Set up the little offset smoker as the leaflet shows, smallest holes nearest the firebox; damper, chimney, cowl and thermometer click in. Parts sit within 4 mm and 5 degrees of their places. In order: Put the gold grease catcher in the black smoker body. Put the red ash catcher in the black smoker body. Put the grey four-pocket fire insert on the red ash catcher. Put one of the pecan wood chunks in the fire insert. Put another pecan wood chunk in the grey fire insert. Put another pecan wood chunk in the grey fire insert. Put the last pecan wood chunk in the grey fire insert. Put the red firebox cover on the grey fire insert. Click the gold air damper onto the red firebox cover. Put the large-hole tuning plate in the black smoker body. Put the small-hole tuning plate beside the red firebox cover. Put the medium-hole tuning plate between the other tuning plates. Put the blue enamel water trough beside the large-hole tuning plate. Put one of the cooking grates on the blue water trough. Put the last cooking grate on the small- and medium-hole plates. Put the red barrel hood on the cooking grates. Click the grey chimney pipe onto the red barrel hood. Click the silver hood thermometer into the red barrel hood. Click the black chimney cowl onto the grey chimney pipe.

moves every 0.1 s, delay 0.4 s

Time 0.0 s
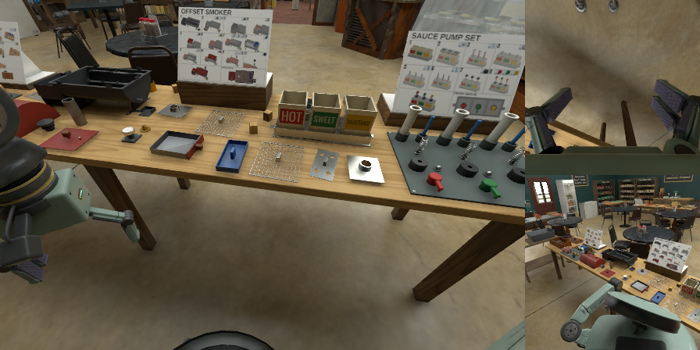C543 R433584295500600500409500458120e422542207 E476543

hold
R500497500
R500490500e500491500
R500482500e500482500
R500476500e500476500
R500475500e500477500
R500476500e500478500
R500483500e500480500
R500492500e499488499
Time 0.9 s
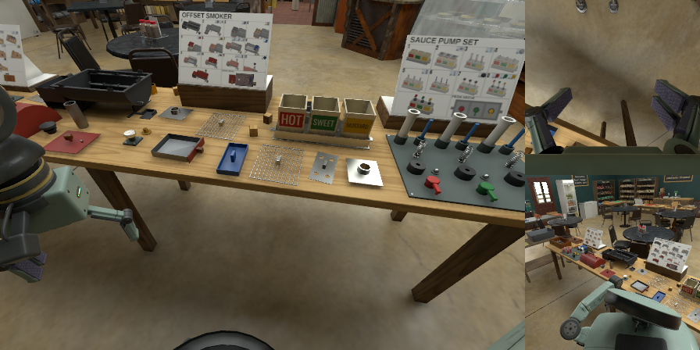C543 R433583295500600500409500458120e422543207 E476543

hold
hold
hold
hold
hold
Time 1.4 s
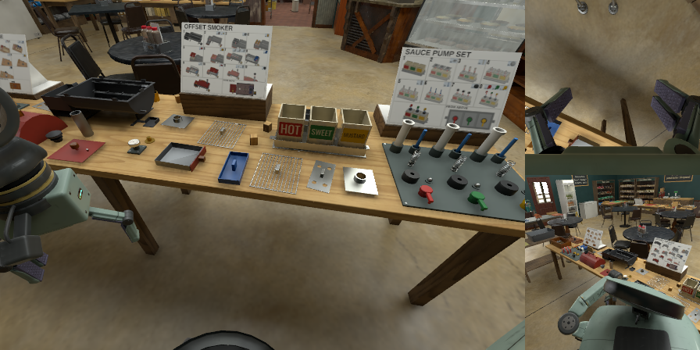C543 R433584295500600500409500458120e422542207 E476543

Re496507503
Re491514505
hold
hold
hold
hold
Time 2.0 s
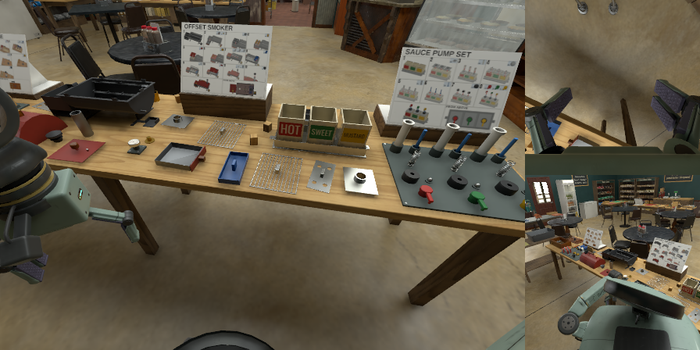C543 R433584294500600500409500458120e421543207 E476543

B504503498
B510508495
B517514492
B523519489
B530524486
B536529483
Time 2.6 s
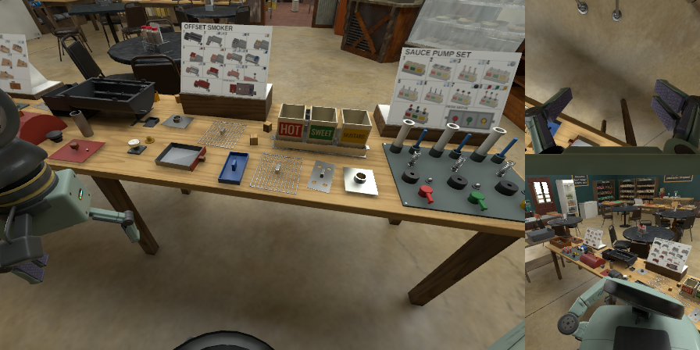C543 R433584295500600500409500458120e419546208 E476543

B541533481
B545536479
B550539477
B553541476
B554542475
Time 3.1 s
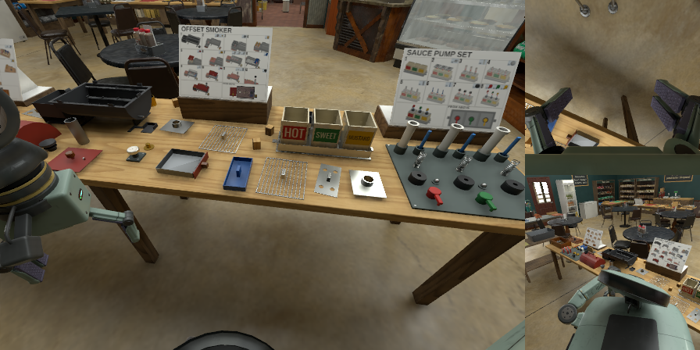C543 R433584294500600500409500458120e417546210 E476543

B556544474
B557545473
B556544474
B554543475
B551540476
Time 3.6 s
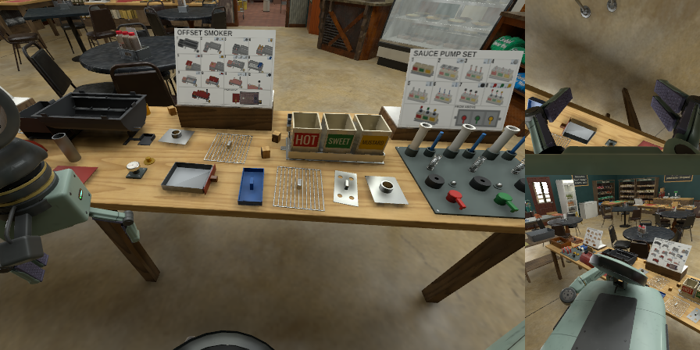C543 R433584295500600500409500458120e416546211 E476543

B549538477
B544535479
B540532481
B535528484
B529523487
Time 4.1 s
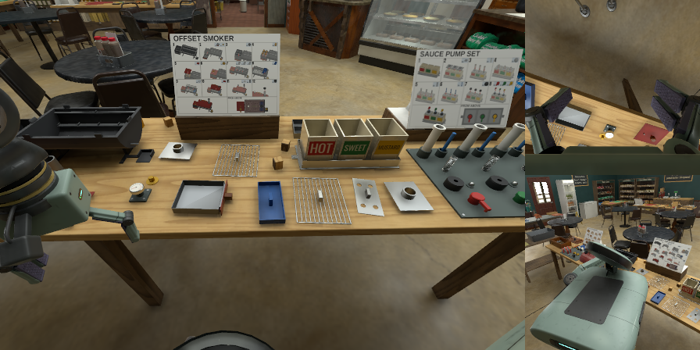C543 R433584295500600500409500458120e419546208 E476543

B522518490
B515512493
B508507496
hold
B503504498
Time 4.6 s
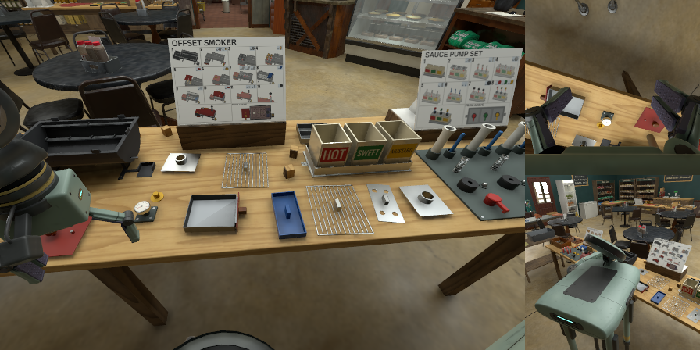C543 R433584294500600500409500458120e420546208 E476543

B505507497
B509513494
B512518492
B516522490
B518526489
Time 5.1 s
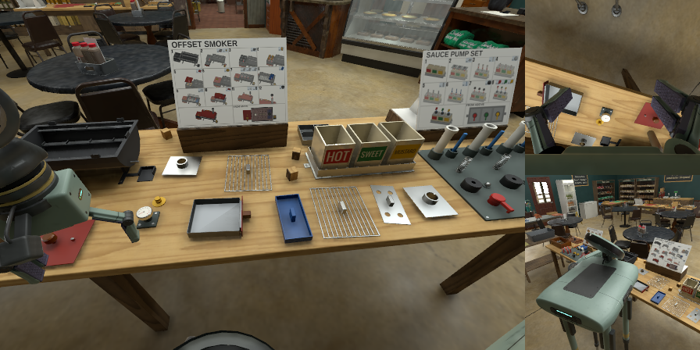C543 R433584295500600500409500458120e419546208 E476543

B521530488
B523533486
B525536484
B527539483
B529541482
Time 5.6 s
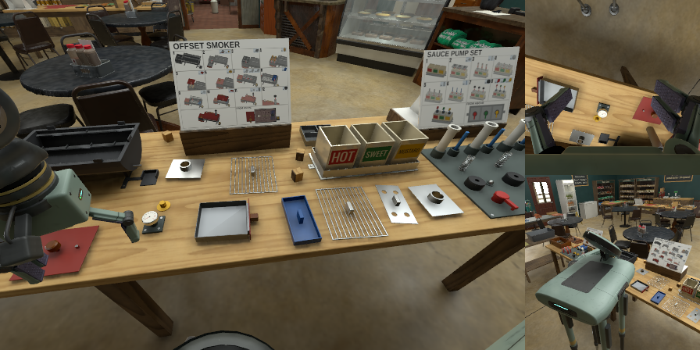C543 R433584294500600500409500458120e417546209 E476543

B530542482
B532544480
B532545480
B532546480
B533547480
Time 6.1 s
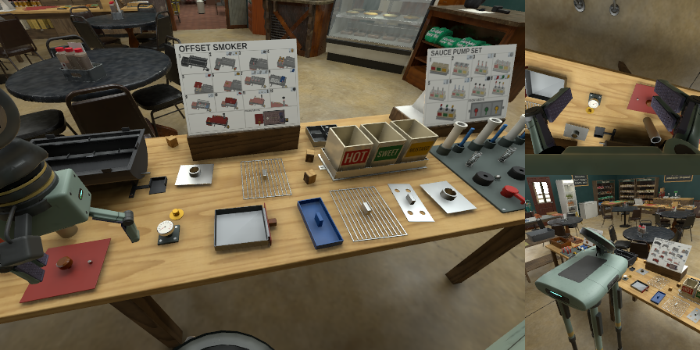C543 R434584295500600500409500458120e420546208 E476543

B533546480
B532545480
B530543481
B529541482
B528539483
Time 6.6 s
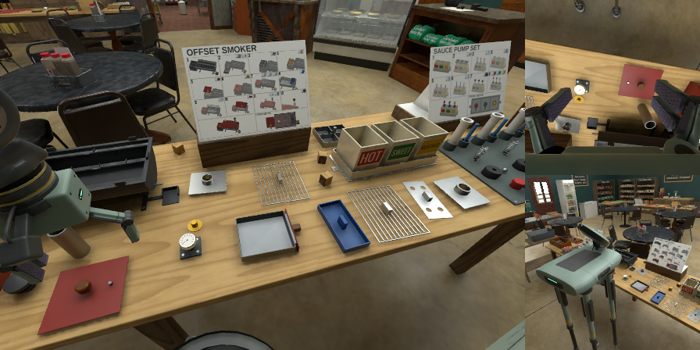C543 R433584295500600500409500458120e417546209 E476543

B526537483
B524534485
B521531487
B519527488
B516523490
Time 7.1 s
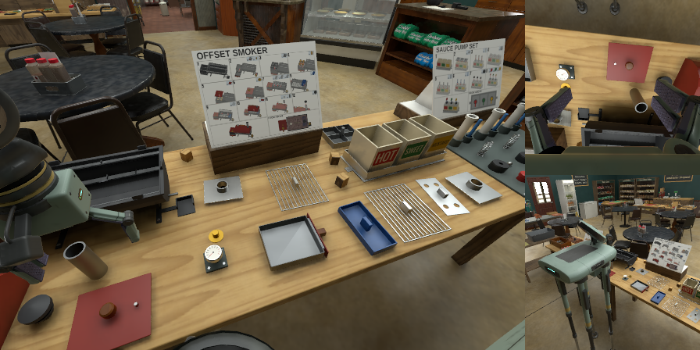C543 R433584294500600500409500458120e418546209 E476543

B513519492
B510515494
B507510495
B504505497
hold
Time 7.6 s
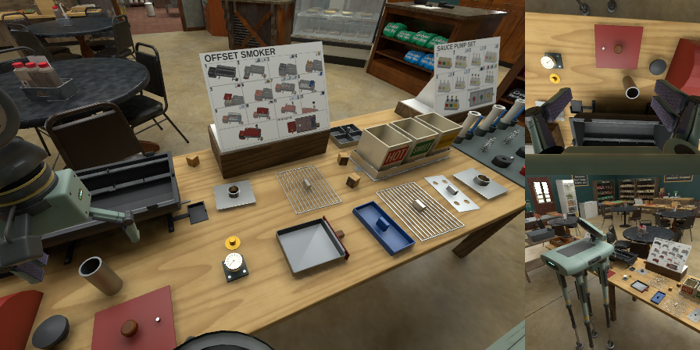C543 R433584294500600500409500458120e419546208 E476543

hold
hold
hold
hold
E509501
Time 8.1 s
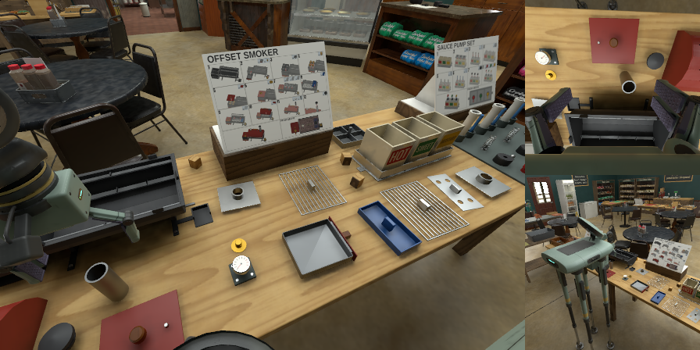C543 R433584294500600500409500458120e420546208 E476543

E532504
E563507
E586510
E587510
E566508
hold
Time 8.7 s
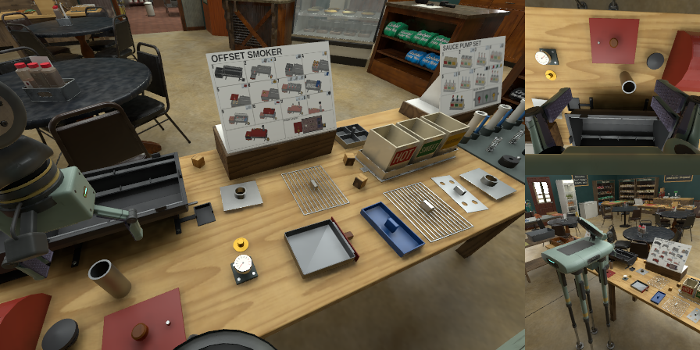C543 R436584297500600500408500461120e419546211 E478543

hold
hold
hold
hold
hold
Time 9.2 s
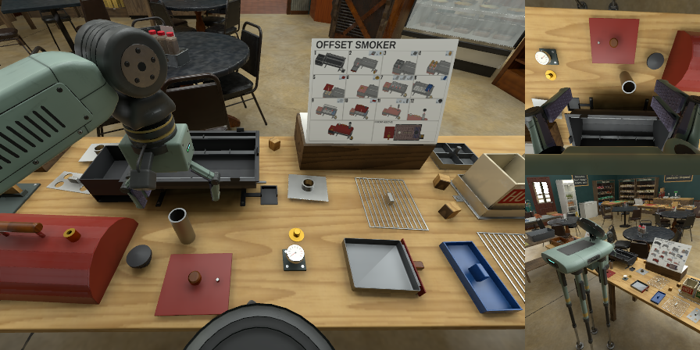C546 R465583317500600500400500497120e418545243 E499546

R503497508500500500496
R506494519500499500485
R511494535501497500500
R514497547502493500477
R517500555503488500500e512489549
R517501557504483501481e514492549
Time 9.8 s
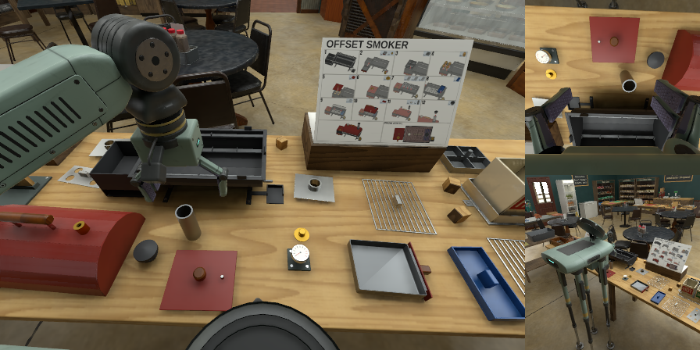C546 R468582321500600500400500499115e419543249 E500546

R517502556505481501500e513502551
R518502557506481501485e516502549
R518502558506481502500e521499547
R518501559506480502500e524504550
R518502557506480502500e526506548
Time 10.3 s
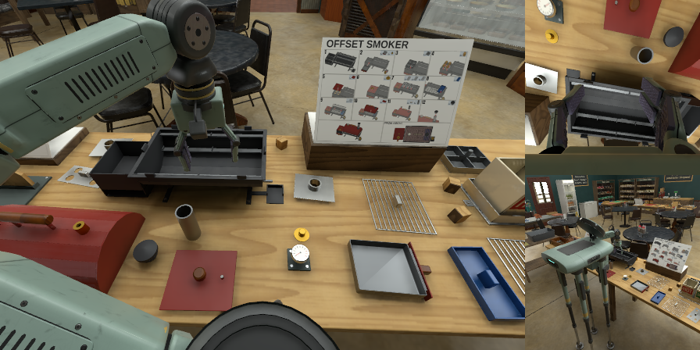C546 R474581345499600503402500480086e423539268 E500546

R517503558506479503500e531502545
R517502558505480503500e537497542
R517501559505480503500
R516502558505480504500
R513502558505480504500
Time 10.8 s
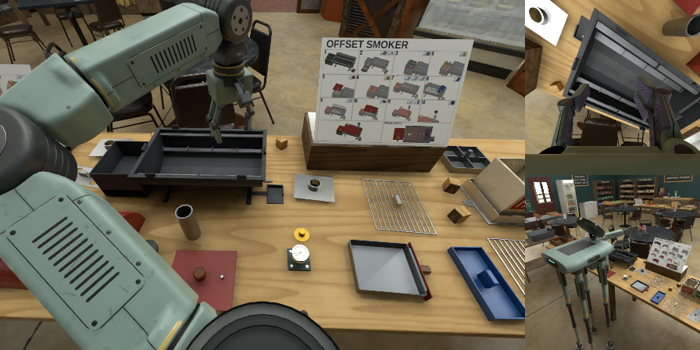C546 R483582374494599510414500448074e434540293 E500546

R504501557505481504500
R495501555505481504500
R495508547504480505500
R501520536503481505500
R503538521503482505500
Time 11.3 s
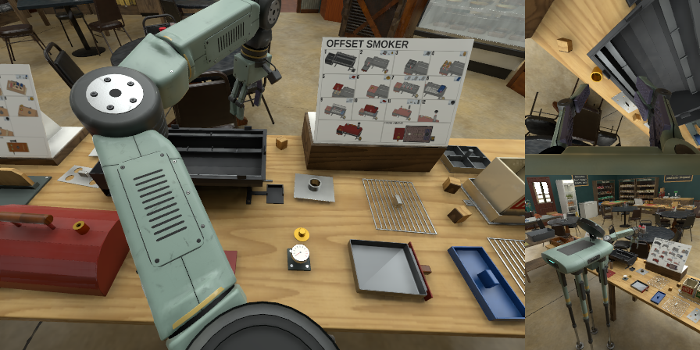C546 R491583403484598512438499422074e457540316 E500546

R501552510503484505500
R498558503502490503500
R499555500
R499543499
R500531499
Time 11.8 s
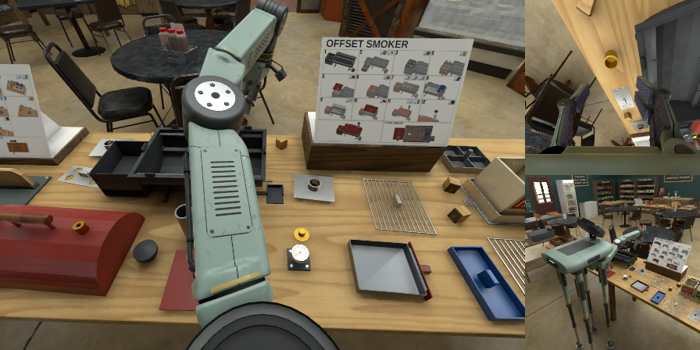C546 R490594422473596509467499406074e482549330 E500546

R500516500
hold
hold
hold
hold
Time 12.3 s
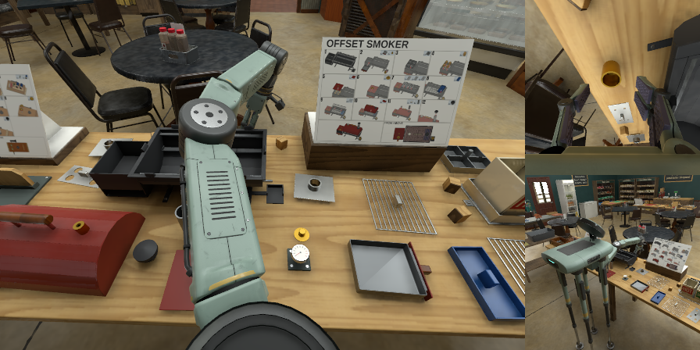C546 R490616422470595508472499404073e477559332 E500546

R501489500
R502481499
R507482499
R511494499
R509510499
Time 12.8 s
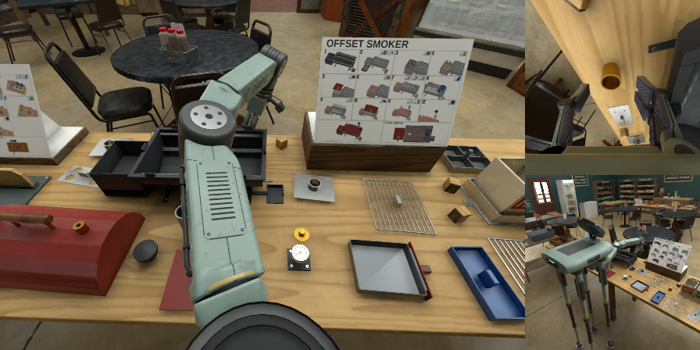C546 R490616422470595508472500404073e477559332 E500546

R504518499
R500515500
hold
hold
R500502499
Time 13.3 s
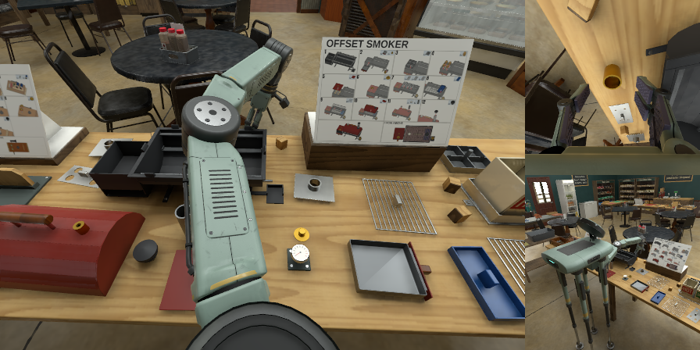C546 R493613422470595509472500404073e479558332 E500546

R500501499
hold
hold
hold
R495509500
R489518502501500500494
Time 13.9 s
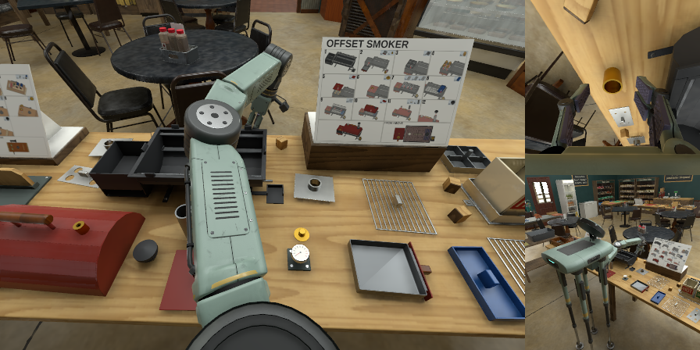C546 R493616422471595508472499404073e479560333 E500546

R485528503
R485531504501500500489
R489528503
R493521502
R497510501
hold
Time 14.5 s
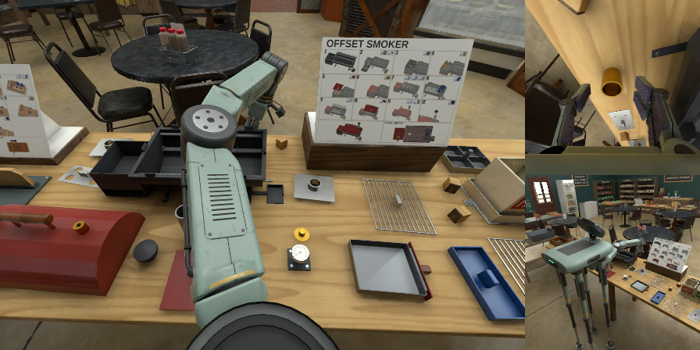C546 R489624423471595508472500404065e476564333 E500546

hold
R500499501500500500460
R500500501500500500460
R500500500500500500460
R500500500500500500460
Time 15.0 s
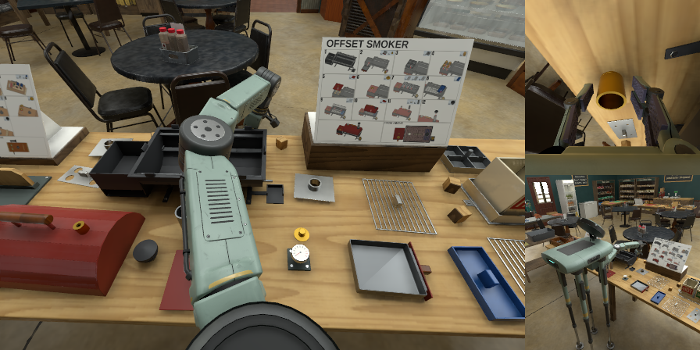C546 R486632423471595509472500404062e475567333 E500546

R500500500500500500460
R500500500500500500460
R500500500500500500490
R500500500500500500490
R500500500500500500490
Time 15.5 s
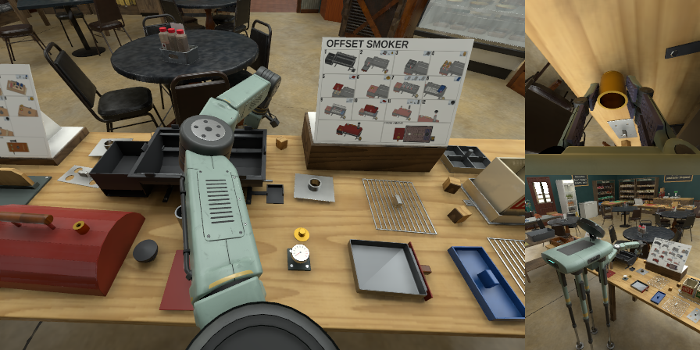C546 R486631424471595509473500404043e475567333 E500546

hold
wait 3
R501491500
R502480501
R505464504
R507454506
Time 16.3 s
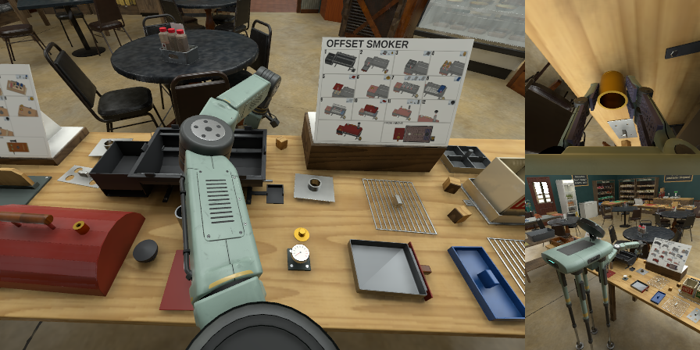C546 R486631424471595509472500404042e475567333 E500546

R510446507
R510446505
R513447499
R516449490500499501500
R518456476500497501500
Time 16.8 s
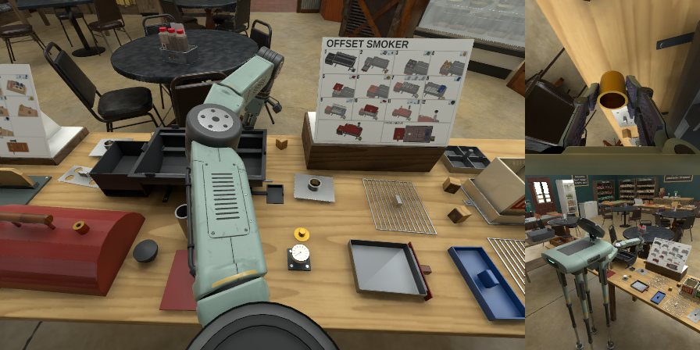C546 R488616425471595509472500404042e479562333 E500546

R520465463500496500500
R519478453499496500500
R518487448499496499500
R518493446499495499500
R518494445498495499500
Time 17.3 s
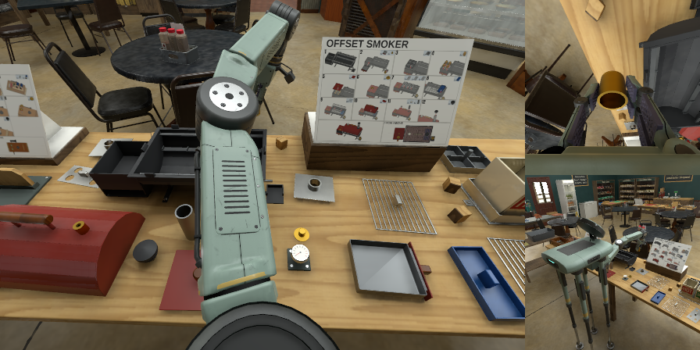C546 R496591420470595509475501403042e486550332 E500546

R519494445498495500500
R519495445498495500500
R518496444499495500500
R516499445499495499500
R514507446498495499500e481504492
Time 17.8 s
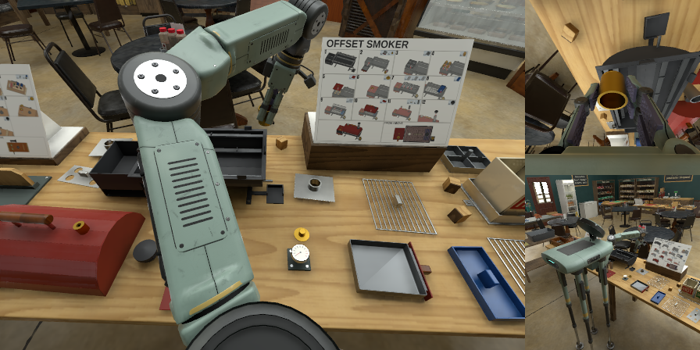C546 R507584391469595507482501402042e467536319 E500546

R510516448498495499500e479513496
R500532463499495500500
R493546477499495500500
R491555489498495499500
R494557494499496499500
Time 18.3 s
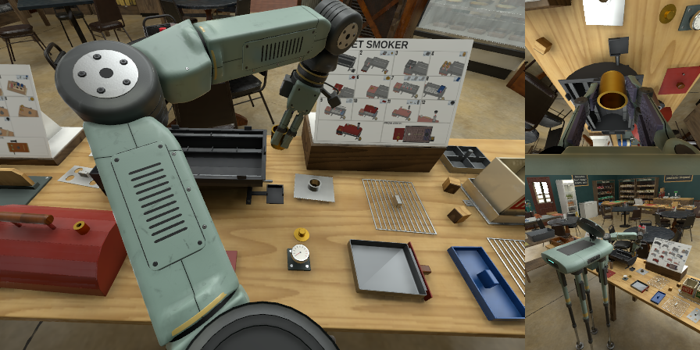C546 R515586363469595504490501400042e458534313 E500546

R497556497
R499551498500499500500
R500540499
R500529500
R500515500
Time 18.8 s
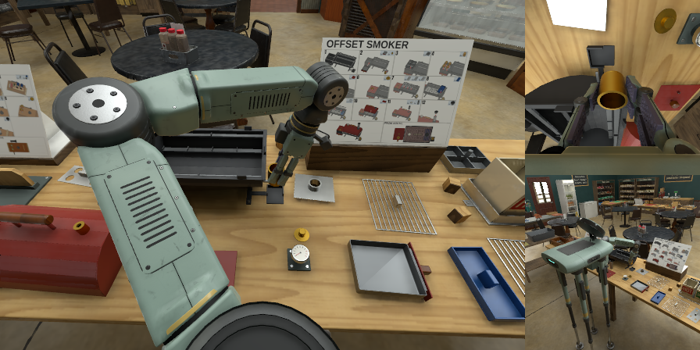C546 R512612357469595501497500400042e451545314 E500546

hold
hold
hold
hold
hold
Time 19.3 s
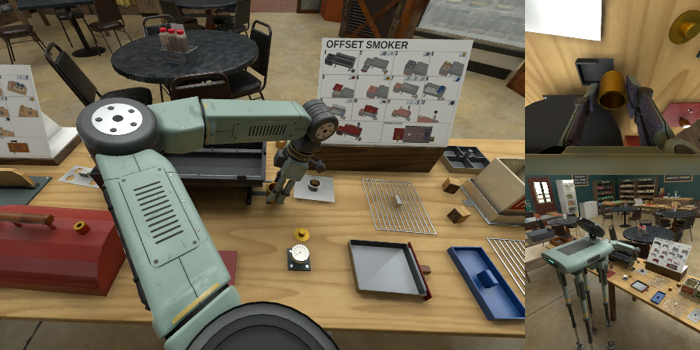C546 R512625356469595500498500400042e451551317 E500546

hold
R502507502
R504514505
R504513509
R502507512501500499500
R501502514501500499500
R500501514
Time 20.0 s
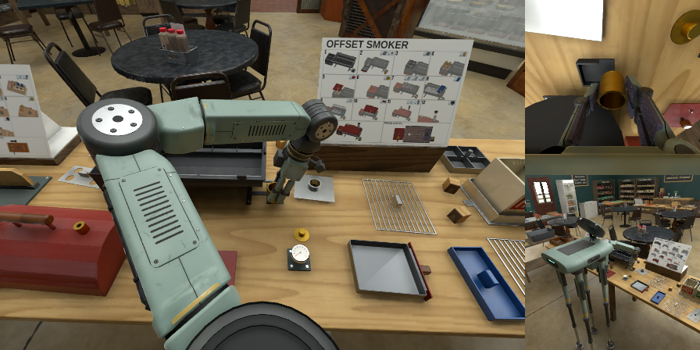C546 R512627357469595500498499400042e452553318 E500546

R500502513
R500503510
R500502506
hold
hold
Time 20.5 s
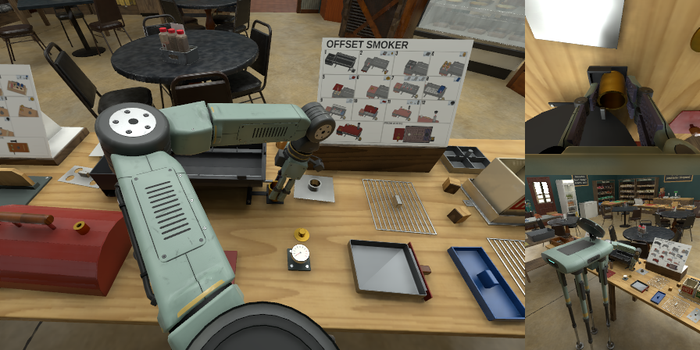C546 R513630363469595501498500400042e454554320 E500546

hold
R500500500500500500515
hold
hold
hold
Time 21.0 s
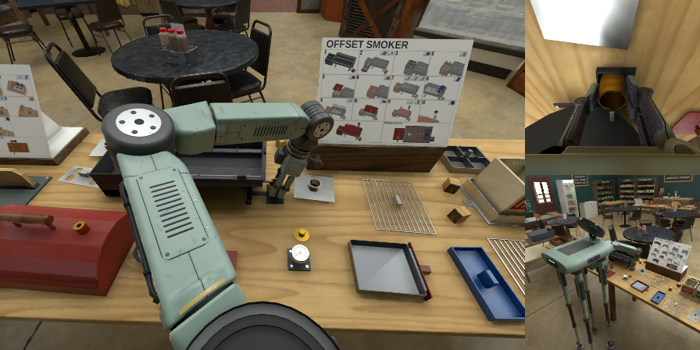C546 R513631366469595501498500400042e455555321 E500546

hold
hold
hold
hold
R500490500
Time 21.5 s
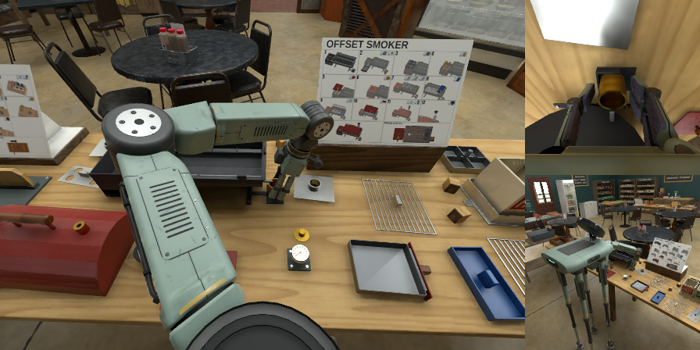C546 R513631366469595501498500400057e455555321 E500546

R500478500
R500463500
R500453500
R500446500
R500443500500498500494
R500450500499493500500
R499457500499486499500
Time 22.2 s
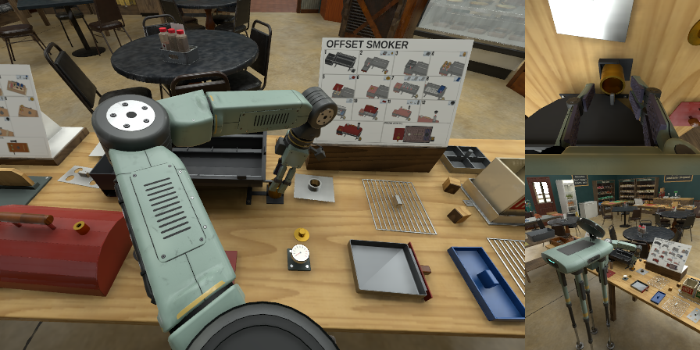C546 R513620366470595501498500400057e455551319 E500546

R495465498500482498500
R489468496500480498500
R479478493500480499500
R471488490500480499500
R466496489501480498500
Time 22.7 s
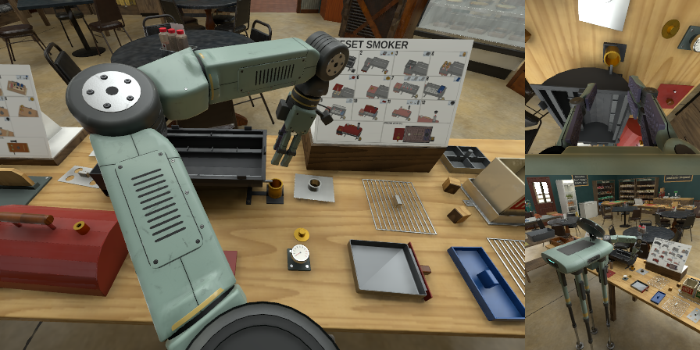C546 R513595365471596497510500401051e457539315 E500546

R465498489501480498500
R466499489500481498500
R465499488500480499500
R466500489501480499500
R466499489501480499500
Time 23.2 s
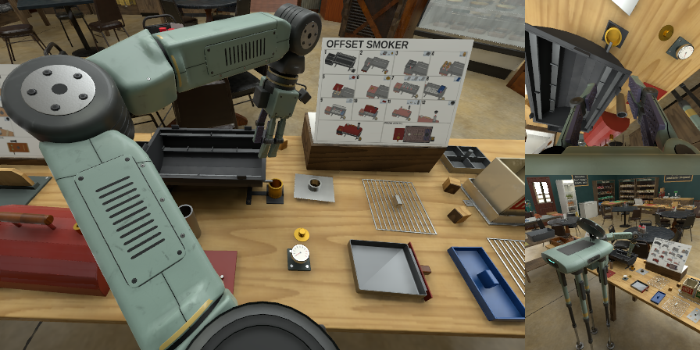C546 R499586361478597489547501412051e448534304 E500546

R466499489501481498500
R466499489501481499500
R465500489501480499500e479512478
R466499489501481499500e479516480
R465500489502480499500e481512476
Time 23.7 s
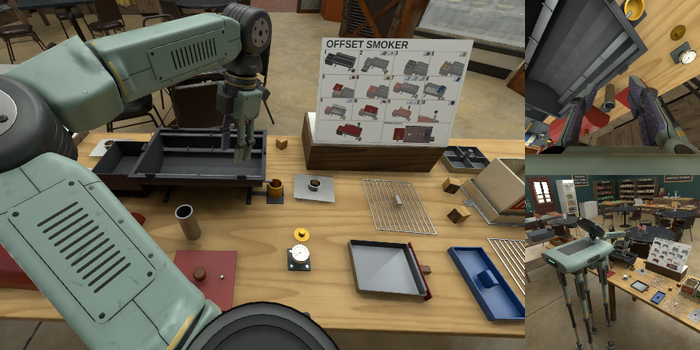C546 R481586355486598484575500434051e437533291 E500546

R465499489502480500500
R466499489501480500500
R466499489501481500500
R466499489502481500500e488507476
R465499489502480500500
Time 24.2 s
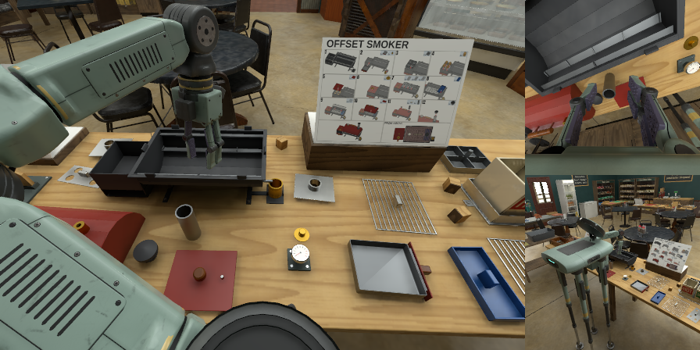C546 R465586349493598483592500461051e429537281 E500546

R465499489502480500500e489510478
R465500489502481500500e491508479
R465499489502480500500e493506479
R465499489502480500500
R466499489501480501500
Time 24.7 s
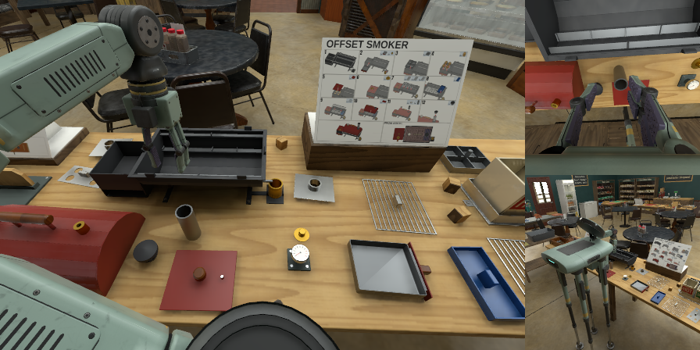C546 R446585343500599485600500498051e422540266 E500546

R465499489501480501500
R465499490502481501500
R465499489502481501500
R466499489502481502500
R466499489502480502500
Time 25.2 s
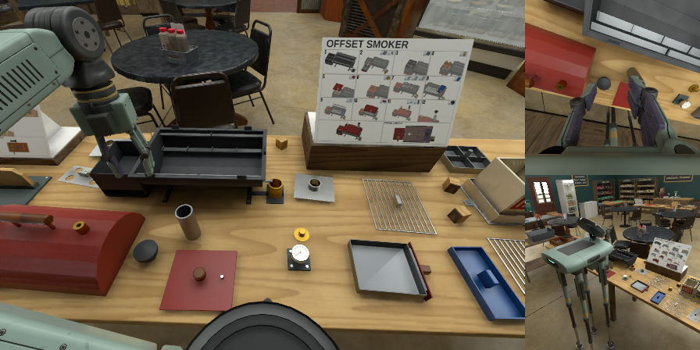C546 R430585338504599488596500529051e420542257 E500546

R465499489501480502500
R466499490501481501500e498505490
R465500490501480502500e497507492
R465500489501481502500
R465499489501481502500
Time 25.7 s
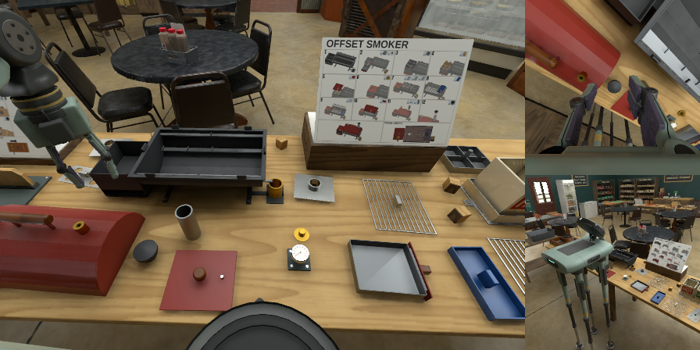C546 R412584332505600493580500560051e419542249 E500546

R465499489501480502500
R465499489501480502500
R466500489501481502500
R465499489501480503500
R466500490501481503500
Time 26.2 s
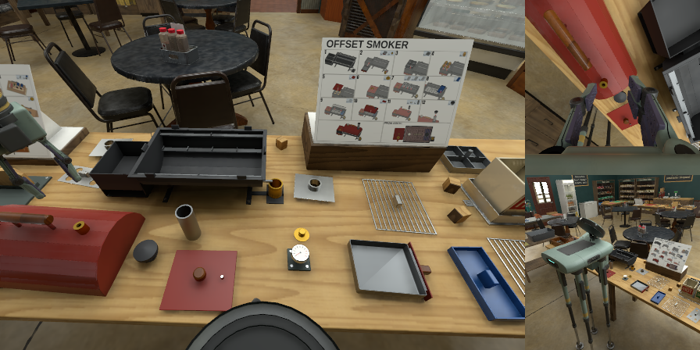C546 R394584327505600497554500584051e419543245 E500546

R468503490501481502500
R470508491500483502500
R479514494500488502500
R489516497500494501500
R497512498500498501500
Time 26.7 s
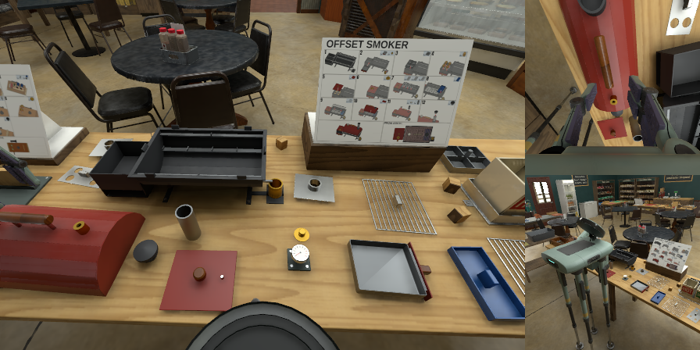C546 R375584320502600500519500598051e419544245 E500546

hold
R500500500
hold
hold
hold
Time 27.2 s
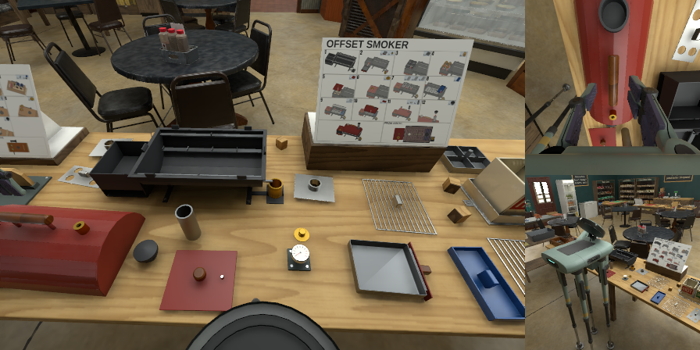C546 R369590318500600500507500600051e418546244 E500546

R503509501
R506519501500500500493
R506529501
R505532501500500500488
R503527500
R501520500
R500509500
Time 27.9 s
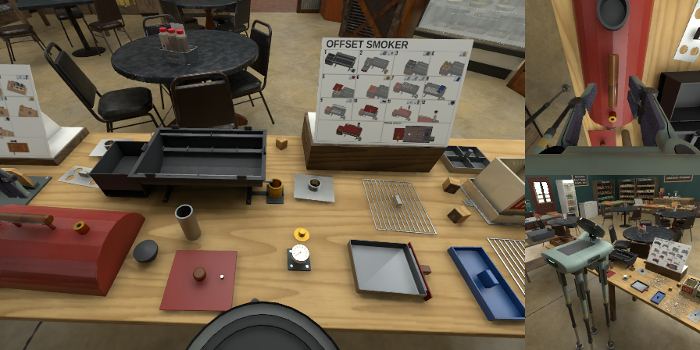C546 R370593319500600500507500600051e417547243 E500546

hold
R500500500
R500500500500500500461
hold
hold
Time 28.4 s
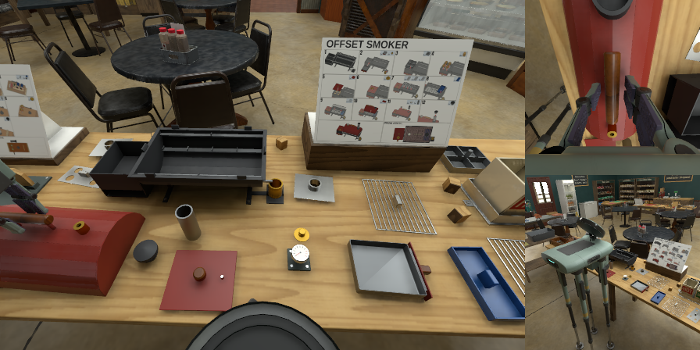C546 R371605319500600500507500600039e416552241 E500546

hold
hold
hold
hold
hold
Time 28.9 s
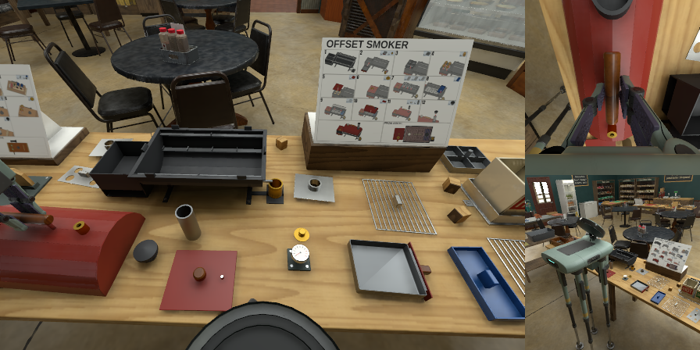C546 R371605319500600500507500600021e416552241 E500546

hold
hold
R500490500
R500478500
R502459499
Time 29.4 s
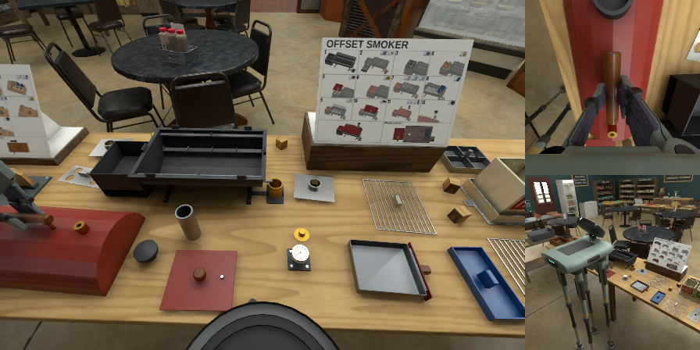C546 R371605319500600500507500600021e416552241 E500546

R504446498501501501500
R507443496501507501500
R509453494500514501500
R512464492500518501500e504493493
R514472490500518501500
R513474489500519500500e501500491
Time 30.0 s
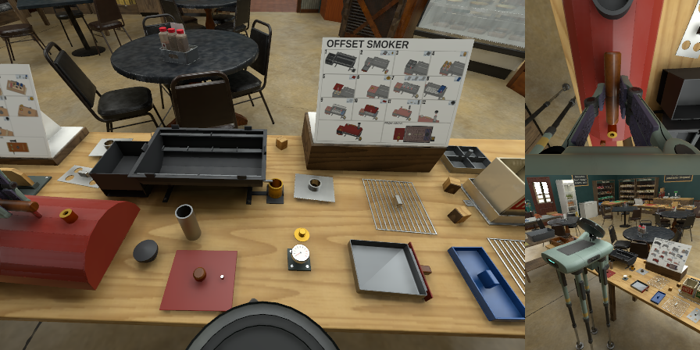C546 R373588318501600500511500599021e418545242 E500546

R508474490500518500500e501499496
R495476495501518500500e501497505
R482480501500518500500e502495517
R475484506500519500500e501496527
R473488508500519501500e500501531
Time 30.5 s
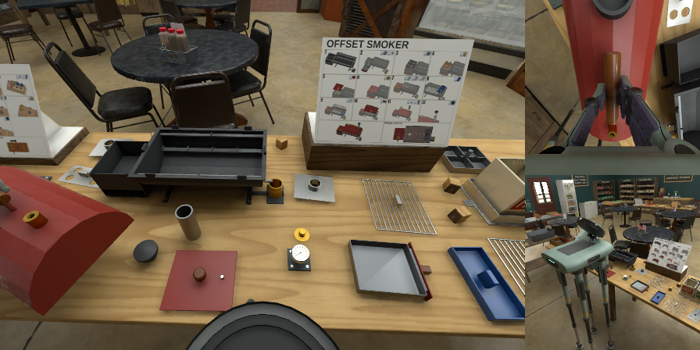C546 R378574313500600500545500590021e420543239 E500546

R472491509501519501500e501502533
R473495509501518501500e502502533
R473501509500518501500e504502535
R475507510500518501500e505504535
R478514510500518501500e505507531
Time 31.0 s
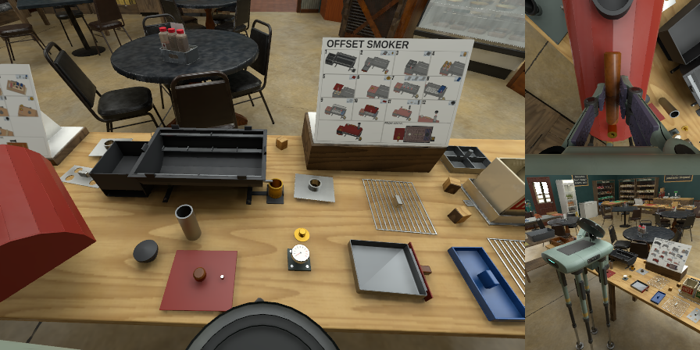C546 R367568316501600500573500568021e419542252 E500546

R483517509500518501500e503509525
R486520508500519501500e502511518
R490522508500519501500e500511511
R491523507500519501500e499512508
R493524506500518500500e498513507
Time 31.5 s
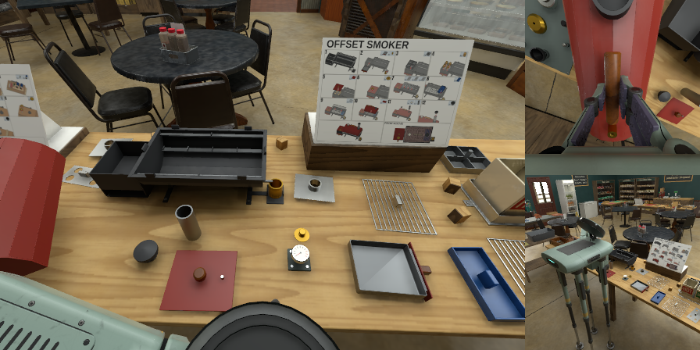C546 R355573320500600500591500542021e420545266 E500546

R493525506500516500500e498513507
R494526506500514500500e499513505
R496524504500508500500e498512500
R498520502e497511496
R499509500e498506497
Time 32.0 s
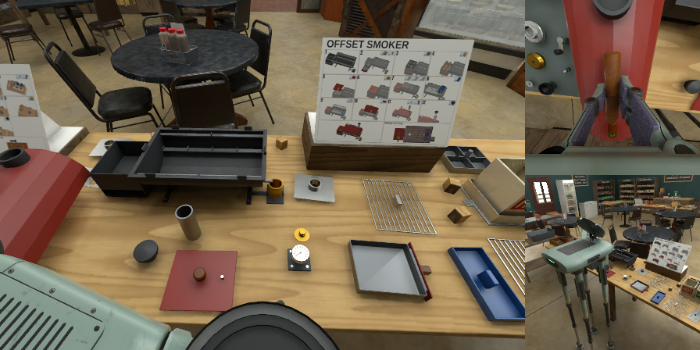C546 R350587324500600500600500508021e419552271 E500546

Re500501499
hold
hold
hold
hold
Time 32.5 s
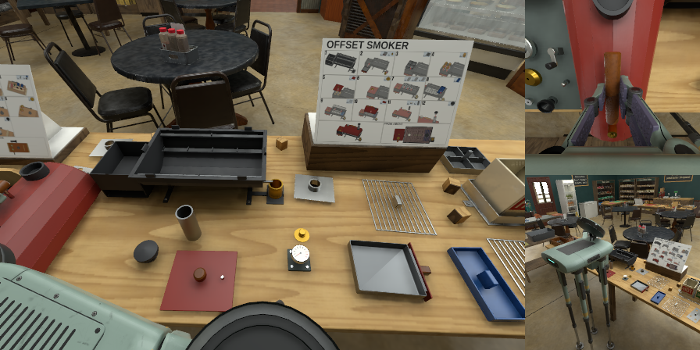C546 R348600326500600500600500498021e417559271 E500546

hold
R502494499
R502493498
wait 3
R501501500501500500500
R501507499502500501500
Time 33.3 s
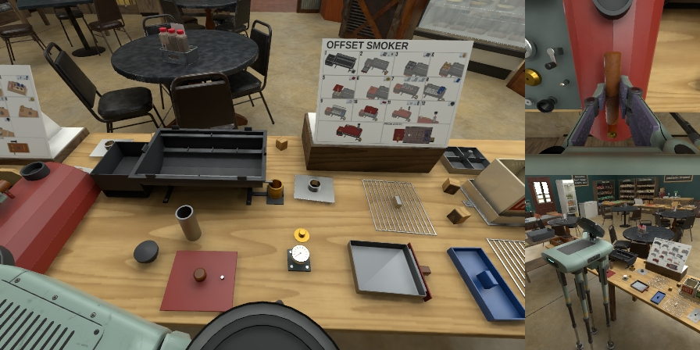C546 R348599325500600500600500498021e417559270 E500546

R501510499
R500508499
R501505500
R501504500
R501501499
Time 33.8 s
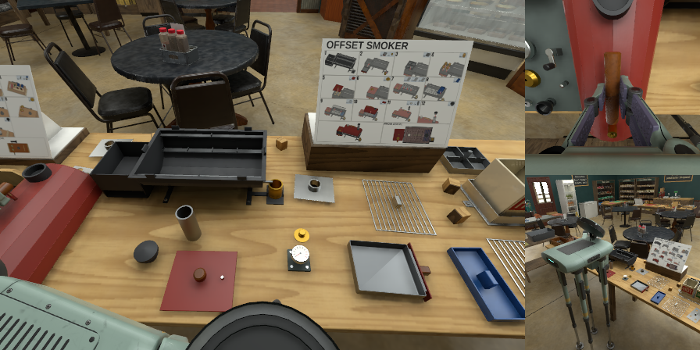C546 R349602325499600501600501498021e416560268 E500546

hold
hold
R500496500
hold
hold
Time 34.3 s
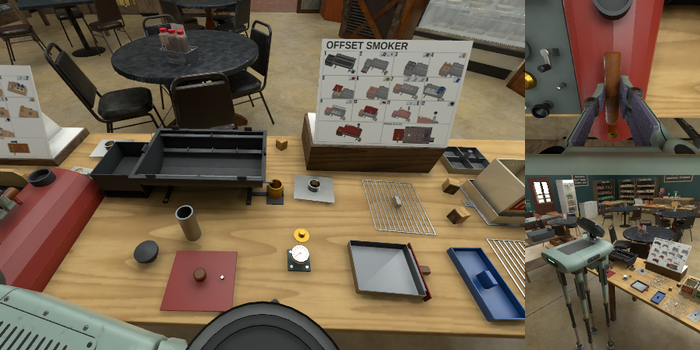C546 R349606326499600501600501498021e415563266 E500546

hold
R500495500
hold
hold
R501495499
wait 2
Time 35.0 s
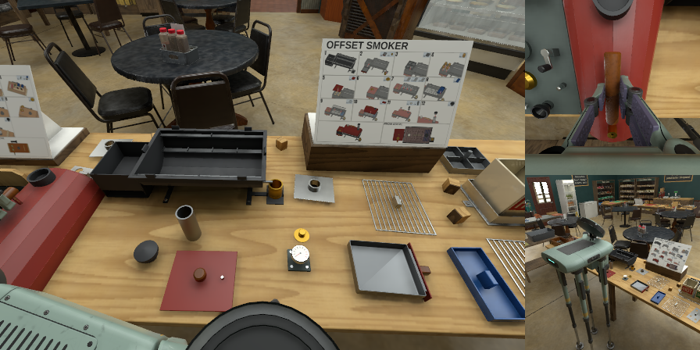C546 R348605326499600501600501498021e415563266 E500546

R500495500
hold
hold
hold
R501495499500500500514
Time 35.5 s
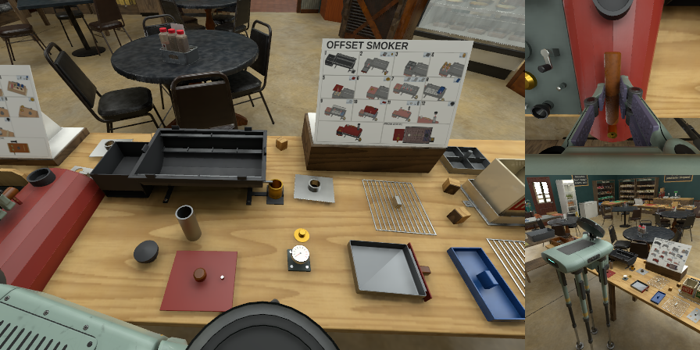C546 R348605326499600501600501498021e415562266 E500546

R501499499
hold
hold
hold
hold
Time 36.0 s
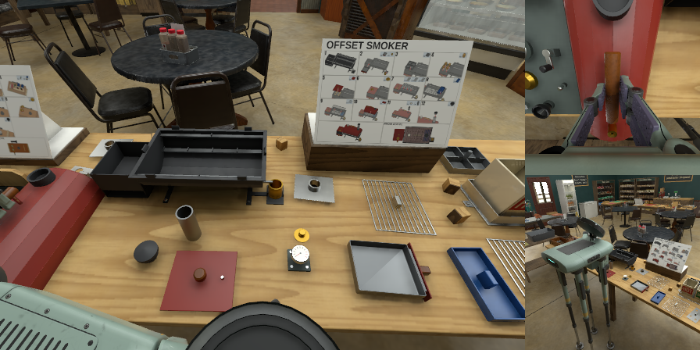C546 R348604326499600501600501498024e415562267 E500546

hold
hold
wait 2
R499501501
hold
hold
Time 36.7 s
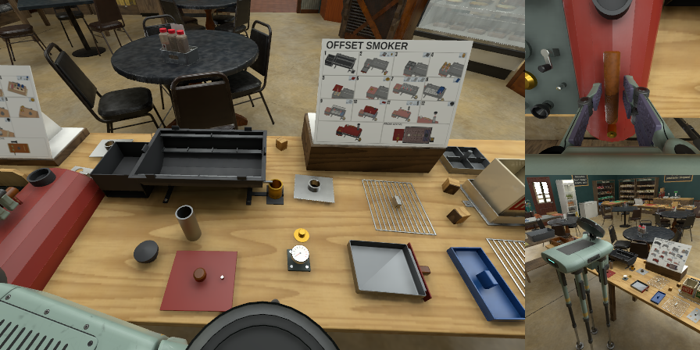C546 R348605326499600501600501498035e415563266 E500546

hold
R501493499
R501483498500500499500
R502467499
R505454501500500500503
R514448505
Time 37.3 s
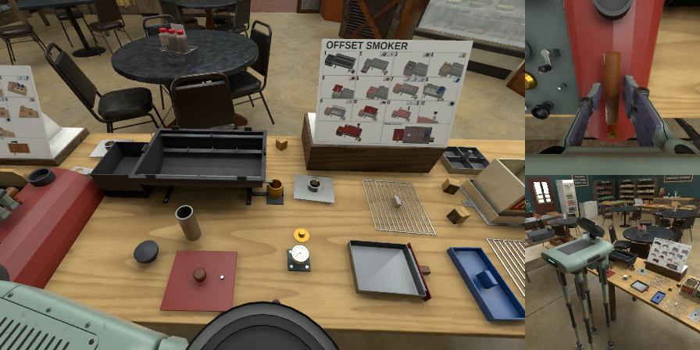C546 R348605326499600501600501498035e415562267 E500546

R522449507
R534457510
R544467513
R550482514
R554491516500500499503
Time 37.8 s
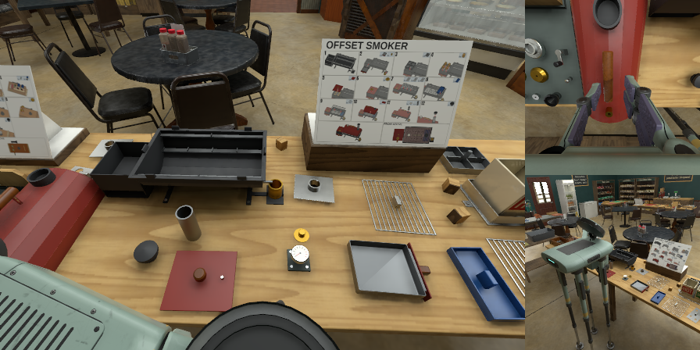C546 R353583327499600502600501498038e419551272 E500546

R555501516e498495481
R557506517500500498504e499495485
R556509516
R556510517500501499500
R555510516
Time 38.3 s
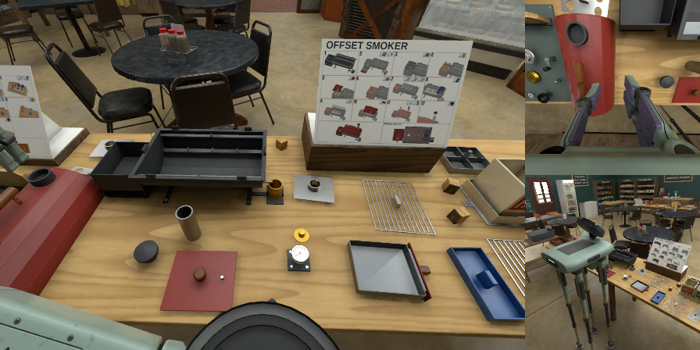C546 R375573334499600501600501498040e419547262 E500546

R558509515
R557509511
R557510508500500498504
R557509505
R558509503500501499504
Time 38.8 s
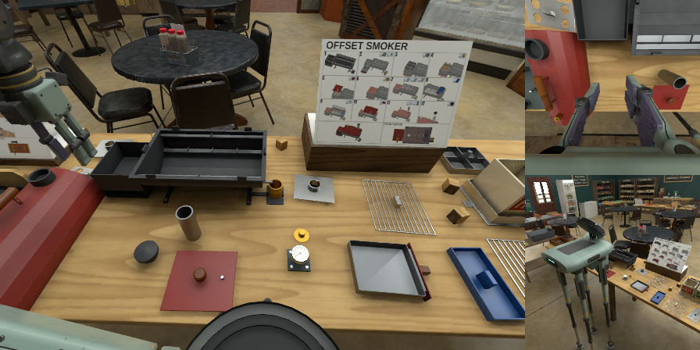C546 R404578342499600501600501497042e418546257 E500546

R559509499
R558509496
R558508493
R558508491500500498503
R557508488
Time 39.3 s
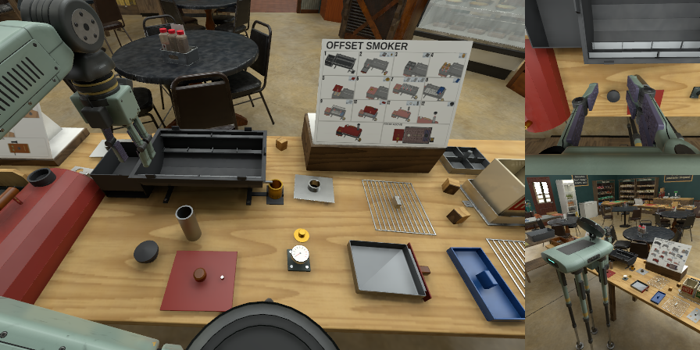C546 R436583345499600501600501496047e419545259 E500546

R556508486
R556508485
R556508485500501499500
R557508484e505505526
R556507485499501499503e506506531
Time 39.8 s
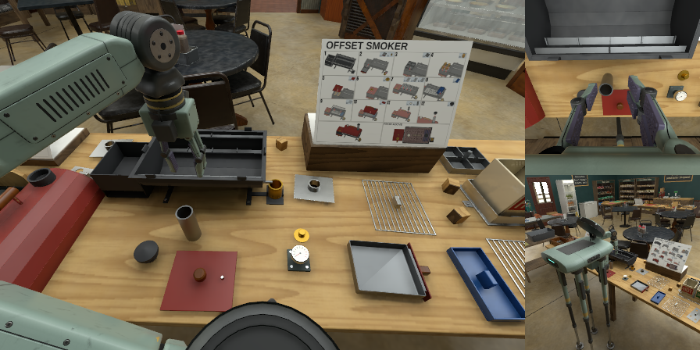C546 R465587340499600501600501496050e421542263 E500546

R555508485e509508536
R557508484499500499505e513505540
R557508484500500499500e518502541
R556506485e522504545
R557505485e528500545
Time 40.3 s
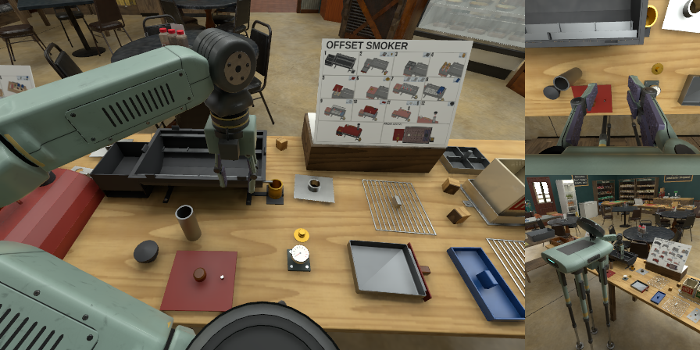C546 R491590333500600501600501495051e423541272 E500546

R557503486e533498545
R556501485e538501547
R556499485500501499503e543504547
R557497486e549505546
R556494487500501500505e552502540
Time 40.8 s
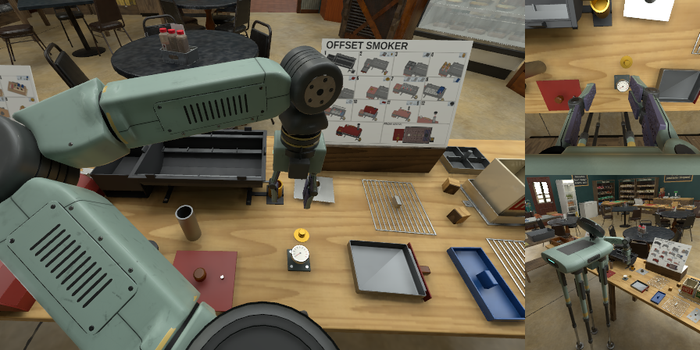C546 R523594325499600501600501495055e437541298 E500546

R557491487e555496533
R555490487e557499529
R555488487e557498524
R554487487e556492515
R556489487500501499500e559496513
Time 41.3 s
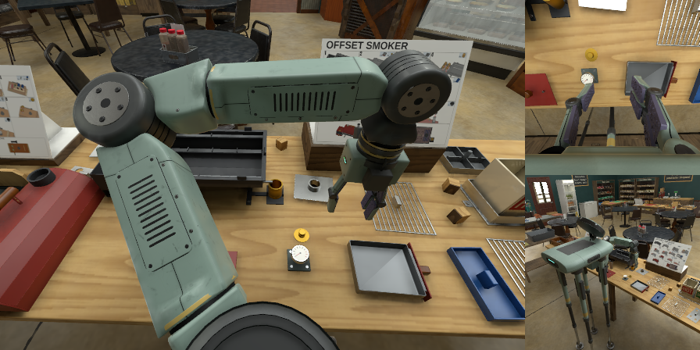C546 R549592318499600501600501493060e457542317 E500546

R556496487500501499503e560506513
R552511489e554511510
R546525490500500499503
R536539492
R525549495
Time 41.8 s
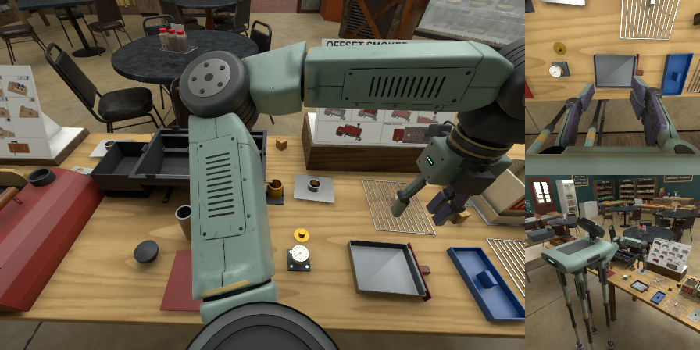C546 R577586312499600500600501493060e487540328 E500546

R513555499
R505553500
R501543500
R500530500
R499516500
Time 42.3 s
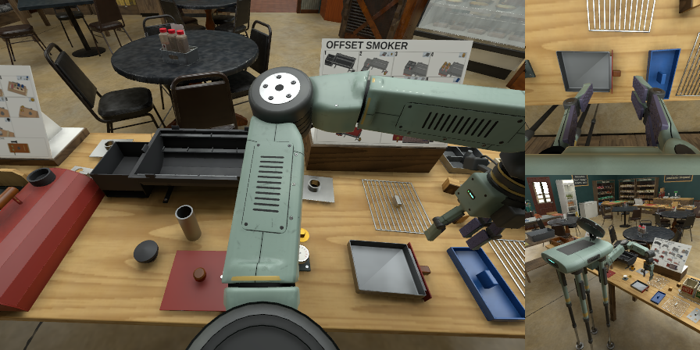C546 R597603307499600500600501493064e510546332 E500546

Re499507502
hold
hold
hold
R500509497
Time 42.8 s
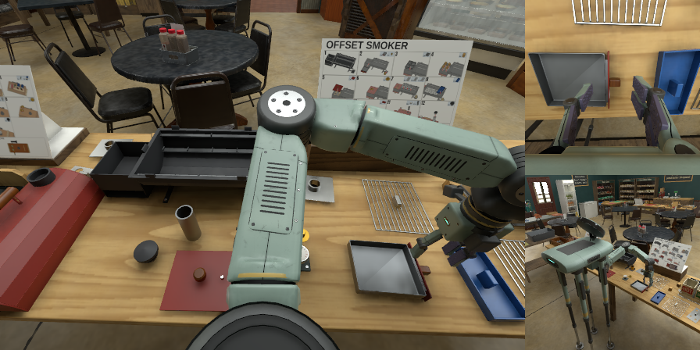C546 R597620307500600500600500493064e511555334 E500546

R500519495500501500496
R499529493
R499532494500500500490
R500528496
R500519499
R500510500
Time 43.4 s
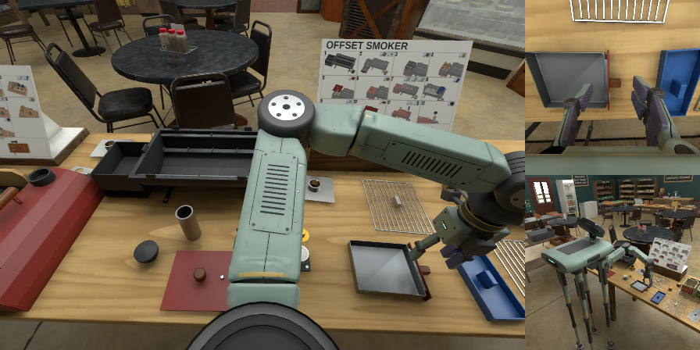C546 R597623306500600500600500492064e512557335 E500546

hold
hold
R500500500500500500460
R500500500500500500460
R500500500500500500460
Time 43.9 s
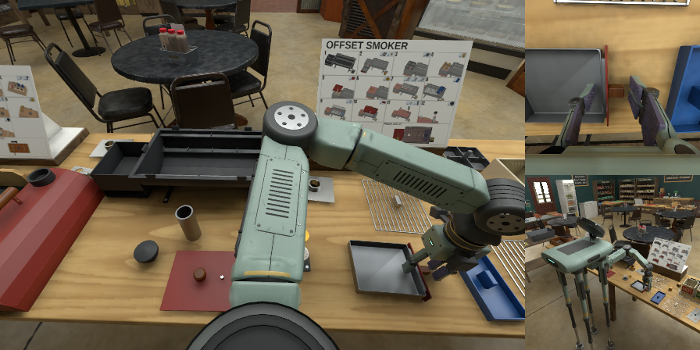C546 R597635305500600500600500492054e513562336 E500546

R500500500500500500460
R500500500500500500460
hold
hold
hold
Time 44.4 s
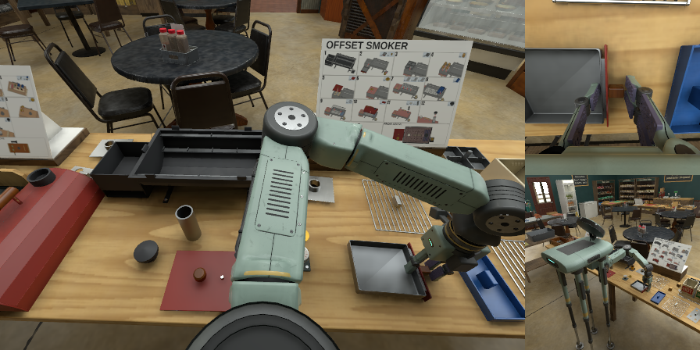C546 R597635305500600500600500492035e513562336 E500546

hold
hold
R498490501
R495479502
R482468505
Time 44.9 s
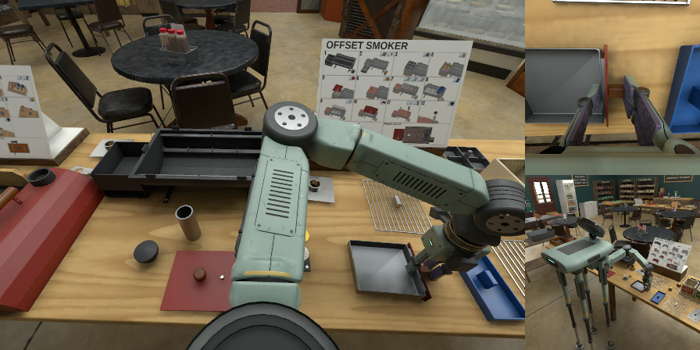C546 R597635305500600500600500492035e513562336 E500546

R469463509
R458462512
R454465513
R452468513499502501500e447491492
R451467514500505501500e448494489
R451467514500512501500
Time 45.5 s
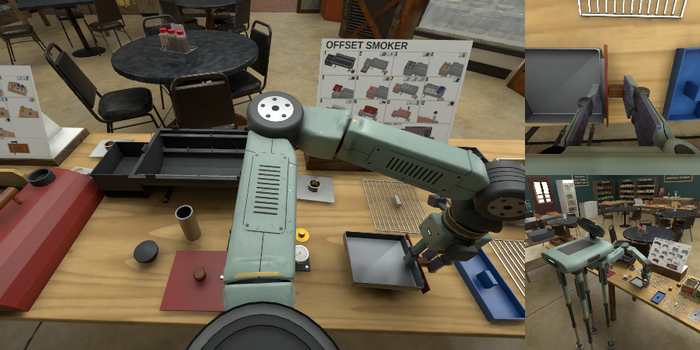C546 R588622307501600501600499492035e499554334 E500546

R452467514500517502500
R451466514499520502500
R452467514500520501500
R452467514500521501500e456495475
R452467514500521501500e457484468
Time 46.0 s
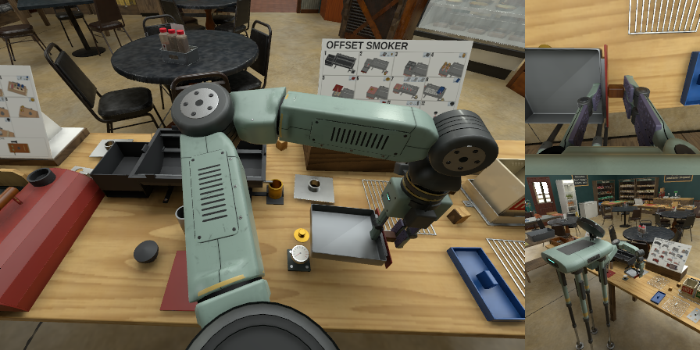C546 R564605314501600501598499481035e472551328 E500546

R451466514500521502500e460484466
R451467515500520501500e464488466
R452469518500520501500e469490467
R452471523500521501500e473488467
R455477529500521502500e479489471
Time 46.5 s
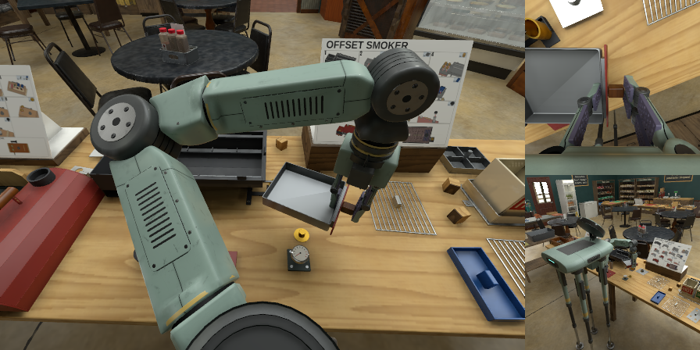C546 R542590320501600500587499450035e453550318 E500546

R456481536500520501500e485490476
R459486540501520501500e490490481
R459488543501520501500e494488484
R461489544501520501500e498491491
R460489545501520501500e501497499
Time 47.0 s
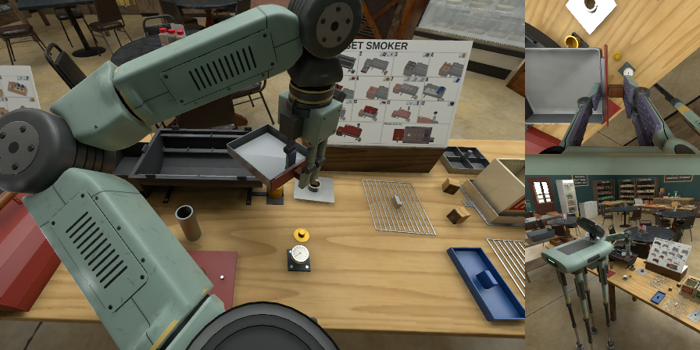C546 R516575332501600499560499420035e436545299 E500546

R461490545502520501500e503493499
R460490543502520501500e505494503
R458489541502520501500e505500507
R455491535502519501500e503503506
R450495518501513501500e495495488
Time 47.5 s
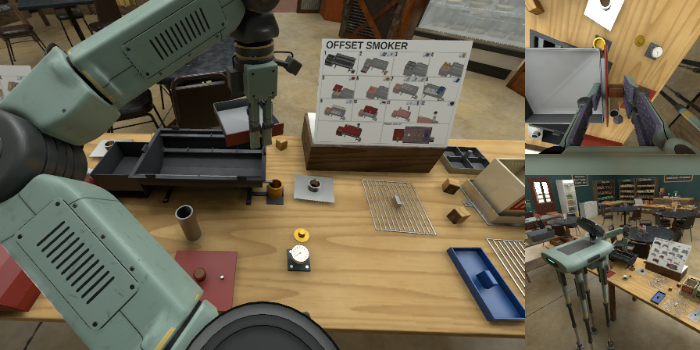C546 R497569352501600498532498405035e435542296 E500546

R446497499501507501500e486493474
R446499481
R449502472
R449503468e477501456
R450503468e482496453
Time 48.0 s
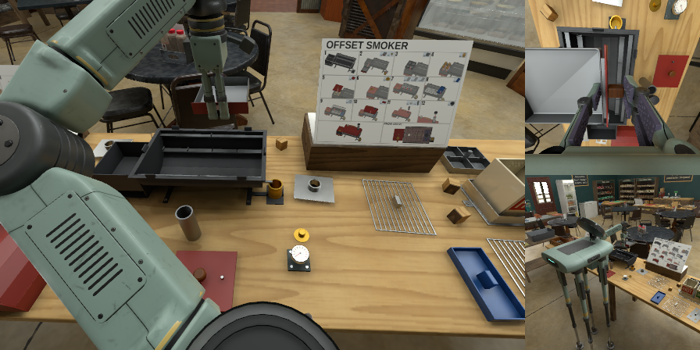C546 R471565368501600499499499400035e434540293 E500546

R450502467e485498456
R450503467e485506460
R450503468e490501459
R449503468e494496458
R450502467e496497462
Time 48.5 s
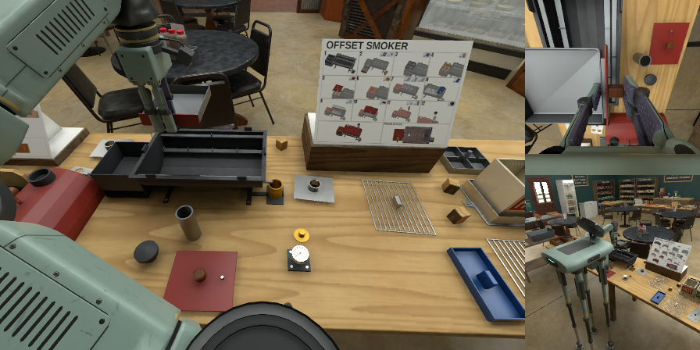C546 R445567354500600500498500400035e423541271 E500546

R451502468
R450503468
R451504468e498503471
R453510469e501499470
R456520471e500504473
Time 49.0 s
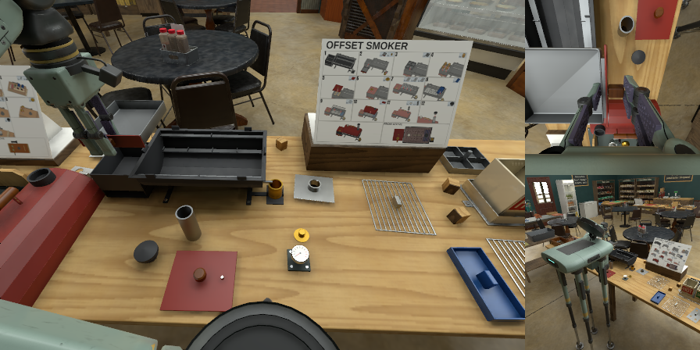C546 R419568337501600500498500400035e419542252 E500546

R469536480
R483549490
R494557497
R498559499
R500558500
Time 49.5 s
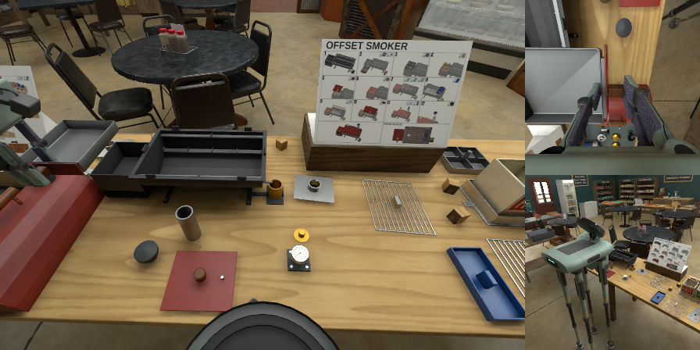C546 R396575321501600499498499400035e418546239 E500546

R501558500
R501556500
R501554500
R500542500
R500529500
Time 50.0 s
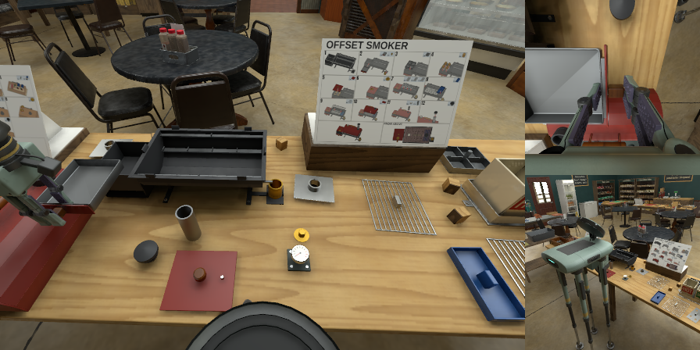C546 R393604320500600499498499400035e415561234 E500546

R500514500
R500505500
hold
hold
hold
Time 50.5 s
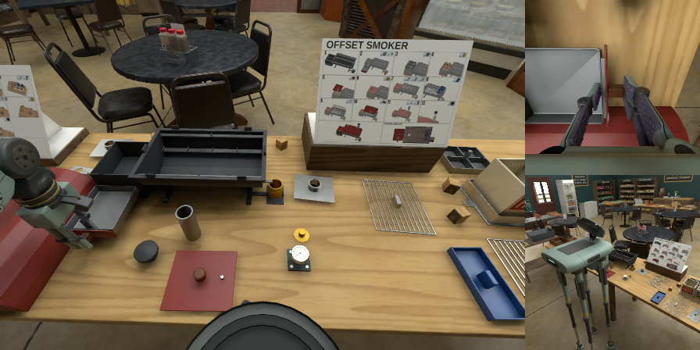C546 R393627320500600499498499400035e414570232 E500546

R501507501501501500500
R501514501
R501516504501500500500
R501510507
R501504510
R501501512
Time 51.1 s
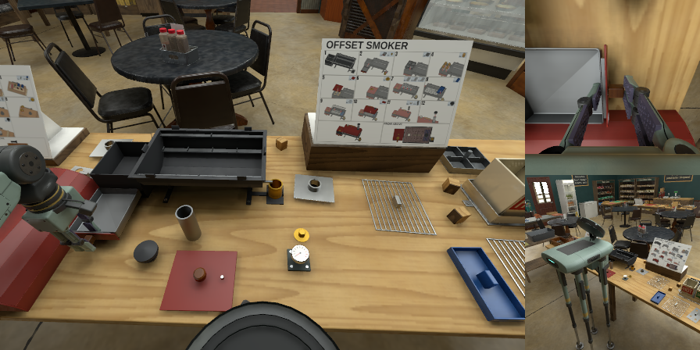C546 R393630320500600500497500400035e413572232 E500546

R500500516
R501500521
R501499526
R501499531
R501499533
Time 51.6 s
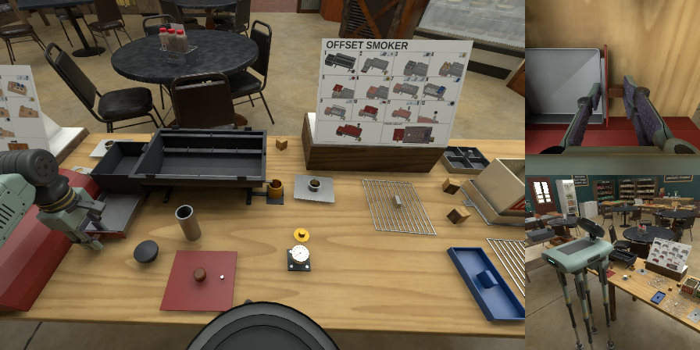C546 R394633324500600500497500400035e413573235 E500546

R501500533
R501500530
R501500527
R501500521
R501500515
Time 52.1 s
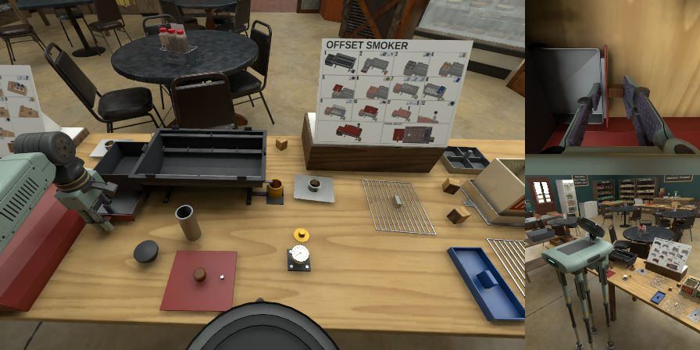C546 R394633339500600499497499400035e412573249 E500546

R500500508
hold
hold
hold
R500500500500500500510
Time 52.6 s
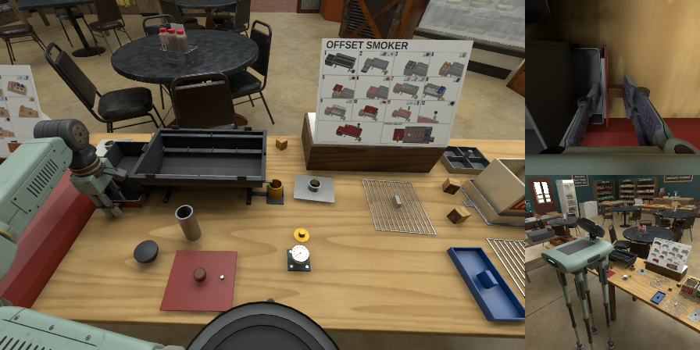C546 R394634350500600500497500400035e413574262 E500546

R500500500500500500507
hold
hold
hold
hold
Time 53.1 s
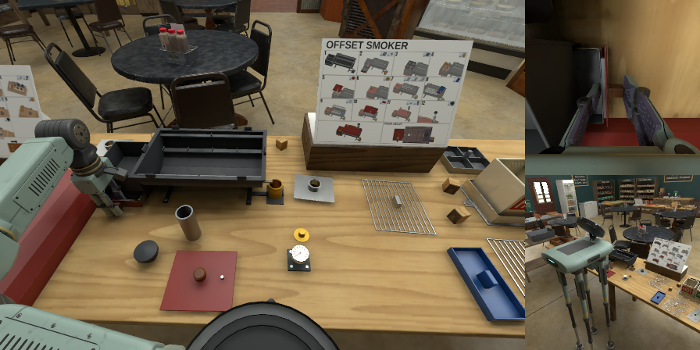C546 R394634350500600500497500400041e413574262 E500546

R500492500
R500484498
R499480488
R499483475
R498493464
R498504462
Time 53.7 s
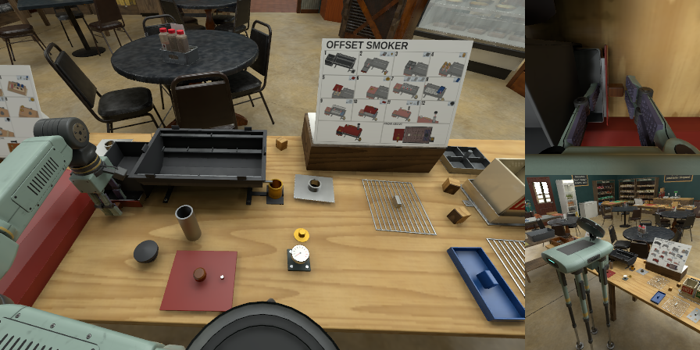C546 R394632350500600500497500400042e413573262 E500546

R499516476500500499500
R500521493
R501516508
R501507515
R500500519
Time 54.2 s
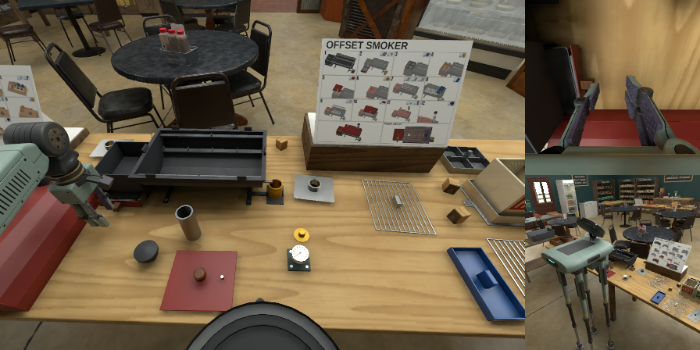C546 R394629335500600501497501400042e412571247 E500546

R501500521
R500500518
R501500514
R500500507
hold
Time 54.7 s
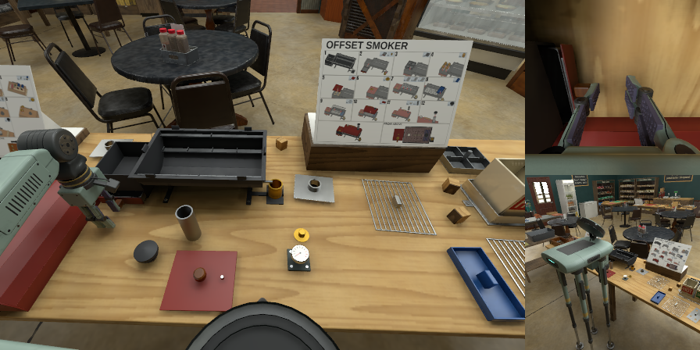C546 R394634342501600500497500400042e412573254 E500546

hold
hold
R500491496
R501481492500499500500
R503466491500498500500
R506457492500497500500
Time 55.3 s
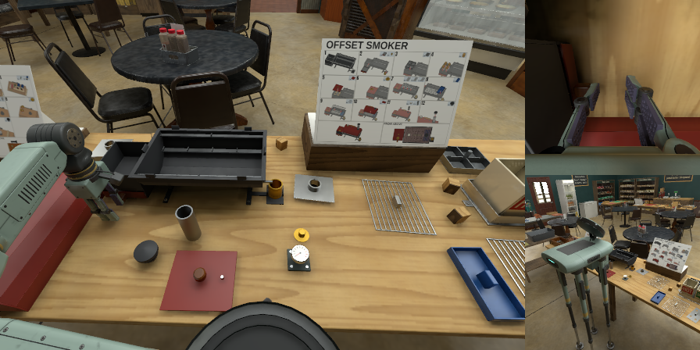C546 R394634346500600500497500400042e413573257 E500546

R510451491500497500500
R514450488499497500500
R518451488499497500500
R524455490500497499500
R534462497500497499500
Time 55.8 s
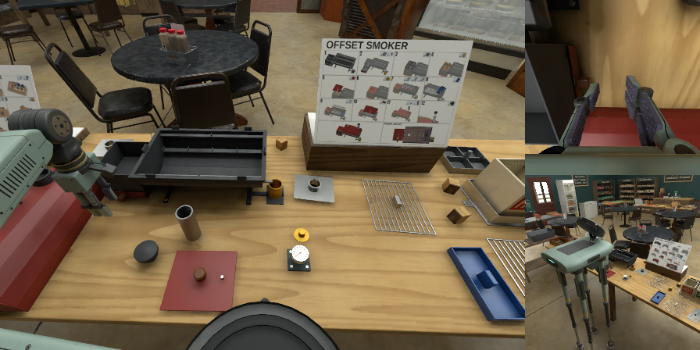C546 R396619342500600501500501400042e413564253 E500546

R541470505499497499500
R546480515499497500500
R549488520500497500500
R549494523500497499500
R548497525500496499500
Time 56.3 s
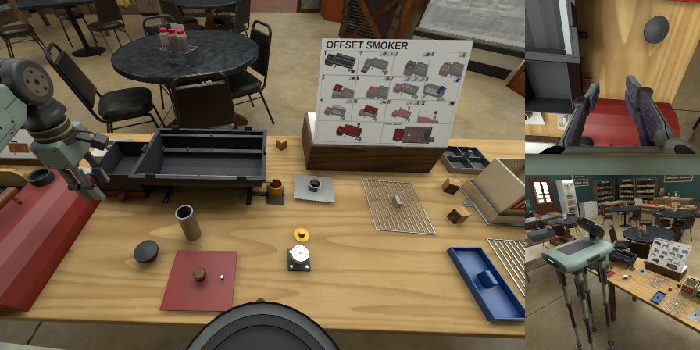C546 R406598338500600501505501400042e415555250 E500546

R548499527
R549500527500497500500
R546500525500497500500
R544500524500497500500
R533500519500498499500
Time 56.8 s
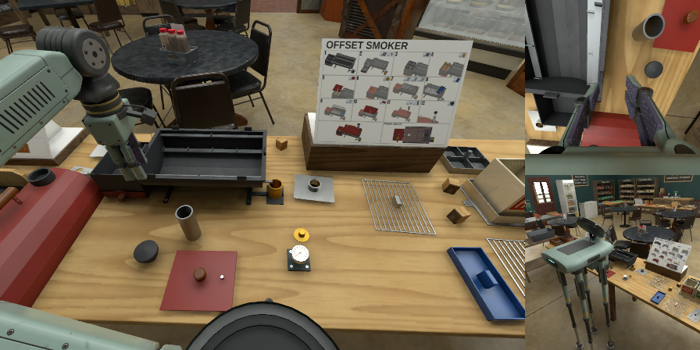C546 R430591348500600500511500401042e418549260 E500546

R523500513501498499500
R512500507
hold
hold
hold
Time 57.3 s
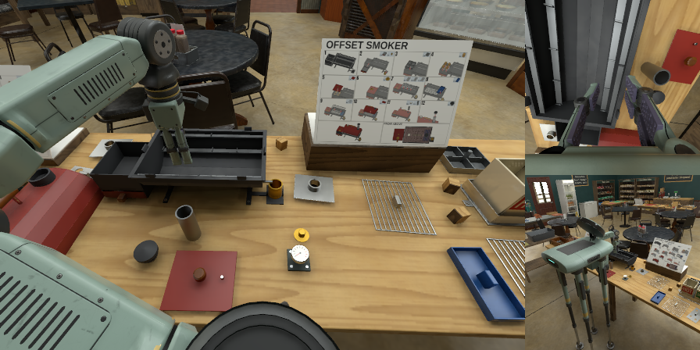C546 R454591361500600499516499401042e424545278 E500546

hold
hold
B500498500
B501494500
B501489500
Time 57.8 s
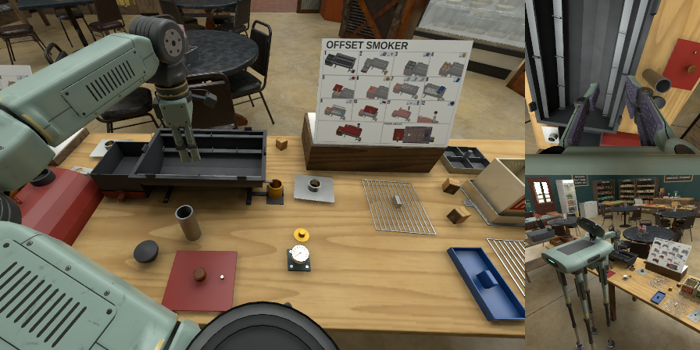C546 R456591362500600500517500401042e424545279 E500546

B501485499
B502480499
B503477499
B503473499
B503470498
B503465498
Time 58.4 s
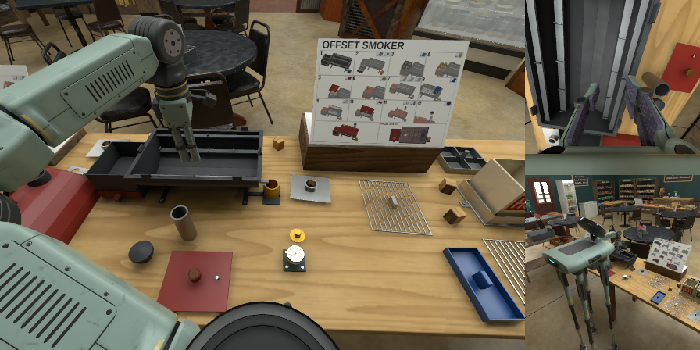C546 R456592362500600500517500401042e424545279 E500546

B503462498
B504460499
B504458498
B505456498
B505455498
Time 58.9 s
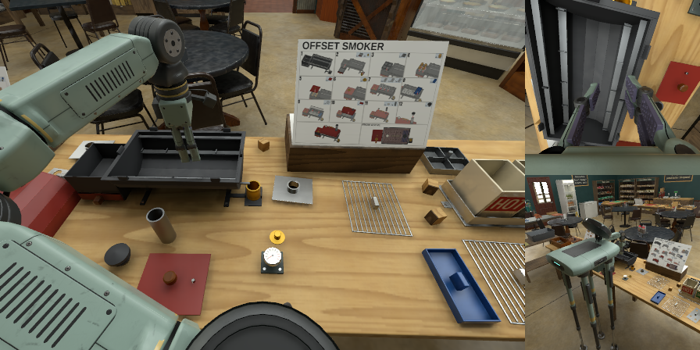C546 R455591362500600500517500401042e426545279 E500546

B505454498
B504454498
B504453498
B504454498
B505454498
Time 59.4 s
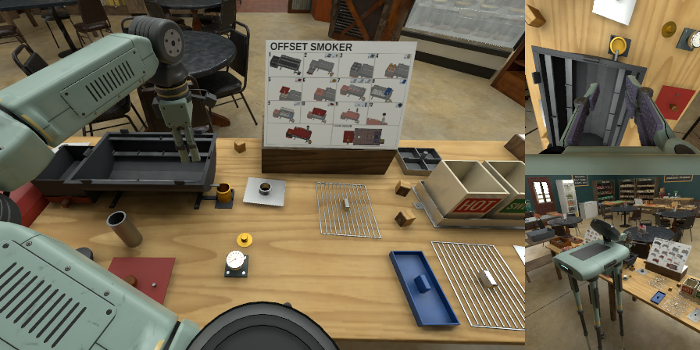C546 R456591362500600500517500401042e424545279 E500546

B505456498
B504458498
B504459498
B504462498
B503465498
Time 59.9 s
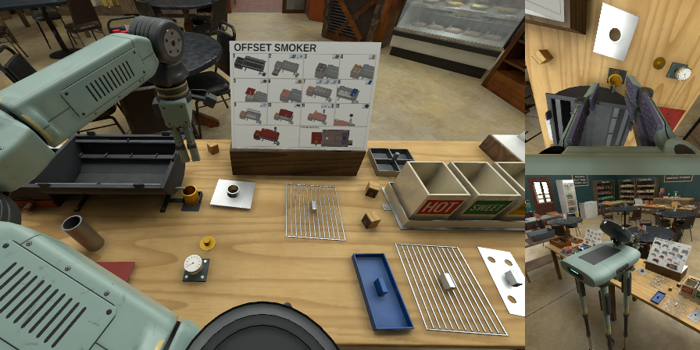C546 R455591362500600500517500401042e426545279 E500546

B503468499
B503472499
B503475499
B502479499
B501484499
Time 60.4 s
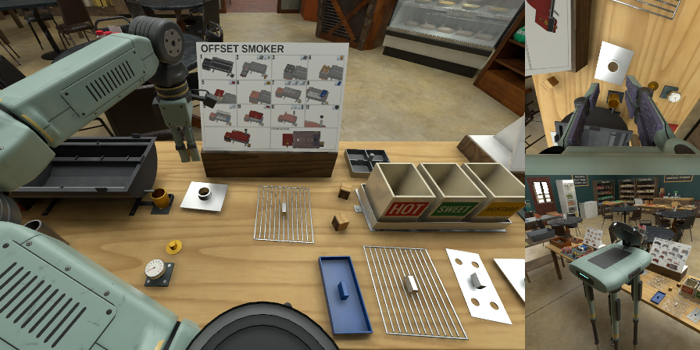C546 R456592362500600500517500401042e425545279 E500546

B501489499
B501493500
hold
hold
hold
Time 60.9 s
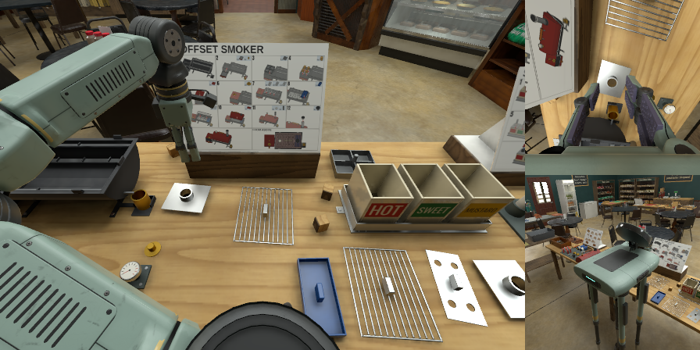C546 R455591362500600500517500401042e424545279 E500546

hold
hold
R510500501
R521500502500499500500
R536500503500498500500
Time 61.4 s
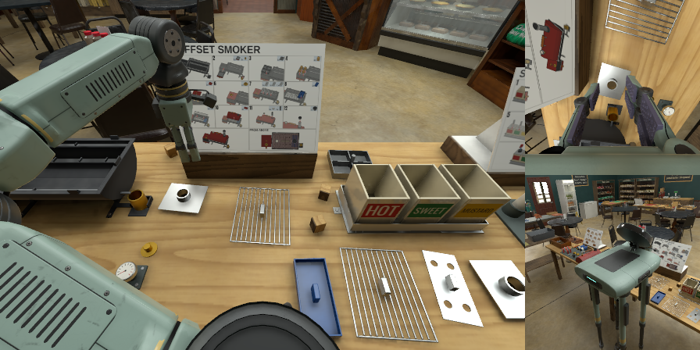C546 R456591362500600500517500401042e424545279 E500546

R547500504500497500500
R556500505500497500500
R558500505500496500500
R556500505500496500500e519500531
R556500505500497500500e520507534
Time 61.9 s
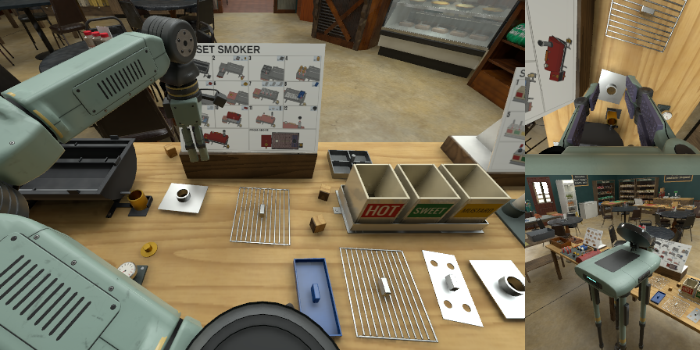C546 R466592363500600500519500402042e427544284 E500546

R558500505500497499500
R558500505500497499500
R558499505500497499500
R556500505500496500500
R558500505500496500500e535508534
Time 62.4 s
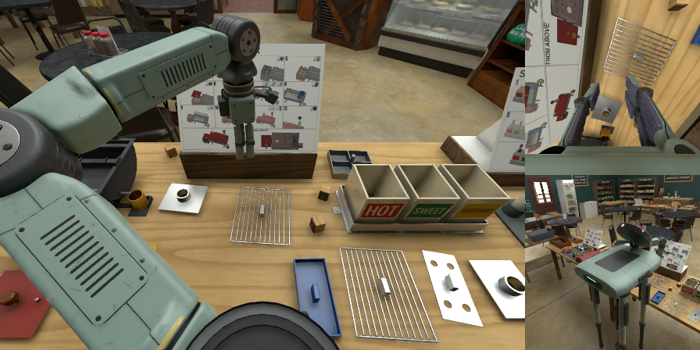C546 R492591366500600500525500403042e435543297 E500546

R559500505500497500500e537511534
R557501505500497499500e539507529
R556500506501496499500
R557501507501497500500
R557502509501497500500
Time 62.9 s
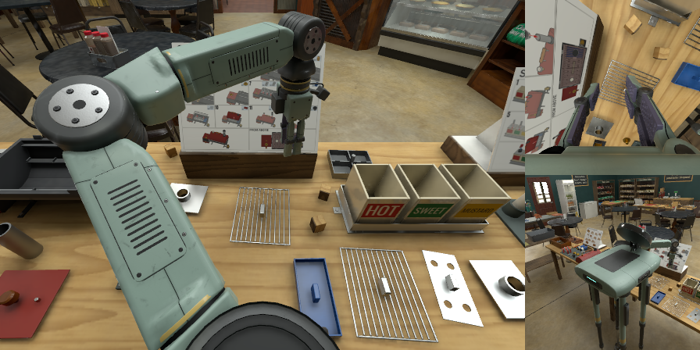C546 R522591369500600500531500405042e452542313 E500546

R556504513500497500500
R554505519500496499500
R549509526501496499500
R544513533501497499500
R536518540501497500500
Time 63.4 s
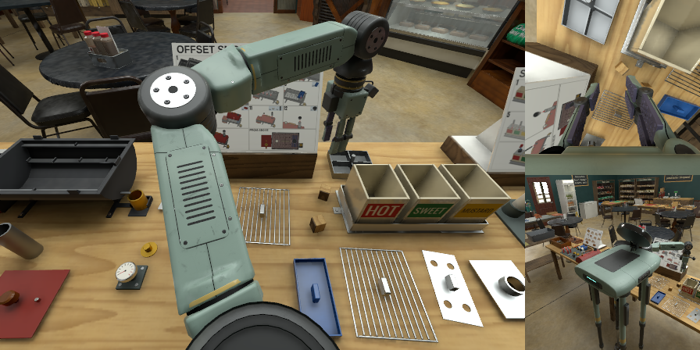C546 R551592372500600500536500407042e474543326 E500546

R529523544501497500500
R520532540501497500500
R514538531502497500500
R508536520502497500500
R503526510
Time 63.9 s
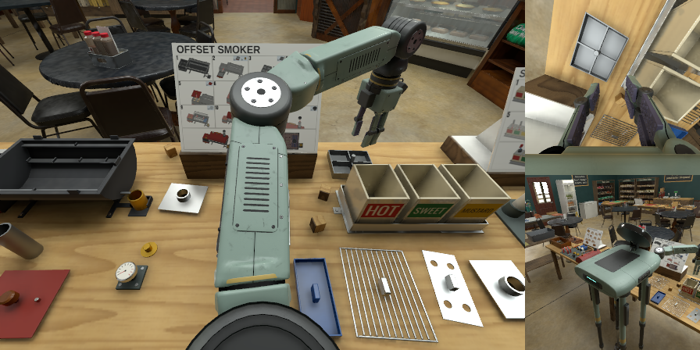C546 R575597386500600499542499409042e504549333 E500546

R500515504501499499500
hold
R499500501
hold
hold
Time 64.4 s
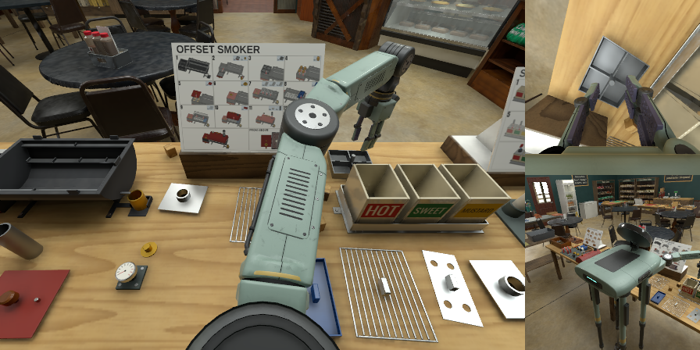C546 R582614399499600499546500411042e521561334 E500546

hold
R497509498
R494519497500500500494e486502503
R493529497e485507504
R495532497500500500489
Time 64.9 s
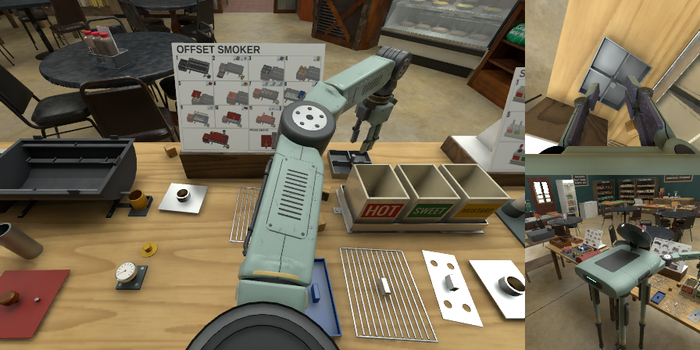C546 R582614400500600500547500412042e520561334 E500546

R497529498
R499520499
R500510500
hold
hold
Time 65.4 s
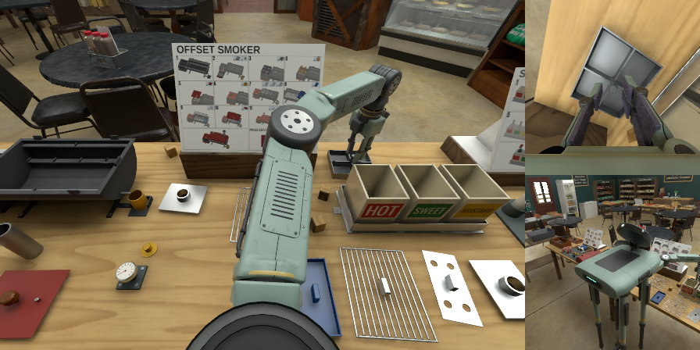C546 R580626398500600500547500412030e515564336 E500546

R500499500500500500469
hold
hold
hold
hold
hold
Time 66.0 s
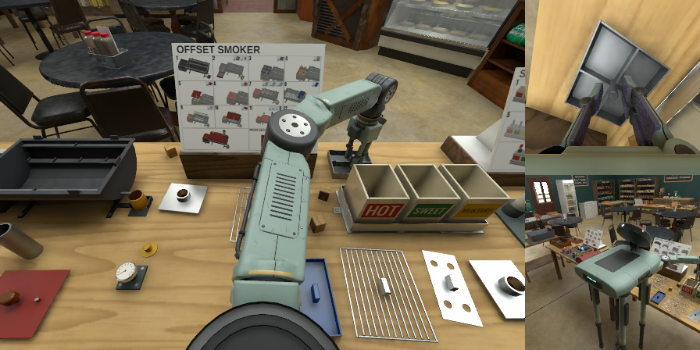C546 R580630398500600500547500412029e514566336 E500546

hold
hold
hold
hold
R500492500
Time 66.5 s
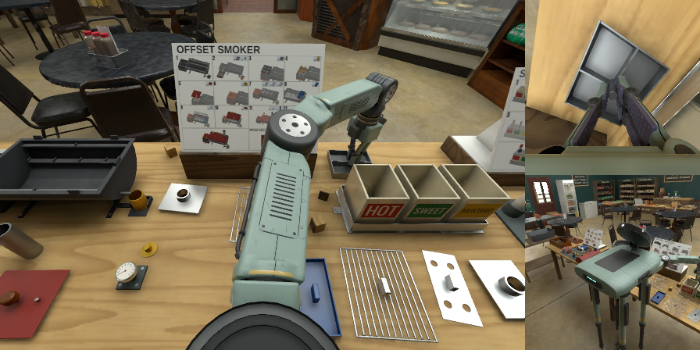C546 R580630398500600500547500412012e514566336 E500546

R499481501
R496465502
R493454503
R491447504
R492446502
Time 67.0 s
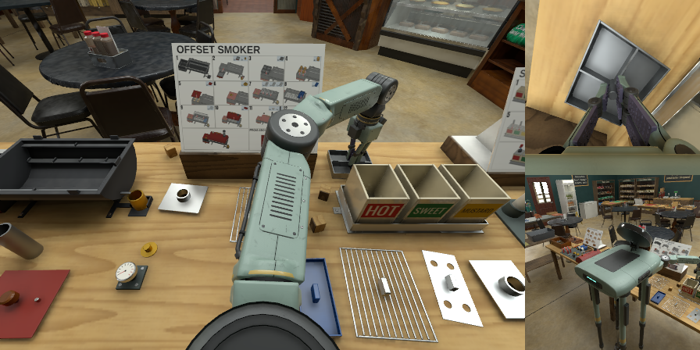C546 R580628398500600500547500412012e514565336 E500546

R493445495
R494449485
R497456472
R499464461
R499473453
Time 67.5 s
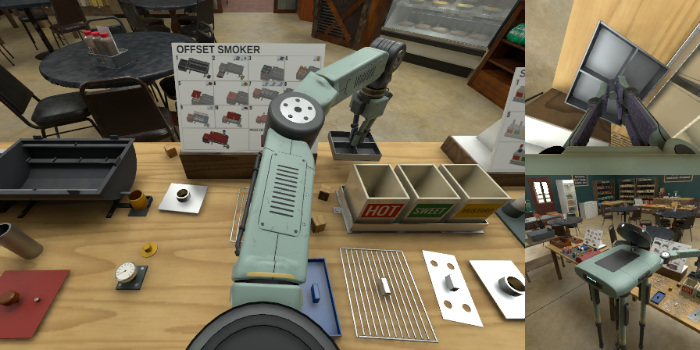C546 R576604399500600500547500412012e514553333 E500546

R495477451
R484479456
R471478464e459488491
R458479478e456497492
R451480490e456499491
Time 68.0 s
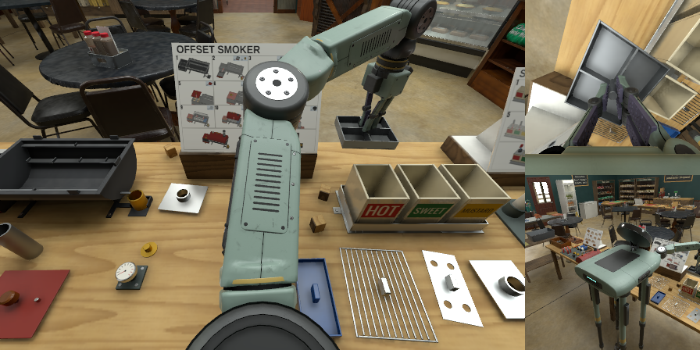C546 R575586385500600501547501412012e504543330 E500546

R447482499
R447483501
R447484501
R447484502
R447486502
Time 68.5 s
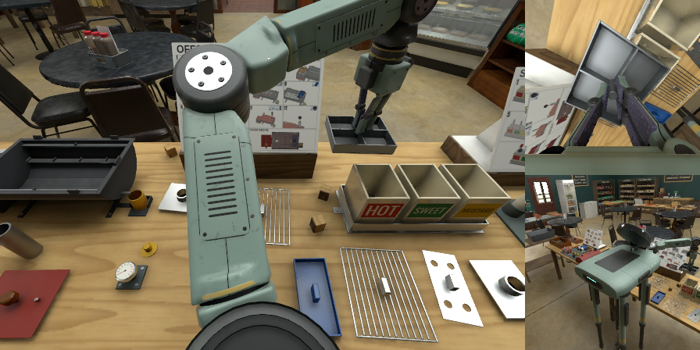C546 R557575369500600501547500412012e479537324 E500546

R452490502
R463498501
R478505500
R490506500
hold
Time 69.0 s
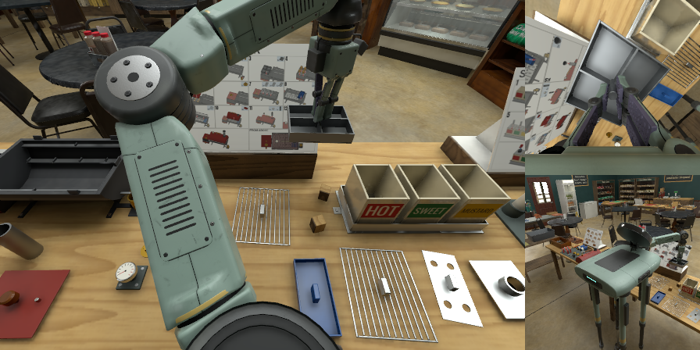C546 R530568370500600500547500412012e461535316 E500546

hold
hold
B500501500
B500504500
B500507500
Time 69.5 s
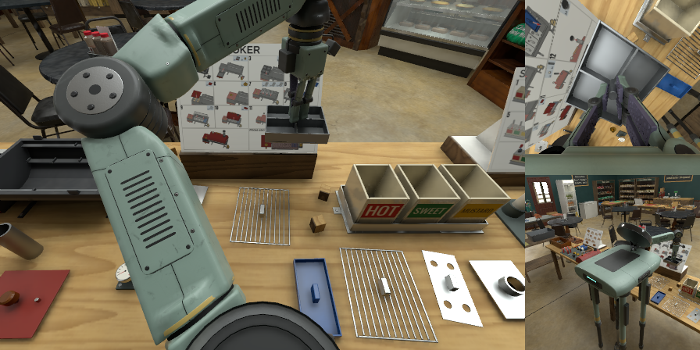C546 R521569370500600500547500412012e457537314 E500546

B499511500
B499516500
B499520500
B499523500
B498527500
B498530500
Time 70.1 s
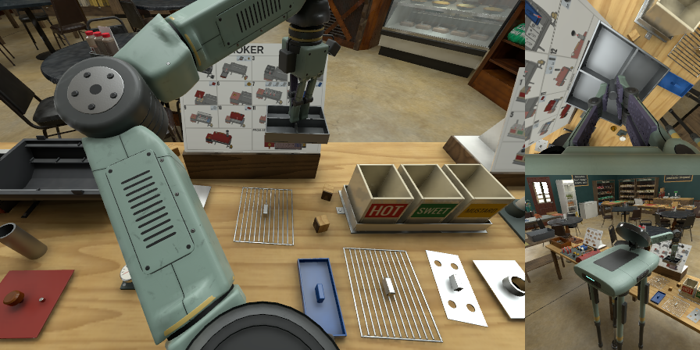C546 R521569370500600500547500412012e457537314 E500546

B498533500
B498535500
B498538500
B497540500
B497542500
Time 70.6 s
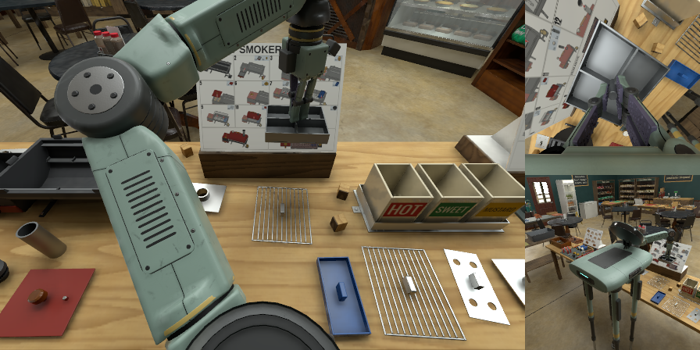C546 R521569370500600500547500412012e459537314 E500546

R500499500 B497544500
B498546500
B498547500
B497547500
B497547500
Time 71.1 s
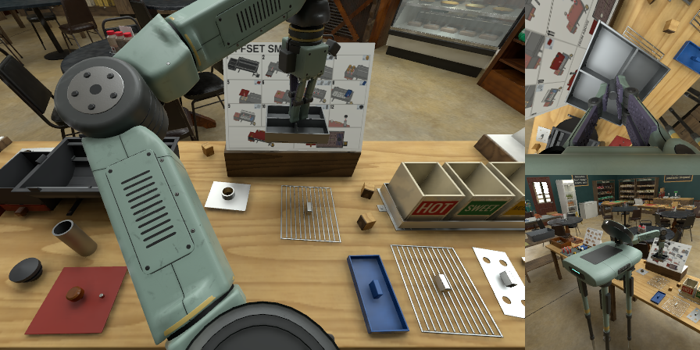C546 R521569370500600500547500412012e457537314 E500546

B497548499
B497547500
B497546500
B497545500
B498544500
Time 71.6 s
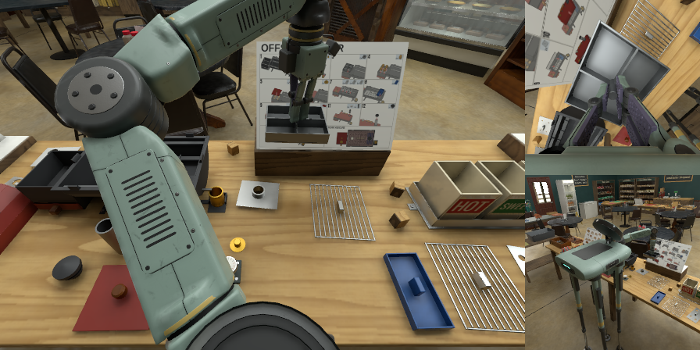C546 R522569370500600500547500412012e459537314 E500546

B498541500
B498539500
B498536500
B498534500
B498532500
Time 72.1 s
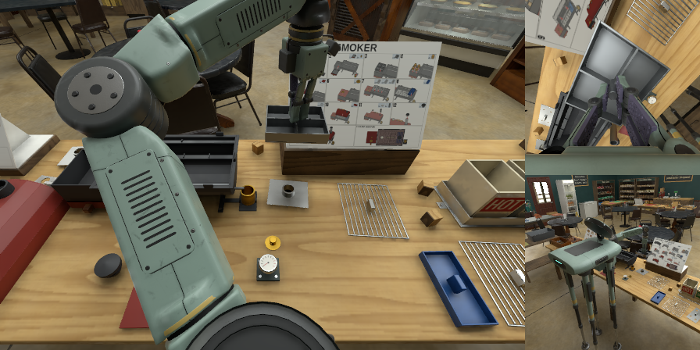C546 R522569370500600500547500412012e459537314 E500546

B498529500
B498525500
B499521500
B499518500
B499514500
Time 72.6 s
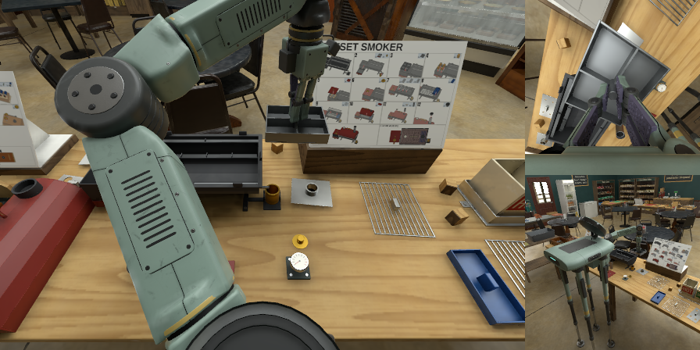C546 R522569370500600500547500412012e457537314 E500546

B499510500
B500505500
hold
hold
hold
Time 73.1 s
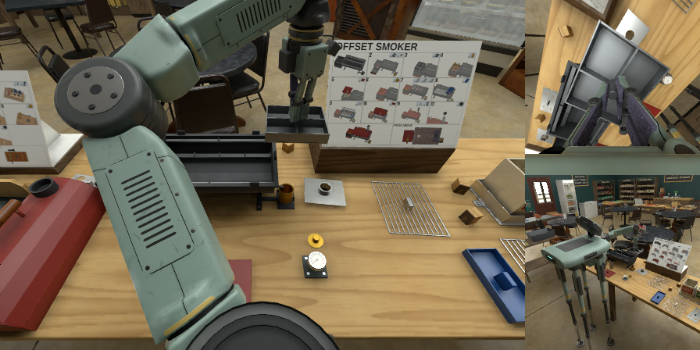C546 R522569370500600500547500412012e457537314 E500546

hold
hold
R491499500500503500500
R480499500500506500500
R465499501500511500500
R455498502500515500500
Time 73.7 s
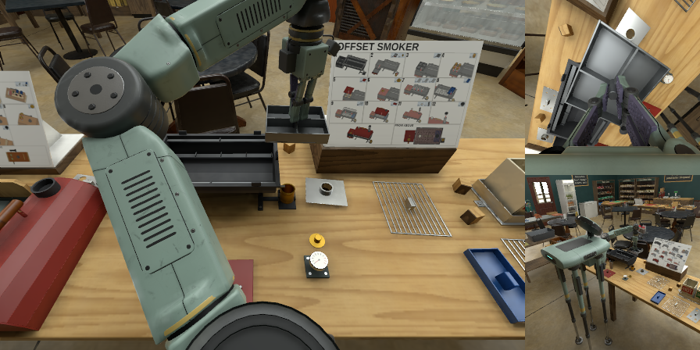C546 R522569370500600500547500412012e457537314 E500546

R447498502500518500500
R446498501500518500500
R445499501500518501500
R446499501500519501500e479499477
R444499502500519500500e481497476
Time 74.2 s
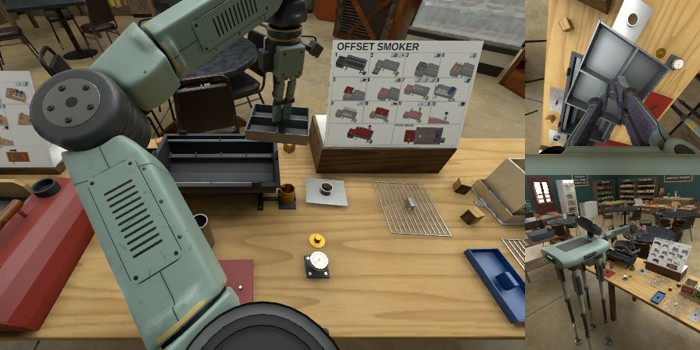C546 R509569370500600500533500406012e449539310 E500546

R443497501500519500500
R446499502500519500500e486501482
R446499502500519501500e489495481
R445498501500519501500e490498484
R444497501500519501500e491503488
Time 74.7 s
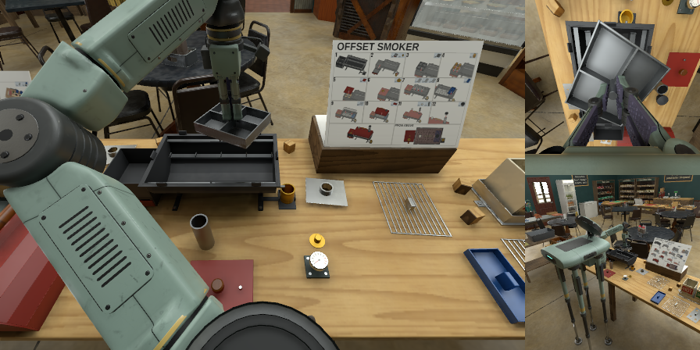C546 R478569371501600500497500400012e436543298 E500546

R445499502500519500500
R444499502500519500500
R445499502500519500500
R445499501500519501500
R446500502501519501500
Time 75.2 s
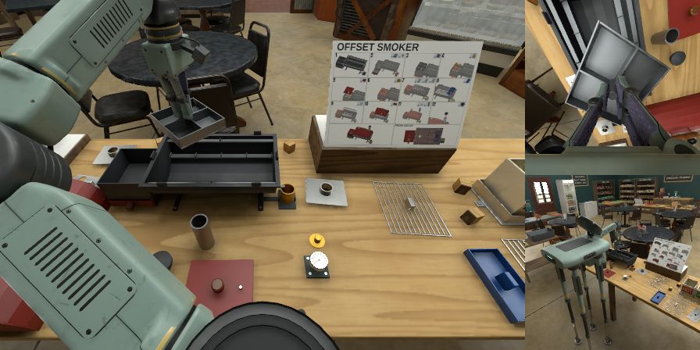C546 R453569372500600500467500405012e431543291 E500546

R446502502501519501500
R448511502500520501500
R454522502500519501500
R468536502500518501500
R480546502500517501500
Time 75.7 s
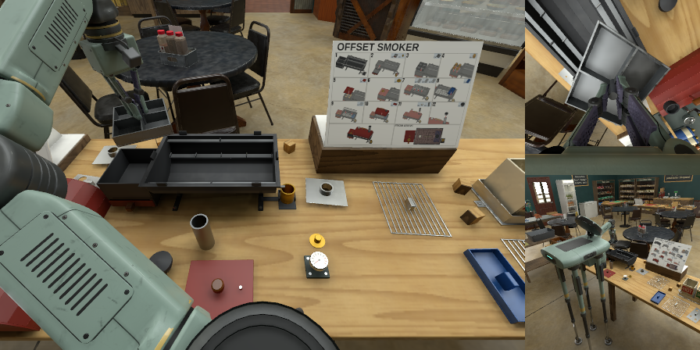C546 R421569372501600500435501424012e430545291 E500546

R492551502501511501500e485522487
R498548500501504500500e486519486
R501539499e490515489
R501527500e494512495
R501513500e497507498
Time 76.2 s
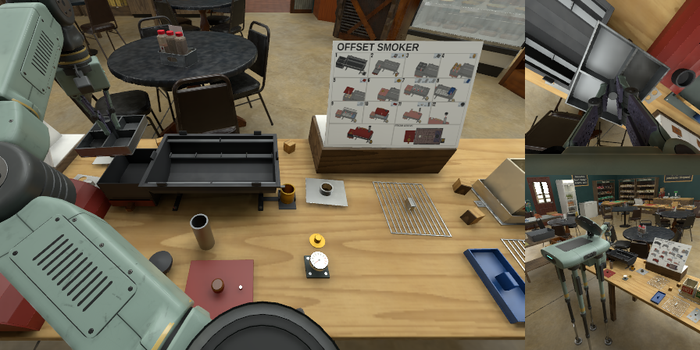C546 R403585373500600499414500448012e426554290 E500546

Re499502500
R500499500
hold
R500499500
hold
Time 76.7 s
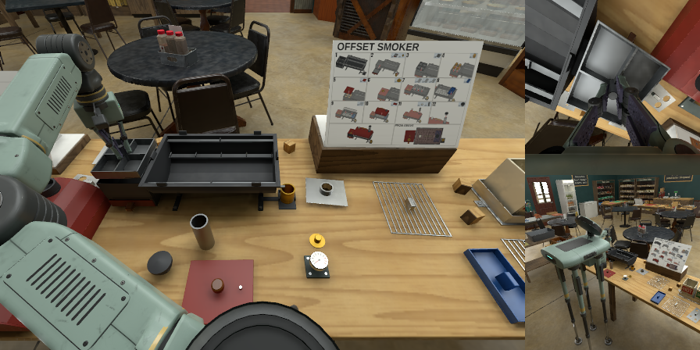C546 R403601373500600500414500449012e423560286 E500546

hold
R501504500500501500500
R501511500500502500500
R501515500
R500516500
R500521500
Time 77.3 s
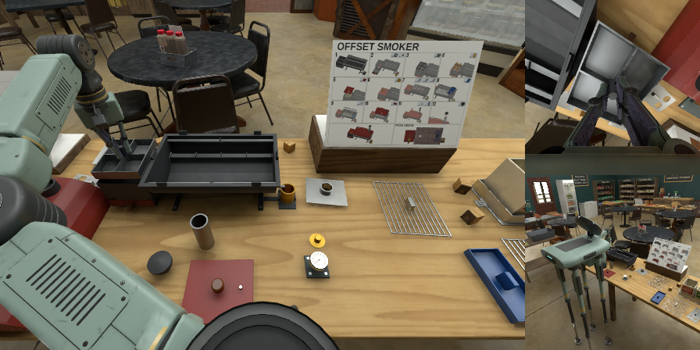C546 R403601373500600500414500449012e423559287 E500546

R500528500
R500528500
R500522500
R500514500
R501509500
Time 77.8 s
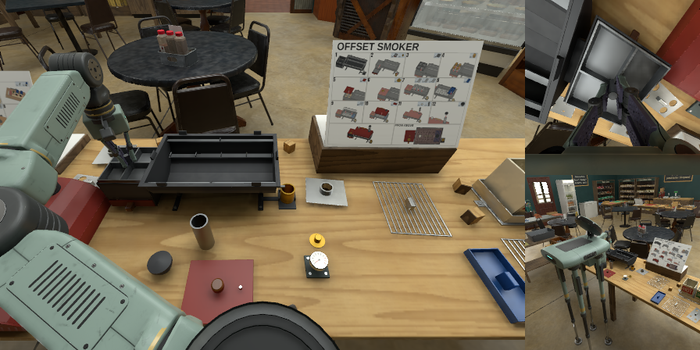C546 R404612373500600500413500451012e421565285 E500546

R500505499
hold
hold
R500500500
R500501500500500500515
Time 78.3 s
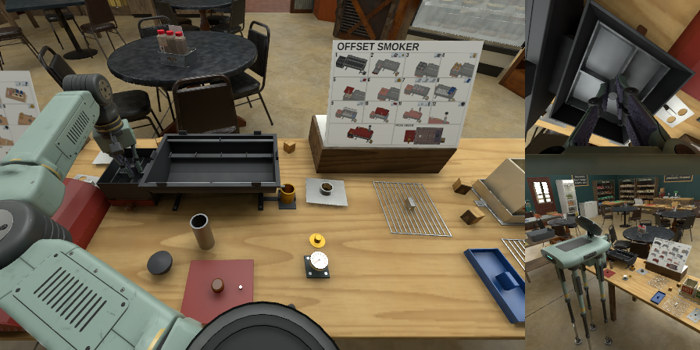C546 R404620373500600500413500451012e420569284 E500546

hold
hold
hold
hold
hold
hold
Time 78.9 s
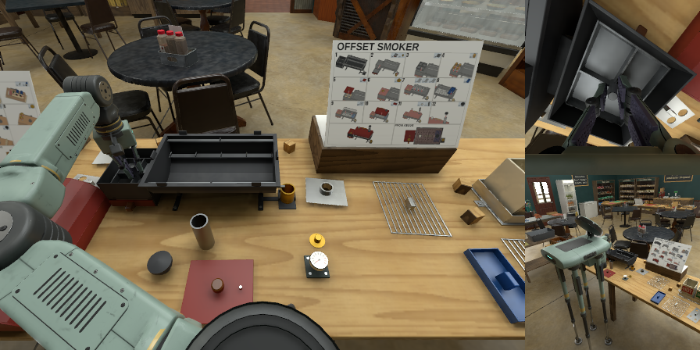C546 R404620373500600500413500451025e420569284 E500546

hold
R500490500
R500479500
R500463500
R501452500
R504445500
R511445499500500500503
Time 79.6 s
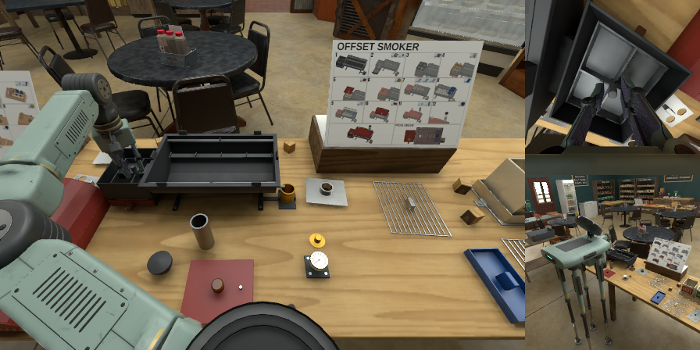C546 R403616373500600500413500451027e421567284 E500546

R525454497500501500500
R540466495
R549484493499502500500
R556496492499502500503
R557504492
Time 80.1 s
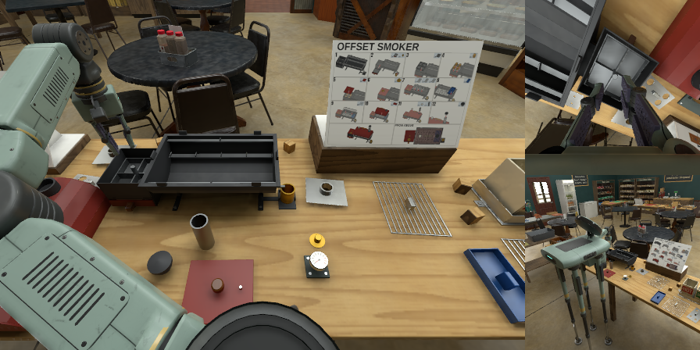C546 R409591372500600501413500451030e424554286 E500546

R559506492500501499500
R557506492500502499500
R557507492499502499503
R558507492
R559506493500501499500
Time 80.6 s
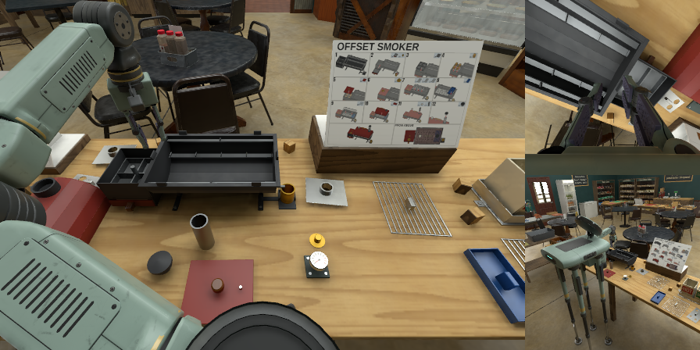C546 R433587369499600500412499453033e423552283 E500546

R558506492500502499500
R559506492500502499503
R559506492
R556506493500501499500
R557506492500502499500
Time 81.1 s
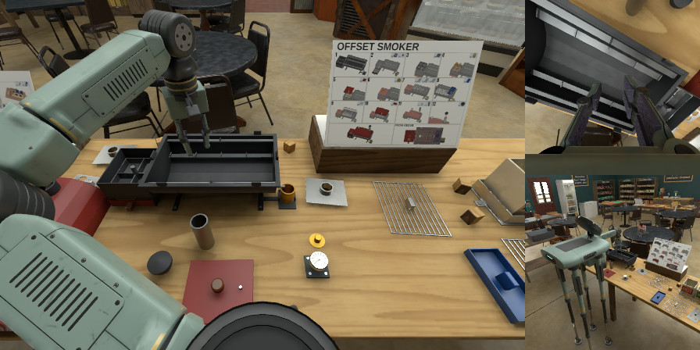C546 R465590365499600500410499456036e425552287 E500546

R559506492499502499504
R557505492
R557506493500501499500e524492525
R558506492500502499500
R558505492500502499503
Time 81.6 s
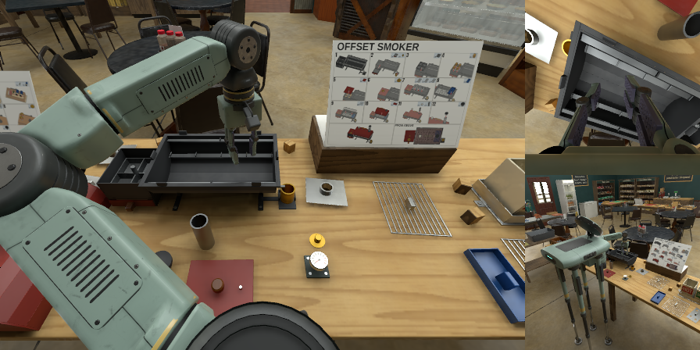C546 R495594361499600500409499458042e433550298 E500546

R558505492500502500500
R558505492
R557506492500501499500
R557506492500501499504
R557505493500502499500
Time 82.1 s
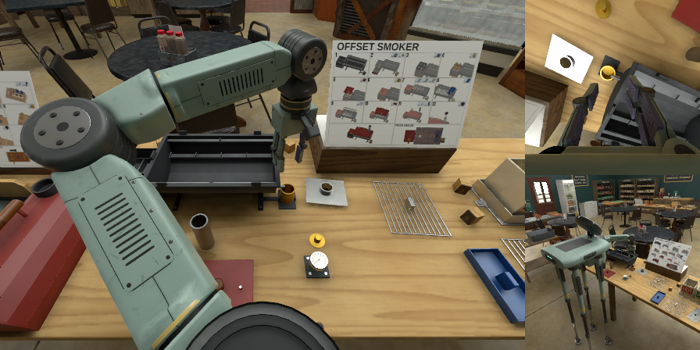C546 R522596358500600500408500461046e444547309 E500546

R557505493
R557505492501502499500
R556506492501502499503
R558505492
R558506493500501500500
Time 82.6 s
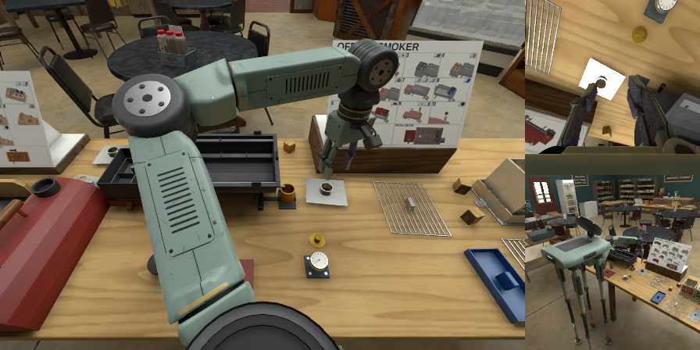C546 R554599353500600499407499463050e469545325 E500546

R558506492500502500500
R557506492500502499504
R556505492
R557505493501501499500
R557506493501502500500
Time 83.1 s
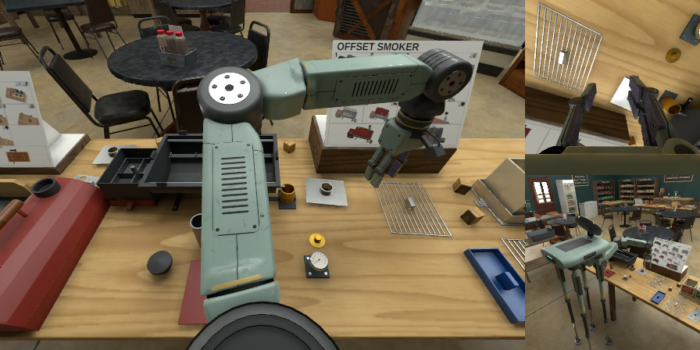C546 R584602349499600500406499466053e496546332 E500546

R557506493501502499503
R558506492
R558506493500501499500
R557506493500502500500
R557506493501502499504
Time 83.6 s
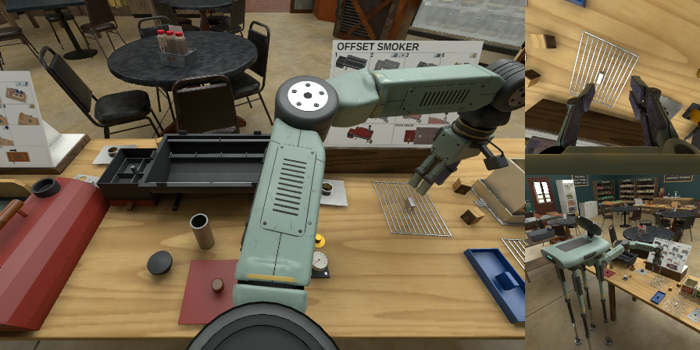C546 R610605346499600500405499468058e518549332 E500546

R554510493
R549514494501501499500
R536518496
R520518499
R508513501
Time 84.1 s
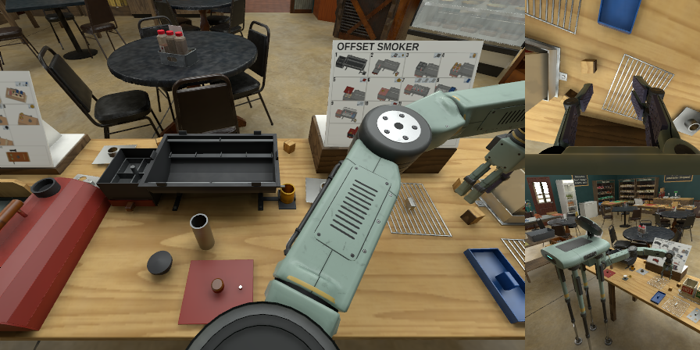C546 R639608342500600499404499470064e550555321 E500546

hold
hold
hold
hold
hold
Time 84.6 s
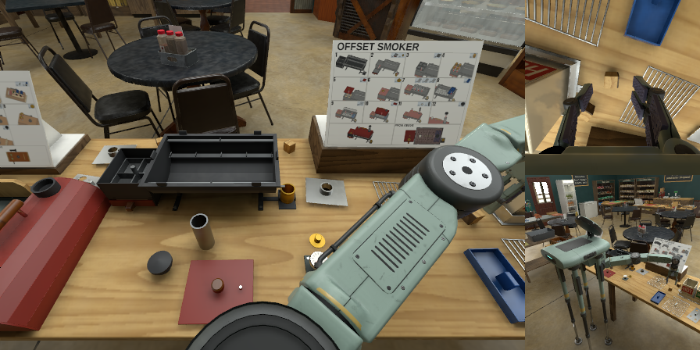C546 R653615340500600500404500471064e570563306 E500546

R500509503500501500500
R500519505500501500495
R499530506500501500500
R499533506500502500489
R499527504
R500519502
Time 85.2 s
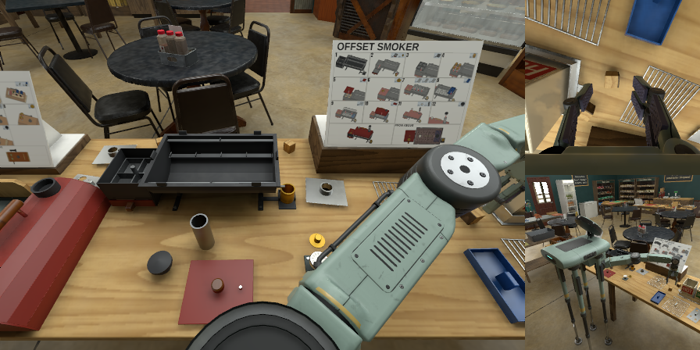C546 R652617341500600500404500472064e569565307 E500546

R500510501
R500504500
hold
R500500500500500500460
R500500500500500500460
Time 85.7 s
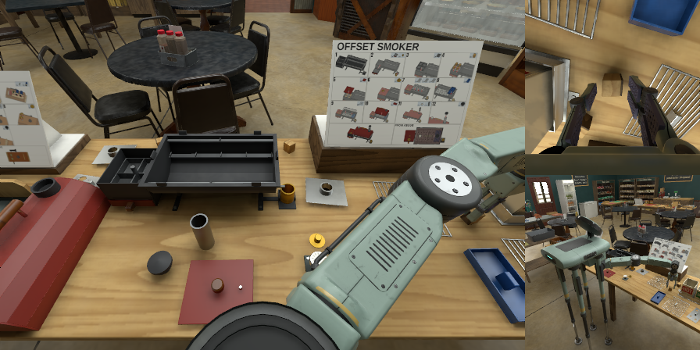C546 R652630343500600500404500474051e569571308 E500546

R500500500500500500460
R500500500500500500460
R500500501500500500460
R500500500
hold
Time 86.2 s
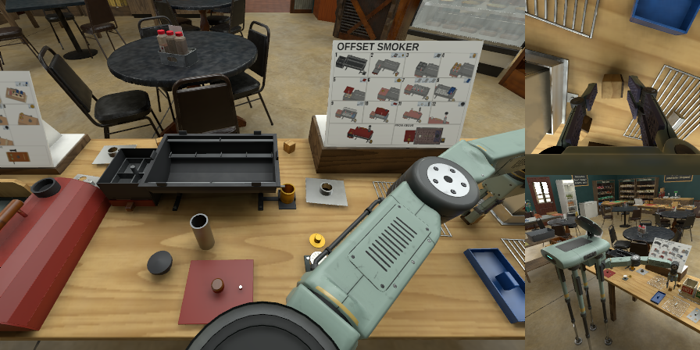C546 R652631343500600500404500474047e569571308 E500546

hold
hold
hold
R499491500500498500500
R498480499500496500500
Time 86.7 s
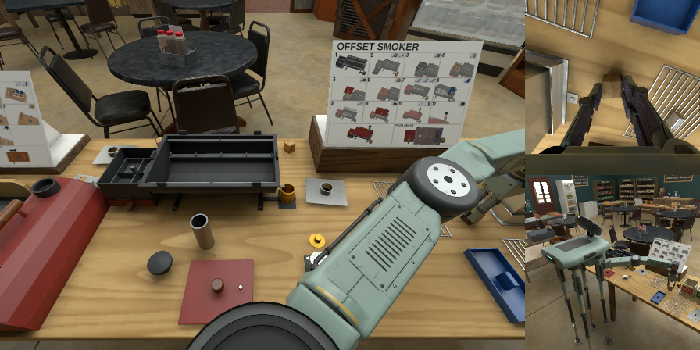C546 R652631343500600500403500474032e569571308 E500546

R492469495500490500500
R486463491500484500500
R480462488500481500500
R477462485499480500500
R474464484499479500500e468471517
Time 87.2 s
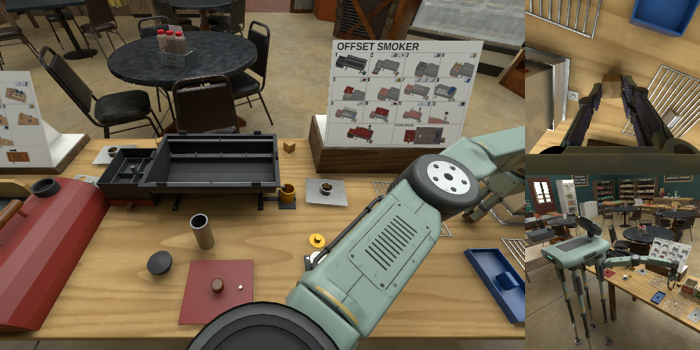C546 R652625343500600500405500470032e566566310 E500546

R472464483499479501500e469470512
R469467485499479501500
R466469486499479501500
R463474490499480500500
R460477493499480500500e461486513
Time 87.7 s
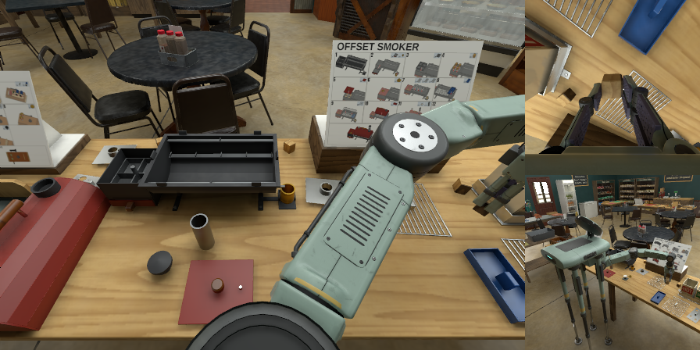C546 R642609337501600501418501442032e553555319 E500546

R456482497499479501500e458493514
R455486500499479501500
R454490503499479501500e457497511
R454493504499480501500e457503511
R454497507499480501500e456503508
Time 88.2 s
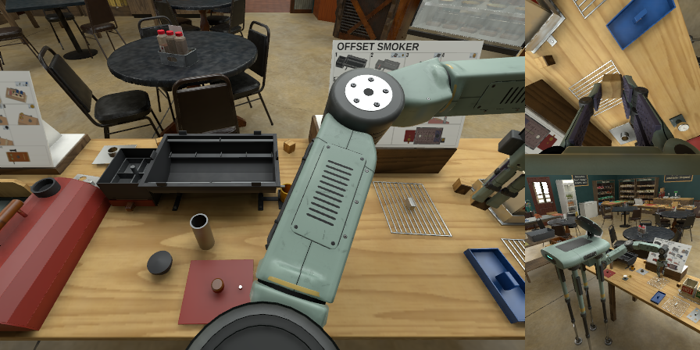C546 R625594331501600501444502417032e534543324 E500546

R454499508499480500500
R453499509499479500500
R454500509499479501500
R454500510499479501500e457508501
R454500510499479501500e457511500
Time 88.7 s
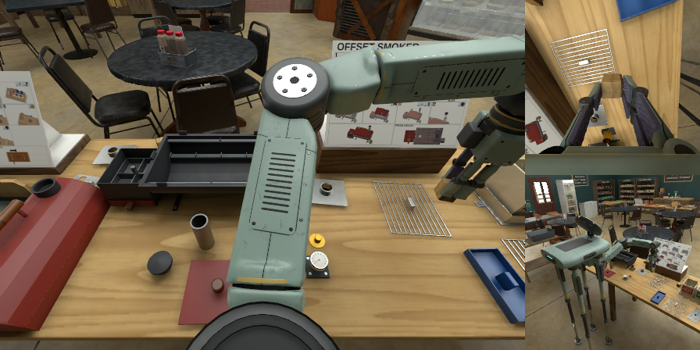C546 R599589332500600501481501402032e506541330 E500546

R453500510499479500500e456508496
R453500509500480501500
R454500509500480501500
R454500509500479501500
R455500509499480500500
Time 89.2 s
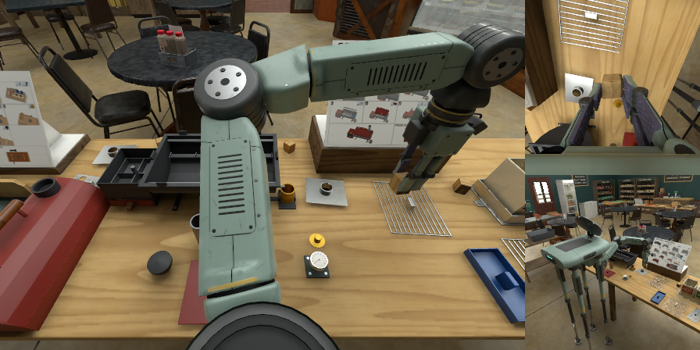C546 R575589337500600500518500402032e484543329 E500546

R454500509500480500500
R454500509500480500500
R454500509500480501500
R455500509499480501500
R454500510499479501500
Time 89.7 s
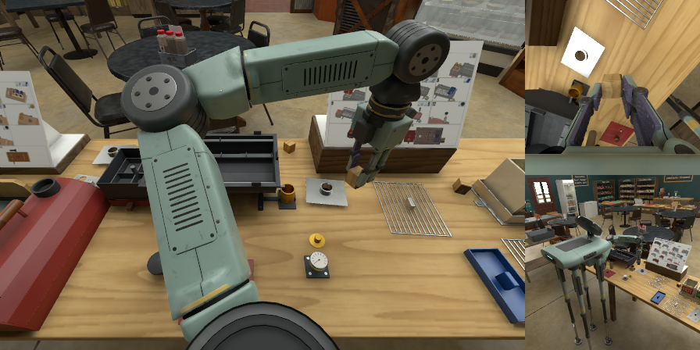C546 R554589341500600500549500413032e466542322 E500546

R454500510500480500500
R453500509500480500500
R454500509500480501500
R454500509500479501500
R454500509500479501500
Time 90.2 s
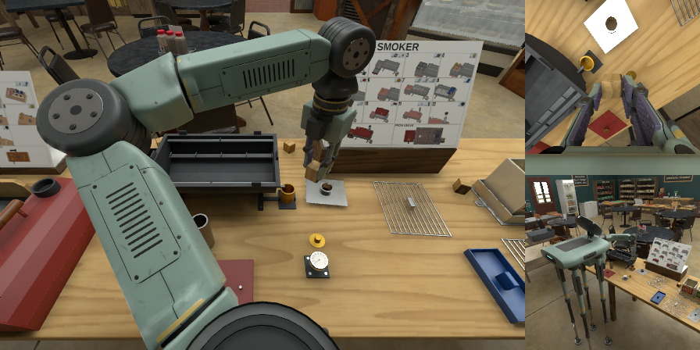C546 R530589346500600500576500435032e448542310 E500546

R454500509500480500500
R454500510500480500500
R454500509500480501500
R454500509500479501500
R455499509500480501500
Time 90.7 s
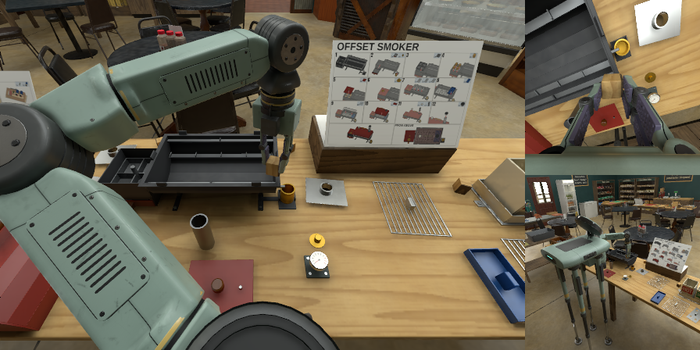C546 R507589350500600500594500467032e435543296 E500546

R455499509500480500500
R453500509500479500500e491503484
R454500509500480500500e492504486
R454500510500480501500
R454500510500479501500
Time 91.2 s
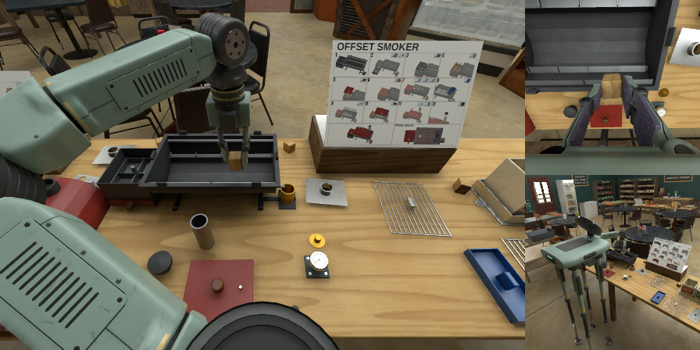C546 R481589355500600500600500506032e427543283 E500546

R454500509501479501500
R454500509501480501500
R454500509500480501500
R455500509500480500500
R454500509500480500500
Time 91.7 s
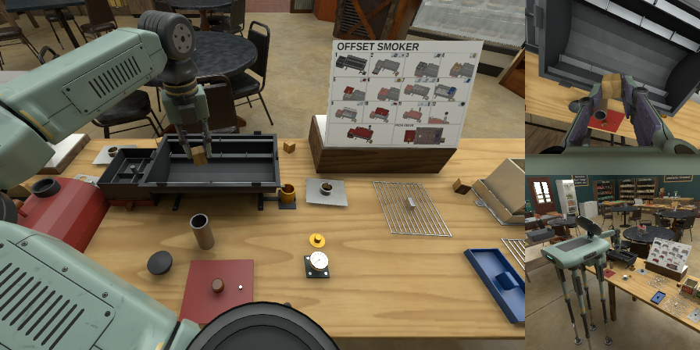C546 R457589360501600499591500542032e424544277 E500546

R454500509500480501500
R455500510500480501500
R455500511501479501500
R456500512501480501500
R456500514500480501500
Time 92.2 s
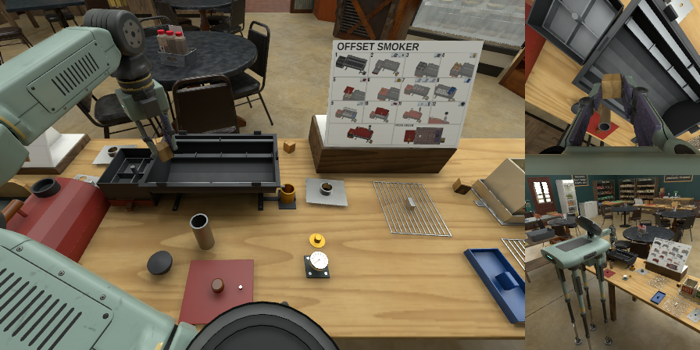C546 R435589364501600500573500569032e423544276 E500546

R456500517500480501500
R461502523500480501500
R466505527501480501500
R475517525501480501500
R484529519500482502500
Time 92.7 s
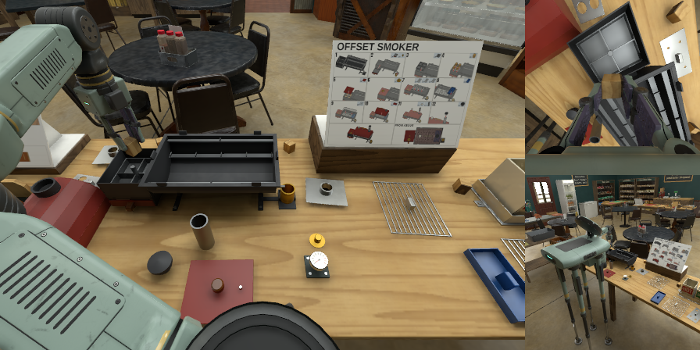C546 R410589370501600499540500592032e426546285 E500546

R492530512500485502500
R498524506500489501500
R500513501
hold
hold
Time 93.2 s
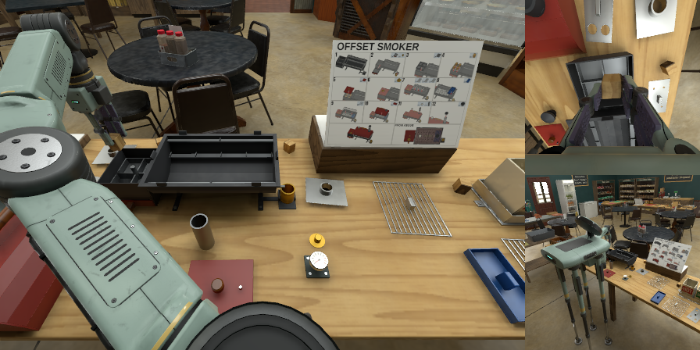C546 R396595380501600499509500600032e434552300 E500546

hold
hold
R501508501
R502518501
R502527501
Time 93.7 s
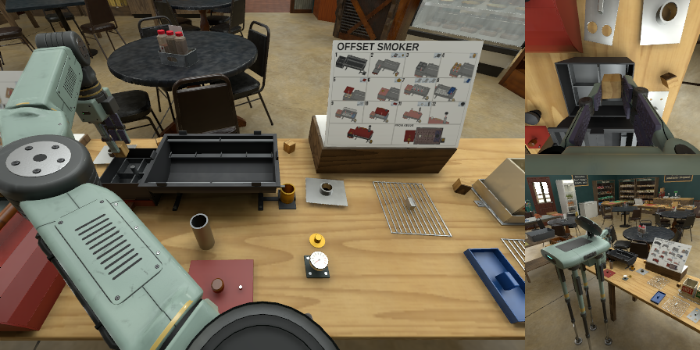C546 R395602381500600500500500600032e433555300 E500546

R501531500
R500529500
R500524500
R500517500
R500512500
R500506500
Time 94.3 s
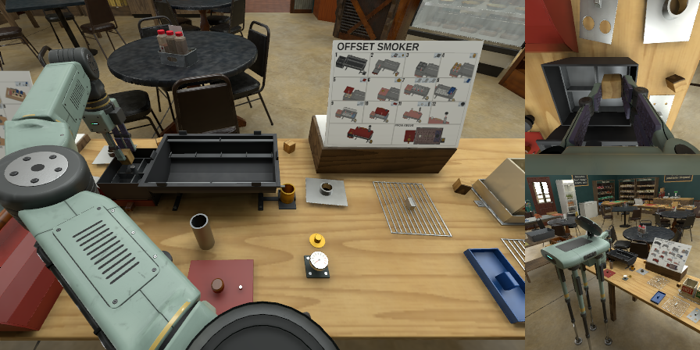C546 R396613382500600499500501600032e430560298 E500546

R500502500
hold
hold
R500500500500500500510
R500500500500500500506
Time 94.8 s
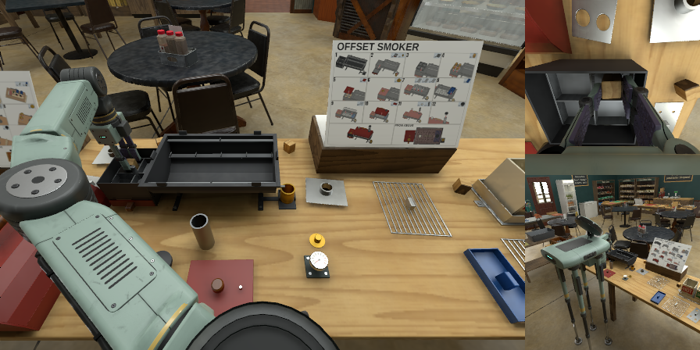C546 R396620382500600499500501600032e429563298 E500546

hold
hold
hold
hold
R500490500
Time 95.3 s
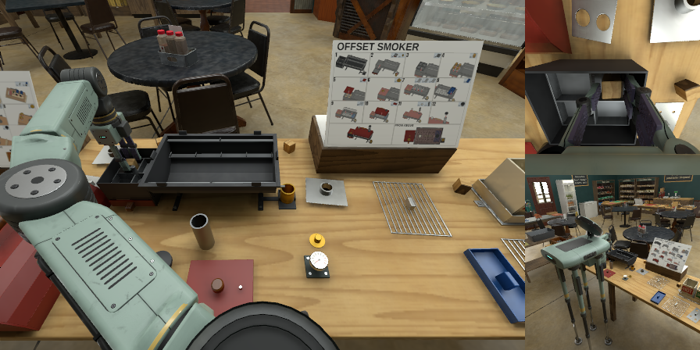C546 R396620382500600500500500600039e429563298 E500546

R500478500
R503461501501498500500
R508452501500497500503
R521449504500495500500
R534455506500494500504
R545468508500493500500
R553479509500493499500
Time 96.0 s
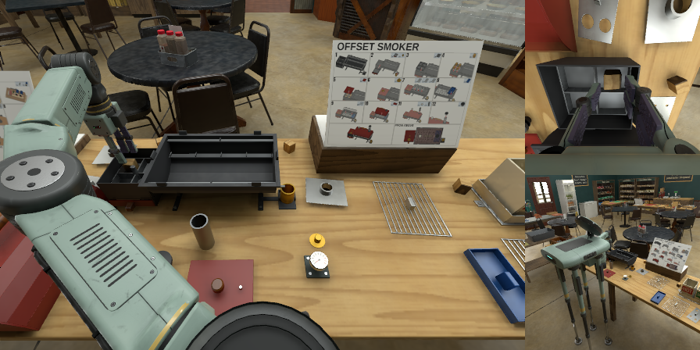C546 R397606382500600500497500600040e431557298 E500546

R557490510499493499500
R559496511499493499504
R560499511500493500500e509489506
R559500510500493500503
R559500510500493499500
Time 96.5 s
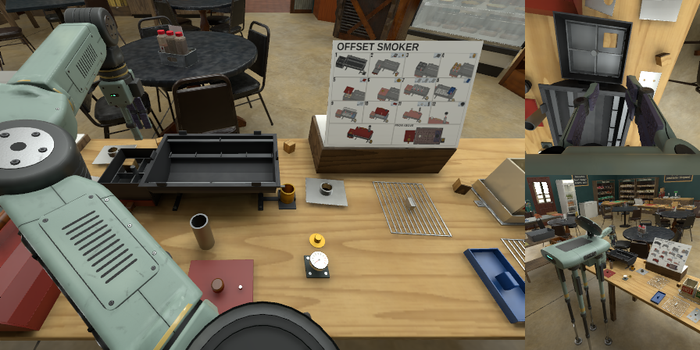C546 R417591385500600500487500599044e434548298 E500546

R559500511500493499500
R559500511500493499500
R559500510500493499504
R559501510500493499500
R559500511500493500500
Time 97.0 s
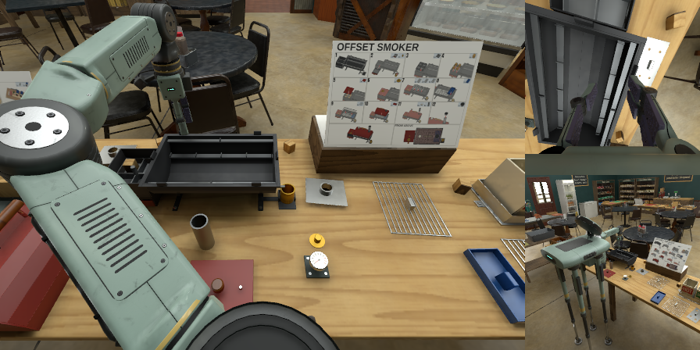C546 R450591392500600500473500596050e440543303 E500546

R558500511500493500500
R559500510500493500503
R559501511500492500500
R558502512500493500500
R557507514500493499500
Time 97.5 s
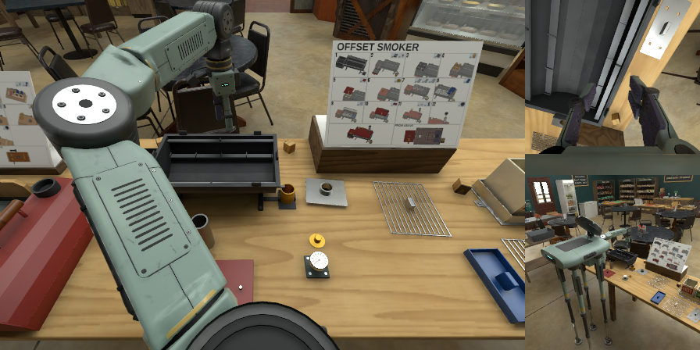C546 R477591397500600500462500593054e449541310 E500546

R554514517501493499504
R548523522501493500500
R540531526501493500503
R530539529500493500500
R521542529501493500500
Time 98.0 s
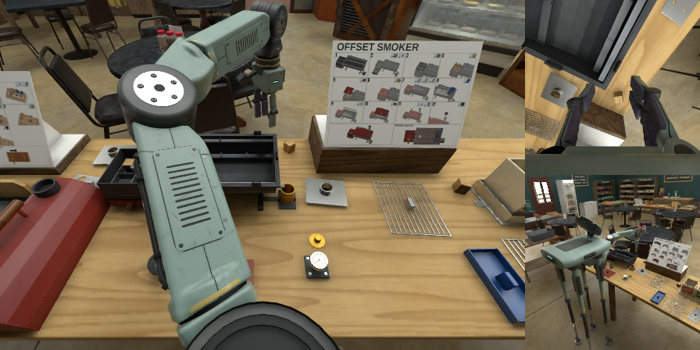C546 R510594404500600499449501586060e470543324 E500546

R511536523501495500500
R504525517501497500500
R500513510
R500505504501499500500
hold
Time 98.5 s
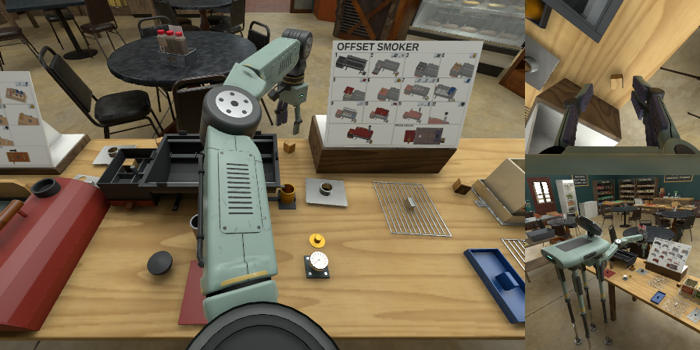C546 R524612417500600499440501580063e490556334 E500546

R499499500
hold
hold
hold
R502509501
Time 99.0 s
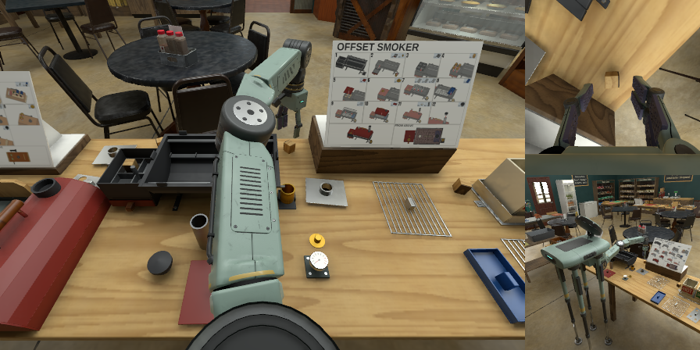C546 R525615420500600500438500579063e493559335 E500546

R503519502500498500496
R505530504500497500500
R505533504500497500490
R504529502
R501520501
R500509500
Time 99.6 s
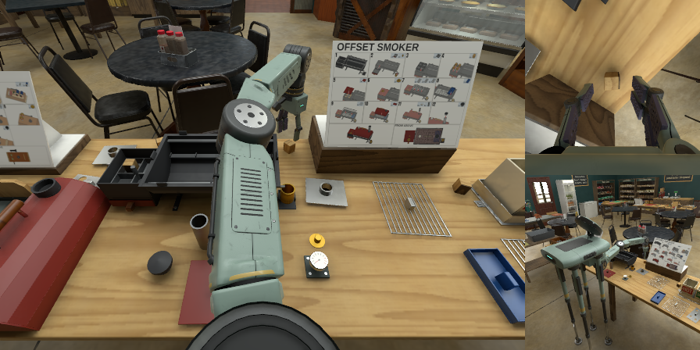C546 R526622421500600500437500577059e494562336 E500546

R500503500
hold
R500500500500500500460
R500500500500500500460
R500500500500500500460
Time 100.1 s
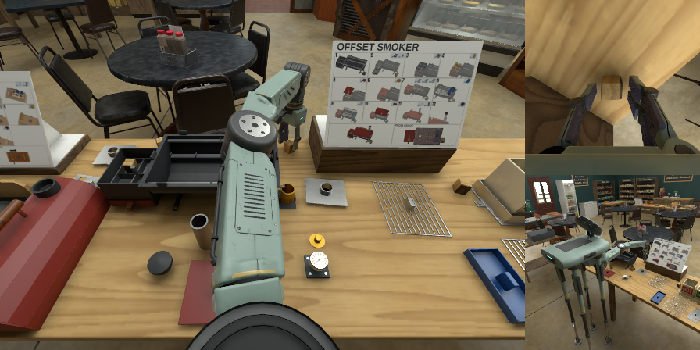C546 R527631421500600500436500577052e495567337 E500546

R500500500500500500460
R500500500500500500461
hold
hold
hold
hold
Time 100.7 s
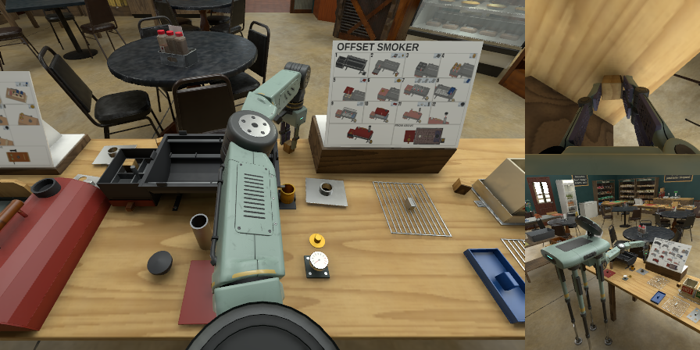C546 R527631421500600500436500577033e495567337 E500546

hold
R498490499
R496479498
R490465496
R485456493
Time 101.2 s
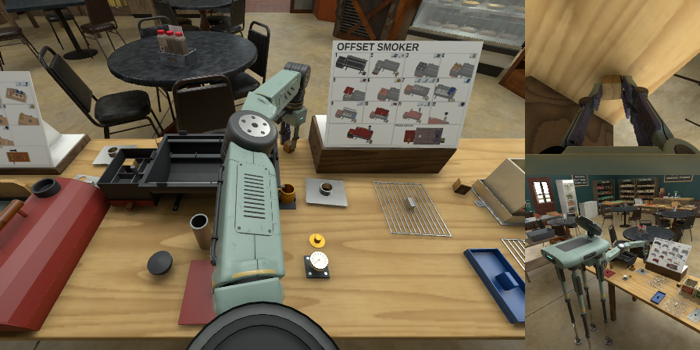C546 R527631421500600500436500577032e495567337 E500546

R482449491
R480447490
R479447489
R477449489
R472451487
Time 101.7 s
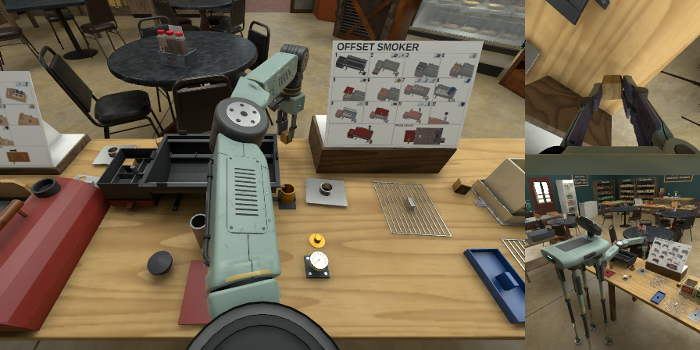C546 R522616419500600500436500577032e491560335 E500546

R467454486
R461462484500503500500
R456467482500507500500
R452474480499510500500
R449480480499510500500
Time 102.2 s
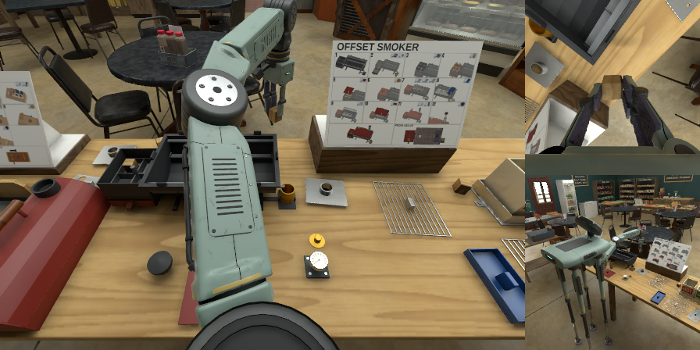C546 R508587412500600500436500576032e480544328 E500546

R448487480499510500500
R446491480499510500500
R446494480500510500500
R445496479500510500500
R446496479500510500500
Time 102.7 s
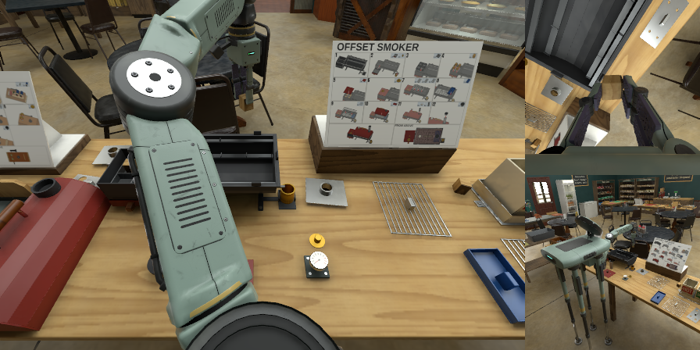C546 R484575403500600500448500585032e463536317 E500546

R446496479499510500500
R446497480499510500500
R445499481499510500500
R446501482500509500500
R445503483500509501500
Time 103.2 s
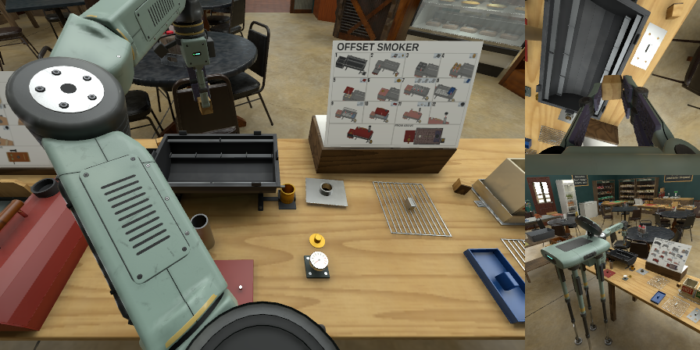C546 R456572392500600500464500593032e447534305 E500546

R444509486500510501500
R447516490500510500500
R455530495500510500500
R465541499500510501500
R477549502500509501500
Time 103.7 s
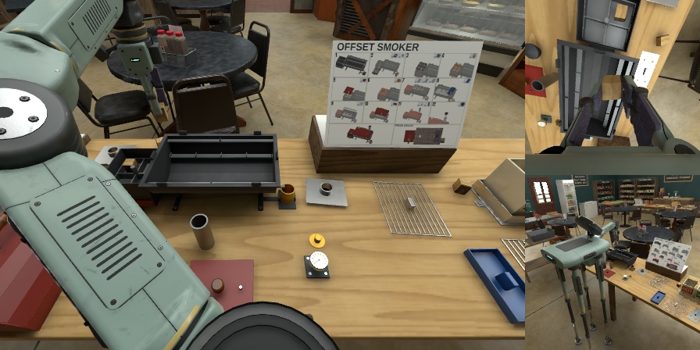C546 R428573383500600500481500598032e438537297 E500546

R487549502500508501500
R494541500
R498528500501502500500
R500515500
hold
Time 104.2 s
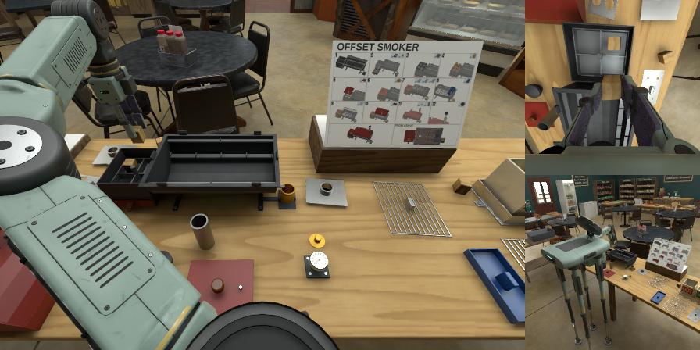C546 R412591382500600499496501600032e433546296 E500546

hold
hold
hold
hold
R500509500
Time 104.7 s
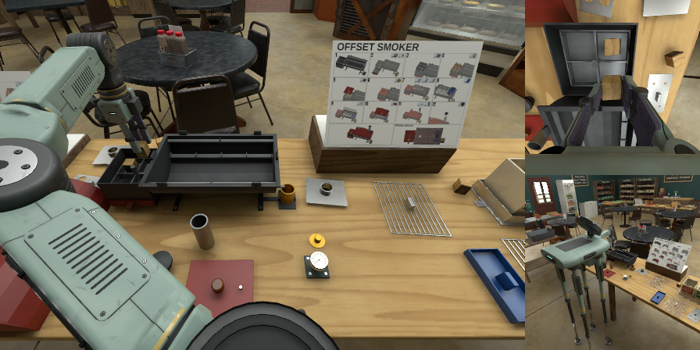C546 R411602382500600500500500600032e429551294 E500546

R500518500500501500500
R500528500
R500530500
R500529499
R500523500
R500517500
R500512500
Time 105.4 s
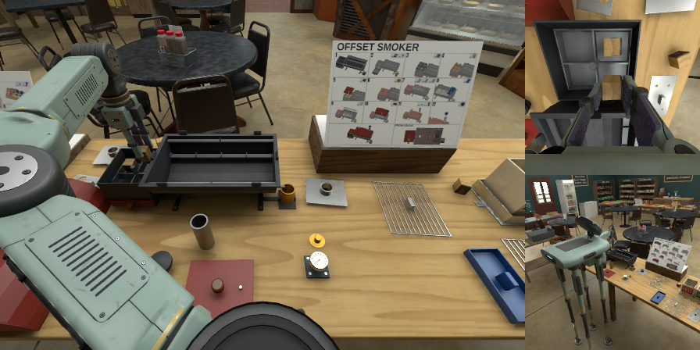C546 R411608382500600500500500600032e428554293 E500546

hold
R500502500
hold
hold
R500500500500500500510
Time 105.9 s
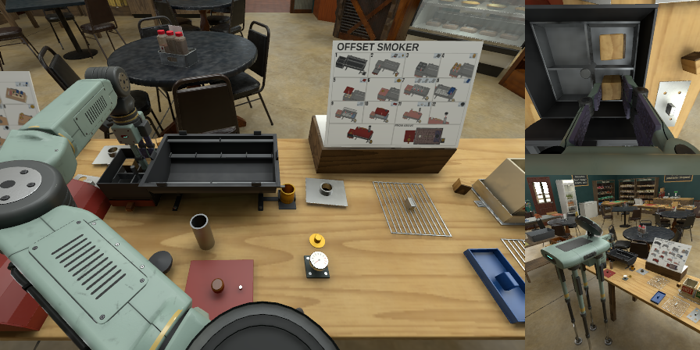C546 R411620382500600500500500600032e426559292 E500546

R500500500500500500506
hold
hold
hold
hold
R500490500
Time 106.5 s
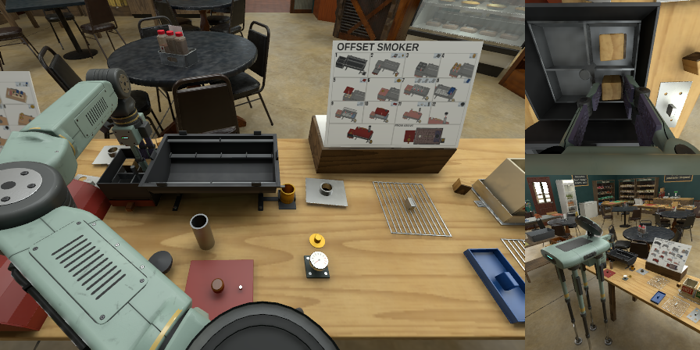C546 R411620382500600500500500600038e426559292 E500546

R500479500
R500463500
R501453500
R502445500
R507445499500500500503
R519451498499501500500
R532460497499502500500
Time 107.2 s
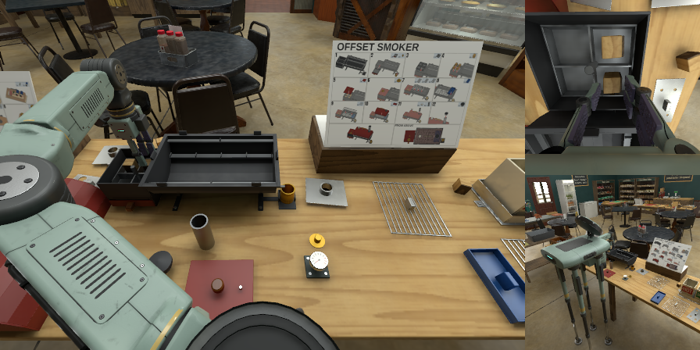C546 R411609382500600500500500600038e428553293 E500546

R545476497500503500500
R553489496500503500500
R556500495
R557503496499502499503
R558505495500503499500e502497501
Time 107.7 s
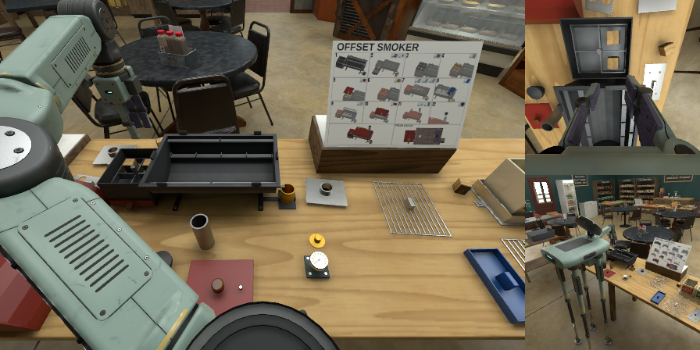C546 R418586381500600500502500600041e433544294 E500546

R558504495500503499503e500507506
R557504495500503499500e501509509
R558504496500503499500e506504512
R556504496500502500500
R557504496500502500503
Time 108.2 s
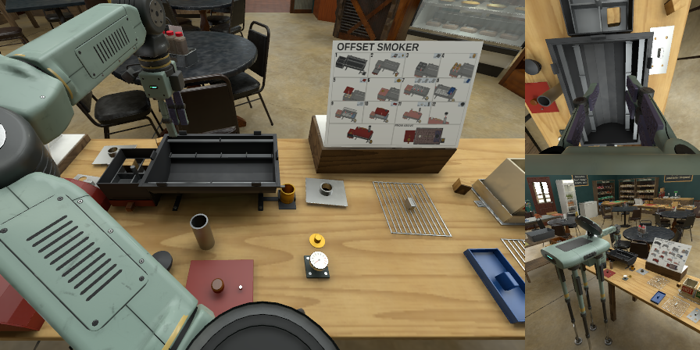C546 R446585379500600500506500600044e433538291 E500546

R558504495499503499500e512504520
R557504495499503499500e512511523
R557504495500503499500e515508523
R557504496500502500503e520501522
R557503496500502500500
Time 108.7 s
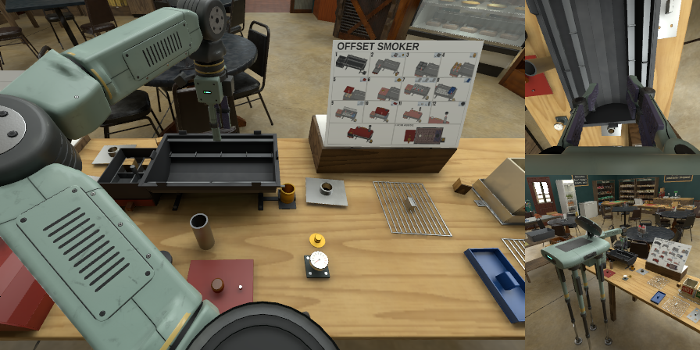C546 R479586376499600500511500599048e438539298 E500546

R557504495500503499500
R557504495500503499500
R556504495500503499500
R558504495500503500500
R556504496500502500503
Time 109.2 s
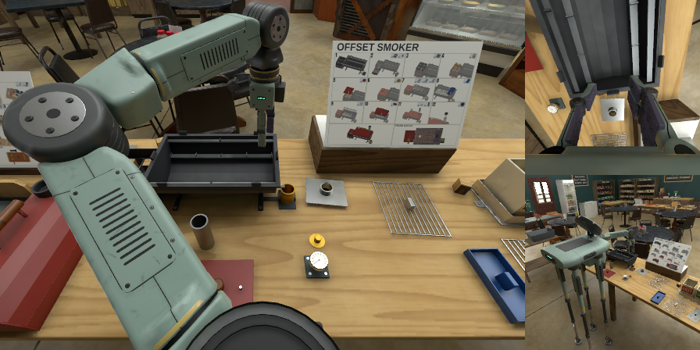C546 R508589374499600500516500599051e449541310 E500546

R555503496500502499500
R551503496500502499500e535504518
R541503496
R530502497
R514500499
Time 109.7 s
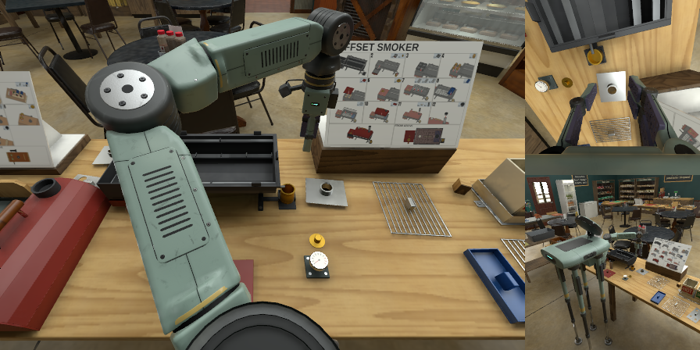C546 R537591372499600500520501598053e466539321 E500546

R505500500
hold
hold
hold
B501495500
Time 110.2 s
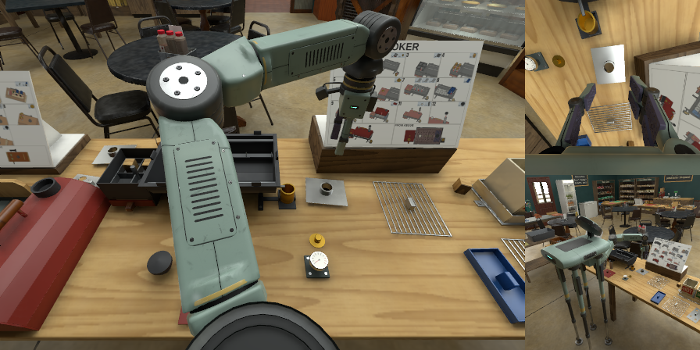C546 R553591371500600499522501598054e476540325 E500546

B502488500
B504479500
B506472499
B507466499
B507463499
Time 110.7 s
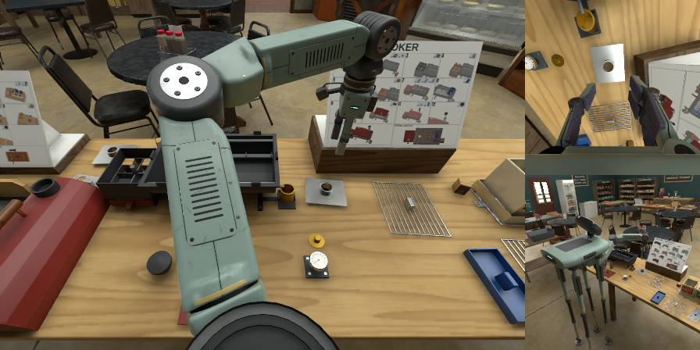C546 R553591371500600500522500598054e476540325 E500546

B507460500
B508460500
B507463499
B506468499
B505473500
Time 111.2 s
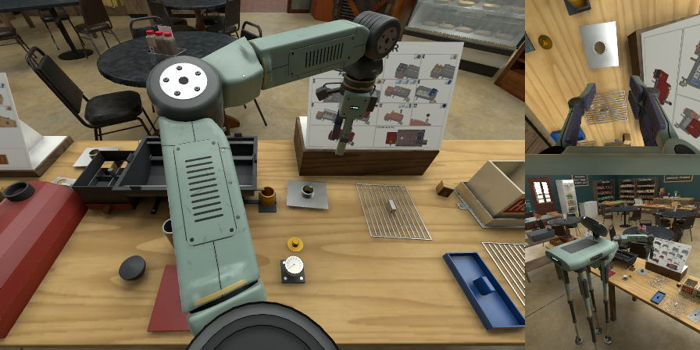C546 R553592371500600500522500598054e474540325 E500546

B504480500
B503489500
hold
hold
hold
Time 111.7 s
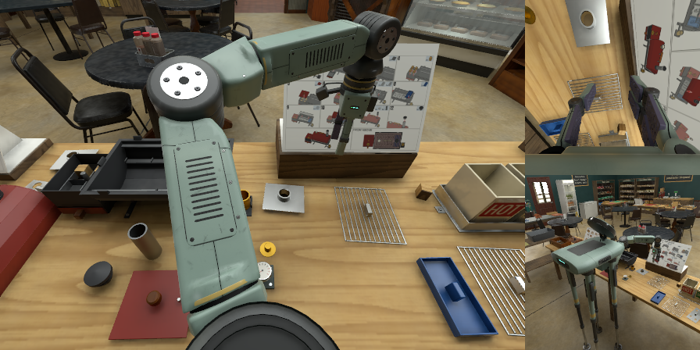C546 R553592371500600500522500598054e474540325 E500546

hold
hold
R508502499
R519505499500501500503
R534508498500502500500
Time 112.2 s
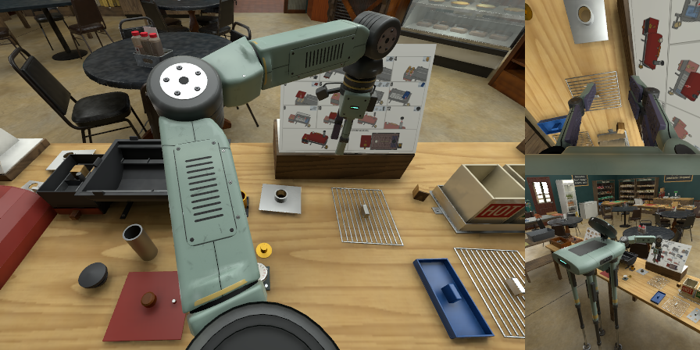C546 R553592371500600500522500598054e476540325 E500546

R543511497500502500500
R550512495501503500500
R552513495501503500500
R554513495500503500500
R554514496500503500503
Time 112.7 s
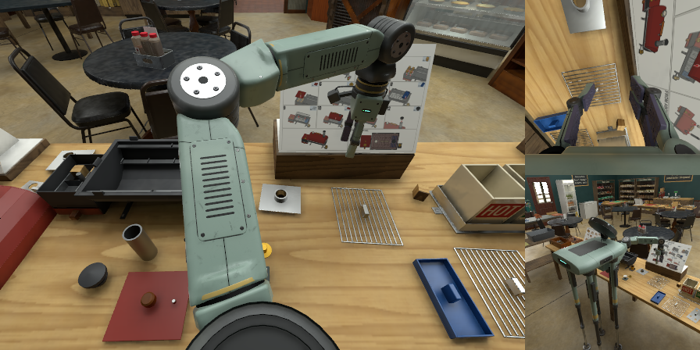C546 R565594370500600499524501597057e485542328 E500546

R555514495
R553515496501503499505
R553515496501503499500
R552517496501503499500
R550519496501502500500
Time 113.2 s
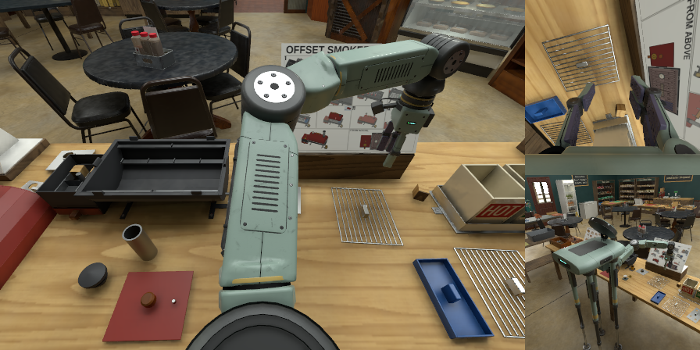C546 R590601368499600499528501596059e505545332 E500546

R544520497501502500500
R534520497501502499500
R520518499501502499500
R508511501
hold
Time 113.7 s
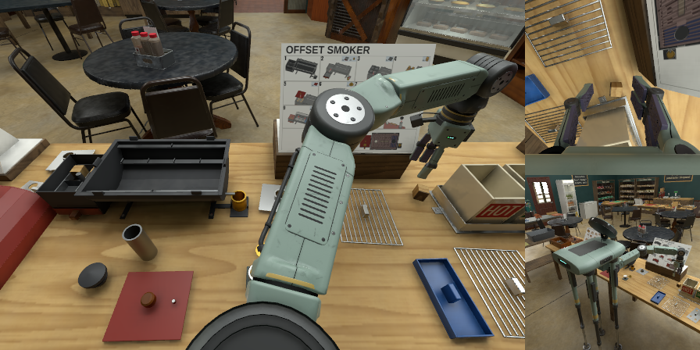C546 R618610366499600499533501594062e537555328 E500546

hold
hold
hold
hold
R502508499500501500500
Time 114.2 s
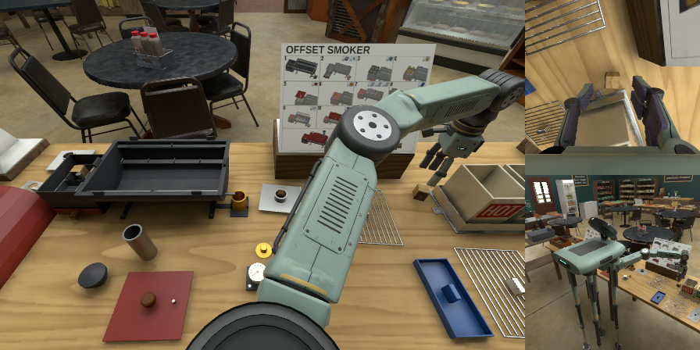C546 R623615365500600500534500594062e542558326 E500546

R504518498500502500497
R506529497500503500500
R505533498500503500491
R503528499
R501520499
R500509500
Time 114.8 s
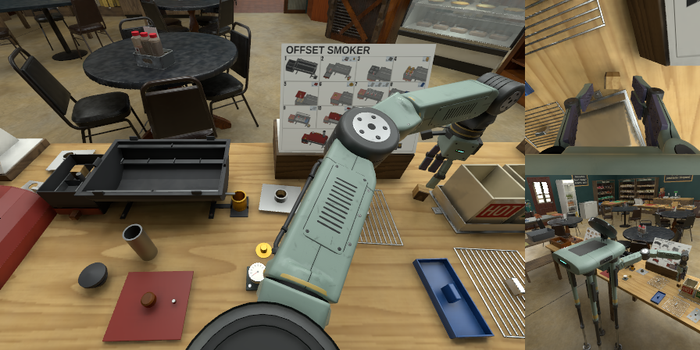C546 R624618365500600500536500593061e542560326 E500546

R500503500
hold
R500500500500500500460
R500500500500500500460
R500500500500500500460
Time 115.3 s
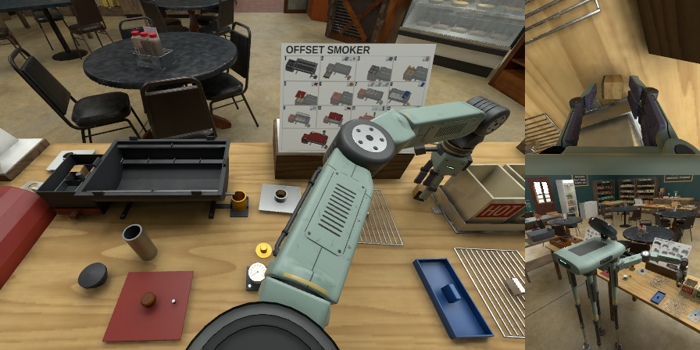C546 R625630365500600500538500592052e543566327 E500546

R500500500500500500460
R500500500500500500460
hold
hold
hold
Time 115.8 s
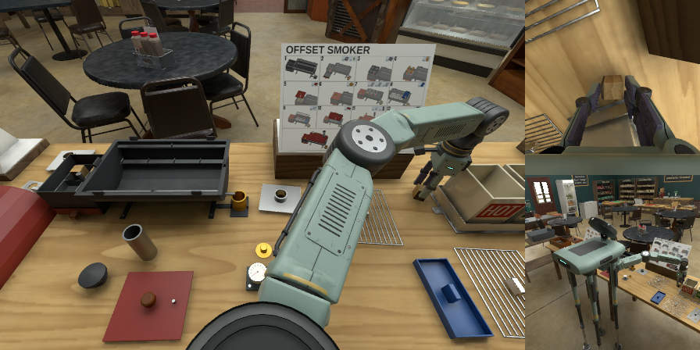C546 R625630365500600500538500592035e543566327 E500546

hold
hold
R499492500500502500500
R497484500500504500500
R489478500500509500500
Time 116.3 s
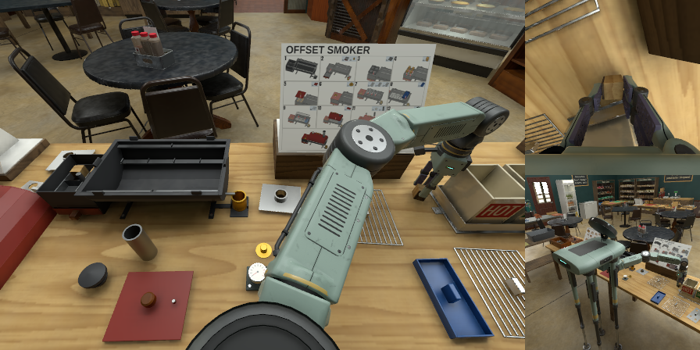C546 R625630365500600500538500592032e543566327 E500546

R481477499500514500500
R474478499500518500500
R471480498499519500500
R469482498499519500500
R469483499499519500500
R468483499500520501500
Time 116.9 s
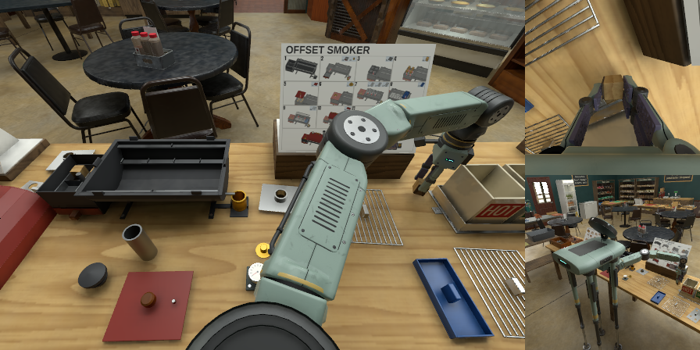C546 R620622364500600501552499586032e535559330 E500546

R468484499500520501500
R468484498499519501500
R467486499499519500500
R467486499499519500500
R467486499500519500500
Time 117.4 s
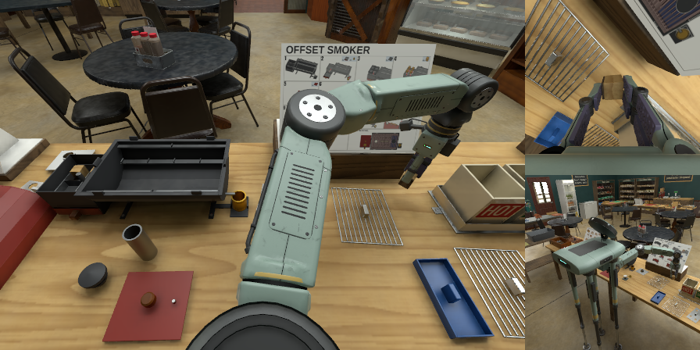C546 R606613363500600501576499565032e520554333 E500546

R468486498500519501500e470497499
R468486498500519501500
R467486499499519501500
R466486499499520500500
R466486499499520500500
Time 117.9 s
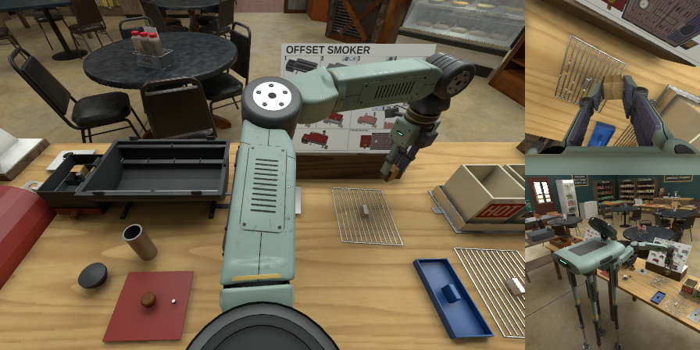C546 R587605363501600501595499533032e500549333 E500546

R468487498500519501500
R468486498500519501500
R468486498500519500500
R467486499499519500500
R467487499499519501500
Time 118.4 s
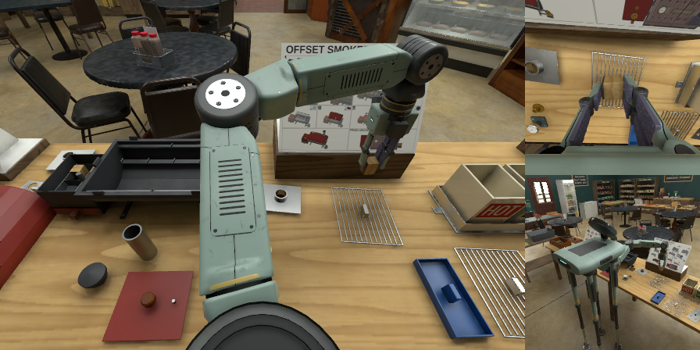C546 R572598362501600500600499502032e487548331 E500546

R468486499500519501500
R467486498500519500500
R467486498500519500500
R470488499500517501500
R477490499500514501500
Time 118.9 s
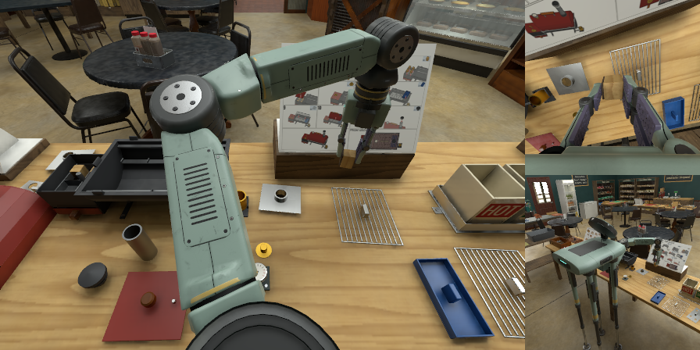C546 R554591361500600500594500465032e470547326 E500546

R484494499499509501500
R491497500499505500500
hold
hold
hold
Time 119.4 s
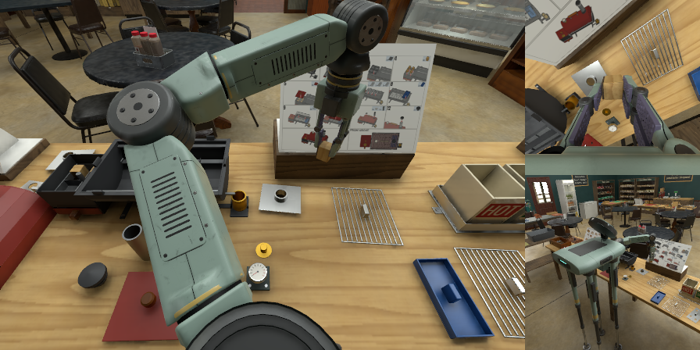C546 R539584360500600501579500439032e460548321 E500546

B500501500
B500503500
B500506500
B500510500
B500514500
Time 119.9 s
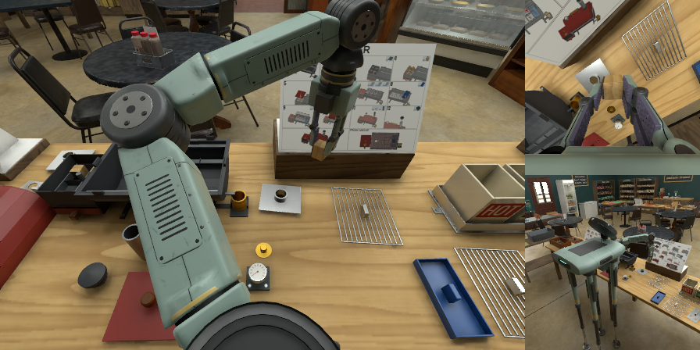C546 R538584360500600500578500437032e460548321 E500546

B500517500
B500520500
B500523500
B500526500
B500529500
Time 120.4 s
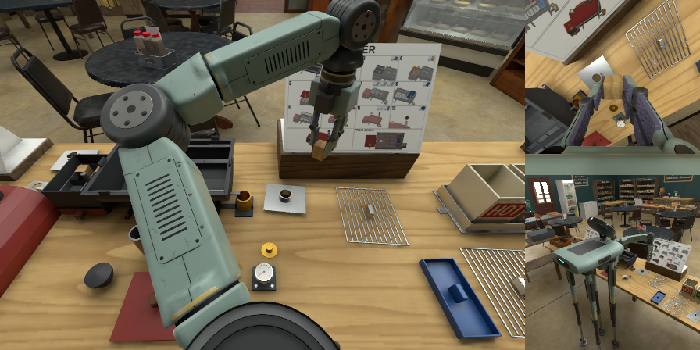C546 R538584360500600500578500437032e460548321 E500546

B500531500
B500534499
B500536499
B500538500
B500540500
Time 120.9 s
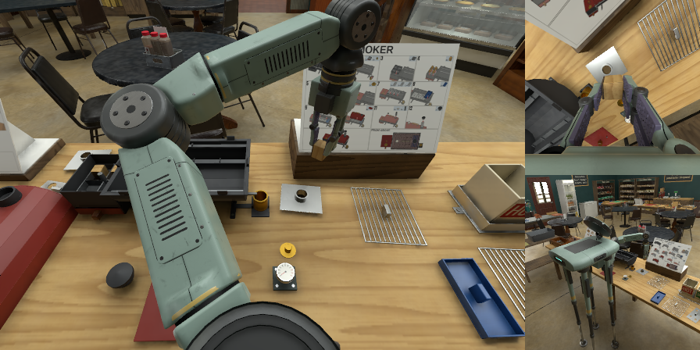C546 R538584360500600500578500437032e461548321 E500546

B500543500
B500544500
B500544500
B500546499
B500546499
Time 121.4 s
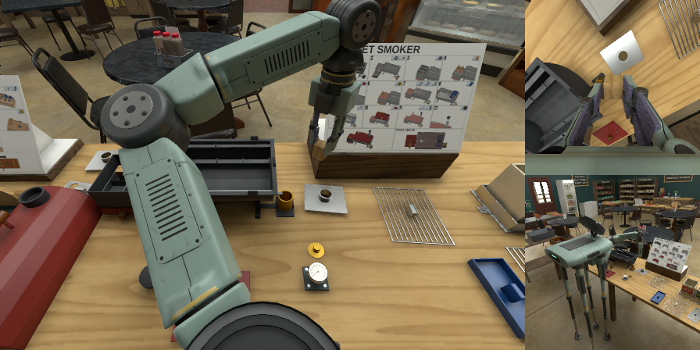C546 R538584360500600500578500437032e460548321 E500546

B500548500
B500549500
B500548500
B500548500
B500548500
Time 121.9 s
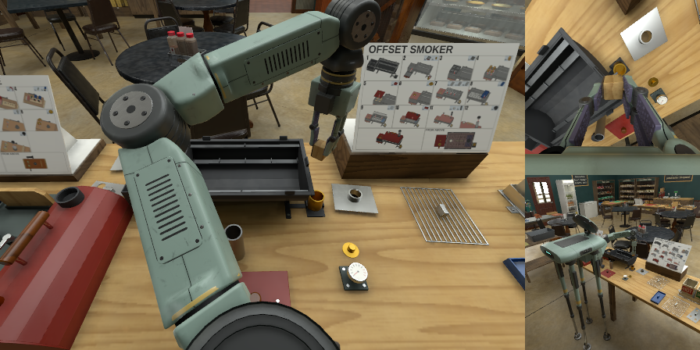C546 R538584360500600500578500437032e460548321 E500546

B500548500
B500547499
B500545499
B500543500
B500542500
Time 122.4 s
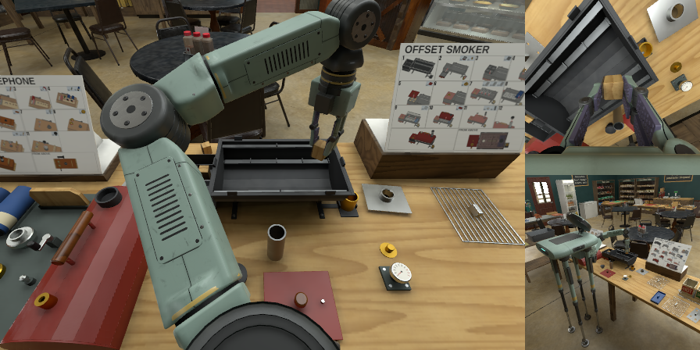C546 R538584360500600500578500437032e460548321 E500546

B500540500
B500538500
B500536500
B500534500
B500531499
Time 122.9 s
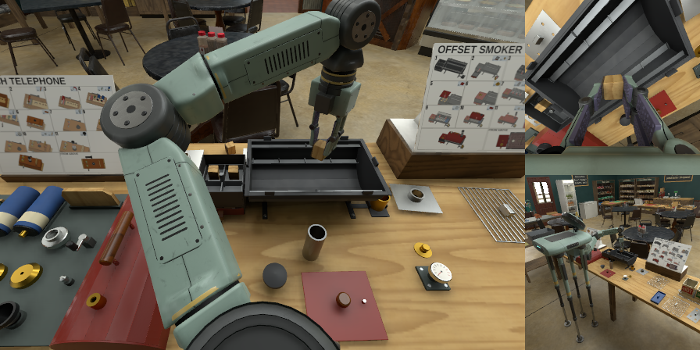C546 R538584360500600500578500437032e460548321 E500546

B500528500
B500526500
B500523500
B500520500
B500516500
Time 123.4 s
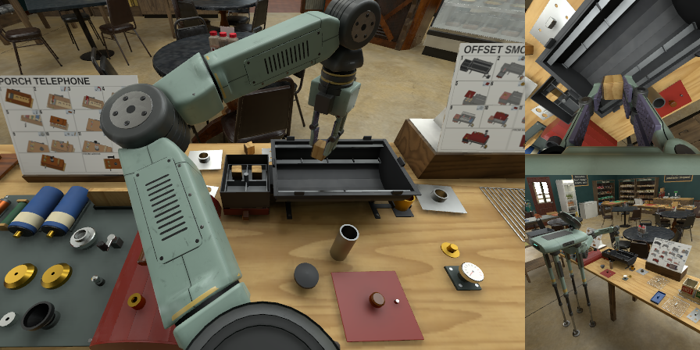C546 R538584360500600500578500437032e460548321 E500546

B500512500
B500509500
B500506500
hold
hold
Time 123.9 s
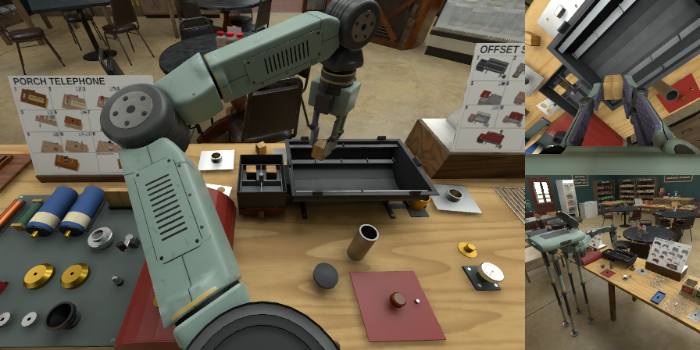C546 R538584360500600500578500437032e460548321 E500546

hold
R494501500500503500500
R487501499500506500500
R478502498500511500500e483502490
R472503498500515500500e478496484
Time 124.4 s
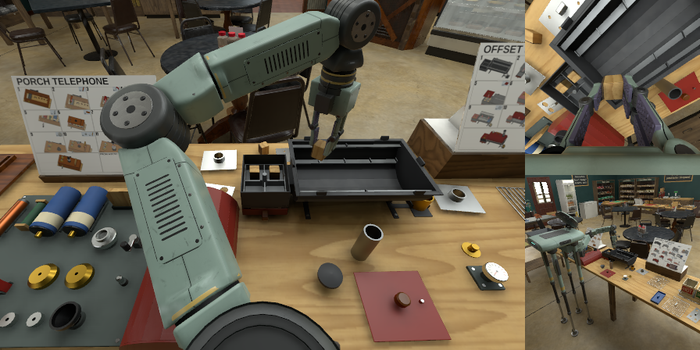C546 R538584360500600500578500437032e460548321 E500546

R467505498500517500500e474498481
R465506497500518500500
R466507497500518500500e475508483
R466507498500519501500e476500479
R466509498500519501500e478500479
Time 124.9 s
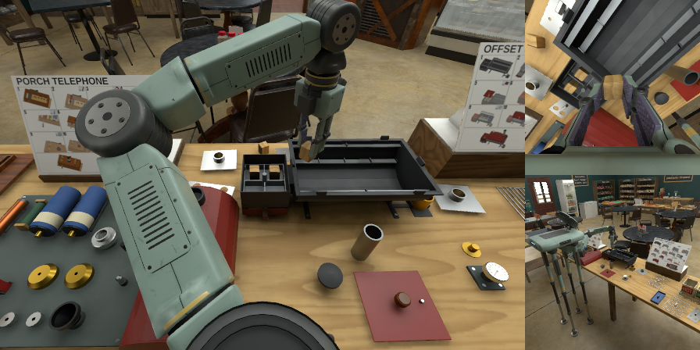C546 R528585359500600500566500425032e454548317 E500546

R466510498499518500500e478507481
R467513498499518500500e479504479
R468515498500519500500e480503478
R473518497500518501500
R478521498500516501500
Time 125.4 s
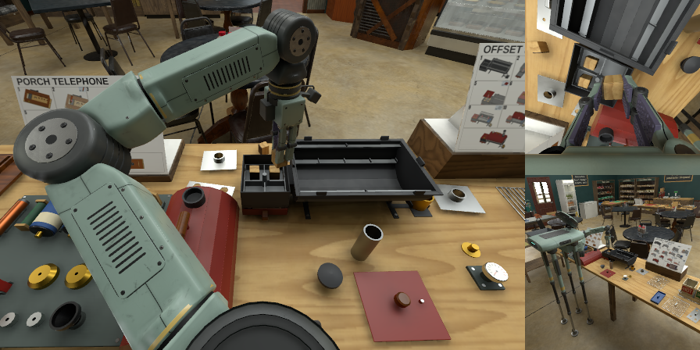C546 R509590358500600500535500406032e438551305 E500546

R486521499500513500500
R494515500500509500500
R498508500
hold
R500500500500500500500
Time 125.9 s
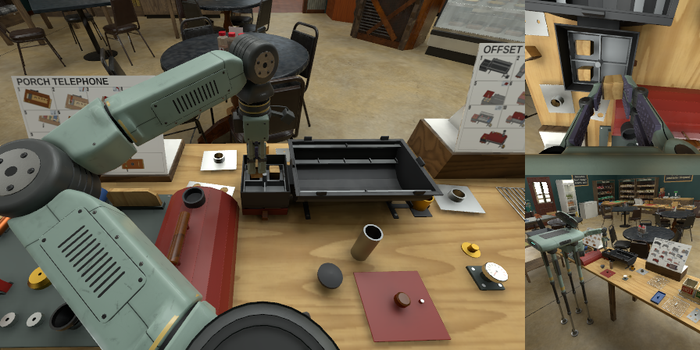C546 R497598357500600500508500400032e431555298 E500546

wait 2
R500509500500501500500
R500518499
R500528499
R500531500
R500530500
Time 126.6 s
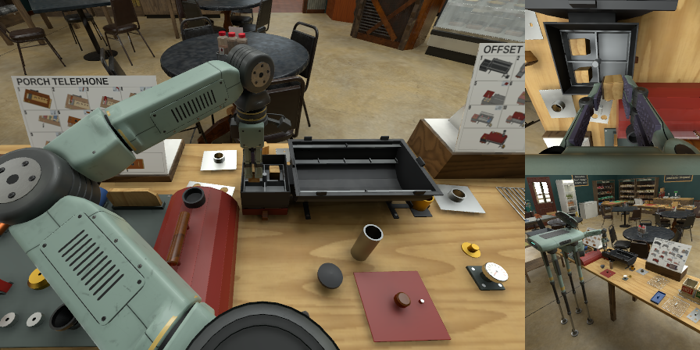C546 R496601357500600500502500400032e430558298 E500546

R500523500
R500517500
R500512500
hold
R500502500
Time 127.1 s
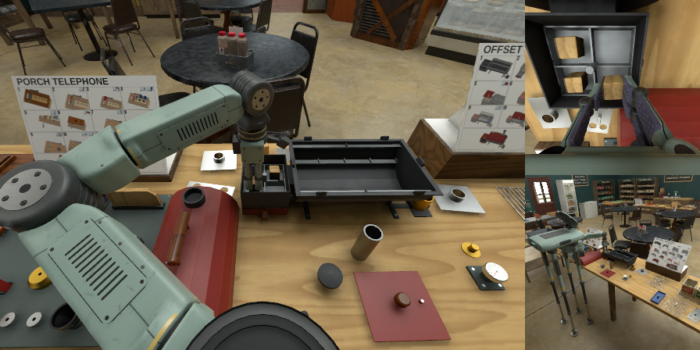C546 R496615356500600500501500400032e428565297 E500546

hold
hold
R500500500
hold
hold
hold
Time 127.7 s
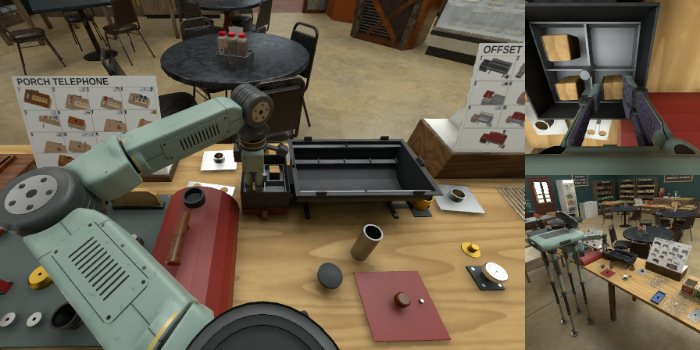C546 R496619356500600500501500400032e428567297 E500546

R500500500500500500510
R500500500500500500506
hold
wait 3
R500491500
R499480500
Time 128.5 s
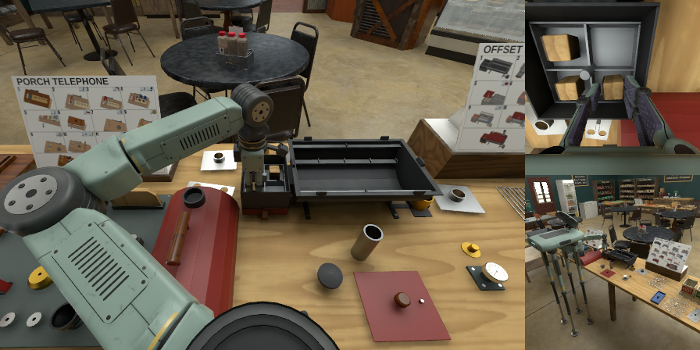C546 R496619356500600500501500400038e428566297 E500546

R499464502
R500455506500499500503
R501460511500493500503
R502474515500486500500
R501487519500482500500
R501494521500480500500
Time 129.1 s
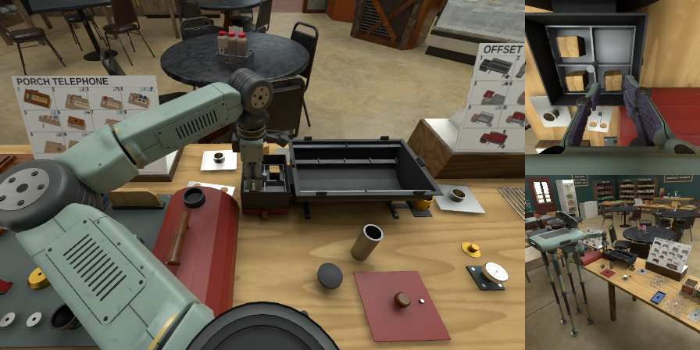C546 R496606357500600500501500400039e429560298 E500546

R501500522500480500500
R502502522500480500504
R502504522500480500500
R501504522501480500503
R501504522501480501500
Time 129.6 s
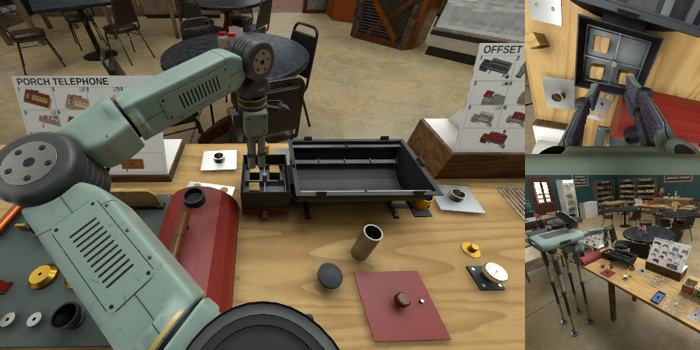C546 R496599366500600500528499404041e434555301 E500546

R502504522501480501500
R502504522500480500500
R502504522500480500503
R502504522501480500500
R502504522501480500500
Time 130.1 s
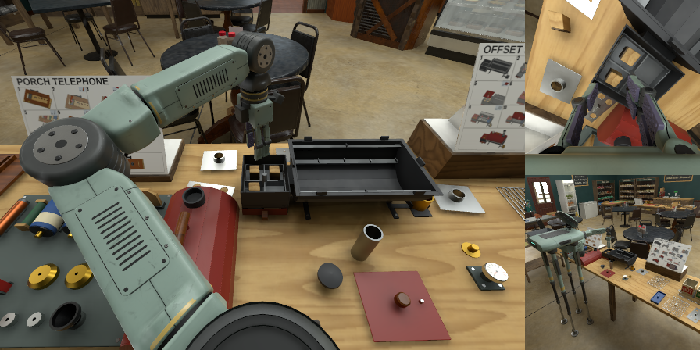C546 R497601378500600500563500422048e441553309 E500546

R502504521501481500500
R503504522500481500504
R503504522500480500500
R503504522501480500500
R502504522501480500500
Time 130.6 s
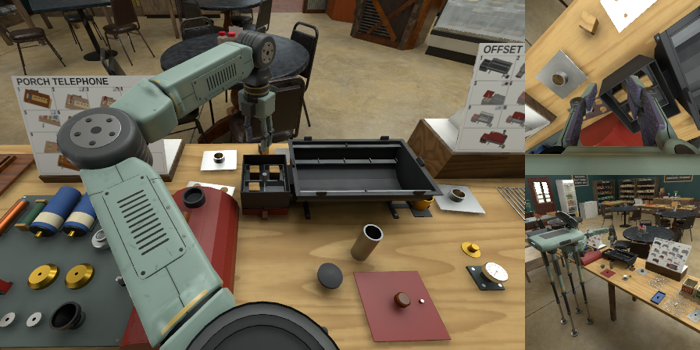C546 R498603389500600499586500449051e448553315 E500546

R502504522501480500504
R502504521500480501500
R503504522500480501500
R502505521501481500500
R502506522501480500503
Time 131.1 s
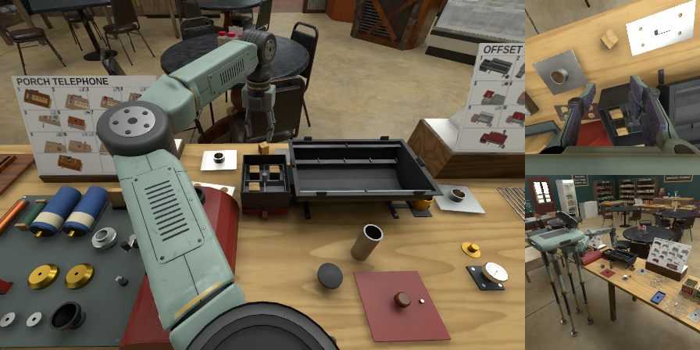C546 R499605401501600499598499482058e457554322 E500546

R502507521501480500500
R503508521500480500500
R502510519500481500500
R502511517501482501500
R502513514501488501500
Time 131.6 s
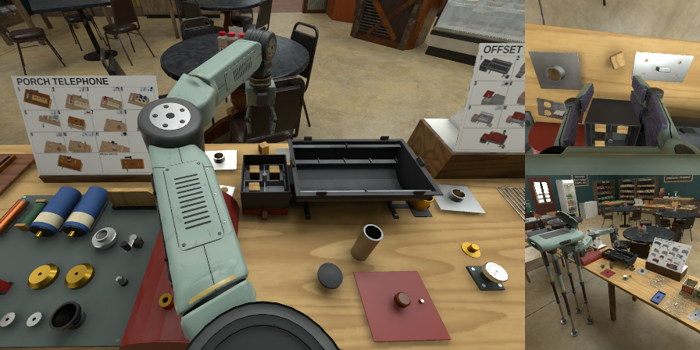C546 R500608412500600499598500518062e468557328 E500546

R501514510501494500503
R500511505500498500503
hold
hold
R500500500501500500500
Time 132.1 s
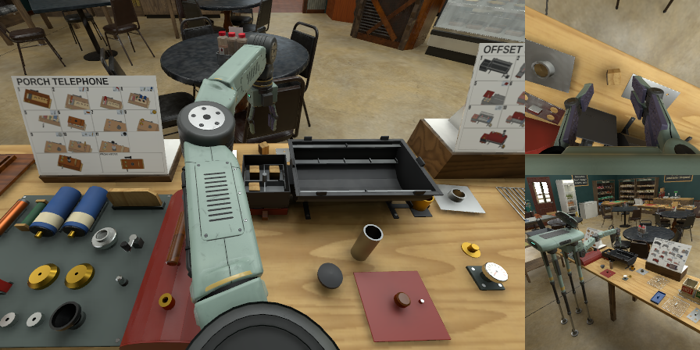C546 R501613419500600499591500541062e477560332 E500546

hold
R500500500
hold
hold
R501509498
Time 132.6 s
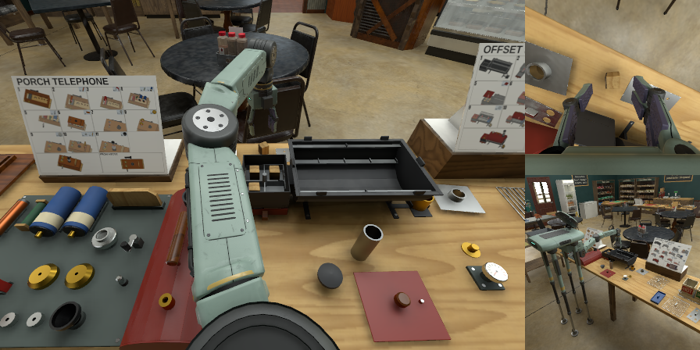C546 R501615420500600500591500543065e478562333 E500546

R502518496500500500494
R503529494
R504532495500500500487
R502528496
R501519498
R500509500
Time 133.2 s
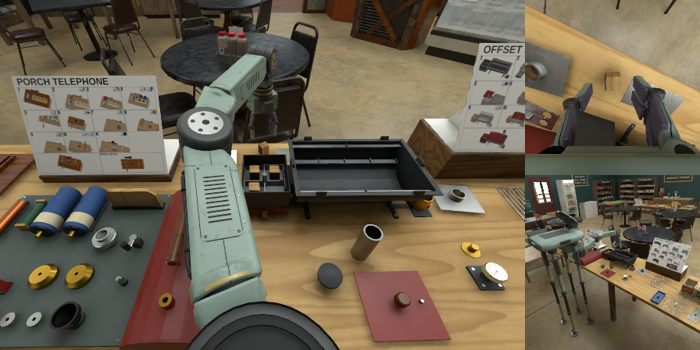C546 R502622419500600500591500542060e475564332 E500546

hold
R500501500
R500500500500500500460
R500500500500500500460
R500500500500500500460
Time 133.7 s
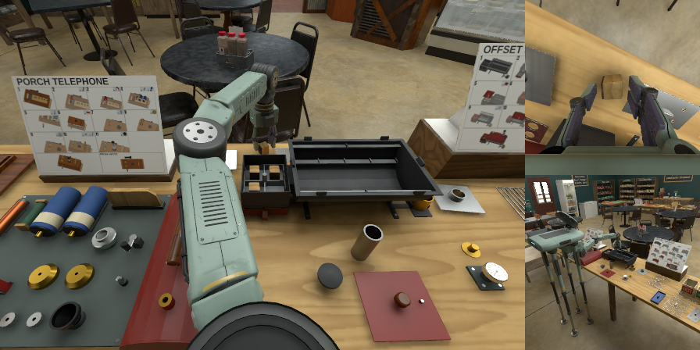C546 R502630418500600500591500542052e473568332 E500546

R500500500500500500460
R500500500500500500461
R500500500
hold
hold
hold
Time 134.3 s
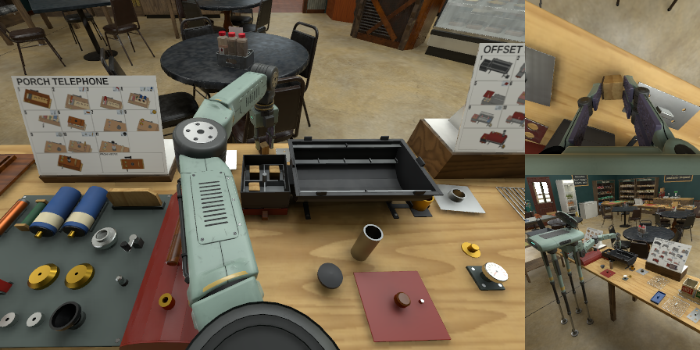C546 R502630418500600500591500542033e473568332 E500546

hold
R500492499500501500500
R500485497500503500500
R500479494500509500500
R500477491500515500500
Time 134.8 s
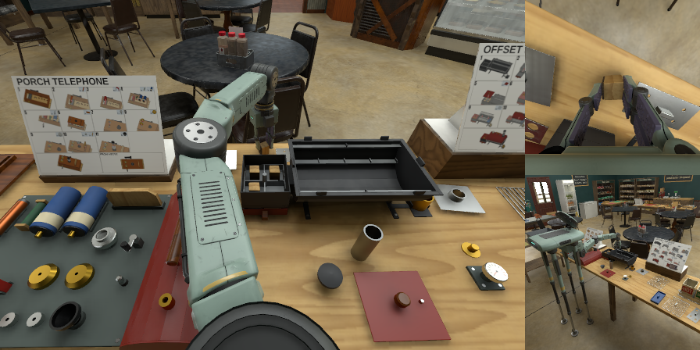C546 R502630418500600500591500542032e473568332 E500546

R499475489500518500500
R500475489499519500500
R500476489499520500500
R501476489499520500500
R500475489500519500500
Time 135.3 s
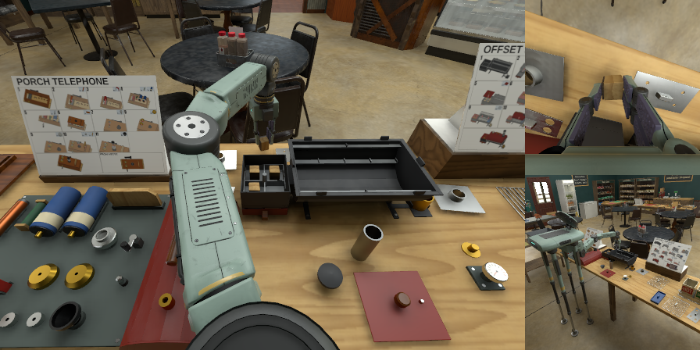C546 R502622415500600501596500528032e470564331 E500546

R500476488500519500500
R500476487500520500500
R500477486499519500500
R501479484499519500500
R502481481500520500500
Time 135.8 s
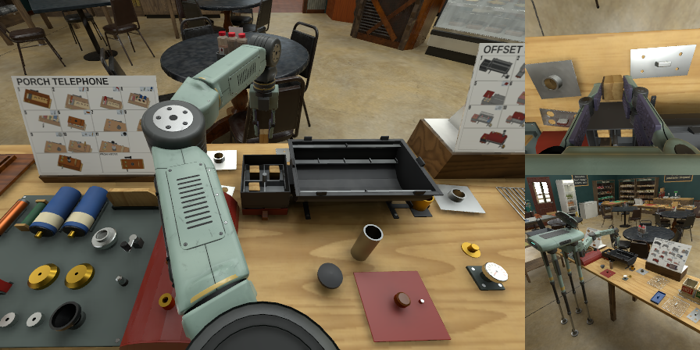C546 R502609409500600500600500494032e466557327 E500546

R503485478500520500500
R503488476499519500500
R504492475499519500500
R504496474499520500500
R505498473499520499500
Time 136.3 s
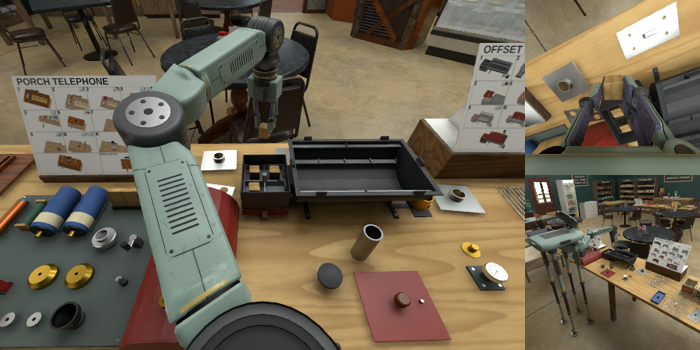C546 R503597400500600501590501456032e459550322 E500546

R505499473499519499500
R505500474499519500500
R505501474499519500500
R505500473499520500500
R505500473500520500500
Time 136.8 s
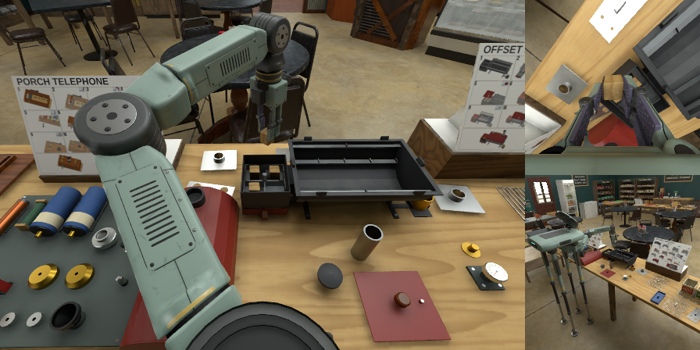C546 R505595388500600500572500430032e452549317 E500546

R505500473500520500500
R505500473499519500500
R505501474499519500500e490507494
R505503474499519500500
R505506475499519500500
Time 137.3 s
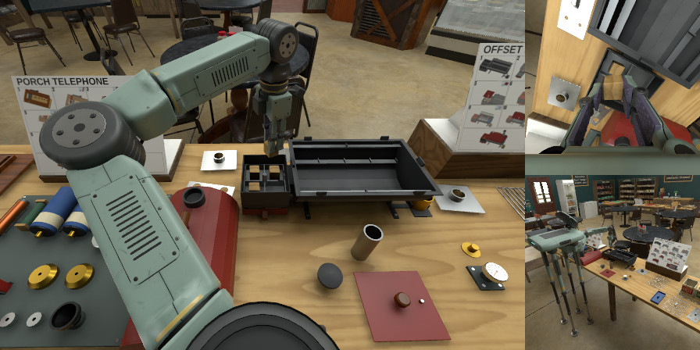C546 R508595374500600501543501410032e445549311 E500546

R504509478499518500500
R503512484500512500500
R502514490500506500500
R501510496
hold
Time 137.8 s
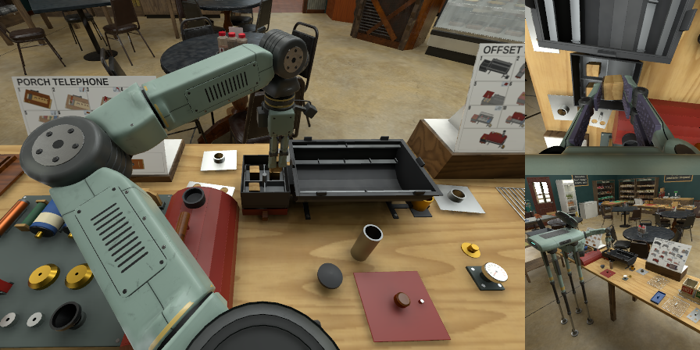C546 R511597360500600500510500401032e440553308 E500546

R500500500
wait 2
R500509499
R500518499500501500500
R500528500
R500531500
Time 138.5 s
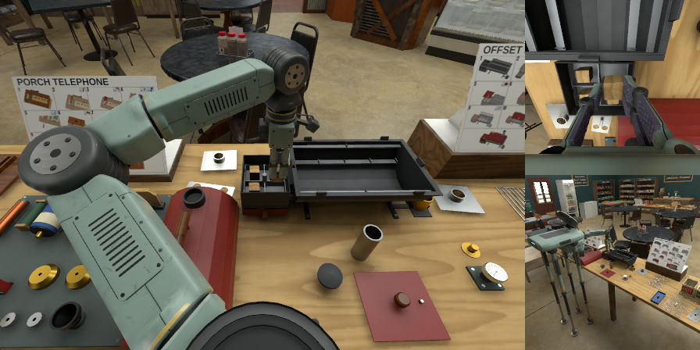C546 R511602357500600500502500400032e438556307 E500546

R500530500
R500524500
R500517500
R500512500
R500506500
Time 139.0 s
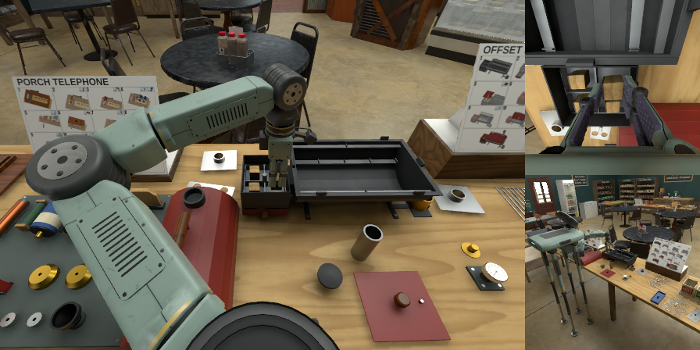C546 R511613357500600500501500400032e436562307 E500546

hold
hold
R500500500
hold
hold
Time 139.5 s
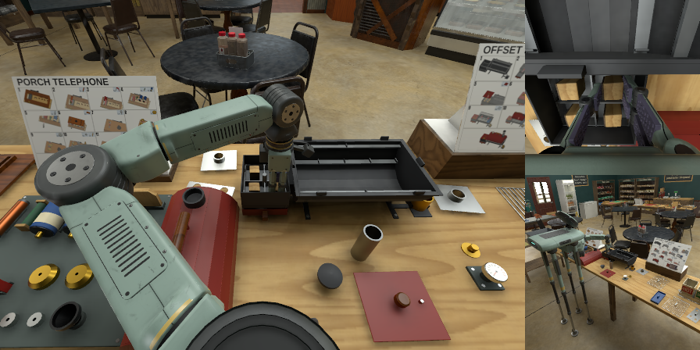C546 R511620357500600500501500400032e436564307 E500546

hold
R500500500500500500510
R500500500500500500506
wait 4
R500491500
R500479500
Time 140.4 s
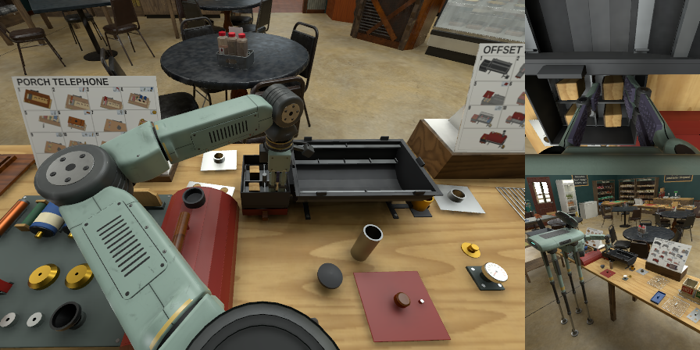C546 R511620357500600500501500400039e436564307 E500546

R500463500
R500452499500500500503
R500444498
R501444495499499500504
R503450486
R507461476
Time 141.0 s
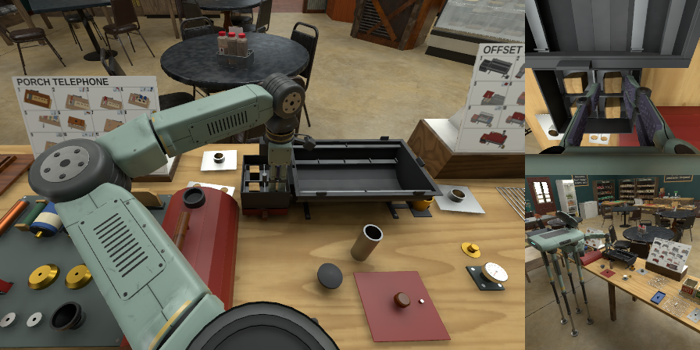C546 R511609357500600500501500400039e437558306 E500546

R518484466500500500500
R530502460500500500503
R538513459
R541514460
R543514459
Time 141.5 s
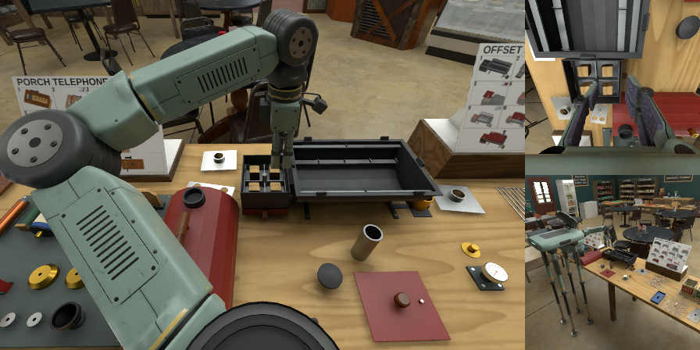C546 R513585350500600500502500400043e439546304 E500546

R542513461499499500504
R542513461e529499524
R543513461e534506529
R543513462e539512532
R543513462500500499503e545510531
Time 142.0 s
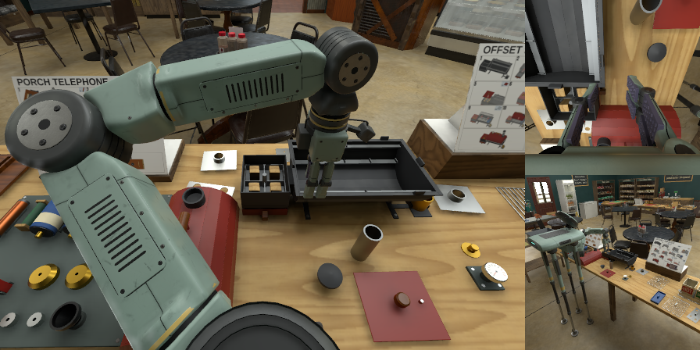C546 R531590331499600501502501400046e445543308 E500546

R544515461e550506528
R543516461e554510526
R542519463499499499500e556509521
R541522464499499499504e555502514
R537527467e552499509
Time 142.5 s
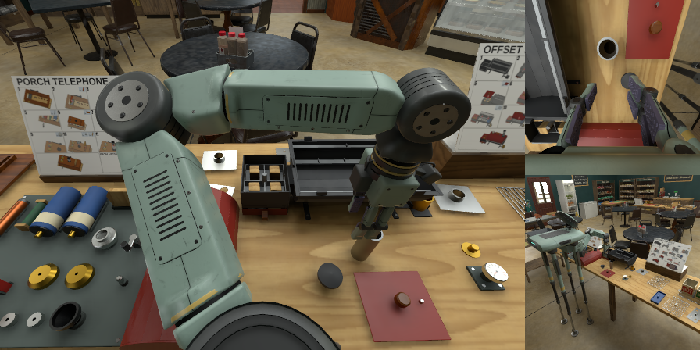C546 R553596311499600500503501400053e464544322 E500546

R533531470
R521529482
R512524491
R504514497
hold
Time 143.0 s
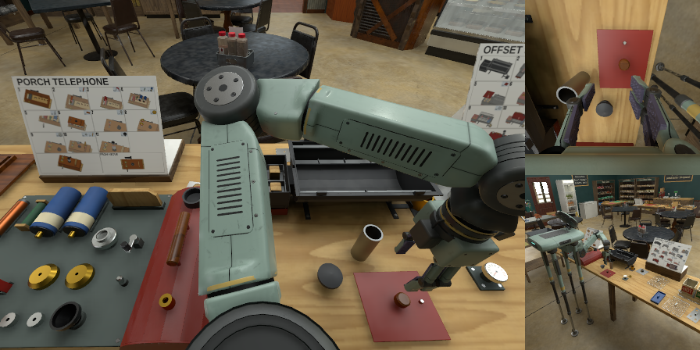C546 R574607292499600500504500400057e493545331 E500546

hold
hold
hold
R498509500
R496519500500500500496
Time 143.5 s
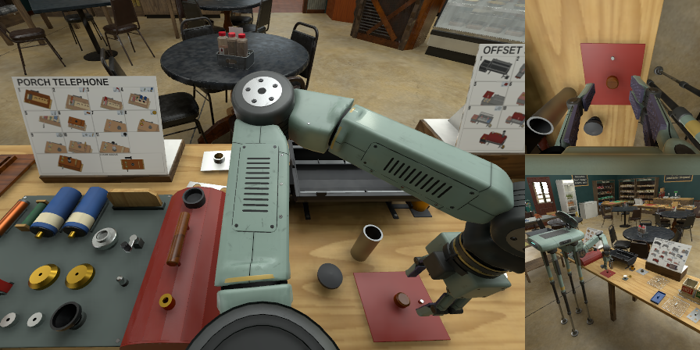C546 R580617287500600500504500400057e502548333 E500546

R494529500
R494532500500500500490
R495529500
R498520500
R500510500
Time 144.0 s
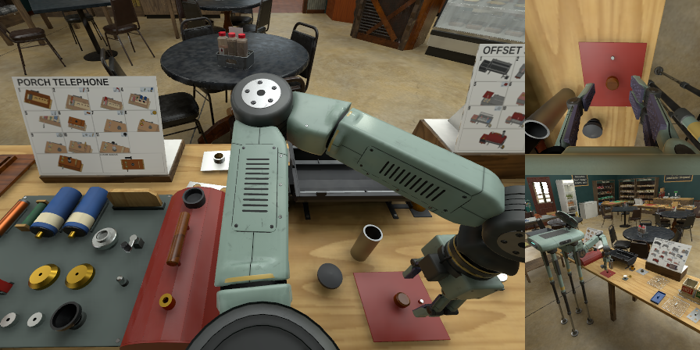C546 R579622287500600500504500400054e502550333 E500546

hold
hold
R500499500500500500460
R500500500500500500460
R500500500500500500460
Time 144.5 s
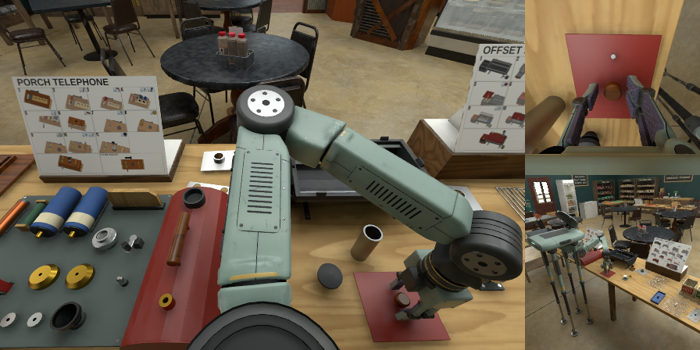C546 R577633287500600500504500400046e503554335 E500546

R500500500500500500460
hold
hold
hold
hold
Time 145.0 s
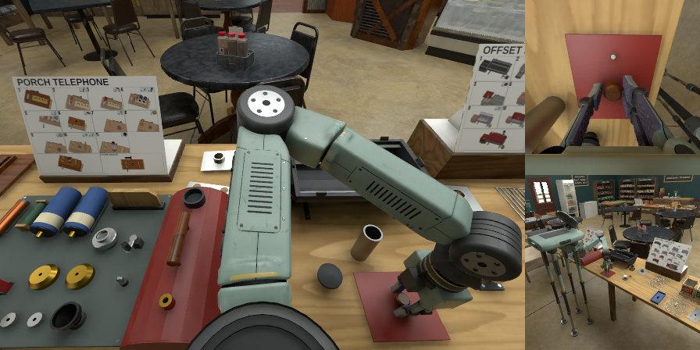C546 R577633287500600500504500400027e503554335 E500546

hold
hold
R500491500
R500480500
R500464500
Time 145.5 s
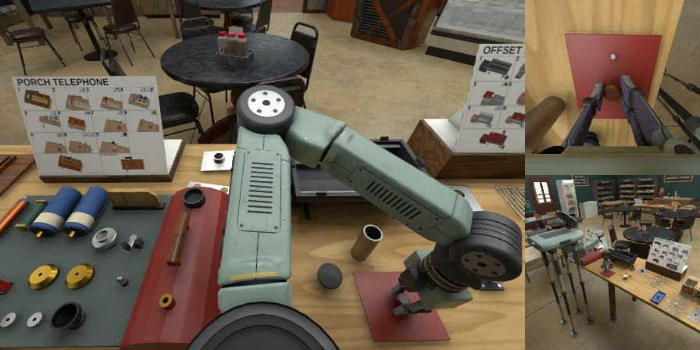C546 R577633287500600500504500400026e503554335 E500546

R500453500
R501445500e494491497
R500444500500501500500e497500500
R499446501500506500500e498497499
R496447504500511500500e496492497
R490452510500516501500
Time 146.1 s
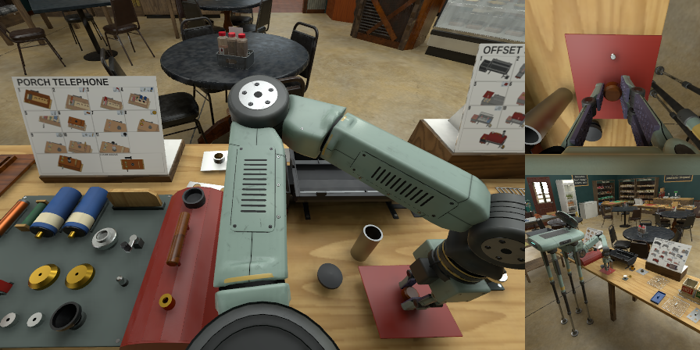C546 R577620287500600500504500400026e500548333 E500546

R483460519500518501500e479494496
R475472528500519500500e468502497
R469483533500519500500e461510498
R467493535500519500500e455506493
R466498537500519501500e451501488
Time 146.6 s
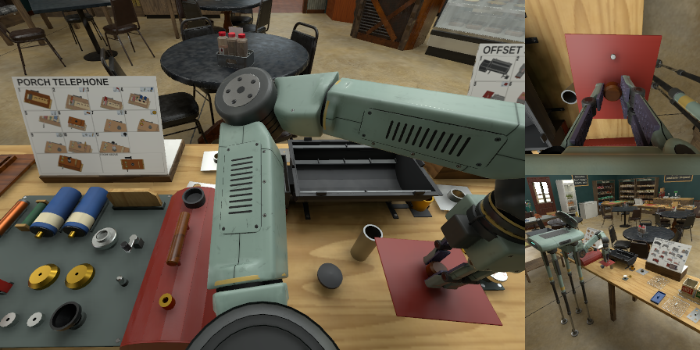C546 R575591290500600500487500401026e495546331 E500546

R465500537500519501500e452498484
R466500537501519500500e455499482
R466500537501519500500e458498480
R465500538501519501500e461496478
R465500537500519501500e468502482
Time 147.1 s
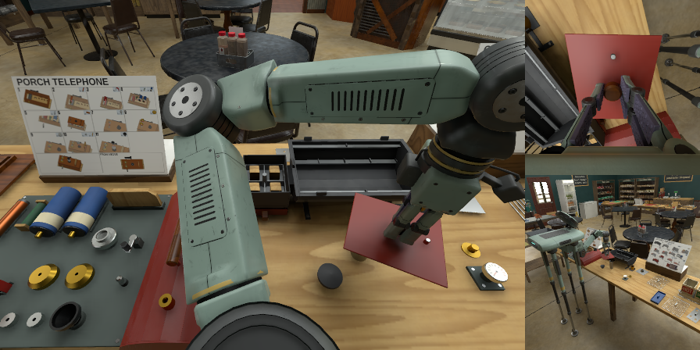C546 R559585307500600499454500411026e471548327 E500546

R465500537500519500500e470502481
R465500537500520500500e472497479
R466500537501519500500e477496480
R466500537501519500500e482503486
R466500536501519500500e484500486
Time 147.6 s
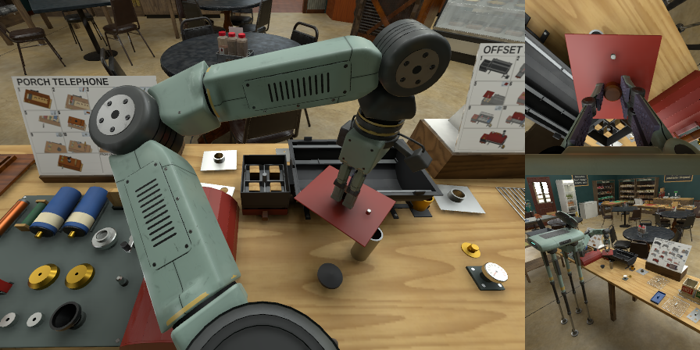C546 R543585324500600500430500429026e456548319 E500546

R465500537501520501500e487501489
R466500537501520501500e490498489
R466502537500519500500e492499491
R466504537500519500500e493503494
R470512533501518500500e493508497
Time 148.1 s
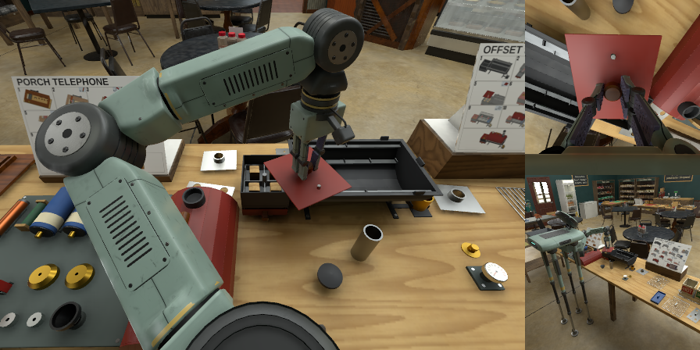C546 R523586345500600500408500460026e442549309 E500546

R476521527501516500500e494505496
R486525517501510501500e495503496
R495521506e497505499
R501512500e498504500
Re499502500
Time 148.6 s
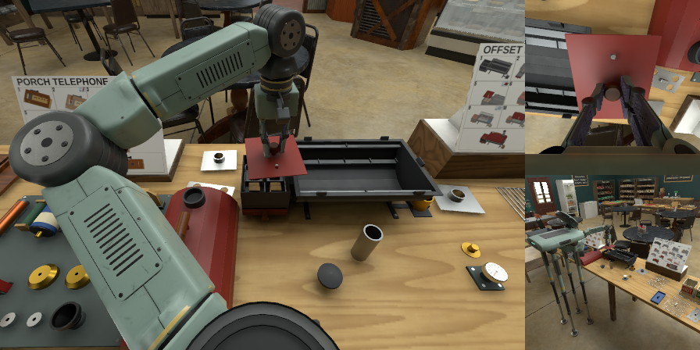C546 R506590363500600499400500492026e439551306 E500546

hold
R500499500
hold
hold
R500508499
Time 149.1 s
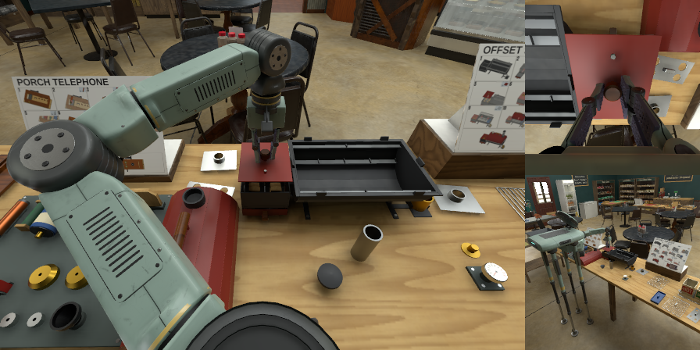C546 R503597365500600500400500498026e438553305 E500546

R500517499500499499500
R500522499
R500519500
R500515500
R500510500
R500505500
R500501500
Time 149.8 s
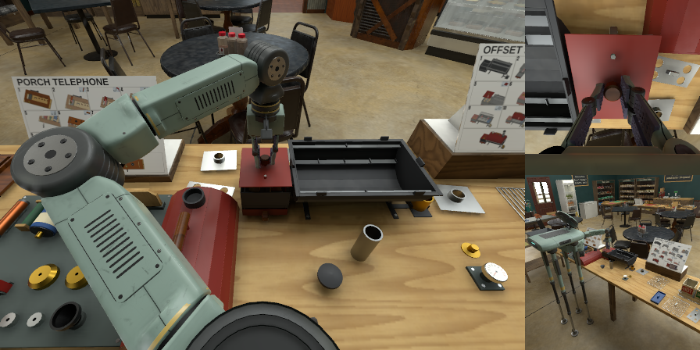C546 R503604365500600500400500497026e436557305 E500546

R500500500500500500500
hold
R500501500500500500516
hold
hold
hold
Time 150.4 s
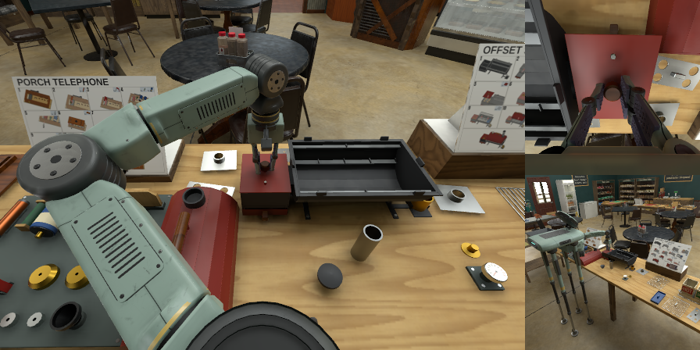C546 R503608365500600500400500497026e436558306 E500546

hold
hold
hold
hold
R500491500
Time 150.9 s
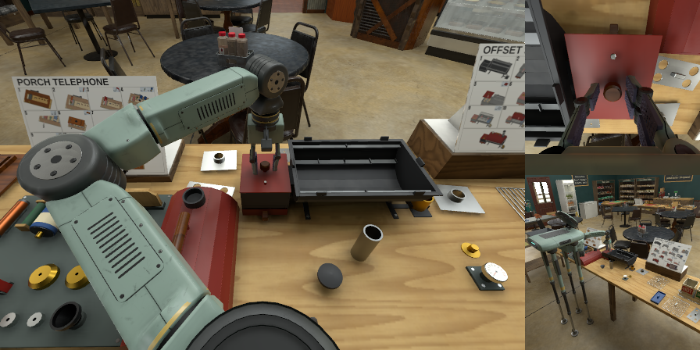C546 R503608365500600500400500497042e436558306 E500546

R500479500
R500464500
R501453499
R507448497
R517451494
R532464489
R544480484e524480512
R551496482
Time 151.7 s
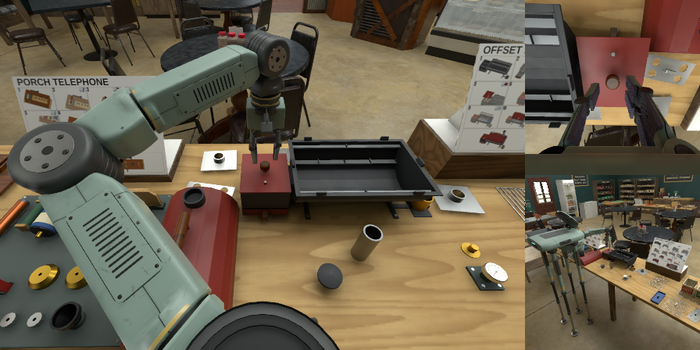C546 R504592365500600500400500497042e439549305 E500546

R554505480
R552509481
R553509481
R553510481
R553510481
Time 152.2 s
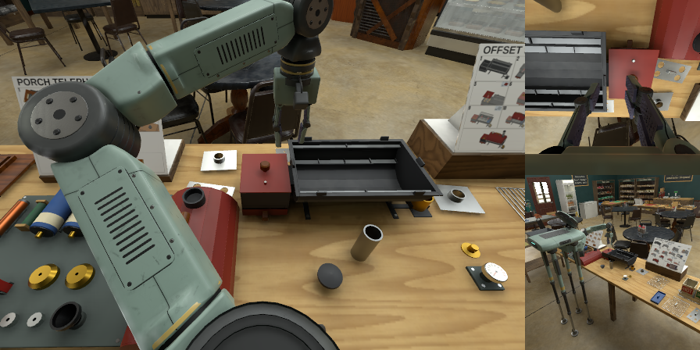C546 R523580358500600500400500497042e451541312 E500546

R553509481e538508523
R554509480e541510523
R553510481
R553510481500501500503
R554509480
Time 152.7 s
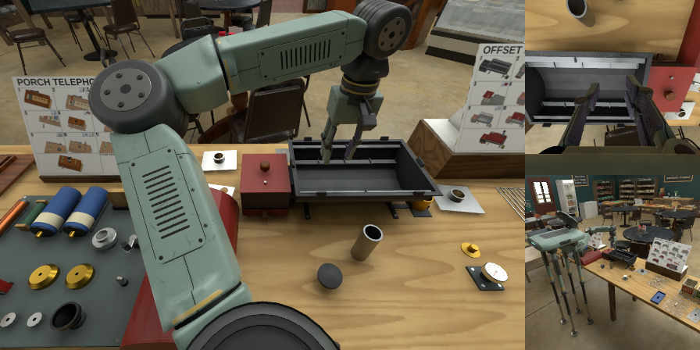C546 R551585348499600500400499497042e468540322 E500546

R553509481
R552509481
R554509481
R554509480
R553510481
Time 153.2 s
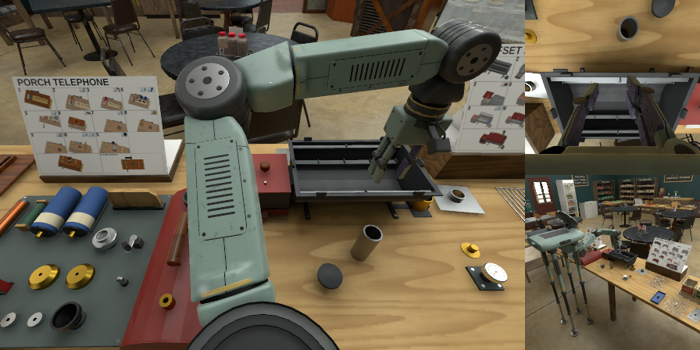C546 R578590339499600500400499498045e492541329 E500546

R554510481
R554510481
R553510480
R552512481
R550520483
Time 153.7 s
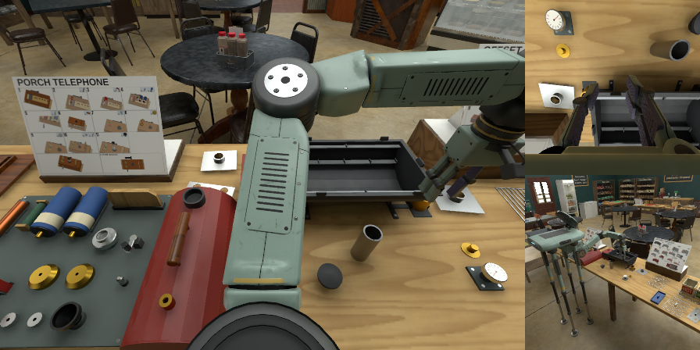C546 R603594330499600500400499498045e513542330 E500546

R544529485
R532539489
R520544494
R510540498
R503529500
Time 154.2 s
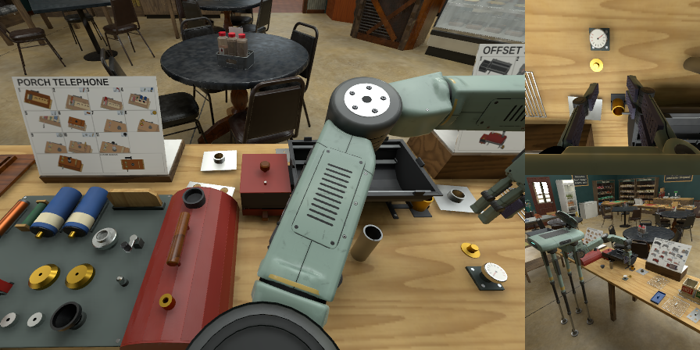C546 R629601320499600500400499498045e540548324 E500546

R500515500
hold
hold
hold
hold
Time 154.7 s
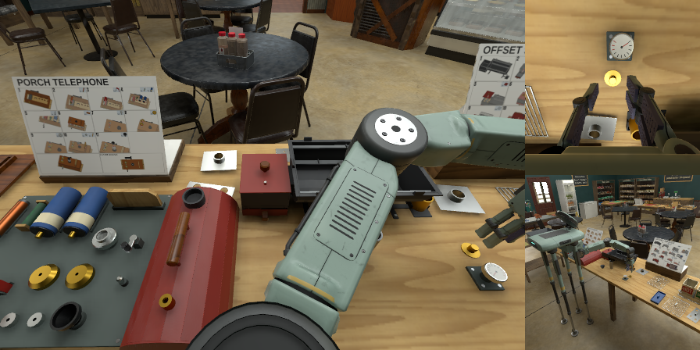C546 R639619317499600500400499498045e550558322 E500546

hold
R499509503
R499519505500500500496
R499529507
R500532506500500499491
R499528504
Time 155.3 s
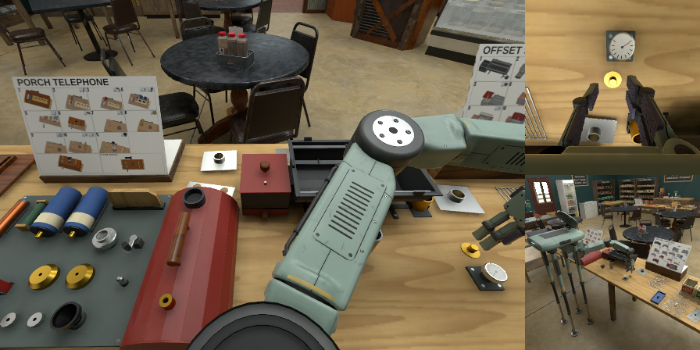C546 R639622317500600500400500498045e549559322 E500546

R500520501
R500509500
hold
hold
R500500500500500500465
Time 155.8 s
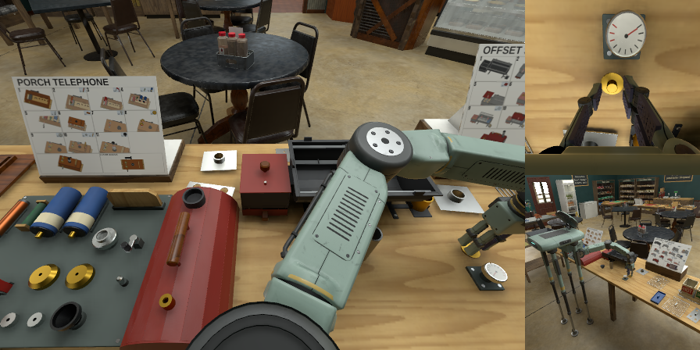C546 R639635319500600500400500498035e549565324 E500546

hold
hold
hold
hold
hold
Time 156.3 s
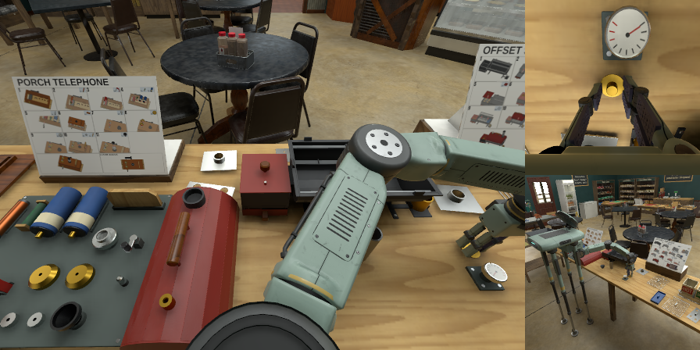C546 R639636320500600500400500498027e549566324 E500546

hold
hold
hold
hold
R499491499
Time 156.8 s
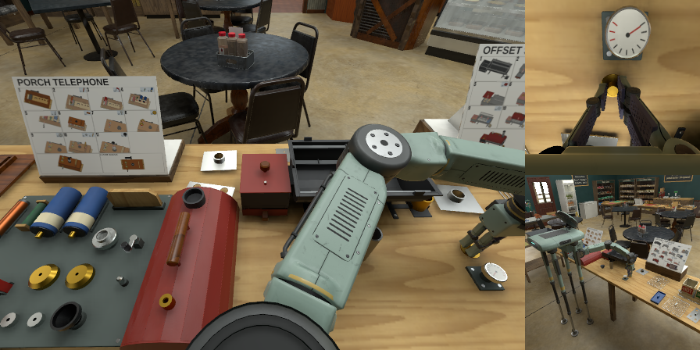C546 R639636319500600500400500498016e549566324 E500546

R497480498
R491465495500498500500
R482456491500496501500e484470502
R475453488500495501500
R471454485499495501500
R467455484499495500500
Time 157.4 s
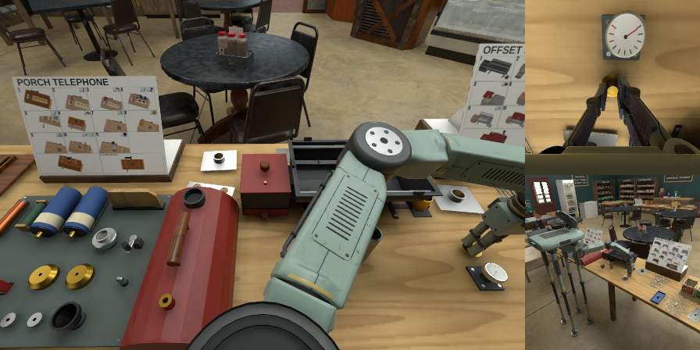C546 R639633319500600500400500498016e548564324 E500546

R464457485499495500500e469482507
R459461490499494501500e466490509
R455465496499494501500e461489508
R450472503499495501500e455487507
R448478507499495501500
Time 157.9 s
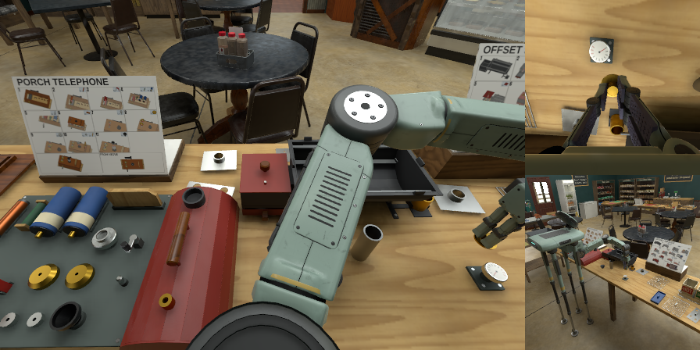C546 R624607312501600501401501489016e533547327 E500546

R445485514499494501500
R445492518500495501500
R446496521500495501500
R447499522500495501500
R446500524499494501500
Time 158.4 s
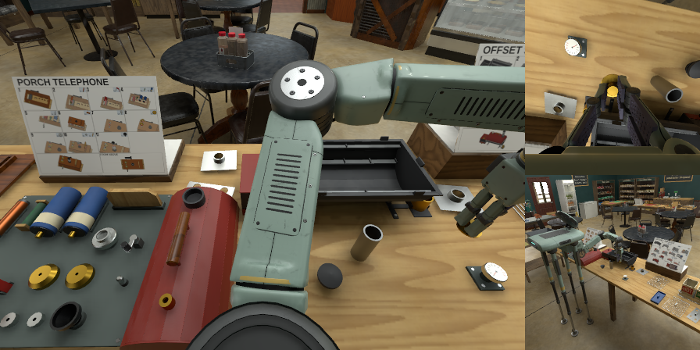C546 R600593312501600500402501480016e509542330 E500546

R446500525499494501500
R446500525499495501500
R448500523500495501500
R447500524500495501500e451506482
R448500523500495501500e454501477
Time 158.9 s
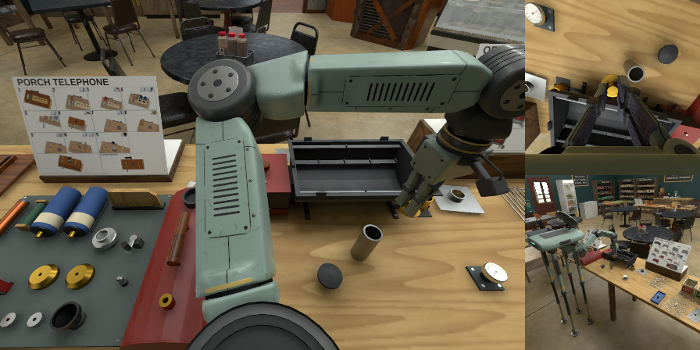C546 R572591323501600500404501471016e480544328 E500546

R446500524500495501500e455503475
R446500524500494500500e458507475
R448500523500495500500
R447501524500495501500
R447502524500495501500
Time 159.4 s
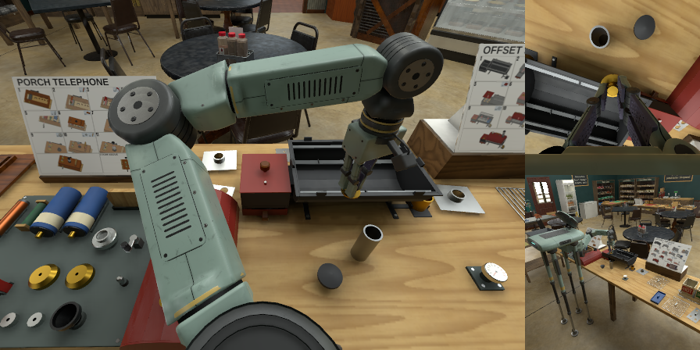C546 R545591335500600500407500462016e455547318 E500546

R448505523500494501500e473505475
R451513522501495501500e475505475
R459520518501495501500
R475523512500497500500
R489522505
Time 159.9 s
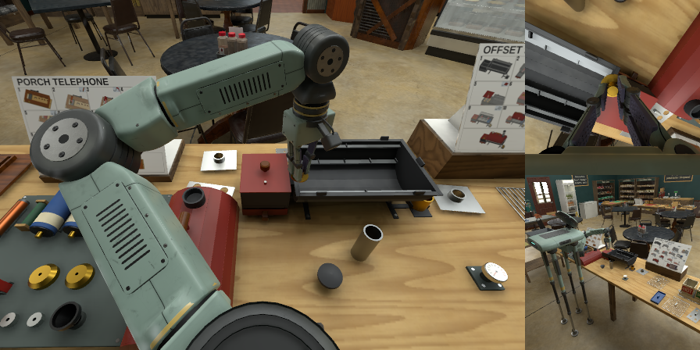C546 R518591347500600500411500454016e438552306 E500546

R498514501
hold
R501500500
hold
hold
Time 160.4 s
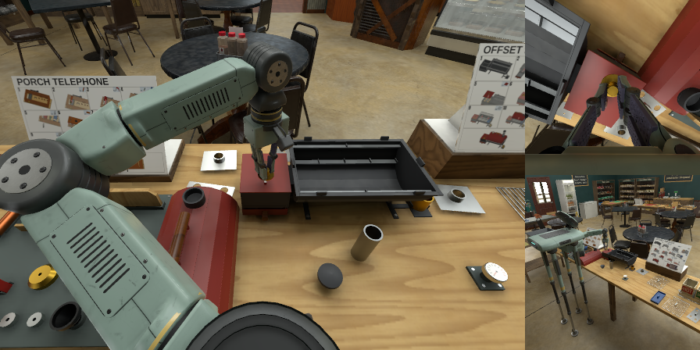C546 R503602353500600499414500449016e432558300 E500546

R500506501
R500512502
R500515502
R500511501
R500506500
hold
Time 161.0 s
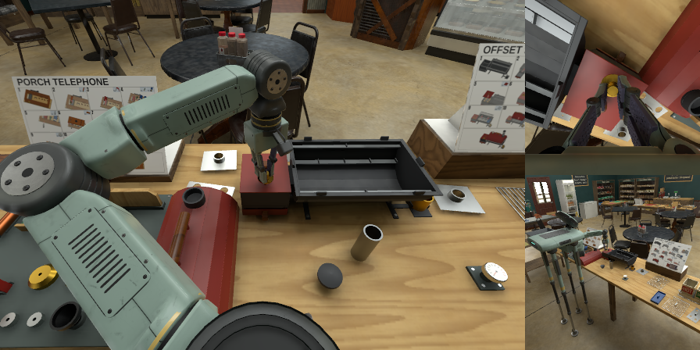C546 R504604353500600500414500449016e432559301 E500546

hold
hold
R500504500
R500508500
R500511500
R500513500
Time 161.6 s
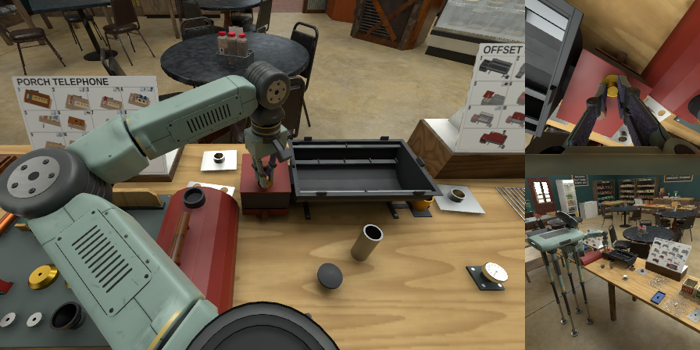C546 R504608354500600500414500449016e432560301 E500546

hold
R499511501
hold
hold
R500505501500499501510
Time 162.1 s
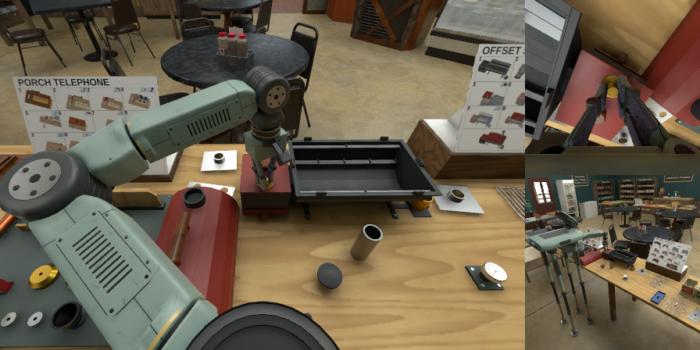C546 R504610354500600500414501449016e431562301 E500546

R500501500500499501515
R500500500
hold
hold
hold
hold
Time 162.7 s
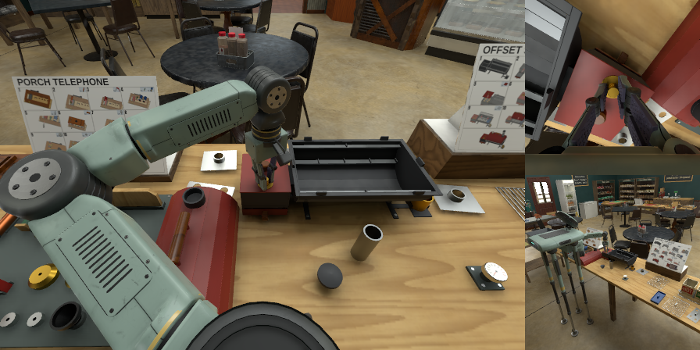C546 R504609353500600500414500448024e431561301 E500546

R500491500
R500480500
R500466500
R499457500500499500500
R493455502500494500500
R484463505499487500503
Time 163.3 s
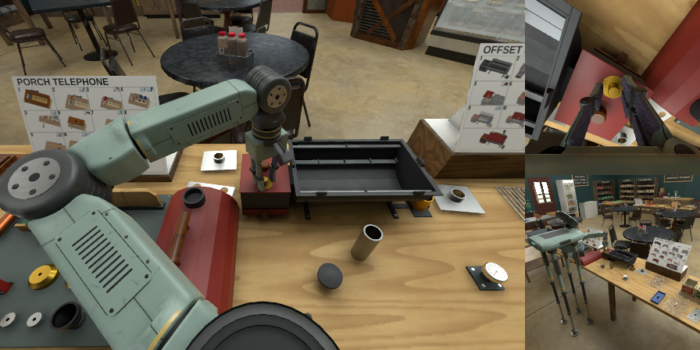C546 R504608353500600500414500448031e431561301 E500546

R471482509499483500500
R463502512500481500505
R458514513500481500500
R457516513500481500500
R457516513500481500500
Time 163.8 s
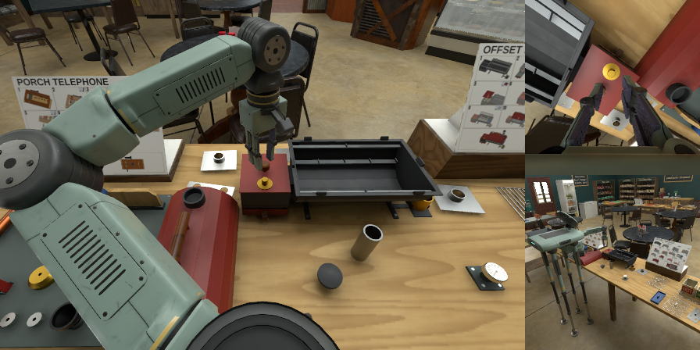C546 R501589354500600500419500441031e433551299 E500546

R458515513500481500504
R458515513500481501500
R459517513501481501500
R465524511501481501500
R473532508500482500500
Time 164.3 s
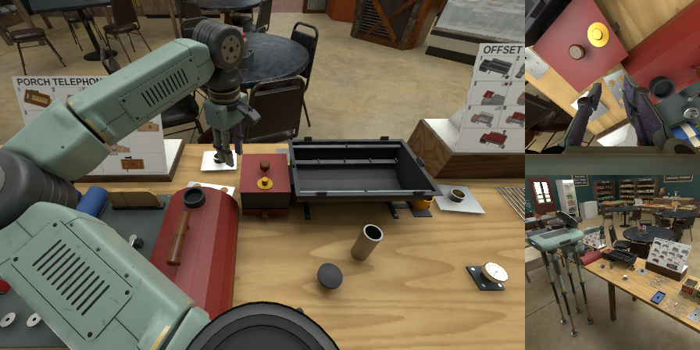C546 R478594361500600500446500416037e426554289 E500546

R485540505500485500500
R494543502501489500503
R500537500
R501527500500498501500
R500514500
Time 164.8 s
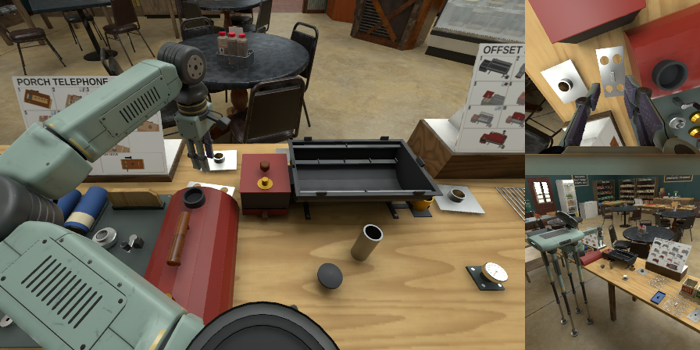C546 R461605366500600500473500404040e423559286 E500546

R501505500500500500500
hold
hold
hold
R498509500
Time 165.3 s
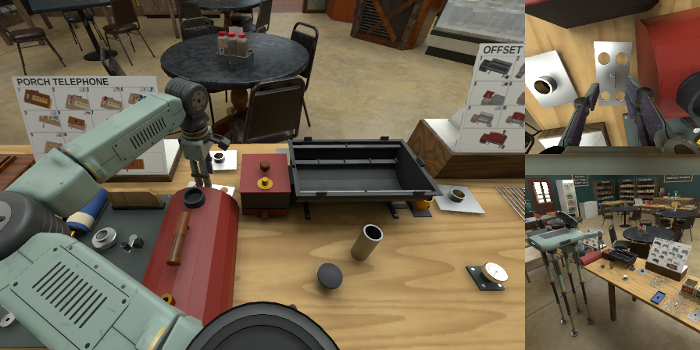C546 R460621367500600499483499401043e421566285 E500546

R496519500500500500494
R494529500
R495532501500500500488
R497529500
R499519501
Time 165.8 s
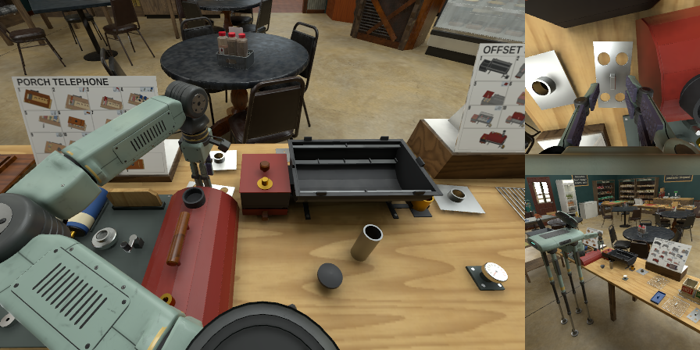C546 R460623367500600500483500401043e421567285 E500546

R500509500
hold
hold
R500500500501500500470
hold
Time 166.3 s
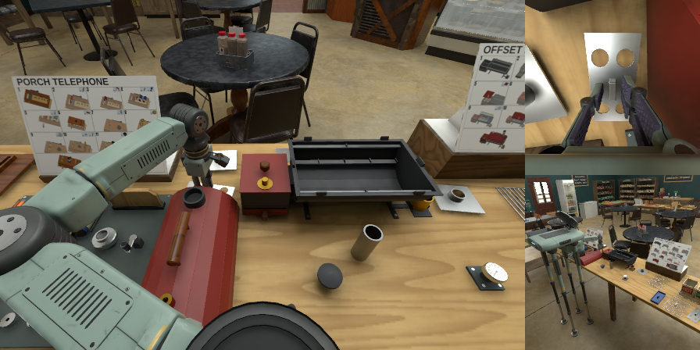C546 R458636367500600499483499401029e420573285 E500546

R500500500500500500500
hold
hold
hold
hold
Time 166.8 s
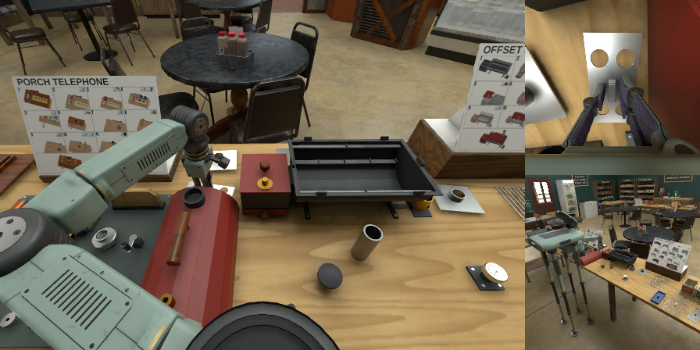C546 R458636367500600500483500401015e420574284 E500546

hold
hold
hold
R500491500
R500479500
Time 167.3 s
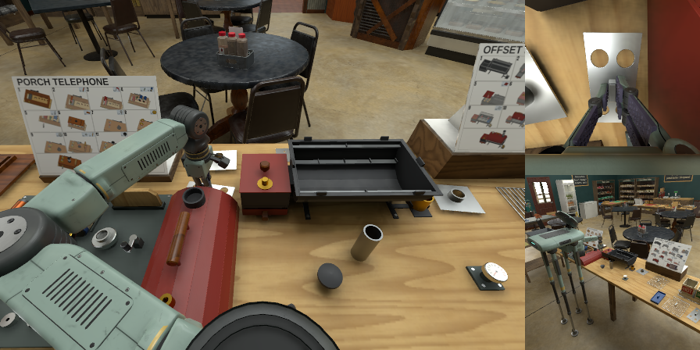C546 R458636367500600500483500401011e420574285 E500546

R500463500
R500451500
R500445500500501500500
R501442501500503500500
R505444503500508500500
R511447506500513500500
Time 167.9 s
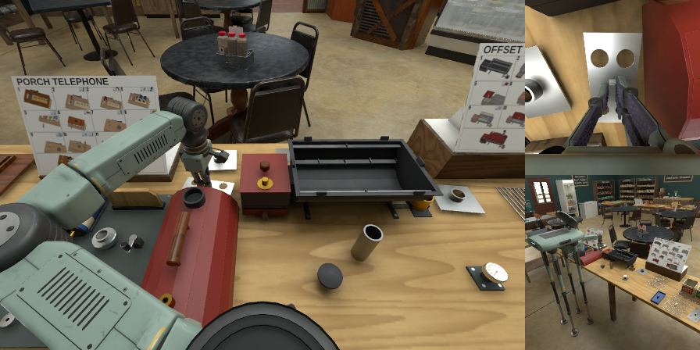C546 R458629367500600500483500401011e420570284 E500546

R523457513500515500500
R535468520500516500500
R544478525500517501500
R547484527500517500500
R549486525500517500500
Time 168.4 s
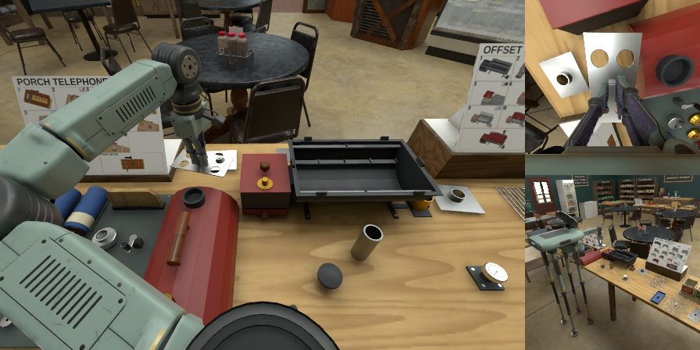C546 R461598368500600500470500404011e425554289 E500546

R550488521501516500500
R554491512501516500500
R556495502501517500500
R555498492500517500500
R553500487500516500500
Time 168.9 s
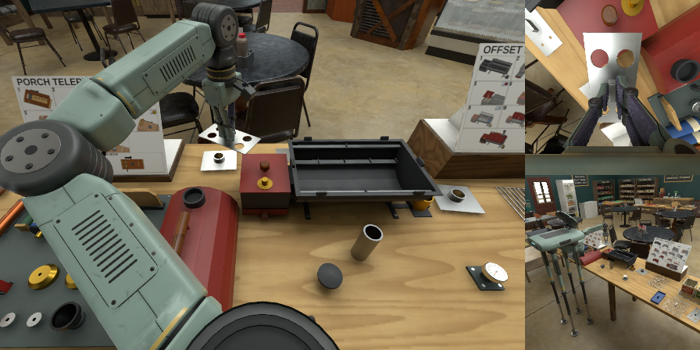C546 R481589380500600499446499416011e438550304 E500546

R555501484500517499500
R554502484500517499500
R554502484500516500500
R555502485500516500500
R555501486500517500500
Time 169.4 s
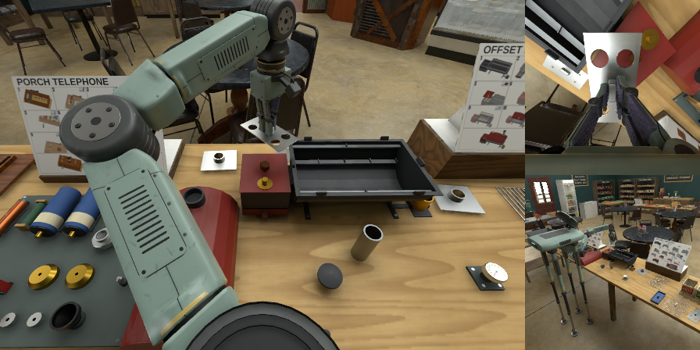C546 R512587380499600500422499437011e453549317 E500546

R555502488500517499500
R556502490500517499500
R556502491500516499500
R555502492500516500500
R555504492500516500500
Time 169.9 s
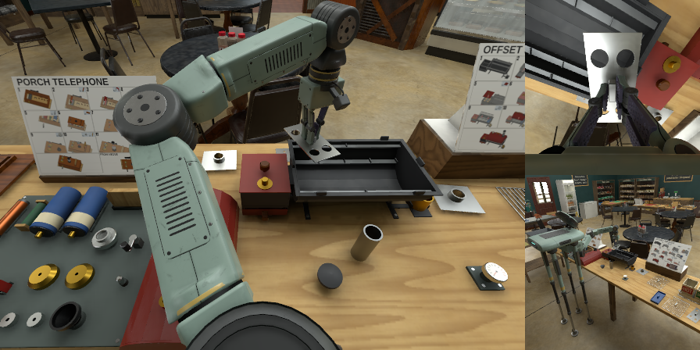C546 R540588372499600500407499463011e468549326 E500546

R551515492500514500500
R541527494501510499500
R526540496
R512545499500502499500
R502539500
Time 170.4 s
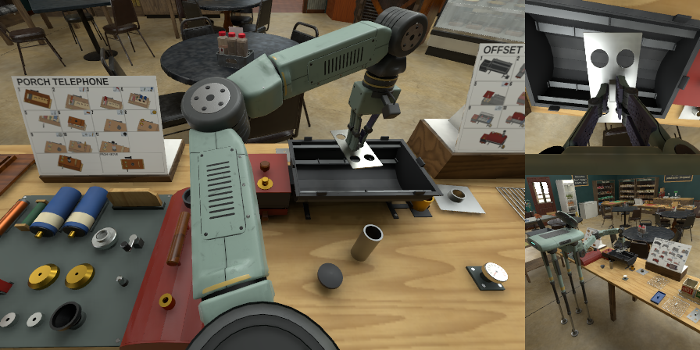C546 R566590368499600499401499489011e486550332 E500546

R499528500
R499513499
R500504500
hold
hold
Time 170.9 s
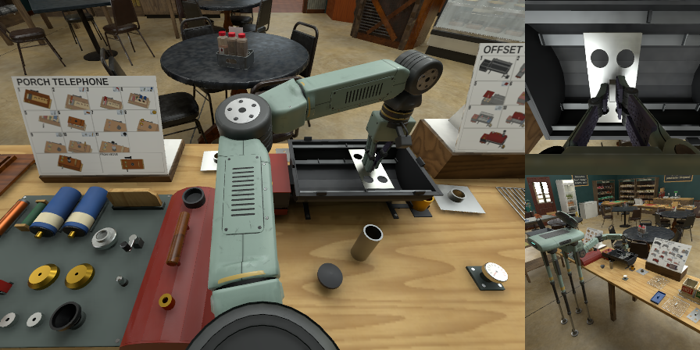C546 R578609367500600500400500499011e494559335 E500546

hold
R499504499
R498508499
R498511499
R500509500
hold
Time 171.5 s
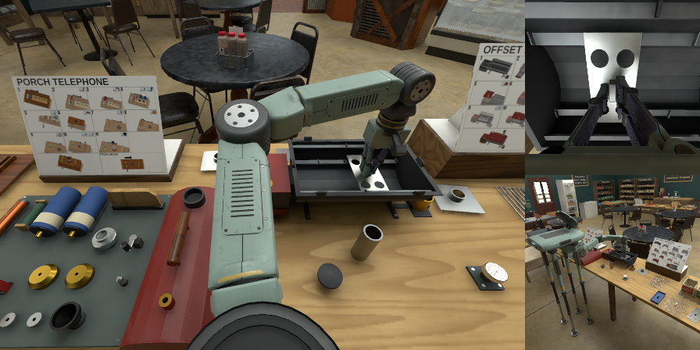C546 R578613367500600500400500498011e493561336 E500546

R500504500
hold
hold
R500500500
R500498500
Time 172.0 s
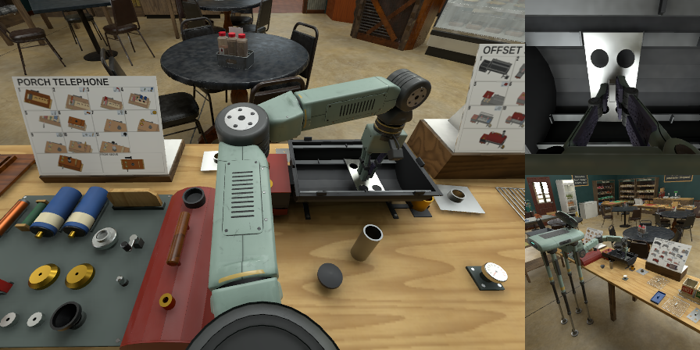C546 R577616367500600499400500499011e493563336 E500546

R501497500
R501498500
R501501500
R501504500
R500503500
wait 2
R500502500499499500514
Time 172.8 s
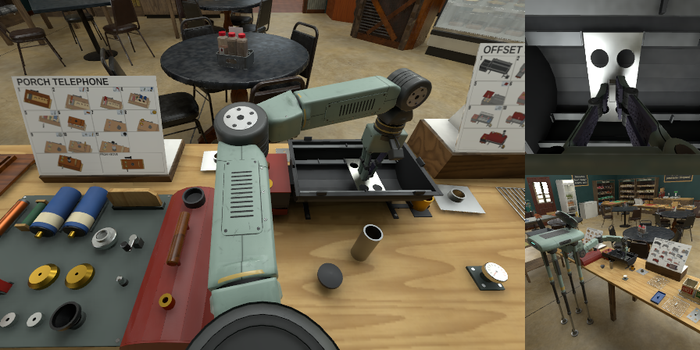C546 R578616367500600500400500498011e493562336 E500546

hold
hold
hold
hold
hold
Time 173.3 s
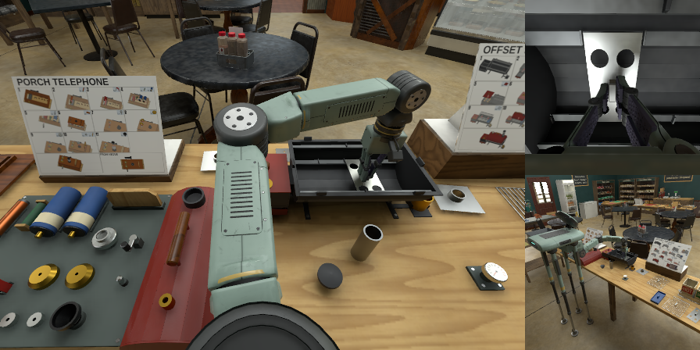C546 R578617367500600501400500498012e493563336 E500546

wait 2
R500490499
R500478500
R500462500
R500453500500499500500
R497455503500493501500
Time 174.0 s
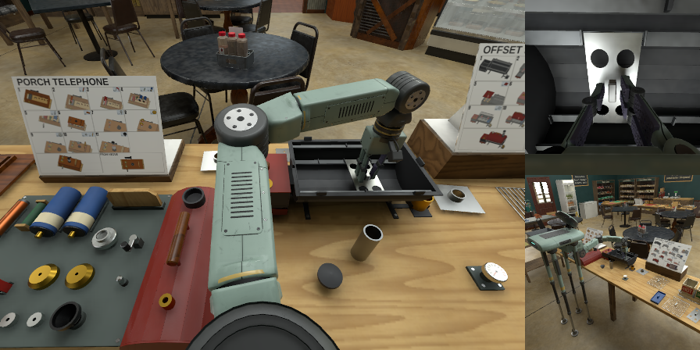C546 R578617367500600500400500498026e493563336 E500546

R494463507500486501503
R488477515500481500500
R482487522500480500503
R478496526500480500500
R478499526500480500500
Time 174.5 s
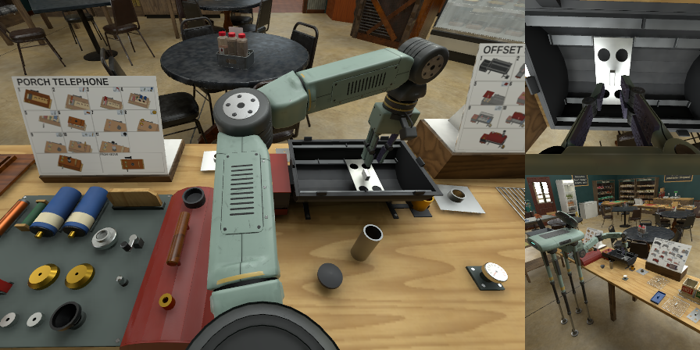C546 R577599367500600500400500494026e494554334 E500546

R478501526500480500500
R478501527500480500503
R478501527501480500500
R478501527501480501500
R478500526500480501500
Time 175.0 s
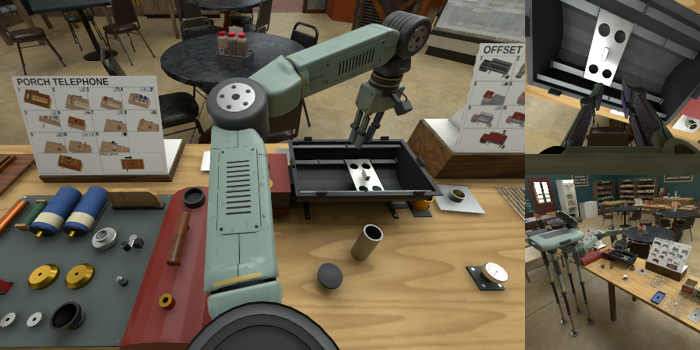C546 R568592378500600500410500457029e492550333 E500546

R478500526500480500503
R478501527501480500500
R478501527501480500500
R478500527500480500500
R478501527500480500503
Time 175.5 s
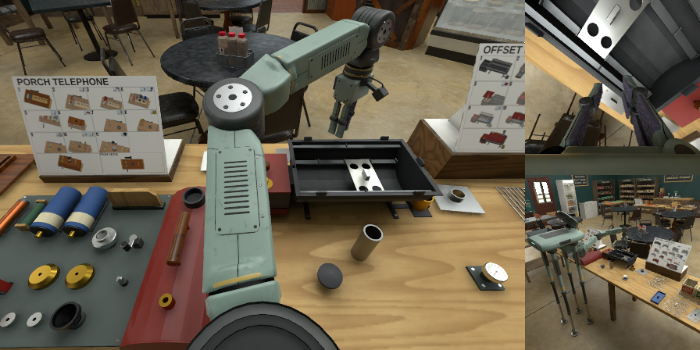C546 R556593392500600499430499428033e491551333 E500546

R478501526501480500500
R479503525501480501500
R480511523501480501500
R486520518500481500503
R491528512500480500500
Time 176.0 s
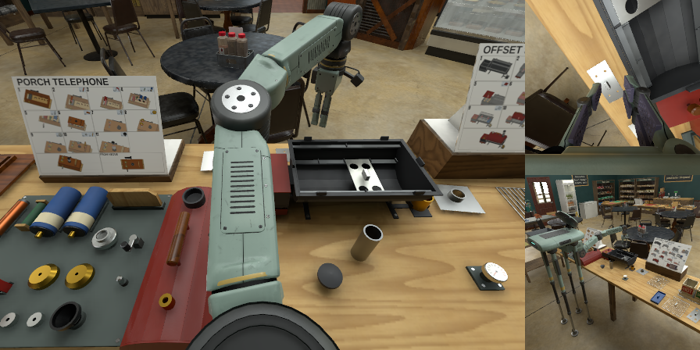C546 R545593406500600499460499409038e495552334 E500546

R497533506501481500500
R500540501501487501500
R500544500501493500500
R500541500500497500500
R500529500
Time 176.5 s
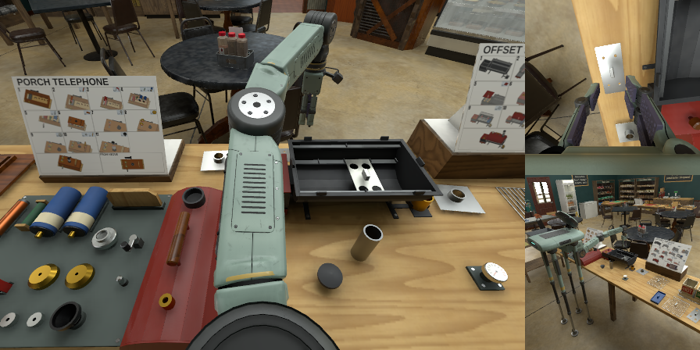C546 R537600415500600499491499400041e499556335 E500546

R500514500
hold
hold
hold
hold
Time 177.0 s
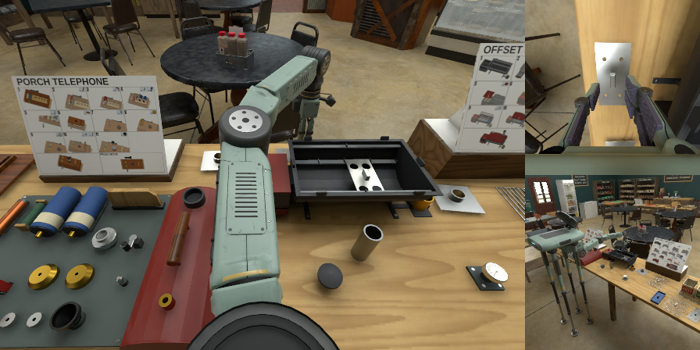C546 R537619415500600500504500400042e493565336 E500546

R498509499
R496519499500500500495
R494530500
R494533500500500500489
R496528500
R498519500
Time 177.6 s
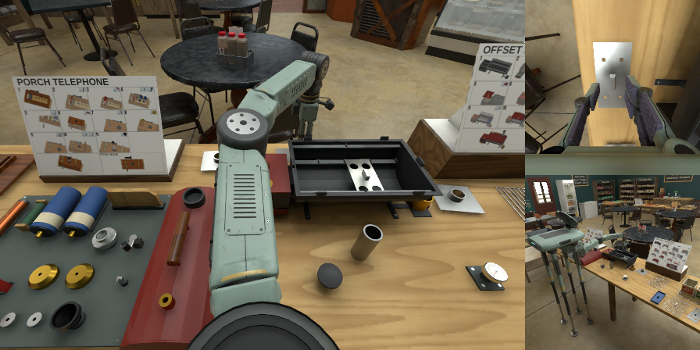C546 R536624415500600500504500400040e491567336 E500546

R499509500
hold
R500500500
R500500500500500500471
hold
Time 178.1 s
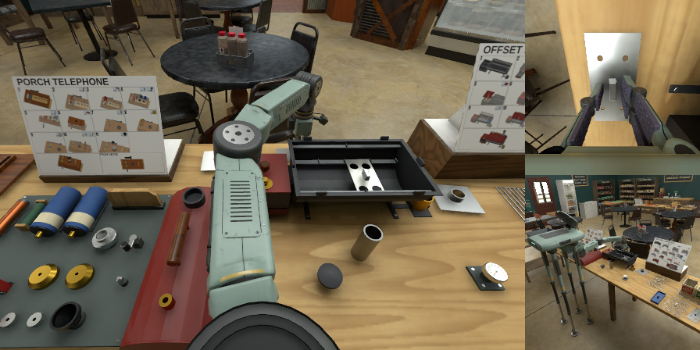C546 R534636415500600500504500400029e489572337 E500546

hold
hold
hold
hold
hold
hold
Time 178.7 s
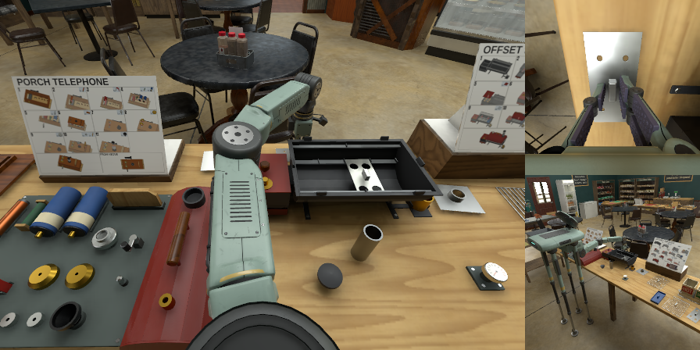C546 R534636415500600500504500400015e489573337 E500546

hold
hold
R500491500
R500480500
R500463500
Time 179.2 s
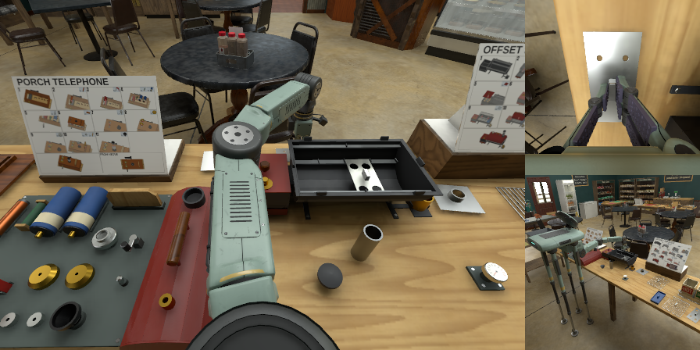C546 R534636415500600500504500400011e489573337 E500546

R500450500
R500444499500499500500
R498445498500498500500
R496449497500492500500
R493456495500485500500
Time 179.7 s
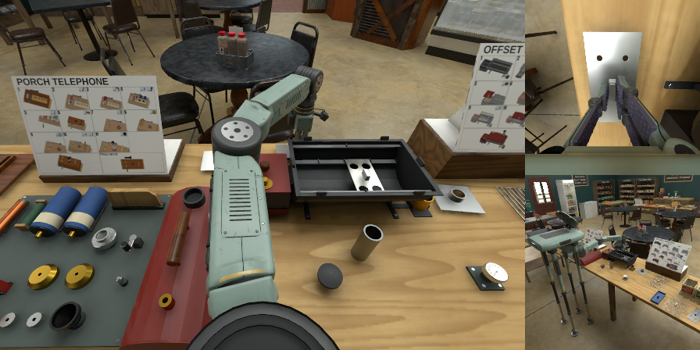C546 R534629415500600500504500400011e489569336 E500546

R489461493500481500500
R484464491500480500500
R480467488499481500500
R477470484499481500500
R480473479500481500500
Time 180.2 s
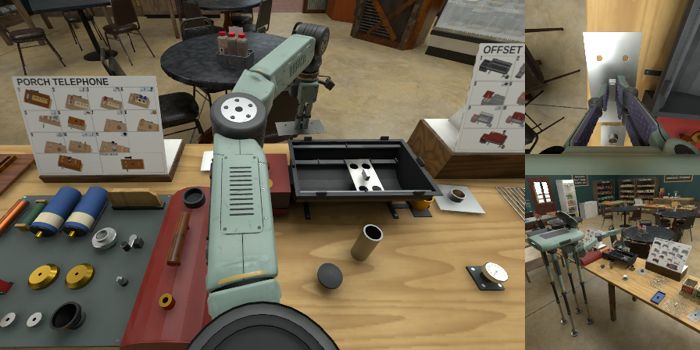C546 R533603413500600500515500401011e491556334 E500546

R485475474500481500500
R496476470499481500500
R507478468499481500500
R518482469499481500500
R523484469500480500500
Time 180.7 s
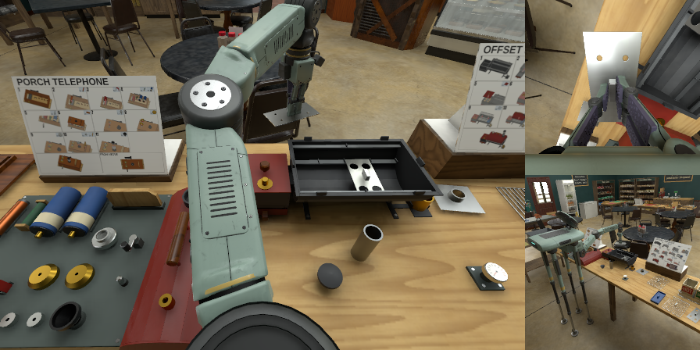C546 R523587406500600500548500412011e480547329 E500546

R525488470499481500500
R525491470499481499500
R525496468499481499500
R521502467500481500500e493502498
R514512469500481500500e487508499
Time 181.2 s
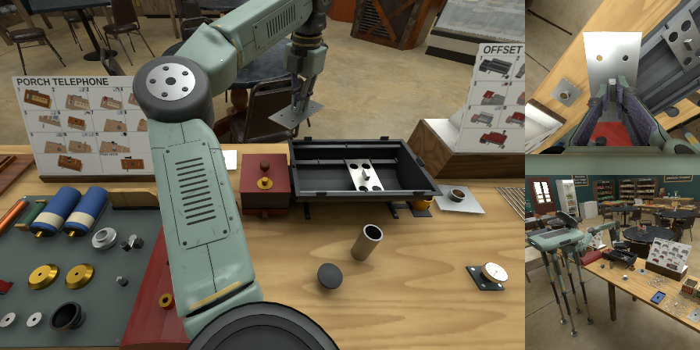C546 R528576389499600501578501437011e472537322 E500546

R506523473499481499500
R498531479499481499500e481510496
R495535484499481500500e481521501
R495537490500481500500e484523503
R497540492500481500500
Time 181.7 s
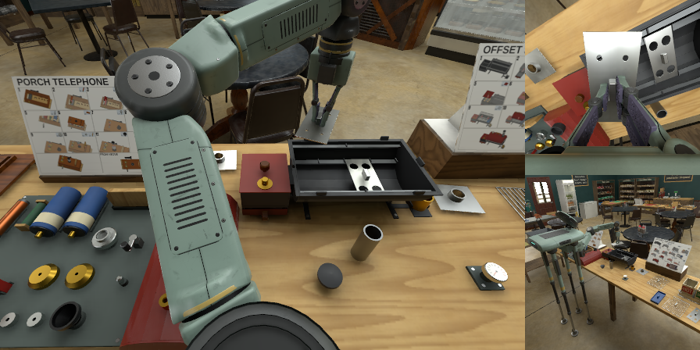C546 R538577375499600501593501463011e469537321 E500546

R498543495500488500500
R498545496500495500500
R498539498
R499526499
R500513500
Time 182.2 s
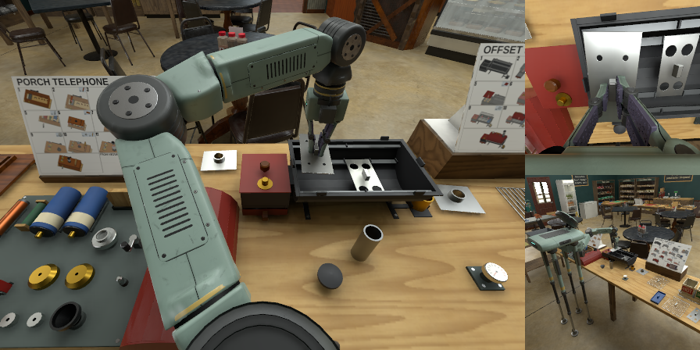C546 R537596367500600500600500497011e460545320 E500546

hold
hold
hold
hold
R500504500
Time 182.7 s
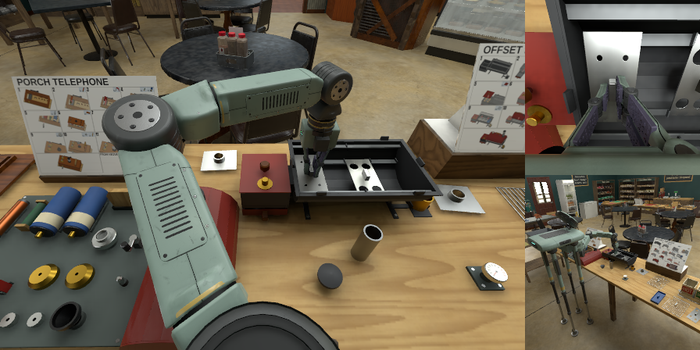C546 R536613366500600500600500501011e457552321 E500546

R500509499500499500500
R500511499
R500509500
R500505500
hold
hold
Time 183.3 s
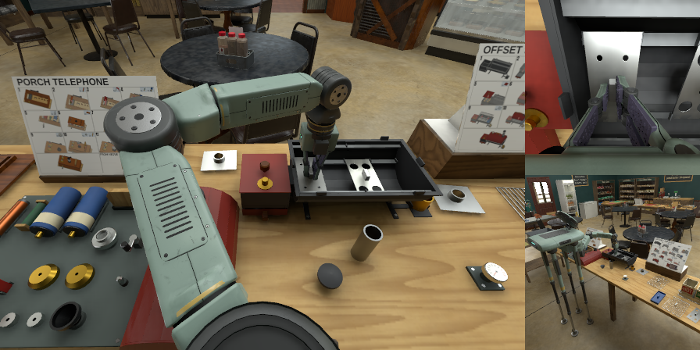C546 R536615366500600500600500502011e457553322 E500546

R500501500500500500514
hold
hold
hold
hold
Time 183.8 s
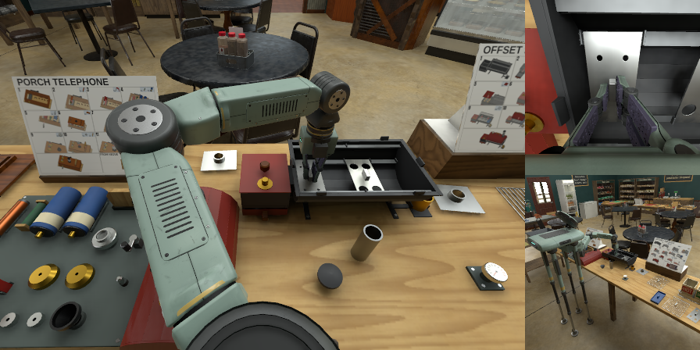C546 R536617366500600500600500502013e457554322 E500546

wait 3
R500491500
R501480500
R503466497500501500500
R507458493500502500503
R515455485
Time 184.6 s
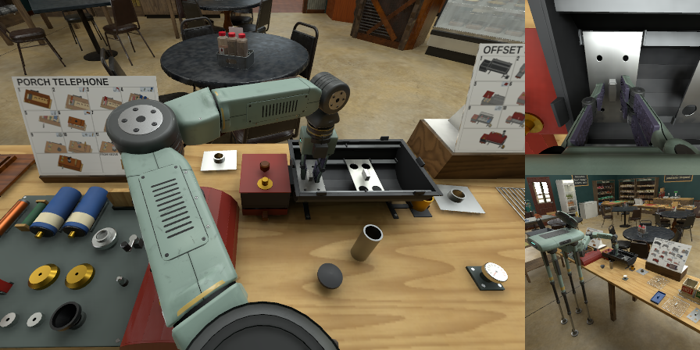C546 R536617366500600500600500502026e457554322 E500546

R523461477500501500500
R531472469499502500500e517486503
R535485465499502500500e520502511
R539496462499502500500e523507514
R539504462500502500500e525503512
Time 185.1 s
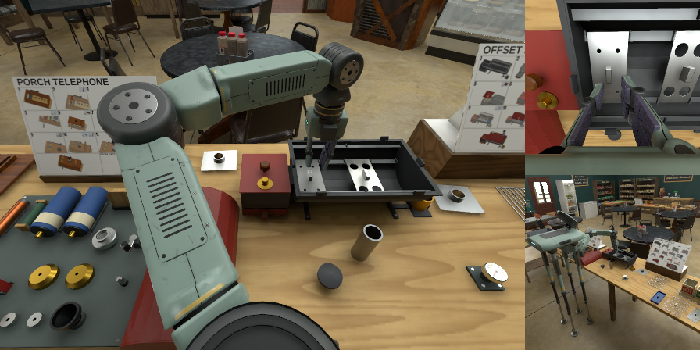C546 R541598362500600500600500500029e461543320 E500546

R538508462500502500503
R539511461
R539514461499501500500e532507513
R539515461499502500500e536516516
R538514462e537514514
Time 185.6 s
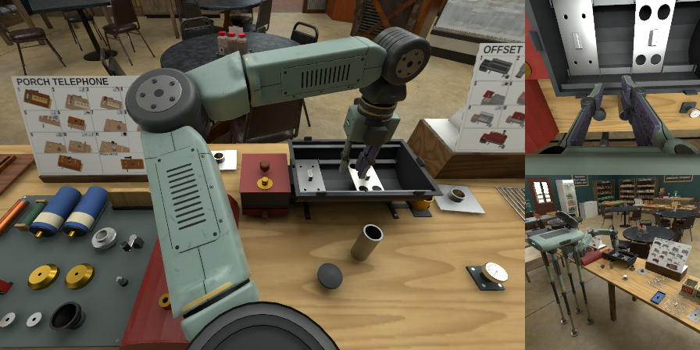C546 R559594344500600500600500497029e473543325 E500546

R538513463500502499500
R538514462
R538514462500502499503
R538514463
R539513462500502500503
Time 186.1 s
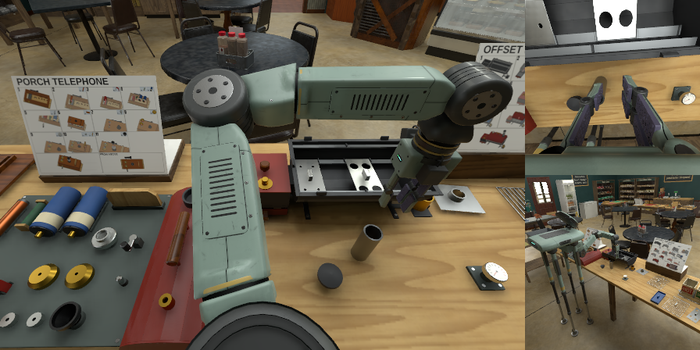C546 R579601324499600500600501494032e492547332 E500546

R538514462500502500500
R538514462
R537513463499501499500
R534512467500502499500
R527510473
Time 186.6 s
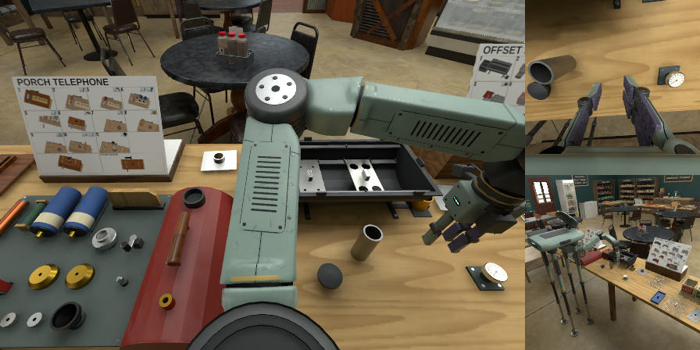C546 R599608305499600500600501491035e515547331 E500546

R518507481500501499500
R509503490
hold
hold
hold
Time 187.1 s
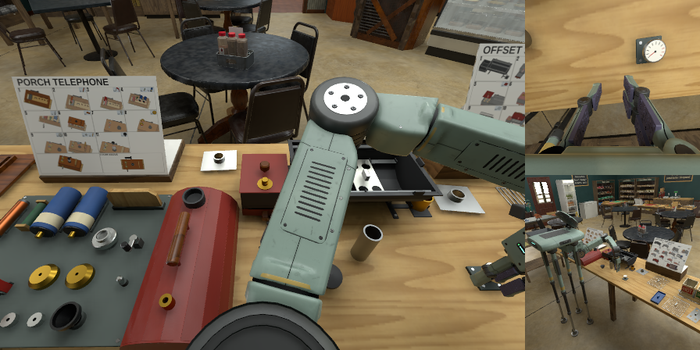C546 R614614289499600500599501488035e533548327 E500546

hold
R501500500 B500498500
B500495500
B500491500
B499489500
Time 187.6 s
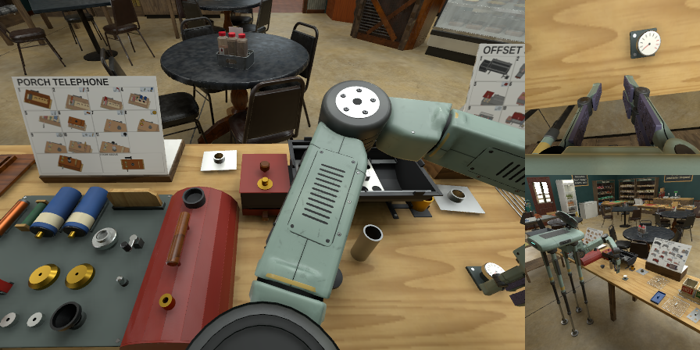C546 R617614287500600500599500488035e535549326 E500546

B499486500
B499484500
B499481500
B499479500
B499476500
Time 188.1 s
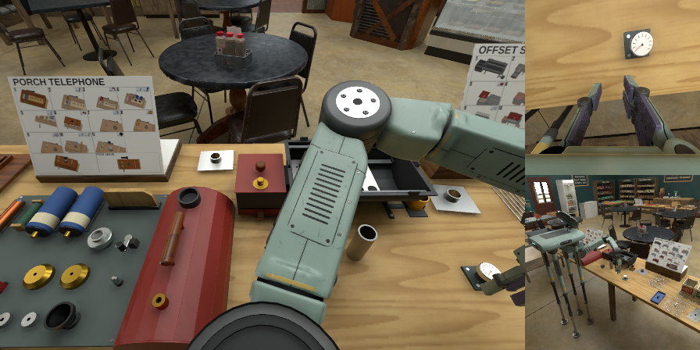C546 R617614287500600500599500488035e536549326 E500546

B499473500
B499471500
B499469500
B499467500
B499465501
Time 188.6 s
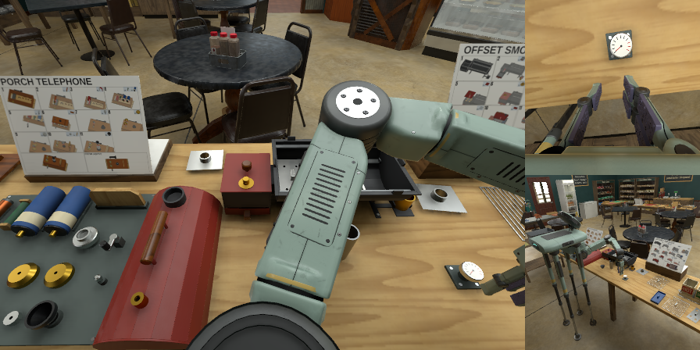C546 R617614287500600500599500488035e536549326 E500546

B498464501
B498461500
B498459500
B498458500
B498457500
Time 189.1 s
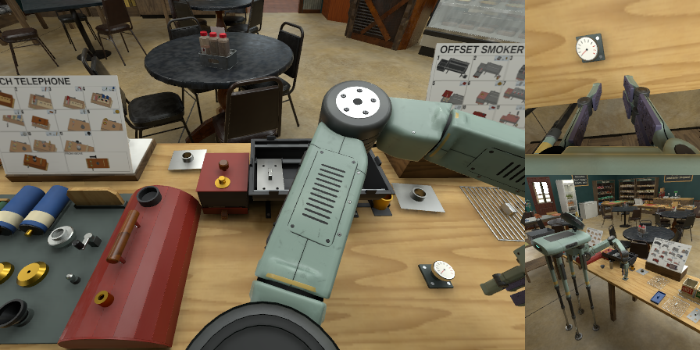C546 R617614287500600500599500488035e534549326 E500546

B498456500
B498454500
B498454500
B498453500
B498452500
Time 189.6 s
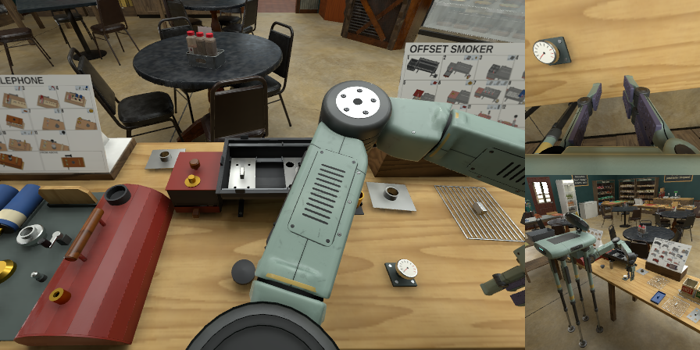C546 R617614287500600500599500488035e536549326 E500546

B498452500
B498451501
B498452501
B498451500
B498451500
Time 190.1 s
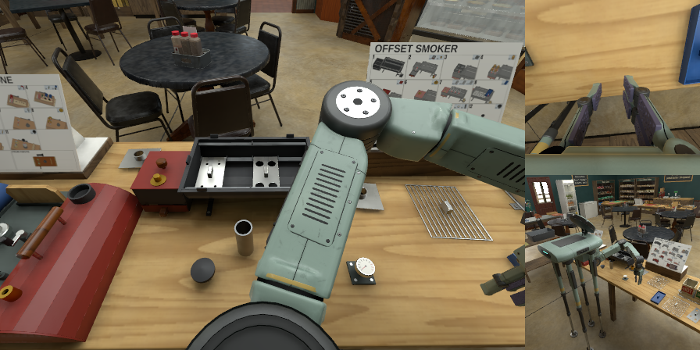C546 R617614287500600500599500488035e536549326 E500546

B498452500
B498452500
B498453500
B498454500
B498454500
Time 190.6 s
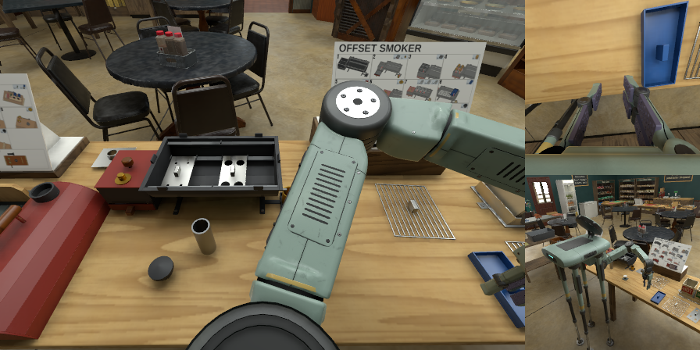C546 R617614287500600500599500488035e536549326 E500546

B498455500
B498458501
B498459501
B498461500
B499461500
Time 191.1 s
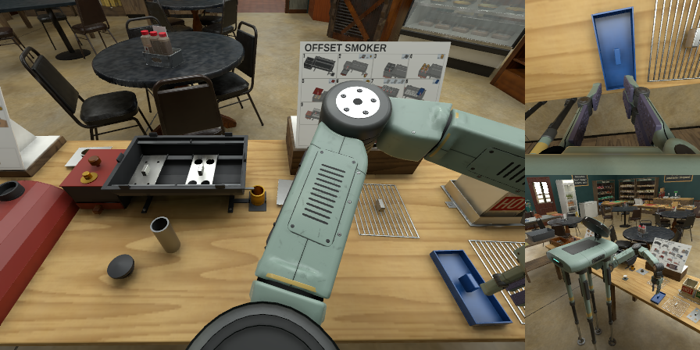C546 R617615287500600500599500488035e535549326 E500546

B499464500
B499466500
B498468500
B498471500
B499473500
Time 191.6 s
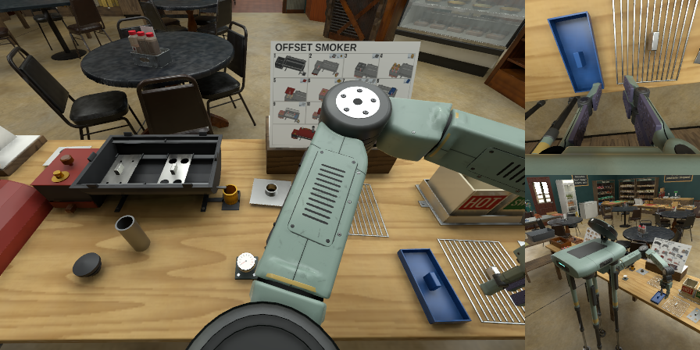C546 R617615287500600500599500488035e534549326 E500546

B499475500
B499477500
B499480500
B499482500
B499485500
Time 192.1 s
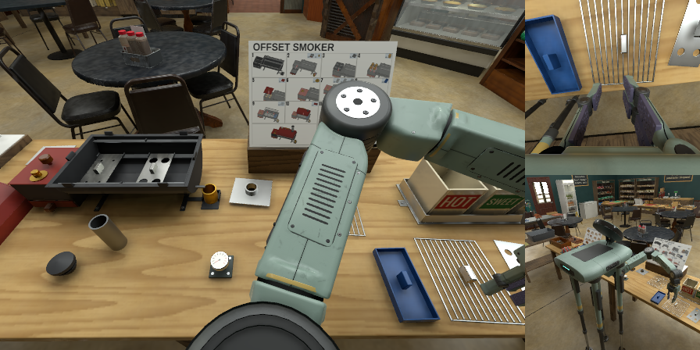C546 R617614287500600500599500488035e536549326 E500546

B500488500
B500491500
B500494500
B500496500
hold
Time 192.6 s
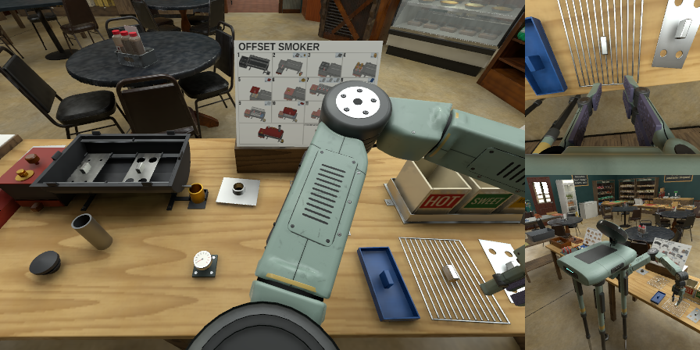C546 R617615287500600500599500488035e535549326 E500546

hold
hold
hold
hold
R508502505500500500503
R517503510500501500500
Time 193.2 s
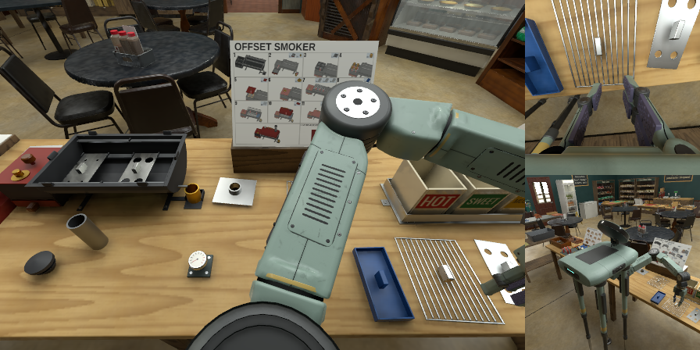C546 R617614287500600500599500488035e536549326 E500546

R529505517
R538507523500502500500
R545509527500502500500
R547509529500502500503
R547508528501502499500
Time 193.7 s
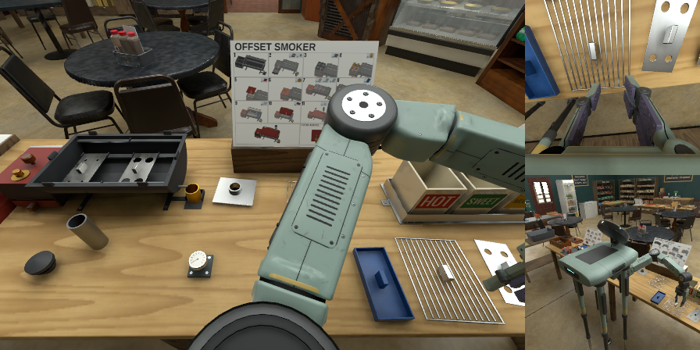C546 R622615289500600500599500487038e538550326 E500546

R544508527501502499500
R535507521501502499500
R524505515
R513502508
hold
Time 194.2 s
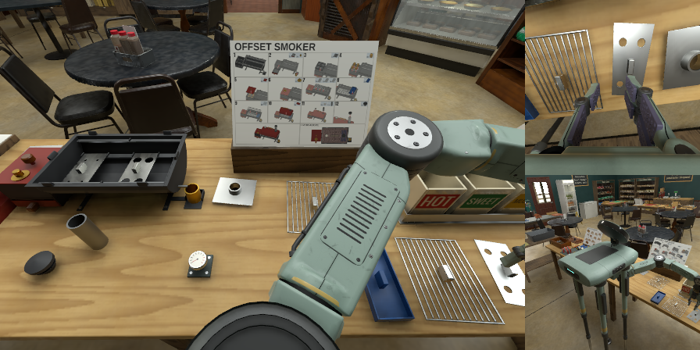C546 R646620304499600499599501484041e557558317 E500546

hold
hold
hold
R500509498
R500519496500500500495
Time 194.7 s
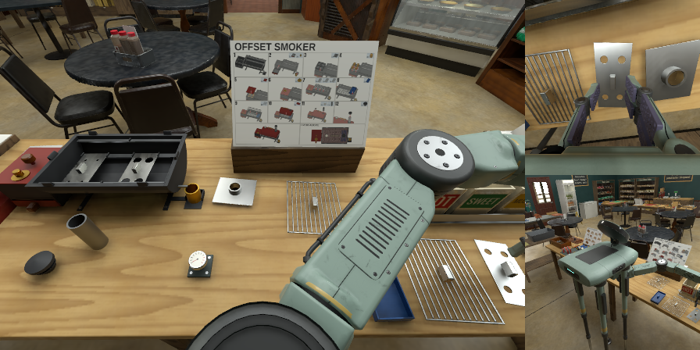C546 R653621308500600500598500483041e563560313 E500546

R500529494
R500533494500501500489
R500528496
R499520498
R500509500
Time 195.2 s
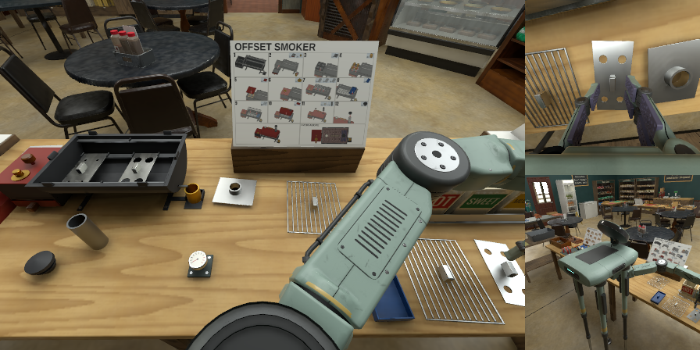C546 R653627307500600500598500483037e563563313 E500546

R500503500
hold
R500500500500500500470
hold
hold
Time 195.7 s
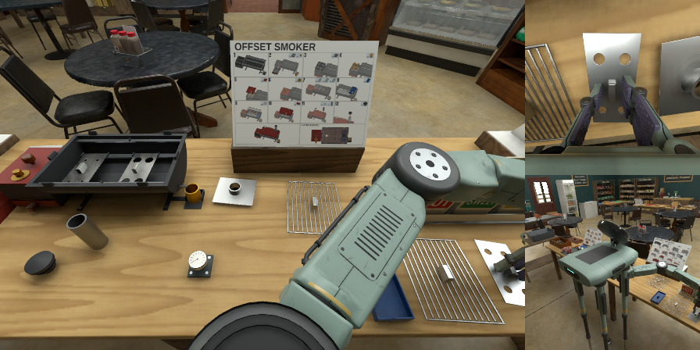C546 R653636306500600500598500482030e563567314 E500546

hold
hold
hold
hold
hold
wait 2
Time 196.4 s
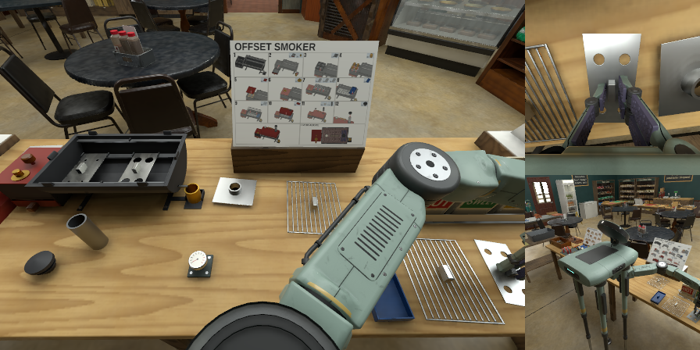C546 R653636306500600500598500482012e563567314 E500546

hold
hold
R499490500
R495480500
R482469503
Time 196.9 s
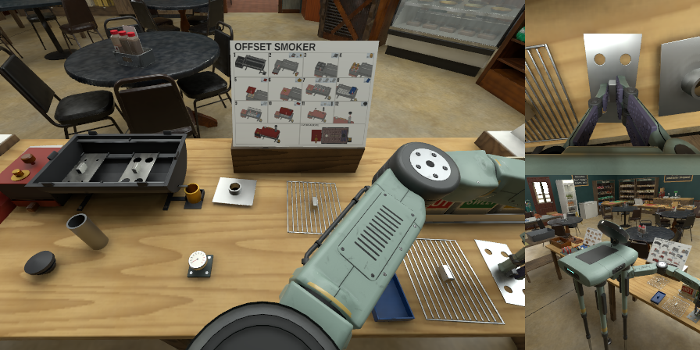C546 R653636306500600500598500482011e563567314 E500546

R467466505
R455467508
R448471508
R445473508499499501500
R447474508
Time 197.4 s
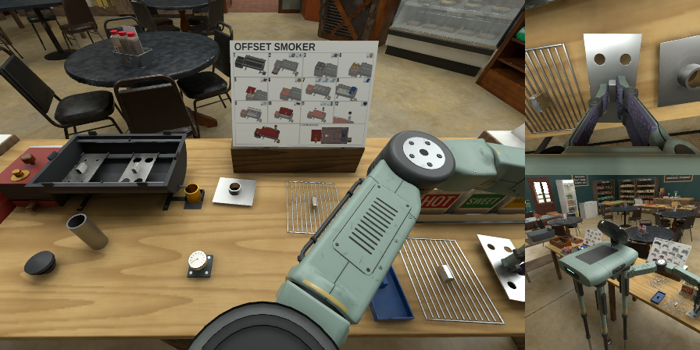C546 R646626307500600501598500482011e556561318 E500546

R446473508499499501500
R446474508499499501500
R446474508500498501500e448486509
R447474508e448491507
R447474508499499501500e450504508
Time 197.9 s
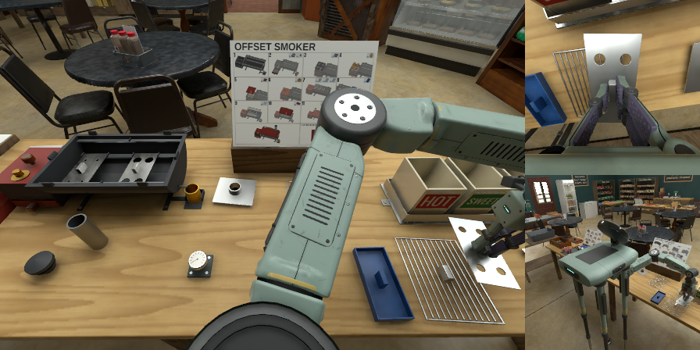C546 R622614310501600500598499483011e535552327 E500546

R447474508499499501500e450505505
R447474508e449499500
R445474508500498501500e447492494
R445473508e447494491
R445474509
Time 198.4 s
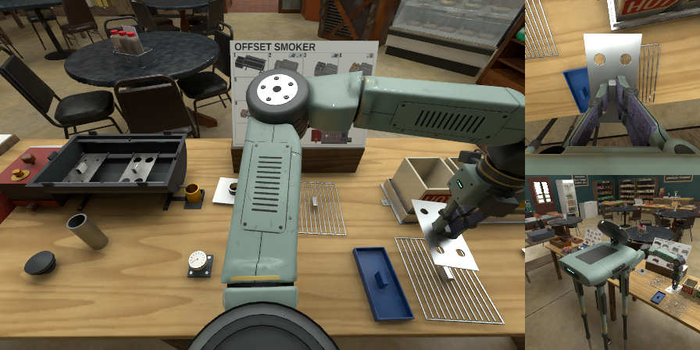C546 R592600314501600500599499485011e503547332 E500546

R445476510499499501500e446493483
R444481512499498501500e446495480
R444489516
R444496520500499500500
R444501521500499501500e450512476
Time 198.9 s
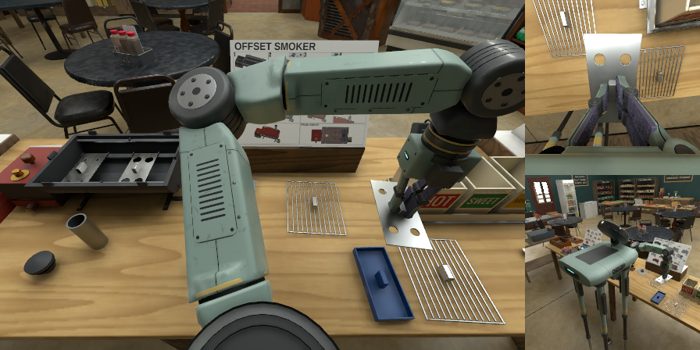C546 R565587319501600500599499487011e476544327 E500546

R444502521500499501500e452508471
R445502521500498501500e455499464
R444502522e457499461
R443502522e462495458
R444502521500499500500e467500462
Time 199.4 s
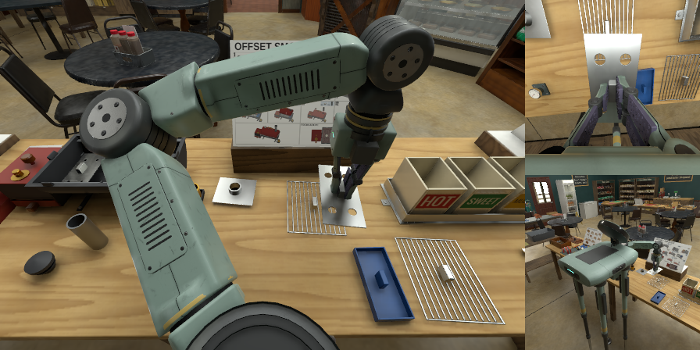C546 R539585327500600500599500489011e455548318 E500546

R444502521500498500500e472505466
R444502521e476500465
R443501520500499501500e480498466
R444500517501499501500e483501470
R444500516501498501500e486497469
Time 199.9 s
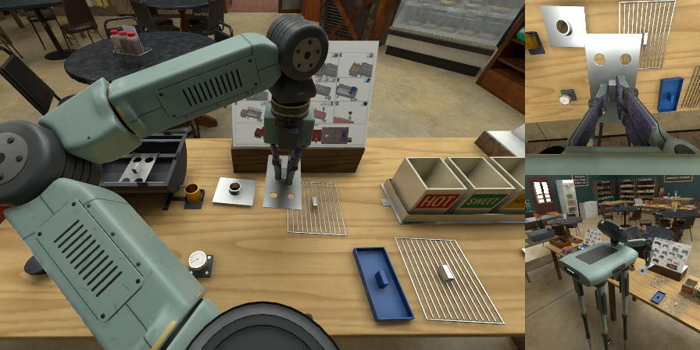C546 R508587338501600500600499492011e431549296 E500546

R443501516e489496472
R443500516e491501478
R442500516500499500500
R443500516500498500500
R443500516e498493488
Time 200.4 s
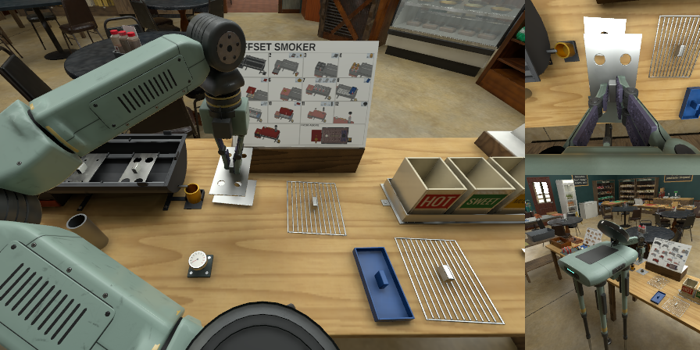C546 R479588347500600500600500494011e423548279 E500546

R443501516500499501500e500489489
R443500516501499501500
R444500516501499501500
R442500517500498501500
R444500516
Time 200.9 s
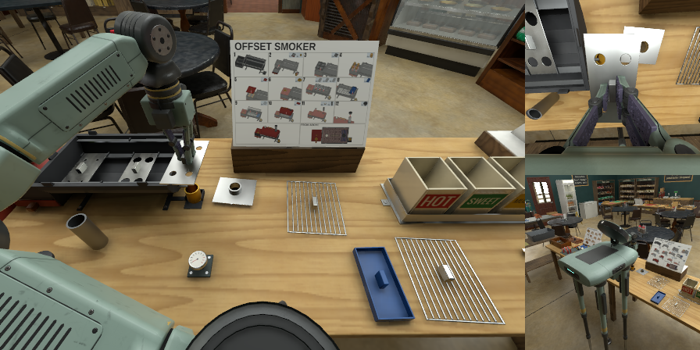C546 R449588355501600499600499496011e420549272 E500546

R445500517501499501500
R444501516501499501500
R445501516
R443501517500498501500
R444502518
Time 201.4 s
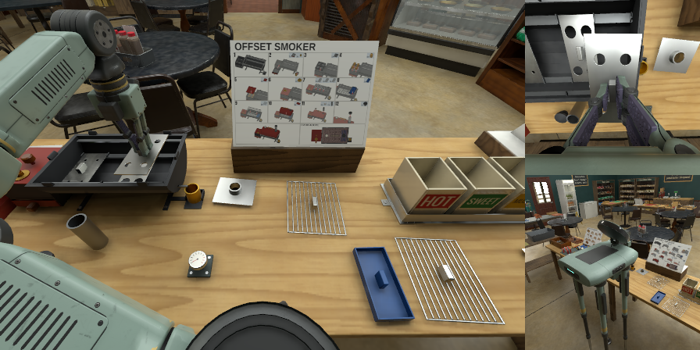C546 R419589363501600499600499499011e421551276 E500546

R450512516501499501500
R460525513
R475540509
R491548505
R500541502
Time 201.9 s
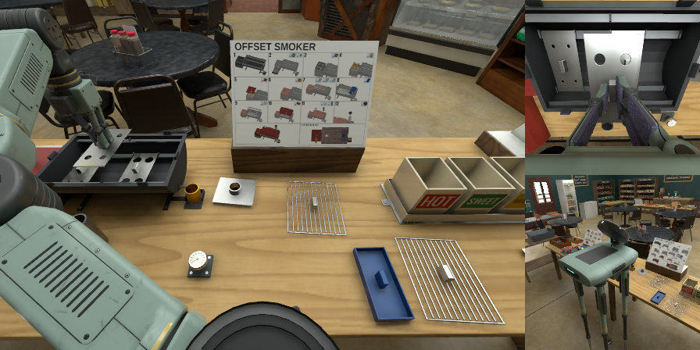C546 R391591371501600499600499501011e428553292 E500546

R502528501
R502514501
hold
hold
hold
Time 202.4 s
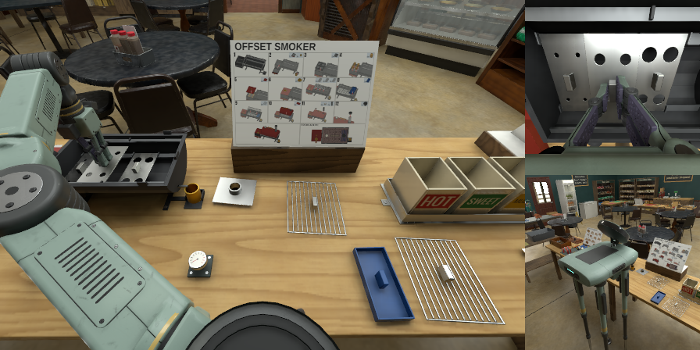C546 R384610373500600500600500501011e427562294 E500546

hold
R500503501
R500508501
R500510501
R500508500
R500504500
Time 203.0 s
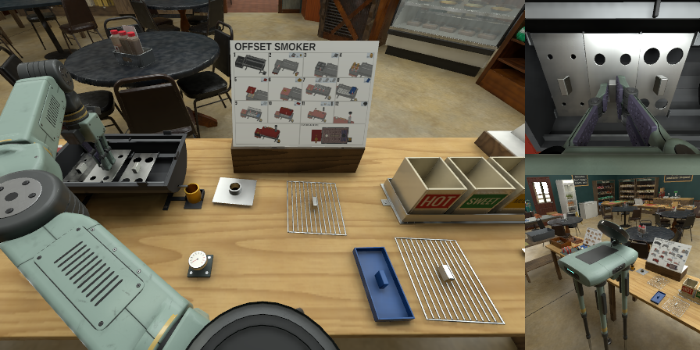C546 R385613373500600500600500501011e426564293 E500546

hold
hold
hold
R500500500500500500514
hold
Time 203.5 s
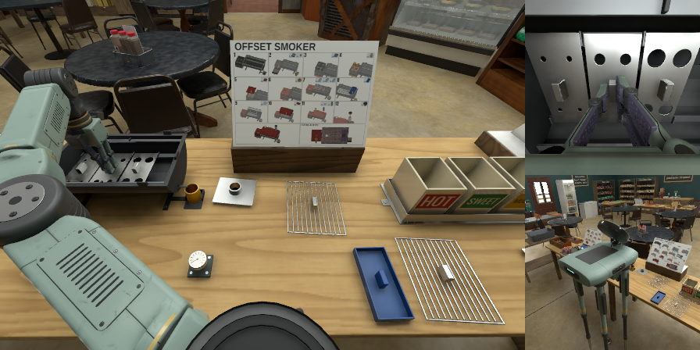C546 R385617373500600500600500501011e425566293 E500546

hold
hold
hold
hold
hold
hold
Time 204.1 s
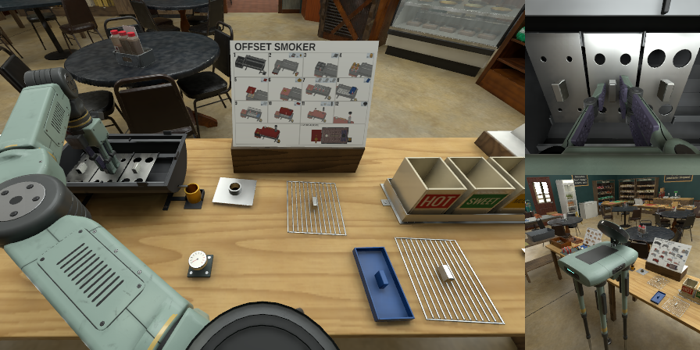C546 R385617373500600500600500501026e425566293 E500546

R500490500
R500478500
R500461500
R502452499
R509446497
R517449493500499500503
R530464488500499500503
R541481484
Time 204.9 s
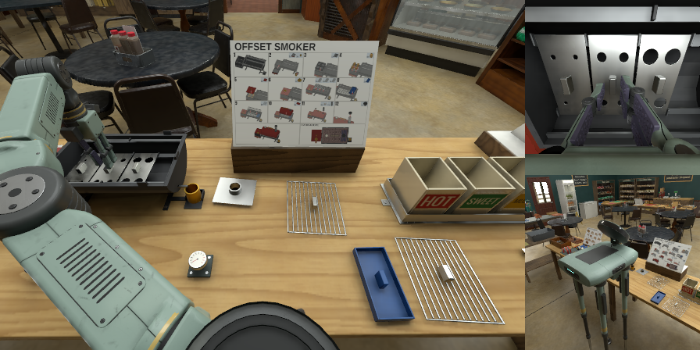C546 R385606373500600500600500501026e428559295 E500546

R550496480
R554505478
R556510477
R555511478
R555511479499500499503e492505479
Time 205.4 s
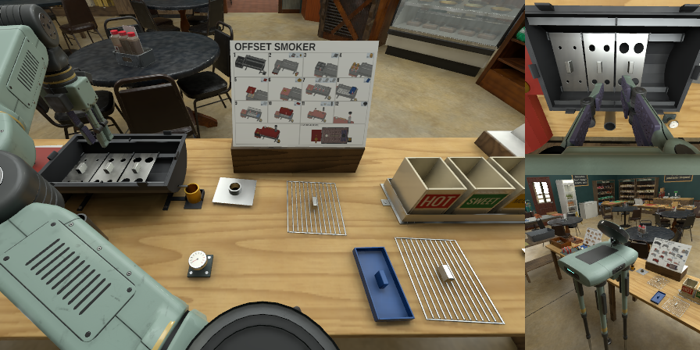C546 R398588368499600501600501502029e424551282 E500546

R555511479
R556511479
R556511478
R555510479500499498500
R555510479
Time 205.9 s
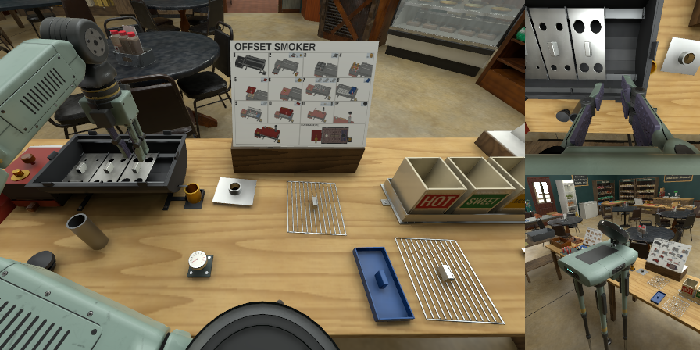C546 R423592358498600501600502502029e419551270 E500546

R555511479
R555511479499500499503
R556510479
R555510479500500499504
R554510479
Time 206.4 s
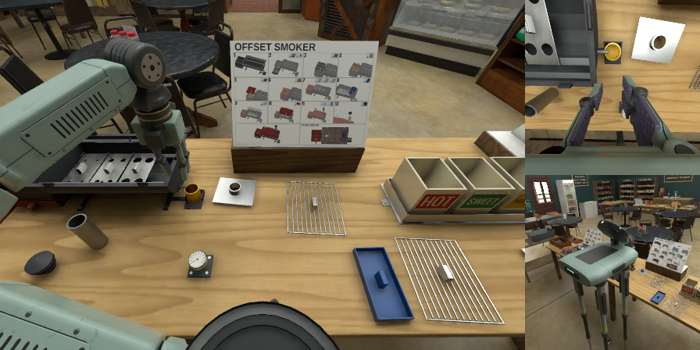C546 R452597347499600501600501502032e418551265 E500546

R555510479
R556510479
R555510479e512495529
R556510479e513507539
R556510479499499498503e516509543
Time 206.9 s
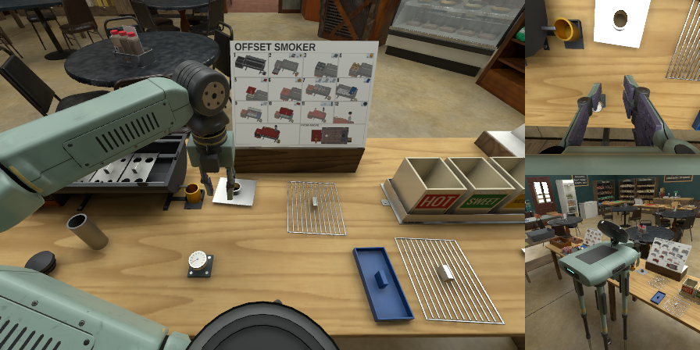C546 R479602337499600501600501503036e420548269 E500546

R554510479e522501542
R554510479500500499504e528505547
R554510479e534507550
R554510479e540500547
R555510479e547505549
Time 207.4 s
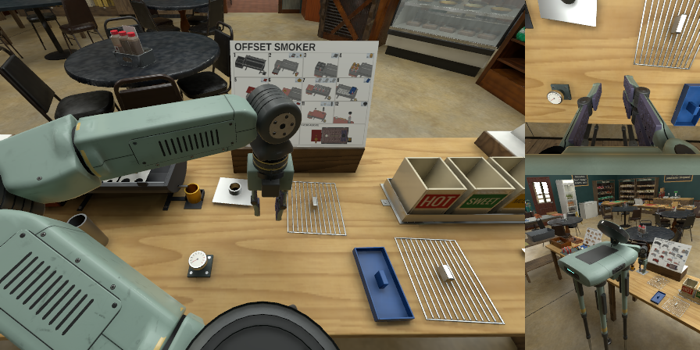C546 R510608325499600500600501503037e429546290 E500546

R554510479e551508546
R556510478499499499500e557501541
R554509479499499499503e559493532
R554509480500500499500e561500530
R551509481e560514528
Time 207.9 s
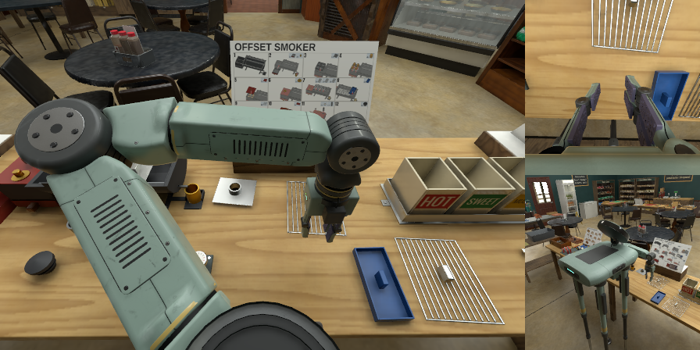C546 R538613314499600501600501503040e451549316 E500546

R543508484e551514521
R530505488e535506511
R516503494
R506501498
hold
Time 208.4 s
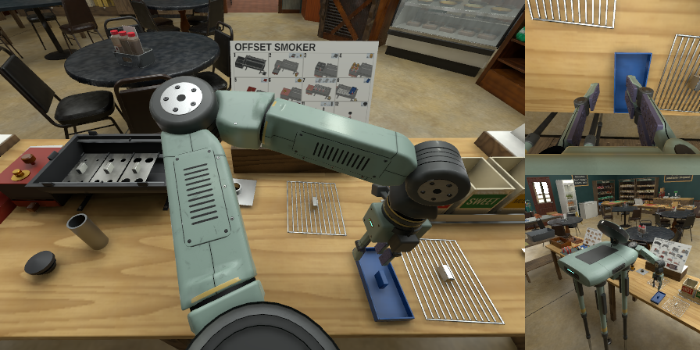C546 R563617304499600500600501503043e477549329 E500546

hold
hold
R500509497
R500519495500500500493
R500528493
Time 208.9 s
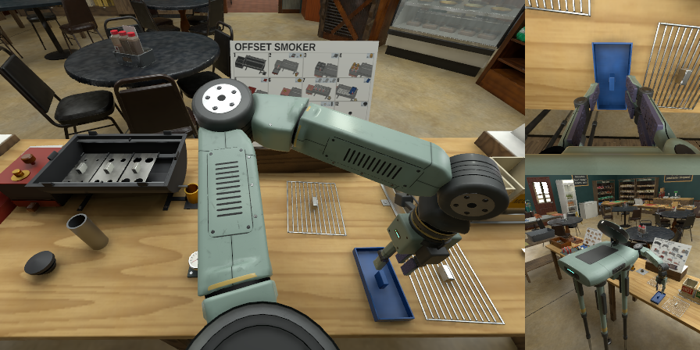C546 R571619301500600500600500504043e487550332 E500546

R500531494500500500488
R500528496
R500520499
R500510500
hold
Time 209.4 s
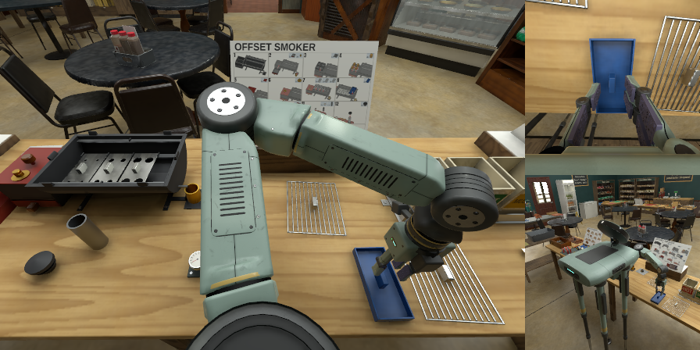C546 R571625300500600500600500504036e488553333 E500546

hold
R500500500500500500470
hold
hold
hold
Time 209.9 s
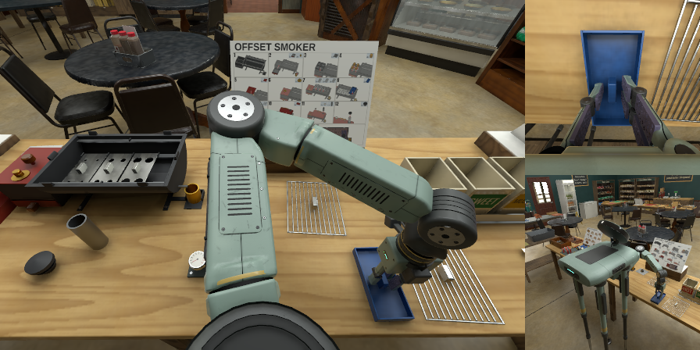C546 R571634298500600500600500503029e490556334 E500546

hold
hold
hold
hold
hold
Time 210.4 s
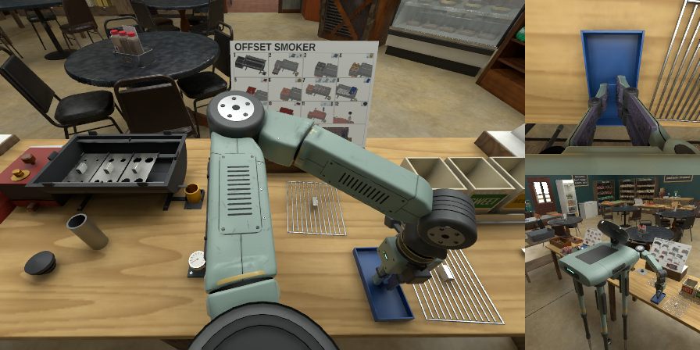C546 R571634298500600500600500503012e490556334 E500546

hold
R499489501
R496479502
R484471509
R470469516e456492488
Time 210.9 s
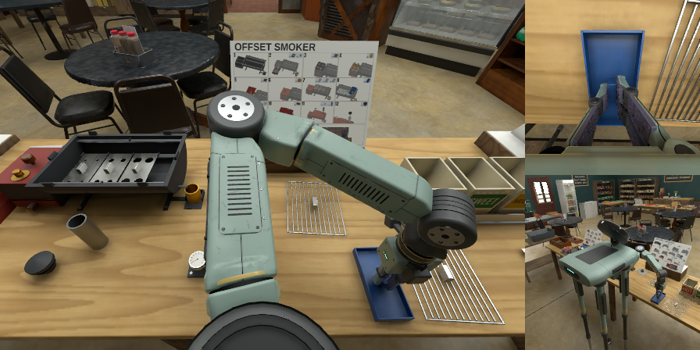C546 R571634298500600500600500503011e490556334 E500546

R458473522
R452479525
R449483527
R448484527
R449484526
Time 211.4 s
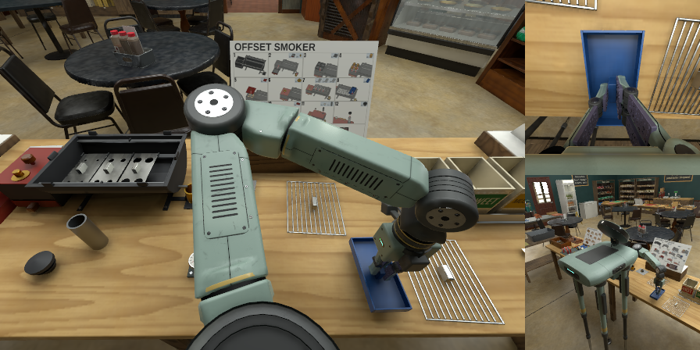C546 R565624302500600500600500503011e480552331 E500546

R449484526e451510465
R449484527
R448483528
R450483526500501501500
R449484527
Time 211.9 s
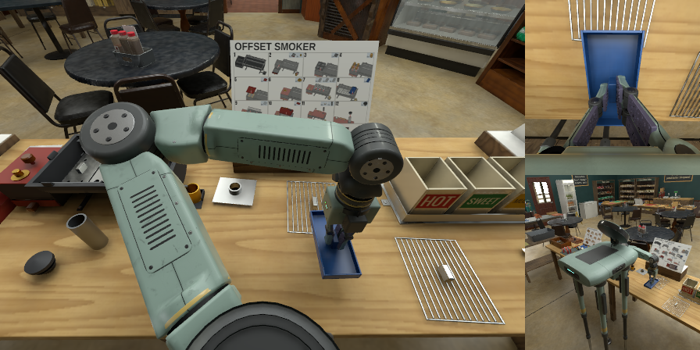C546 R537613316500600500600500503011e444555312 E500546

R448484527e476492462
R448483528e480488463
R449483527e485491469
R449483527e489488471
R449483528e492485474
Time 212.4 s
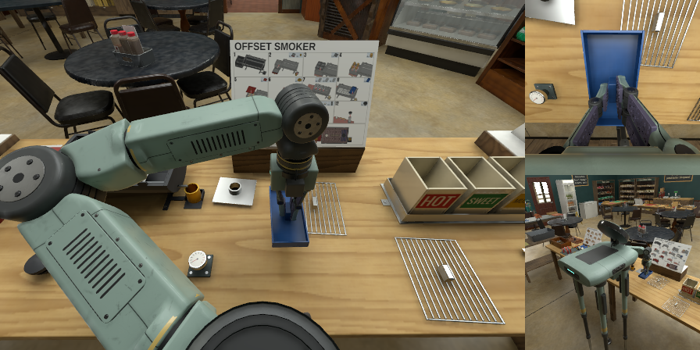C546 R514606328500600500600500502011e430558297 E500546

R449483527
R449483527
R450484527
R448483527e502485492
R448483527e504483495
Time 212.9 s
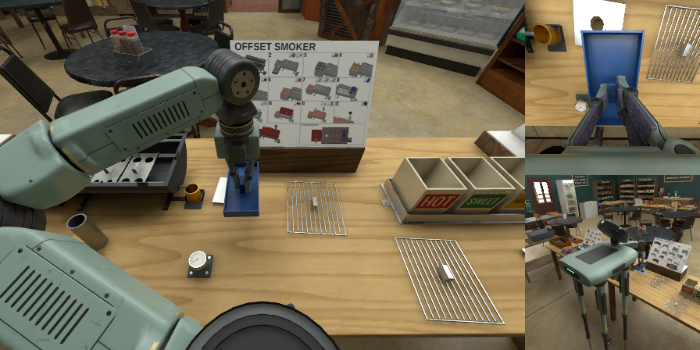C546 R487598342500600500600500502011e422553281 E500546

R450483527501501501500e504489501
R449483528
R449484528
R449484528
R449489527
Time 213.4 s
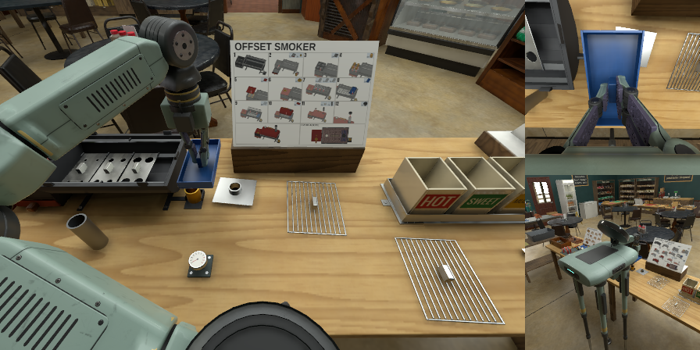C546 R461589355500600499600500502011e422549277 E500546

R454499525
R468523518
R486545509
R497558503
R501555501
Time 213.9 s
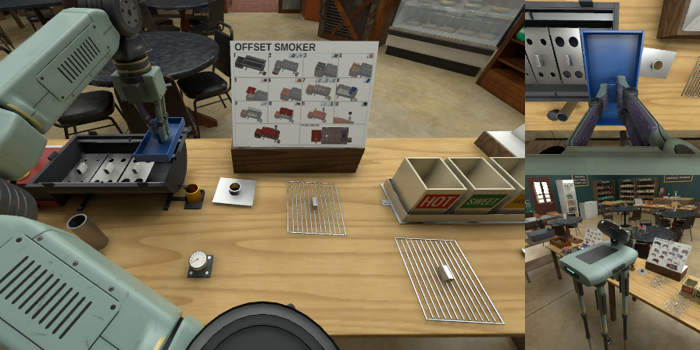C546 R432582370501600499600499502011e426548285 E500546

R501544500
R501530500
R501515500
hold
hold
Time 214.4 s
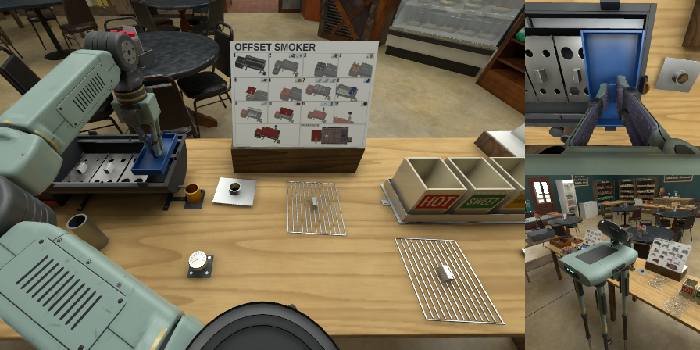C546 R426602373499600500600501501011e422558284 E500546

hold
hold
hold
R500504499
R499509498
R499511499
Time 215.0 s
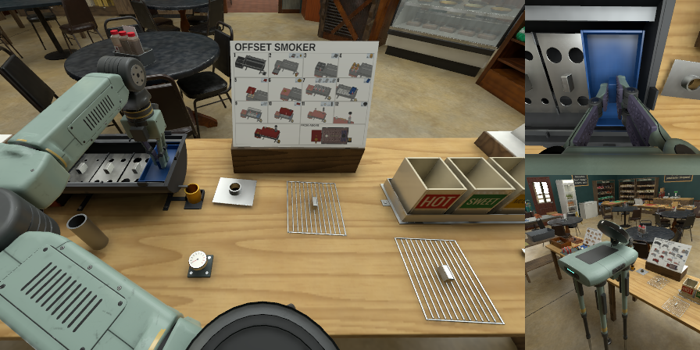C546 R426611373500600500600500502011e421562284 E500546

R500509500
R500505500
hold
hold
hold
R500500500500500500514
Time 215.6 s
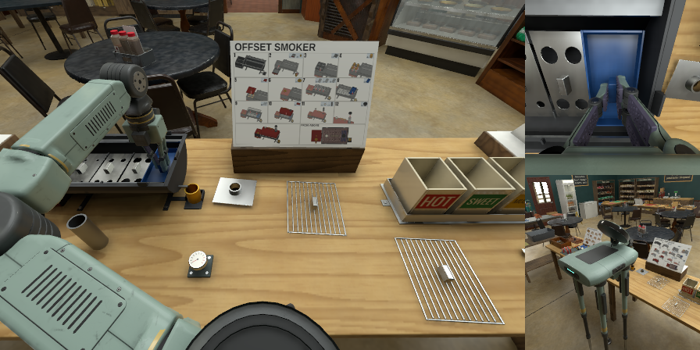C546 R426615373500600500600500501011e421564283 E500546

hold
hold
hold
hold
hold
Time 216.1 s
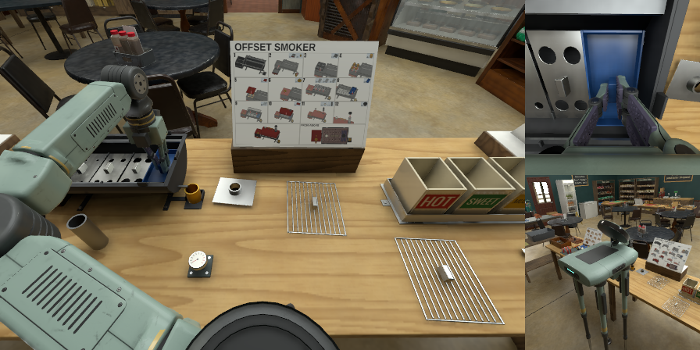C546 R426615373500600500600500502015e420564283 E500546

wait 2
R500490500
R500478500
R500462500
R502452499
R507445498
R515447495500501500503
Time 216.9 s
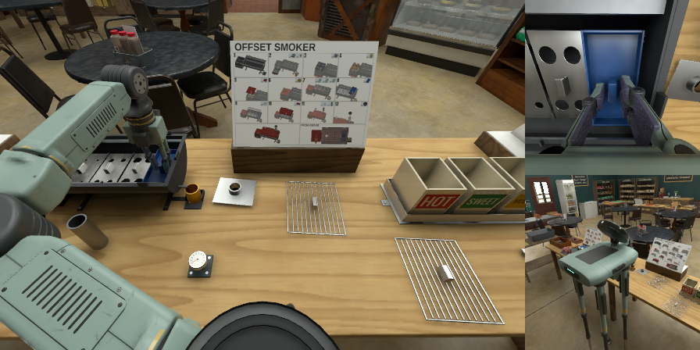C546 R426613373500600500600500502025e421562283 E500546

R530461489500501500503
R544477484
R551495481
R554506480
R554512479499500499500
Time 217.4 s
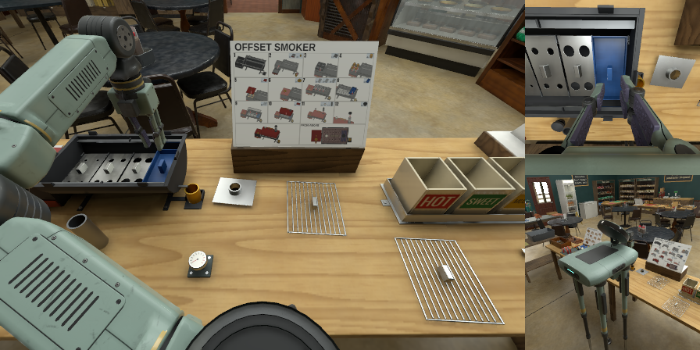C546 R429590372500600500600500501027e424551284 E500546

R555513479e498505499
R555513479499501499503
R556513480
R555512480
R555512479
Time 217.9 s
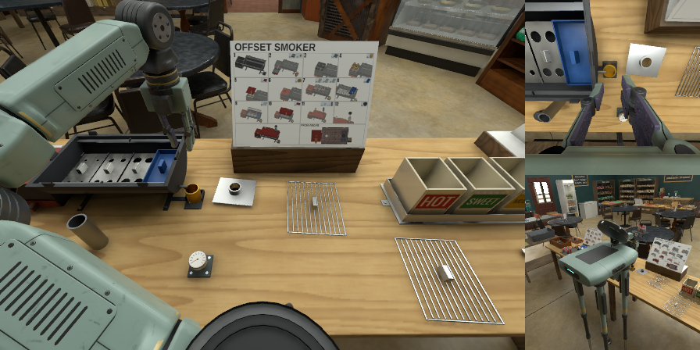C546 R456587362499600500600501500028e424547280 E500546

R556513479
R555513480500501499503
R555513479
R554512479
R555512479e518505531
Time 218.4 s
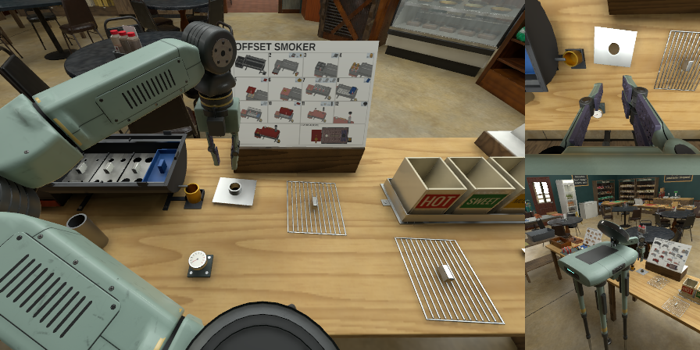C546 R482593353499600500600501500031e426546284 E500546

R554511480e521511536
R555512480e525507536
R555512480500501499503
R555512480e535503536
R555512479499501499504e539511539
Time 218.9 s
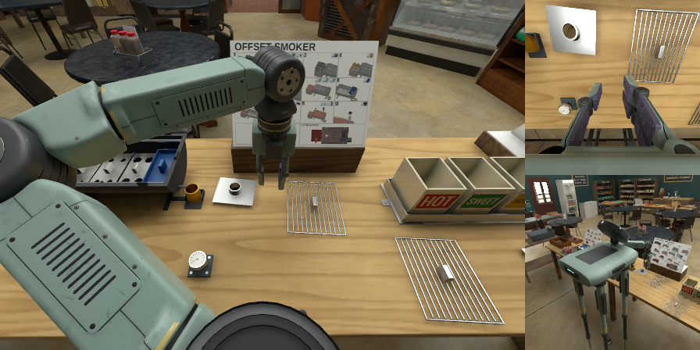C546 R510599342499600500600501499034e433544295 E500546

R555512480e543508536
R554511480e545499529
R555511479e550496526
R554511480500501499503e552500524
R553511481e554513525
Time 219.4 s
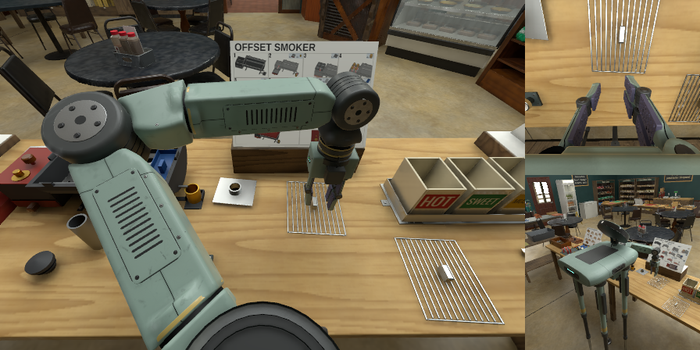C546 R538605332499600500600501498039e450547314 E500546

R554511480e556517523
R555512479e559512517
R555512479
R553511481
R554511481
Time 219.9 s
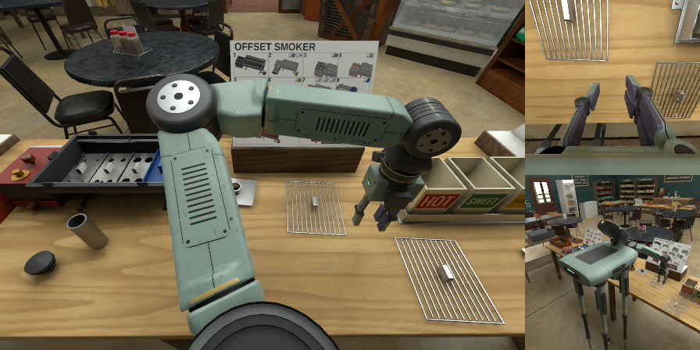C546 R566611322500600500600500497042e476548329 E500546

R554511480
R551511481
R539508486
R527505490
R514503495
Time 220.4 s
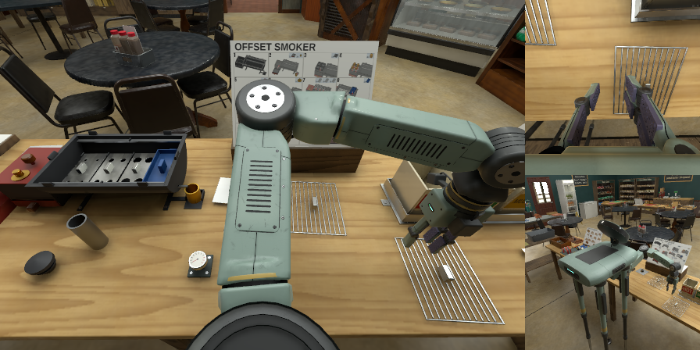C546 R597617310499600499600500497042e513552333 E500546

R506501499
R501500501
R500499501500501500500
hold
hold
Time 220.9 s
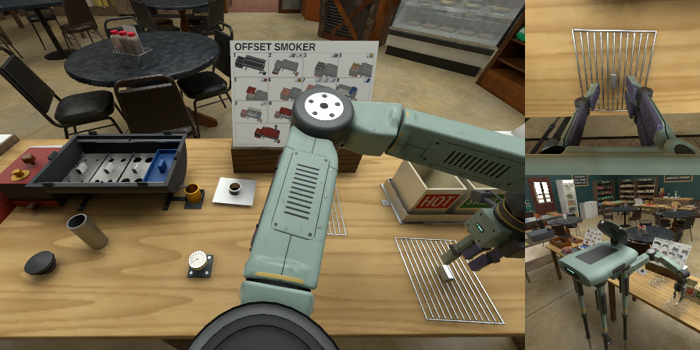C546 R612621304500600500600500497042e525554331 E500546

hold
R499509498
R499519496500500500496
R499529495
R500533496500500500490
R500528497
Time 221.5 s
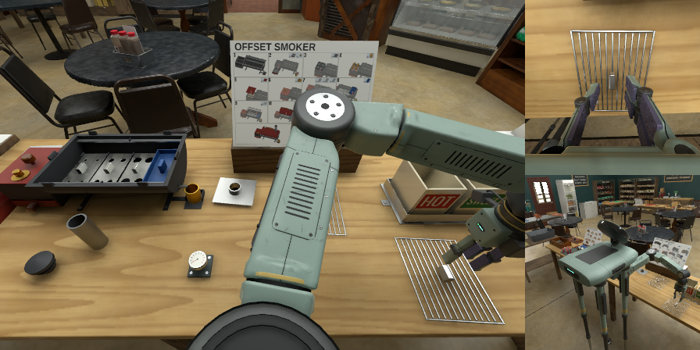C546 R612621305500600500600500496042e526554331 E500546

R500520499e502512502
R499510500e499508502
hold
hold
R500499500501500500469
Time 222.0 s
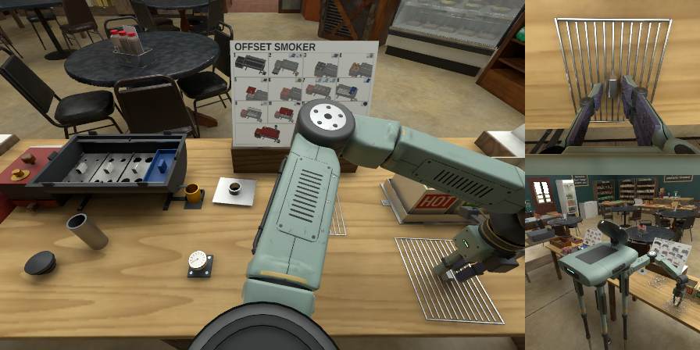C546 R612634303500600499600500496031e527560332 E500546

hold
hold
hold
hold
hold
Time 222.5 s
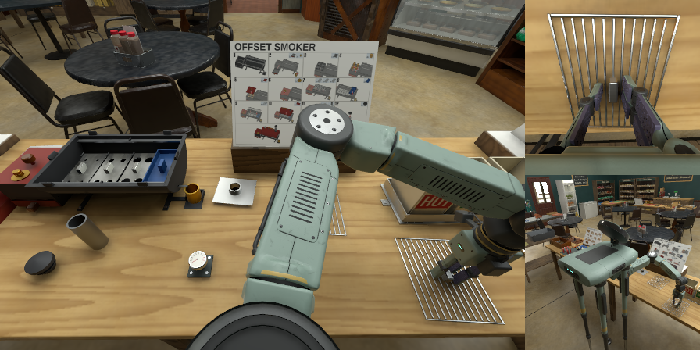C546 R612636303500600500600500496029e527561333 E500546

hold
hold
hold
hold
R500491500
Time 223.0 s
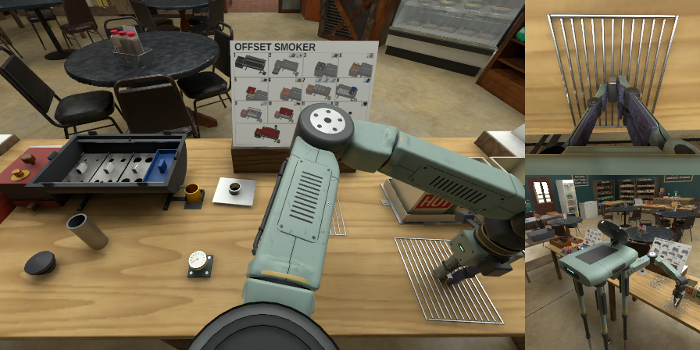C546 R612636303500600500600500496014e527561333 E500546

R497481501
R485472505
R469470508
R456476512
R449483514
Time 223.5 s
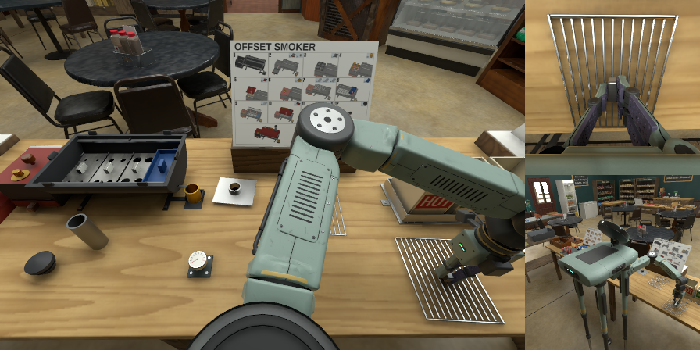C546 R611633303500600500600500496013e527559332 E500546

R447487515
R446488515e442497499
R446488515
R446488514499499501500
R445488515
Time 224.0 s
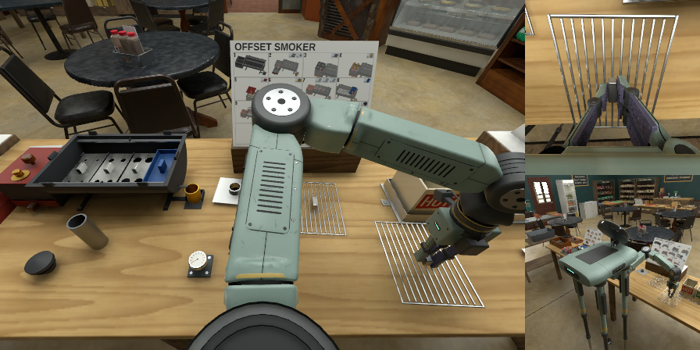C546 R590622309500600501600500496013e503552334 E500546

R446488515
R447488515
R446488515
R444488515500499500500e442507470
R446488515e448508468
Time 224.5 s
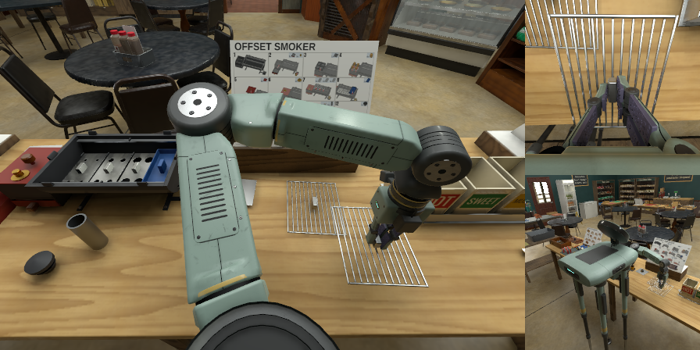C546 R562616316500600500600500497013e472551328 E500546

R446488515e452510466
R446488515
R446488515
R445487516
R447488515500499501500
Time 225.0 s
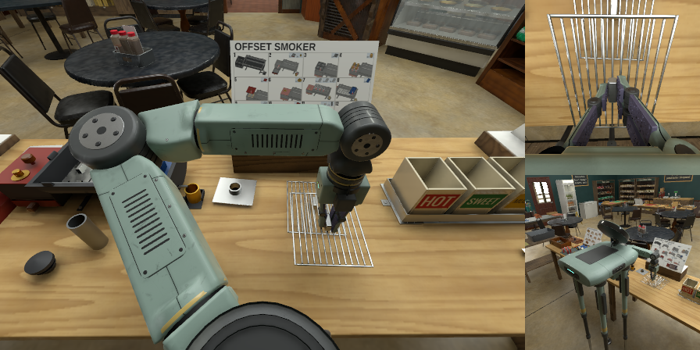C546 R537611323501600500600499498013e449554316 E500546

R446488515e473493456
R445488515e477491456
R446487516e481494460
R447487515e486489462
R446487516e489489465
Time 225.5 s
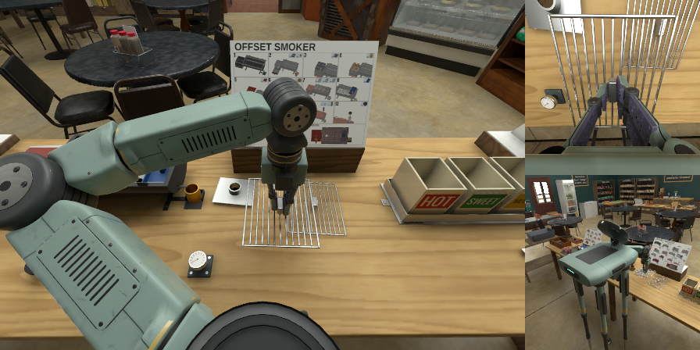C546 R506604331500600500600500498013e426557291 E500546

R446487515500499500500e491496471
R446488515e493500477
R447488515e498488479
R446487515e499486480
R446487515501499501500
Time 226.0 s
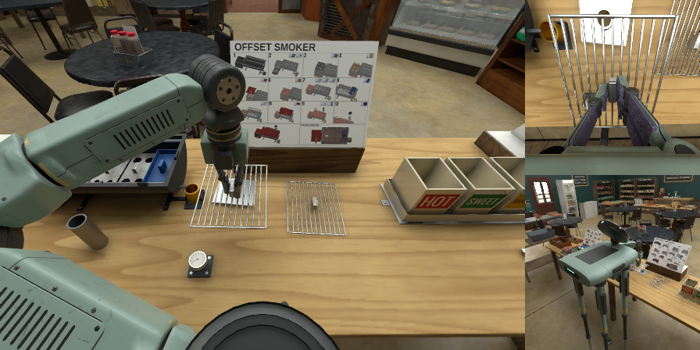C546 R478598339501600500600499499013e419554273 E500546

R447488516
R447488516
R446488516
R446488515500499501500
R448488516
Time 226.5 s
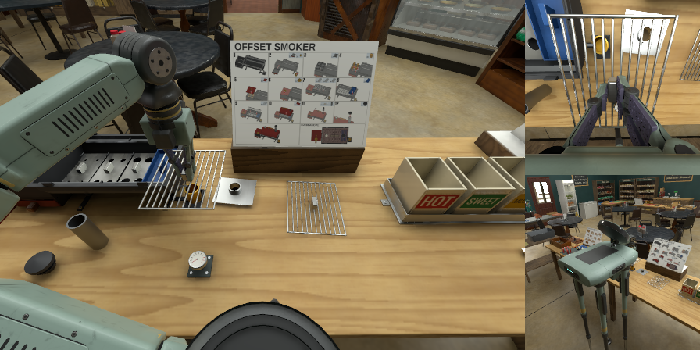C546 R451592346501600500600499500013e418551264 E500546

R451486523
R459487531
R474490542
R490498548
R500517539
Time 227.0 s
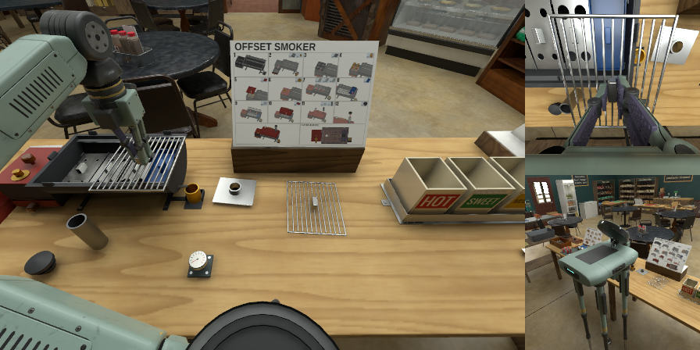C546 R424586355501600499600499501013e419550268 E500546

R502535522501499501500
R500538508
R501529503
R502514501
hold
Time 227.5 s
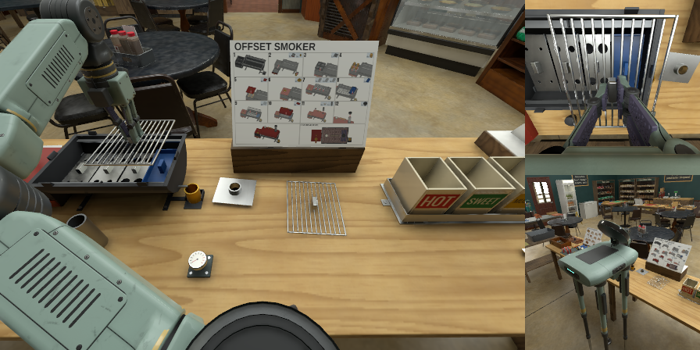C546 R416588372500600499600500501013e425550285 E500546

hold
hold
hold
R501504501501500500500
R501509501501499500500
R500511500
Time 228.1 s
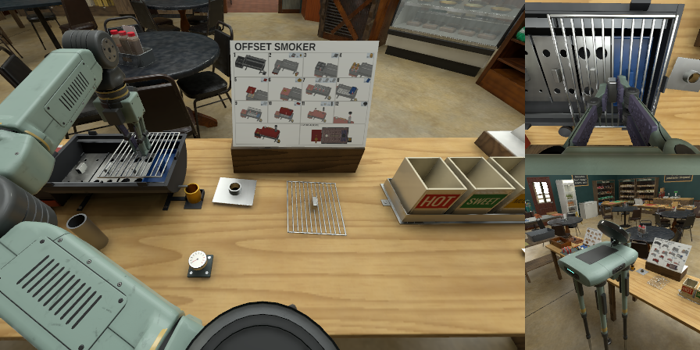C546 R417599373500600500600500501013e423556285 E500546

R500509500
R500508500
R500508500
R500505500
hold
hold
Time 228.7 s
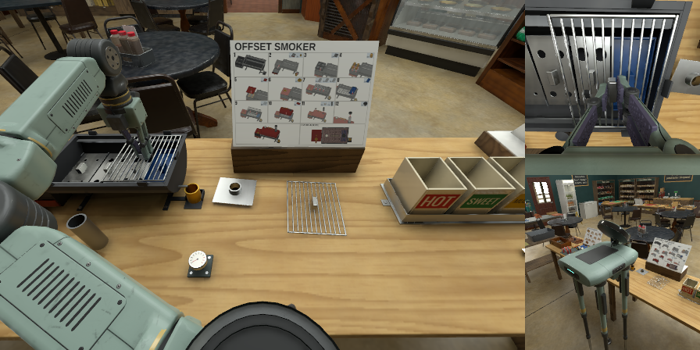C546 R417603373500600501600500502013e422559284 E500546

R500500500500500500514
hold
hold
hold
hold
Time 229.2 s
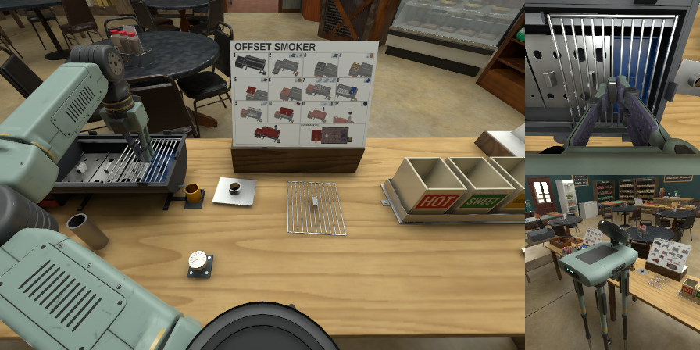C546 R417605373500600501600500502013e422560284 E500546

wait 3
R500491500
R501480500
R503464500
R507456499
R521458497
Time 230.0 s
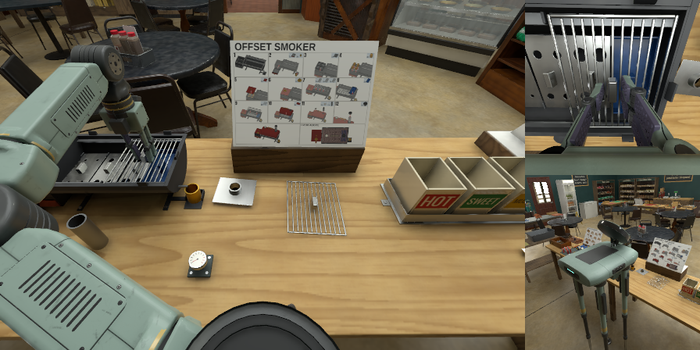C546 R417605373500600501600500502028e422560284 E500546

R535469495500501500503
R548487494
R553504493500501500504
R554515492500501500500
R553518492
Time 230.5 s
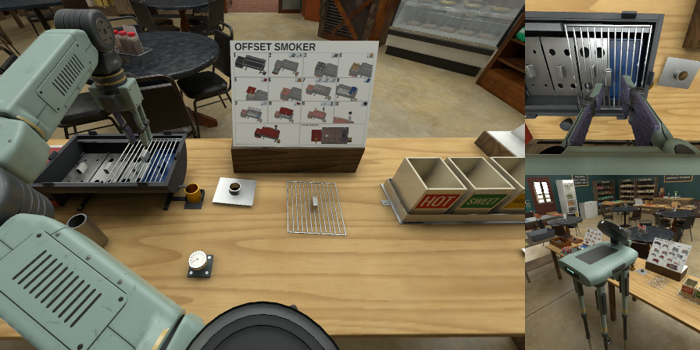C546 R422587373500600501600500502028e425550285 E500546

R555519492499501499500e500508506
R554518493499501499503e502508510
R555518493499502499500
R553518493
R555518492
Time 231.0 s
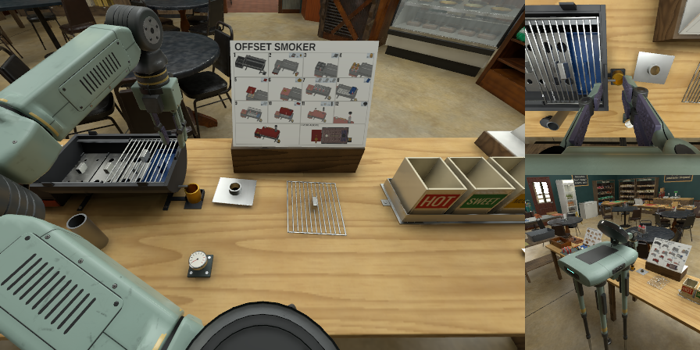C546 R446589369499600501600501500032e424550284 E500546

R554518492500501499504
R553517493
R554517493500501499500
R553517493500501500500
R554518492500502500503
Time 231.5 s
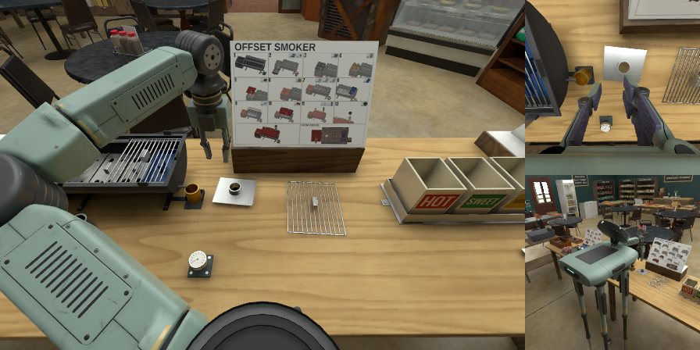C546 R477600365499600500600501498036e428552292 E500546

R555517493
R553517493499501499500
R554517493e526507529
R553518492500501499500e529509529
R552517493
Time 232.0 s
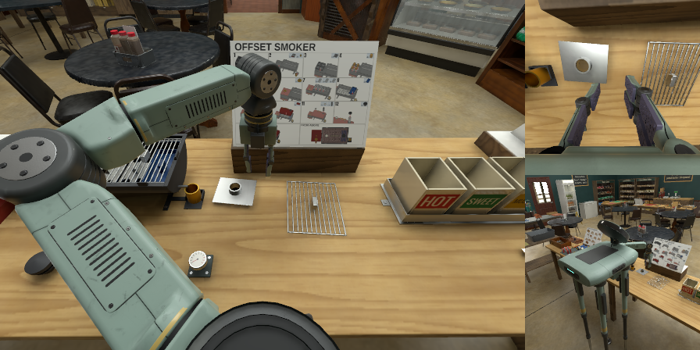C546 R504609362499600500600501496042e437553305 E500546

R548515493
R539512495
R527509496
R513504498
R505501499
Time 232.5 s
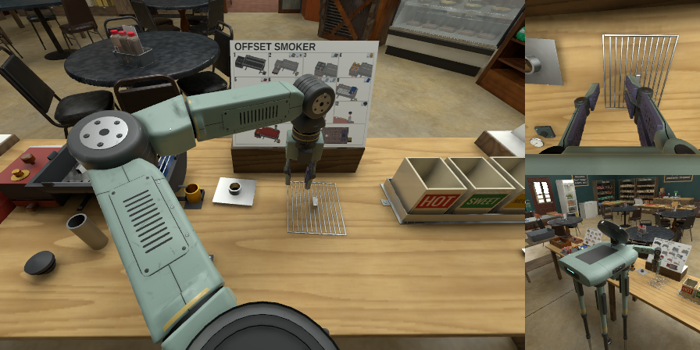C546 R532617358500600500600500495042e452555319 E500546

hold
hold
hold
R500509498
R500519496500500500495
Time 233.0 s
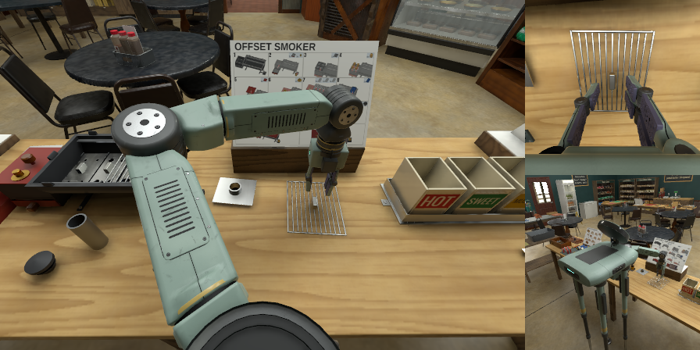C546 R541620357500600500600500495042e458556323 E500546

R499529495
R499532496500500500491
R500528497
R500520498
R500509500
hold
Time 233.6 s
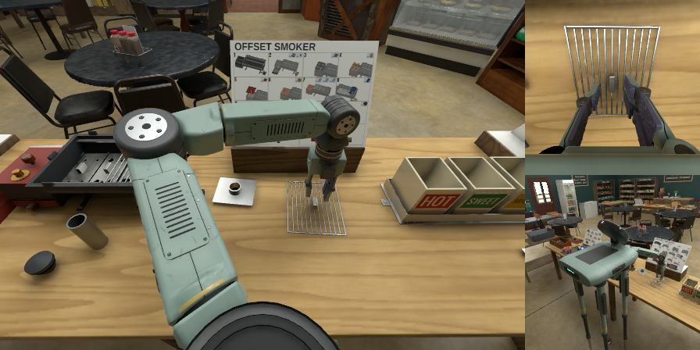C546 R541629355500600500600500495036e457561324 E500546

hold
R500500500500500500468
hold
hold
hold
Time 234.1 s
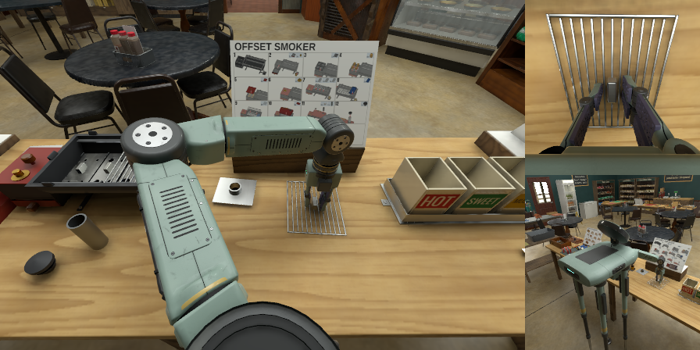C546 R541636355500600500600500495031e457563324 E500546

hold
hold
hold
hold
hold
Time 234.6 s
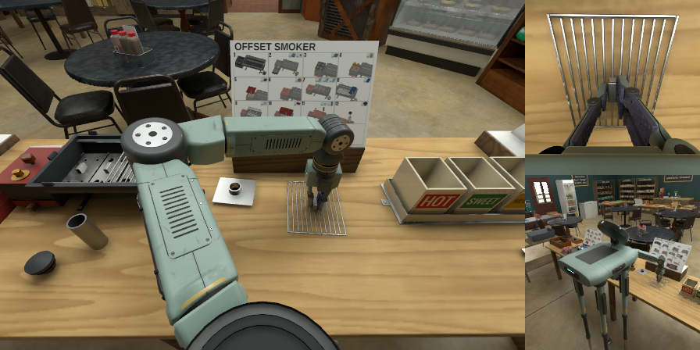C546 R541636355500600500600500495014e457563324 E500546

hold
R499491500
R496482500
R485471501
R472464501500499500500
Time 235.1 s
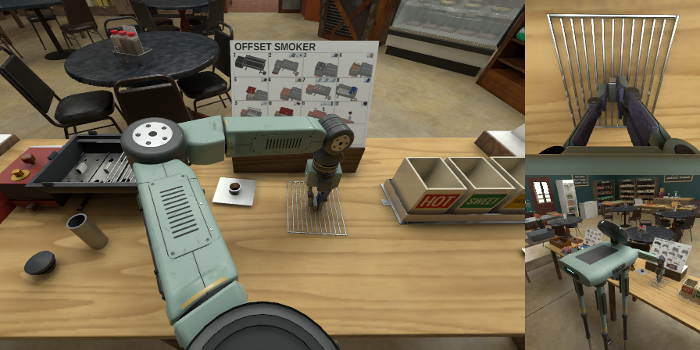C546 R541636355500600500600500495013e457563324 E500546

R462463502
R457465501500499500500
R456468502
R455469502500499501500e473492472
R454470502
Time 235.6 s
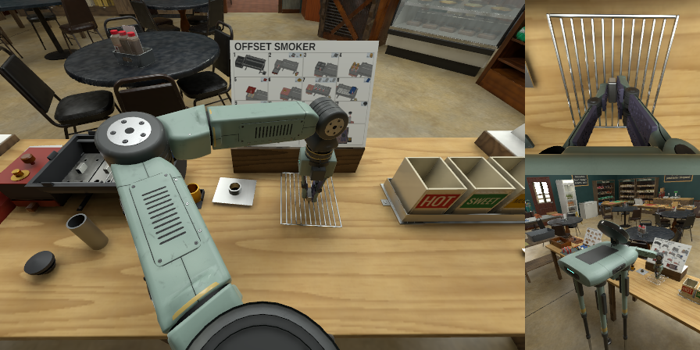C546 R533624355500600500600500495013e452558320 E500546

R453471502500498500500
R453471502
R452471502
R454472502499499501500
R458474502
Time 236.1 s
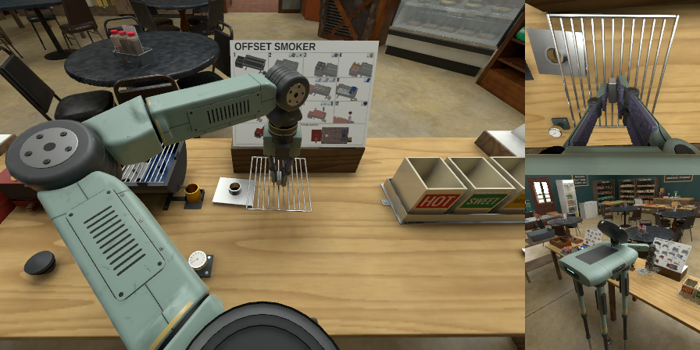C546 R511608356500600500600500496013e438552305 E500546

R467479502
R477486501
R489493500
R496497500
hold
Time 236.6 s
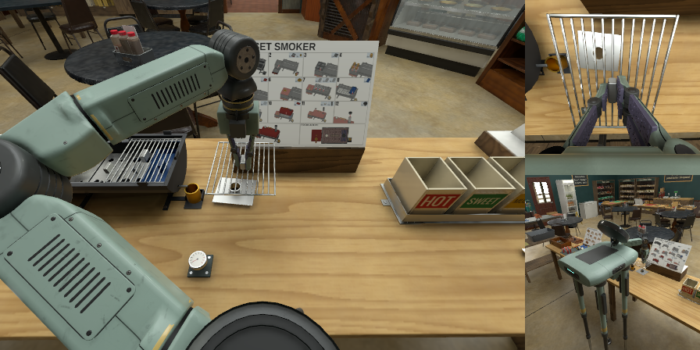C546 R488594357500600500600500499013e429549291 E500546

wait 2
B500503500
B499507500
B498512500
B497517500
B496522500
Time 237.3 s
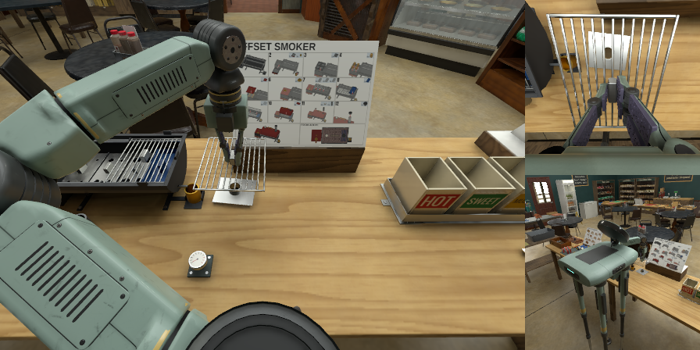C546 R483592357500600500600500499013e427548288 E500546

B495527500
B494532500
B494535500
B494538500
B493541500
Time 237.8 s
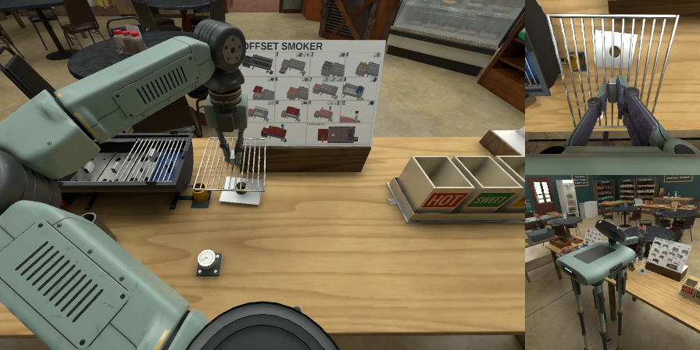C546 R483592357500600500600500499013e427548288 E500546

B493543500
B492545500
B492545500
B492545500
B493546499
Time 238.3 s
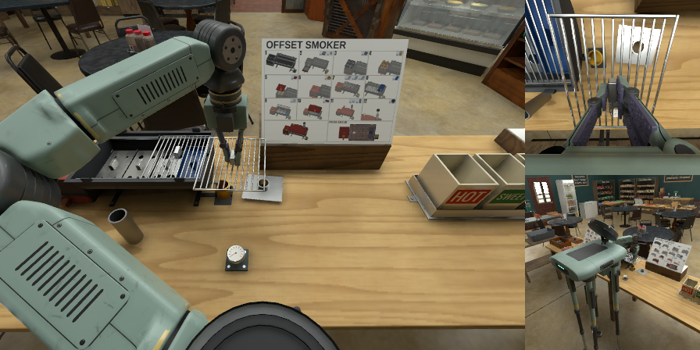C546 R483592357500600500600500499013e425548287 E500546

B493546499
R500499500 B493544500
B493541501
B493538500
B493536500
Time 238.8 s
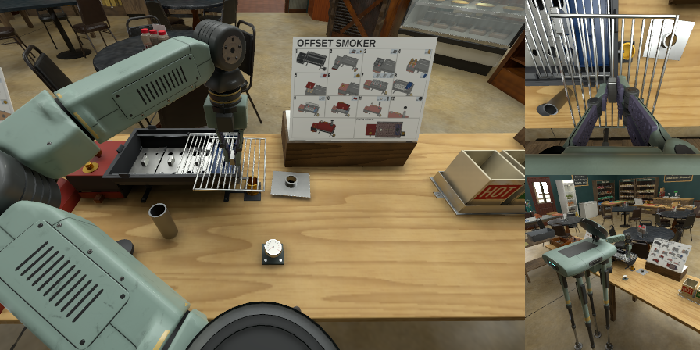C546 R483592357500600500600500499013e427548288 E500546

B494532500
B495530500
B496525499
B497520500
B497515500
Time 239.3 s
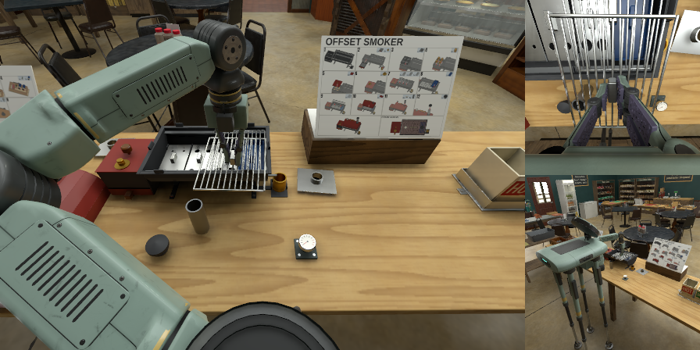C546 R483592357500600500600500499013e428548288 E500546

B498510500
hold
hold
hold
hold
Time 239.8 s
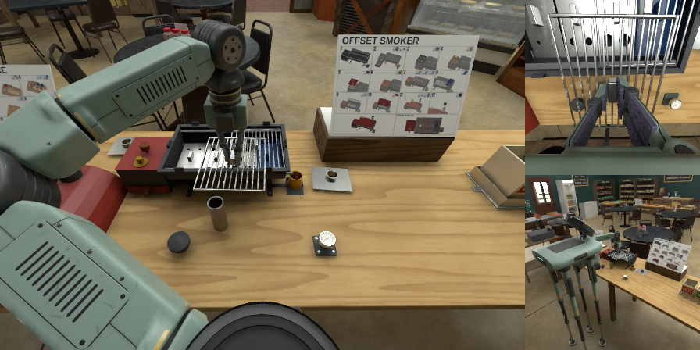C546 R483592357500600500600500499013e427548288 E500546

hold
R496491502
R491484506
R478482515
R466486524500499500500
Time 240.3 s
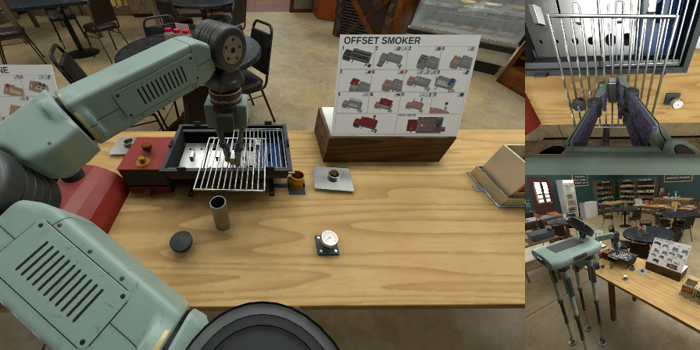C546 R483592357500600500600500499013e427548288 E500546

R457493531
R457498534
R461501539501499501500
R466504544
R476516540501499501500
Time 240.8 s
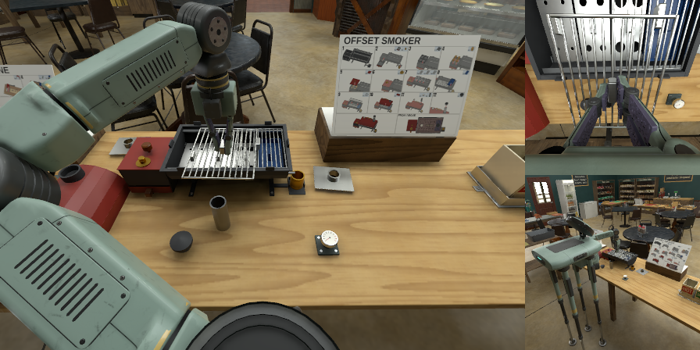C546 R475586362500600499600500499013e428547288 E500546

R485527533
R493530521
R498524509
R500513501501499500500
hold
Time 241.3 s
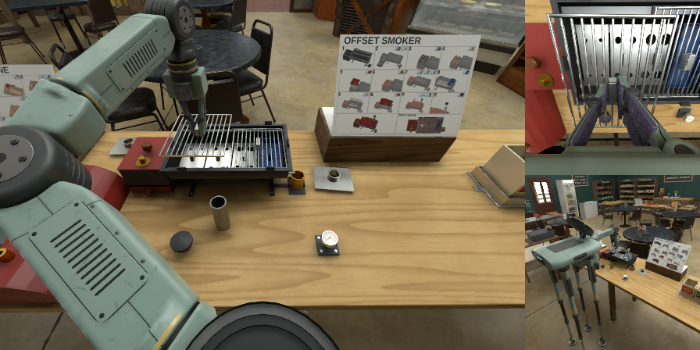C546 R457588382500600499600500501013e433550298 E500546

hold
hold
hold
R502504500
R502510501
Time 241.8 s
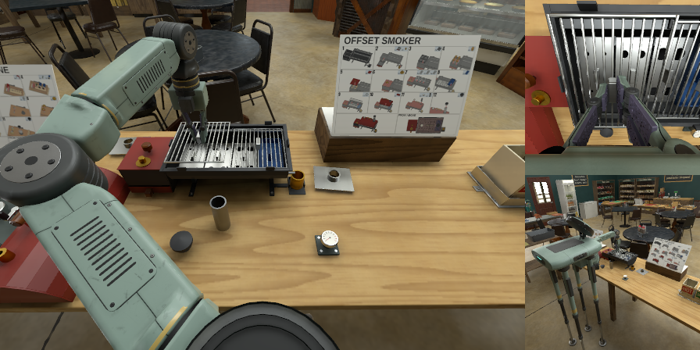C546 R455598387500600500600500502013e433555301 E500546

R502512501
R501510500
R500508500501500500500
R499508500
hold
hold
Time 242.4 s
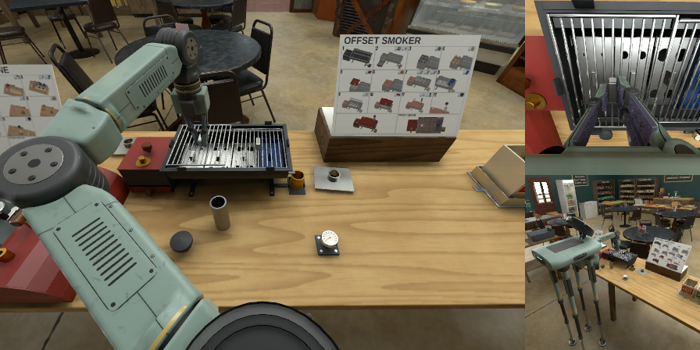C546 R456602387500600500600500502013e433557301 E500546

hold
R500501500500500500514
hold
hold
hold
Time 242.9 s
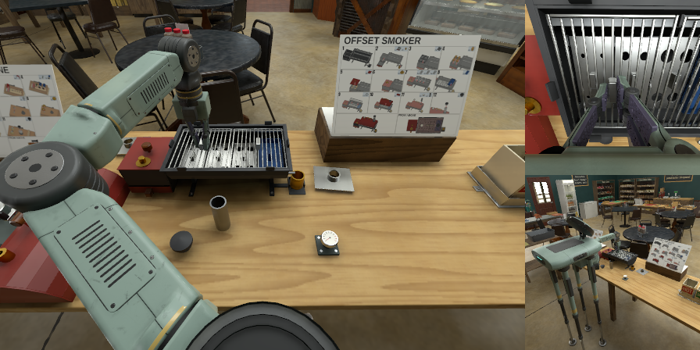C546 R455605387500600500600500502013e432558301 E500546

hold
hold
hold
hold
R501490500
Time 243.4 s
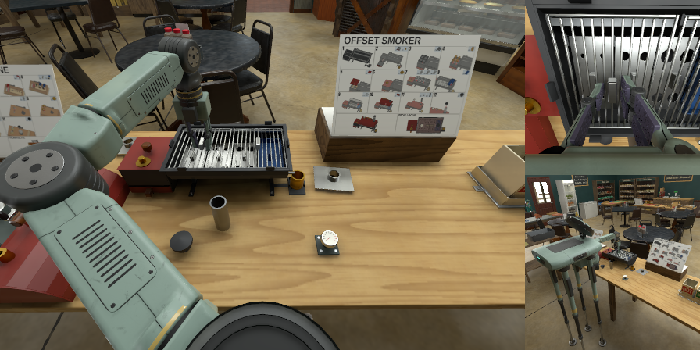C546 R455605387500600500600500502028e432558301 E500546

R500478499
R497462498
R491456494500500500503
R476466485
R460482475500500500505
R449496469
R449500468499500500503
R450502469
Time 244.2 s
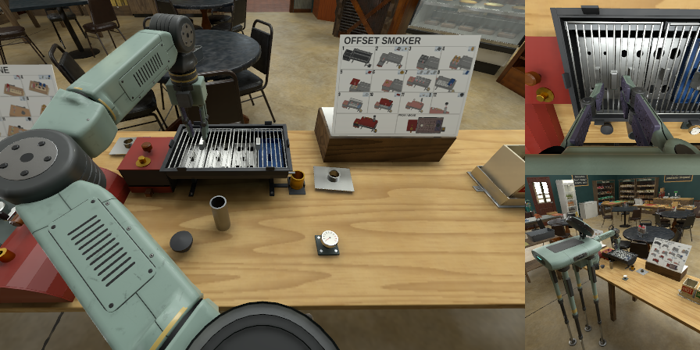C546 R453590386500600501600500501030e433550298 E500546

R449502468500500500503
R450502469500500500500
R450502469499500500503
R451502470
R450502469500500500503
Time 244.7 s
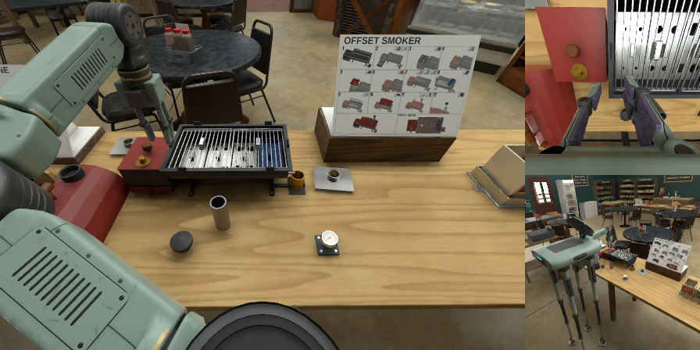C546 R428588370500600500600500501037e423551281 E500546

R449502468500500501500
R449501468e496495477
R450501469e498493481
R450501468500500500505
R452502470500500500500
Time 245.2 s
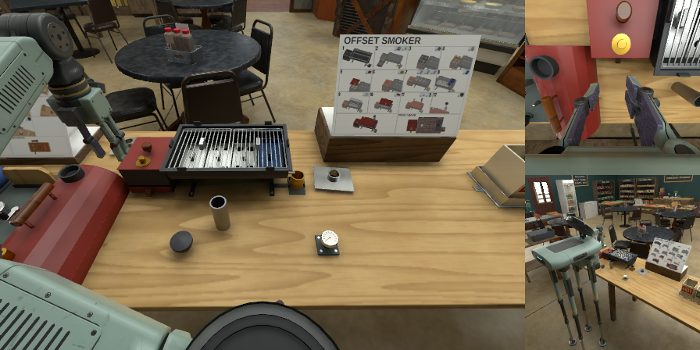C546 R402589354501600501600499501045e418553267 E500546

R453502471499500501503
R463501478
R475501484
R487501492
R495501497500500500500
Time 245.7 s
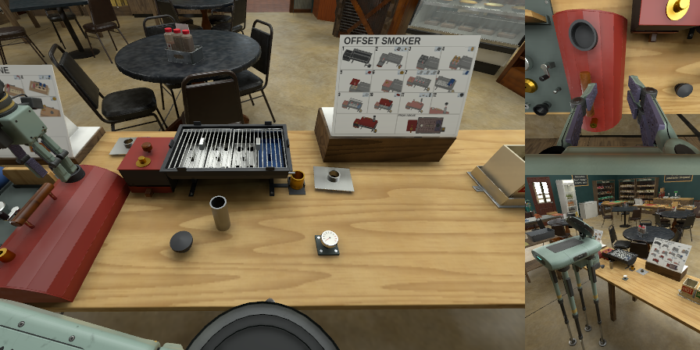C546 R379590339501600500600499501050e417552260 E500546

hold
hold
hold
hold
R500508498
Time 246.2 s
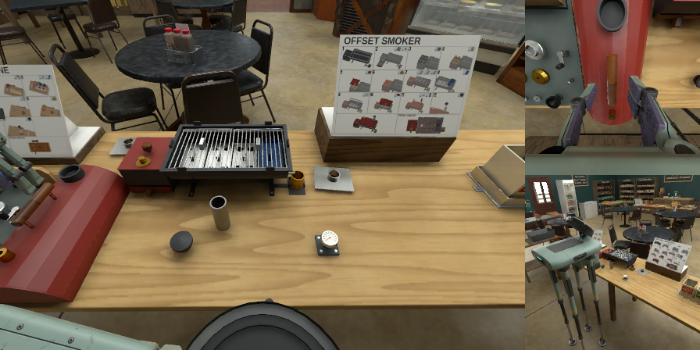C546 R368591332500600500600500501051e416552259 E500546

R500518496500500500493
R500529495
R500532496500500500488
R500528497
R500519499
R500510500
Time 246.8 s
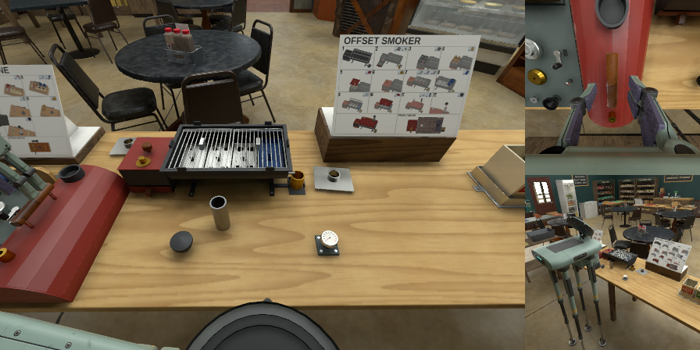C546 R368597331500600500600500501047e415555256 E500546

hold
hold
R500500500500500500461
hold
hold
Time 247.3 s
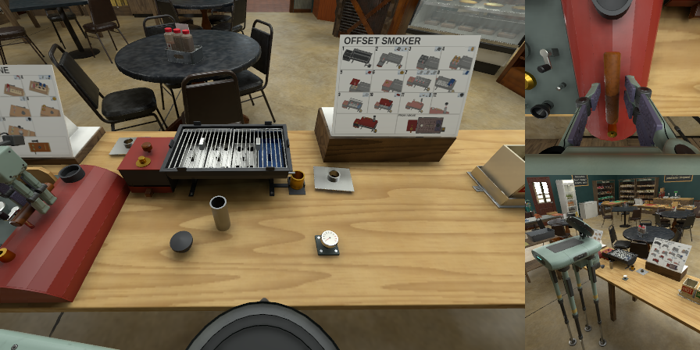C546 R368606330500600500600500501039e414560254 E500546

hold
hold
hold
hold
hold
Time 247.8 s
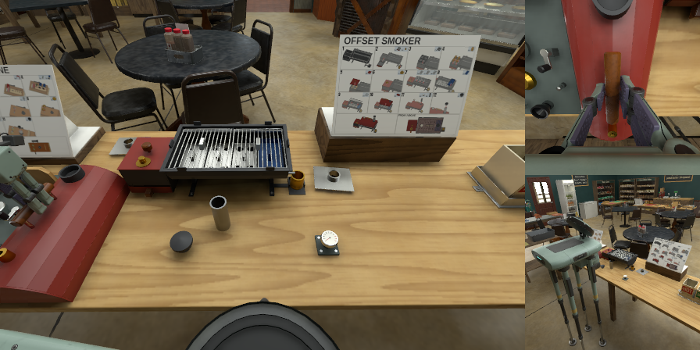C546 R368606330500600500600500501021e414560254 E500546

hold
hold
R500490500
R500479500
R500460500
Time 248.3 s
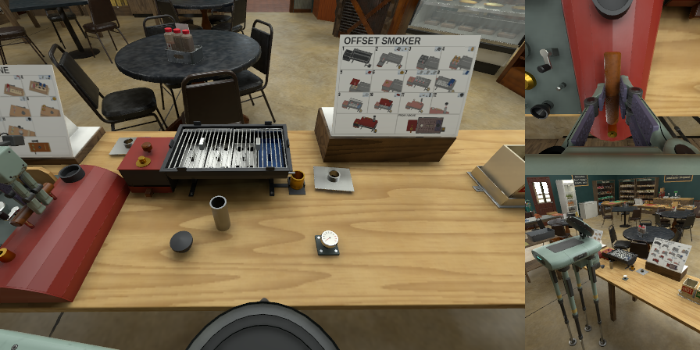C546 R368606330500600500600500501021e414560254 E500546

R501446500
R501434500
R501434500
R504437501
R510441502
R526454505e508484503
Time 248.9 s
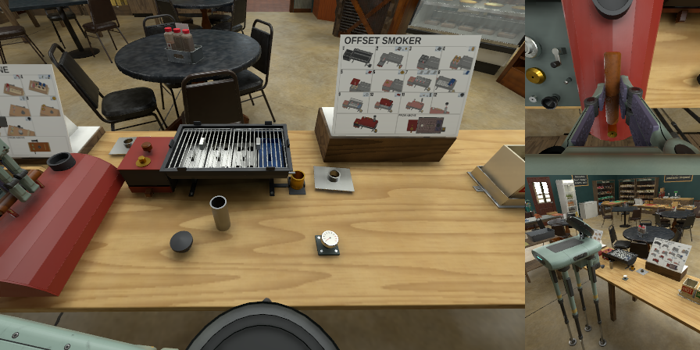C546 R368588330501600499600499501021e417551259 E500546

R540468507501500501500e501494490
R551483508e498499482
R554491508e499499483
R556495509500502499500
R555495510500505499500
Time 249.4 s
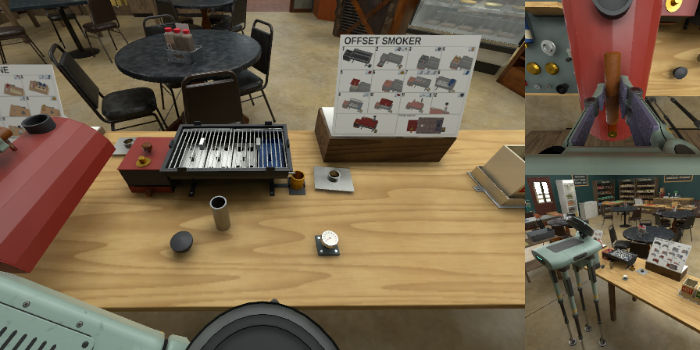C546 R377564332499600500600501502021e421541263 E500546

R551496510500511499500
R547496510500517500500
R544495511500519500500
R543495512500519500500
R543495513501519499500
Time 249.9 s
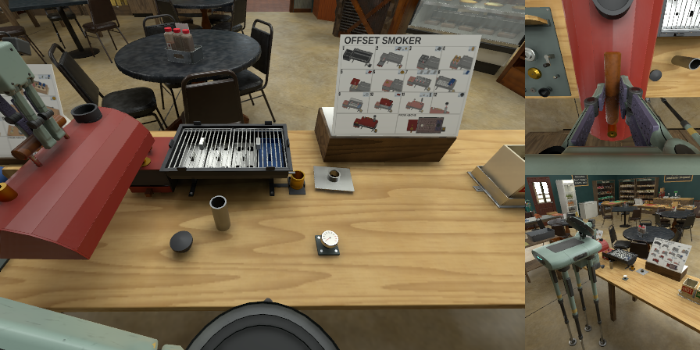C546 R402562336500600500600500498021e421540257 E500546

R543495513501520499500
R542494513500519499500
R541494514500518500500e507494517
R542495514500518500500e509490515
R541495513501519500500e509491516
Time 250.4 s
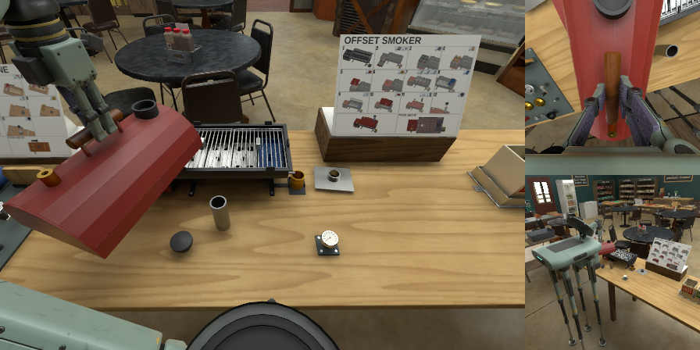C546 R426562343500600500592500461021e422540262 E500546

R541494513500519500500e509495520
R542494514500519500500e510497524
R543494514500519500500e511498525
R542494515501519500500e512498525
R540494517501519499500e514498527
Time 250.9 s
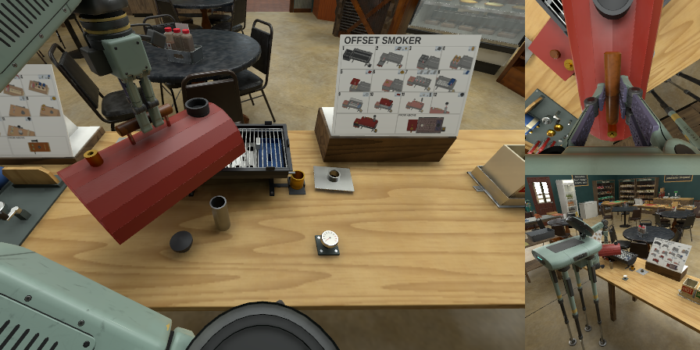C546 R447561351500600500573500432021e425538272 E500546

R537494522500519499500e517498531
R531495529500519500500e521498534
R523495534501518500500
R515495540501518500500
R509496541501518500500
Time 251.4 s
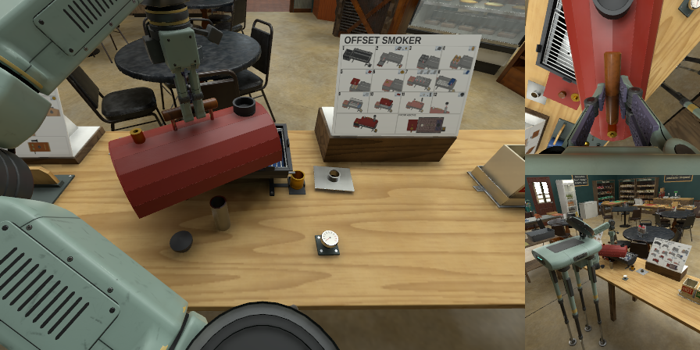C546 R466560359500600500548500412021e430537283 E500546

R505498542501518500500
R505500538501516500500
R503505526501510500500
R501509512501505500500
R499506502
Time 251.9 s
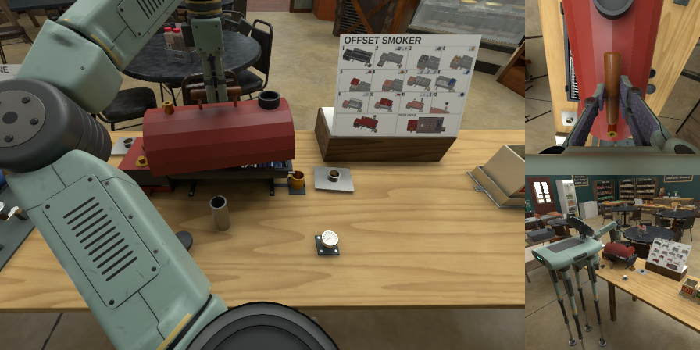C546 R475560378500600499515500401021e442538301 E500546

R499499499
R500495499
hold
hold
hold
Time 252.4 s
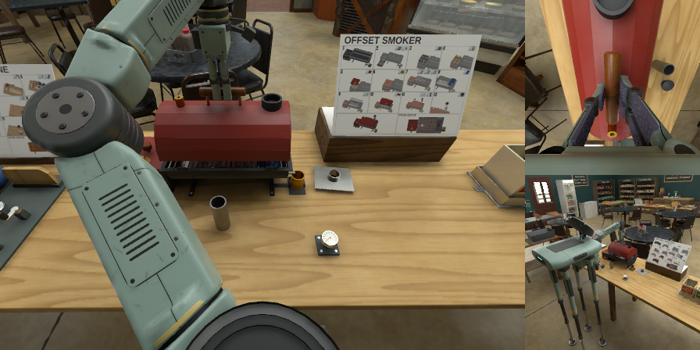C546 R476565387500600500501500400021e448541309 E500546

hold
hold
R500494498
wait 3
R501500499
R502505499
R501507499
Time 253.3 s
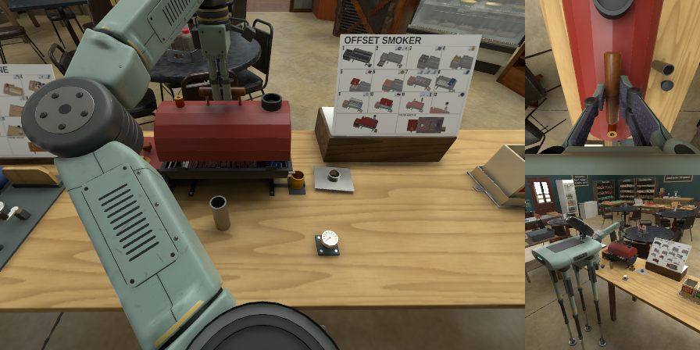C546 R476565387500600500502500400021e448541309 E500546

R500505499500501499500
R500503499
R501503499
R501503499
R500503499
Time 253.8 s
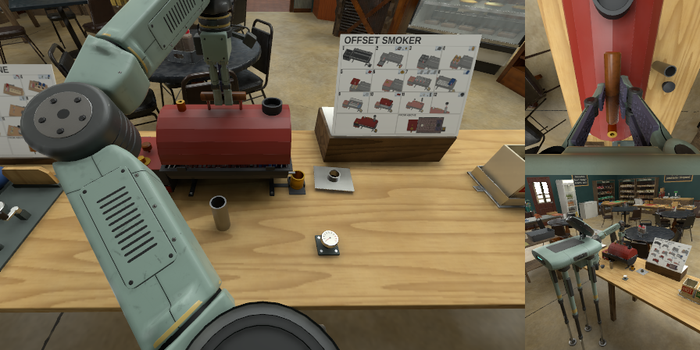C546 R477569387500600500501500400021e446543309 E500546

hold
hold
R500495500
hold
hold
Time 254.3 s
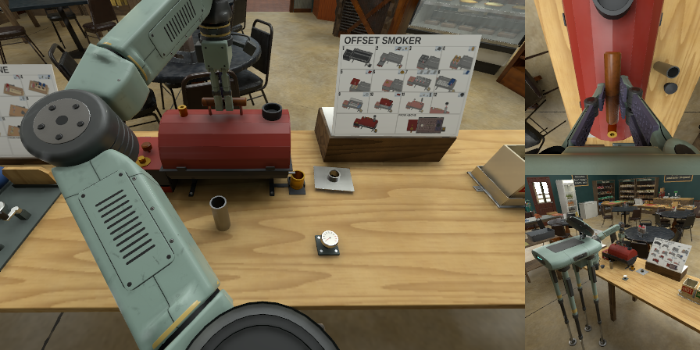C546 R477572387500600500501500400021e445544309 E500546

hold
R500500499500500500514
hold
hold
R500501500
hold
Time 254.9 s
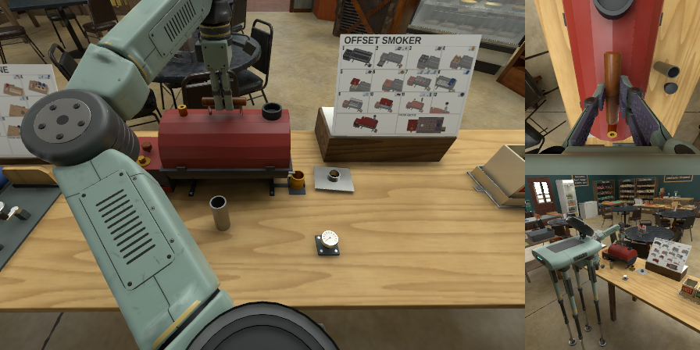C546 R477572387500600500501500400021e446544309 E500546

hold
hold
hold
R500501501
R499501501
hold
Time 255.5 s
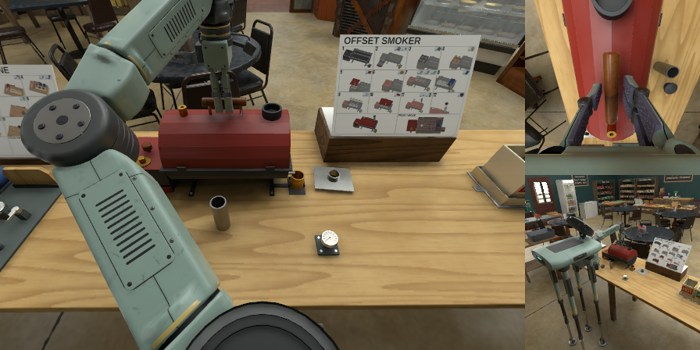C546 R477572387500600500501500400035e445544309 E500546

hold
R500500500
hold
R501494500
R501485500500500500503
R503470499
R505458496500500500506
R511467481
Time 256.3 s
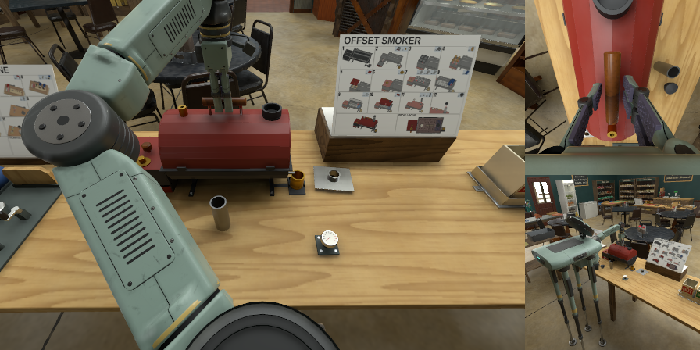C546 R477572387500600500501500400035e446544309 E500546

R518488462500500500506
R519505450499501501500
R518509446499503502506
R515512446499505502500
R511516445499505502506
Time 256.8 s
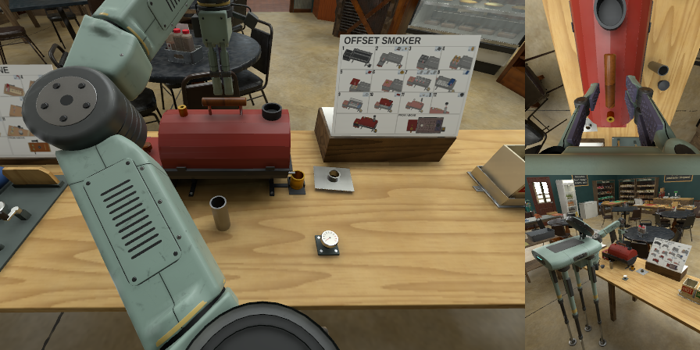C546 R480558382500600501501501400043e447537306 E500546

R504523447499506503500
R498530450499506503506e474511469
R490537460499506503500e476506463
R482544468499506503506e477509463
R481549478499506502500e479518472
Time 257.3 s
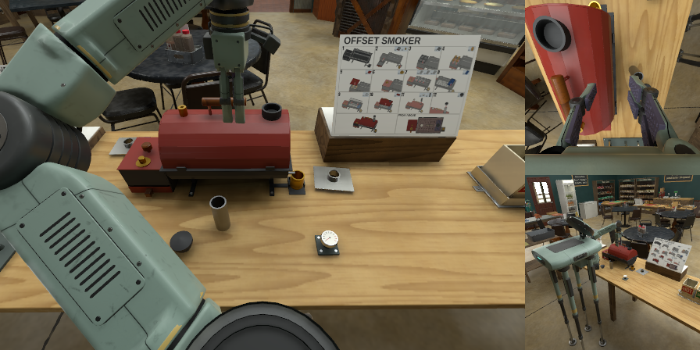C546 R488564355496600501494501400056e433539292 E500546

R483554484499506502506
R489554489500506503500
R493553493500506503503e490519491
R496544496500505502500e494511493
R498530498500503502500
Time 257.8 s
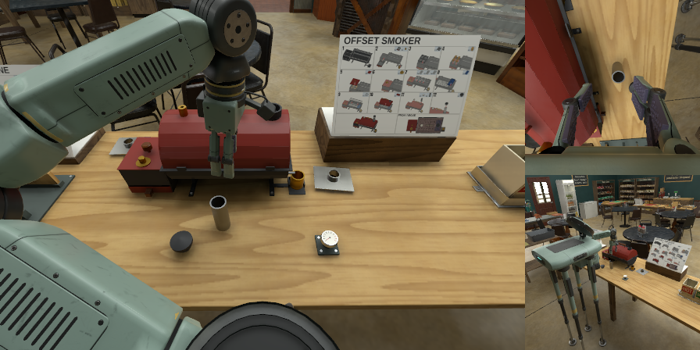C546 R482582340491600502485501401065e424544278 E500546

R499516499
R500506500
hold
hold
hold
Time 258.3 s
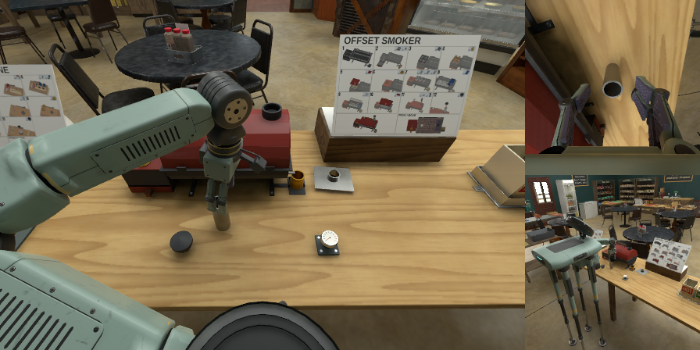C546 R479607336486599503476500403072e420553274 E500546

R496508501
R492518502500500500493
R490528503
R491531503500500500488
R495527501
R497519500
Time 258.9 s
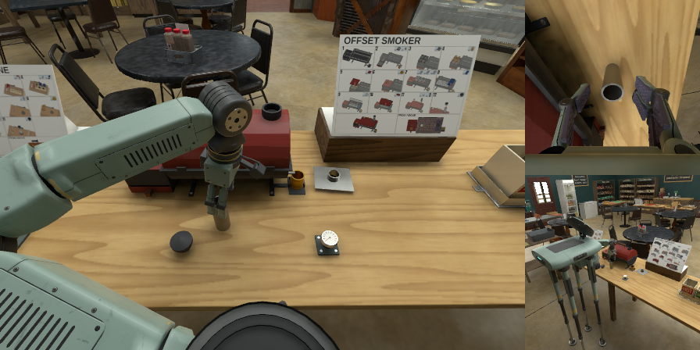C546 R477611336486599503476500403071e419555274 E500546

R499510500
hold
hold
R500499500500500500460
R500499500500500500460
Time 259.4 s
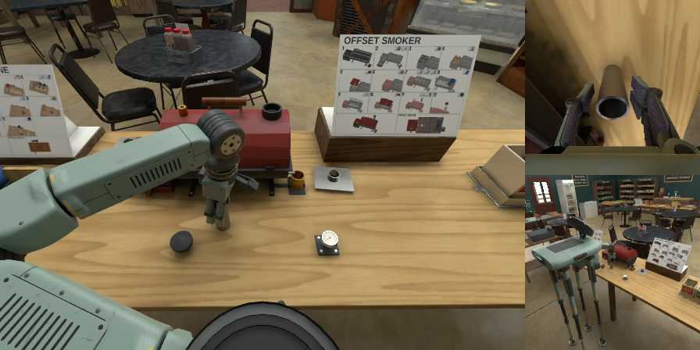C546 R474622337486599503476500403060e417561273 E500546

R500500500500500500460
R500500500500500500460
R500500500500500500460
R500500500500500500460
hold
hold
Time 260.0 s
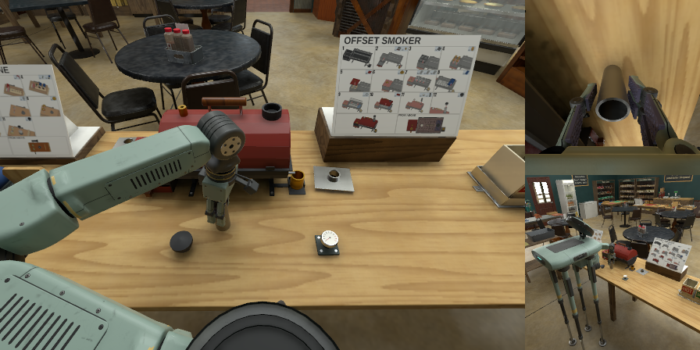C546 R474622337486599503476500403043e417561273 E500546

hold
hold
R500490500500501500500
R500479500500502500500
R500463501500506500500
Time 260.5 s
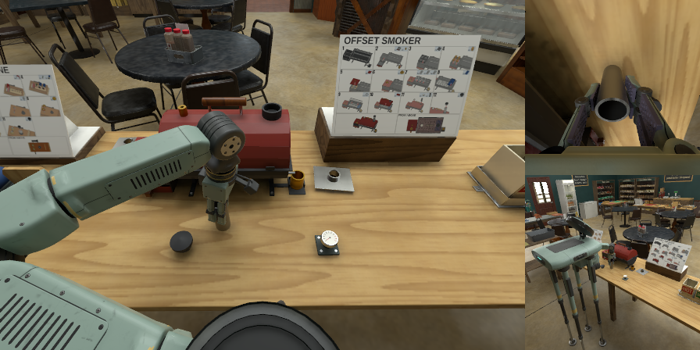C546 R474622337486599503476500403040e417561273 E500546

R501453502500509500500
R502446504500511500500
R504444505500512500500
R505444508500512500500
R507445511500512500500
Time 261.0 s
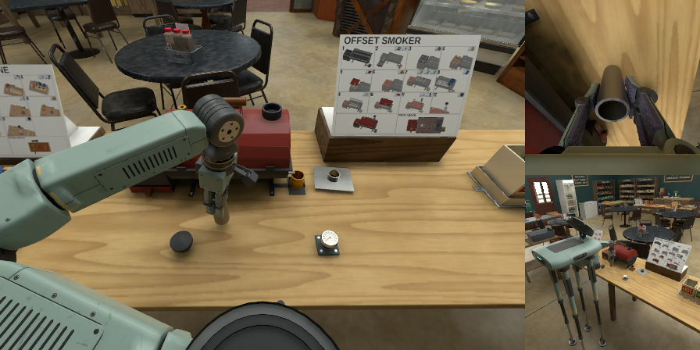C546 R474612337487599504470500405040e418558272 E500546

R510445515500512500500
R513446518500512501500
R515451522500511501500
R519453527500512500500
R522461532500512500500
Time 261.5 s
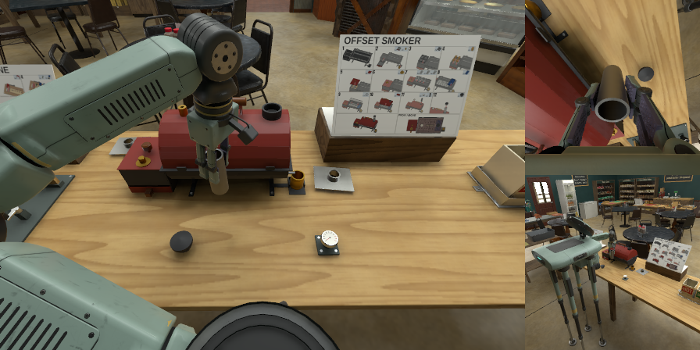C546 R477583341488599507451500413040e422547274 E500546

R525466537501512500500
R528473541501512500500
R531478545501512500500
R532484547501512501500
R531488546501511501500
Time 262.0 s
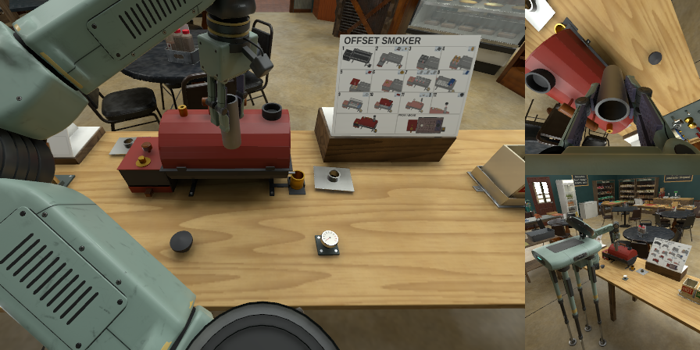C546 R487558357490599509432500427040e437534291 E500546

R531494546502511500500
R528502543502511500500
R518512528502508500500
R508518513501504500500
R501514503
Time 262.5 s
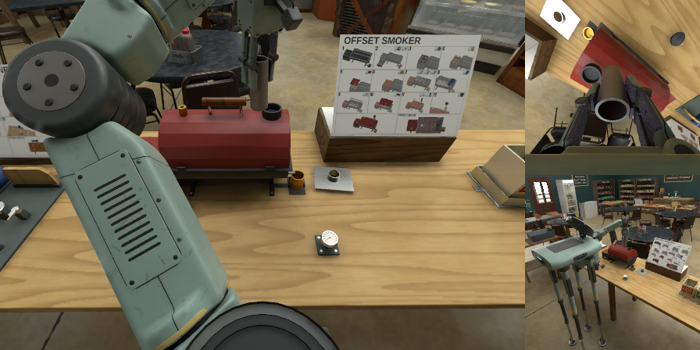C546 R502550377492599510420499441040e454530307 E500546

hold
hold
hold
hold
R500504500
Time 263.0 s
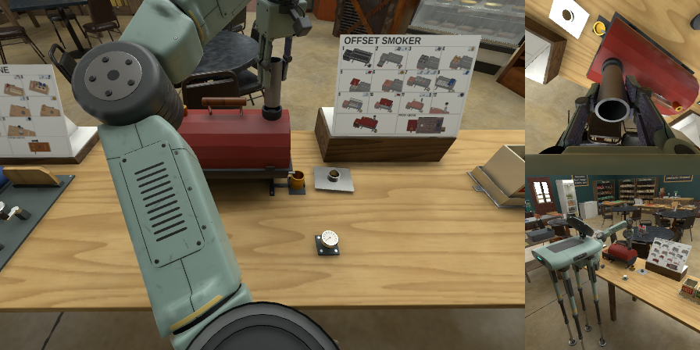C546 R508555387493599512414500449040e463533315 E500546

R500508500
R500509500
R500507500
hold
hold
R500500500
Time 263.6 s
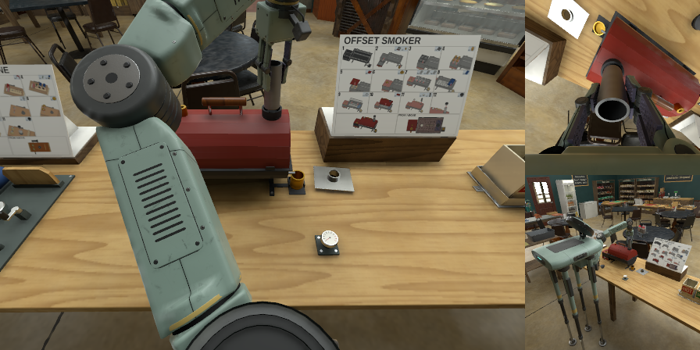C546 R508557387493599512414500448040e461534315 E500546

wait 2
R500503500
R500507500
R500509500
R500508500
hold
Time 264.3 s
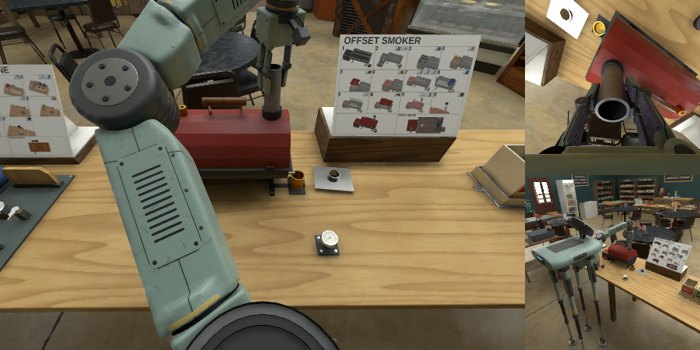C546 R508559387493599512414500448040e461535315 E500546

R500503500
hold
hold
R500502500499500500510
R500499500
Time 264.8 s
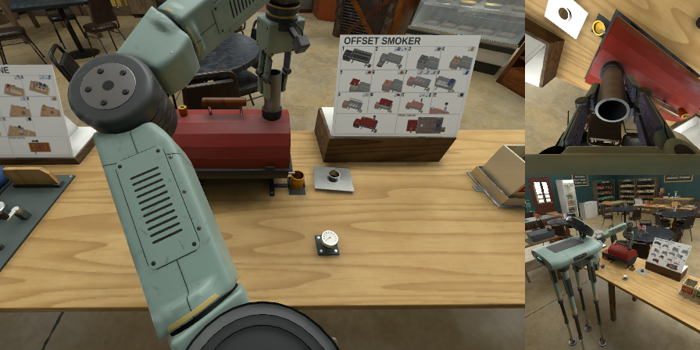C546 R508562387493599512414500448040e460536316 E500546

R500493501
R499484500
R500475500
R500469500
R500471501
R500479500
R500490500
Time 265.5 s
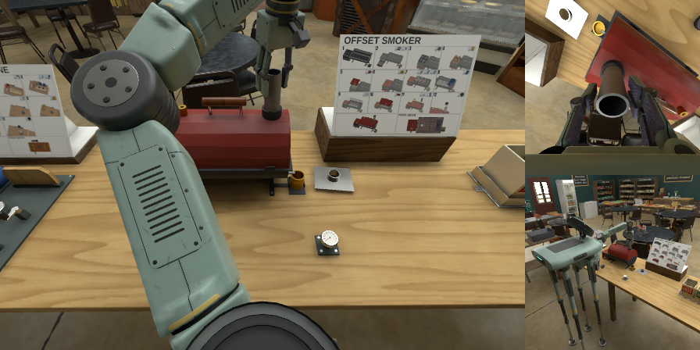C546 R508558387493599511414500448050e462534315 E500546

R500497500
hold
R500500500500500500479
hold
hold
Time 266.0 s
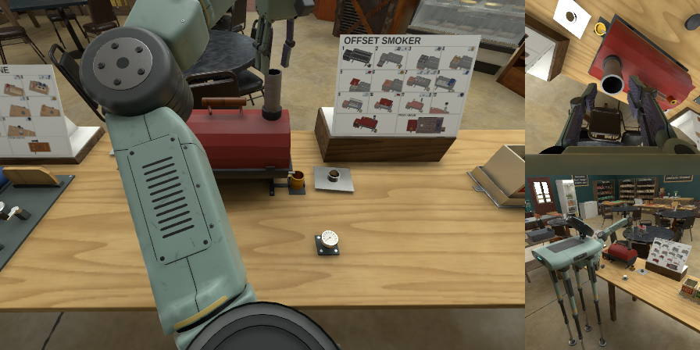C546 R508547387493599511414500449050e467530315 E500546

hold
hold
hold
R500501500
R500504500
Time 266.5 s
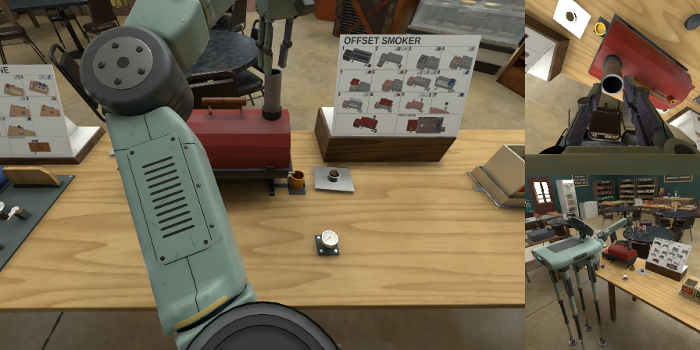C546 R508547387493599511414500449029e467530315 E500546

R500508501
R500510501
R500510500
R500512501
R499514502
R500514501
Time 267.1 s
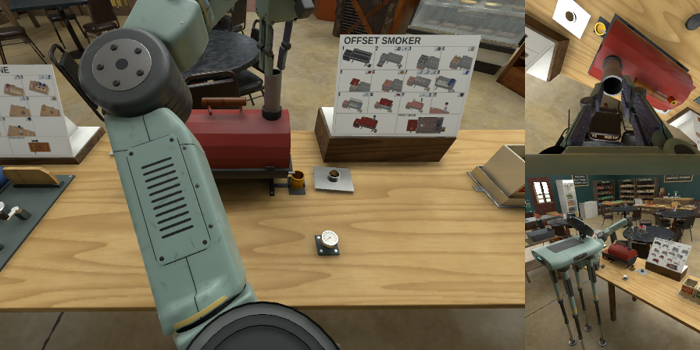C546 R508549387493599511414500449030e466531315 E500546

R501513502
R501508502
R501502502
R500496501
R500491501
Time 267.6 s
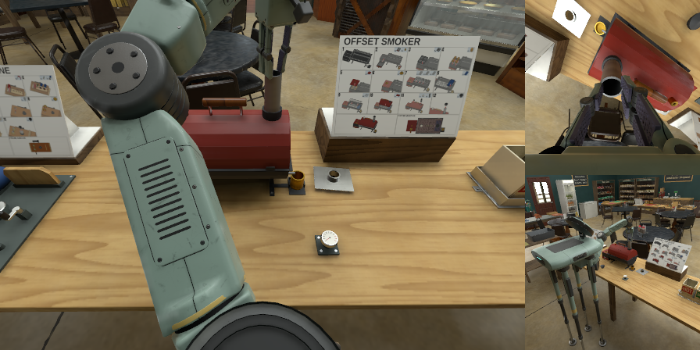C546 R508549387493599512414500448030e465531316 E500546

R500491500
hold
hold
hold
hold
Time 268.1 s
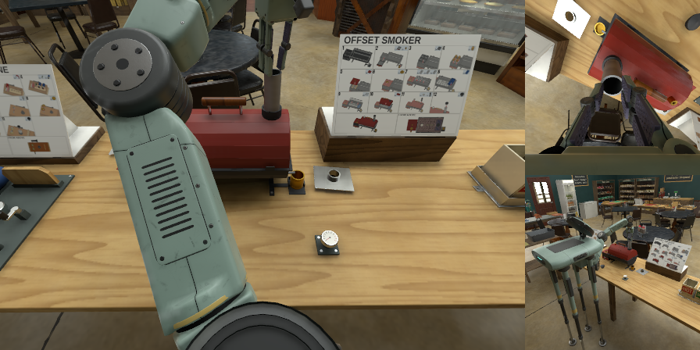C546 R508547387493599511414500449029e467529315 E500546

R500491497
R500485492500499499505
R502489476499498499500e489490487
R503502461499497499509e474494480
R509512453498497499500
R517518452498496499505
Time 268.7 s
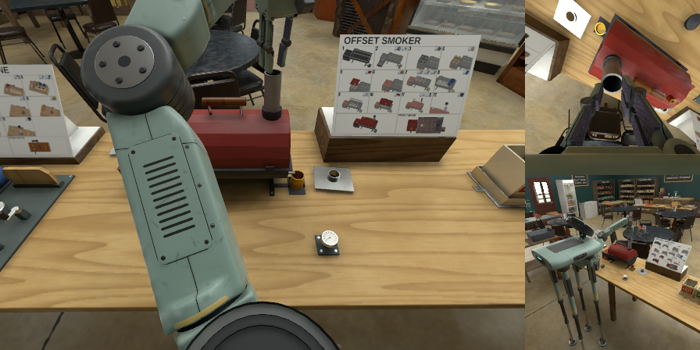C546 R508546387493599511414500448029e468529315 E500546

R525521452498496499500
R528522453497496499505
R529521455497497499500
R530521457497497498505
R532522457498496498500e499505504
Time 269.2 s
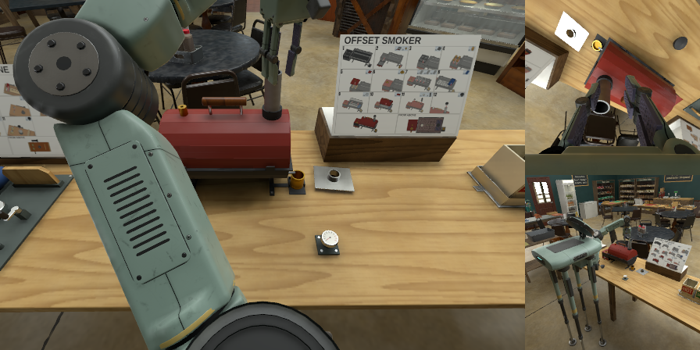C546 R512546369494599510417501444042e458527307 E500546

R531523458498496498505e502511511
R530527460497497498500
R528532463497497498505
R525538467498496499500e505518518
R523543470498496499505e506523521
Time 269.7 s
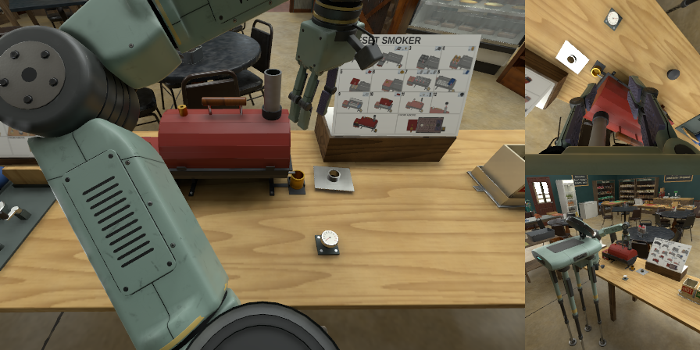C546 R527558346495600507421500439051e454528305 E500546

R519547477498497498500
R515550481498497498505
R511553484498496498500
R508554489498496498505e500534518
R505553494498497498500e499540518
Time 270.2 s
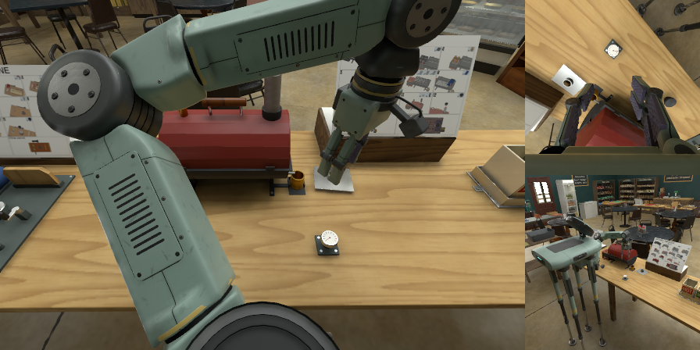C546 R542577327496600504425500434064e456536313 E500546

R503551496498497498503e497533512
R501540498e497520506
R500527499500498499500
R500513500
R500505500
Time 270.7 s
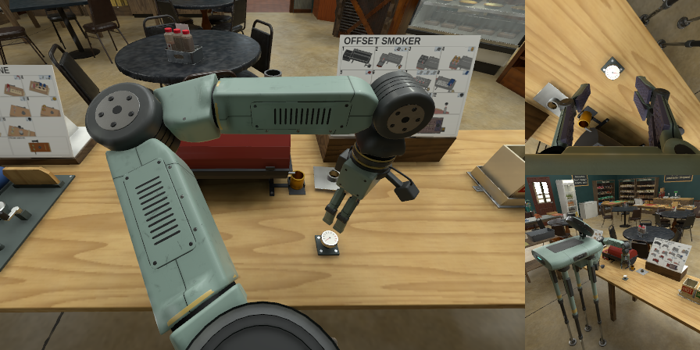C546 R546602321499600501429500429072e457548320 E500546

hold
hold
hold
R499506501
R498513502
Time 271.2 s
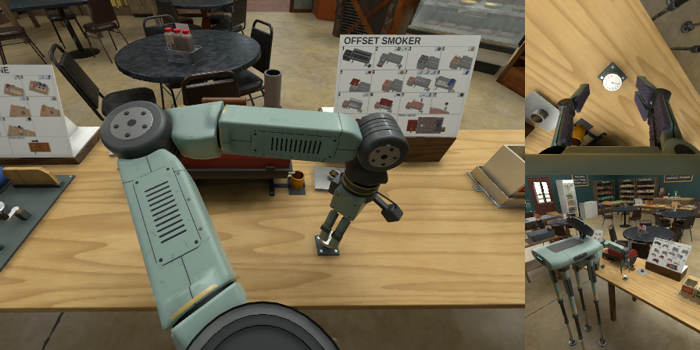C546 R547615320500600500431500427074e456554321 E500546

R497523503500501500500
R496528504500501500492
R496527503
R497520502500500500488
R498514501
R500510501
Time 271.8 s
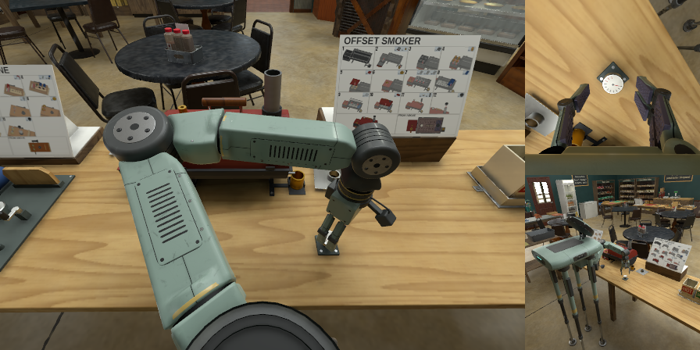C546 R546623322500600500431500428074e455558322 E500546

R500506500
hold
hold
R500500500500500500460
R500500500500500500460
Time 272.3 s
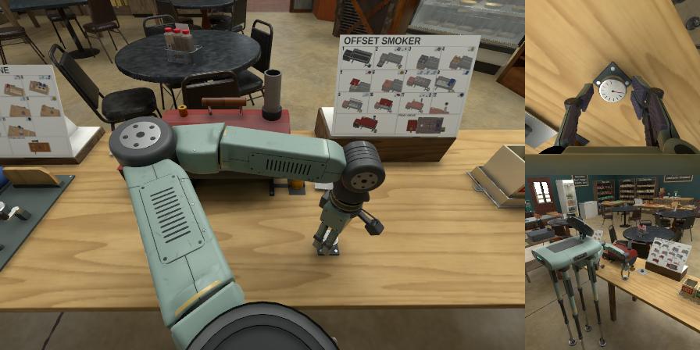C546 R545630322500600500431500428062e455562322 E500546

R500500500500500500460
R500500500500500500460
R500500500500500500460
R500500500500500500490
R500500500500500500490
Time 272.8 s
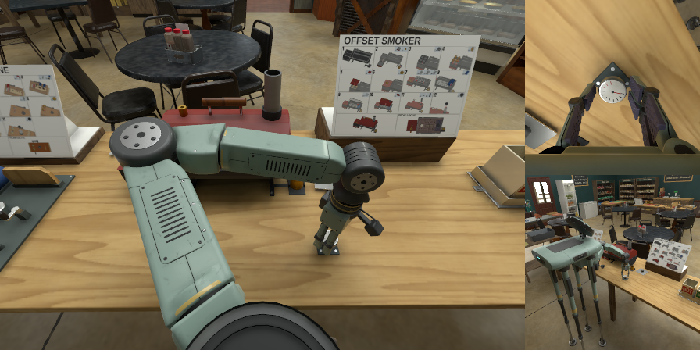C546 R545631322500600500431500428050e455562322 E500546

R500500500500500500490
hold
hold
hold
hold
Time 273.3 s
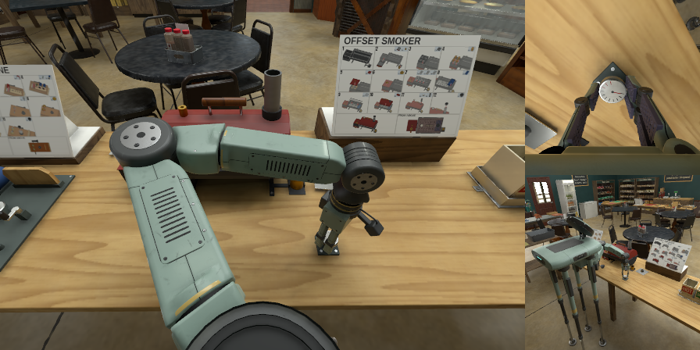C546 R545630322500600500430500428041e455562322 E500546

R500491500
R498480501
R488469506
R477464512
R466464517
R460469520
R456471522
R455473523
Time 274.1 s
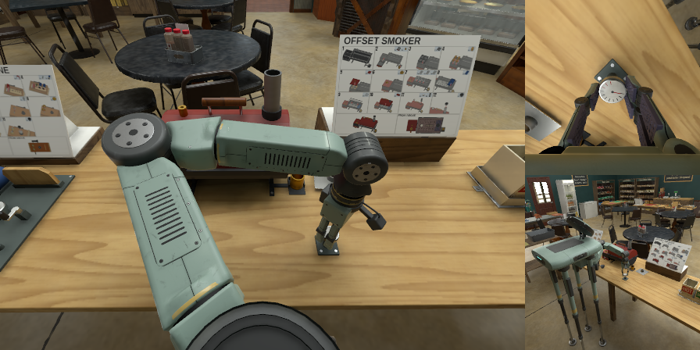C546 R543623323500600500430500428041e453559320 E500546

R455474522
R455476523
R454476523e482491472
R453476523e486483471
R454476523e489485475
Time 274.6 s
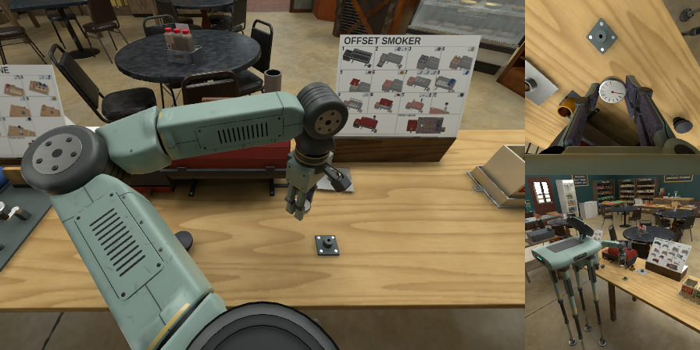C546 R521606334501600500430500428041e435556303 E500546

R453475523
R454476523
R454476523e497483483
R455477523e500479485
R455476524
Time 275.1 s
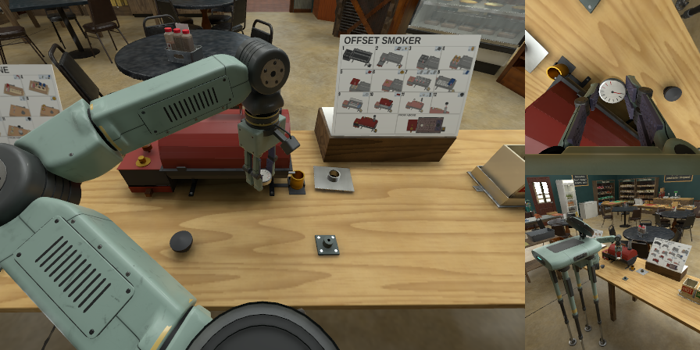C546 R497593346501600500430500428041e427551290 E500546

R455476524
R455475525
R457475527
R460475529
R462475533
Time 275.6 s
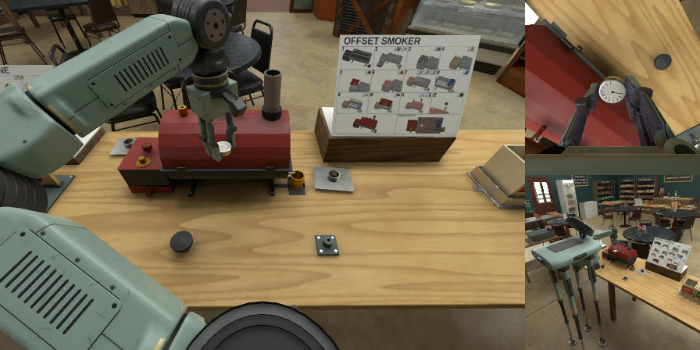C546 R473581357501600499430500428041e426546285 E500546

R467474537
R479476542
R491481544
R499495533
R501508518
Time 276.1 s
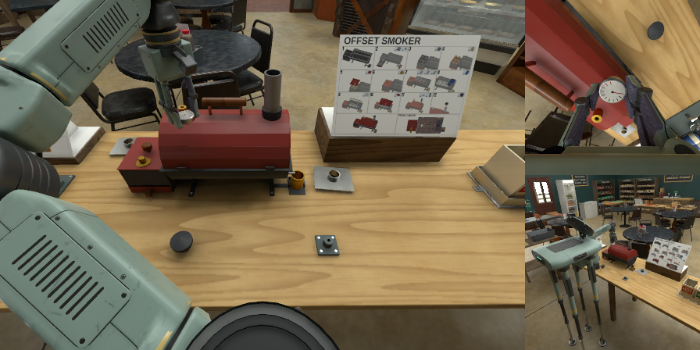C546 R452567372501600499430500428041e433541293 E500546

R500510507
hold
hold
hold
hold
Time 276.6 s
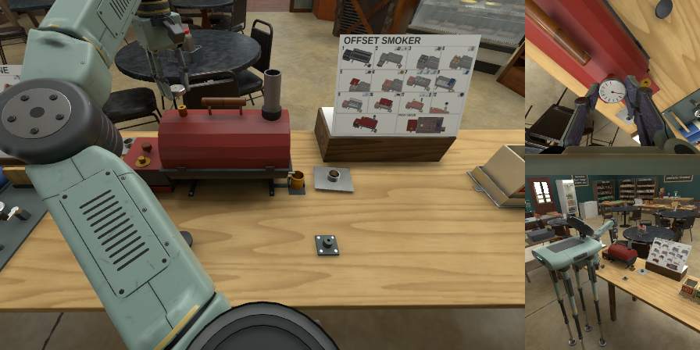C546 R448563386500600499431500428041e444539305 E500546

R500507501
R500513501
R500515501
R500513500
R500512500
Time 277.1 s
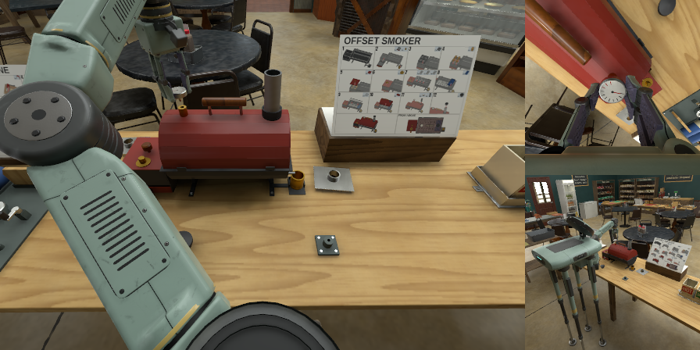C546 R448565387500600500430500428041e443540305 E500546

R500512500
R501514500
R501513500
R501512501
hold
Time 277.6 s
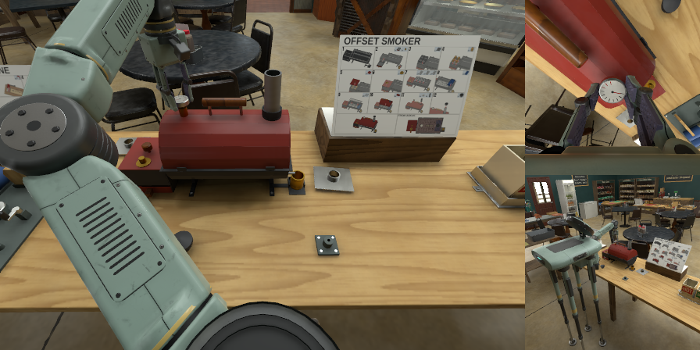C546 R448571387500600500431500428041e440544304 E500546

hold
R500505500499501499510
R500501500499501499516
R500500500
hold
hold
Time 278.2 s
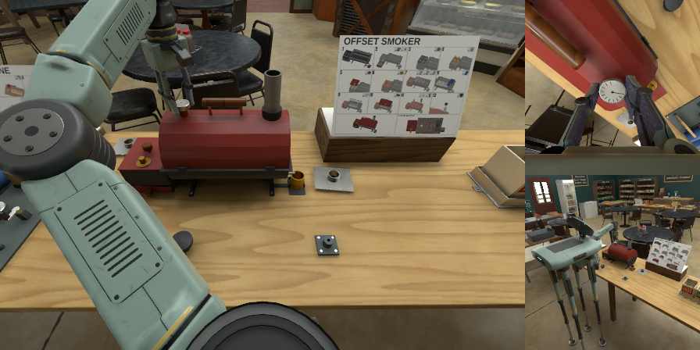C546 R448573388500600500431500428041e440545304 E500546

hold
hold
R500499500
hold
hold
R500490500
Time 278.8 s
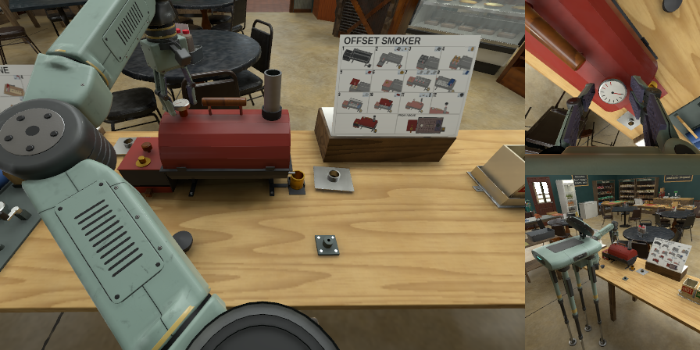C546 R448573387500600500430500429057e440544303 E500546

R500479500501499500503
R501465497501495501500
R501459493502491503504
R505466482503487504500
R510480469503483505503
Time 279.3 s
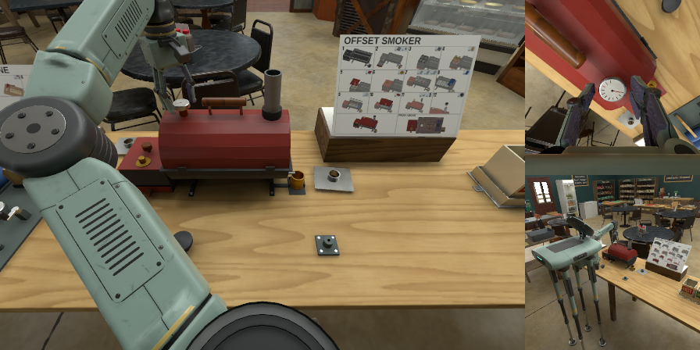C546 R448570387500600500430500429057e440544304 E500546

R516501462503481505500
R521514463503481505503
R523521463502481505500
R524523462502480505503
R524523463501480505500
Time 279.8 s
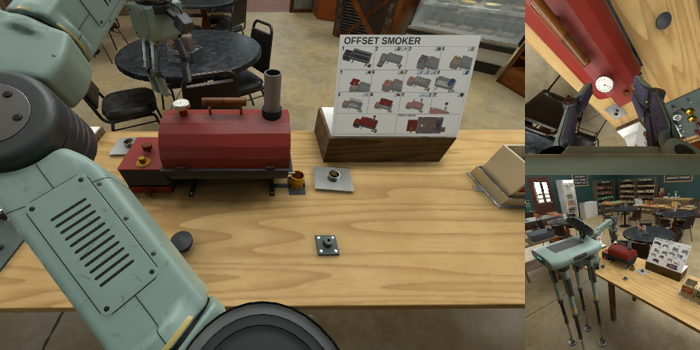C546 R451555378494600504447500415065e441535298 E500546

R523524462501480506503
R519525461500481506500e492502485
R512525459500481505503e489509487
R502525459499481505500e487512485
R494526459499480506503e486513483
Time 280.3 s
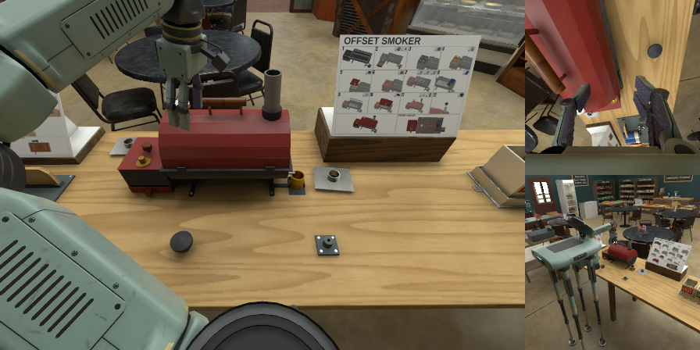C546 R464567358480598504482501402074e432532280 E500546

R487527460498480506500e486512480
R484528463498481505503e487514481
R485534467497481505500e489514485
R489539475497481506503e493510493
R493545484497480506500
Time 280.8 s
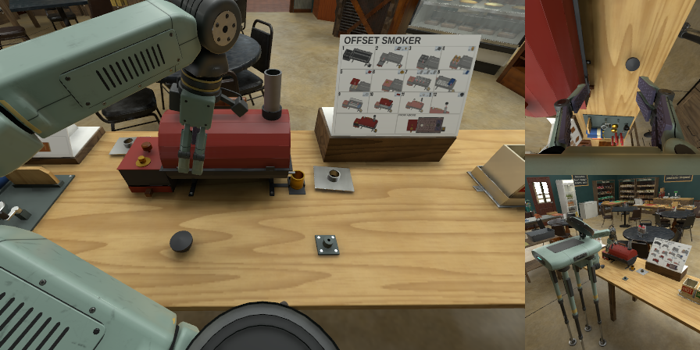C546 R464579337469595496516501401080e426536271 E500546

R496548492497482505500
R499551497498488503500
R500551499
R501543500
R500530500
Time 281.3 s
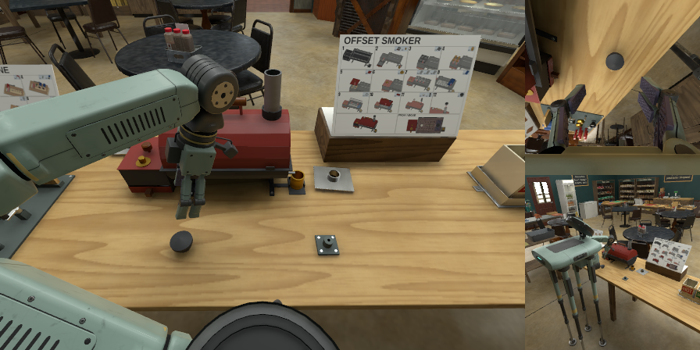C546 R459597326464592482545500411085e422541268 E500546

R500515500
hold
hold
hold
hold
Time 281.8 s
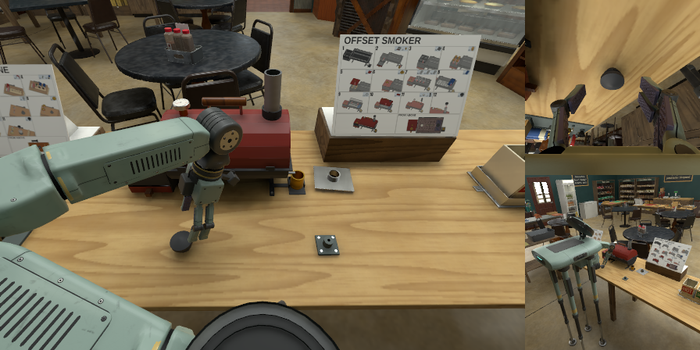C546 R459619326464591478551500414085e420550273 E500546

R495508497
R490516494500500500496
R485524491
R484527491500500500490
R487524493
R492517495
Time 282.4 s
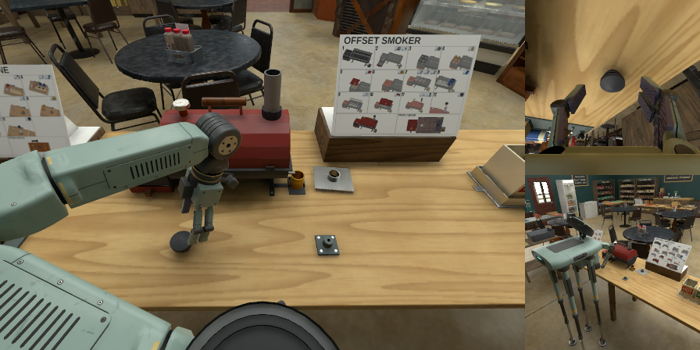C546 R457622325464591478551500414084e419551272 E500546

R496508498
hold
R500500500
R500500500500500500460
R500500500500500500460
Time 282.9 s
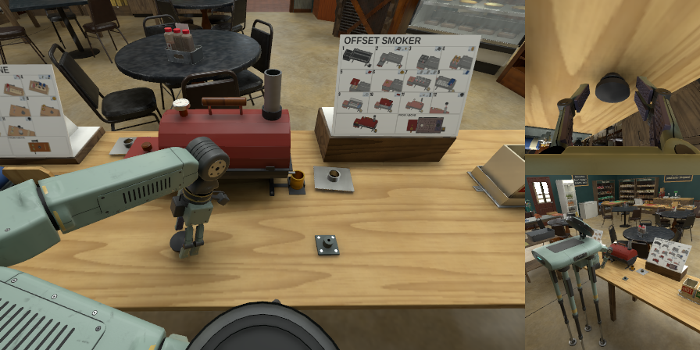C546 R452632321464591478551500414074e417556267 E500546

R500500500500500500460
R500500500500500500460
R500500500500500500460
R500500500500500500460
R500500500500500500490
R500500500500500500490
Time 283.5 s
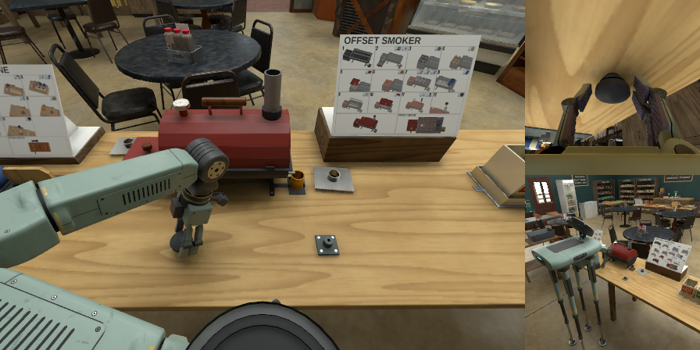C546 R451632321464591478551500414059e417556267 E500546

R500500500500500500490
hold
hold
hold
hold
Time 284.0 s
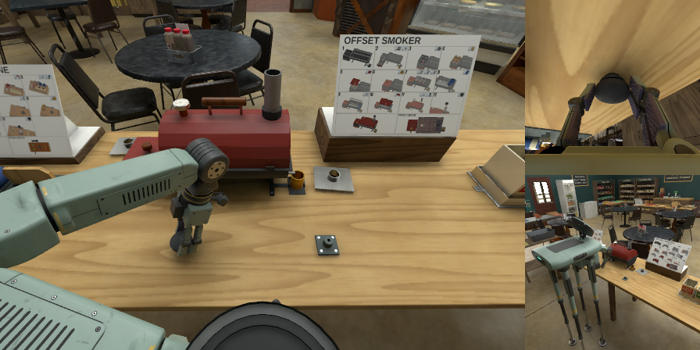C546 R451632321464591478551500414054e417556267 E500546

R500492500500501500500
R500483500500504500500
R500473500500509500500
R500468500500514500500
R500465501500518500500e502486486
R500464501500520501500
R500465502500519501500
R500464502499519500500
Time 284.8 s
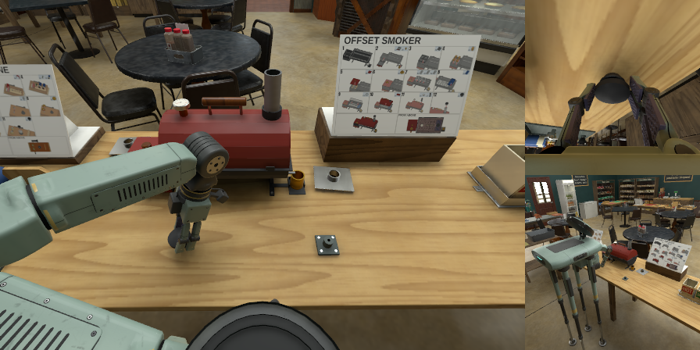C546 R451624321462591482544500410054e418550264 E500546

R500464503499519500500
R500464503500519500500
R500464503500519500500
R501464503500519500500
R501465504500519500500
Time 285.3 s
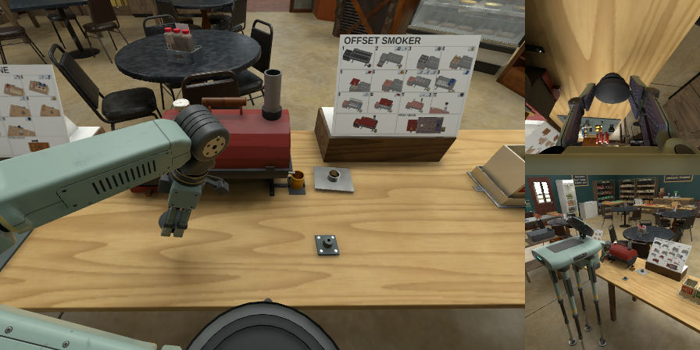C546 R452606322458591496510500401054e419544255 E500546

R502465505500519500500
R502464505500519501500
R502464506500519501500e503494493
R503464508500520500500e503493494
R503465509500519500500
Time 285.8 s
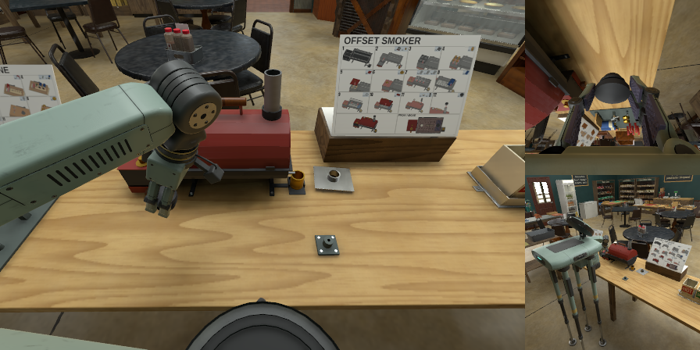C546 R452589324459591509479500402054e419542250 E500546

R504467511500519500500
R505468513500519500500
R507469518500520500500
R509474522500519501500
R512481526500519501500
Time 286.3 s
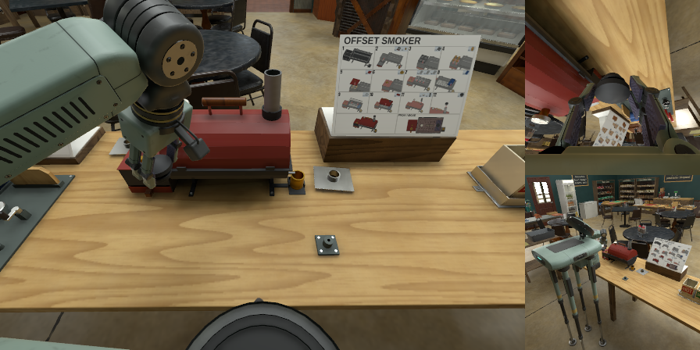C546 R454569328465591523445500417054e420540247 E500546

R516485530501518500500
R522485534501513500500
R528483538501508500500e514489542
R533482539e521484546
R536482537e526481543
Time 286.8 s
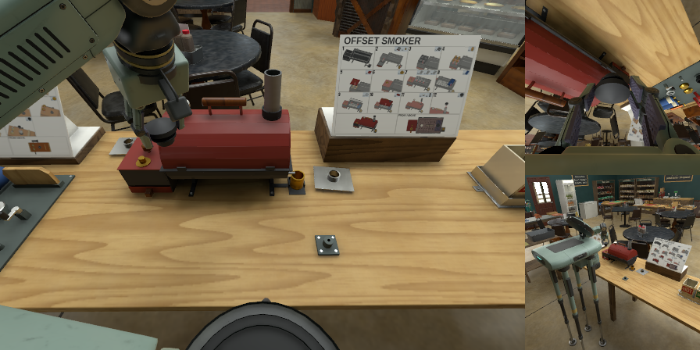C546 R457556337474591532422499438054e421540255 E500546

R539481536
R541481535
R541481534
R543481534e539484538
R542483533e539493541
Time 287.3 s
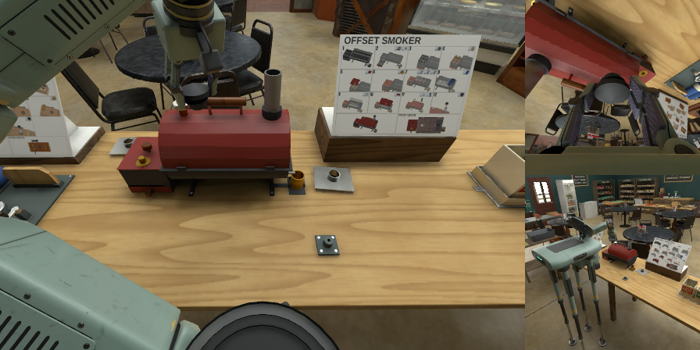C546 R474547358478591535414500449054e433530280 E500546

R542486534e541500543
R542491534e542502540
R539499530e538503532
R527508520
R512515510
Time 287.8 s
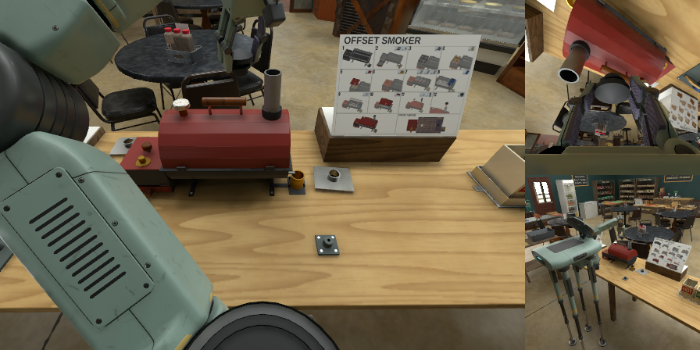C546 R493538373478591535414499449054e448524296 E500546

R502513503
hold
hold
hold
hold
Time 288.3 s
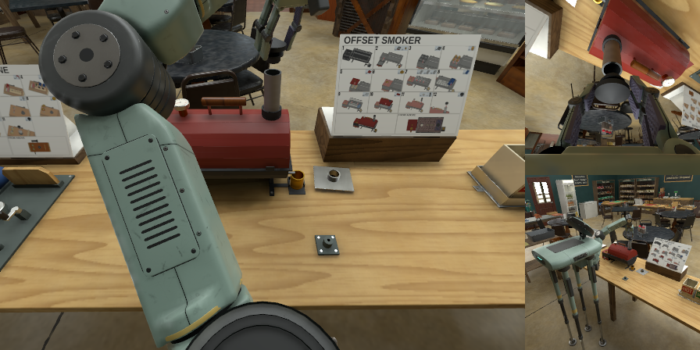C546 R509540386478591536414500449054e463526310 E500546

R500505500
R500510500499500500500
R500512500
R500509499
R500505499
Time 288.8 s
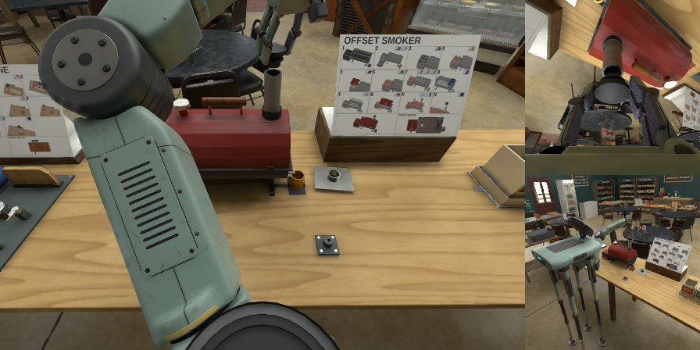C546 R509540386478591536414500449054e462527310 E500546

hold
hold
hold
R500503500
R500506500
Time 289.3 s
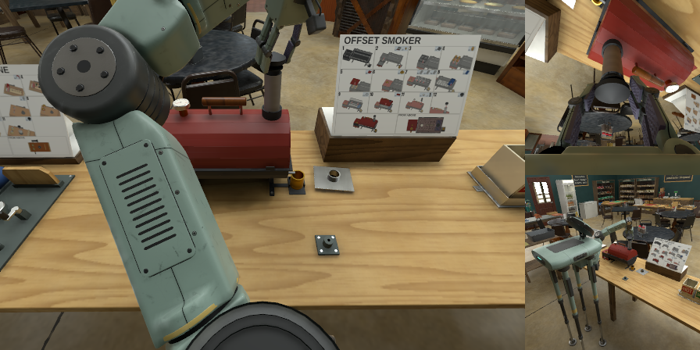C546 R509545386478591536414500449054e461528311 E500546

R500509500
R500509500
R500509500
R500512500
R500512501
hold
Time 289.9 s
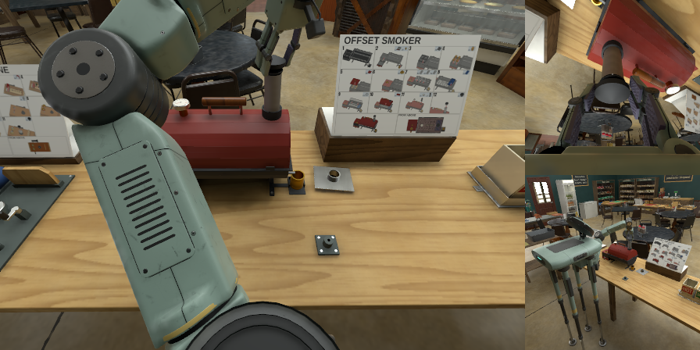C546 R509547386478591536414500449054e459530311 E500546

hold
R500506500497500499510
R500501500497500499515
R499498500
hold
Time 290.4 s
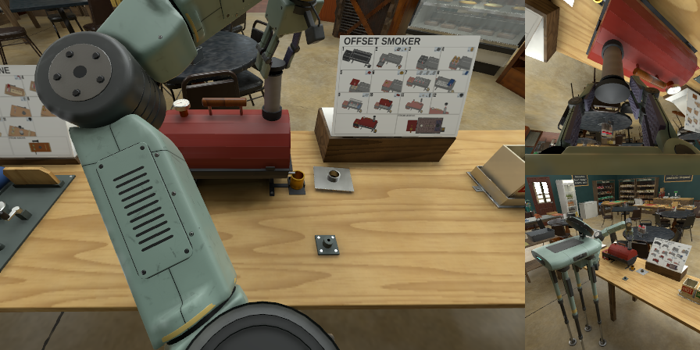C546 R509548386478590538414500449054e459530311 E500546

hold
hold
hold
hold
R501492500
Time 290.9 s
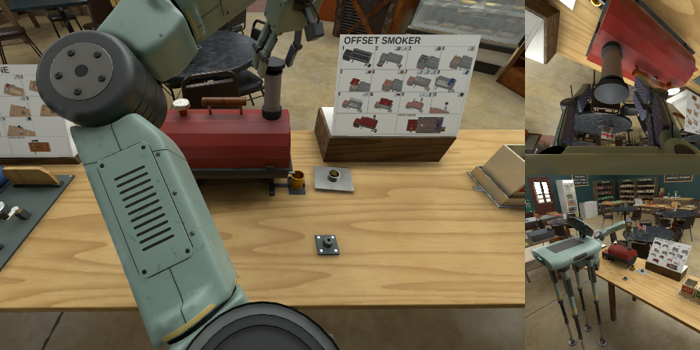C546 R509547386479591535414500449069e459530311 E500546

R501485498500500500509
R504483486
R507488472501500500516
R512499462
R517512459500500500510
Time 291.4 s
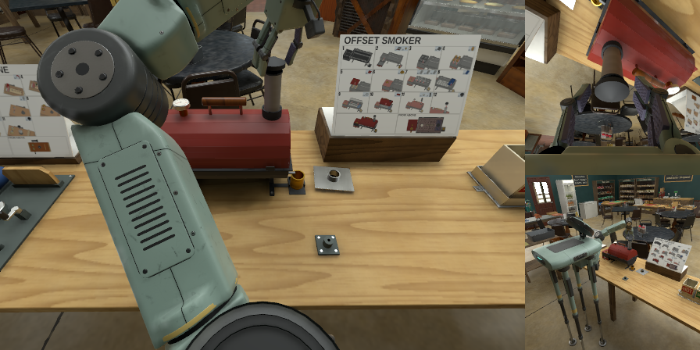C546 R509545386479591535414500449069e460529311 E500546

R522520461
R525523464499500500512
R527522466e502504505
R526520469499500500508
R521516476
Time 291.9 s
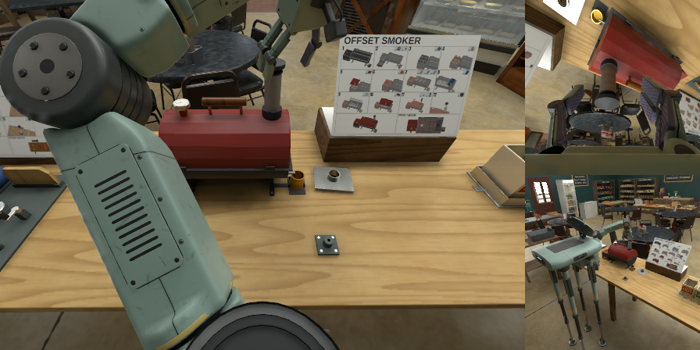C546 R516546368479591537414500449094e456526306 E500546

R514510484
R508506491
hold
hold
hold
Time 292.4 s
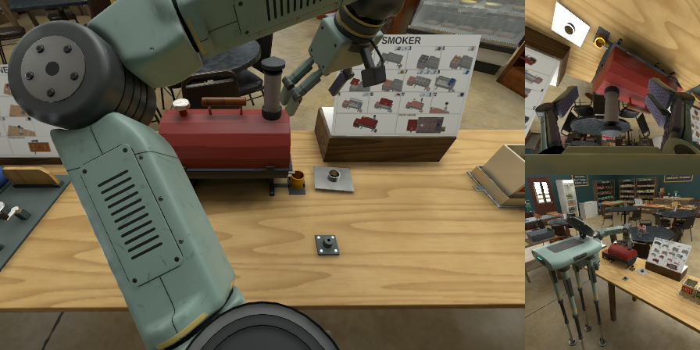C546 R527554355478590537414500449105e458527307 E500546

hold
hold
hold
hold
hold
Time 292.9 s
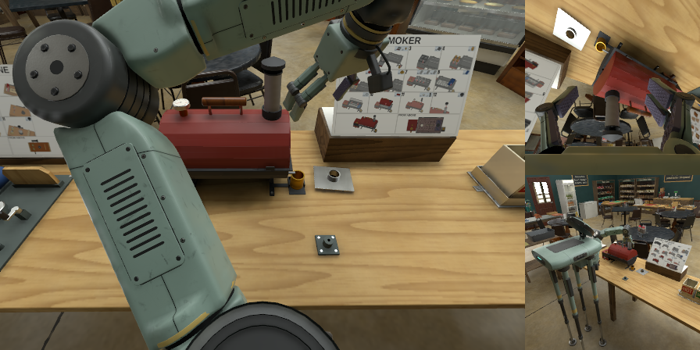C546 R528555354478591536414500449105e458527308 E500546

hold
hold
hold
hold
hold
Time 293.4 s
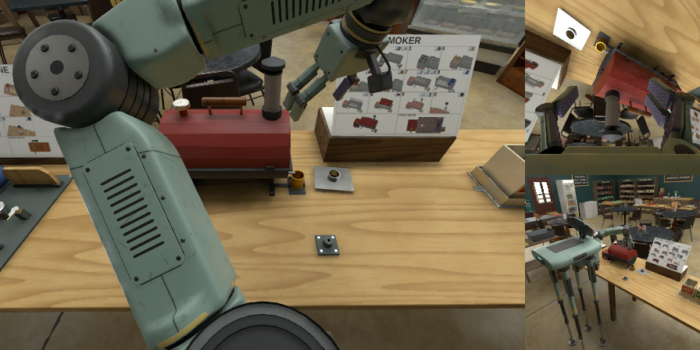C546 R528555354479591536414500449105e458527308 E500546

done
